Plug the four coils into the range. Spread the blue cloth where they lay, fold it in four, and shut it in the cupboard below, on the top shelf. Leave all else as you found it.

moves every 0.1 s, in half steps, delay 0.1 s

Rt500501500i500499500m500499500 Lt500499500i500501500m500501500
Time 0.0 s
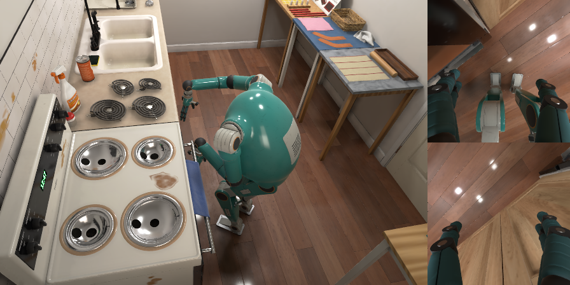C546 R469839642500600500455500411126t500425646i512574647m488574647e542781657 L493873546500600500544501590126t500575645i512426647m488426647e543821490

R503498501500498500500t500509500i500491500m500491500 L506502494502506503500t500491500i500509500m500509500
R506492506503494501500t500512500i500488500m500488500 L515504483506516506500t500488500i500512500m500512500
R511486510506492501500t500511499i500489499m500489499 L525508468511528510500t500489500i500511500m500511500
R515484512506488501500t500508499i500490499m500490499 L534512457514540515500t500492500i500511500m500511500
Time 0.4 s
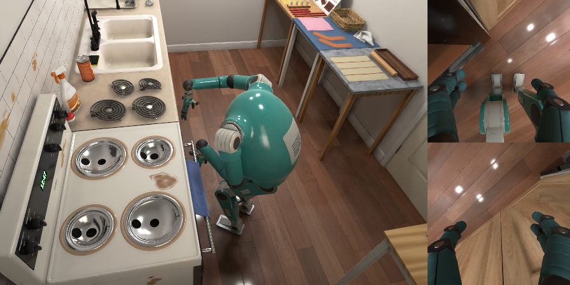C546 R470838644500600502458502409108t500437646i512562647m488562647e544780659 L496874542495600504555499584108t500563646i512438647m488438647e546820482

R519480514506484501500t500506500i500489500m500489500 L540512451516548518500t500494500i500511500m500511500
R523476518507482500500t500506500i500489500m500489500 L539510449517552520500t500494500i500511500m500511500
R526470522510480501500t500506500i500495500m500495500 L535508447516552521500t500494500i500511500m500511500e502458373
R527468523510478501500t500507500i500495500m500495500 L532508446514552522500t500493500i500511500m500511500
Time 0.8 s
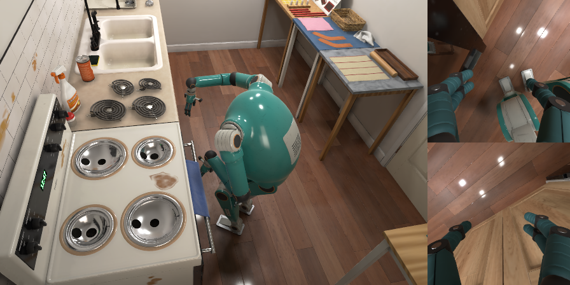C546 R475832648498600508471507405088t500445646i512550647m488550647e548776663 L504876531485597519582501557087t500556646i512451647m488451647e550813456

R529466524508478502500t500503500i500499500m500499500 L529508448510552522500t500492500i500511500m500511500
R531464526508478502500t500506501i500491500m500491500 L526508448509552525500t500492500i500511500m500511500
R531464526507478500500t500501500i500499500m500499500 L524506449509552525500t500491500i500505500m500505500
R531464526507478500500t500504500i500497500m500497500 L522504448509552525500t500491500i500505500m500505500
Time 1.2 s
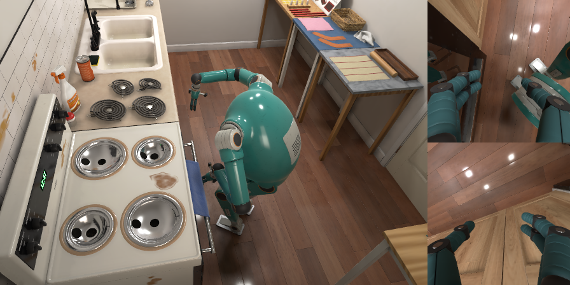C546 R482824653495599514487513402077t500450646i512545647m488545647e556770668 L510877520479592533597515521066t500546646i512463647m488463647e547801434

R529464524507478500500t500501499i500503500m500503500 L518504450507550526500t500491500e465442430
R531464523506478501500i500502500m500502500 L518504450506550527500t500500499i500502500m500502500e465444442
R531464523504480500500 L519502452503550527500t500492499i500508499m500508499
R529464524504482500500 L518500450501552528500t500496500i500501500m500501500
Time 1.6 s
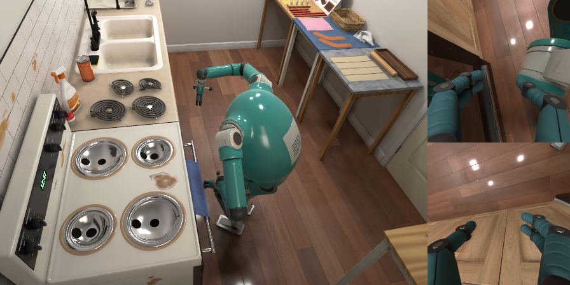C546 R489816658492598517504518402078t500451645i512547647m488547647e564763672 L514878509476586546592535484055t500539645i512467647m488467647e540788420

R529464524502482499500 L518502453501550528500t500492499i500505499m500505499
R531462523502482499500 L516502454499550529500t500499500i500497500m500497500
R530462521502482499500 L514500455499550529500
R530462521500482500500 L514500455497550528500
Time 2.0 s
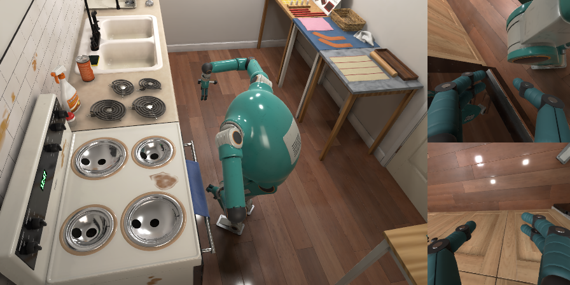C546 R495808663490598518517519403079t500451645i512547647m488547647e572754675 L517878499478581555570552451049t500534645i512468646m488468646e538779414

R530460521500484500500 L513500454495550529500
R530460521499484498500 L514500455495550529500
R528460522497484499500 L515498457494550528500
R530462521497486499500 L514498458492550529500
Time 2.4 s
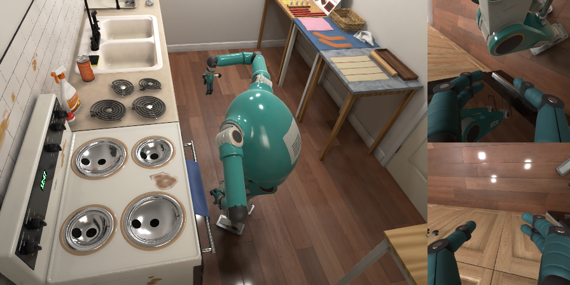C546 R502799668488598516530519406079t500451645i512547647m488547647e582744676 L521878490482579559534561428051t500534645i512466647m488466647e539772411

R529460519496486498500 L511500458490550530500
R528458518496486498500 L512500459489548528500
R527458521494488499500 L512498459489548528500
R529458519494488499500 L512498459488548529500
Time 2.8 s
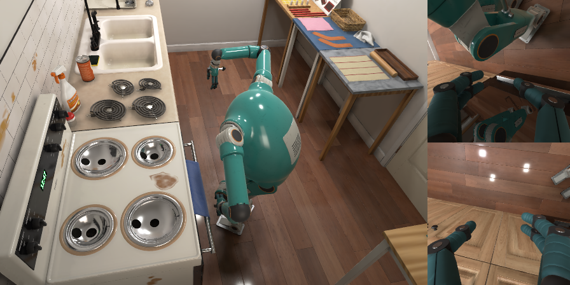C546 R508790672487599511539515409079t500451645i512547647m488547647e590732675 L523877481488580559491558419051t500534645i512466647m488466647e541766409

R529458519494488499500 L512498459488548529500
R528458518494488499500 L510498460488550529500
R528458518493488497500 L511498462487548527500
R526456519492490498500 L510498463485548529500
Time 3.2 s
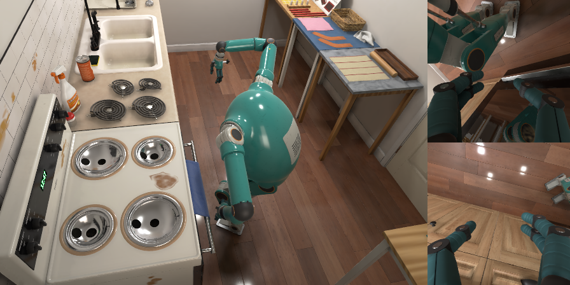C546 R514781676488599506548511413079t500451645i512547647m488547647e596717670 L526877472491583555449544426051t500535645i512466647m488466647e542761408

R525458517491490501500 L509498461485548529500
R527458516492490503500 L510498463487548527500
R527460516493492504500 L509498461486550526500e506480494
R524464515493492504500 L507498462487550525500e505484497
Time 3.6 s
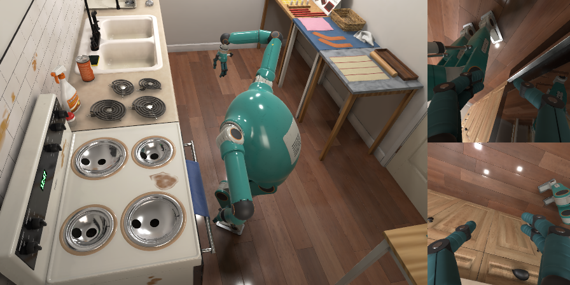C546 R520772679486599498554506416079t500451645i512547647m488547647e600703663 L528876463492587549418522447051t500535645i512466647m488466647e542757407

R520470513494492506500 L506498461487550525500e512484497
R517478508496494505500 L505498463488548522500e519484497
R514478508498496504500 L505498471490538518500e525488503
R510488505496498500500 L505500478492528514500e533496507
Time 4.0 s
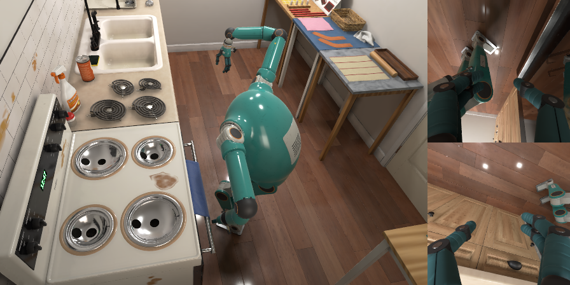C546 R524766681482598494558506419079t500451645i512547647m488547647e603698658 L529876455494590543402504478051t500535645i512466647m488466647e546754407

R507492503498498501500 L501500487495516508500e528498506
R503498501
hold
L500500500500500500500
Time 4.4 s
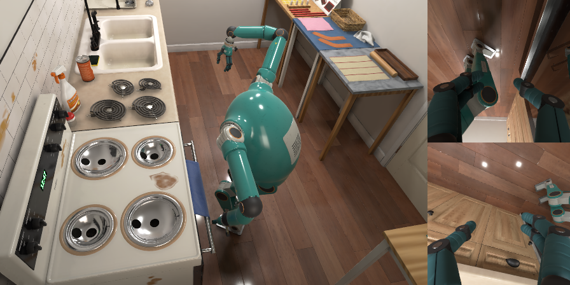C546 R524765681482598493559505419079t500451645i512547647m488547647e604698658 L529876454494591542401500485051t500535645i512466647m488466647e550753407

hold
hold
R500494500 L497496499
R500480500e508504512 L496484500501500502500e507486500
R500462500e512496516 L495468503e514474500
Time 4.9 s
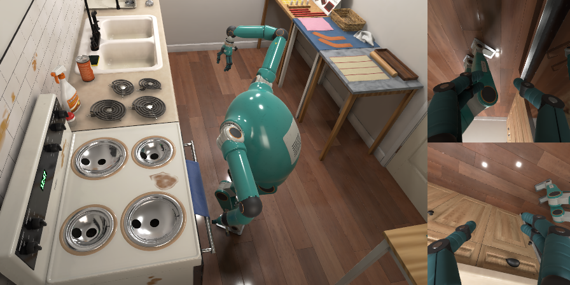C546 R524763681482598493559505419079t500451645i512547647m488547647e605698658 L529875454494591542401500486051t500535645i512466647m488466647e550752407

R500450500501500502500e511484514 L498456504e522462500
R500444500e509478511 L497448502501500502500e526456500
R499448498e505474508 L497452502e526460500
R500460500500500500500e505476508 L498460501e522468500
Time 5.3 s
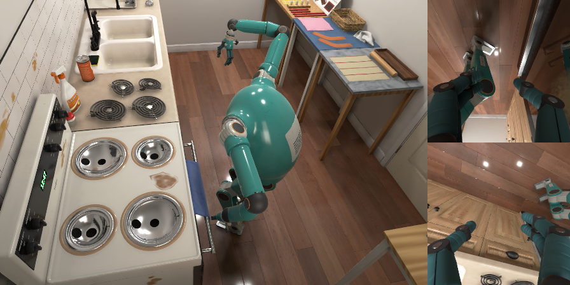C546 R524751681481598494559507419079t500451645i512547647m488547647e607694661 L528864454492590543401499486051t500535645i512466647m488466647e555743407

R500462500e505478508 L498462501e523470499
R500460500e504480510 L500462500e527472502
R499466498e503486512 L502466499e529476501
R499470498e502492515 L503466498e533478500
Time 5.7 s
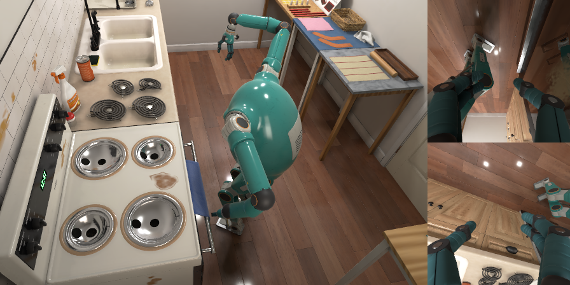C546 R525742681481598494559507419079t500451645i512547647m488547647e607689663 L528855455492590543401498486051t500535645i512466647m488466647e561737407

R500480500499500498500e499504517 L508470497499500498500e537484502
R498498501498500497500e494516516 L511484495498500497500e532492506
R498510501 L508498495498500497500
hold
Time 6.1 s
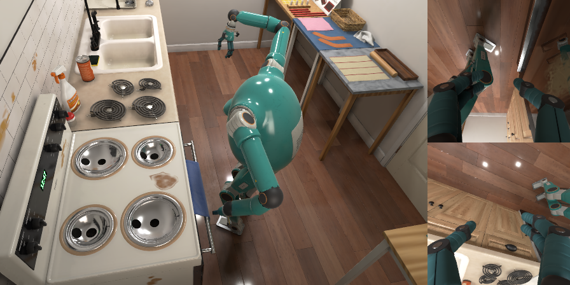C546 R524741681483598492559504419079t500451645i512547647m488547647e606692666 L530852454494591542401500485051t500535645i512466647m488466647e567735408

R500494500
hold
hold
B501500504
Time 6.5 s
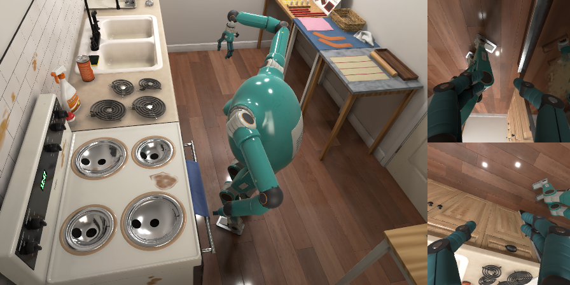C546 R524741681482598493559505419079t500451645i512547647m488547647e607691666 L530852454494591542401500486051t500535645i512466647m488466647e567735408

B503500514
B505500527
B508501539
B511501549
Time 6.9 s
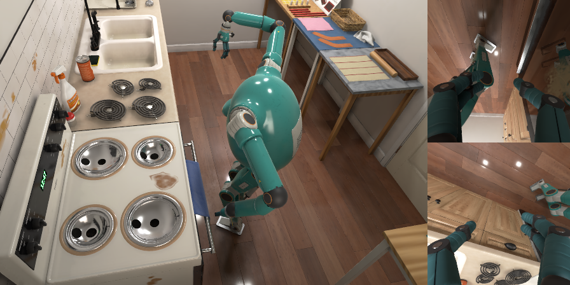C546 R512741678483598492565505424079t500451645i512547647m488547647e595691669 L534852452491591541402500478051t500535645i512466647m488466647e574735409

B513501559
B514501566
B514501571
B515501574
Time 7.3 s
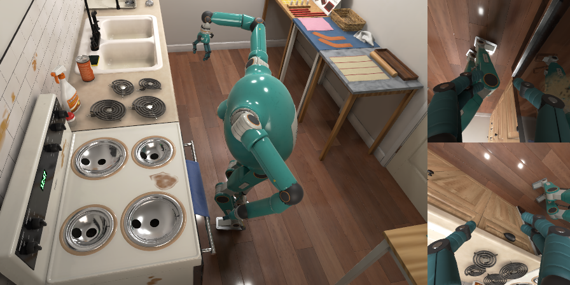C546 R478741666485598488578505438079t500451645i512547647m488547647e562691674 L544852449483591539409500460051t500535645i512466647m488466647e592735414

B516501575
B515502574
B514502571
B513501565
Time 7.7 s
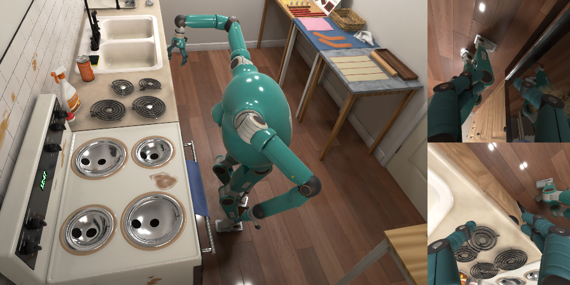C546 R444741645488598485590505457079t500451645i512547647m488547647e524691671 L557852447475591534420500440051t500535645i512466647m488466647e612735425

B512501557
B510501548
B508500537
B505500525
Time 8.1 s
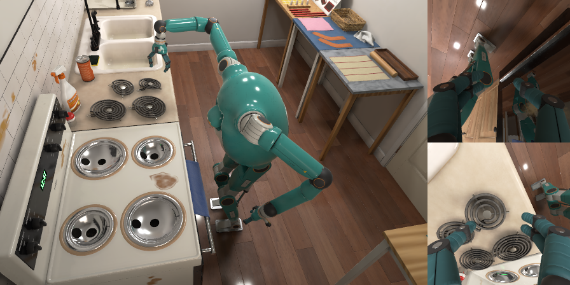C546 R424741626490598484596505472079t500451645i512547647m488547647e499691664 L566852448470591530430500429051t500535645i512466647m488466647e623735434

B503500513
hold
hold
hold
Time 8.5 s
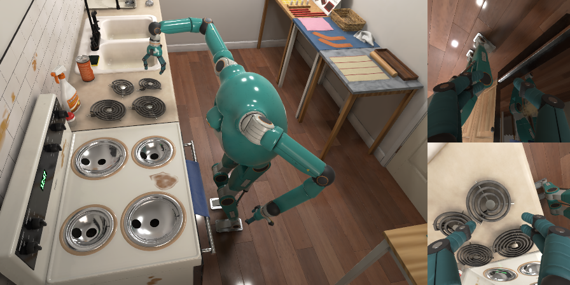C546 R422740623490598483596505474079t500451645i512547647m488547647e495691663 L567852449469591529432500427051t500535645i512466647m488466647e625735436

hold
hold
R500516500
R500536500
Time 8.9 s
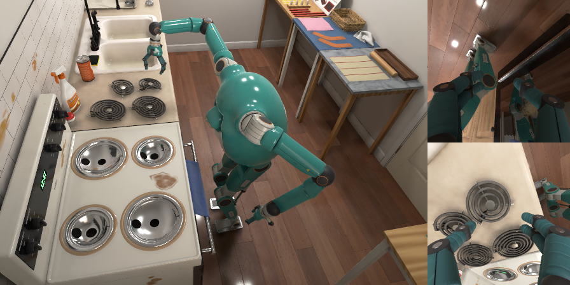C546 R422742623490598483596505474079t500451645i512547647m488547647e496691663 L567852449469591529432500427051t500535645i512466647m488466647e625735436

R500550500499500498500
R499556498
R499550498499498498500
R500536500
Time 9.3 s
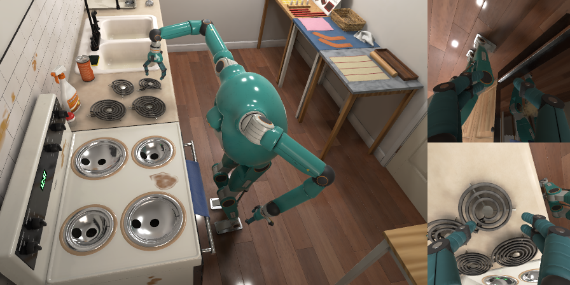C546 R421753623492598483597503474079t500451645i512547647m488547647e495694663 L567852449469591529432500427051t500535645i512466647m488466647e625735436

R500518500
hold
R500500500
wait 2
R495516496
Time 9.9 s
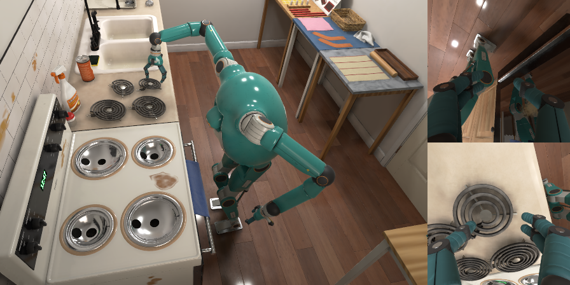C546 R421756623492598483597503474079t500451645i512547647m488547647e495694663 L567852449469591529432500427051t500535645i512466647m488466647e625735436

R493532493501502502500
R493534493
R494526494
R497524495
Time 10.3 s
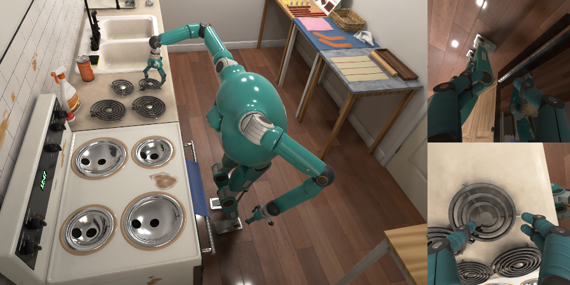C546 R420761622491598483596504473079t500451645i512547647m488547647e493698663 L567852449469591529432500427051t500535645i512466647m488466647e625735436

R498520497
R496518498
R496518498
Rt500500501
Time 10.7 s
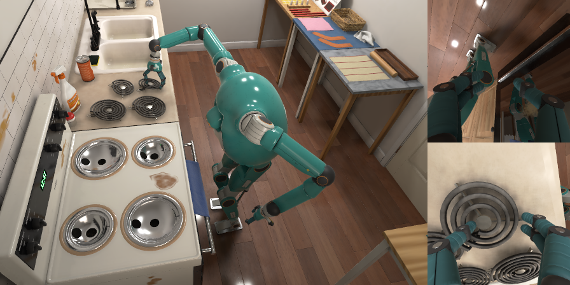C546 R419766621491598483596504473078t500452645i512547647m488547647e491701663 L567852449469591529432500427051t500535645i512466647m488466647e625735436

R500504500
hold
hold
hold
R500498500i500492500m500492500
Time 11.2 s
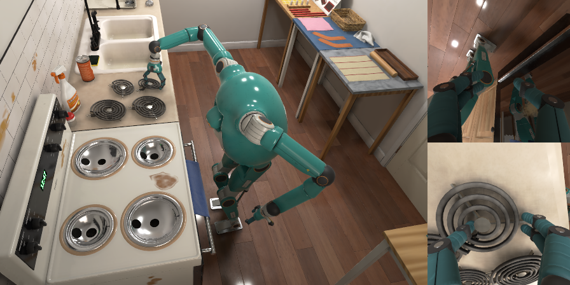C546 R419767621491598483596505473078t500451646i512547647m488547647e491701663 L567852449469591529432500427051t500535645i512466647m488466647e625735436

Ri500488500m500488500
Ri500488500m500488500
Rt500506500i500499500m500499500
Rt500518498i500495499m500497499
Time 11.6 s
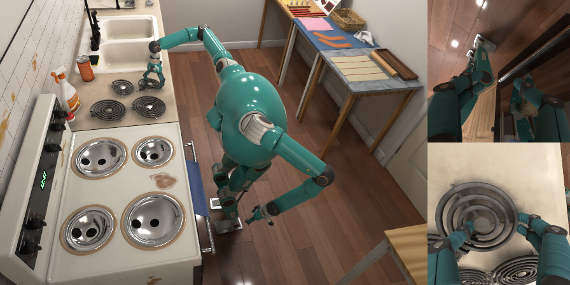C546 R419766621491598483596504473071t500450646i512539647m488537647e491701663 L567852449469591529432500427051t500535645i512466647m488466647e625735436

Rt500528496i500488498m500490498
Ri500483498m500485498
R500496500t500526495i500477496m500479496
R500486500i500476496m500478496
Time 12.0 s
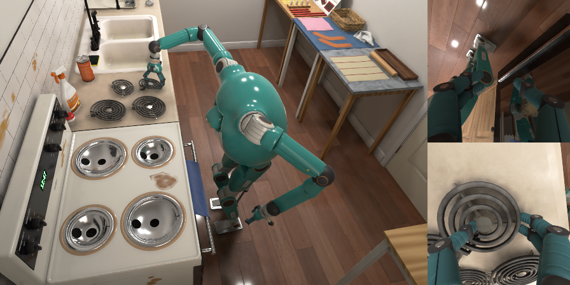C546 R419766621491598483596504473068t500456645i512542647m488540646e491701663 L567852449469591529432500427051t500535645i512466647m488466647e625735436

R500470500
R500452500
R501438497
R503434479502502499500
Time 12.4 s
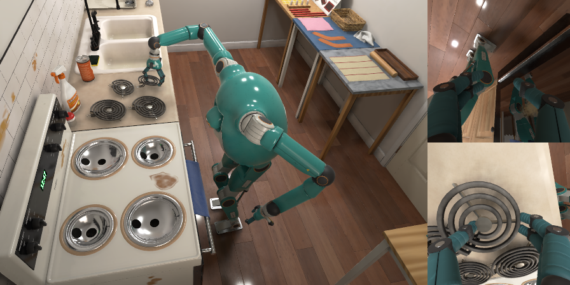C546 R419757621491598483596504473067t500456645i512541647m488540646e492698663 L567852449469591529432500427051t500535645i512466647m488466647e625735436

R510438456502506496500
R517460423501508494500
R523484398503510493500e452530481
R526500388503512493500
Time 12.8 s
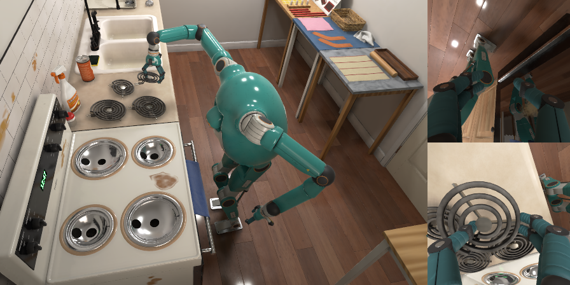C546 R423748606494599485595501468067t500456645i512541647m488540646e485702660 L567852449469591529432500427051t500535645i512466647m488466647e625735436

R528500387503514493500
R529502385502514492500
R526500388502512492500
R526500388505512492500
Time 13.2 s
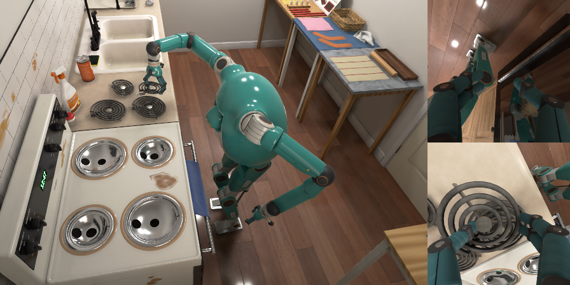C546 R429749581498599488591497459067t500456645i512541647m488540646e469710649 L567852449469591529432500427051t500535645i512466647m488466647e625735436

R528500387505512492500
R528500387502512492500e434512414
R527500390502514492500e444488415
R527500390503514493500e448484410
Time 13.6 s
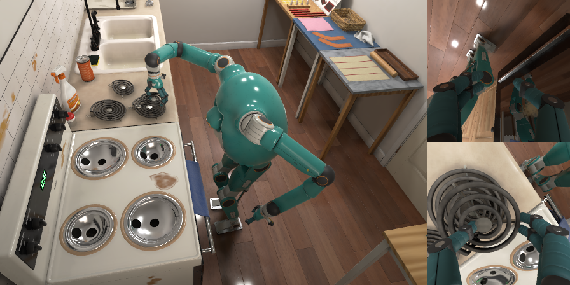C546 R435749556503600491586493450067t500456645i512541647m488540646e454712630 L567852449469591529432500427051t500535645i512466647m488466647e625735436

R527498390503512493500e454496401
R528500387502512492500e459504395
R526498388501512494500e467500393
R527502390503512493500e476500392
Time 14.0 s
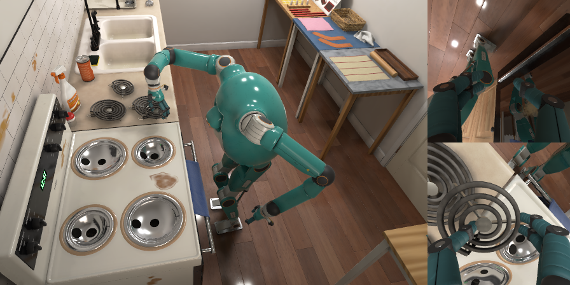C546 R441749532508599493581490442067t500456645i512541647m488540646e445712607 L567852449469591529432500427051t500535645i512466647m488466647e625735436

R526500388503514493500e486496388
R526500388503514493500e494494390
R527502390503512493500e502494392
R526500391501512494500e509492392
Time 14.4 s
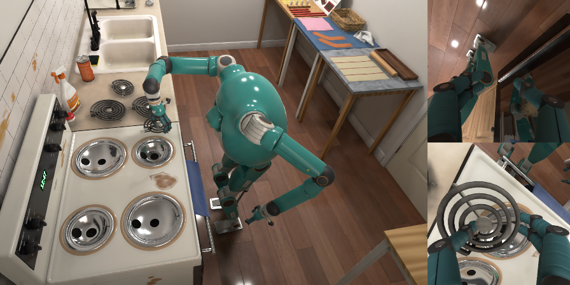C546 R447750508513599495574487434067t500456645i512541647m488540646e443711583 L567852449469591529432500427051t500535645i512466647m488466647e625735436

R523500398501512494500e517492399
R515520424502508496500e515504427
R509536451501506497500e511516455
R500544478e505524482
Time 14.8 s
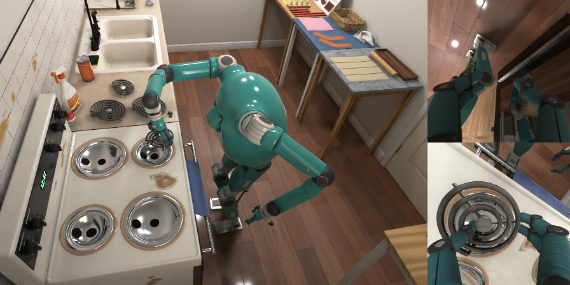C546 R451754490517599496568486429067t500456645i512541647m488540646e446712566 L567852448469591529432500427051t500535645i512466647m488466647e625735436

R497540492498500501500e503520498
R498526501
hold
R498498501
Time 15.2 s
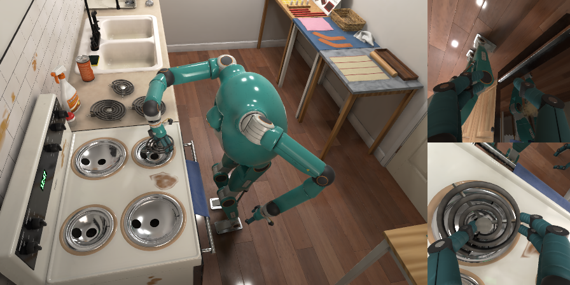C546 R450760489516599495568485429067t500456645i512541647m488540646e447715565 L567852449469591529432500427051t500535645i512466647m488466647e625735436

hold
hold
hold
R502514499502502499500
R501530497503502498500
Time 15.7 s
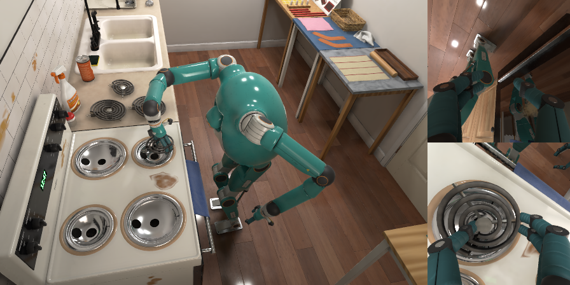C546 R450760489516599495568485428067t500456645i512541647m488540646e447716565 L567852449469591529432500427051t500535645i512466647m488466647e625735436

R498532497503500498500
R496524498502500499500
R489516498
R481508496
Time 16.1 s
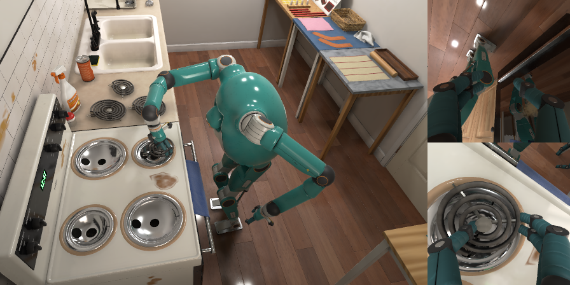C546 R450766489518598497568485428067t500456645i512541647m488540646e447719564 L567852449469591529432500427051t500535645i512466647m488466647e625735436

R476502496
R475500494
R475498494501500502500
R478498495
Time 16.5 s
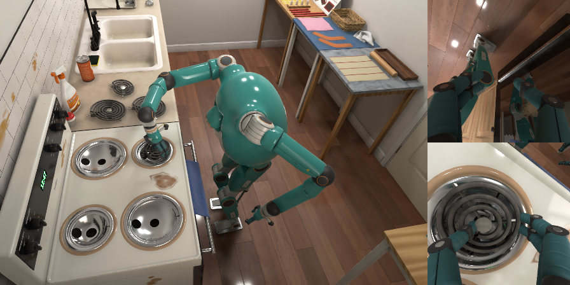C546 R444767488518598497567485428067t500456645i512541647m488540646e448718562 L567852449469591529432500427051t500535645i512466647m488466647e625735436

R487498499
R496498500
hold
hold
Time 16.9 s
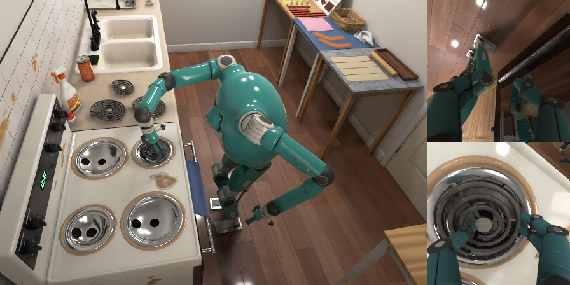C546 R442767487518598497568486428067t500456645i512541646m488540646e448718561 L567852449469591529432500427051t500535645i512466647m488466647e625735436

R497500499499500503500
R494502499499500506500
R493502500499502506500
R494500499498502504500
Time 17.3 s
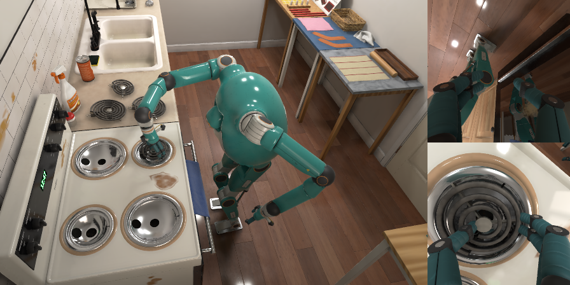C546 R441768487515599496568487428067t500456645i512541646m488540646e448718562 L567852449469591529432500427051t500535645i512466647m488466647e625735436

R494500499498500504500
R497502499499498506500
R497502499499500506500
R497502499499500506500
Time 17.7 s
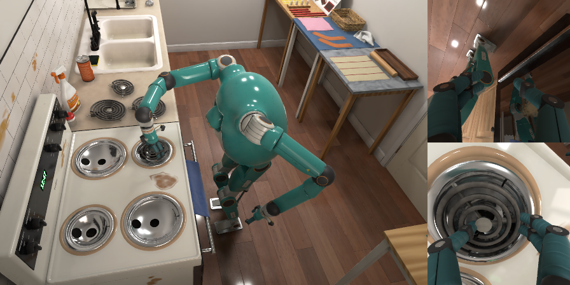C546 R440768487512599495568488428067t500456645i512541646m488540646e448718563 L567852449469591529432500427051t500535645i512466647m488466647e625735436

hold
R500500500500500504500
R500502500500500504500
R497502499500500504500
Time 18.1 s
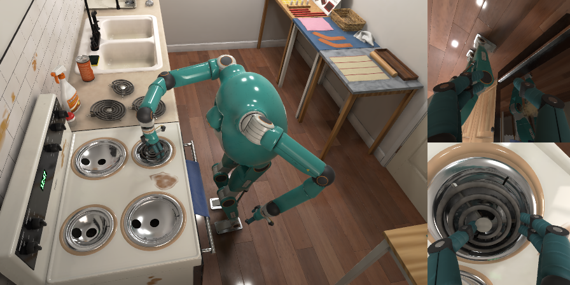C546 R440769487509599494568490428067t500456645i512541646m488540646e447718563 L567852449469591529432500427051t500535645i512466647m488466647e625735436

R497502499500500504500
R494500499
R494500499499500503500
hold
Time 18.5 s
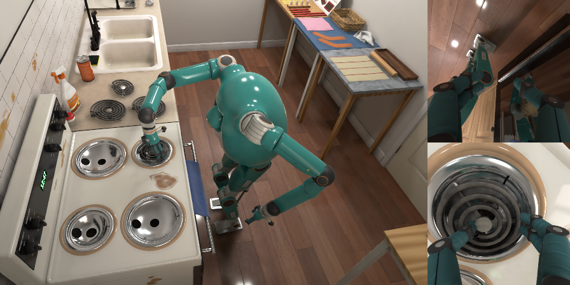C546 R440769486507600494569491428067t500456645i512542646m488540646e448718563 L567852449469591529432500427051t500535645i512466647m488466647e625735436

R496498500
hold
R496500500t500519498i500482498m500484498
R497500499500500500500t500507500i500494500m500495500
R500500500t500499500i500501500m500501500
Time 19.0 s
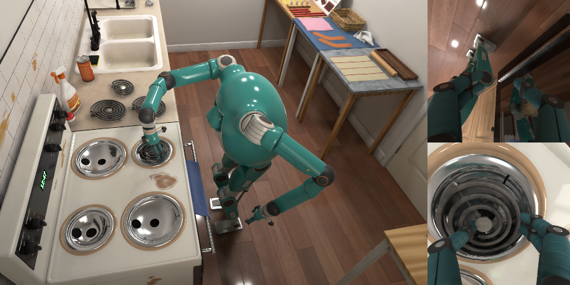C546 R440770486507600494568491428068t500456645i512542647m488540647e447718563 L567852449469591529432500427051t500535645i512466647m488466647e625735436

Rt500498500i500502500m500502500
hold
R502498499t500499500i500501500m500501500
hold
Rt500499500
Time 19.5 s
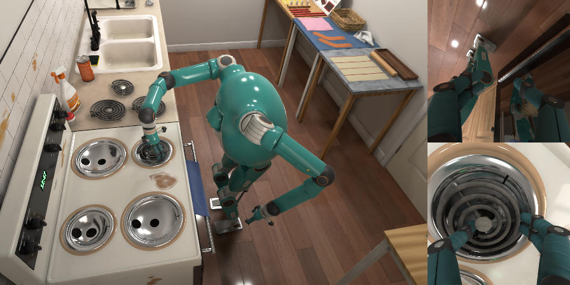C546 R440769486507600494568491428073t500454646i512544647m488542647e447718563 L567852449469591529432500427051t500535645i512466647m488466647e625735436

R500498500
R500496500
R498494501t500500499
R499490503
R499488503
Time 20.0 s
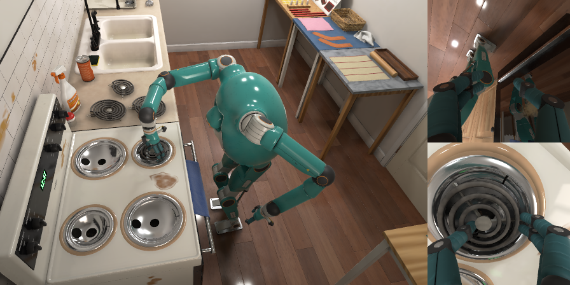C546 R440768487507600494568491428073t500453645i512544647m488542647e447718564 L567852449469591529432500427051t500535645i512466647m488466647e625735436

R501488502
R500484500
R500470500t500501501m500502500
R500458500
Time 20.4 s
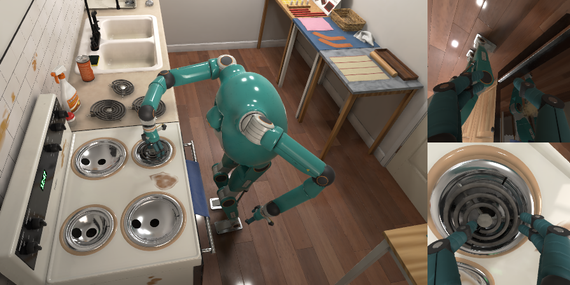C546 R440764487507600494568491428073t500454645i512544647m488543647e447716564 L567852449469591529432500427051t500535645i512466647m488466647e625735436

R500454500
R500460500
R500476500
R500492500
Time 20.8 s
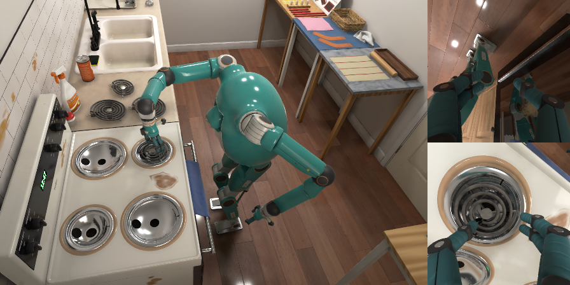C546 R440756487507600494569491428073t500454646i512544647m488544647e447711563 L567852449469591529432500427051t500535645i512466647m488466647e625735436

hold
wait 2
R500480500t500492500i500509500m500509500e499480498
R499460506500502500500t500484500i500516500m500516500
R494458535499504503500
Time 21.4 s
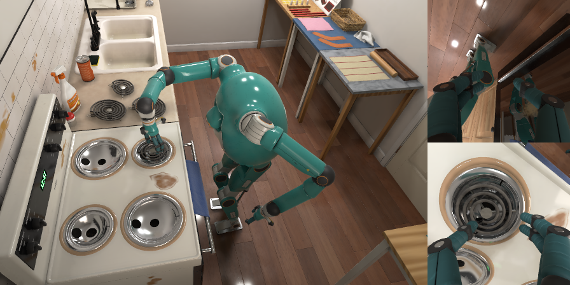C546 R440753487507600494568491428082t500450646i512549647m488549647e447708563 L567852449469591529432500427051t500535645i512466647m488466647e625735436

R489468569499504506500
R483482596499506506500
R482492609500506507500
R480498614500506507500
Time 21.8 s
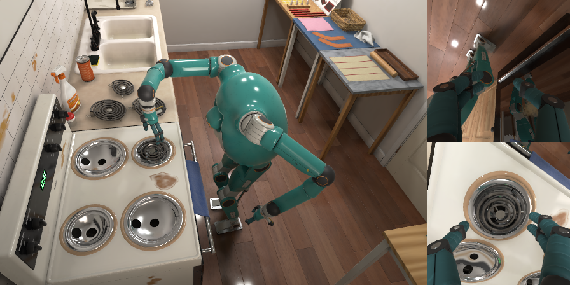C546 R437747503502600493566493425104t500439646i512560647m488559647e443707582 L567852449469591529432500427051t500535645i512466647m488466647e625735436

R480498614500506507500
R482498613500508507500e510496612
R480498614500508507500
R480498614500506507500
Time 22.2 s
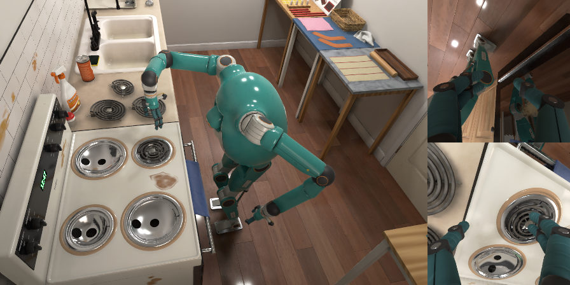C546 R432746528495600492562497421104t500439646i512560647m488559647e445707608 L567852448469591529432500427051t500535645i512466647m488466647e625735436

R481500612499506506500
R481498607499506506500
R482500602500506507500
R488518574499504506500
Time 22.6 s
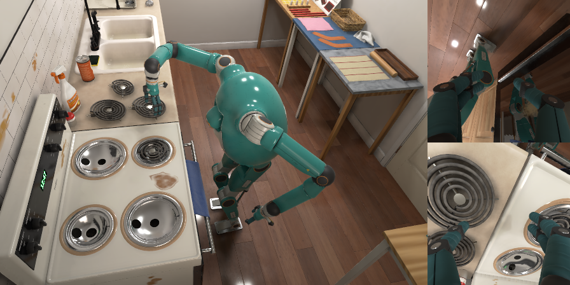C546 R428746553489599491558499419104t500439646i512560647m488560647e454707630 L567852449469591529432500427051t500535645i512466647m488466647e625735436

R493538545499504503500
R497546521501502502500
R499540506
R500524500
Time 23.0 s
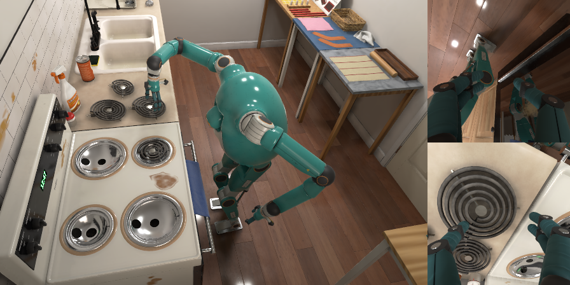C546 R427754562486599491557500418104t500439646i512560647m488560647e458710637 L567852449469591529432500427051t500535645i512466647m488466647e625735436

hold
hold
hold
hold
R497516499
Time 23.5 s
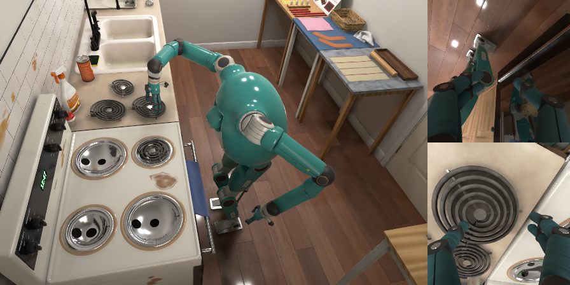C546 R427756562486599492557501418104t500439646i512560647m488560647e458711637 L567852449469591529432500427051t500535645i512466647m488466647e625735436

R497532499502500499500
R496534500
R496528500
R497522499
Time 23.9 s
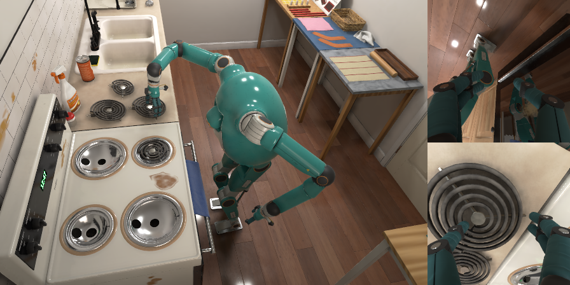C546 R426762562487599492557501418104t500439646i512560647m488560647e458714636 L567852449469591529432500427051t500535645i512466647m488466647e625735436

R498520501
R496520500e500502500
R496518500
R498510501
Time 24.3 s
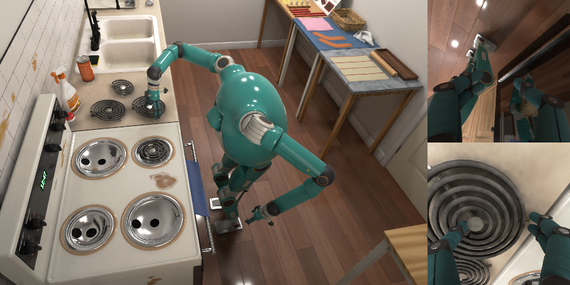C546 R425766561487599493556501417104t500439646i512560647m488560647e458715636 L567852449469591529432500427051t500535645i512466647m488466647e625735436

hold
hold
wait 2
R500502500t500501500i500492500m500492500
Ri500488500m500488500
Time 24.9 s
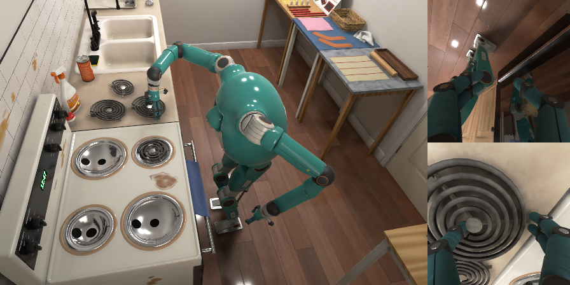C546 R425767562486599493556502417103t500438646i512558647m488558647e458715636 L567852449469591529432500427051t500535645i512466647m488466647e625735436

Ri500488500m500489500
Rt500507501i500500501m500499501
Rt500518501i500495501m500495501
Rt500529501i500487501m500487501
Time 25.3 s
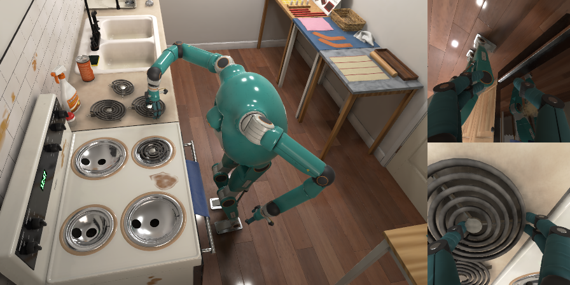C546 R425767562487599493556501417095t500441646i512553647m488552647e458715636 L567852449469591529432500427051t500535645i512466647m488466647e625735436

Rt500527500i500482500m500483500
Rt500528499i500477499m500478499
R500502500
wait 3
R500494500
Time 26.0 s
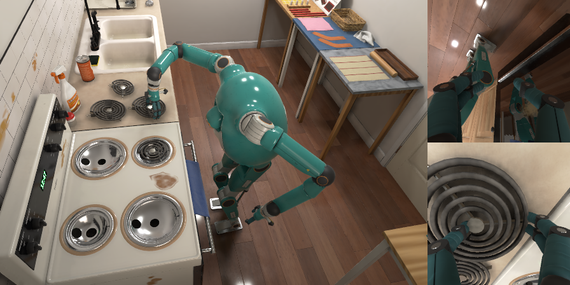C546 R425767562487599492556501417093t500443646i512553647m488552647e458715636 L567852449469591529432500427051t500535645i512466647m488466647e625735436

R500482500
R497462499500502500500
R497442499
R500430488502502499500
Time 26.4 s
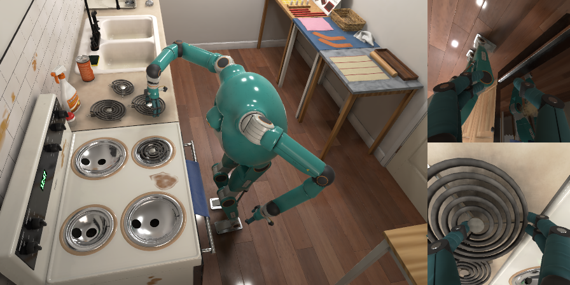C546 R425760562487599492556501417093t500443646i512553647m488552647e457712636 L567852449469591529432500427051t500535645i512466647m488466647e625735436

R499428465501504497500
R497446436498508494500
R495472411499512491500
R496490396500514488500
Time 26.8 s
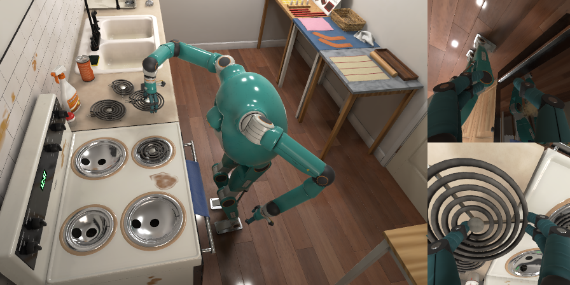C546 R425749549491599492551497414093t500443646i512553647m488552647e450709623 L567852449469591529432500427051t500535645i512466647m488466647e625735436

R495494392498516489500
R496494393499516491500e472494397
R496496393499514491500e479490397
R495494392499514491500
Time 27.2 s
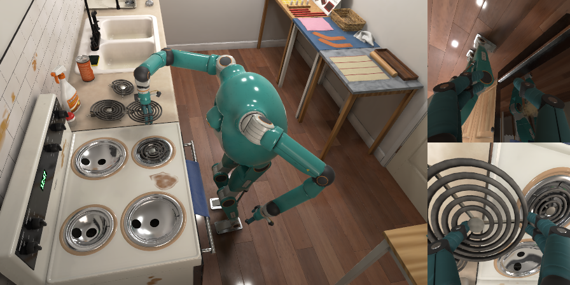C546 R424748525499600491540492409093t500443646i512553647m488552647e443708600 L567852449469591529432500427051t500535645i512466647m488466647e625735436

R495494392498516489500
R496494396497516492500
R495496399497514492500
R496494412497512492500
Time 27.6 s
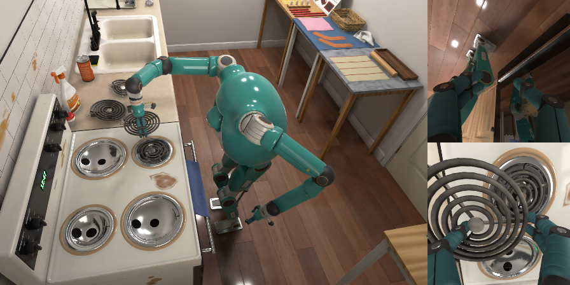C546 R423747502507599490529488405093t500443646i512553647m488552647e444707576 L567852449469591529432500427051t500535645i512466647m488466647e625735436

R497494436498510494500
R497496462
R499498487
hold
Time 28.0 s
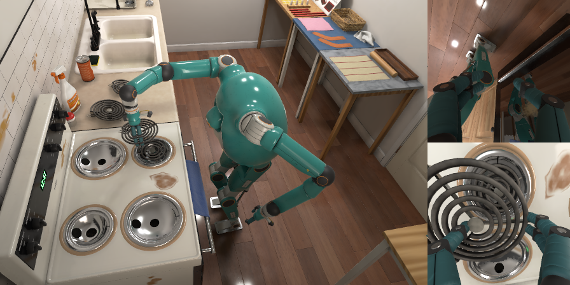C546 R423747492509599489524487404093t500443646i512553647m488552647e446706566 L567852448469591529432500427051t500535645i512466647m488466647e625735436

hold
R500498500
hold
B501503506
B502509517
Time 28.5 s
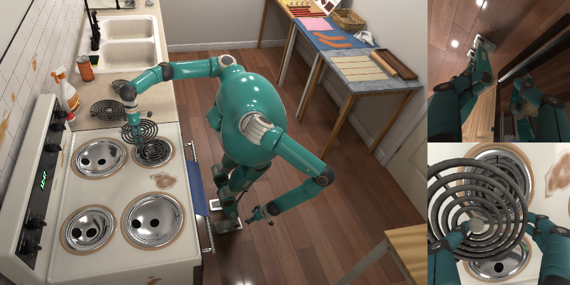C546 R423747492509599488524486404093t500443646i512553647m488552647e446706565 L567852448469591529432500427051t500535645i512466647m488466647e625735436

B504516529
B505522539
B506527549
B507530556
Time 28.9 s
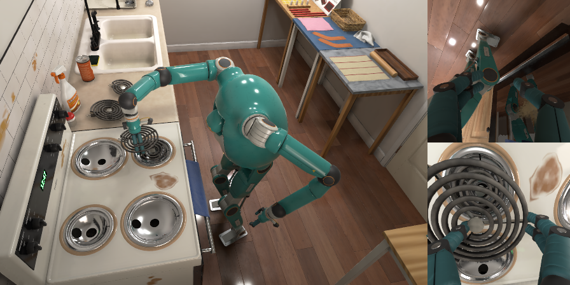C546 R427747472510599489534486407093t500443646i512553647m488552647e443706544 L575852443467591526439500421051t500535645i512466647m488466647e636735436

B508533562
B507534564
B507534564
B507534563
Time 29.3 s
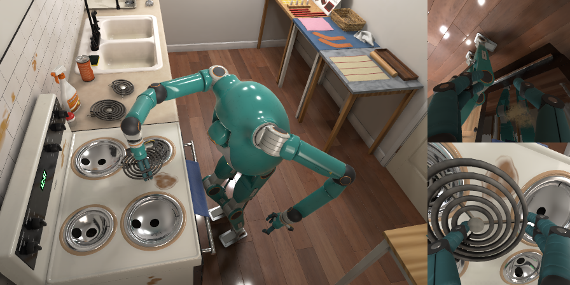C546 R441747435512599491551486415093t500443646i512553647m488552647e444706508 L593852435462591519455500411051t500535645i512466647m488466647e654735440

B507531558
B506528552
B506523543
B505518534
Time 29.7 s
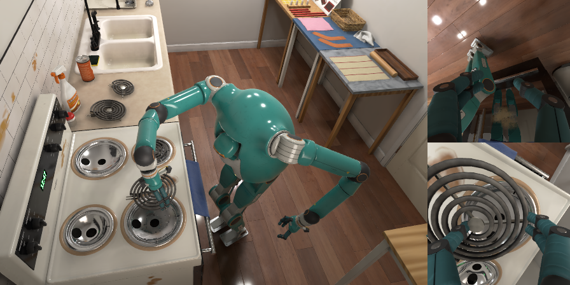C546 R461747404513599494564487425093t500443646i512553647m488552647e450706478 L609852430460591512471500404051t500535645i512466647m488466647e668735445

B503512523
B501506511
hold
hold
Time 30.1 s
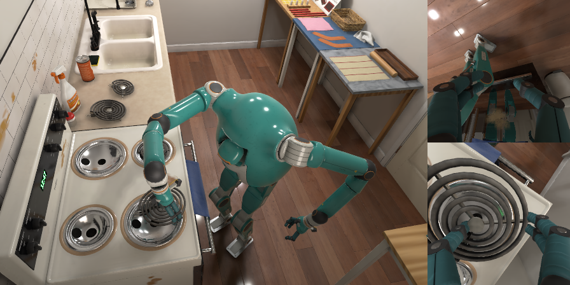C546 R468747395513599495569487429093t500443646i512553647m488552647e452706471 L615852429459591510477500403051t500535645i512466647m488466647e672735447

hold
hold
hold
hold
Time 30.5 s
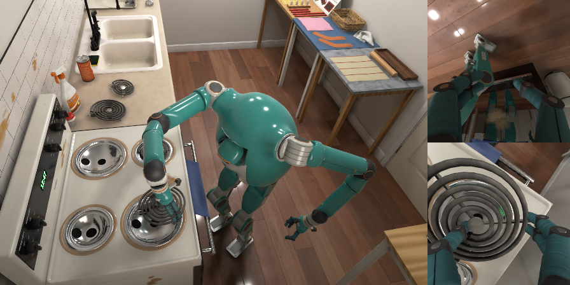C546 R468747395514599494569486429093t500443646i512553647m488552647e452706471 L615852429459591510477500403051t500535645i512466647m488466647e671735447

hold
R500512500
R502528499
R501540497503500501500
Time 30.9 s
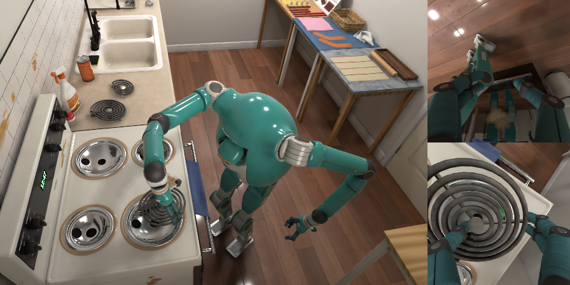C546 R468750395514599494569487429093t500443646i512553647m488552647e452708471 L615852429459591510477500403051t500535645i512466647m488466647e671735447

R501544497504500502500
R501538497
R500528500
R500514500
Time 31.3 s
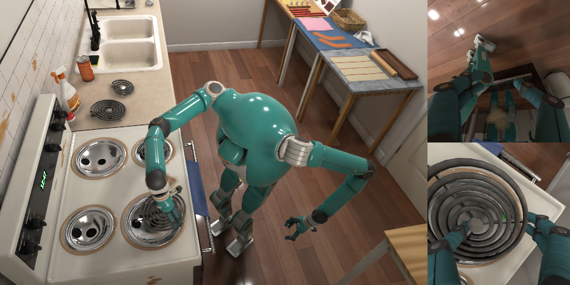C546 R468758395513599496569488428093t500443646i512553647m488552647e452712470 L615852429459591510477500403051t500535645i512466647m488466647e671735447

R500504500
hold
hold
hold
R497514502
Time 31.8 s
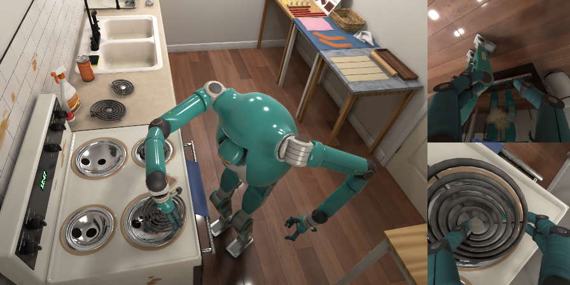C546 R468759395513599496569488428093t500443646i512553647m488552647e452713471 L615852429459591510477500403051t500535645i512466647m488466647e671735447

R494528502501500502500
R494532502
R493526500
R487518499
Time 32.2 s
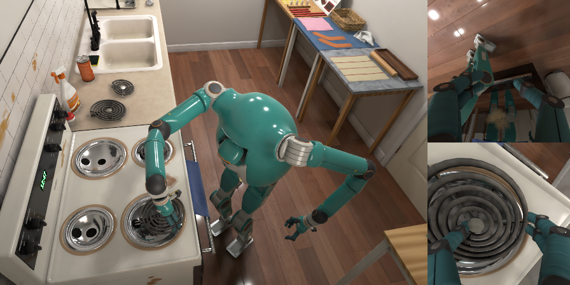C546 R466765395512599496569488428093t500443646i512553647m488552647e452716471 L615852429459591510477500403051t500535645i512466647m488466647e671735447

R482510497
R476502496
R475500494
R475498494
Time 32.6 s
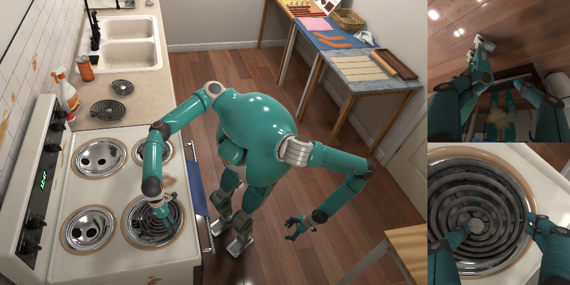C546 R462767394513599496569488428093t500443646i512553647m488552647e453717471 L615852429459591510477500403051t500535645i512466647m488466647e671735447

R478498495
R487496499
R496496500
hold
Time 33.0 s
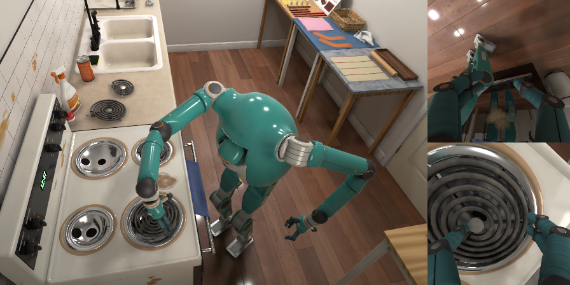C546 R459767393513599496569488428093t500443646i512553647m488552647e453716470 L615852429459591510477500403051t500535645i512466647m488466647e671735447

hold
R494500499500502504500
R489502498
R490502499500500504500
R494502499499500506500
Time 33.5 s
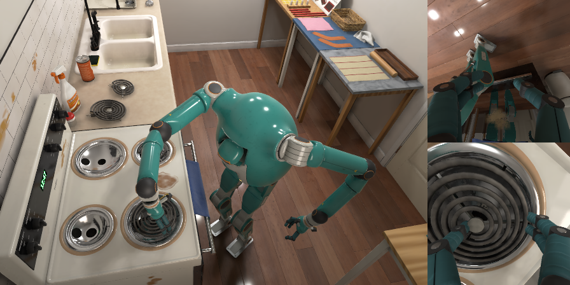C546 R457768393511599496568490428093t500443646i512553647m488552647e453716470 L615852429459591510477500403051t500535645i512466647m488466647e671735447

R496502498499500506500
R497502499500500504500
R497502499500500504500
R497502499499500506500
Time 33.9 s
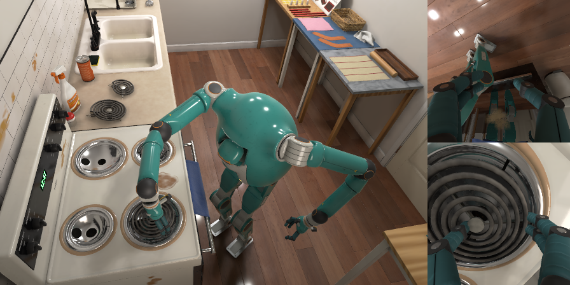C546 R456769393507600495569491428093t500443646i512553647m488552647e453716470 L615852429459591510477500403051t500535645i512466647m488466647e671735447

R498502501
R496502500500500504500
hold
hold
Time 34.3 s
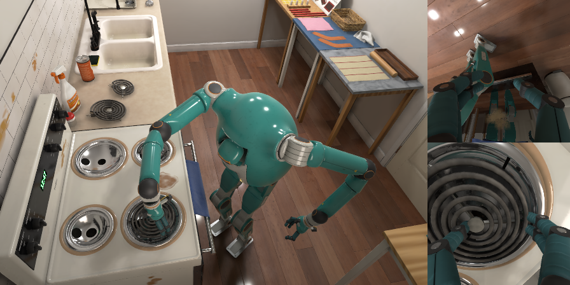C546 R456769392505600494569493428093t500443646i512553647m488552647e453717470 L615852429459591510477500403051t500535645i512466647m488466647e671735447

hold
R498500501500500500500t500514500i500488500m500489500
R500498500t500499500i500499500m500499500
R500498500t500499500i500501500m500501500
Rt500498500i500502500m500502500
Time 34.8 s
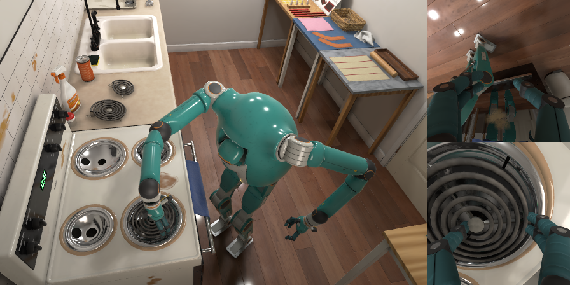C546 R456769392504600494569493428096t500441645i512555647m488553647e453717470 L615852429459591510477500403051t500535645i512466647m488466647e671735447

hold
hold
R502498499i500499500
Rt500499500
R501496502
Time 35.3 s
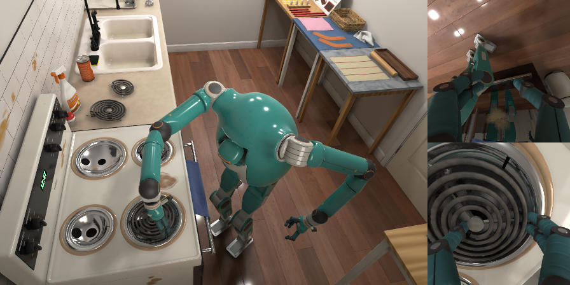C546 R456769392504600494569493428098t500440646i512556647m488554647e453717470 L615852429459591510477500403051t500535645i512466647m488466647e671735447

R499492503t500499500
R499490503
R501490502
R500486500
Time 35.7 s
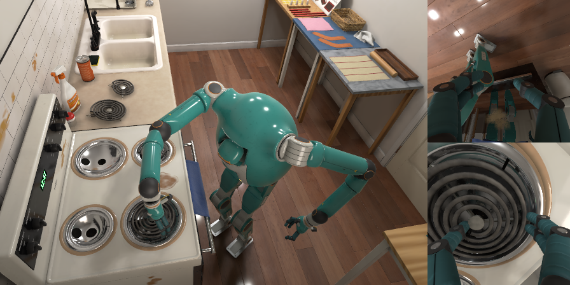C546 R456768393505600494569493428098t500440646i512555647m488554647e452716471 L615852429459591510477500403051t500535645i512466647m488466647e671735447

R500480500
R500470500m500501500
R500460500t500501500i500501500e501470497
R500454500t500502500m500502500
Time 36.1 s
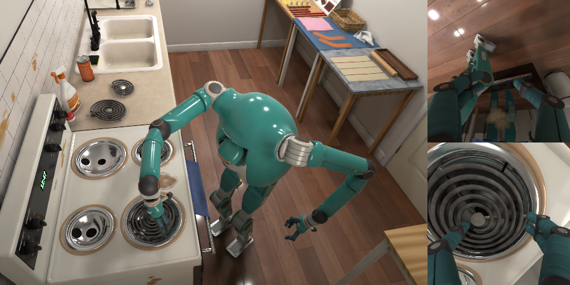C546 R456762393504600494569493428098t500440646i512555647m488555647e453712470 L615852429459591510477500403051t500535645i512466647m488466647e671735447

R500458500
R500476500t500502500
hold
hold
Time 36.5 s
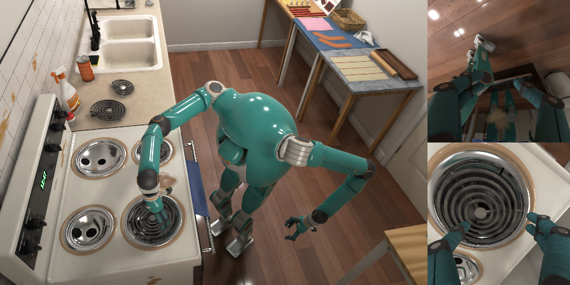C546 R456755393504600494569493428097t500442646i512556647m488556647e453708470 L615852429459591510477500403051t500535645i512466647m488466647e671735447

hold
R500500500i500501500
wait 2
R498478501t500497500i500504500m500504500
R495458508
R481460541
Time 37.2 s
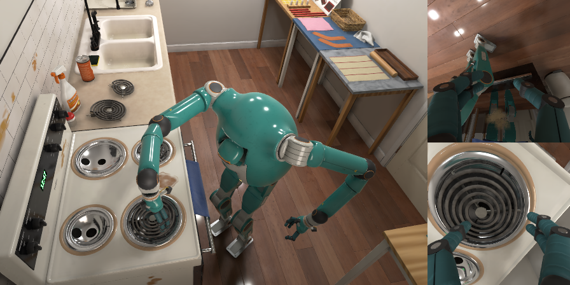C546 R456752393504600494569493428101t500441646i512558647m488558647e453706470 L615852429459591510477500403051t500535645i512466647m488466647e671735447

R464478577499498503500
R449490599499496503500
R446494608e430506602
R446498613501496502500e437504609
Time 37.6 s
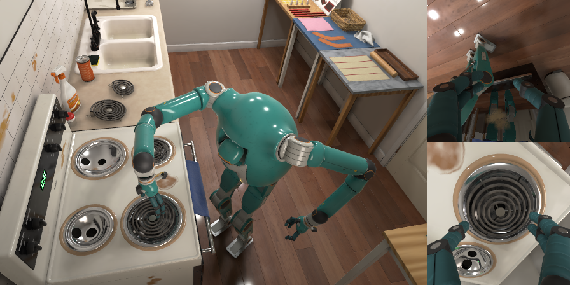C546 R447748410502600493570494429103t500439646i512560647m488560647e437707489 L615852429459591510477500403051t500535645i512466647m488466647e671735447

R448500612499496503500e449504610
R447498610499496503500
R444498609
R445502611501496502500
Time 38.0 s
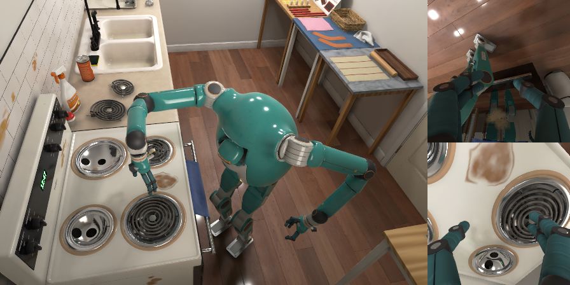C546 R435747435500600492572495431103t500439646i512560647m488560647e428708514 L615852429459591510477500403051t500535645i512466647m488466647e671735447

R445498611
R445498611501496502500
R444498609499496503500
R446498608499496503500e515478609
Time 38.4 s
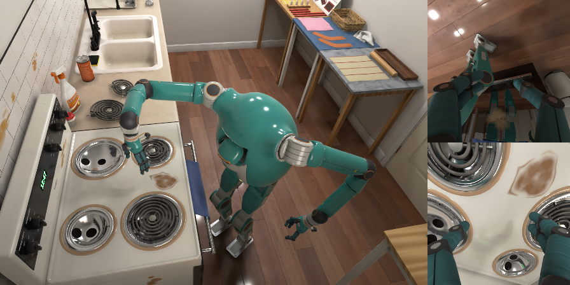C546 R423747459498600492574496433103t500439646i512560647m488560647e427707540 L615852429459591510477500403051t500535645i512466647m488466647e671735447

R447498610499496503500e524474608
R445500611e531472601
R444500609499498503500
R442498610500496504500
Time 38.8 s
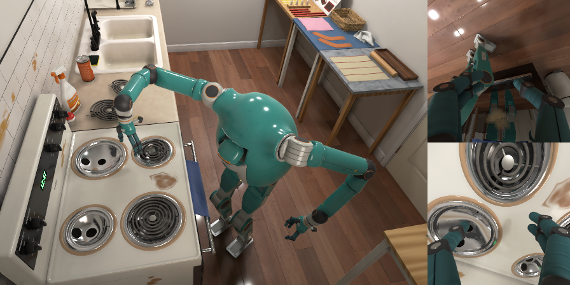C546 R411747483497600491576497435103t500439646i512560647m488560647e434700562 L615852429459591510477500403051t500535645i512466647m488466647e671735447

R443498612500496504500
R445498611
R445498611499498503500
R445498611500496504500
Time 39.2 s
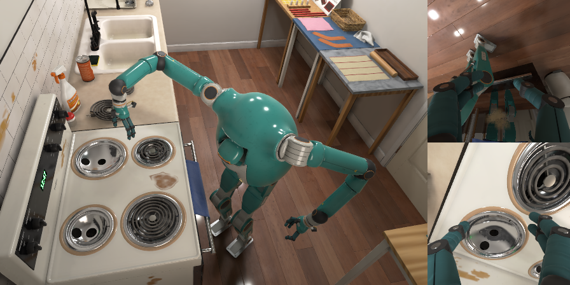C546 R399746508494599490577498437103t500439646i512560647m488560647e445692577 L615852429459591510477500403051t500535645i512466647m488466647e671735447

R443498612500496504500
R445498611499496503500
R446500613499496503500
R445498611500496504500
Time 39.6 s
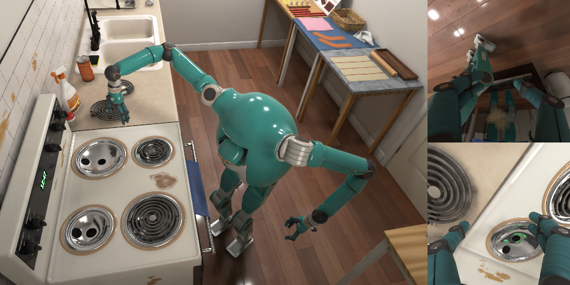C546 R387746532492599489579499439103t500439646i512560647m488560647e452685583 L615852429459591510477500403051t500535645i512466647m488466647e671735447

R448502604500496504500
R461520580
R476536551
R487544525501500502500
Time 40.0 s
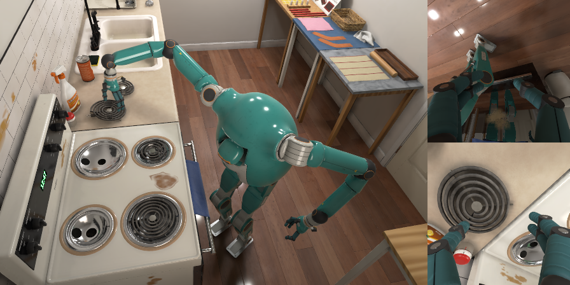C546 R377749552491599488581500441104t500439646i512560647m488560647e452686583 L615852429459591510477500403051t500535645i512466647m488466647e671735447

R497542507
R502526499
R502510499
R500500500
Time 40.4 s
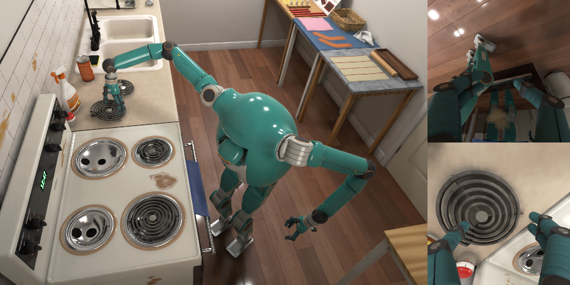C546 R376756554490599488581501441104t500439646i512560647m488560647e452687583 L615852429459591510477500403051t500535645i512466647m488466647e671735447

hold
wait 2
R497516495500498500500
R494532490
R493534493499498498500
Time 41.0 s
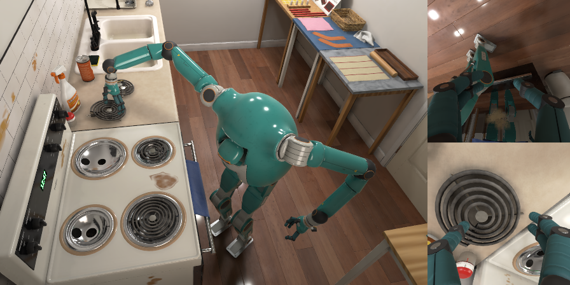C546 R375758553490599488581501442104t500439646i512560647m488560647e451688583 L615852429459591510477500403051t500535645i512466647m488466647e671735447

R495526496
R498522497
R499520498
R497518499t500499500
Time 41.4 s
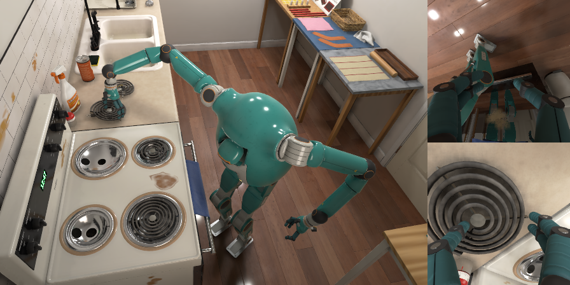C546 R374764552491599488581500442103t500440646i512560647m488560647e449691582 L615852429459591510477500403051t500535645i512466647m488466647e671735447

R497518499
R497512499
R498506501
Rt500499500
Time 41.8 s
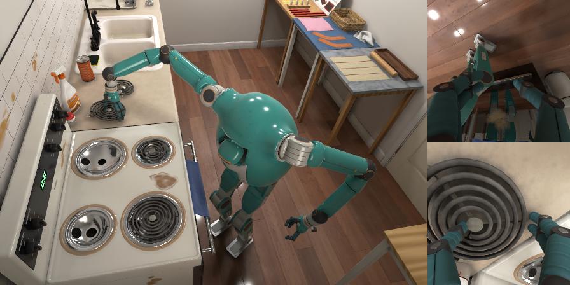C546 R374766552491599488581501442104t500439646i512560647m488560647e448692582 L615852429459591510477500403051t500535645i512466647m488466647e671735447

hold
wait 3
R500504500i500493500m500493500
Rt500501500i500489500m500489500
Ri500489500m500489500
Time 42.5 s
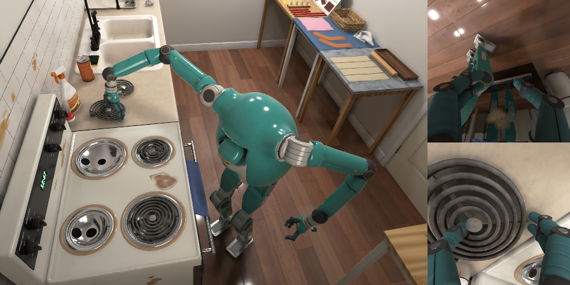C546 R374767552491599488581501442101t500438646i512556647m488556647e448692582 L615852429459591510477500403051t500535645i512466647m488466647e671735447

Rt500504501i500502500m500501500
Rt500513501i500498500m500498500
Rt500524501i500490501m500490501
Rt500528500i500482500m500483500
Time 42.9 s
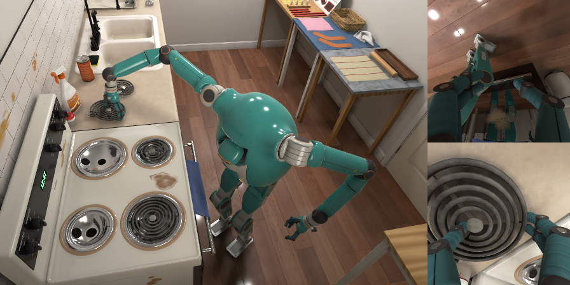C546 R374767552491599488581500442094t500442646i512554647m488552647e448692582 L615852429459591510477500403051t500535645i512466647m488466647e671735447

R502498499t500525500i500481500m500482500
R500488500t500527499i500477499m500478499
R500474500
R498456501
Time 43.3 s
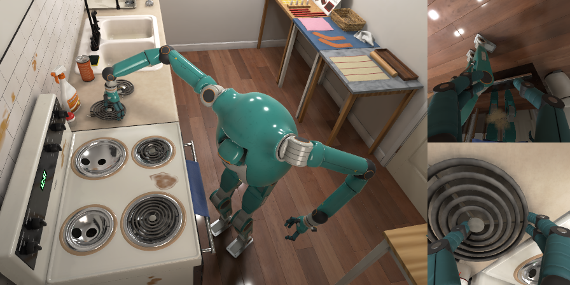C546 R374765552492599488582500442093t500443646i512553647m488552647e449691582 L615852429459591510477500403051t500535645i512466647m488466647e671735447

R501442497
R502430485
R506432465501502497500
R514454432501504494500
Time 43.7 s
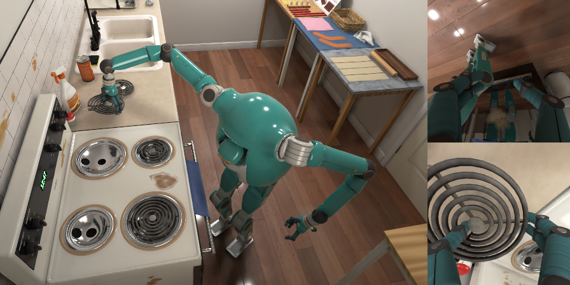C546 R375751548492599487581499442093t500443646i512553647m488552647e449689582 L615852429459591510477500403051t500535645i512466647m488466647e671735447

R520482404503506493500
R524496392504506491500e465530468
R525498390504506491500e460526456
R525498390504508491500e459530450
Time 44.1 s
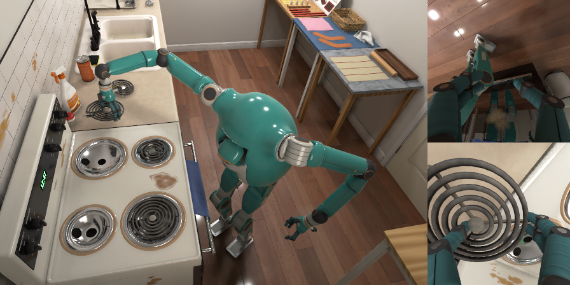C546 R380749526498599490578495438093t500443646i512553647m488552647e442695575 L615852429459591510477500403051t500535645i512466647m488466647e671735447

R524498392504508491500e459532443
R525500394502506492500
R526498391502506492500
R526498391504506491500
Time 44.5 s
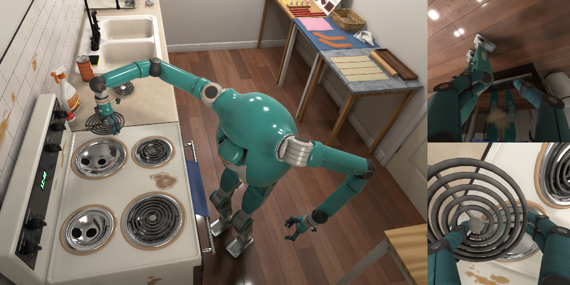C546 R385749503505600492574491433093t500443646i512553647m488552647e433702561 L615852429459591510477500403051t500535645i512466647m488466647e671735447

R524498392504506491500
R522498396503506493500
R521504403503506493500
R514520429501506494500
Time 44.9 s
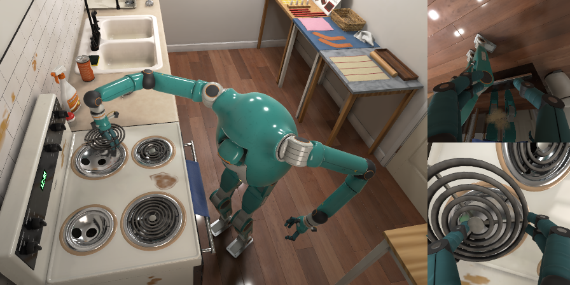C546 R390749480511599494570488430093t500443646i512553647m488552647e428706542 L615852429459591510477500403051t500535645i512466647m488466647e671735447

R505538456501504497500e495514463
R500544481e498514485
R500538496e498514497
R498524501e498510501
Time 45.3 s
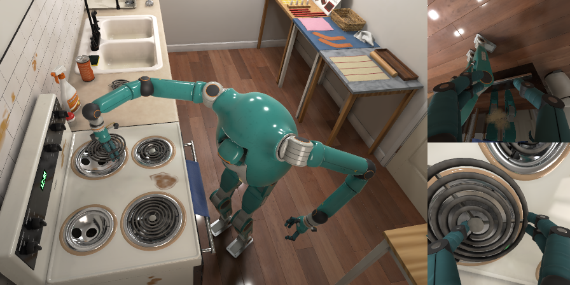C546 R391758474513599494568487428093t500443646i512553647m488552647e427710538 L615852429459591510477500403051t500535645i512466647m488466647e671735447

hold
hold
R501496502
hold
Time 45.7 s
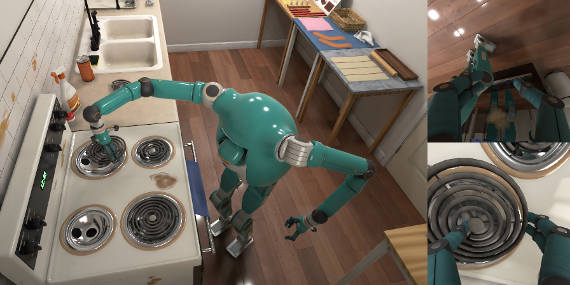C546 R391759474513599494569487429093t500443646i512553647m488552647e427710538 L615852429459591510477500403051t500535645i512466647m488466647e671735447

hold
hold
R501514497504500500500
R500530496507500500500
R500534496
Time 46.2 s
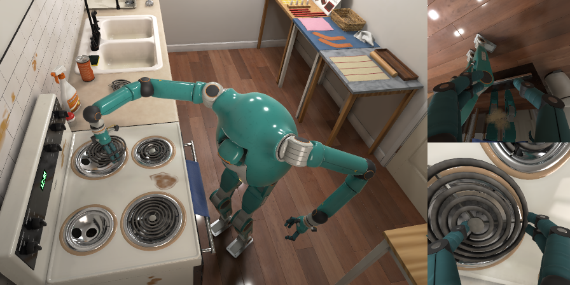C546 R391761474513599495569488428093t500443646i512553647m488552647e427712536 L615852429459591510477500403051t500535645i512466647m488466647e671735447

R496526498504500500500
R487516499
R481508496
R477500493
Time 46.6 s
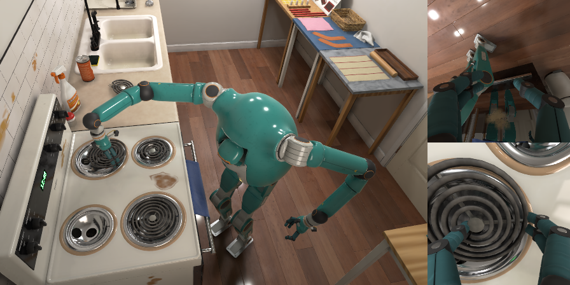C546 R389767473514599498568489428093t500443646i512553647m488552647e427714533 L615852429459591510477500403051t500535645i512466647m488466647e671735447

R477498493
R475498494
R476498496
R486496497
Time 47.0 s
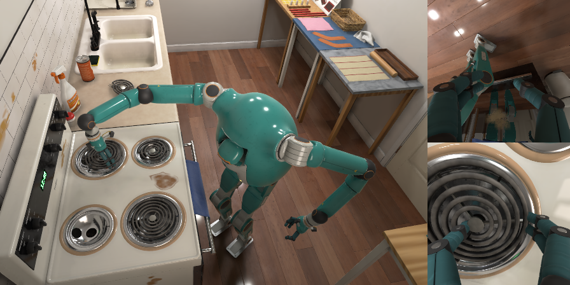C546 R384767472514599498568488428093t500443646i512553647m488552647e427714527 L615852429459591510477500403051t500535645i512466647m488466647e671735447

hold
hold
R500498500501500502500
hold
R494500499500500504500
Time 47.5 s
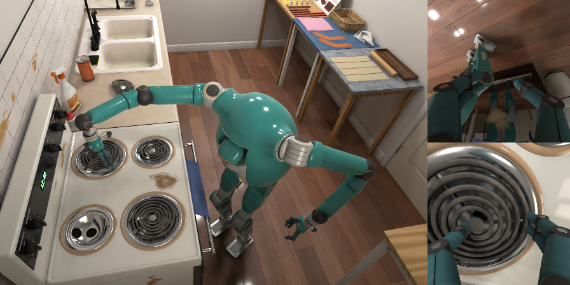C546 R382767472514599498569489428093t500443646i512553647m488552647e427714526 L615852429459591510477500403051t500535645i512466647m488466647e671735447

R489502498500500507500
R490504499
R494502499500500504500
R497502499499498506500
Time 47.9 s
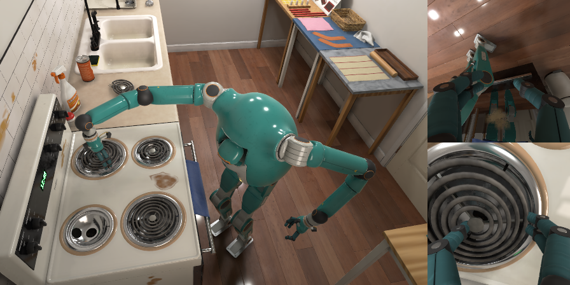C546 R381768471511599497569491428093t500443646i512553647m488552647e427714526 L615852429459591510477500403051t500535645i512466647m488466647e671735447

R497502499499500506500
R497502499500500504500
R497502499500500504500
R497502499
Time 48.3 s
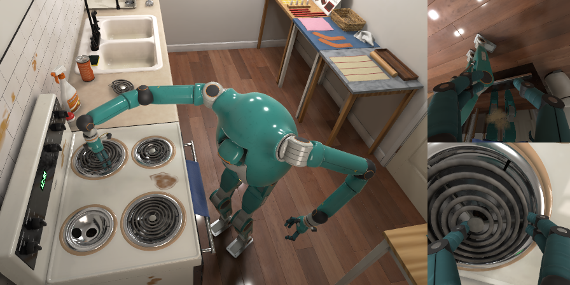C546 R380769471507600497569493428093t500443646i512553647m488552647e427714528 L615852429459591510477500403051t500535645i512466647m488466647e671735447

R496500500499500503500
R496500500
hold
hold
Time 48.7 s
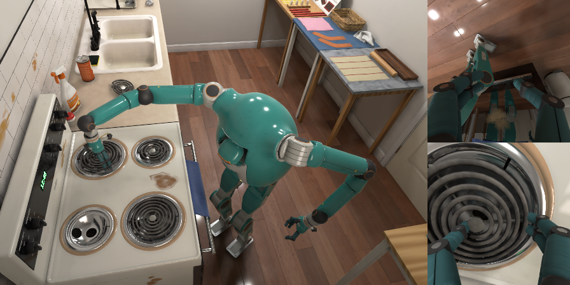C546 R380769471506600496569493428093t500443646i512553647m488552647e427715528 L615852429459591510477500403051t500535645i512466647m488466647e671735447

hold
R497500499t500514500i500488500m500489500
R500500500t500499500i500500501m500500501
R502498499t500498500i500501500m500501500
R502498499502500499500t500498500i500502500m500502500
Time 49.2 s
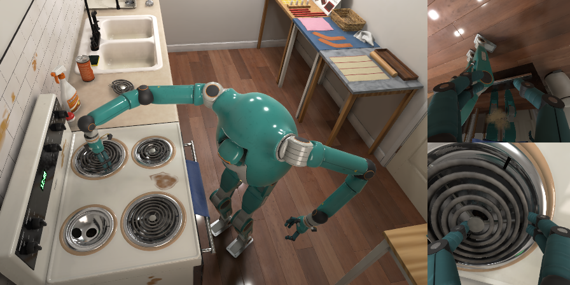C546 R380769471506600496569493428096t500441646i512555647m488554647e427715529 L615852429459591510477500403051t500535645i512466647m488466647e671735447

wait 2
Ri500499500
R500498500
R500494500
R501492502
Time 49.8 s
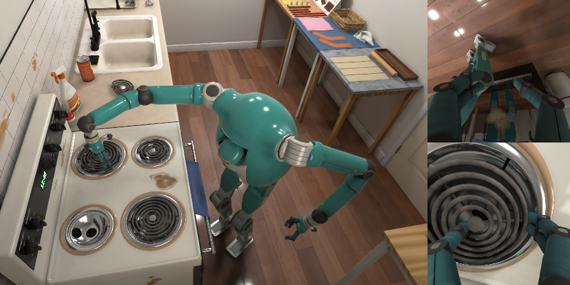C546 R380769471506600497569493428098t500441646i512555647m488555647e427715528 L615852429459591510477500403051t500535645i512466647m488466647e671735447

R499490503
R499490503t500499500
R500486500
R500480500
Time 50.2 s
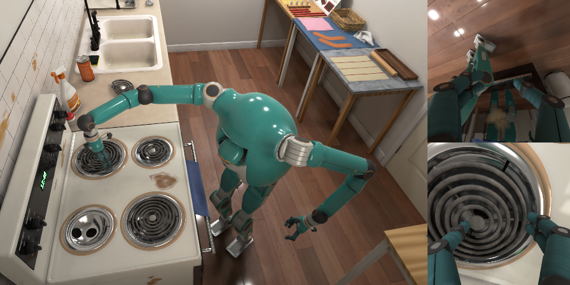C546 R380767471507600497569493428097t500441646i512555647m488555647e427714528 L615852429459591510477500403051t500535645i512466647m488466647e671735447

R500470500i500501500m500501500
R500460500t500501500
R500456500t500502500m500501500
R500458500m500501500
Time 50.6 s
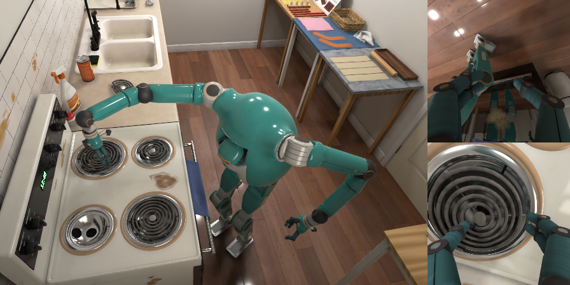C546 R380760471506600497569494428098t500440646i512556647m488555647e427710528 L615852429459591510477500403051t500535645i512466647m488466647e671735447

R500476500
R500492500t500501500
hold
hold
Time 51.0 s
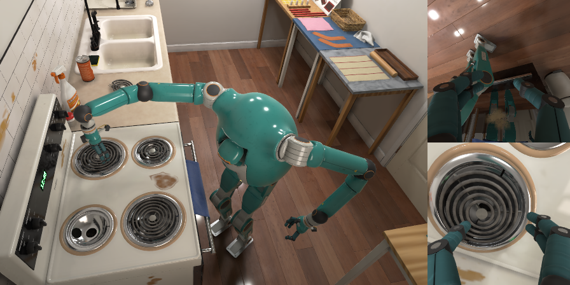C546 R380756471506600497569494428097t500442646i512556647m488556647e427709527 L615852429459591510477500403051t500535645i512466647m488466647e671735447

hold
R500478500t500505500i500496500m500496500
R500460507e502474503
R500458540499504503500t500504500i500496500
R499470577500508504500t500503500i500496500m500496500
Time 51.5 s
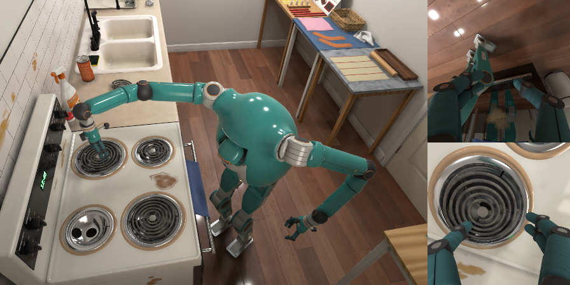C546 R380750473506600497569494428090t500446646i512553647m488553647e427705531 L615852429459591510477500403051t500535645i512466647m488466647e671735447

R498486605499512506500i500496500m500496500
R498494615498512504500t500502500i500496500m500496500
R498496620499512506500t500503500
R498498620499512506500t500503500
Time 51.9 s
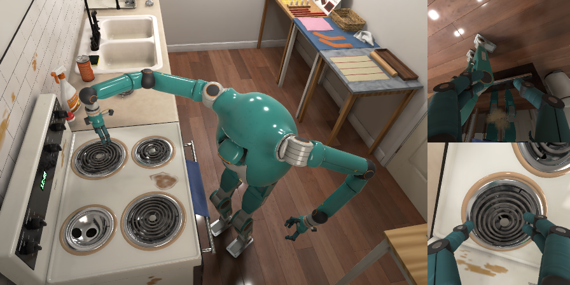C546 R379747496501600496563496422083t500448646i512549647m488549647e431702554 L615852429459591510477500403051t500535645i512466647m488466647e671735447

R497498623499514506500t500504500i500496500m500496500
R498498620500514504500t500502500i500499500m500499500
R498496620500512504500t500505500i500495500m500496500
R498496620499512506500t500499500i500501500m500501500
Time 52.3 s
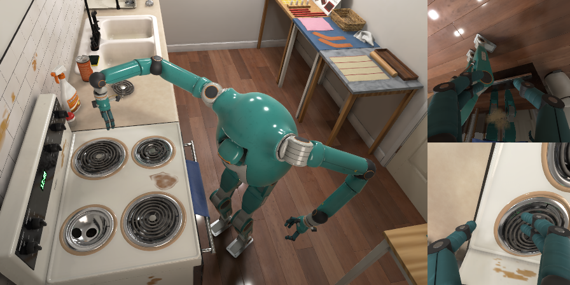C546 R379747522496600496555499416077t500452646i512546647m488546647e441695573 L615852429459591510477500403051t500535645i512466647m488466647e671735447

R498498620500512507500t500499500
R497498623500514507500
R498496620499514506500
R498496620499512506500
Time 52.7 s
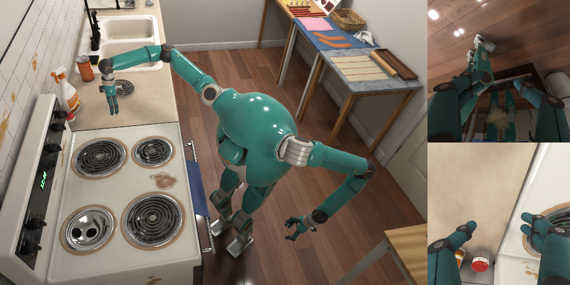C546 R378746549490599496546500411078t500452646i512547647m488547647e453685584 L615852429459591510477500403051t500535645i512466647m488466647e671735447

R498498620502512506500e538472523
R497498623502514506500
R499498621500514507500
R499498621502512506500
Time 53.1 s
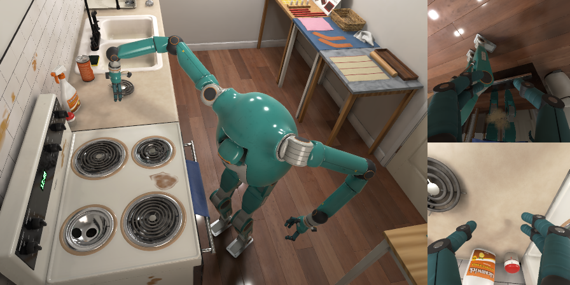C546 R378746575486599496537502407078t500452646i512547647m488547647e461679588 L615852429459591510477500403051t500535645i512466647m488466647e671735447

R499496617502512506500
R498500608499512506500
R498518582500510504500
R500538552502506503500
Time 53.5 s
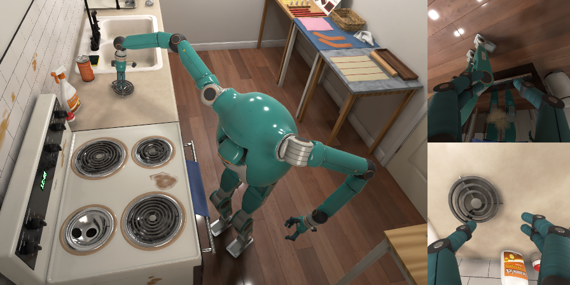C546 R377746600481598497528503404078t500452646i512547647m488547647e461680589 L615852429459591510477500403051t500535645i512466647m488466647e671735447

R502546525
R501540509
R500524500
hold
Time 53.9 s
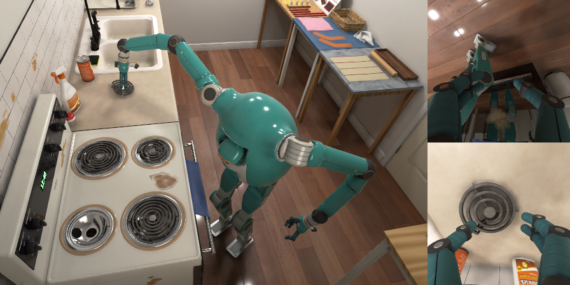C546 R377755604480598498527504404078t500452646i512547647m488547647e460682589 L615852429459591510477500403051t500535645i512466647m488466647e671735447

hold
hold
hold
R497518495499502498500
R493536493
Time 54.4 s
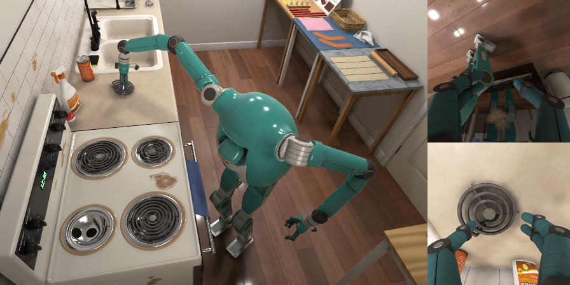C546 R377755604480598498527504404078t500452646i512547647m488547647e459682589 L615852429459591510477500403051t500535645i512466647m488466647e671735447

R491538494501502497500
R493530497
R496524498
R496520500
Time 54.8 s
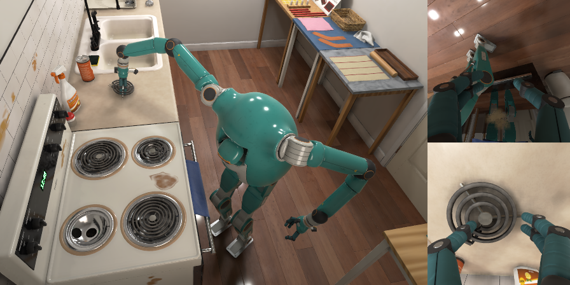C546 R375763603482598498525503403078t500452646i512547647m488547647e456686587 L615852429459591510477500403051t500535645i512466647m488466647e671735447

R497520502
R497520502
hold
R498504501
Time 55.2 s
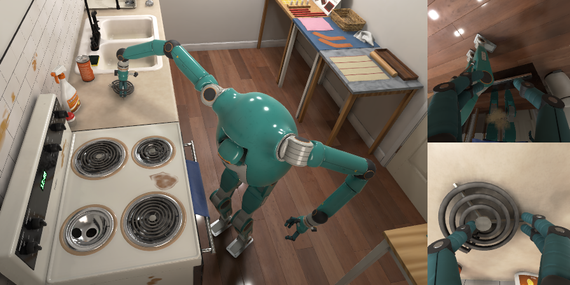C546 R375767603481598498525503403078t500452646i512547647m488547647e455687587 L615852429459591510477500403051t500535645i512466647m488466647e671735447

R500502500
Rt500499500
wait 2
R500500500i500492500m500492500
R500498500i500488500m500489500
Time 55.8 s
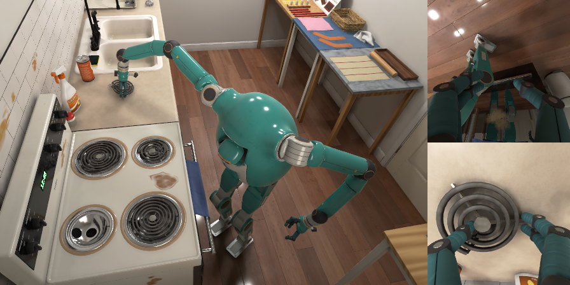C546 R375767603481598499525503403077t500451646i512545647m488545647e455687587 L615852429459591510477500403051t500535645i512466647m488466647e671735447

Ri500488500m500489500
Rt500504500i500501500m500501500
Rt500516499i500497499m500498499
Rt500526497i500489498m500490498
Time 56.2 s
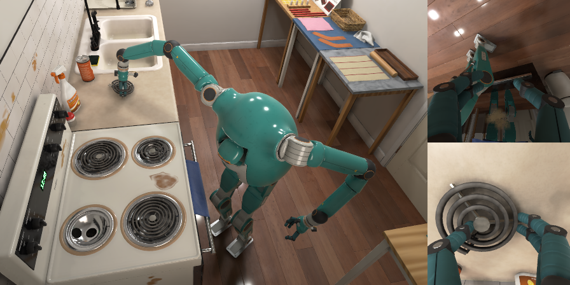C546 R375767603481598498525503403070t500453646i512541647m488540647e455687587 L615852429459591510477500403051t500535645i512466647m488466647e671735447

Rt500526496i500482497m500483497
R500496500t500526495i500476496m500478496
R500486500
R500470500
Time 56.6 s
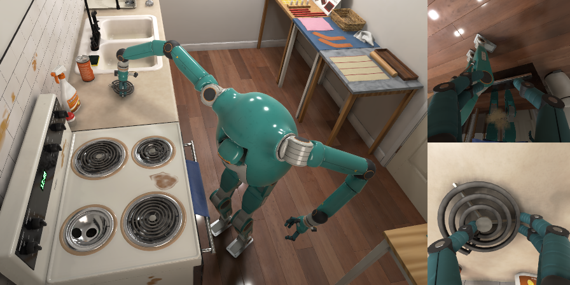C546 R375766603482598498526503403068t500456645i512542647m488540646e455687587 L615852429459591510477500403051t500535645i512466647m488466647e671735447

R500450500
R501436497
R500432474499500498500
R502438447500498496500
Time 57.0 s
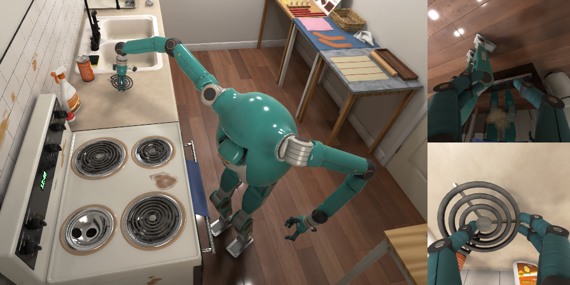C546 R375753601482598498526503403068t500456645i512542647m488540646e458684588 L615852429459591510477500403051t500535645i512466647m488466647e671735447

R503462420498496494500
R503486401497496492500
R503498389497496492500
R503498389497496492500
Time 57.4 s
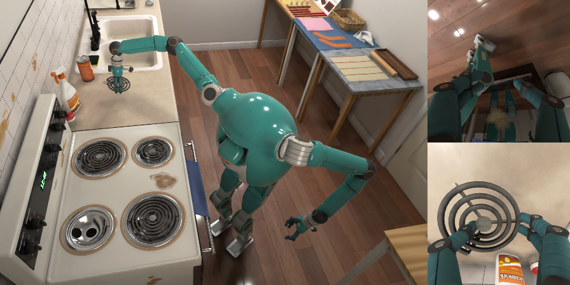C546 R376748581487599496528500404068t500456645i512542647m488540646e457682587 L615852429459591510477500403051t500535645i512466647m488466647e671735447

R505498388497494492500
R504498391497494492500
R504498391496496490500
R503498389498496489500
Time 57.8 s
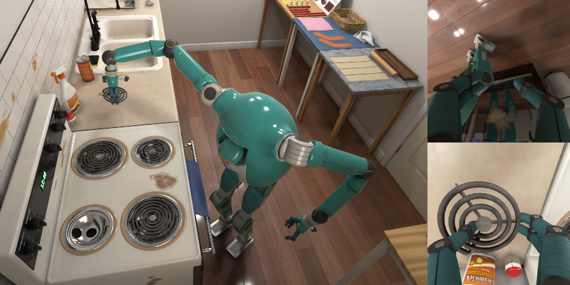C546 R377748557494600494532497405068t500456645i512542647m488540646e452687583 L615852429459591510477500403051t500535645i512466647m488466647e671735447

R505498388499494491500
R506498390497494492500
R504498391497496492500
R504498391497496492500e457528447
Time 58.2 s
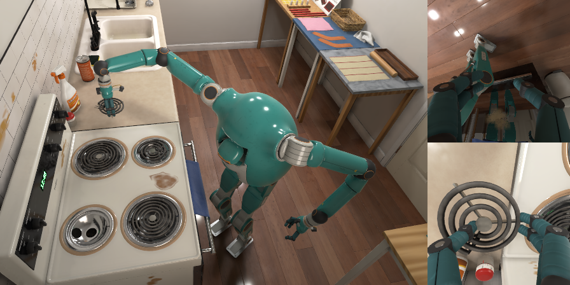C546 R378748533501600493535493407068t500456645i512542647m488540646e442694574 L615852429459591510477500403051t500535645i512466647m488466647e671735447

R504498391497496492500e460524440
R504496391497496492500e458524430
R506502390499494491500e461526423
R504492391497496492500
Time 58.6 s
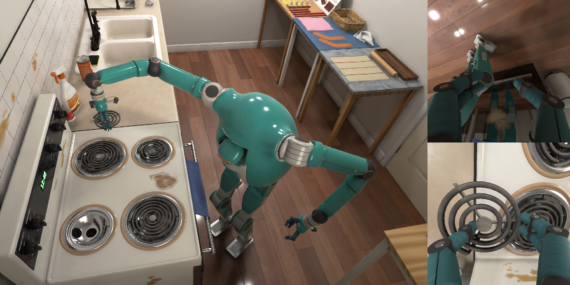C546 R379747509507599492538489408068t500456645i512542647m488540646e433700559 L615852429459591510477500403051t500535645i512466647m488466647e671735447

R506500394497496492500
R504498402498496494500
R504498421500496496500
R503498446498498497500
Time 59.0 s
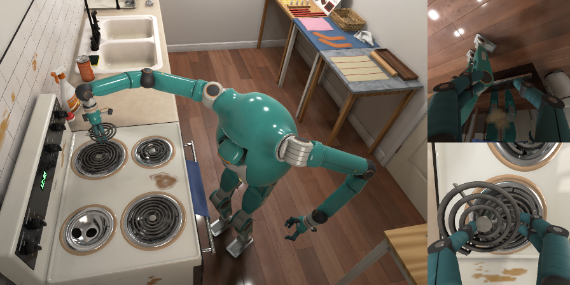C546 R380747488513599491540486409068t500456645i512542647m488540646e428703542 L615852429459591510477500403051t500535645i512466647m488466647e671735447

R502498473
R500498493500500500500
hold
hold
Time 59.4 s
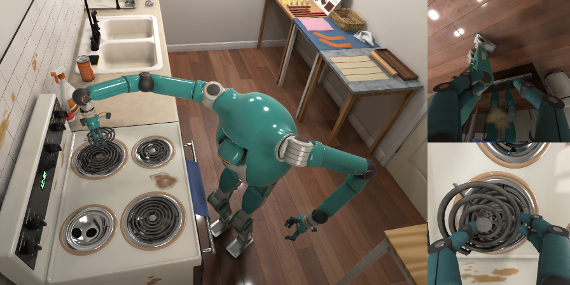C546 R380747484514599490540485409068t500456645i512542647m488540646e427703538 L615852429459591510477500403051t500535645i512466647m488466647e671735447

hold
B503504506
B508510516
B513518528
B518524537
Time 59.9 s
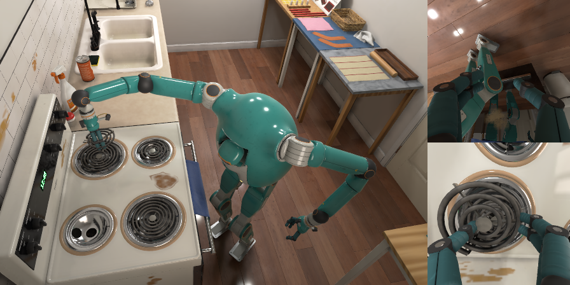C546 R381747476514598490543485411068t500456645i512542647m488540646e426703528 L617851428459591508480500402051t500535645i512466647m488466647e674735447

B522529545
B524532550
B524534552
B524534551
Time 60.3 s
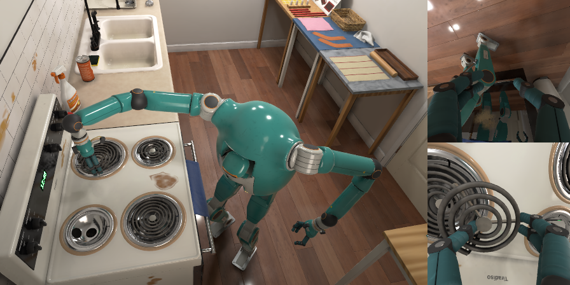C546 R387747434516599493555485418068t500456645i512542647m488540646e425703491 L628852421458591503494500400051t500535645i512466647m488466647e682735448

B523532549
B520527543
B516522535
B512516525
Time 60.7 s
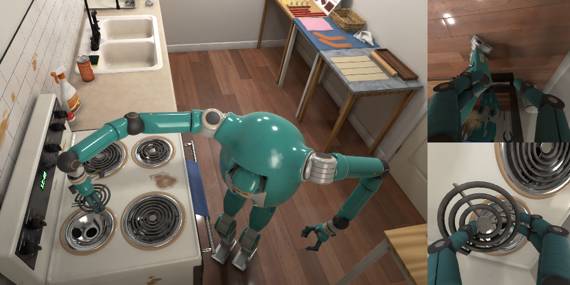C546 R400747394516599495566486426068t500456645i512542647m488540646e428703458 L640852415458591497508500400051t500535645i512466647m488466647e689735449

B507509514
hold
hold
hold
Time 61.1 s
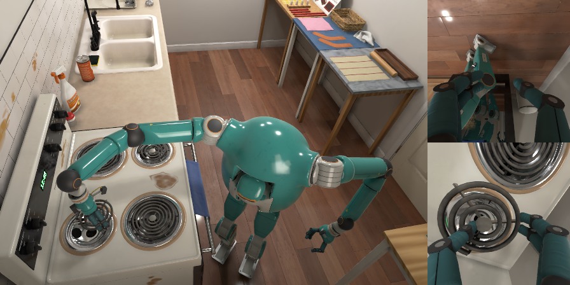C546 R404747385516599496569486429068t500456645i512542647m488540646e429703452 L643852414458591495512500401051t500535645i512466647m488466647e690735450

hold
hold
hold
hold
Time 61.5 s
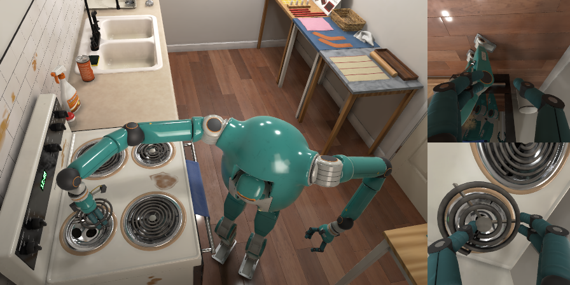C546 R404747385516599496569485429068t500456645i512542647m488540646e429703452 L643852414458591495512500401051t500535645i512466647m488466647e690735450

hold
R499512498
R500528496502500499500
R500540496
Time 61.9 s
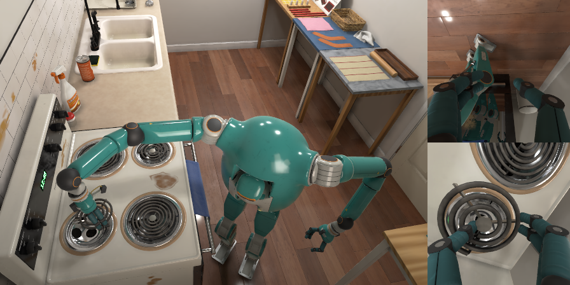C546 R404749385517599496569485429068t500456645i512542647m488540646e429705452 L643852414458591495512500401051t500535645i512466647m488466647e690735450

R500544496503500501500
R500538496503500501500
R500530496
R499514498
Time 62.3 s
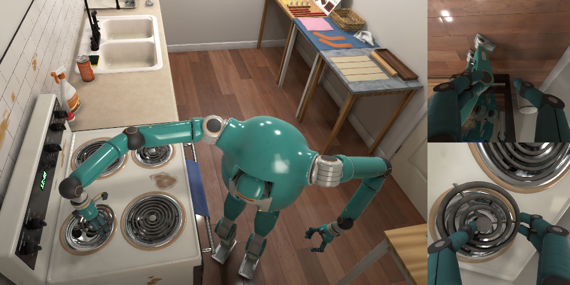C546 R404758384517598497568486428068t500456645i512542647m488540646e429709450 L643852414458591495512500401051t500535645i512466647m488466647e690735450

R500504500500502500500
R500498500
R500498500
hold
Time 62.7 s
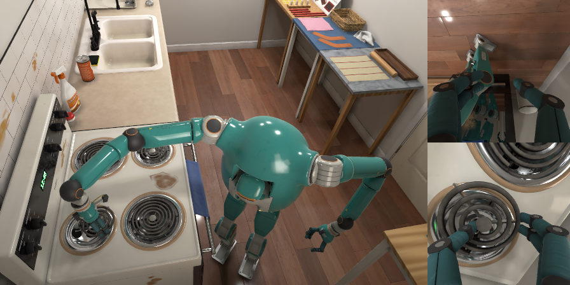C546 R403759383517598497568486428068t500456645i512542647m488540646e429709450 L643852414458591495512500401051t500535645i512466647m488466647e690735450

hold
R498514504502498499500
R496530505502496499500
R495534503
R491526501
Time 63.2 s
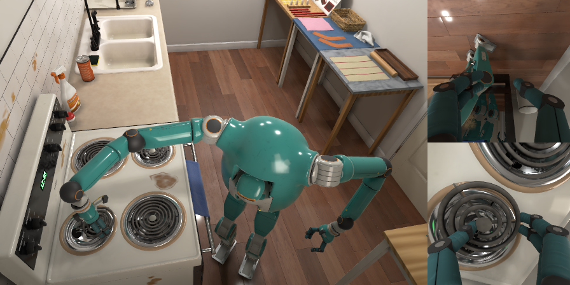C546 R403764384518598498569486429068t500456645i512542647m488540646e429711450 L643852414458591495512500401051t500535645i512466647m488466647e690735450

R486516500
R481510496
R477502493
R475500494
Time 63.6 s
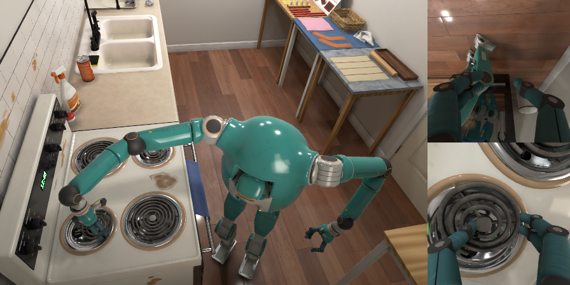C546 R399767384518598498569486429068t500456645i512542647m488540646e431713446 L643852414458591495512500401051t500535645i512466647m488466647e690735450

R475498494
R478498495
R486498497
hold
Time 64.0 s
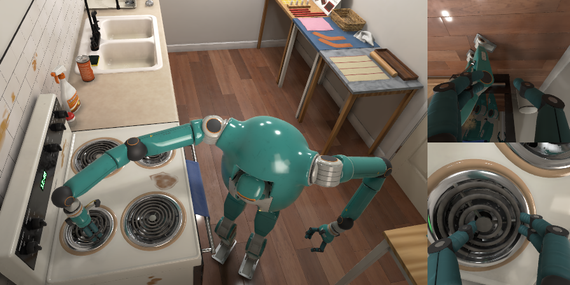C546 R394767382519598498569485429068t500456645i512542647m488540646e433713440 L643852414458591495512500401051t500535645i512466647m488466647e690735450

R500498500501498502500
hold
hold
R496500500499502503500
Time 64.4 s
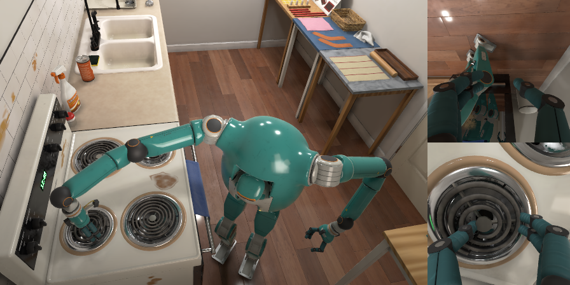C546 R394767382518598498570486430068t500456645i512542647m488540646e433712440 L643852414458591495512500401051t500535645i512466647m488466647e690735450

R490500499499502506500
R490500499499500506500
R494502499499500506500
R497502499499500506500
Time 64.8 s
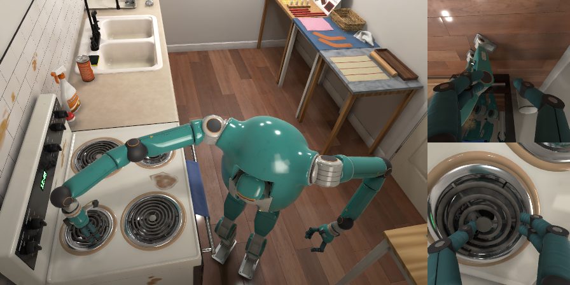C546 R393768382515599497570487429068t500456645i512542647m488540646e433713441 L643852414458591495512500401051t500535645i512466647m488466647e690735450

R497502499499500506500
R499502498499500506500
hold
R498500501499500503500
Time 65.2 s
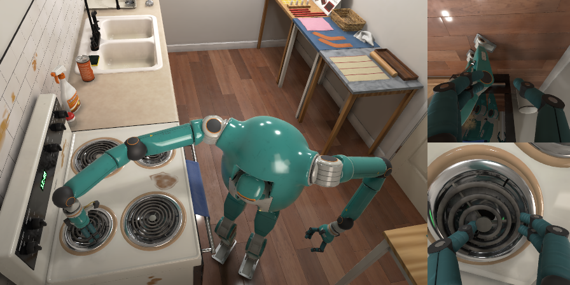C546 R392769382511599496570489429068t500456645i512542647m488540646e432713443 L643852414458591495512500401051t500535645i512466647m488466647e690735450

R497502499499500506500
R497502499499500506500
R497502499
hold
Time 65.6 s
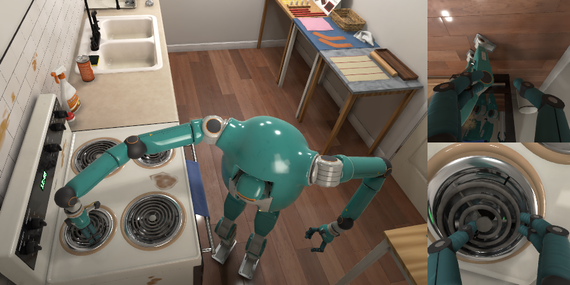C546 R392769382508600495570491429068t500456645i512542647m488540646e431713444 L643852414458591495512500401051t500535645i512466647m488466647e690735450

hold
hold
R500500500t500513499i500488499m500489499
Rt500499500i500499500m500499500
R500498500t500499500i500501500m500501500
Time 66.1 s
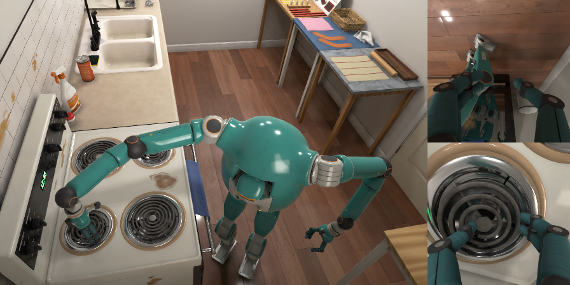C546 R392770382508600495570491429070t500454645i512543647m488541647e431713445 L643852414458591495512500401051t500535645i512466647m488466647e690735450

Rt500498500i500502500m500502500
R502498499
Rm500501500
hold
R500498500
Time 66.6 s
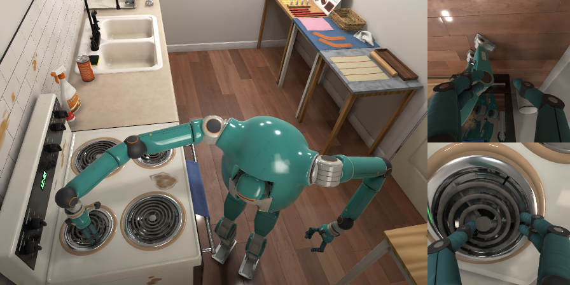C546 R392769382508600495570491429073t500453645i512544647m488542647e431713445 L643852414458591495512500401051t500535645i512466647m488466647e690735450

R501496502
R501494502
R501492502
R499490503
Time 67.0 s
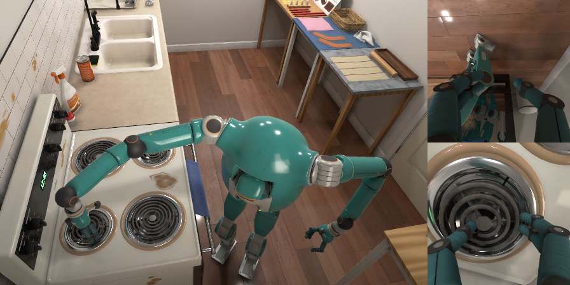C546 R392768382508600495570491429073t500453645i512544647m488542647e431713445 L643852414458591495512500401051t500535645i512466647m488466647e690735450

R500486500
R500482500
R500470500t500501500m500502500
R500458500
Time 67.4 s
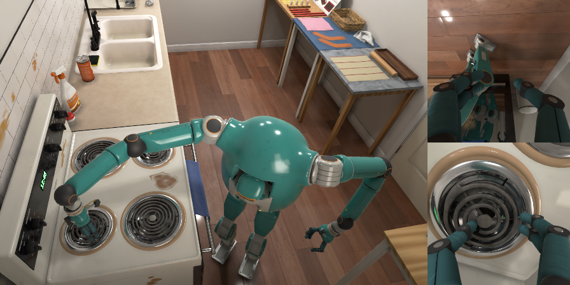C546 R392765382508600495570491429073t500453645i512544647m488542647e431711445 L643852414458591495512500401051t500535645i512466647m488466647e690735450

R500454500m500502500
R500460500t500501500
R499476498
R500492500
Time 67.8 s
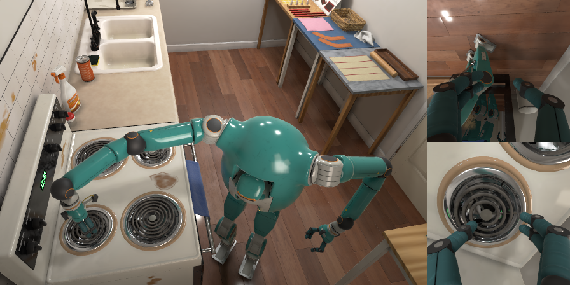C546 R392756382508600495570491429073t500454645i512544647m488544647e431707444 L643852414458591495512500401051t500535645i512466647m488466647e690735450

hold
hold
hold
B499500497
B496501490
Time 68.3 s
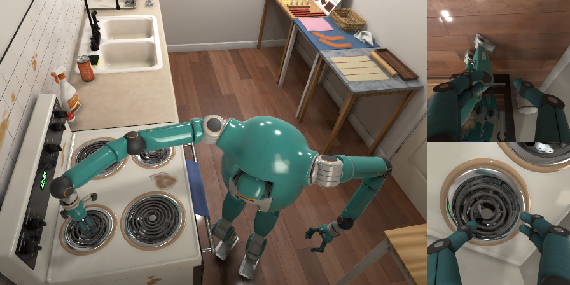C546 R392756383508600495570491429073t500454645i512544647m488544647e431707445 L643852414458591495511500401051t500535645i512466647m488466647e690735450

B491502480
B487502469
B483503459
B479505450
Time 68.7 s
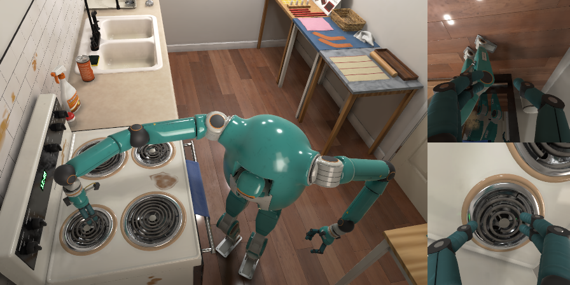C546 R389756402508600495563491423073t500454645i512544647m488544647e434707461 L643852411458591499502500400051t500535645i512466647m488466647e692735443

B475506442
B473506435
B471507430
B469508426
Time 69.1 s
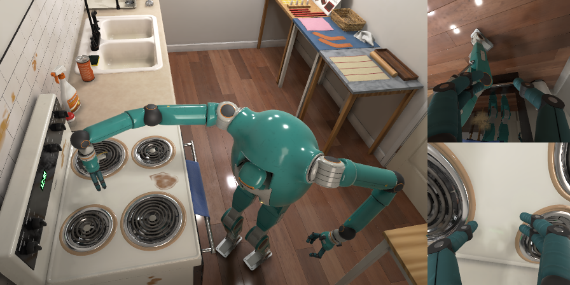C546 R391756446507600493547491412073t500454645i512544647m488544647e446707495 L641852406459591507483500401051t500535645i512466647m488466647e696735427

B468508423
B468508421
B468508421
B468508424
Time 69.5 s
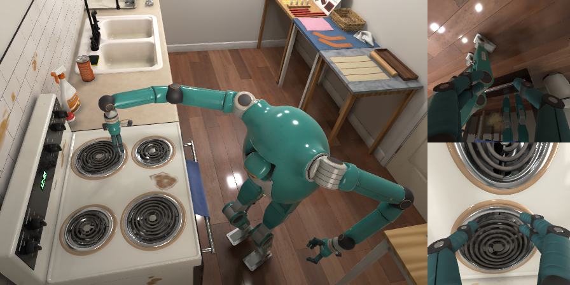C546 R404756499505600492525491404073t500454645i512544647m488544647e469707532 L637852400461591517460500408051t500535645i512466647m488466647e696735407

B469507427
B472507433
B474506438
B478505446
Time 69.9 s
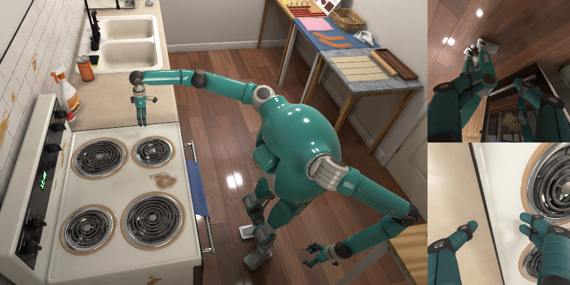C546 R426755541503600491505491401073t500454645i512544647m488544647e497707560 L634852396466591524442500419051t500535645i512466647m488466647e692735391

B481504453
B485503463
B489502473
B493501484
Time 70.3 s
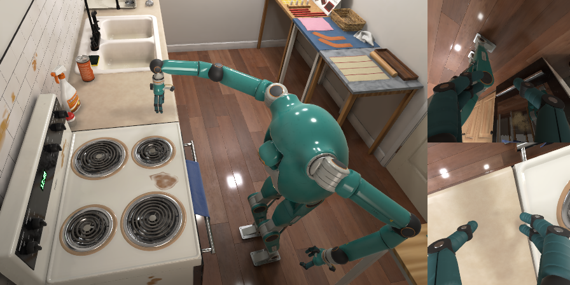C546 R442755562502600491493491401073t500454645i512544647m488544647e514707573 L631852393469591528433500426051t500535645i512466647m488466647e688735381

B497501494
hold
hold
hold
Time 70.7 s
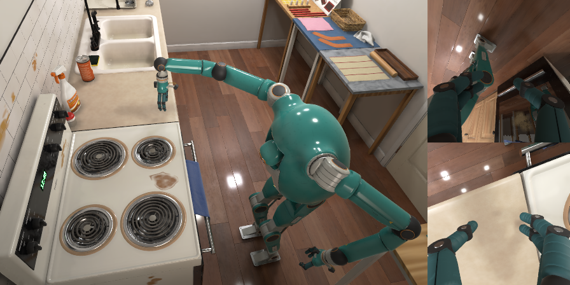C546 R443756563502600491492491401073t500454645i512544647m488544647e516707574 L630852393469591529432500427051t500535645i512466647m488466647e688735381

hold
hold
hold
R502500499t500501500i500499500m500499500 L497500499
R520502494497494502500t500509500i500491500m500491500 L485496502502500503500
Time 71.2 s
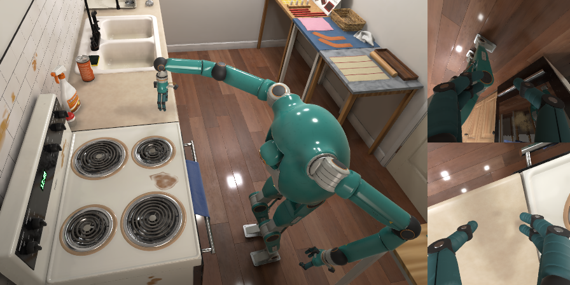C546 R443756564502600491492491401073t500454645i512544647m488544647e516707574 L630852393469591529432500427051t500535645i512466647m488466647e688735381

R540506489492488505500t500504500i500497500m500497500 L468494506504498507500
R564510485487484509500t500515498i500489499m500488499 L453492508508498509500
R579510478485482510500t500505500i500495500m500495500 L442488509509496511500
R590516474484482512500t500502500i500498500m500498500 L430486509510496512500
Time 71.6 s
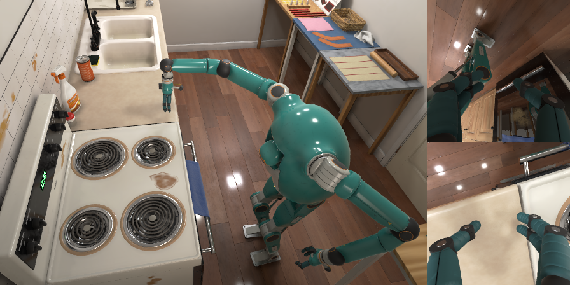C546 R453757561498599485502485401054t500465645i512536646m488535646e529708591 L622850394464588532433500426051t500535645i512466647m488466647e686738379

R598524468485480517500t500499501i500499500m500500501 L418484512512496516500
R599536465486480519500 L414482514514496517500
R596546465487480517500i500499500m500499500 L414482514516496518500
R591558464488482519500 L413482513516496518500
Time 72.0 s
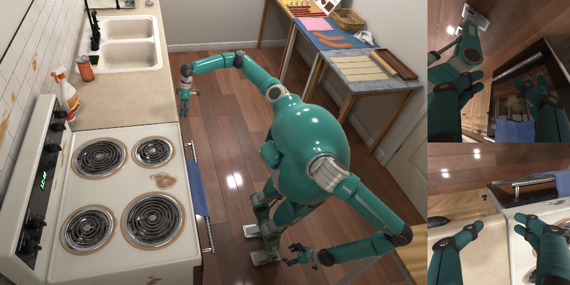C546 R474763554488596475519477404052t500465645i512534646m488535647e549702605 L604846398453579539435499424051t500535645i512466647m488466647e681745377

R582564462487482520500 L410480512515496519500
R577572461485480521500 L411480514513494520500
R570576460483480522500 L413480513515494519500
R563580457480480525500 L413480513515496519500
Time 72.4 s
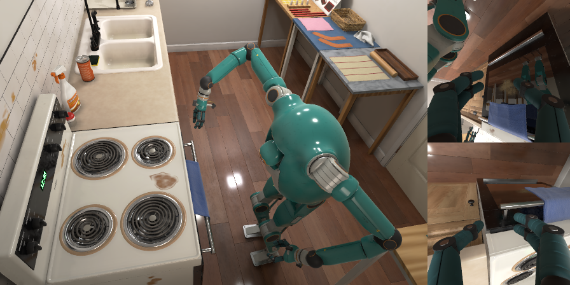C546 R491778545477590464536473411052t500465646i512534647m488534647e559695608 L585842401441567545438499421051t500535645i512466647m488466647e676756378

R555582453475478528500 L411480514515496519500
R547584447474474533500 L413480515515496519500
R538584445471474537500 L413480513513496520500
R531570447474478533500 L425482512512496519500
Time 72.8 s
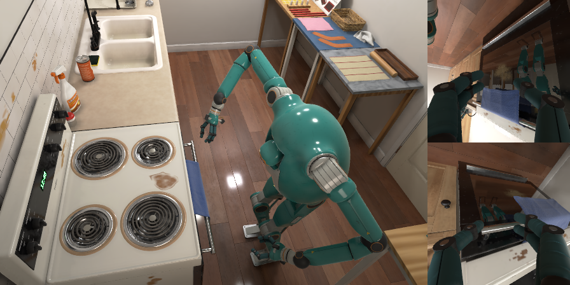C546 R502796534466575444558469424052t500465646i512534647m488534647e559707610 L565837404431552550441499419051t500535645i512466647m488466647e667767381

R518552458479484527500e521600508 L442486509510496512500
R511542465484490527500e530596507 L450486508509498511500e473532517
R508546469485490529500e531596500 L449486509508498512500
R505556456483488537500 L433482510510496515500
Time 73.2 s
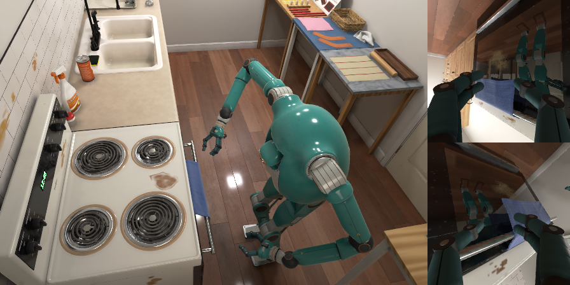C546 R505808524459557429572473436052t500465646i512534647m488534647e564728611 L551833406425540552443499418051t500535645i512466647m488466647e660775385

R510570444480488543500 L423484513512496516500
R508568442481492548500 L421480514512496516500
R507560448485494543500 L434482511511496514500
R506546461488496534500 L452488507508496512500
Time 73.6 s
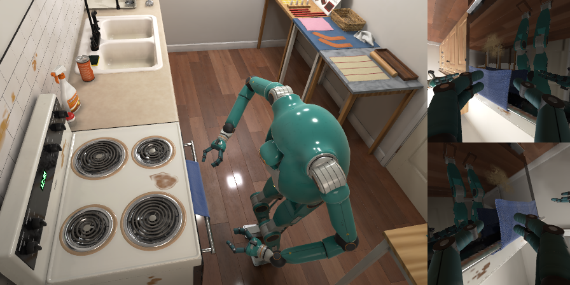C546 R507822513450532419583490445052t500465646i512534647m488534647e570756603 L535828409419526553445500416051t500535645i512466647m488466647e649783389

R503528472493498523500 L467492504504498507500
R503514486498500511500 L483496504502498503500
R501504497499500503500
hold
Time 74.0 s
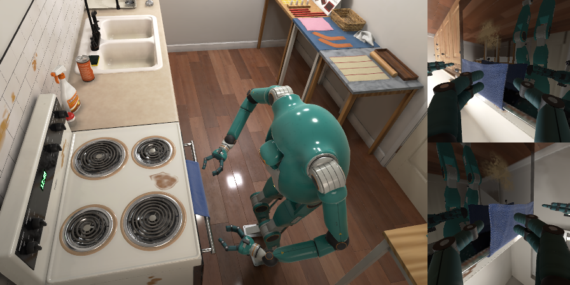C546 R507827508447521417584500446052t500465646i512534647m488534647e571763598 L529827410417521552446500416051t500535645i512466647m488466647e646786391

hold
hold
R484504494 L481502500
R467508490 L461504501
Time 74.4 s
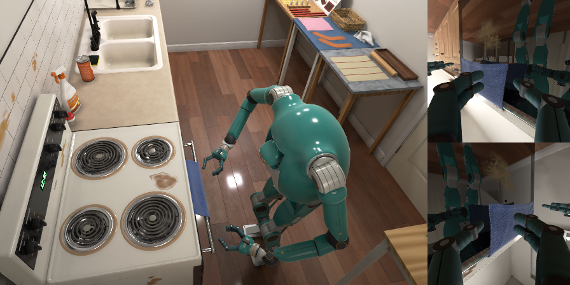C546 R506827508448521417584500446052t500465646i512534647m488534647e570763598 L528827410417521552447500415051t500535645i512466647m488466647e644786391

R455510486e458506479 L446504504
R450512485e454506477 L439506505
R452512481e461512473 L438506506
R463510476e472514475 L444506509
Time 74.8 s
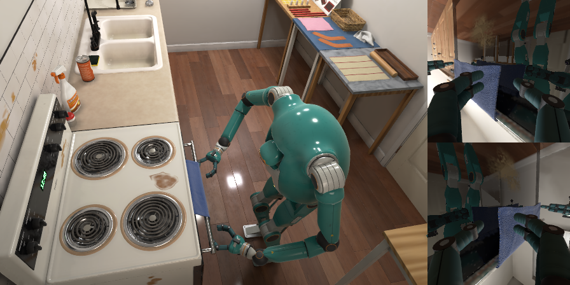C546 R496830504448521417584500447052t500465646i512534647m488534647e562765593 L515828411417520552447500415051t500535645i512466647m488466647e633789390

R477504472e483514477 L459504517
R492504469e495514482 L474504526501500497500
R500502467e502516485 L482500531
R503502467e503516486 L488500534
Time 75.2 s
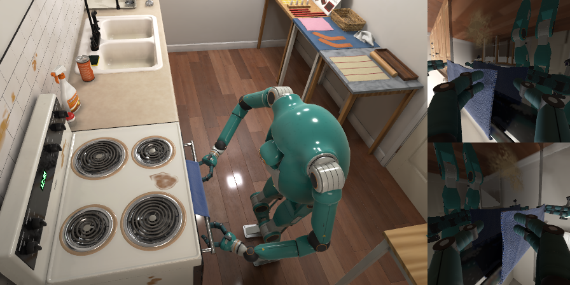C546 R493830497448521417584500446052t500465646i512534647m488534647e560768588 L508829416417521552447500415051t500535645i512466647m488466647e626790391

R504500469e504514488 L490500533
R503498475e504512488 L490500530
R504500483e503508493 L494500516
Re502502499 L498500504
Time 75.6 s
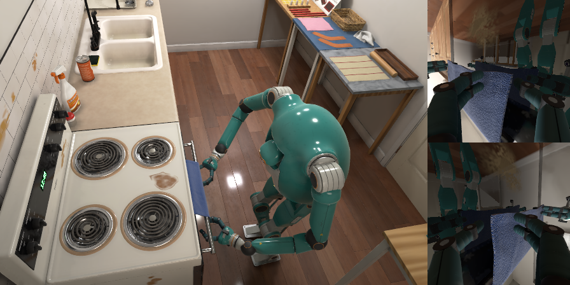C546 R494830492448521417584500446052t500465646i512534647m488534647e560771586 L506829422417521552447501415051t500535645i512466647m488466647e625791393

hold
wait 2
Rt500504500i500496500m500496500 Lt500496500i500504500m500504500
Rt500505500i500495500m500495500 Lt500495500i500505500m500505500
Rt500505500i500495500m500495500 Lt500495500i500505500m500505500
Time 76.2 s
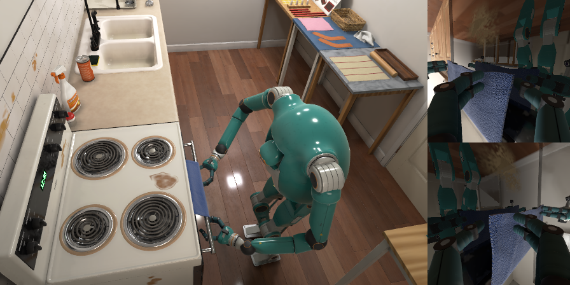C546 R494830492448521417584500446046t500468646i512531647m488531647e560771586 L506829422417521552447501415046t500532645i512469647m488469647e625791393

Rt500505500i500495500m500495500 Lt500495500i500505500m500505500
Rt500505500i500495500m500495500 Lt500495500i500505500m500505500
Rt500505500i500495500m500495500 Lt500495500i500505500m500505500
Rt500505500i500495500m500495500 Lt500495500i500505500m500505500
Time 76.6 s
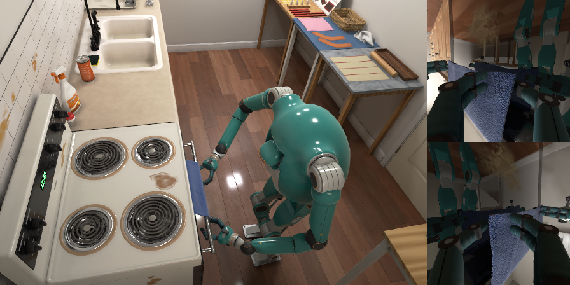C546 R494830492448521417584500446034t500474646i512525647m488525647e560771586 L506829422417521552447501415034t500526645i512475647m488475647e625791393

Rt500505500i500495500m500495500 Lt500495500i500505500m500505500
Rt500505500i500495500m500495500 Lt500495500i500505500m500505500
Rt500505500i500495500m500495500 Lt500495500i500505500m500505500
Rt500505500i500495500m500495500 Lt500495500i500505500m500505500
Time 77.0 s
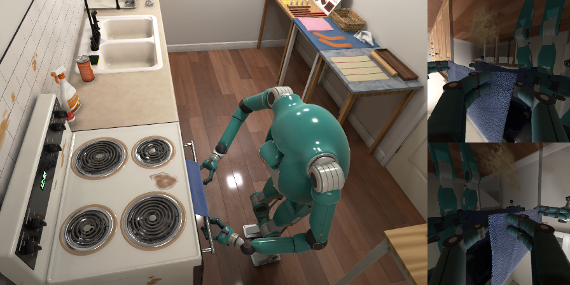C546 R494830492448521417584500446022t500480646i512519647m488520647e560771586 L506829422417521552447501415022t500520645i512480647m488480647e625791393

Rt500505500i500495500m500495500 Lt500495500i500505500m500505500
Rt500505500i500495500m500495500 Lt500495500i500505500m500505500
Rt500505500i500495500m500495500 Lt500495500i500505500m500505500
Rt500505500i500495500m500495500 Lt500495500i500505500m500505500
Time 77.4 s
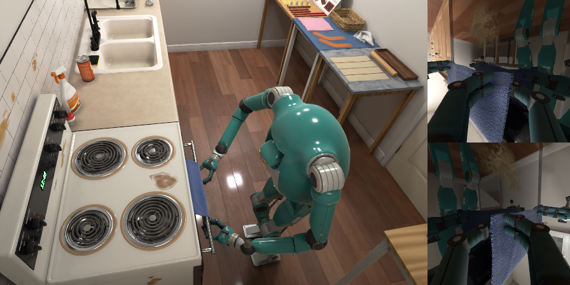C546 R494830492448521417584500446010t500486646i512514647m488514647e560771586 L506829422417521552447501415010t500513645i512486647m488486647e625791393

Rt500505500i500495500m500495500 Lt500495500i500505500m500505500
Rt500505500i500495500m500494500 Lt500495500i500505500m500505500
Rt500505500i500495500m500494500 Lt500495500i500505500m500505500
Rt500505500i500495500m500494500 Lt500495500i500505500m500506500
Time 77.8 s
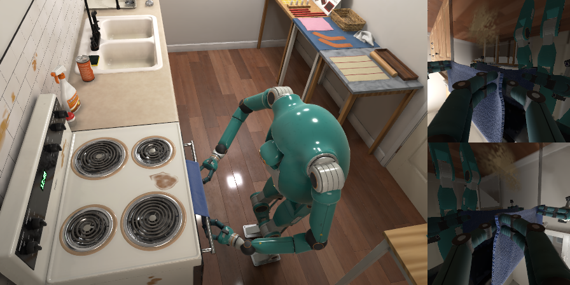C546 R494830492448521417584500446000t500492646i512509647m488508647e560771586 L506829422417521552447501415001t500509646i512491647m488490647e625791393

Rt500506499i500494499m500494499 Lt500494499i500506499m500507499
Rt500507499i500493499m500492499 Lt500498499i500507499m500508499
Rt500502499i500492499 Li500508499m500509499
Rt500515492i500488494m500487494 Lt500490496i500508497m500509496
Rt500528484i500479489m500478488 Lt500476488i500516491m500517490
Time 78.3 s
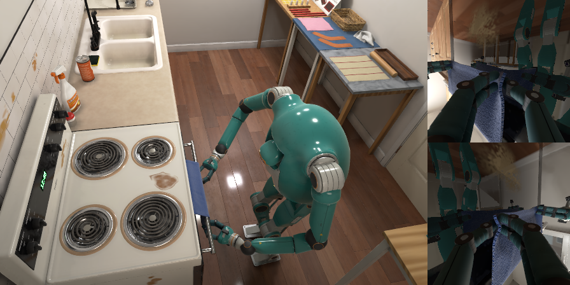C546 R494830492448521417584500446000t500491647i512506648m488505649e560771586 L506829422417521552447501415000t500510647i512494648m488494649e625791393

Rt500537475i500472483m500472482 Lt500466479i500524485m500525484
Rt500535476m500472483 Lt500465476i500527483m500528483
R501498502500498500500 L503498501500502500500t500466477i500527484m500527484
R515486505500492496500 L518490503503508498500
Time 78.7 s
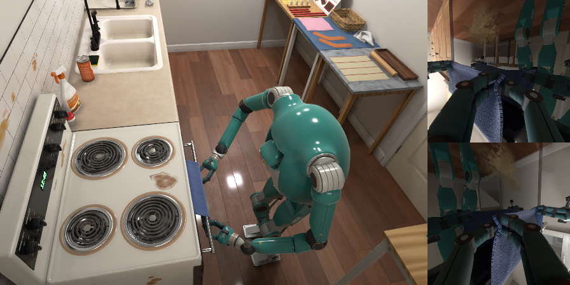C546 R494830492448521417585500447000t500493646i512506648m488505648e560771586 L506829422418521553446500416000t500507646i512493647m488495647e625791392

R530474510497486492500t500534477 L535480506507512496500
R539464513495482489500 L546470509508516495500
R544458513494480487500 L551464510507520493500
R542452511494478487500 L551460510509520492500
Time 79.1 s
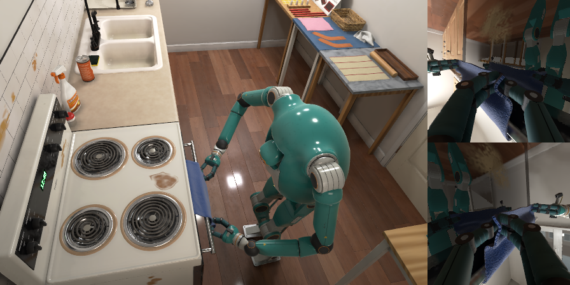C546 R502823494460522411590492458000t500493646i512506648m488505648e556761593 L516823424425522563437507423000t500507646i512493647m488495647e631787384

R540448510495478484500 L547454510512520490500
R538436511493476478500 L543444508515522486500e512470452
R535426511493476474500 L539432506515524483500e504464443
R527416509493476471500 L534420505517524478500e492456436
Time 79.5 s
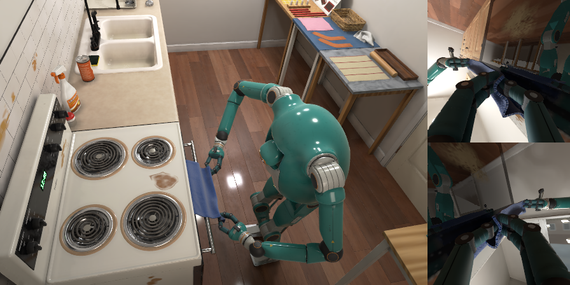C546 R511809496479522405594476474000t500494646i512506648m488505648e548744599 L526810426439522576427522435000t500507646i512493647m488495647e634780373

R521408508495476470500 L527410504519524474500
R513402506496478467500 L517402501519522474500
R507400503497480466500 L510400501518520472500
R497392499499484465500 L500392500517516470500
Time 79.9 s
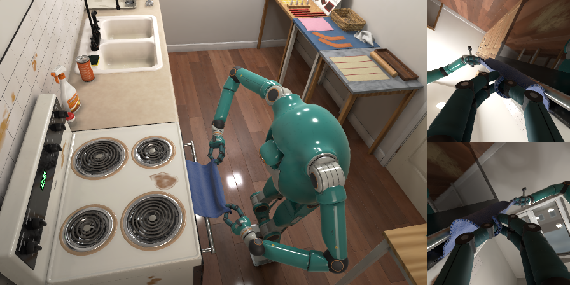C546 R515788497500522402588454490000t500494646i512506648m488505648e541723601 L531789427457522588425545452000t500507646i512493647m488495647e628769359

R492388498502488466500 L492388498516514469500
R486388497503492467500 L485386495513508468500
R481388496505496471500 L482386495508504471500
R478388495507500474500e515428502 L480386494506500475500e455436462
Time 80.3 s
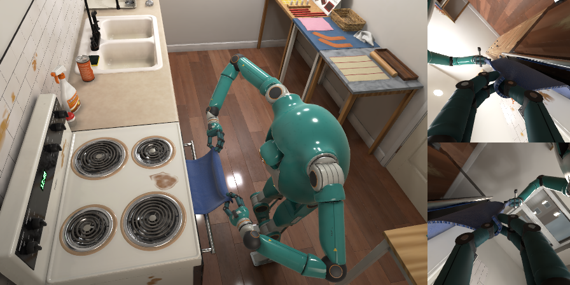C546 R512763496511522403575435493000t500494646i512506648m488505648e542706601 L528764427468523592435565461000t500507646i512493647m488495647e617754347

R478390495508504479500 L478386495505496478500
R477390493508506479500 L478388495503494479500
R475388494508506479500 L477386493502494477500
R478388495507506481500 L477386493502494480500
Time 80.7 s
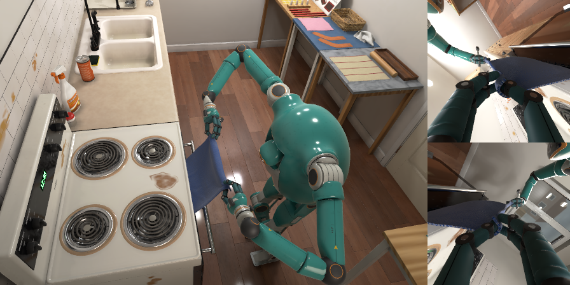C546 R508738495511526404564424486000t500494646i512506648m488505648e547693602 L524739426469526591448576460000t500506646i512493647m488495647e608737340

R478390495506508487500 L475388494500492486500
R478390495506510491500 L478386495500490488500
R478388495506512491500 L481386496499490491500e472428494
R479390497505512492500 L481388496498488494500e476434499
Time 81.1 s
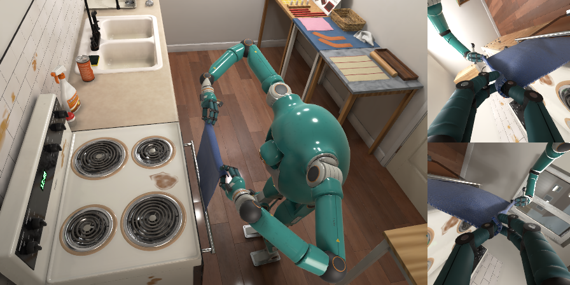C546 R503714494506530405556420479000t500494646i512506648m488505648e551687603 L519714425466530589458580457000t500506646i512493647m488495647e601720338

R478390495506512494500 L478388495498488494500
R478392495504512495500 L478390495498490494500
R481408496503510493500 L481404496498490494500
R486426497504508495500 L486422497498492494500
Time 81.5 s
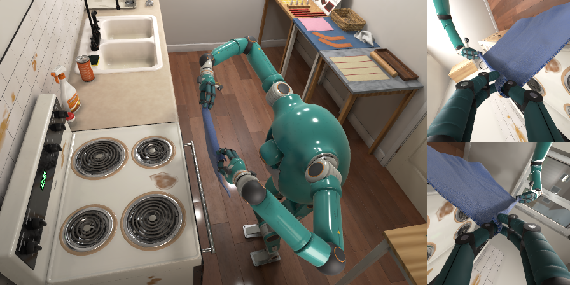C546 R499690493500533406551419472000t500494646i512506648m488505648e550683601 L514690424460533585466581452000t500506646i512493647m488495647e594706339

R492448498503506498500 L492448498500494496500
R494474499 L494472499
R497492499
hold
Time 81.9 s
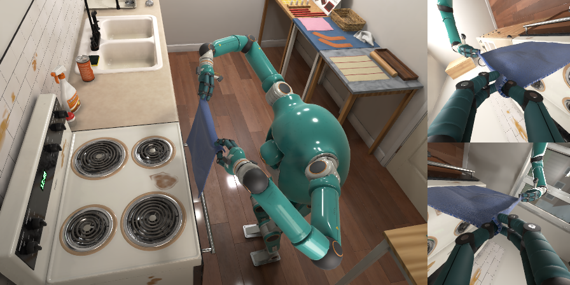C546 R498683492498534406550419470000t500494646i512506648m488505648e549681600 L513683423458534584469582452000t500506646i512493647m488495647e591702340

hold
R501500502
hold
hold
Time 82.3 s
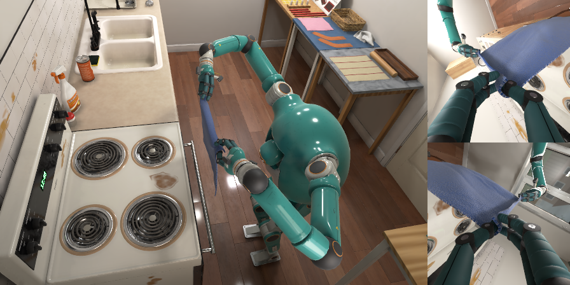C546 R498683493498534406550419470000t500494646i512506648m488505648e549681600 L513683424458534584469582452000t500506646i512493647m488495647e591702340

hold
hold
hold
hold
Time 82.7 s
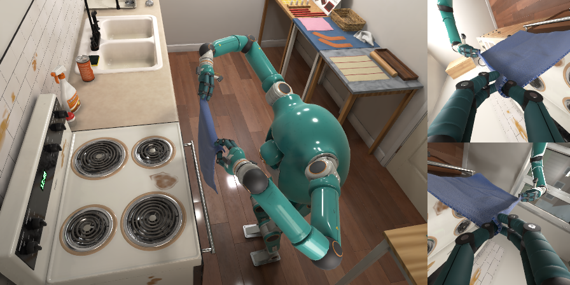C546 R498683493498534406550419470000t500494646i512506648m488505648e549681600 L513683424458534584469582452000t500506646i512493647m488495647e591702340

hold
hold
hold
hold
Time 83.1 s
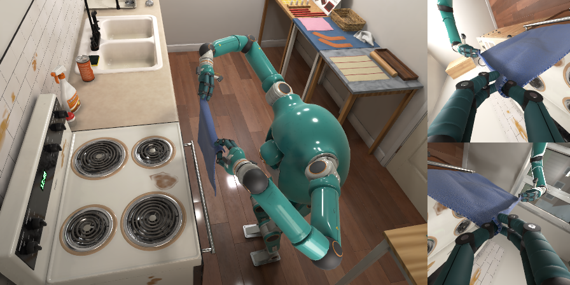C546 R498683493498534406550419470000t500494646i512506648m488505648e549681600 L513683424458534584469582452000t500506646i512493647m488495647e591702340

hold
hold
hold
hold
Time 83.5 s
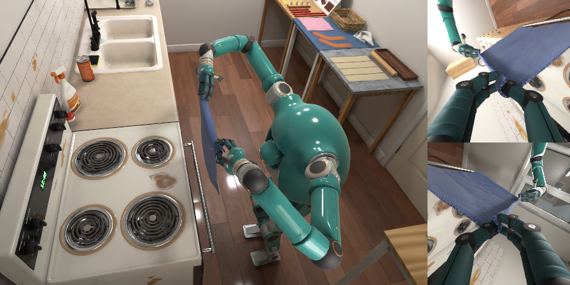C546 R498683493498534406550419470000t500494646i512506648m488505648e549681600 L513683424458534584469582452000t500506646i512493647m488495647e591702340

hold
hold
hold
hold
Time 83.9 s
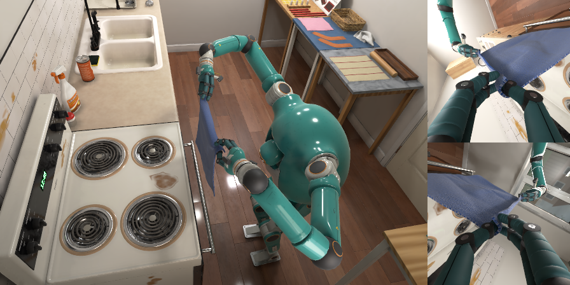C546 R498683493498534406550419470000t500494646i512506648m488505648e549681600 L513683424458534584469582452000t500506646i512493647m488495647e591702340

hold
hold
hold
hold
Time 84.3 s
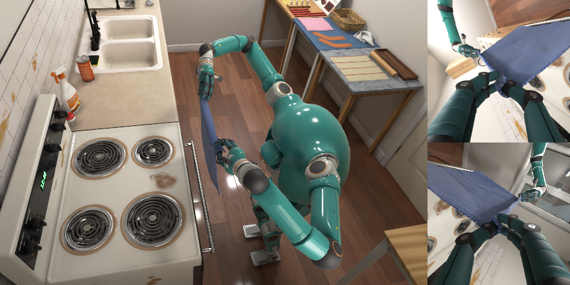C546 R498683493498534406550419470000t500494646i512506648m488505648e549681600 L513683424458534584469582452000t500506646i512493647m488495647e591702340

hold
hold
hold
hold
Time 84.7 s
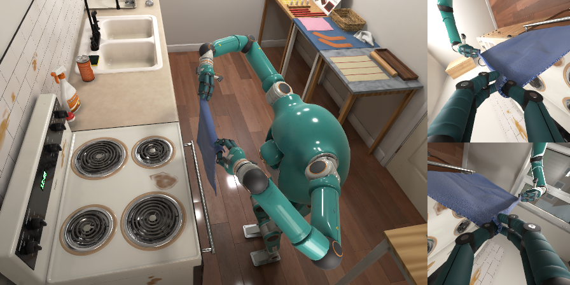C546 R498683493498534406550419470000t500494646i512506648m488505648e549681600 L513683424458534584469582452000t500506646i512493647m488495647e591702340

hold
hold
hold
hold
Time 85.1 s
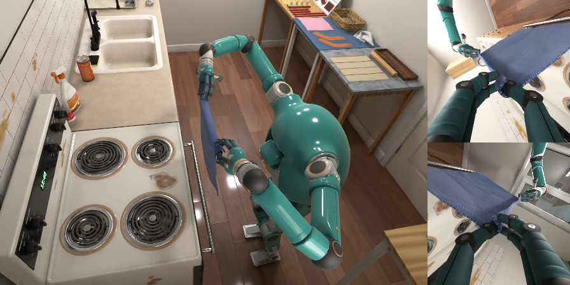C546 R498683493498534406550419470000t500494646i512506648m488505648e549681600 L513683424458534584469582452000t500506646i512493647m488495647e591702340

hold
hold
hold
hold
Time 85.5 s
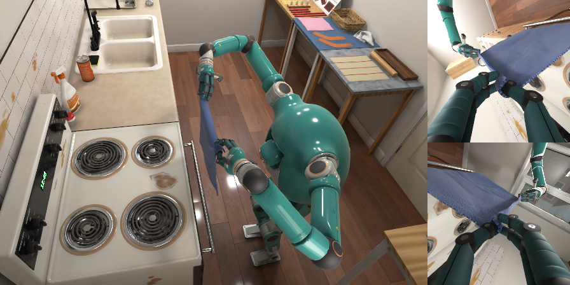C546 R498683493498534406550419470000t500494646i512506648m488505648e549681600 L513683424458534584469582452000t500506646i512493647m488495647e591702340

hold
hold
hold
hold
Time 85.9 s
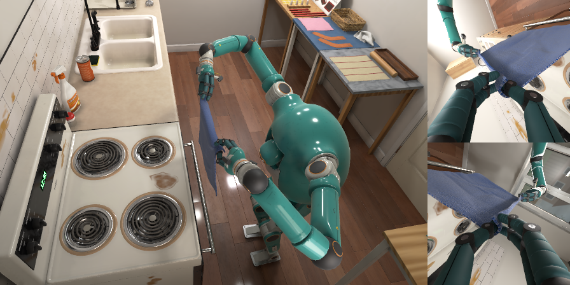C546 R498683493498534406550419470000t500494646i512506648m488505648e549681600 L513683424458534584469582452000t500506646i512493647m488495647e591702340

hold
hold
hold
hold
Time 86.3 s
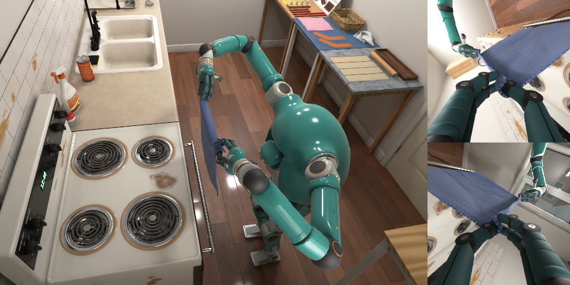C546 R498683493498534406550419470000t500494646i512506648m488505648e549681600 L513683424458534584469582452000t500506646i512493647m488495647e591702340

hold
hold
hold
hold
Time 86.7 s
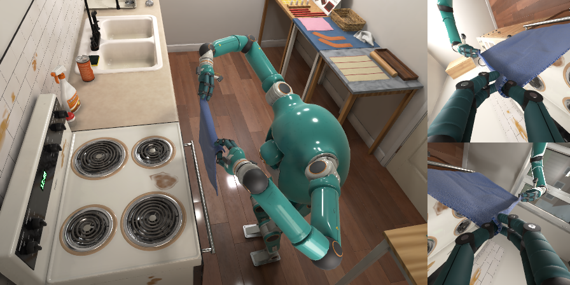C546 R498683493498534406550419470000t500494646i512506648m488505648e549681600 L513683424458534584469582452000t500506646i512493647m488495647e591702340

hold
hold
hold
hold
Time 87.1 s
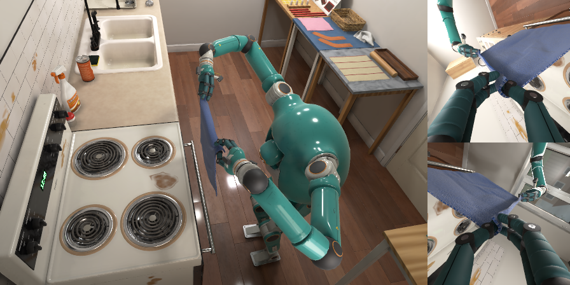C546 R498683493498534406550419470000t500494646i512506648m488505648e549681600 L513683424458534584469582452000t500506646i512493647m488495647e591702340

hold
hold
hold
hold
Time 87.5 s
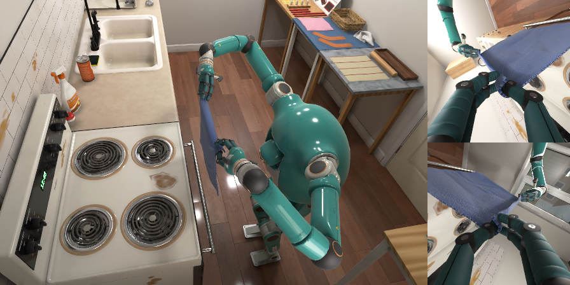C546 R498683493498534406550419470000t500494646i512506648m488505648e549681600 L513683424458534584469582452000t500506646i512493647m488495647e591702340

hold
hold
hold
hold
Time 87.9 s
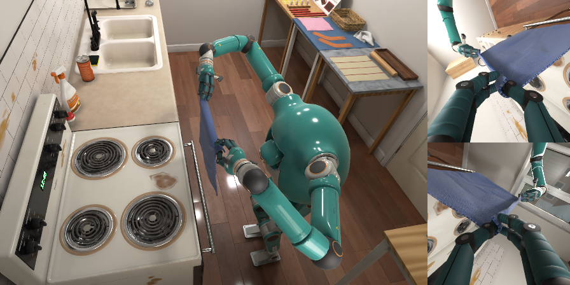C546 R498683493498534406550419470000t500494646i512506648m488505648e549681600 L513683424458534584469582452000t500506646i512493647m488495647e591702340

hold
hold
hold
hold
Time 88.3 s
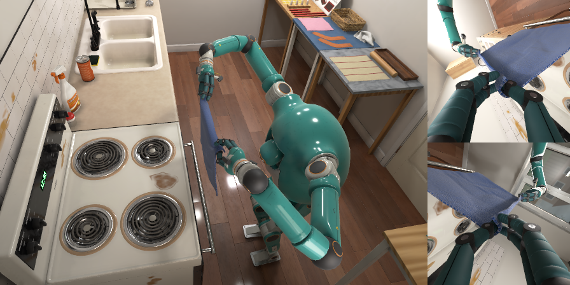C546 R498683493498534406550419470000t500494646i512506648m488505648e549681600 L513683424458534584469582452000t500506646i512493647m488495647e591702340

hold
B501498500
B501495500
B502493500
B502491500
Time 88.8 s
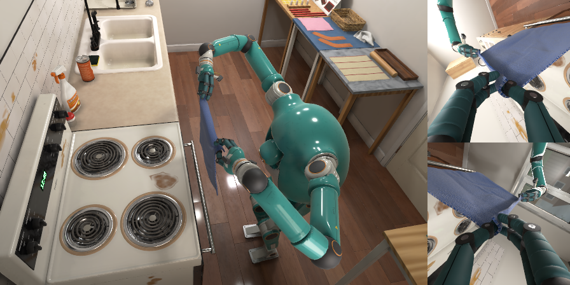C546 R497683494498534406550419470000t500494646i512506648m488505648e548681601 L512683425458534584469582452000t500506646i512493647m488495647e591702342

B503489501
B503487501
L500500500 B504485500
B504482500
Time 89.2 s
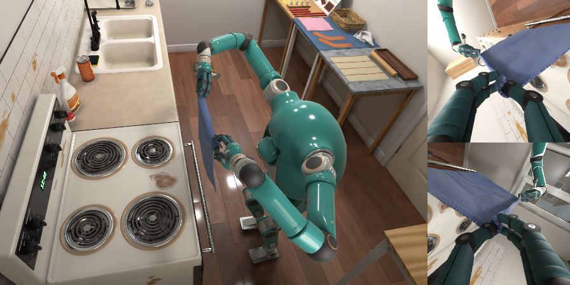C546 R494683499498534406550419470000t500494646i512506648m488505648e546681606 L510683430458534584469582452000t500506646i512493647m488495647e588702347

B505480501
B505479501
B506477500
B506475500
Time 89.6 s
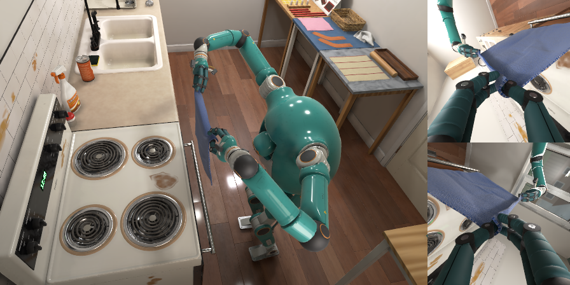C546 R490683507499534406550419470000t500494646i512506648m488505648e541681615 L506683438458534584469582452000t500506646i512493647m488495647e584702355

B507473501
B507472501
B507471501
B508469501
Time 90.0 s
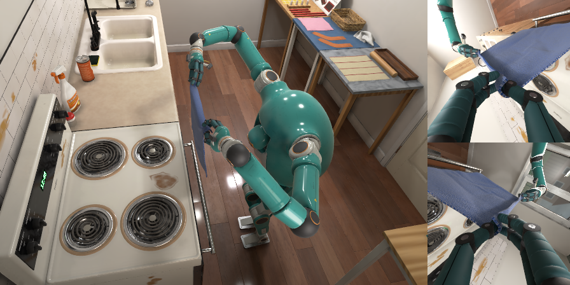C546 R484683519499534406550419470000t500494646i512506648m488505648e535681626 L500683450458534584469582451000t500506646i512493647m488495647e579702367

B508467501
B509466500
B509465500
B509464501
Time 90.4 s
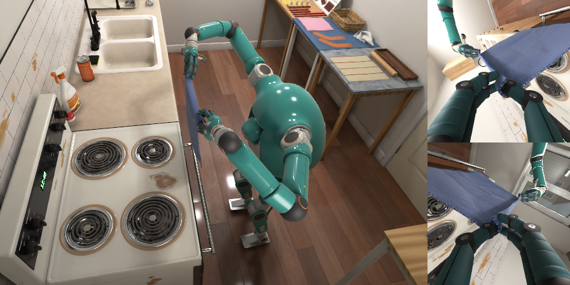C546 R477683532499534406550419470000t500494646i512506648m488505648e528681640 L493683463458534584469582451000t500506646i512493647m488495647e572702380

B509463501
B509462501
B510461501
B510461501
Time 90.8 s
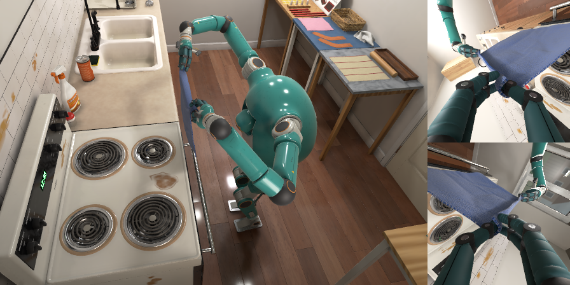C546 R470683547499534406550419470000t500494646i512506648m488505648e520681655 L486683478457534584469582451000t500506646i512493647m488495647e565702396

B510461501
B510461501
B510460501
B510460501
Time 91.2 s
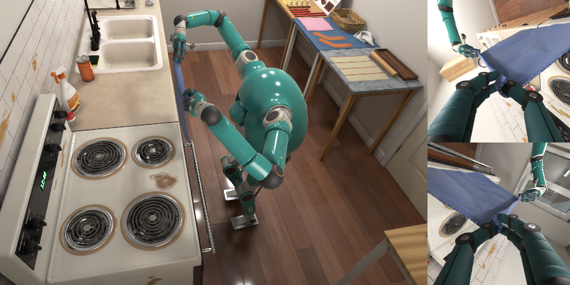C546 R462683563500534406550419470000t500494646i512506648m488505648e512681671 L478683494457534584469582451000t500506646i512493647m488495647e557702412

B510460501
B510461501
B509461501
B509461501
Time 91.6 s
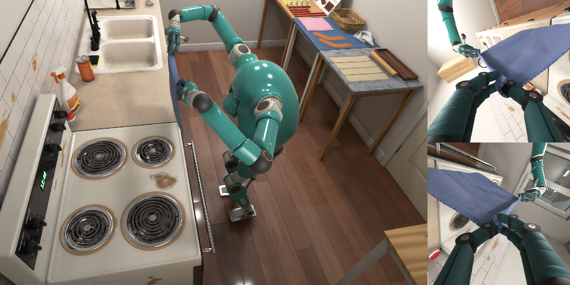C546 R453683579500534406550419471000t500494646i512506648m488505648e503681687 L470683510457534584469582451000t500506646i512493647m488495647e550702428

B510462501
B510462501
B509463501
B509464501
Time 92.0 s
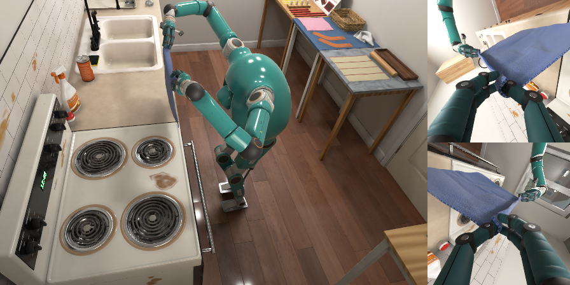C546 R445684594500534406550419471000t500494646i512506648m488505648e495681702 L462683525457534583470582451000t500506646i512493647m488495647e542702443

B509465501
B509466501
B508467501
B508468501
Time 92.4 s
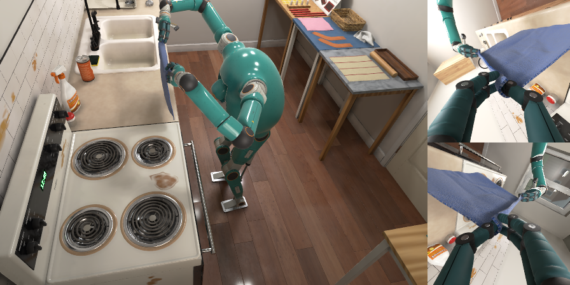C546 R438683607500534406550419471000t500494646i512506648m488505648e487681716 L455683539456534583470582451000t500506646i512493647m488495647e535702457

B507470500
B507472500
B507473501
B506475501
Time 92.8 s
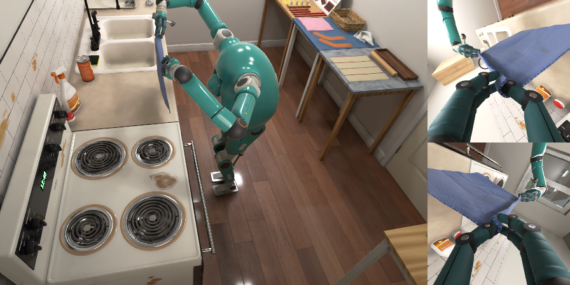C546 R432683619501534406550419471000t500494646i512506648m488505648e481681727 L449683550456534583470582451000t500506646i512493647m488495647e530702469

B505477501
B505479500
B505481500
B505483500
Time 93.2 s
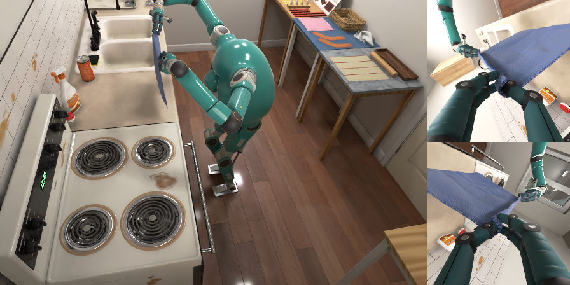C546 R428683627501534406550419471000t500494646i512506648m488505648e477681736 L445683559456534583470582451000t500506646i512493647m488495647e525702477

B504485501
B503486501
B503488500
B502491500
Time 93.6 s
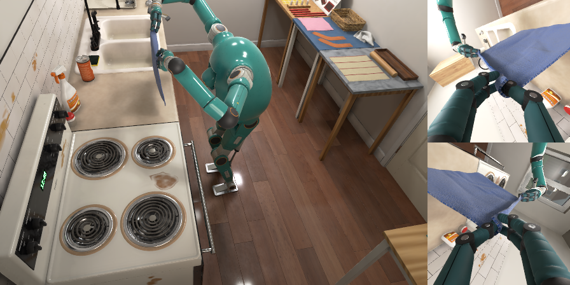C546 R425683633501534406550419471000t500494646i512506648m488505648e473681741 L442683564456534583470582451000t500506646i512493647m488495647e523702483

B502494500
B501496500
B501497500
hold
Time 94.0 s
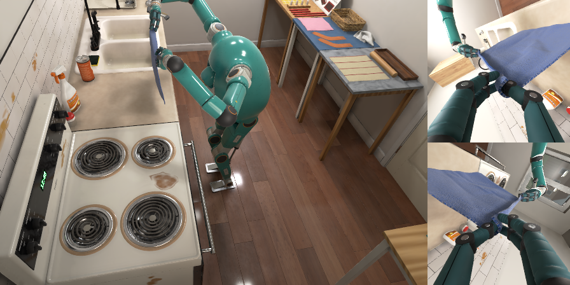C546 R424683635501534406550419471000t500494646i512506648m488505648e472681743 L441683566456534583470582451000t500506646i512493647m488495647e522702485

hold
hold
hold
hold
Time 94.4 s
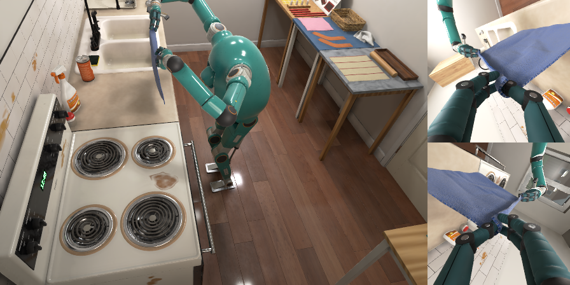C546 R424683635501534406550419471000t500494646i512506648m488505648e472681743 L441683566456534583470582451000t500506646i512493647m488495647e522702485

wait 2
R500500500
hold
L500500500
hold
R496500500 L496500500
R477500498500504500500 L476500496500496500500
R454502494498508501500 L454502491500494500500
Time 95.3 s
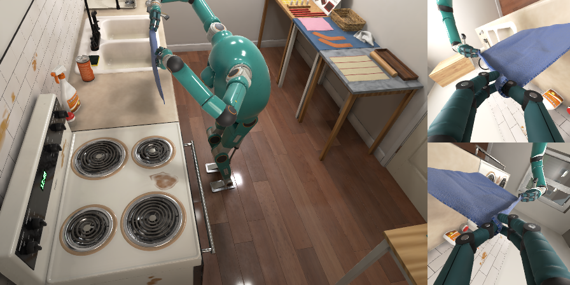C546 R423683635501534406550419471000t500494646i512506648m488505648e471681743 L440683566456534583470582451000t500506646i512493647m488495647e520703485

R426504488497512499500 L426502488501490502500
R408504485497516499500 L406502486501486502500
R398502485498520501500 L395502484501484502500
R393502485498520501500 L392502483501484502500
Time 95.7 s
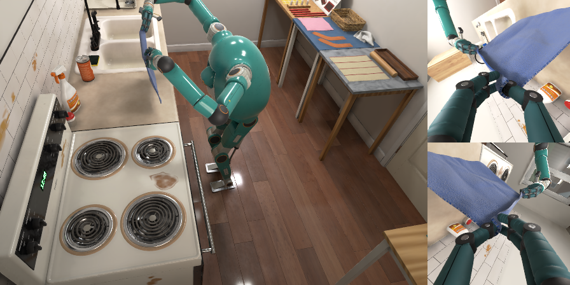C546 R405684632491532406547418468000t500494646i512506648m488505648e462681736 L423684563449533579473582449000t500506646i512494647m488495647e507704489

R392504483498520501500 L389502483501484502500
R390504484498520501500e451496448 L389504483502484503500
R390502484498520501500e456494445 L389504483502482503500
R392502483498520501500 L388502481501482502500
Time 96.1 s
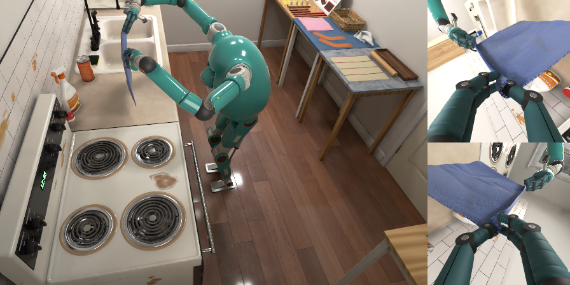C546 R381684628478531407543418463000t500494646i512506648m488505648e451681725 L398684560440531574478582448000t500506646i512494647m488495647e492704498

R394508482497522502500 L390504480501482502500
R398514485497522502500 L393512481502482503500
R405526485497522502500 L401524482502480503500
R414536484497522502500 L412534480502478503500
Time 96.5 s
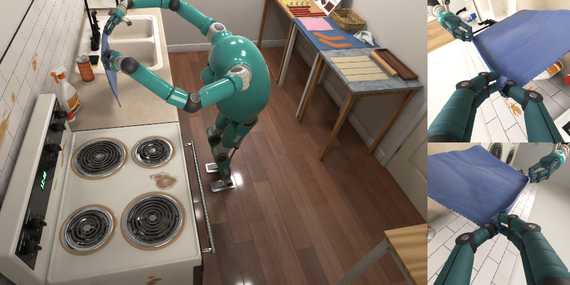C546 R358687624465529411537417459000t500494646i512506648m488505648e442684711 L374686556432529567483583447000t500506646i512494647m488495647e479703509

R425548486497524502500 L421546479502476503500
R441558490499522503500 L435554484502478503500
R478568500503516501500 L473566491500484500500
R517570508505508497500 L512574497498490497500
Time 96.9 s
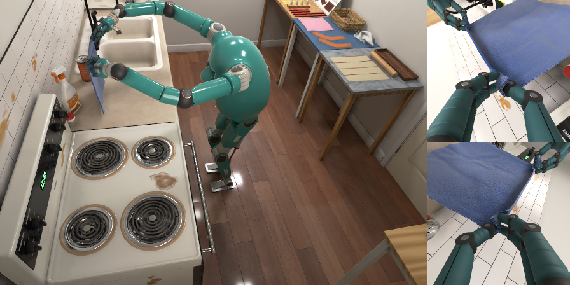C546 R344698621452527417531417454000t500494646i512506648m488505648e438690706 L359697553422528556490583446000t500506646i512494647m488495647e475708514

R547566515507502496500 L542570502494496494500
R562562520510496496500 L560564505493502493500
R571562521511492495500 L569562508492506491500
R572562520513492494500 L573562510492508491500
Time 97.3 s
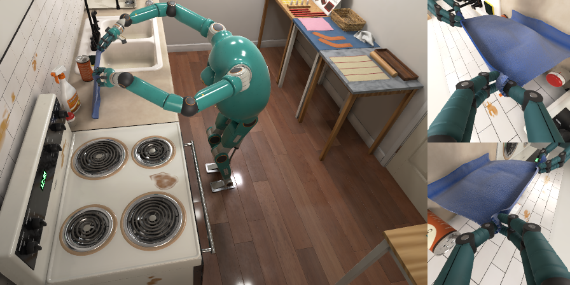C546 R354713623453534418530419450000t500494646i512506648m488505648e442690716 L368712555423534554494581442000t500506646i512494647m488495647e484713504

R572560520513492494500 L573560510492510491500
R575558521513490494500 L575562509491510489500
R573558522514488496500 L577560510491510489500
R573556522511490495500 L576558511489510490500
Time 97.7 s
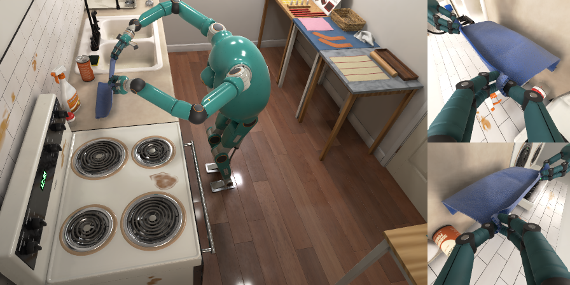C546 R369726627460543419530423444000t500494646i512506648m488505648e448689724 L384726558430542557495577437000t500506646i512494647m488495647e494715496

R575558521513490494500 L576560511489510490500
R575558521514488496500 L574558512491510489500
R572556520514488496500 L573558510489512490500
R571554519516488495500 L573556510486514490500
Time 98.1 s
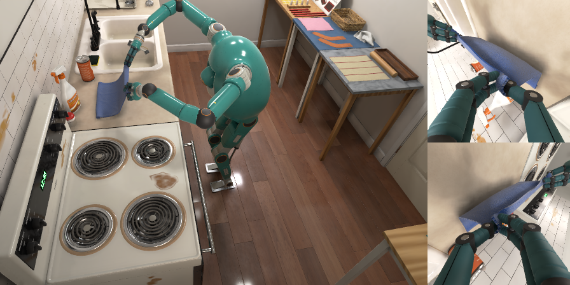C546 R385739630468552421533428439000t500494646i512506648m488505648e453688730 L399738562437551558495573431000t500506646i512494647m488495647e502715491

R568550518517486496500 L571554511486514490500
R569552520517484496500 L569554511486514490500
R568552518517484496500 L569552511486516490500
R568550518518484498500 L569550511485516491500
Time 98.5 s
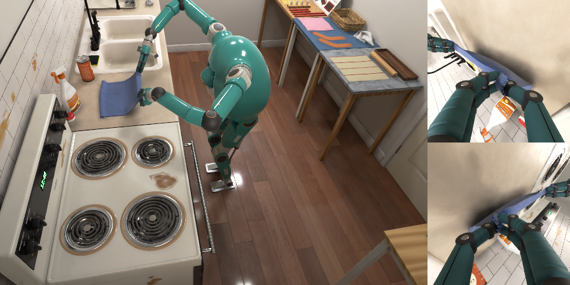C546 R399751633477561424538434435000t500494646i512506648m488505648e456687733 L414751565447561559492566425000t500506646i512493647m488495647e508715489

R565546516518484498500 L566548510485516491500
R556538514515486498500 L558542508486514490500
R546532513512488497500 L548534508490512492500
R538522511510490496500e502490499 L539526506491510494500
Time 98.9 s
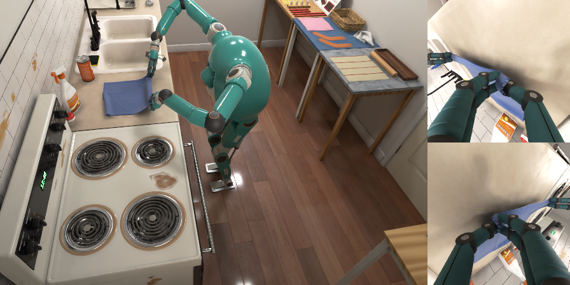C546 R412761636485570430545442432000t500494646i512506648m488505648e457686733 L427760568458570558488558420000t500506646i512493647m488495647e510716488

R534518509508490497500 L534520505492510495500
R529514508506492498500 L530514502494508494500
R520510506506494498500 L519510500
L506502498499502498500
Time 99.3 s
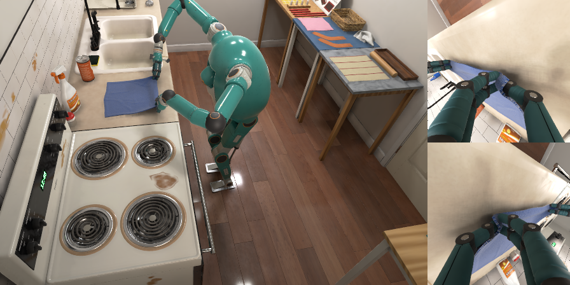C546 R418765638490574433549445432000t500494646i512506648m488505648e457684732 L434765569464574557484555418000t500506646i512493647m488495647e511716488

L502500496
R502500503
hold
hold
Rt500532478i500474484m500473484 Lt500469479i500526485m500525485
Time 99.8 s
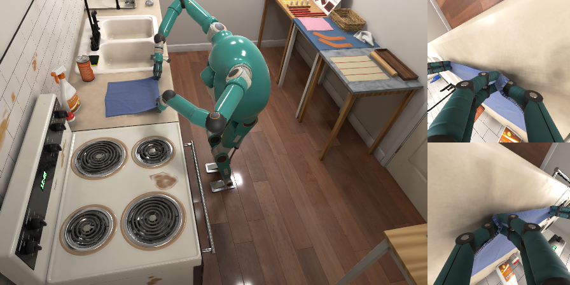C546 R419765638491574434549445432000t500494646i512506648m488505648e457684732 L434765569464574557484555418000t500506646i512493647m488495647e511716488

Rt500519487i500486491m500486491 Lt500481488i500514492m500513492
Rt500494497i500507497m500508497 Lt500506497i500493498m500492498
Rt500478499i500520499m500521499 Lt500521500i500480500m500479500
Rt500475500i500522500m500523499 Lt500525501i500478500m500477500
Rt500481501m500517500 Lt500518501
Rt500491501i500507500m500507500 Lt500507500i500494500m500493500
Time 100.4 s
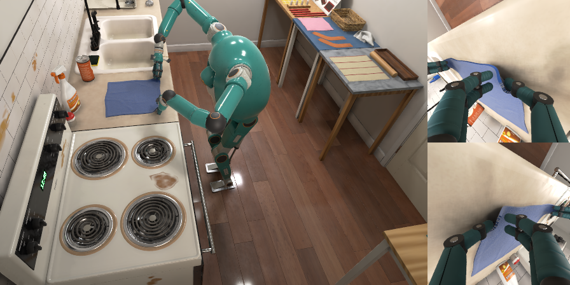C546 R419765638491574434549446432032t500476644i512525646m488524646e457684733 L434765569464574557484555418034t500526646i512475647m488475647e511715487

hold
R500502504t500494502 L502500496
R500496522t500493502 L506496480
R499490539t500492502 L511488462
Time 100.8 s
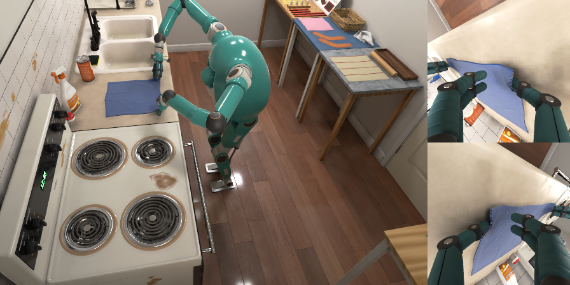C546 R419764639491574434549446432038t500473645i512529646m488528646e458684734 L434764568465574557484555418040t500529645i512472647m488471647e513715487

R495476548 L514474455
R490462547500498500500 L509460454498502501500
R480444532504490502500t500502499 L494446461494510502500t500499500
R471440514510478505500t500504499 L477442475487522501500
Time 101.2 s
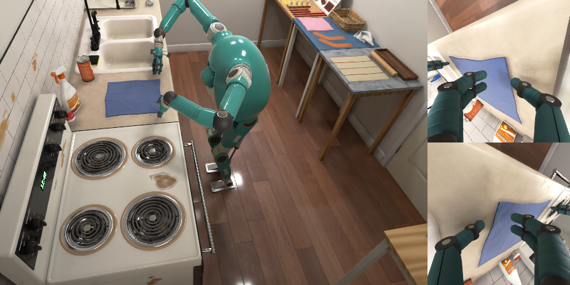C546 R417758649492575434550446432045t500467646i512529646m488528646e466685740 L437758558465575556483554418041t500530645i512472647m488471647e519709485

R462464493518464510500 L461464491478534502500
R458490479523456514500 L453490504473544503500
R457502473524452515500 L449502509472548504500
R457502470524452515500 L450502511470548505500
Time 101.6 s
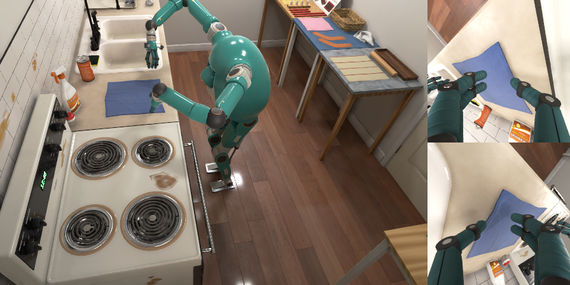C546 R409751647502583445572461443041t500470645i512529646m488528646e455682730 L428751557479583551459540418040t500529645i512472647m488471647e503711491

R460502471524454515500e444490424 L453502511470546505500
R459502474524454515500e453486423 L452502510470546505500
R459502474524452515500 L452504510470548505500
R460502471524452515500 L452504510472548504500
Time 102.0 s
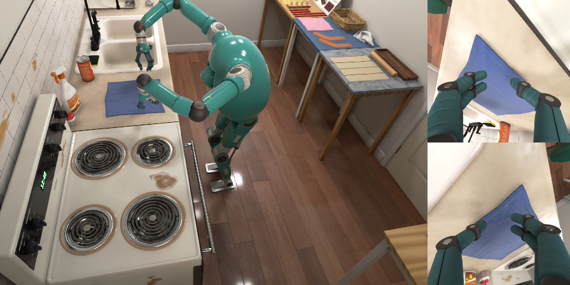C546 R400752641508593463592479467041t500470645i512529646m488528646e444680713 L418752558492593537430521432040t500529645i512472647m488471647e485709503

R459502469525452517500 L453502511472548504500
R460502471525454517500 L454502510470546505500
R464500473524456515500 L456502509470544505500
R465500475522458512500 L459502510474542504500
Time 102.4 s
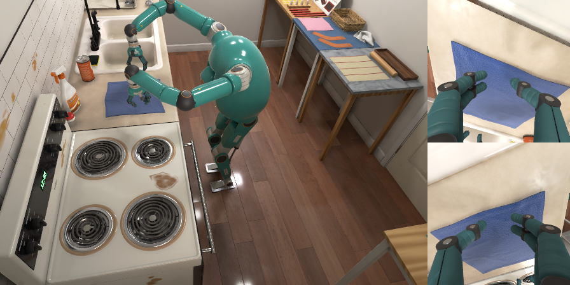C546 R391753635506599484600494500041t500470645i512529646m488528646e437680696 L408753560499599517409506458040t500529645i512472647m488471647e472706518

R473502479516468511500 L468502509481532503500
R483502487512480507500 L477502505486522504500
R492500495505490504500 L489500502492512503500
R499500498501496502500
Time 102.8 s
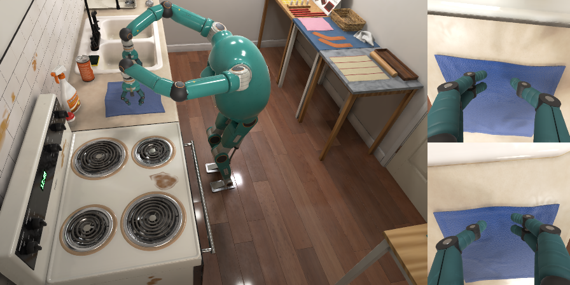C546 R386753631502600497598499521041t500470645i512529646m488528646e436681687 L402753561499600504402500479040t500529645i512472647m488471647e468704526

R500500500
hold
hold
R500504500 L500504500
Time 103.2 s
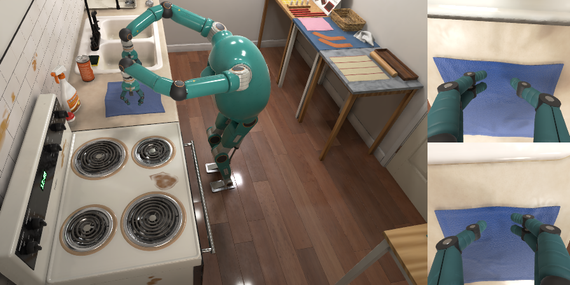C546 R386753631501600497598500522041t500470645i512529646m488528646e436681687 L402753561499600503402500479040t500529645i512472647m488471647e468704526

R499520498 L502520499
R497538495 L502538499500498500500
R494548494 L502548499
R494548494 L502548499
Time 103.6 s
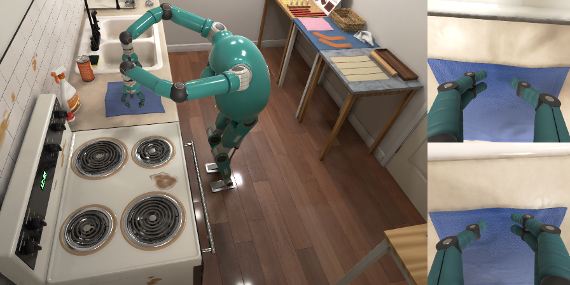C546 R385760630501600497598500522041t500470645i512529646m488528646e434685686 L402760561499600503402500478040t500529645i512472647m488471647e468708525

R498538497 L502538499
R500526500 L502526499
R500522500 L501520502503498501500
R500520500 L501520502
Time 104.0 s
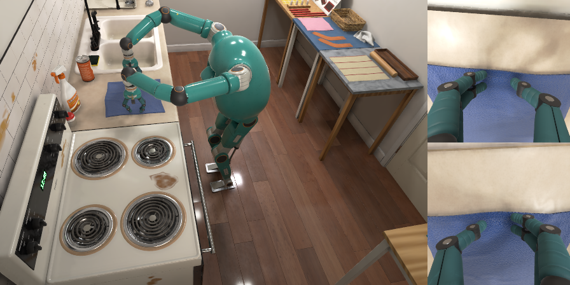C546 R385767630501600497598500522041t500470645i512529646m488528646e433688685 L402767561499600504403500478040t500529645i512472647m488471647e468711524

R500512500 L500512500500500500500
R500510500500500500500t500504500i500497500m500497500 Lt500501500m500501500
Rt500507498i500495499m500495499
Rt500508498i500494499m500494499
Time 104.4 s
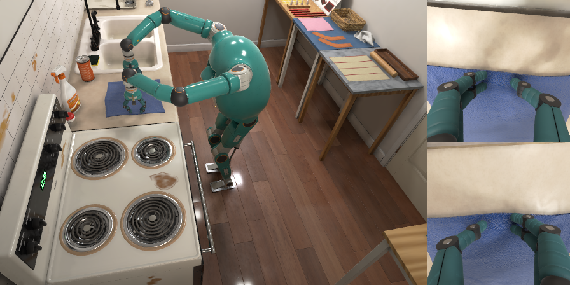C546 R385768630500600496598501521036t500473645i512527646m488527646e433689685 L402767561499600504403500478040t500529645i512472646m488472646e468711524

Rt500505500i500496500m500496500 L499508498
Rt500501501
Lt500500501
Rt500501500i500498500m500498500 Lt500497500i500503500m500504500
Rt500506499i500495500m500494499 Lt500496500i500504500m500505500
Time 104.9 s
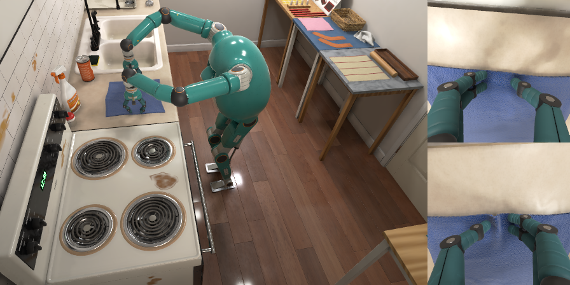C546 R385768630501600496598500521028t500478644i512523645m488523646e433689685 L402767561499600504403500478039t500529645i512473646m488473646e468711524

Rt500512497i500490498m500490498 Lt500495500
Rt500513496i500489498m500489498 Li500504500m500505500
Rt500511497i500491498m500491498 Lt500496500i500504500m500505500
Rt500507498i500493499m500492498 Lt500496500
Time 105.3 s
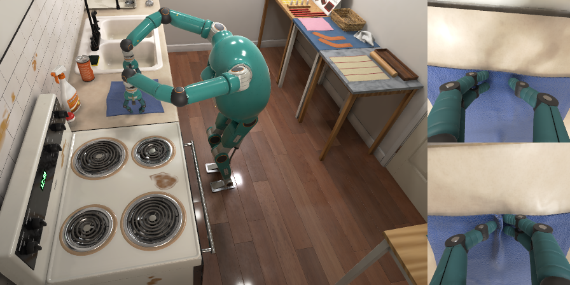C546 R385768630501600496598500522005t500491641i512512643m488513644e433689685 L402768561499600504403500478030t500525645i512477646m488478646e468712524

Rt500506499i500494499m500494499 Lt500496500i500504500m500505500
Ri500494499m500494499 Lt500496500i500503501
Rt500506498i500494499m500494499 Lt500496500i500503501m500505500
Rt500507497i500493498m500493498 Lt500496500i500503500m500505500
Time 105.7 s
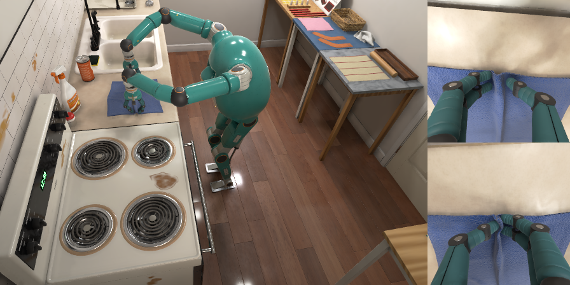C546 R385768630501600496598500522002t500492642i512511644m488510644e433689685 L402767561499600504403500478022t500520645i512480646m488483646e468711524

Lt500496500i500504500
Rt500508497i500493498 Lt500496500i500504500m500505500
Lt500496500m500505500
Lt500496500i500503500m500505500
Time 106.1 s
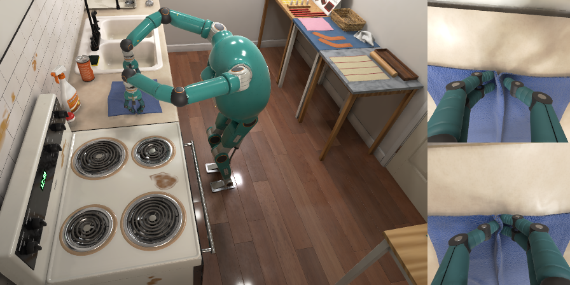C546 R385768630501600496598500522001t500492642i512510644m488510644e433689685 L402768561499600504403500478012t500516645i512485646m488488646e468711524

Rt500508497i500492498m500493498 Lt500496501i500503501m500505500
Lt500496501i500503501m500505500
Lt500496500i500503501m500505500
Rt500509496i500491497m500492497 Lt500495500i500504501m500505500
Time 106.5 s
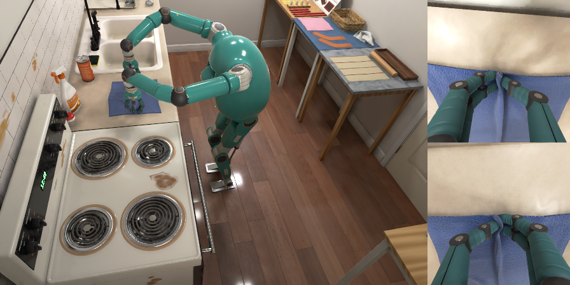C546 R385768630501600496598500521001t500492643i512510645m488509645e433689685 L402767561499600504403499478005t500512646i512488646m488492647e468711524

Lt500497500i500505500m500506500
Lt500499500i500505500m500507499
Li500506500m500503499
Lt500499499i500506499
Li500507499
Lt500492497i500505498m500508497
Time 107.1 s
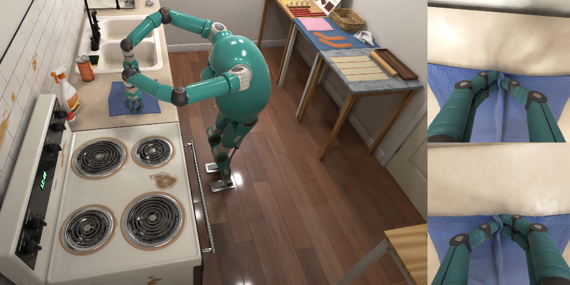C546 R385768630501600496598500521001t500492643i512510645m488509645e433689685 L402767561499600504403500478002t500513646i512494647m488493648e468711524

Lt500486494i500509496m500512495
Lt500481491i500513493m500516492
R498502501 L499508498m500515493
R498488501 L499492498i500512494
R498470501 L499474498
R497452499499500503500t500510496m500492497e509470504 L499454498499500503500
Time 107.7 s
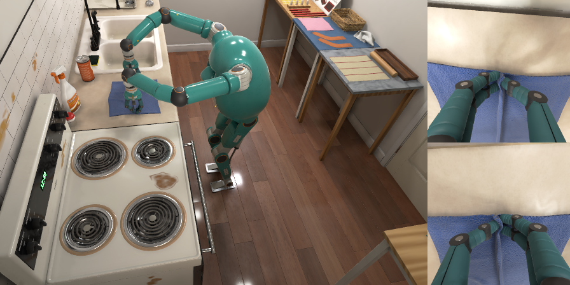C546 R385766630501600497598500521000t500492643i512509645m488509645e433688685 L402766561499600504403500478000t500512646i512494646m488495647e468710524

R497440499499500506500e513462506 L497440499499500506500
R496428500499500510500 L493426497496500509500
R492414498497500514500i500491497 L488414496496500512500
R492410498497500514500t500510495m500491497 L486410497497500514500
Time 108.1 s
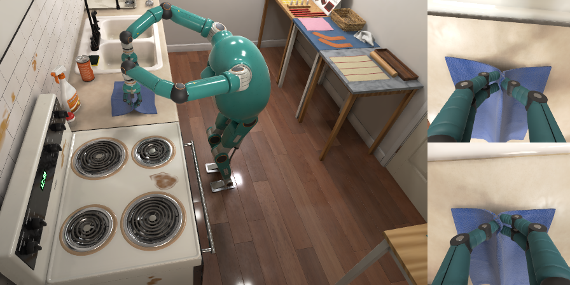C546 R384751630495600495597506522000t500492643i512510645m488509645e437678688 L401751560493600502403494478000t500512646i512494646m488495647e469702523

R492412498497500514500 L489410498497500514500
R492414498497500514500t500511495i500490496 L489414498497500514500
R492420498498500511500 L489422498498500511500
R494440499498500508500 L492440498498500508500
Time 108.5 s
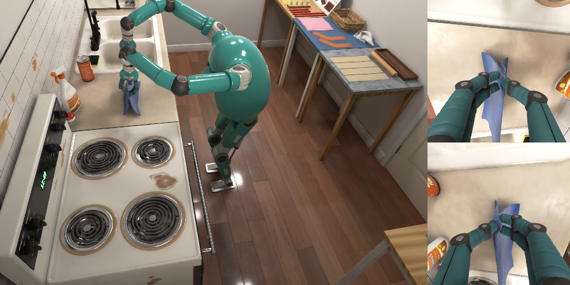C546 R382731629484598493596517521000t500491643i512509645m488508645e441670690 L398732560483599500404483478000t500512646i512494646m488495647e470692524

R496460498499500506500 L494460499497500507500
R497480499 L496480498
L497494499501500502500
hold
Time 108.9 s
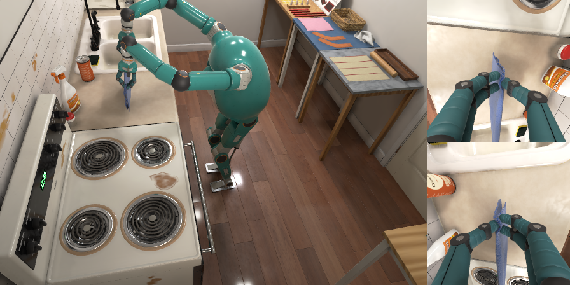C546 R381724629481598492596521521000t500491644i512509645m488508645e442668690 L397723560479598499405479478000t500512646i512494646m488495647e471689525

Rm500491496
R500500500
hold
hold
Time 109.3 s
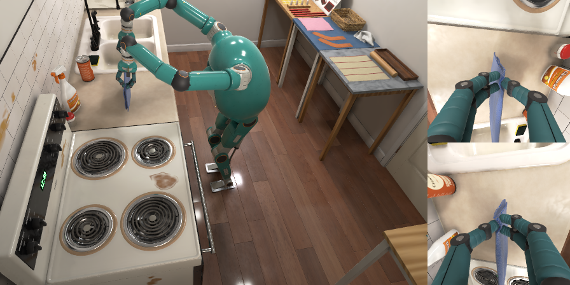C546 R381724629481598492596520521000t500491644i512509645m488508645e442668690 L397724560479598499405479478000t500512646i512494646m488495647e471690525

hold
L500502500
hold
hold
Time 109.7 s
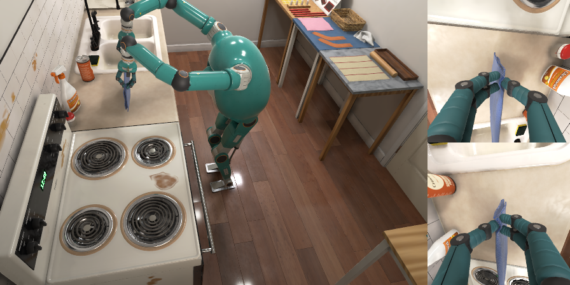C546 R381724629481598492596520521000t500491644i512509645m488508645e442668690 L397724560479598499405479478000t500512646i512494646m488495647e471690525

hold
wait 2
R501504502499500503500 L503504501
R512518504499500506500e506492517 L514518503499500503500
R526534507499500506500 L528536506499500506500
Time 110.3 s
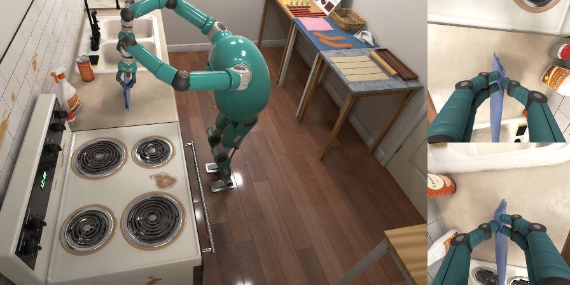C546 R382725629479598492595522521000t500491644i512509645m488508645e443667692 L397725560479598499405479478000t500512646i512494646m488495647e471691523

R543550508499500506500 L543550508498500508500
R555562512499500506500 L554562511
R562568515 L562566512499500503500
R565568516498500501500 L566568515
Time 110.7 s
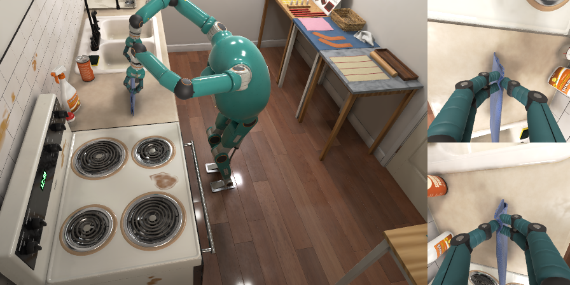C546 R392736631475596491594526521000t500491644i512509645m488508645e445668700 L407737562474597498406474479000t500512646i512494646m488496647e477697513

R566566517 L566566515
R566564515500500500500e507504522 L566566515
R566564515e505502516 L566564515
R562558515e503504512 L562560512
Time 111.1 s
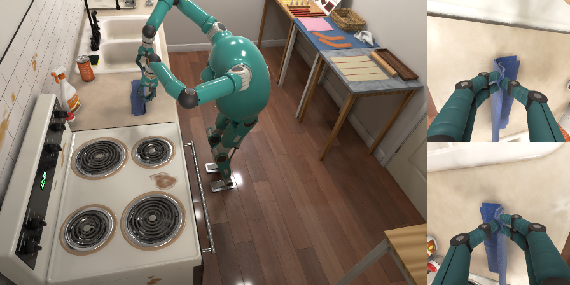C546 R406751635475596491594527521000t500491644i512509645m488508645e446669706 L422751565473596498406473479000t500512646i512494646m488496647e482703507

R556550514 L558552513502500499500
R551544513 L552544512
R548538512 L550536511e510510489
R547532510 L547530510
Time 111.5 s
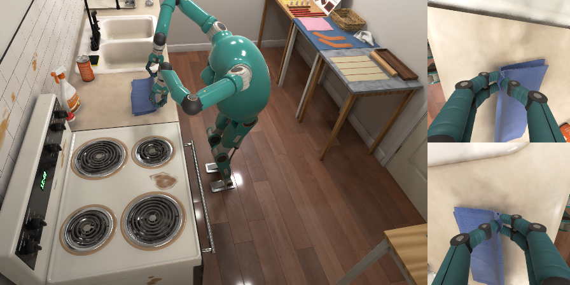C546 R418762638475596491594526521000t500491644i512509645m488508645e446671708 L434762568473596498406474478000t500512646i512494646m488496647e485707503

R543520508 L541520509
R536508508 L536510508
R520504506 L521504503
hold
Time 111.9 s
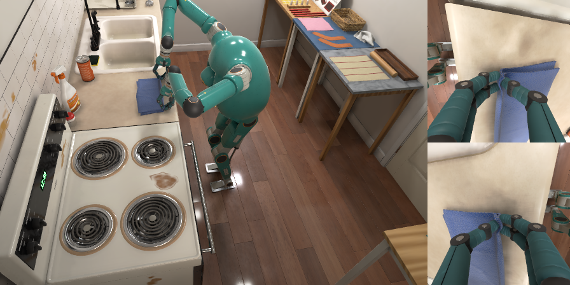C546 R427766639475596491594526521000t500491644i512509645m488508645e447671709 L443766570473596498406474478000t500512646i512494646m488496647e486708502

L500500500
hold
hold
hold
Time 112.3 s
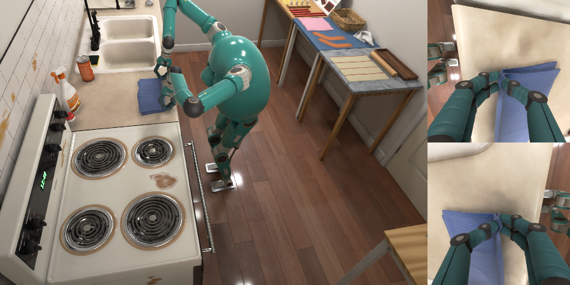C546 R427766640476597491594526521000t500491644i512509645m488508645e446671709 L443766570474596498406474478000t500512646i512494646m488496647e486708502

hold
L500498500
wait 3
Rt500509496i500493497m500494497 Lt500486493i500508496m500509495
Rt500497500i500504500m500505500 Lt500503498i500491500m500492499
Rt500483501i500516501m500517501 Lt500522500i500474501m500472500
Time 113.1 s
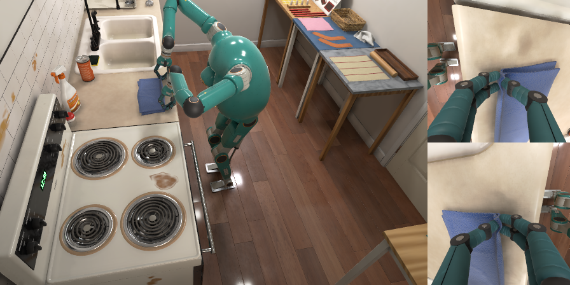C546 R427766640476597491594526521001t500491644i512509645m488509645e446671709 L443766570474596498406474478000t500512646i512494646m488495647e486708502

Rt500478502i500520502m500521502 Lt500529500i500468501m500466500
Rt500481501i500517501m500517501 Lt500524500i500474500m500472500
Rt500491500i500509500m500509500 Lm500486499
Rt500497500i500503500m500503500 Lt500504500
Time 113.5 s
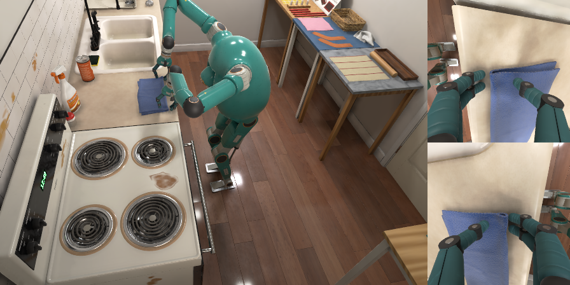C546 R427766640476597491594526521041t500470645i512528647m488528647e446671709 L443766570474596498406474478059t500539645i512464647m488463647e486708502

Lm500499500
R502490499e505492497 L501490502
R503474501e513482506 L503472501i500498500
R500458504e521478518 L500458504499506498500i500499500
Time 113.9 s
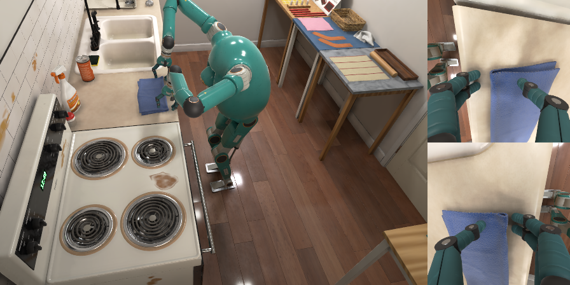C546 R427764639475597491594526521044t500469645i512530647m488530647e448669710 L443764570474596498406474478064t500541645i512460646m488460647e486706502

R496448512 L494454513498518497500
R480446525499500503500 L485462524497532495500
R460454542499500506500 L472480534496548493500
R447460555499500506500 L465492539495558492500
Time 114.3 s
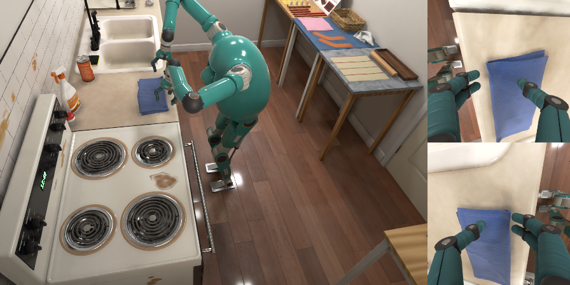C546 R425753644474596490594528521044t500469645i512530647m488530647e454667718 L441755574476597501403476496064t500541645i512460646m488460647e483703506

R443462560499500506500 L465496541494560490500
R447462558499500506500 L465496541494560490500
R449464554499500506500e531506537 L465494541495562492500
R457470544 L465496541495562492500
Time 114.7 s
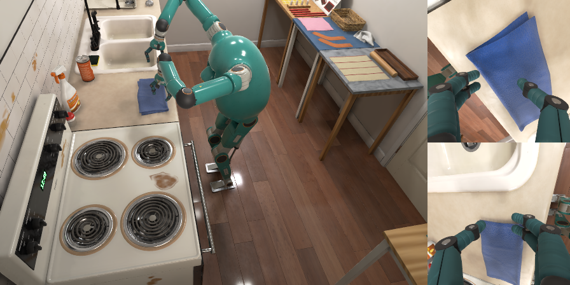C546 R412744656470595489593532520044t500469645i512530647m488530647e462670729 L433754583486599505410485541064t500541645i512460646m488460647e474703515

R468478532500500504500 L465496541494562490500
R480488520 L464496540494562490500
L463494542495562492500
L466494540496560493500
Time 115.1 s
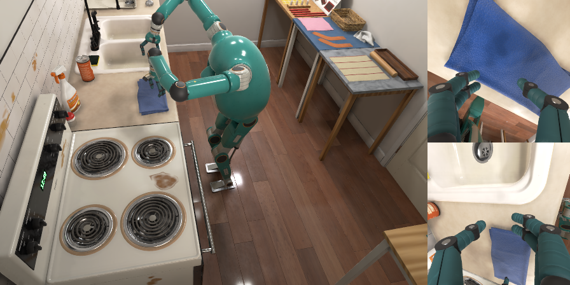C546 R406740663467594489592534520044t500469645i512530647m488530647e464671732 L426753592496600505438494578064t500541645i512460646m488460647e466703529

R502500499 L470496538496556493500
L473496532496546493500
L480498525497534495500
L490498514498520497500
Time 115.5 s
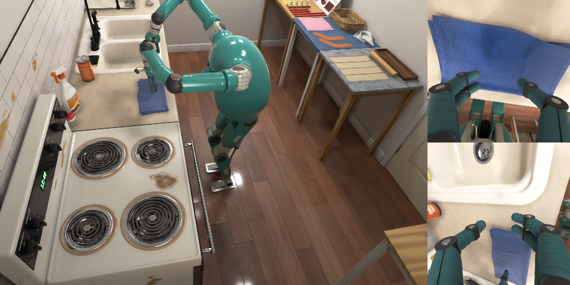C546 R406740663467594489592534520044t500469645i512530647m488530647e464671732 L420752600503600502472499596064t500541645i512460646m488460647e462703541

L496498505
hold
hold
hold
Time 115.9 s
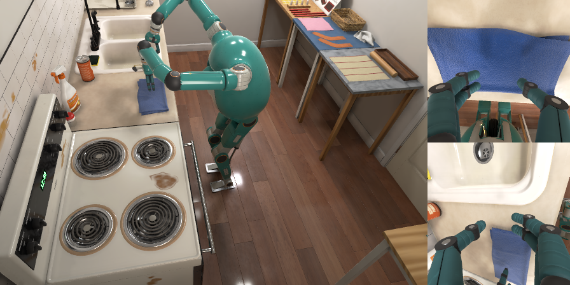C546 R406740663467594489592534520044t500469645i512530647m488530647e464671732 L419752601504600501477500597064t500541645i512460646m488460647e461702542

hold
L497522499501502502500
L497542499
L497552499
L497550499
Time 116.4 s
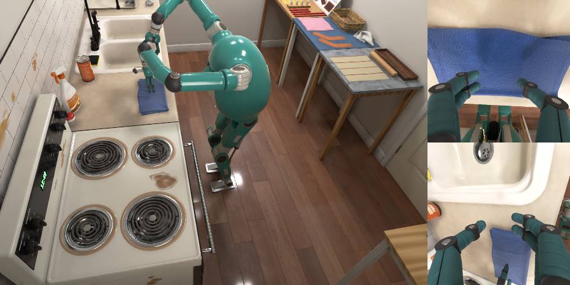C546 R406740663467594489592534520044t500469645i512530647m488530647e464671732 L418758601504600501478500598064t500541645i512460646m488460647e461706541

L498542501498500501500
L498528501
L501522502
L500520500
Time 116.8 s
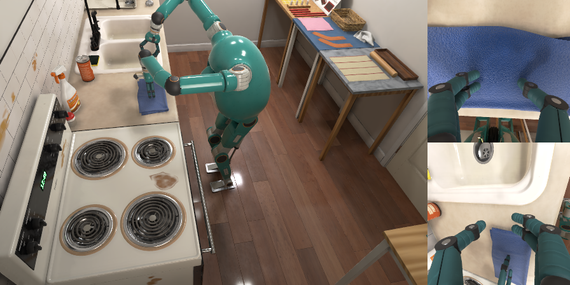C546 R406740663467594489592535520044t500469645i512530647m488530647e464671732 L418766601503600500478500598064t500541645i512460646m488460647e461710542

L500514500
Li500501500
hold
hold
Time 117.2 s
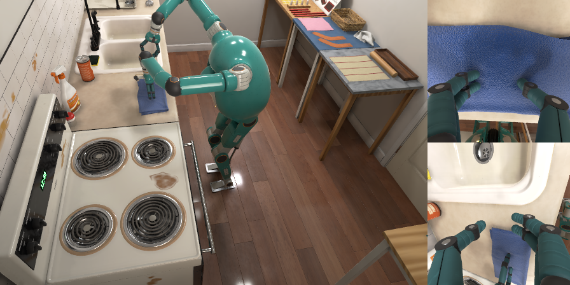C546 R406740663467594489592534520044t500469645i512530647m488530647e464671731 L418767601503600500478500598064t500540645i512459646m488460646e461711542

Li500501501
Lt500496500i500505501m500504500
Lt500495500m500505500
Li500505500
Lt500495500i500505500m500505500
Lt500495500i500505500m500505500
Lt500495500i500505500m500505500
Lt500495500i500505500m500505500
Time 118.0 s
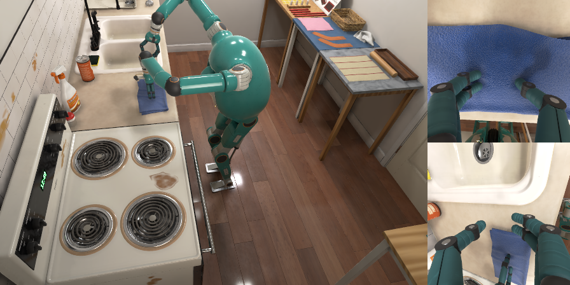C546 R406740663467594489592534520044t500469645i512530647m488530647e464671732 L418767601503600500478500598054t500536645i512464646m488465646e461711542

Lt500495500i500505500m500505500
Lt500495500m500505500
Lt500495500i500505500m500505500
Lt500495500m500505500
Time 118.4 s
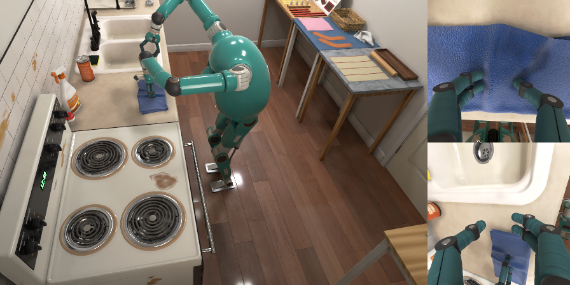C546 R406740663467594489592534520044t500469645i512530647m488530647e464671732 L418767601503600500478500598047t500532645i512467646m488468646e461711542

Lt500495500i500504500m500505500
Lt500495500i500504500m500505500
Lt500495500i500504501m500505500
Lt500495500i500504501m500505500
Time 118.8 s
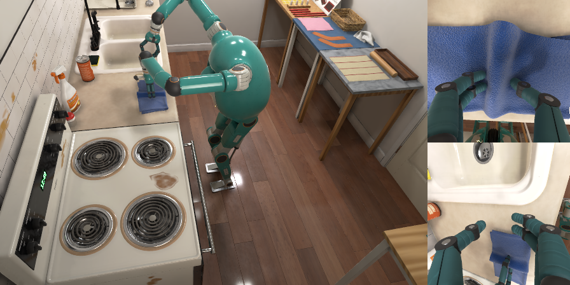C546 R406740663467594489592535520044t500469645i512530647m488530647e464671732 L418767601503600501478500598038t500527645i512471646m488472646e461711542

Lt500495500i500504500m500505500
Lt500495500i500505500m500505500
Lt500495500m500505500
Lt500495500i500504500m500505500
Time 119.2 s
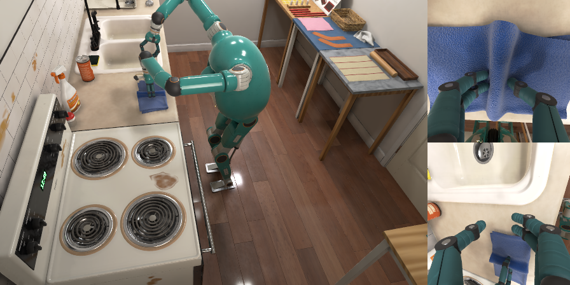C546 R406740663467594489592535520044t500469645i512530647m488530647e464671732 L418767601503600501478500598029t500522645i512475646m488477646e461711542

Lt500496500i500504500m500505500
Lt500496500m500505500
Lt500496500i500504500m500505500
Lt500496500i500503501m500505500
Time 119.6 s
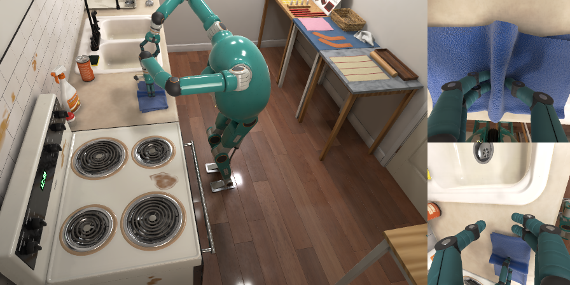C546 R406740663467594489592535520044t500469645i512530647m488530647e464671732 L418767601503600501478500598020t500518645i512479646m488481646e461711542

Lt500496500i500503501m500505500
Lt500496500i500503500m500505500
Lt500496500i500504500m500505500
Lt500496500i500504500m500505500
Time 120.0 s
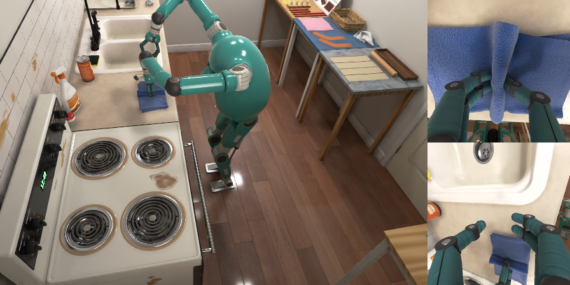C546 R406740663467594489592535520044t500469645i512530647m488530647e464671732 L418767601503600501478500598013t500514645i512483646m488485647e461711542

Lt500495500i500504501m500505500
Lt500501500i500504501m500506500
Li500505500m500506499
Li500506499m500501499
Li500506500
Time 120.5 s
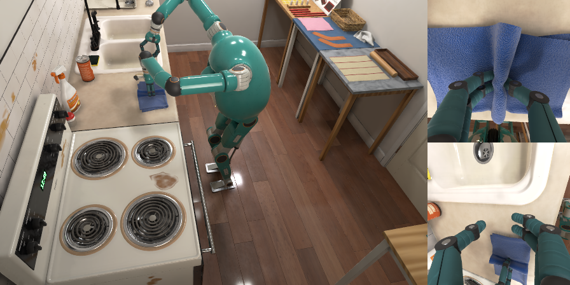C546 R406740663467594489592535520044t500469645i512530647m488530647e464671732 L418767601503600500478500598010t500515646i512487647m488488647e461710542

hold
Li500501500
Lt500494498i500504498m500505499
Lt500489496i500507497m500508497
Lt500487494i500510496m500511496
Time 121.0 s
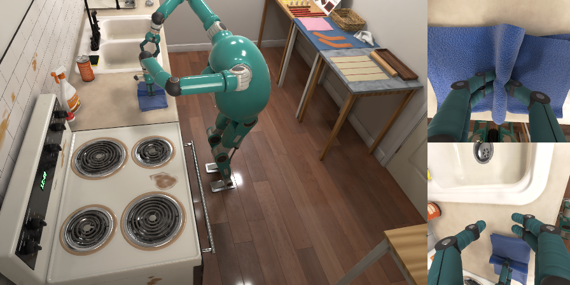C546 R406740663467594489592535520044t500469645i512530647m488530647e464671732 L418767601503600501478500598008t500514645i512489646m488489646e461711542

hold
L502506499m500509497
L502490499
L499470498
L499450498
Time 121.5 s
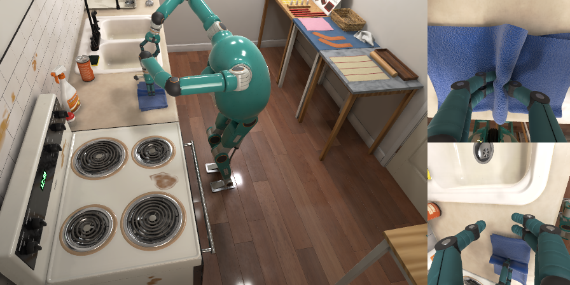C546 R406740663467594489592534520044t500469645i512530647m488530647e464671732 L418766601503600500478500598006t500513644i512490646m488490646e461709542

L500434500
L500420500
L498408501
L498404501
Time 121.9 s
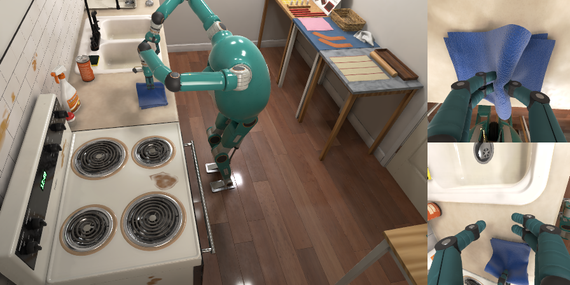C546 R406740663467594489592535520044t500469645i512530647m488530647e464671732 L418750601503600501478500598006t500513644i512490646m488490646e461700543

L500410500
L499428498e508448509
L499452498e509452506
L500476500e507472503
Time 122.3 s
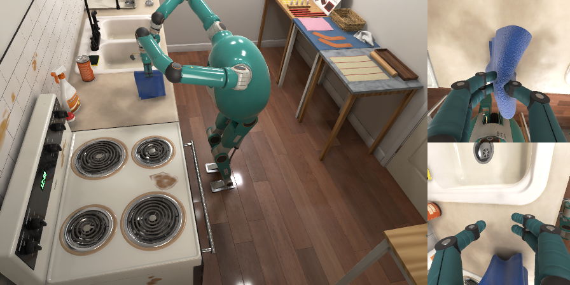C546 R406740663467594489592535520044t500469645i512530647m488530647e464671732 L418732601503600501478500598005t500513644i512490646m488490646e463689545

hold
hold
hold
hold
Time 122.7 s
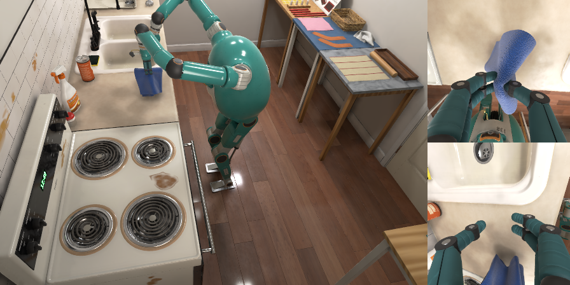C546 R406740663467594489592535520044t500469645i512530647m488530647e464671732 L418730601503600501478500598005t500513644i512490646m488490646e463687545

hold
hold
L500502500
hold
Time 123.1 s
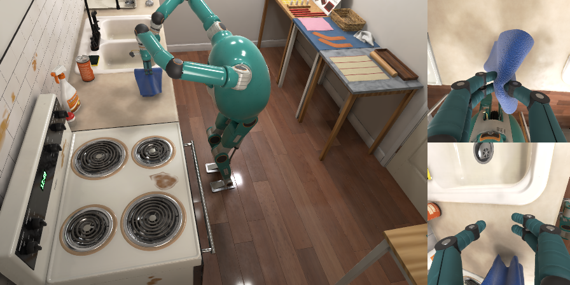C546 R406740663467594489592535520044t500469645i512530647m488530647e464671732 L418730601503600501478500598005t500513644i512490646m488490646e463688545

hold
hold
hold
hold
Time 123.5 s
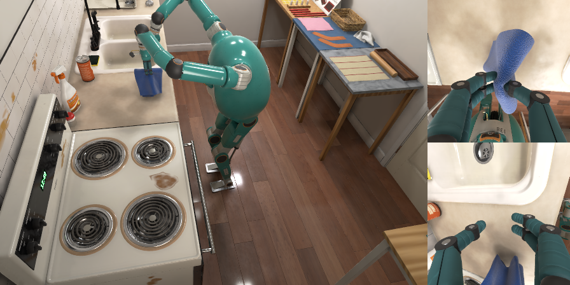C546 R406740663467594489592535520044t500469645i512530647m488530647e464671732 L418730601503600501478500598005t500513644i512490646m488490646e463688545

hold
hold
hold
hold
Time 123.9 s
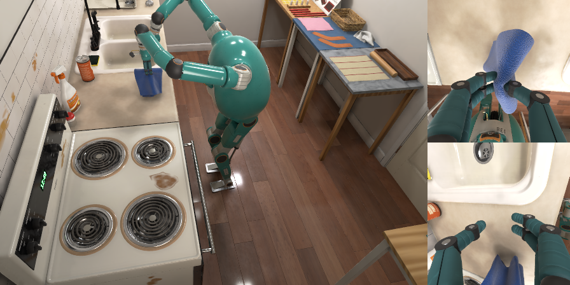C546 R406740663467594489592534520044t500469645i512530647m488530647e464671732 L418730601503600501478500598005t500513644i512490646m488490646e463688545

hold
hold
hold
hold
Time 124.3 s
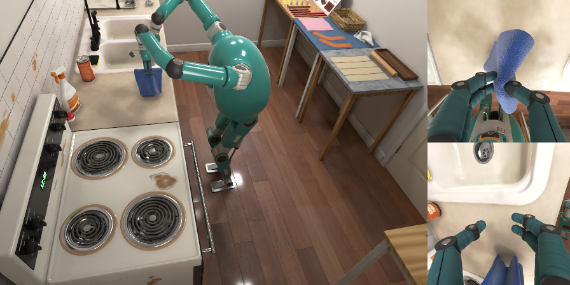C546 R406740663467594489592534520044t500469645i512530647m488530647e464671732 L418730601503600501478500598005t500513644i512490646m488490646e463688545

hold
L496500505501488502500
L494500509501474502500
L490498511501462502500
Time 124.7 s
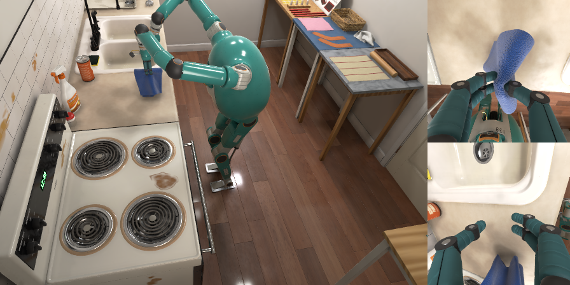C546 R406740663467594489592534520044t500469645i512530647m488530647e464671732 L417730602502600501472499596005t500513644i512490646m488490646e463687546

L488498515501454502500
L486498516501450502500
L488498515501450502500
L489498516501448502500
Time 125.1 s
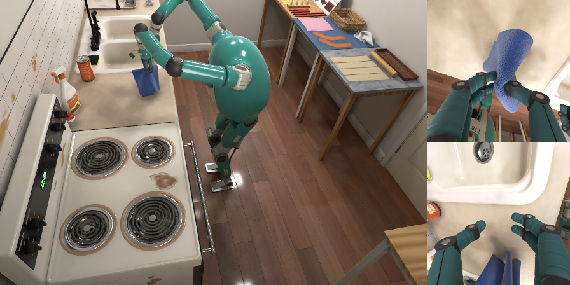C546 R406740663467594489592534520044t500469645i512530647m488530647e464671732 L415730605501600503441498581005t500513644i512491646m488490646e462686549

L489498516499448503500t500489496
L488498515499450503500
L486498516501450502500
L486498516501450502500
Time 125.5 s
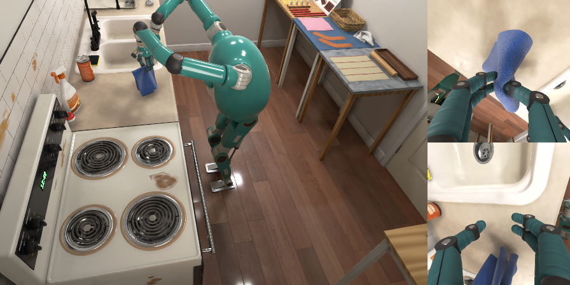C546 R406740663467594489592534520044t500469645i512530647m488530647e464671732 L412730608499600503415497552005t500512645i512491646m488490646e462685553

L488496515501448502500t500489495
L489498516501450502500
L489498516501450502500
L488498515500448504500
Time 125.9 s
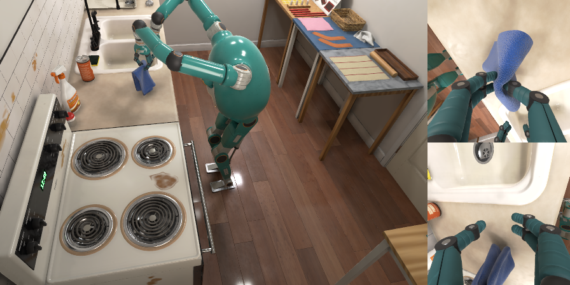C546 R406740663467594489592534520044t500469645i512530647m488530647e464671732 L409729612497600503401496516005t500512645i512491646m488490646e462684558

L491500515500450504500
L508514516500460507500
L531530518499470510500
L547542515499484513500
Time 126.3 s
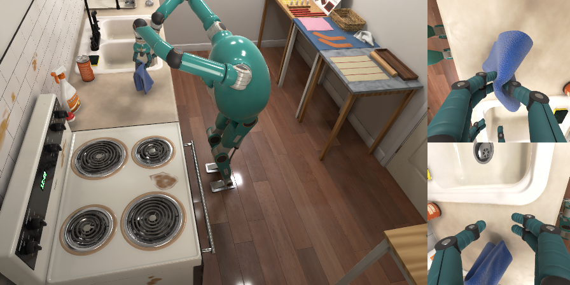C546 R406740663467594489592534520044t500469645i512530647m488530647e464671732 L410731616491600501402492483005t500512645i512491646m488490646e462684558

L558548513498494511500
L562554512498498508500
L564556514499500506500
L565556516500500504500
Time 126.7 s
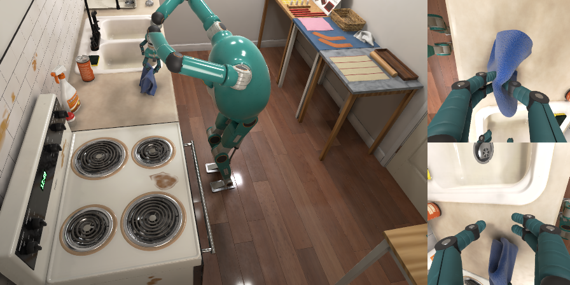C546 R406740663467594489592534520044t500469645i512530647m488530647e464671732 L422742619484599499404484478005t500512645i512491646m488490646e462685551

L564556514500500504500
L562556512500500504500
L561552513499500503500
L552542512499500503500
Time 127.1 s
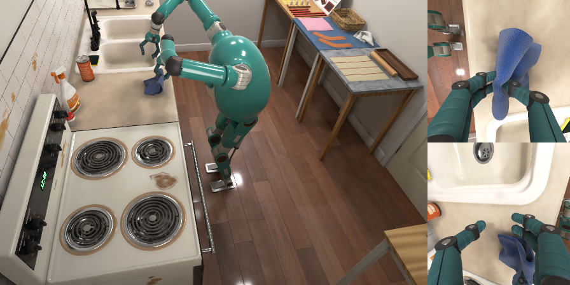C546 R406740663467594489592534520044t500469645i512530647m488530647e464671732 L436755622480598499404480479005t500512645i512491646m488490646e462689550

L544532510
L540528510
L539526509e497502514
L536522508
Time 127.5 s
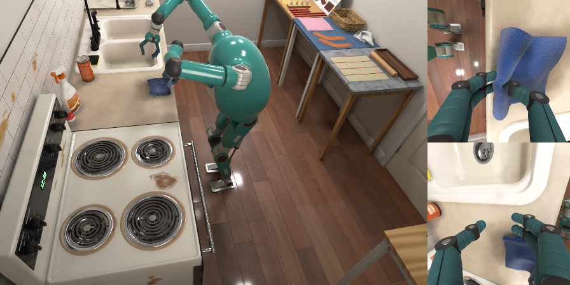C546 R406740663467594489592534520044t500469645i512530647m488530647e464671732 L446762624479598499405479479005t500512645i512491646m488490646e461690552

L530518507
L519510504
hold
hold
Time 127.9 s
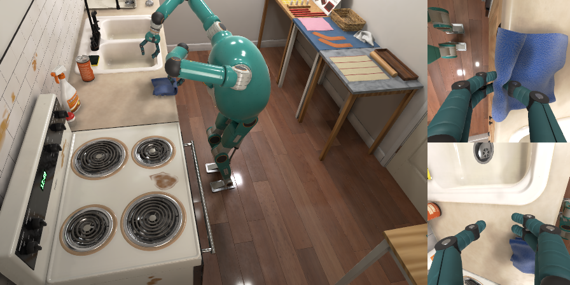C546 R406740663467594489592535520044t500469645i512530647m488530647e464671732 L451765625479598499405479479005t500512645i512491646m488490646e460691554

hold
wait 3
Lt500497498i500500499m500501499
Lt500511501i500487501m500488501
Lt500520501i500478501m500479501
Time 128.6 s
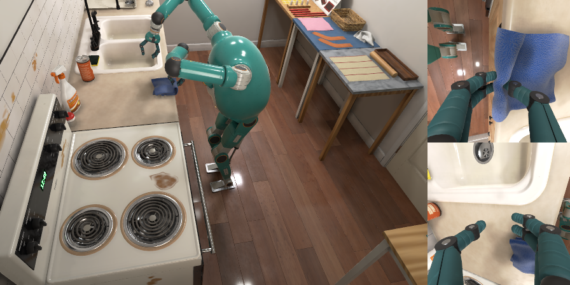C546 R406740663467594489592534520044t500469645i512530647m488530647e464671732 L451765625479598499405479479011t500515645i512487646m488487646e460691554

Lt500521501i500478500m500479500
Li500487500m500487500
Lt500505500
Li500499500
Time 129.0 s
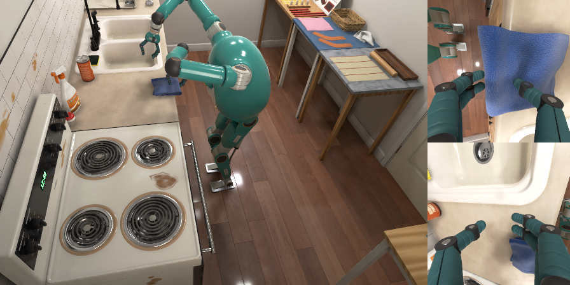C546 R406740663467594489592534520044t500469645i512530647m488530647e464671732 L451765625479598499405479479050t500535646i512467647m488467647e460691554

L500498500
L503484501
L506468501
L508454502
L508448502
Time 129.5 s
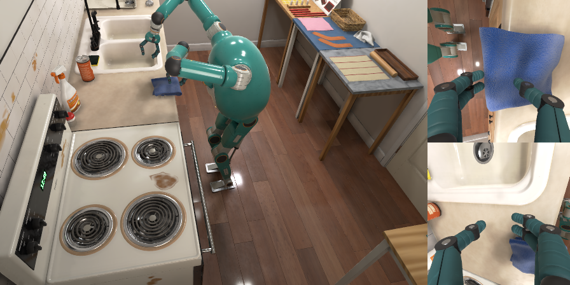C546 R406740663467594489592534520044t500469645i512530647m488530647e464671732 L452760625479598499405479478050t500535646i512467647m488467647e461687553

L506438501
L503432501
L503442501
L503460501
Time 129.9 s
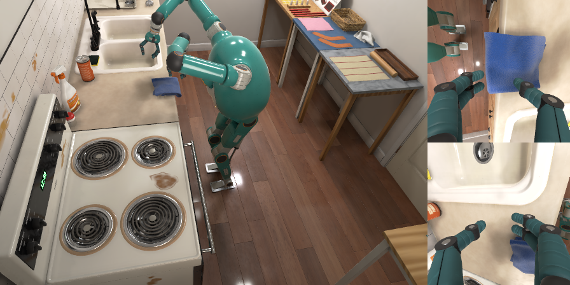C546 R406740663467594489592535520044t500469645i512530647m488530647e464671732 L453746626479598499405479479050t500535646i512467647m488467647e464680553

L501480502
L500494500
hold
hold
hold
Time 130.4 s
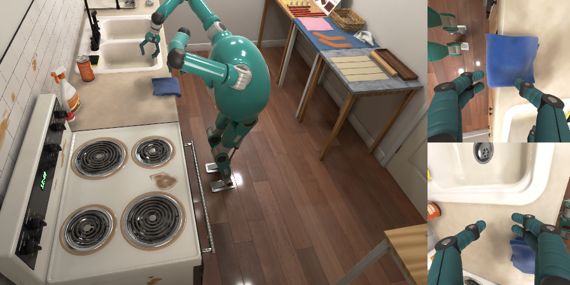C546 R406740663467594489592534520044t500469645i512530647m488530647e464671732 L453743626479598499405479479050t500535646i512467647m488467647e464679552

hold
B497500499
B489502495
B478504490
B467506485
B457507480
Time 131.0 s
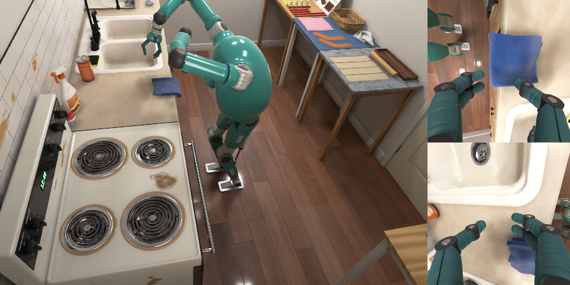C546 R413741666467594490592534518044t500469645i512530647m488530647e475671734 L459743628479598499404480481050t500535646i512467647m488467647e471679555

B448509476
B442511474
B439512473
B436512471
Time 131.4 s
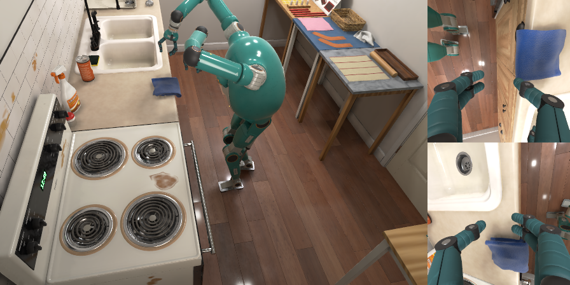C546 R440740676466594492593534512044t500469645i512530647m488530647e509671740 L484743635479598501403479488050t500535646i512467647m488467647e491679562

B436512471
B440511472
B444510474
B451509477
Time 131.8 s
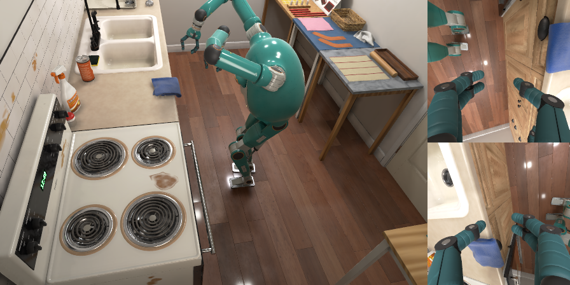C546 R474740686465594495594535503044t500469645i512530647m488530647e547671743 L514742641479598502402479496050t500535646i512467647m488467647e513679567

B459507481
B469505486
B479504491
B491502496
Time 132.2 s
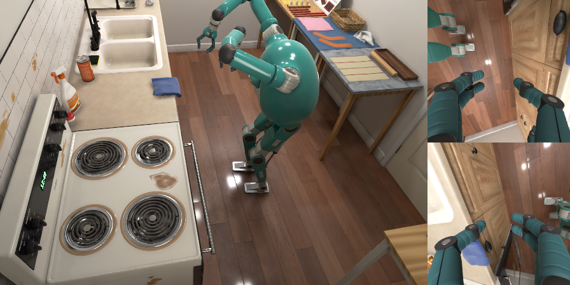C546 R495740690465594497594535498044t500469645i512530647m488530647e567671743 L532742643479598504402479502050t500535646i512467647m488467647e526679569

hold
hold
hold
hold
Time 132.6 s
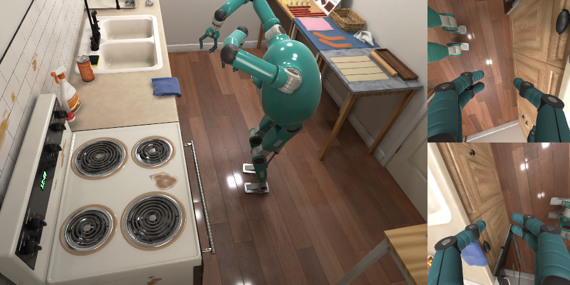C546 R495740690466594497594534498044t500469645i512530647m488530647e567671743 L532743643479598504402479502050t500535646i512467647m488467647e526679569

hold
hold
hold
hold
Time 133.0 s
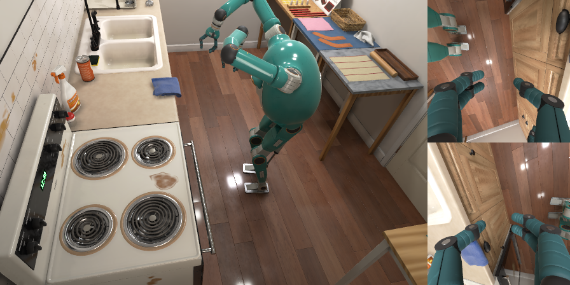C546 R495740690465594497594535498044t500469645i512530647m488530647e568671743 L532743643479598504402479502050t500535646i512467647m488467647e526679569

hold
hold
R500508500e495514503 L500506500
R497520499499500498500e489534509 L498516501499500498500e487526501
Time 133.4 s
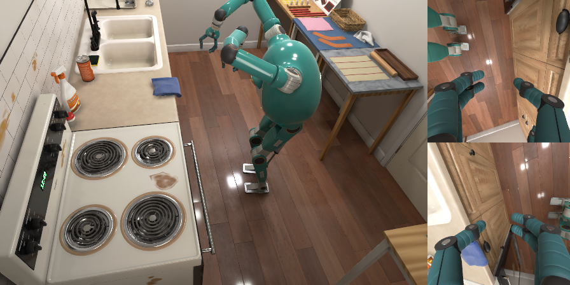C546 R495740690465594497594535498044t500469645i512530647m488530647e567672744 L533743643479598504402479502050t500535646i512467647m488467647e526679569

R498530501501500497500e485554514 L498528501501500497500e479544504
R498536501e485568517 L498536501e476552503
R500540500500500500500e486574519 L500538500500500500500e475556506
R500546500e486572516 L502544499e477558508
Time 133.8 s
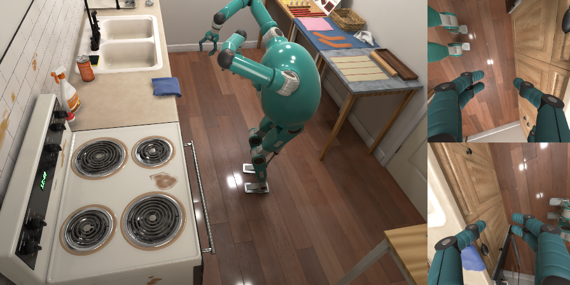C546 R495748690467594498594533498044t500469645i512530647m488530647e564686747 L532750643481598504402481502050t500535646i512467647m488467647e520691570

R500542500e490564511 L500542500e481554507
R500538500e492564510 L500538500e481554507
R499536498e492564510 L500538500e483554506
R500536500e493558507 L500536500e487550506
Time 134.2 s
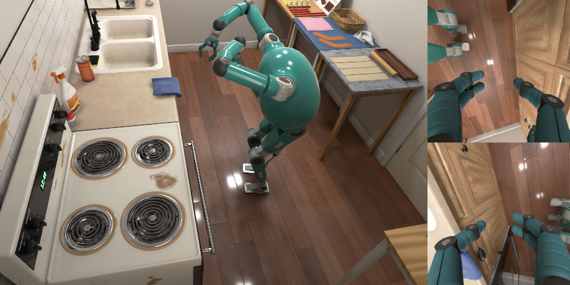C546 R495758690467594497594533498044t500469645i512530647m488530647e562701749 L532759643481598504402481502050t500535646i512467647m488467647e516703571

R500536500e494554506 L501536502e488548508
R500536500e494556506 L502538499e488550508
R502536499e494554506 L502536499e490546506
R502536499e495548503 L500536500e492544505
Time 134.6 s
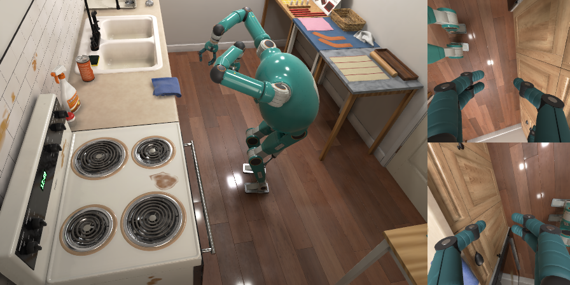C546 R495766690467594497594533498044t500469645i512530647m488530647e560713751 L532768643481598504402481502050t500535646i512467647m488467647e514714572

R500538500e495550503 L500538500e492546505
R500540500e496552505 L500540500e492550505
R500542500e495552503 L501542502e492550505
R499542498e495552503 L500542500e492550505
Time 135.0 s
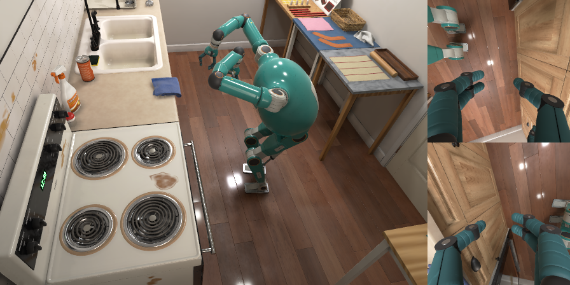C546 R495774690467594497594533498044t500469645i512530647m488530647e559724751 L532776643481598504402481502050t500535646i512467647m488467647e512725574

R500540500e495552503 L500542500e492550505
R500542500e496552505 L500544500e492550505
R500544500e496550505 L500544500e492550505
R498540501e498548504 L500540500501500502500e492546505
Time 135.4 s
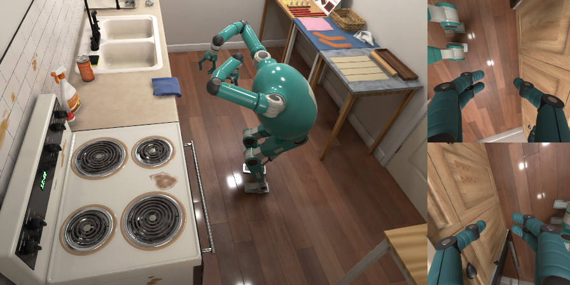C546 R495784690467594497594533498044t500469645i512530647m488530647e558735752 L532786643481598504402481502050t500535646i512467647m488467647e510736575

R498540501e498548504 L500540500e492546505
R500542500501500502500e495552503 L500542500e490550506
R500544500e495554503 L498544501e491554508
R500544500e495552503 L500544500e491552508
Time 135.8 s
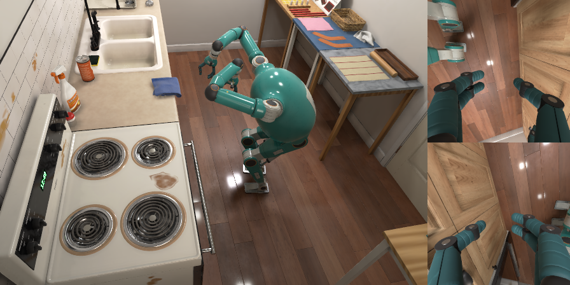C546 R495793690466594498594534498044t500469645i512530647m488530647e557746753 L532795643480598504402480502050t500535646i512467647m488467647e508747576

R499540498e495552503 L500540500e491550508
R500530500e495550503 L500530500498500501500e492544510
R502522499e495538503 L500522500e495534508
R502510499498500501500e497522502 L500512500e494516506
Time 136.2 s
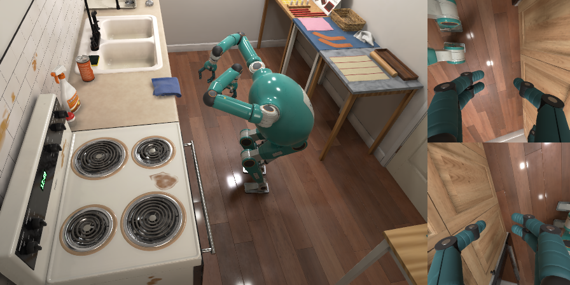C546 R495801690466594498594534498044t500469645i512530647m488530647e556757753 L532803643480598504402480502050t500535646i512467647m488467647e506756578

Re499510503 L502504499e497504502
Le499502498
hold
hold
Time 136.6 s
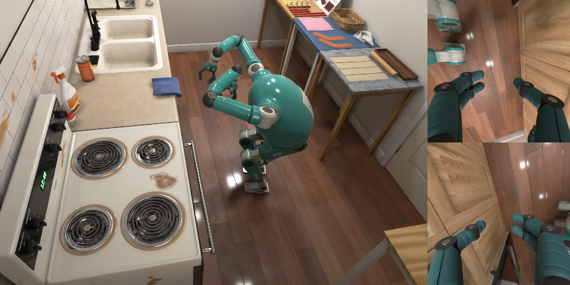C546 R495801690465594497594535498044t500469645i512530647m488530647e556758754 L533804643479598504402479502050t500535646i512467647m488467647e506757578

hold
R495510484488504496500 L490496499501500502500t500504500i500496500m500496500
R491518463474508493500 L482492497499500503500e500482486
R485530443459510488500 L472488494499498506500t500503500e505464482
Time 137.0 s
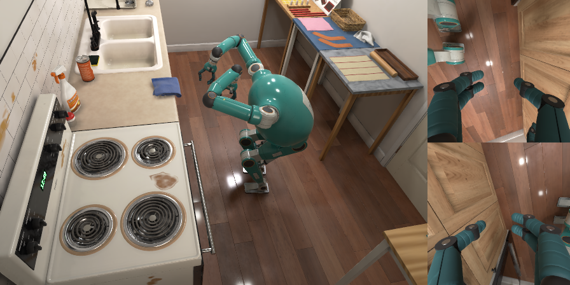C546 R494803686468594489595531492044t500469645i512530647m488530647e555759753 L531803642478598504402478502055t500537646i512465647m488465647e506755577

R483538428447514484500 L465482494500498507500e503472479
R481542417440516481500 L457478492501500509500e506470475
R480546413439518479500 L450476489499500513500e511454472
R479546411438520478500 L448472488499500517500e512456474
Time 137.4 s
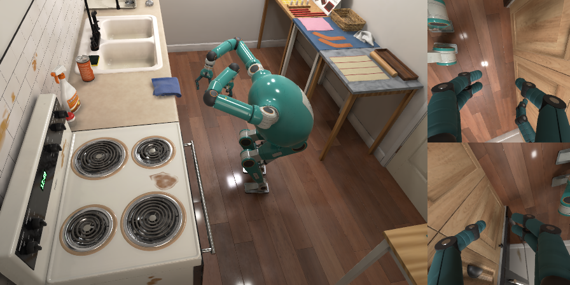C546 R490812668478586454596510472044t500469645i512530647m488530647e551766753 L521798640471596503404471501057t500538646i512463647m488463647e508747571

R480546409437520479500 L448470488501500521500
R480548406437522479500 L444470486502500522500
R482548405438524478500 L445470485502500525500
R484546401440524477500e472590478 L445470485500500526500
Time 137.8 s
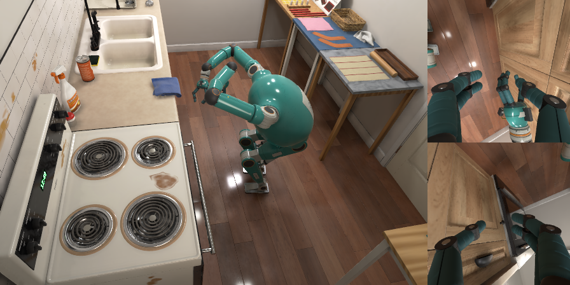C546 R486821647480559422589477460044t500469645i512530647m488530647e545781750 L509791637456590504410456501057t500538646i512463647m488463647e509742566

R484544401441524478500e473598469 L448470486500500526500
R486546400441528478500 L448470486500498526500
R488546399443530477500 L449470483500498526500
R488542396444532476500 L449470483501500528500
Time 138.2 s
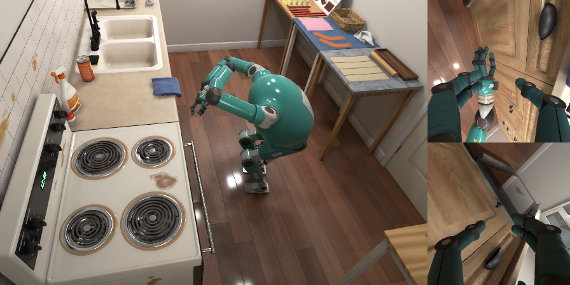C546 R482830625470525408573445461044t500469645i512530647m488530647e539804741 L497784634439579503421439500057t500538646i512463647m488463647e510738561

R491542392446534475500 L447470484499500529500
R492538391449536476500 L449470483498498527500
R494538390451538475500 L449468483499498529500
R495534387454542472500 L449468483499498529500
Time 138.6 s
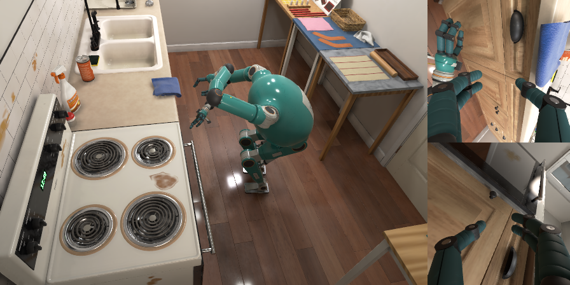C546 R479838603448497414551419472044t500469645i512530647m488530647e538829721 L485777630424564502436424500057t500538646i512463647m488463647e511736557

R496532386459544469500 L449470483499498529500e506490484
R497528388464546466500 L452470483498498527500e504496483
R497524388467548464500 L457472485499498524500e499506487
R497520395475546461500 L463478486500498522500
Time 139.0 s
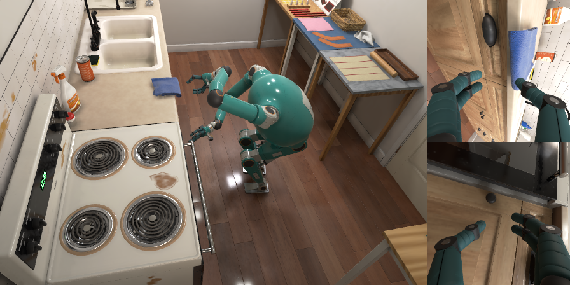C546 R477845580421493439520403485044t500469645i512530647m488530647e545847687 L474770627412548500452412500057t500538646i512463647m488463647e512736554

R499514401480542461500 L467480490500500519500
R501512423484532467500 L476486492499500513500
R502506451490522478500 L484490494499498510500
R501502476 L492494498
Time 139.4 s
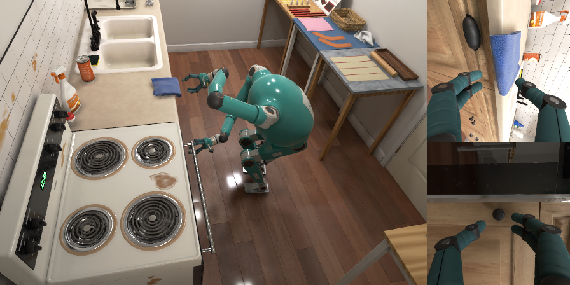C546 R477849564408508461494400496044t500469645i512530647m488530647e554848658 L468766624408538499462408500057t500538646i512463647m488463647e512736552

hold
R500500500500500500500
R500498500
hold
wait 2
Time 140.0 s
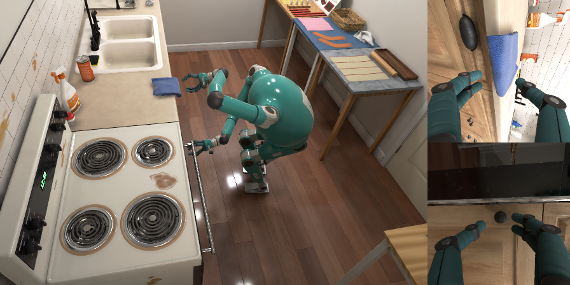C546 R477849563408509461492400496044t500469645i512530647m488530647e554848656 L468766624407537499463407499057t500538646i512463647m488463647e512736552

R479502497500502500500
R458504494e474484486
R445506492499504498500e467476481
R439506494499504498500
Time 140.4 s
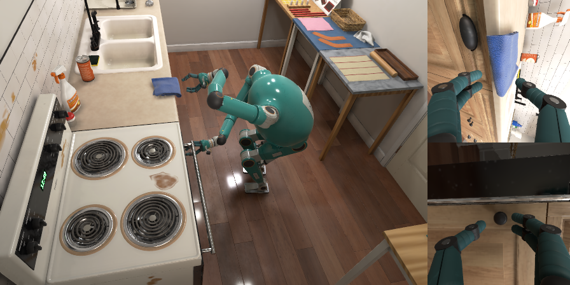C546 R469850562407509463492400497044t500469645i512530647m488530647e549844653 L468766624407537499463407499057t500538646i512463647m488463647e512737552

R450504492
R460504492
R468502494
R473500496
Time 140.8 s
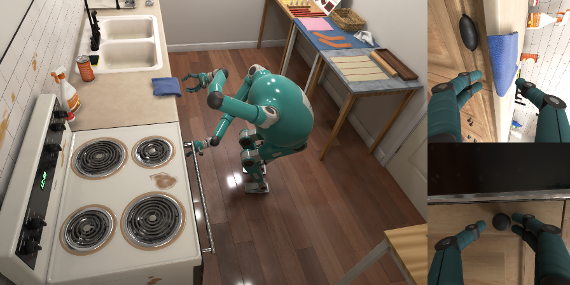C546 R459850560407509464492400497044t500469645i512530647m488530647e545840649 L468766624407537499463407499057t500538646i512463647m488463647e512736552

R483498496
R494500499
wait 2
Rt500508500i500491500m500492500
Rt500511500i500488500m500488500
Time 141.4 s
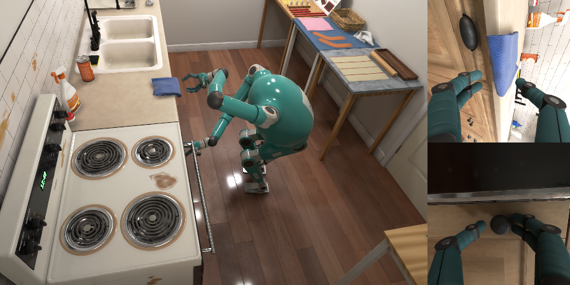C546 R457850560407509464492400497044t500469645i512530647m488530647e544839648 L468766624407537499463407499057t500538646i512463647m488463647e512736552

Rt500512500i500488500m500488500
Rt500512500i500500499m500488500
Rt500504499i500495498m500497499
Rt500514493i500484494m500491496
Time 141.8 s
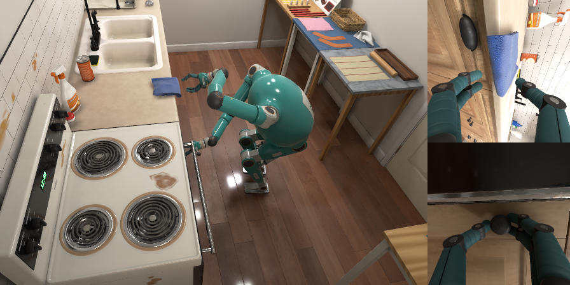C546 R457850560407509464492400497023t500481646i512524647m488517647e544838648 L468766624407537499463407499057t500538646i512463647m488463647e512736552

Rt500519489i500478492m500487493
Rt500518491i500481493m500489495
R508498502t500519490i500481492m500490496
R520498506500496500500t500521489i500480492m500490497
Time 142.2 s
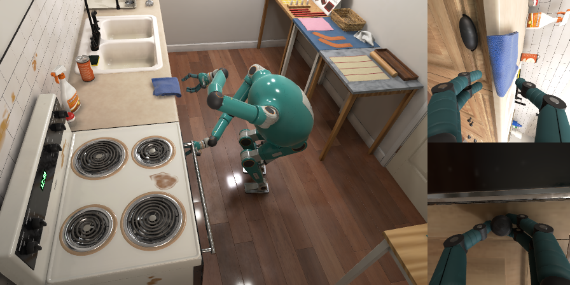C546 R457850560407509464491400497014t500484643i512518646m488512643e544839648 L468766624407537499463407499057t500538646i512463647m488463647e512736552

R531498508500492500500t500524487i500478491m500488496
R535498511500492500500m500489496
R535498511501492502500t500526487i500475490m500487496
R535498511499492503500t500526486i500476490
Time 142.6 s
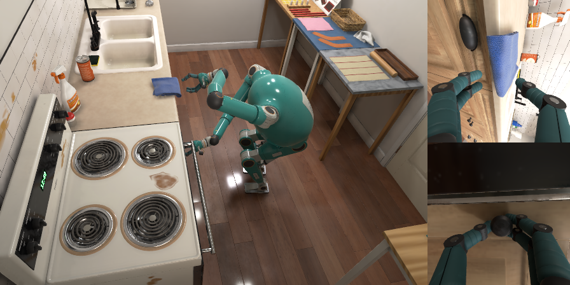C546 R462851562409510460491400496012t500485643i512517645m488510643e546843654 L468766624407537499463407499057t500538646i512463647m488463647e512736552

R540498515498490501500
R548498519500488500500e512522549
R561498525500486500500t500524488i500478491m500491497e514526562
R576498537500482500500t500519492i500483494m500496500e522528579
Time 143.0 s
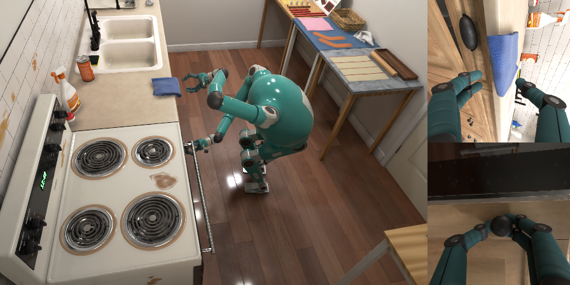C546 R472850565412509453492400496011t500485643i512516645m488509643e550848664 L468766624407537499463407499057t500538646i512463647m488463647e512737552

R583498544500478500500t500521490i500482493m500494499e526526590
R583498549498476501500t500524488i500480492m500492498e524518594
R582498554499476503500t500527485i500478491m500490496e522512598
R581498557501478502500e520502599
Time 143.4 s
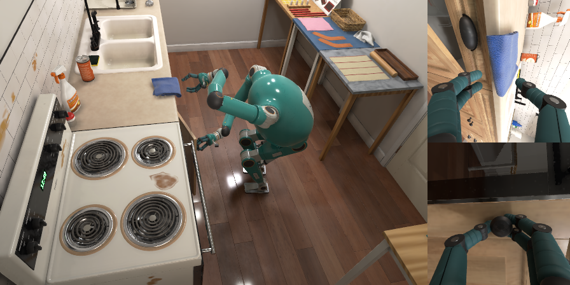C546 R489850575421509439492400495011t500485643i512516645m488509643e555852685 L468766624407537499463407499057t500538646i512463647m488463647e512737552

R577498562500478500500t500527485i500477491m500489496e520494599
R574498564500476500500e522486602
R571498566500476500500e522480602
R568500570500476500500e525472603
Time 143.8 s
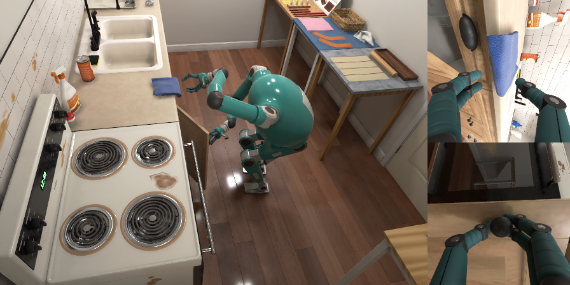C546 R506850588433509427494400493009t500485643i512514644m488509643e559849708 L468766624407537499463407499057t500538646i512463647m488463647e512737552

R565500572498476501500e529464602
R563500576500476500500
R559500578499478498500
R556498581499478498500
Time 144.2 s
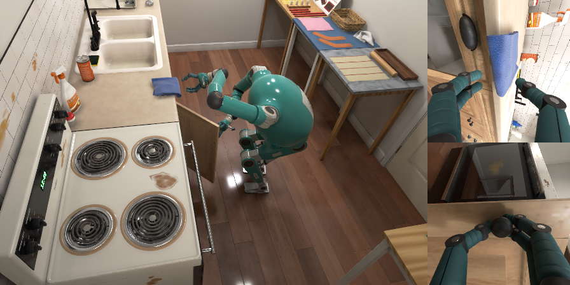C546 R519850605447509416495400492009t500486643i512514644m488509643e568840730 L468766625407537499463407499057t500538646i512463647m488463647e512737552

R551498584500476500500i500480493m500488496
R548498586500476500500
R545500585500478500500
R541500587500476500500t500527484i500482494e613470525
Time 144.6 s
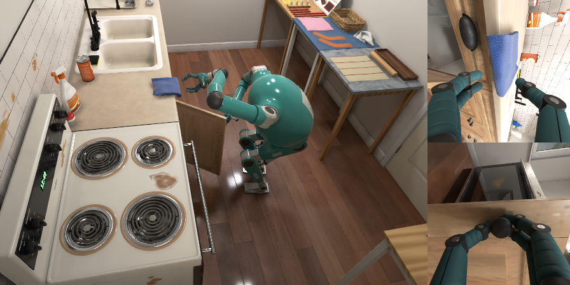C546 R528850624462509408496400492008t500485643i512513643m488509643e588830744 L468766625407537499463407499057t500538646i512463647m488463647e512737552

R537500592500476500500e591464520
R533500593500478500500
R529500593498478501500t500526486i500481493m500485493
R525500591498478501500
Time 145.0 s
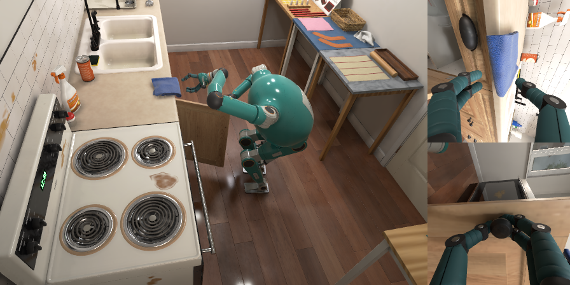C546 R534850645479509403497400491008t500486643i512512643m488509644e601822749 L468766624407537499463407499057t500538646i512463647m488463647e512736552

R521500581501480502500
R520500561501486502500
R519500538498492501500
hold
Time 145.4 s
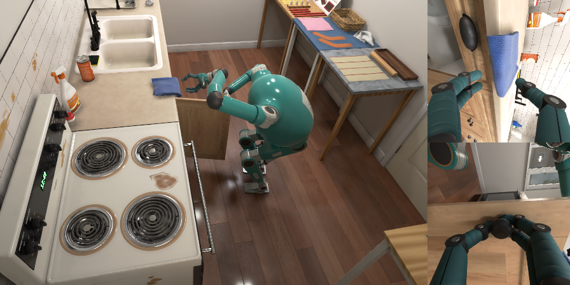C546 R535850661492509401499400491008t500486643i512512642m488509643e600815753 L468766624407538499462407499057t500538646i512463647m488463647e512736552

R518500503
hold
hold
hold
R516500499 L486510497498502501500
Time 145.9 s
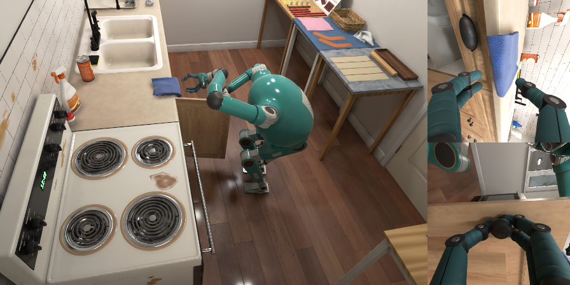C546 R535850662493509401499400491008t500486643i512512642m488509644e600815753 L468766624407538499462407499057t500538646i512463647m488463647e512736552

R514500500 L469522492
R512500500498500501500 L459522491
R510500501 L458516494
R507500500 L460510497
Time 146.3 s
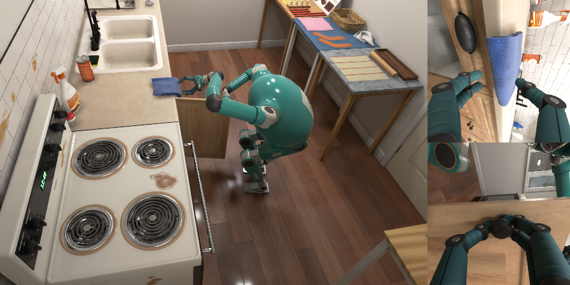C546 R535850662494509401499400491008t500486643i512512643m488509643e599815753 L459770623407537499463407500057t500538646i512463647m488463647e511741549

R506500501 L463504498e498506494
R503500501 L467498497e500502493
R501500502 L475494497e501500497
R501500502500502500500 L487494499
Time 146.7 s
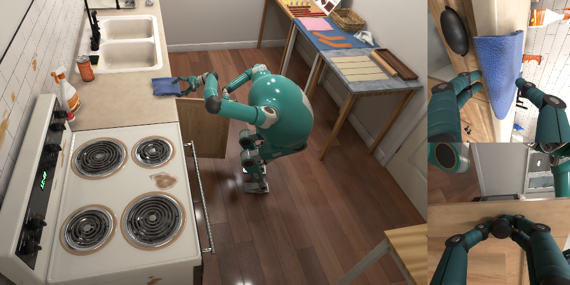C546 R535850661494509401499400491008t500486643i512512643m488509643e599816753 L452771622407537500463407500057t500538646i512463647m488463647e510742549

L497496499
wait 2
L500500500
Lt500496500i500504500m500504500
Lt500495500i500505500m500505500
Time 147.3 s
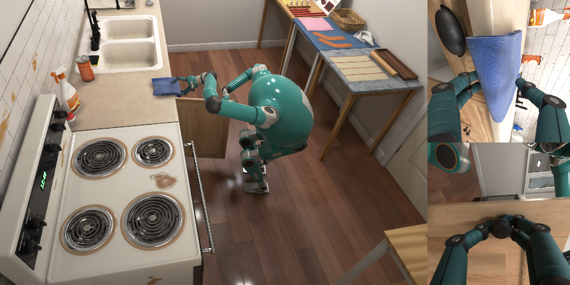C546 R535850662495509401499400491008t500486643i512512643m488509643e598816753 L451770622407537500463407500056t500537646i512464647m488464647e510742549

Lt500495500i500505500m500505500
Lt500495500i500505500m500506500
Lt500495500i500505500m500506500
Lt500494500i500505500m500506500
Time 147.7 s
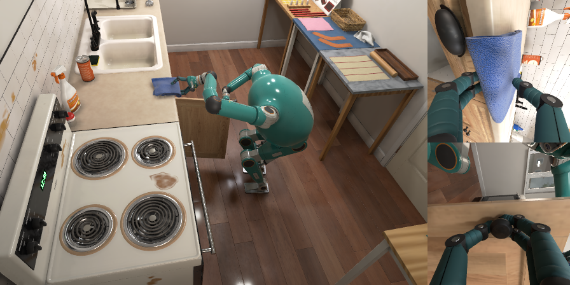C546 R535850662495509401499400491008t500486643i512512643m488509643e598816753 L451770622407537500463407500043t500531646i512470647m488471647e510742549

Lt500494500i500505500m500506500
Lt500494500i500505500m500506500
Lt500494500i500505500m500506500
Lt500494500i500505500m500506500
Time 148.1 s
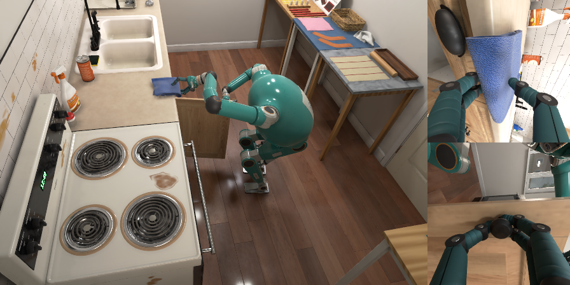C546 R535850662495509401499400491008t500486643i512512643m488509643e598816753 L451770622407537500463407500030t500524646i512476647m488478647e510742549

Lt500494500i500505500m500506500
Lt500494500i500505500m500506500
Lt500494500i500505500m500506500
Lt500493500i500506500m500506500
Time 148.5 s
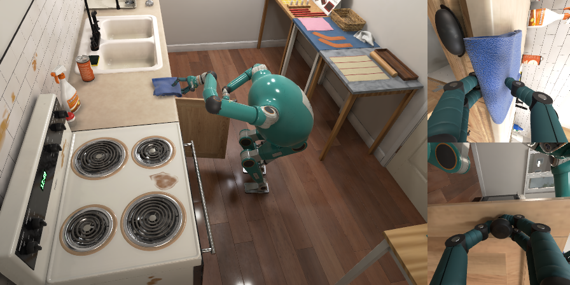C546 R535850662495509401499400491008t500486643i512512643m488509643e598816753 L451770622407537500463407500018t500518646i512480647m488485647e510742549

Lt500493499m500506499
Lt500492499i500507499m500507499
Lt500497499i500508499m500506500
Lm500506500
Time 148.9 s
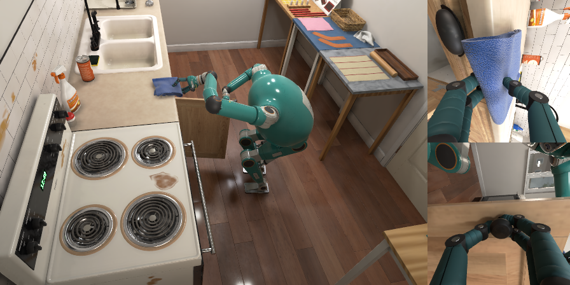C546 R535850662495509401499400491008t500486643i512512643m488509643e598816753 L452770622407537500463407500012t500515647i512482648m488490647e510742549

Li500508499m500507499
Li500508499m500508499
Li500509499m500508499
hold
Li500510498m500503498
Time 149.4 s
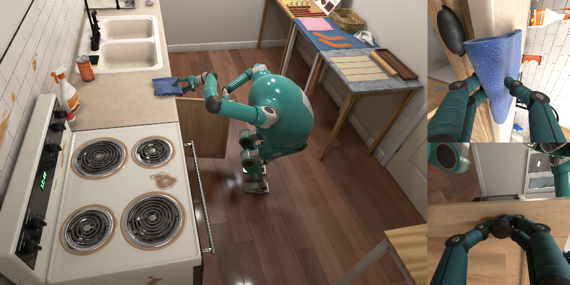C546 R535850662495509401499400491008t500485643i512512643m488509643e598816753 L452770622407538500462407500011t500518647i512485649m488494648e510742549

Li500511498
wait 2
Li500512497
hold
Li500512497
Li500512497
hold
Li500513497
hold
Lt500495498i500509496
Lt500489495i500514494m500508496
Lt500483493i500518492m500513494
L492496498t500479491i500520491m500515493
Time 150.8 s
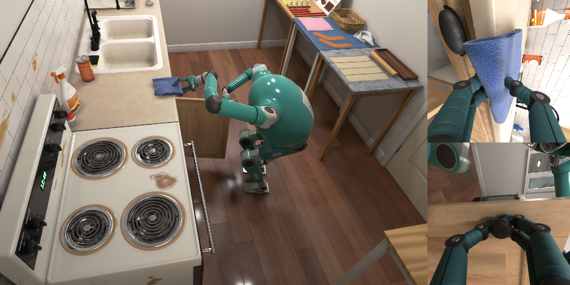C546 R535850662495509401499400491008t500485643i512512643m488509643e598816753 L452770623407538500462407500008t500516646i512488649m488494647e510741549

L496478498
L499458498i500517493
L510444501500502500500
L525438506500504500500t500486494i500511495m500511495
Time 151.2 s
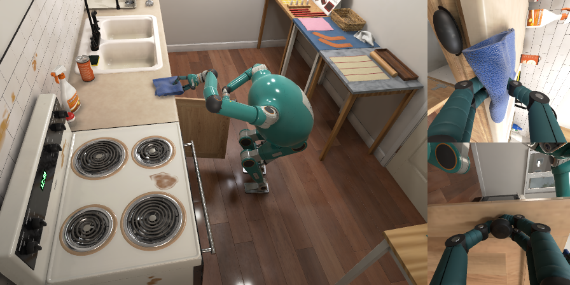C546 R535850661495509401499400491008t500486643i512512643m488509643e598816753 L452764622407538500462407500004t500515646i512493647m488494647e512738548

L546438509501506497500t500490496i500508497m500508497e519462497
L562446512500508496500e522460498
L561458511501508497500e519468497
L545472507501506497500
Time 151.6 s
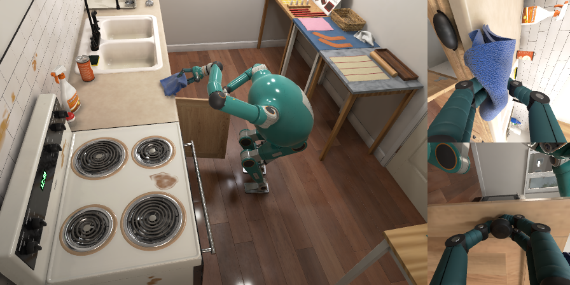C546 R535850661495509401499400491008t500486643i512512643m488509643e598816753 L463752625408539505461408502005t500516646i512493647m488494647e516731548

L524484504
hold
hold
hold
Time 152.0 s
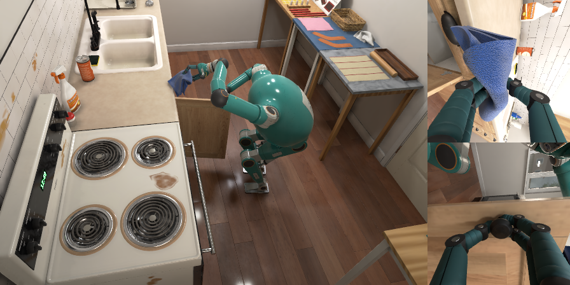C546 R535850661495509401499400491008t500486643i512512643m488509643e598816753 L468749625409540506460409503005t500516646i512493647m488494647e517729548

hold
hold
hold
hold
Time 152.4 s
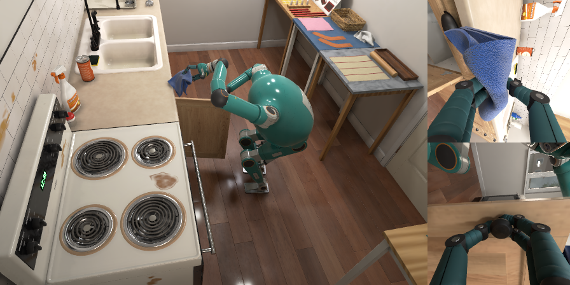C546 R535850661495509401499400491008t500486643i512512643m488509643e598816753 L468749625409540506460409503005t500516646i512493647m488494647e517729548

hold
hold
hold
hold
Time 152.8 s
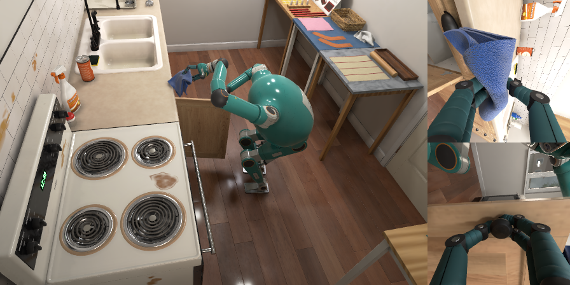C546 R535850661495509401499400491008t500486643i512512643m488509643e598816753 L468749625409540506460409503005t500516646i512493647m488494647e517729548

hold
hold
L513516501500500496500
L527538504498500494500
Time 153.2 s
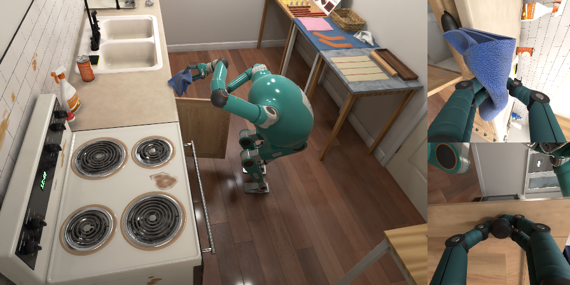C546 R535850661495509401499400491008t500486643i512512643m488509643e598816753 L468750625409541506459409503005t500516646i512493647m488494647e517730548

L541562509499500491500
L549582509499500487500
L542600506499498484500e481528522
L528610503500496486500e479534523
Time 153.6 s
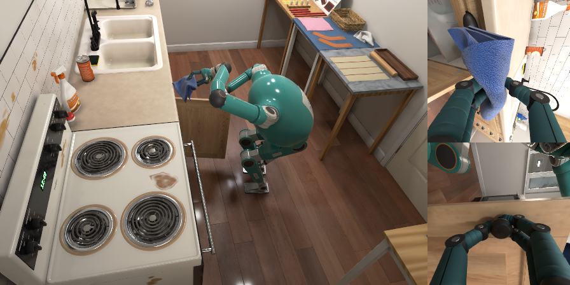C546 R535850662495509401499400491008t500485643i512512643m488509643e598816753 L477765627413548506452412503005t500515646i512493647m488494648e513734551

L515618502500496488500
L504620500500496488500
L502620499500494488500e473564517
L500618500499494491500e477560519
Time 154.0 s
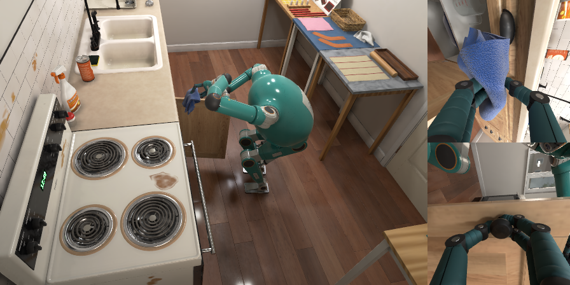C546 R535850661495509401499400491008t500486643i512512643m488509643e598816753 L479792627417556503444417502005t500515646i512493647m488493648e507747556

L494618499500496493500e481568519
L491620496500496496500e483570514
L482620495499494498500e485576514
L475616494499494503500t500489496m500510496e490578518
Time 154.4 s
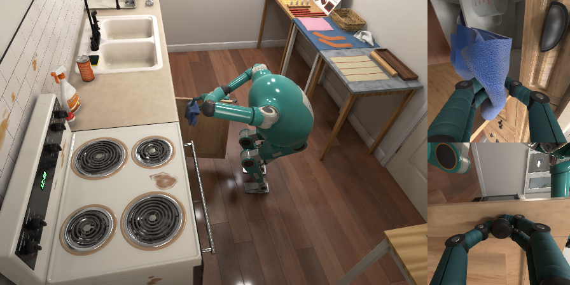C546 R535850661495509401499400491008t500486643i512512643m488509643e598815753 L477818627420560499440420500005t500515646i512493647m488493648e504763560

L467614493502494506500e495578518
L458608494501494509500t500487495i500510496m500511495e498572515
L438592492499496510500t500486494i500511495m500512495e501560509
L416568492500500512500t500484493i500513494m500513494e502546503
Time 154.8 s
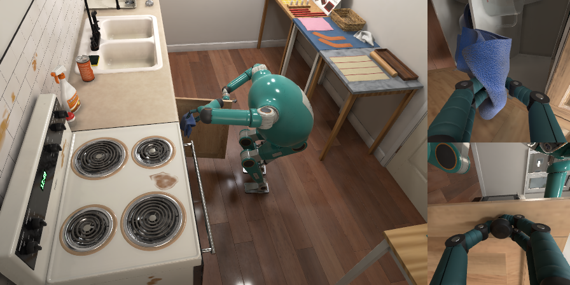C546 R535850661495509401499400491008t500485643i512512643m488509643e598815753 L468843625417556495444417497005t500515646i512493647m488494648e503778564

L403542493500502514500t500482493i500514494m500514494e502528499
L394524494501502516500t500481491i500515493m500515492e502522503
L391516493500504514500m500515493e501508513
L390514492500504514500e502502525
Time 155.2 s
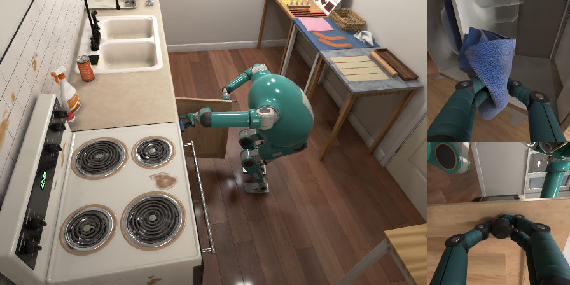C546 R535850661495509401499400491008t500485643i512512643m488509643e598815753 L447852623412546495454411498004t500515646i512494647m488494647e503784565

L394508489500506512500e502508518
L404508487500508507500e502516511
L407510484500508504500e502516515
L407508484500508504500e504516526
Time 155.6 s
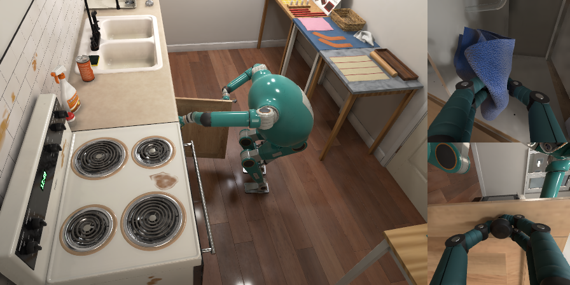C546 R535850661495509401499400491008t500486643i512512643m488509643e598815753 L424855621408540499460408500004t500515646i512494647m488494647e504787569

L406508482500508504500e508526531
L408510483502508503500e512542537
L424516485502508503500e517554539
Ri500481493m500486494 L449520490501506502500
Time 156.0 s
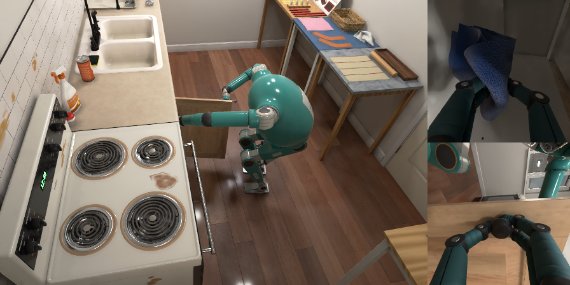C546 R535850661495509401499400491008t500486643i512512643m488509643e598816753 L404858617407537505463407502004t500515646i512494647m488494647e507795577

L488532496501504497500
L524542501501502494500
L541548505500502493500t500485494i500511495m500511495
L545550504500500493500t500490496i500507497m500508497
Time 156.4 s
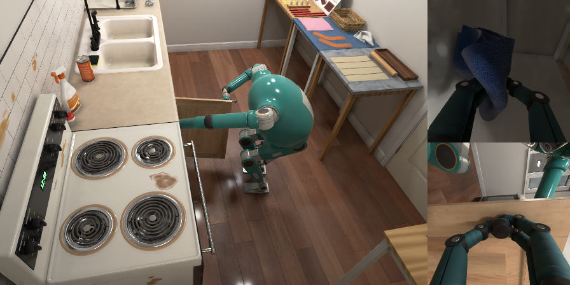C546 R535850661495509401499400491008t500485643i512512643m488509643e598816753 L404866616408539507461408503004t500515646i512494647m488494647e509801578

L545548504498500489500e499496498
L544544503498500485500e497496495
L543538504498498482500t500489495i500508496m500509496
L544538503499498479500t500490496i500508497
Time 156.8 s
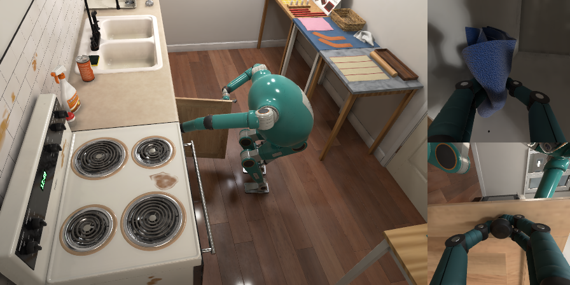C546 R535850662495509401499400491008t500485643i512512643m488509643e598815753 L413877617412548507452412504005t500515646i512493647m488494648e509800577

L542530502500496481500
L539520501498496482500
L537514502498496482500
L533510503499494484500
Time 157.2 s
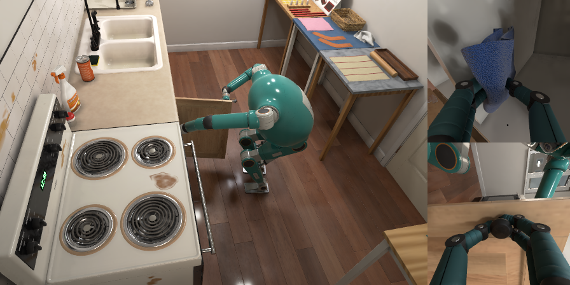C546 R535850661495509401499400491008t500485643i512512643m488509643e598815753 L423883618420560504441420504005t500515646i512493648m488494648e507797576

L523506502
hold
hold
hold
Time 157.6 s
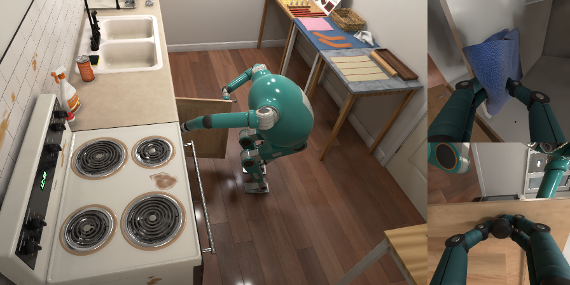C546 R535850661495509401499400491008t500485643i512512643m488509643e598815753 L427884618423564503436423502005t500515646i512493648m488494648e507796575

hold
hold
hold
L500498500
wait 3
Lt500492497i500506497m500506497
Lt500500499i500496499m500496499
Lt500510499i500484499m500483499
Lt500515500i500480499m500479499
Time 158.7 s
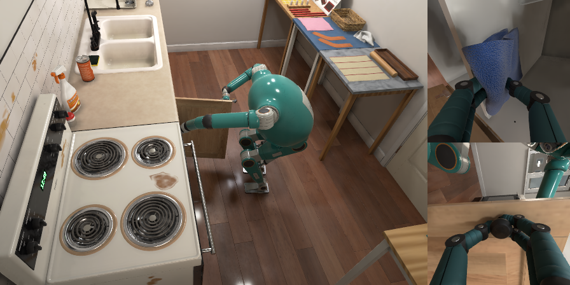C546 R535850661495509401499400491008t500485643i512512643m488509643e598815753 L426884618423564503436423502009t500516646i512490647m488490647e507796575

Lt500515500i500481499m500481499
Lt500507500i500490500m500490500
Lm500497500
hold
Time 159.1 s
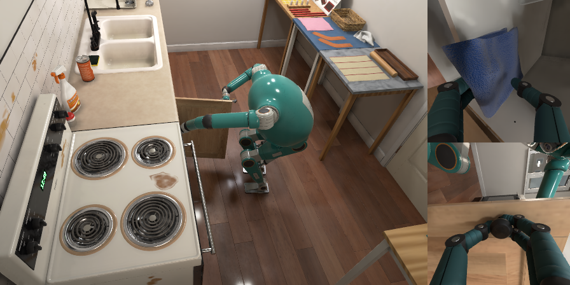C546 R535850661495509401499400491008t500485643i512512643m488509643e598815753 L426884618423564503436423502043t500531646i512471647m488471647e507796575

L507498503i500501500
L523496507
L538496511
L544496513e494480499
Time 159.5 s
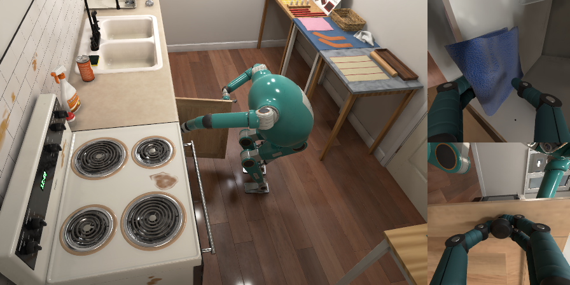C546 R535850661495509401499400491008t500485643i512512643m488509643e598815753 L430884619423564503436423502043t500531645i512471647m488471647e506794574

L542488514500502500500
L532470513500504500500
L518458510501506502500
L508456509499506503500
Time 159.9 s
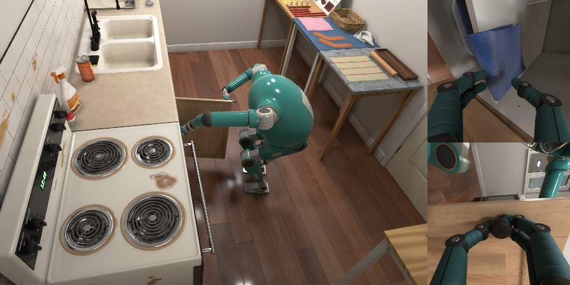C546 R535850661495509401499400491008t500485643i512512643m488509643e598816753 L437879622423563504437423503043t500531645i512471647m488471647e504788572

L503466505498506501500
L499482503
hold
hold
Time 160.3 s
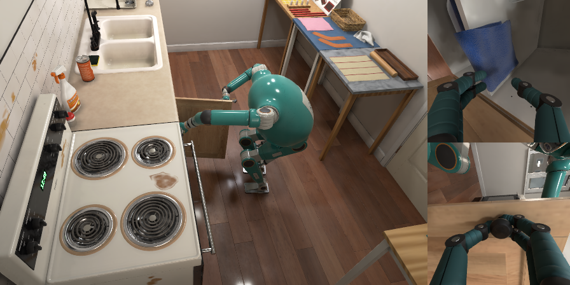C546 R535850661495509401499400491008t500485643i512512643m488509643e598816753 L438873623423563507437422506042t500531645i512471647m488471647e504784571

hold
L482502497501498502500e501504509
L461504494501496502500e503512512
L451510493501496502500e505524516
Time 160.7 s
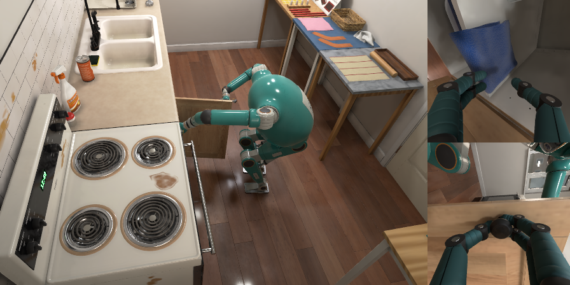C546 R535850661495509401499400491008t500485643i512512643m488509643e598816753 L434874622422562506438422505042t500531645i512471647m488471647e504785572

L452516495499496503500e508532521
L465526496
L478534502
L482536502
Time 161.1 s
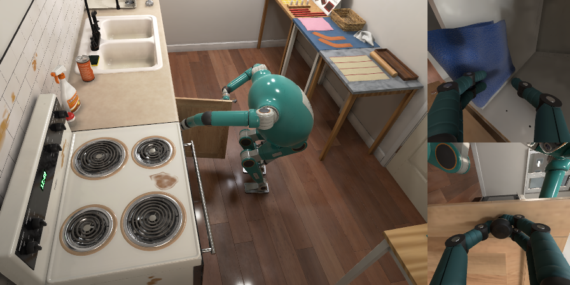C546 R535850661495509401499400491008t500485643i512512643m488509643e598816753 L425879622421562504438421504042t500531645i512471647m488471647e506793577

L481530500501504502500
L473518496501510502500
L466508491500512500500i500499500
L461508487500514500500i500497501
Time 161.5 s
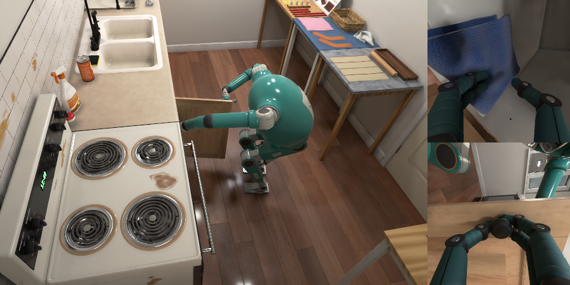C546 R535850662495509401499400491008t500485643i512512643m488509643e598816753 L420883621422561509439421507040t500531645i512474646m488474646e508799578

L464506488500516500500m500496501
L477494491500512500500i500496501
L491480494500506500500i500495501m500495501
L510462496e481448474
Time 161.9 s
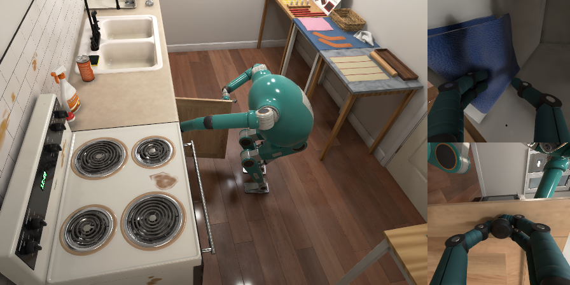C546 R535850661495509401499400491008t500485643i512512643m488509643e598816753 L415881620423562515439422512042t500531645i512471647m488472647e508799577

L529452501499498503500i500497500m500497500
L558462501500492500500i500500499m500500499
L582478502501486497500i500502500m500501500e487448473
L595484504500484496500i500502500e492456484
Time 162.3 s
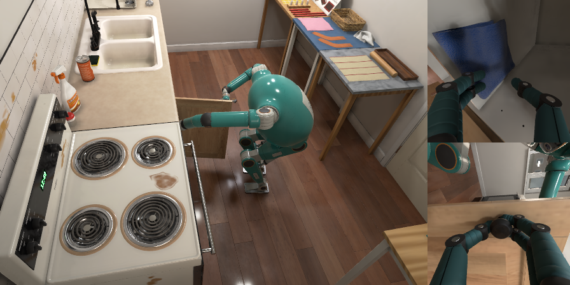C546 R535850661495509401499400491008t500485643i512512643m488509643e598816753 L426873620423562511438422508044t500531645i512470647m488470647e504786569

L600486500498484497500m500501500e495464489
L601482488498484497500e496468486
Ri500480492m500487495 L599480477499484498500e497470481
L594476469500484500500e498474482
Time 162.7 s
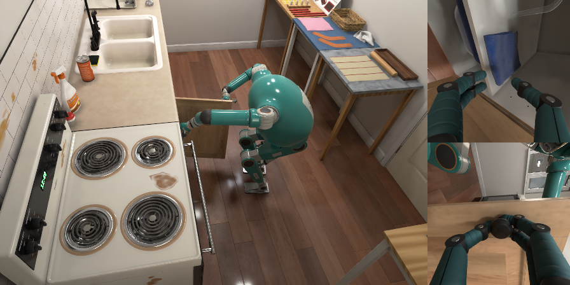C546 R535850662495509401499400491008t500485643i512512643m488509643e598816753 L448869617423564502436423501043t500531645i512471647m488471647e503779566

L586478467499484498500e499478479
L565482473499488498500e499484484
L546488483500492500500e500490496
L522494490e500496500
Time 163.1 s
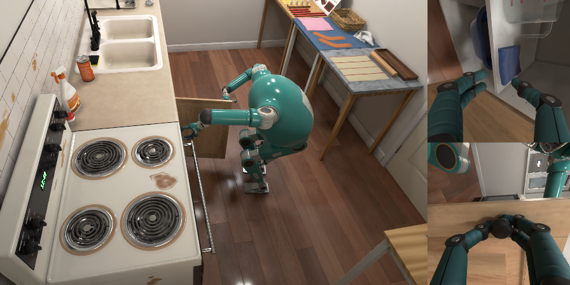C546 R535850661495509401499400491008t500485643i512512643m488509643e598816753 L463865612423564496436423496043t500531645i512471647m488471647e503775563

L507498496
hold
hold
hold
L513482506499500498500
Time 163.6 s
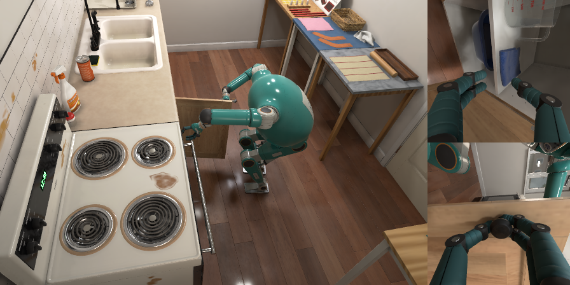C546 R535850661495509401499400491008t500485643i512512643m488509643e598816753 L464865611423564495436423495043t500531645i512471647m488471647e503775562

L529460512499502498500
L542432518500504496500
R501502497 L551412520e504430500
R500502478498508501500 L539392516501504497500e511414495
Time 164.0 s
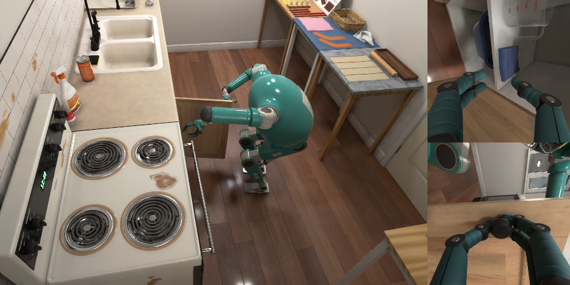C546 R535850661495509401499400491008t500486643i512512643m488509643e598816753 L471854614425566496434425497043t500531645i512471647m488471647e503764562

R500500455498514501500 L524380511501504497500e516406480
R496500431501520502500 L509376504499504498500e523406466
R492500413501524502500 L500374500499504498500e531408463
R486502404500524500500 L494374499500504500500e537414458
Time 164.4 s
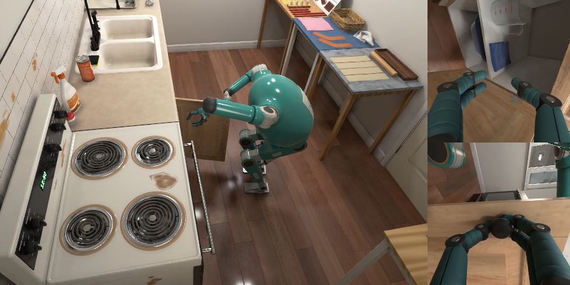C546 R534850650485509402498400491008t500486643i512512643m488509643e599822749 L476828616426567499433426499043t500531645i512471647m488471647e508744556

R482502405500524500500 L493374500500504500500e531446447
R476502406500524500500 L496382500500504500500e521478444
R471502407500524500500 L494392499e516488454
R465500408500524500500 L494418499500502500500e511494469
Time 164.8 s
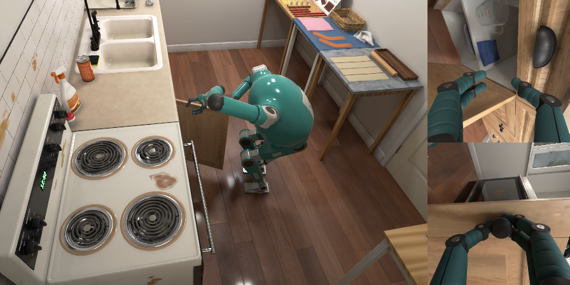C546 R530850629467509406496400492007t500486643i512512643m488508643e588831743 L475801616426567502433426501043t500531645i512471647m488471647e514736545

R460500411500522500500 L496444500e508494483
R454500413501522502500 L497474499
R451500415501522502500
R445500417498522501500 L500500500
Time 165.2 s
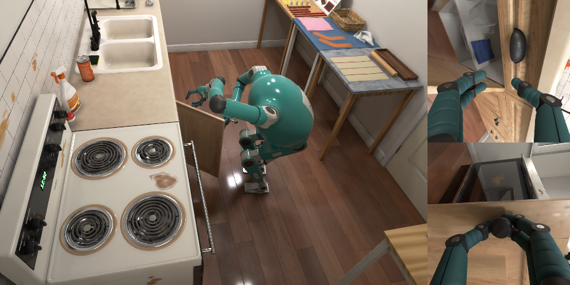C546 R521850609451509413495400492007t500486643i512512643m488508643e563838730 L475790616426567502433426501043t500531645i512471647m488471647e515735542

R440500417498522501500m500489496
R434500419501522502500
R432500423501520502500e462530399
R427500426498520501500i500479490m500490497e467522400 L498502501500502500500
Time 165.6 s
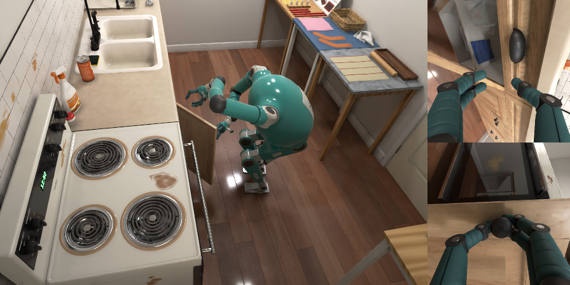C546 R509850592436510424494400493007t500486643i512512643m488508642e555847708 L475790616426567502433426501043t500531645i512471647m488471647e515735542

R424500430498520501500e473516401
R420500435499522503500e477510401 L499500498
R418500438499522503500e479502404
R414498443498520501500e479496407
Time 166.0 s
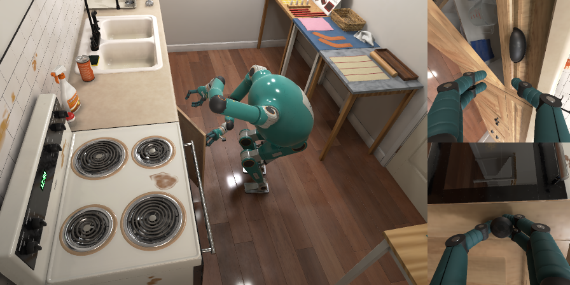C546 R493850577424510436492401493007t500486643i512513644m488507642e550850685 L475790616426567502433426502043t500531645i512471647m488471647e515735542

R413498449497520502500e479488411
R413498453498520504500i500478490m500492499
R416498461499518503500
R431498470499512503500
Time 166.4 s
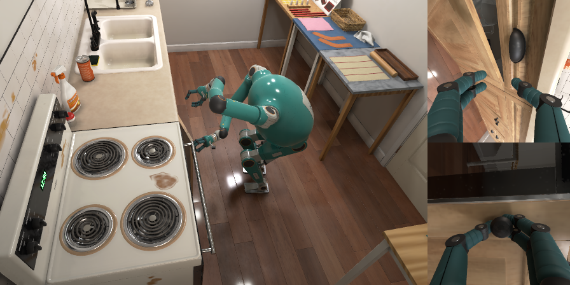C546 R475850566414510450491401495007t500486643i512513644m488507642e546846665 L475790616426567502433426502043t500531645i512471647m488471647e515735542

R449498480498508504500
R461498487497504502500i500477489m500493500
R466498488498504504500
R469498492498504504500e483482480
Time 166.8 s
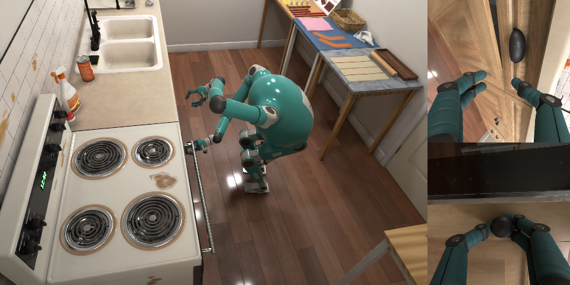C546 R465850562410511458490401495007t500486643i512513644m488507641e544842656 L475790616426567502433426502043t500531645i512471647m488471647e515735542

R469498492498502504500
R469498492498502504500
R474498493498502504500i500476488m500494501
R486498497
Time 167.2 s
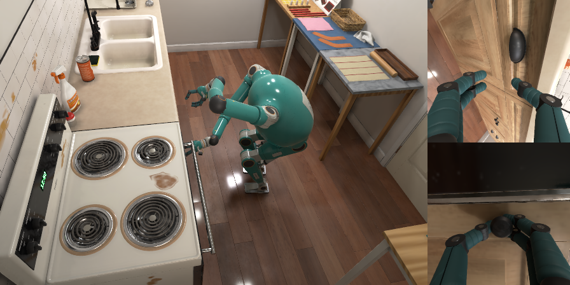C546 R458850560408510463490401496007t500486643i512513644m488507641e541838650 L475790616426567503433426502043t500531645i512471647m488471647e515735542

L501500502
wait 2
Rt500520490i500481491m500496501
Rt500507497i500493497m500498500
Rt500499500i500500501m500500501
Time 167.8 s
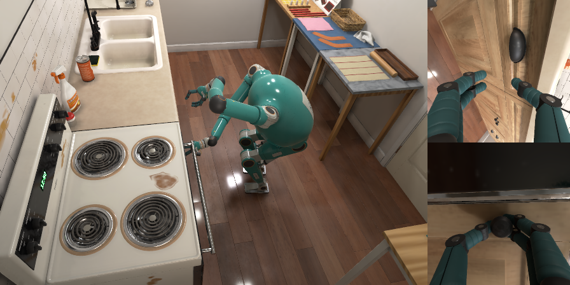C546 R457850560407511464490401496007t500486643i512513644m488507641e541837649 L475790616426567503433426502043t500531645i512471647m488471647e515735542

Rt500498500i500502500m500502500
Rt500497500i500503501m500504501
Rt500496500i500505500m500505501
Rt500485502i500516502m500520505
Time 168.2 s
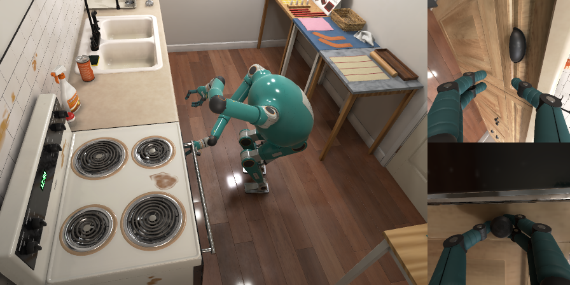C546 R457850560408511463490401496011t500483643i512514644m488508640e541837650 L475791616426567503433426502043t500531645i512471647m488471647e515735542

Rt500482503i500519503m500526506
Rt500487502i500520503m500530506
Rt500496501i500511501m500520503
R501500502t500501500i500501500m500503500
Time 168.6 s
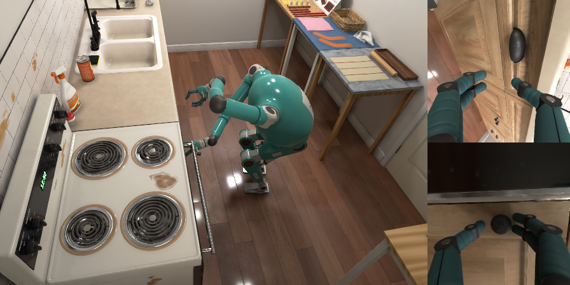C546 R457850560408509462492400497051t500467645i512535647m488536647e541838651 L475790616426567503433426502043t500531645i512471647m488471647e515735542

R515500505500500500500i500496500m500495500
R532500506i500495500
R549500509m500496500
R558498513i500498500m500498500
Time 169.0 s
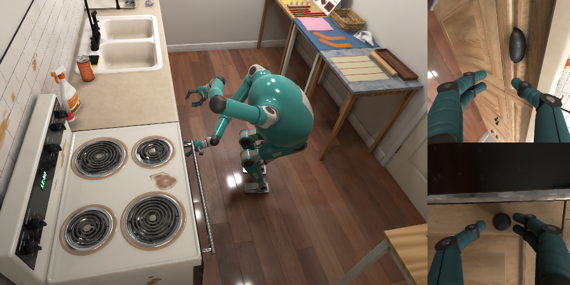C546 R464850561408509462492400497046t500469645i512531647m488531647e544842653 L475790616426567503433426502043t500531645i512471647m488471647e515735542

R570500517e534530528
R575500517e535530530
R564500514e532524520
R544500510e523516514
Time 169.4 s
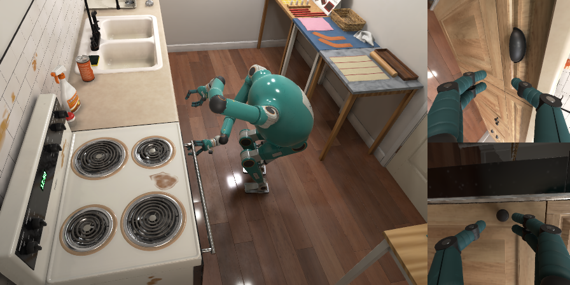C546 R479850565408509462491400496045t500469645i512530647m488531647e552848659 L475791616426567503433426502043t500531645i512471647m488471647e515735542

R522498505
R506500501
hold
hold
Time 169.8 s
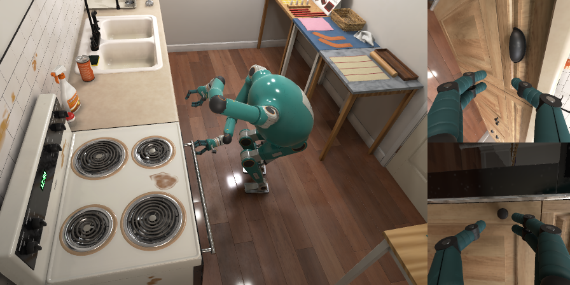C546 R482850565408509462492400496045t500469645i512530647m488531647e553849660 L475790616426567503433426502043t500531645i512471647m488471647e515735542

hold
hold
hold
hold
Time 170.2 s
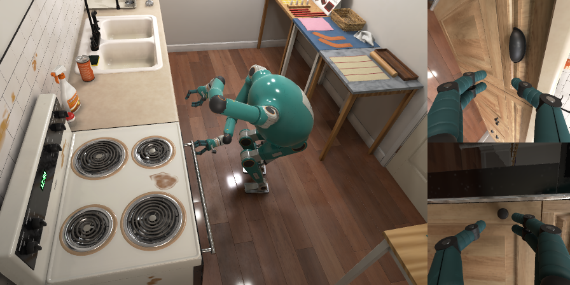C546 R482850565408509462492400496045t500469645i512530647m488531647e553849660 L475790616426567503433426502043t500531645i512471647m488471647e515735542

hold
hold
hold
hold
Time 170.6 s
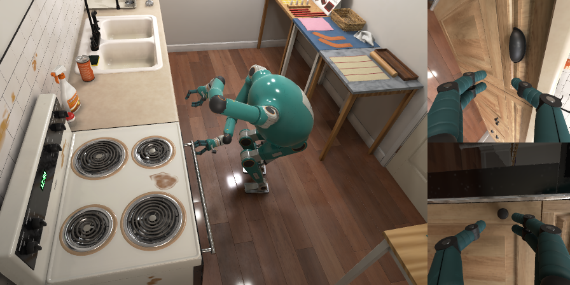C546 R482850565408509462492400496045t500469645i512530647m488531647e553849660 L475790616426567503433426502043t500531645i512471647m488471647e515735542

done
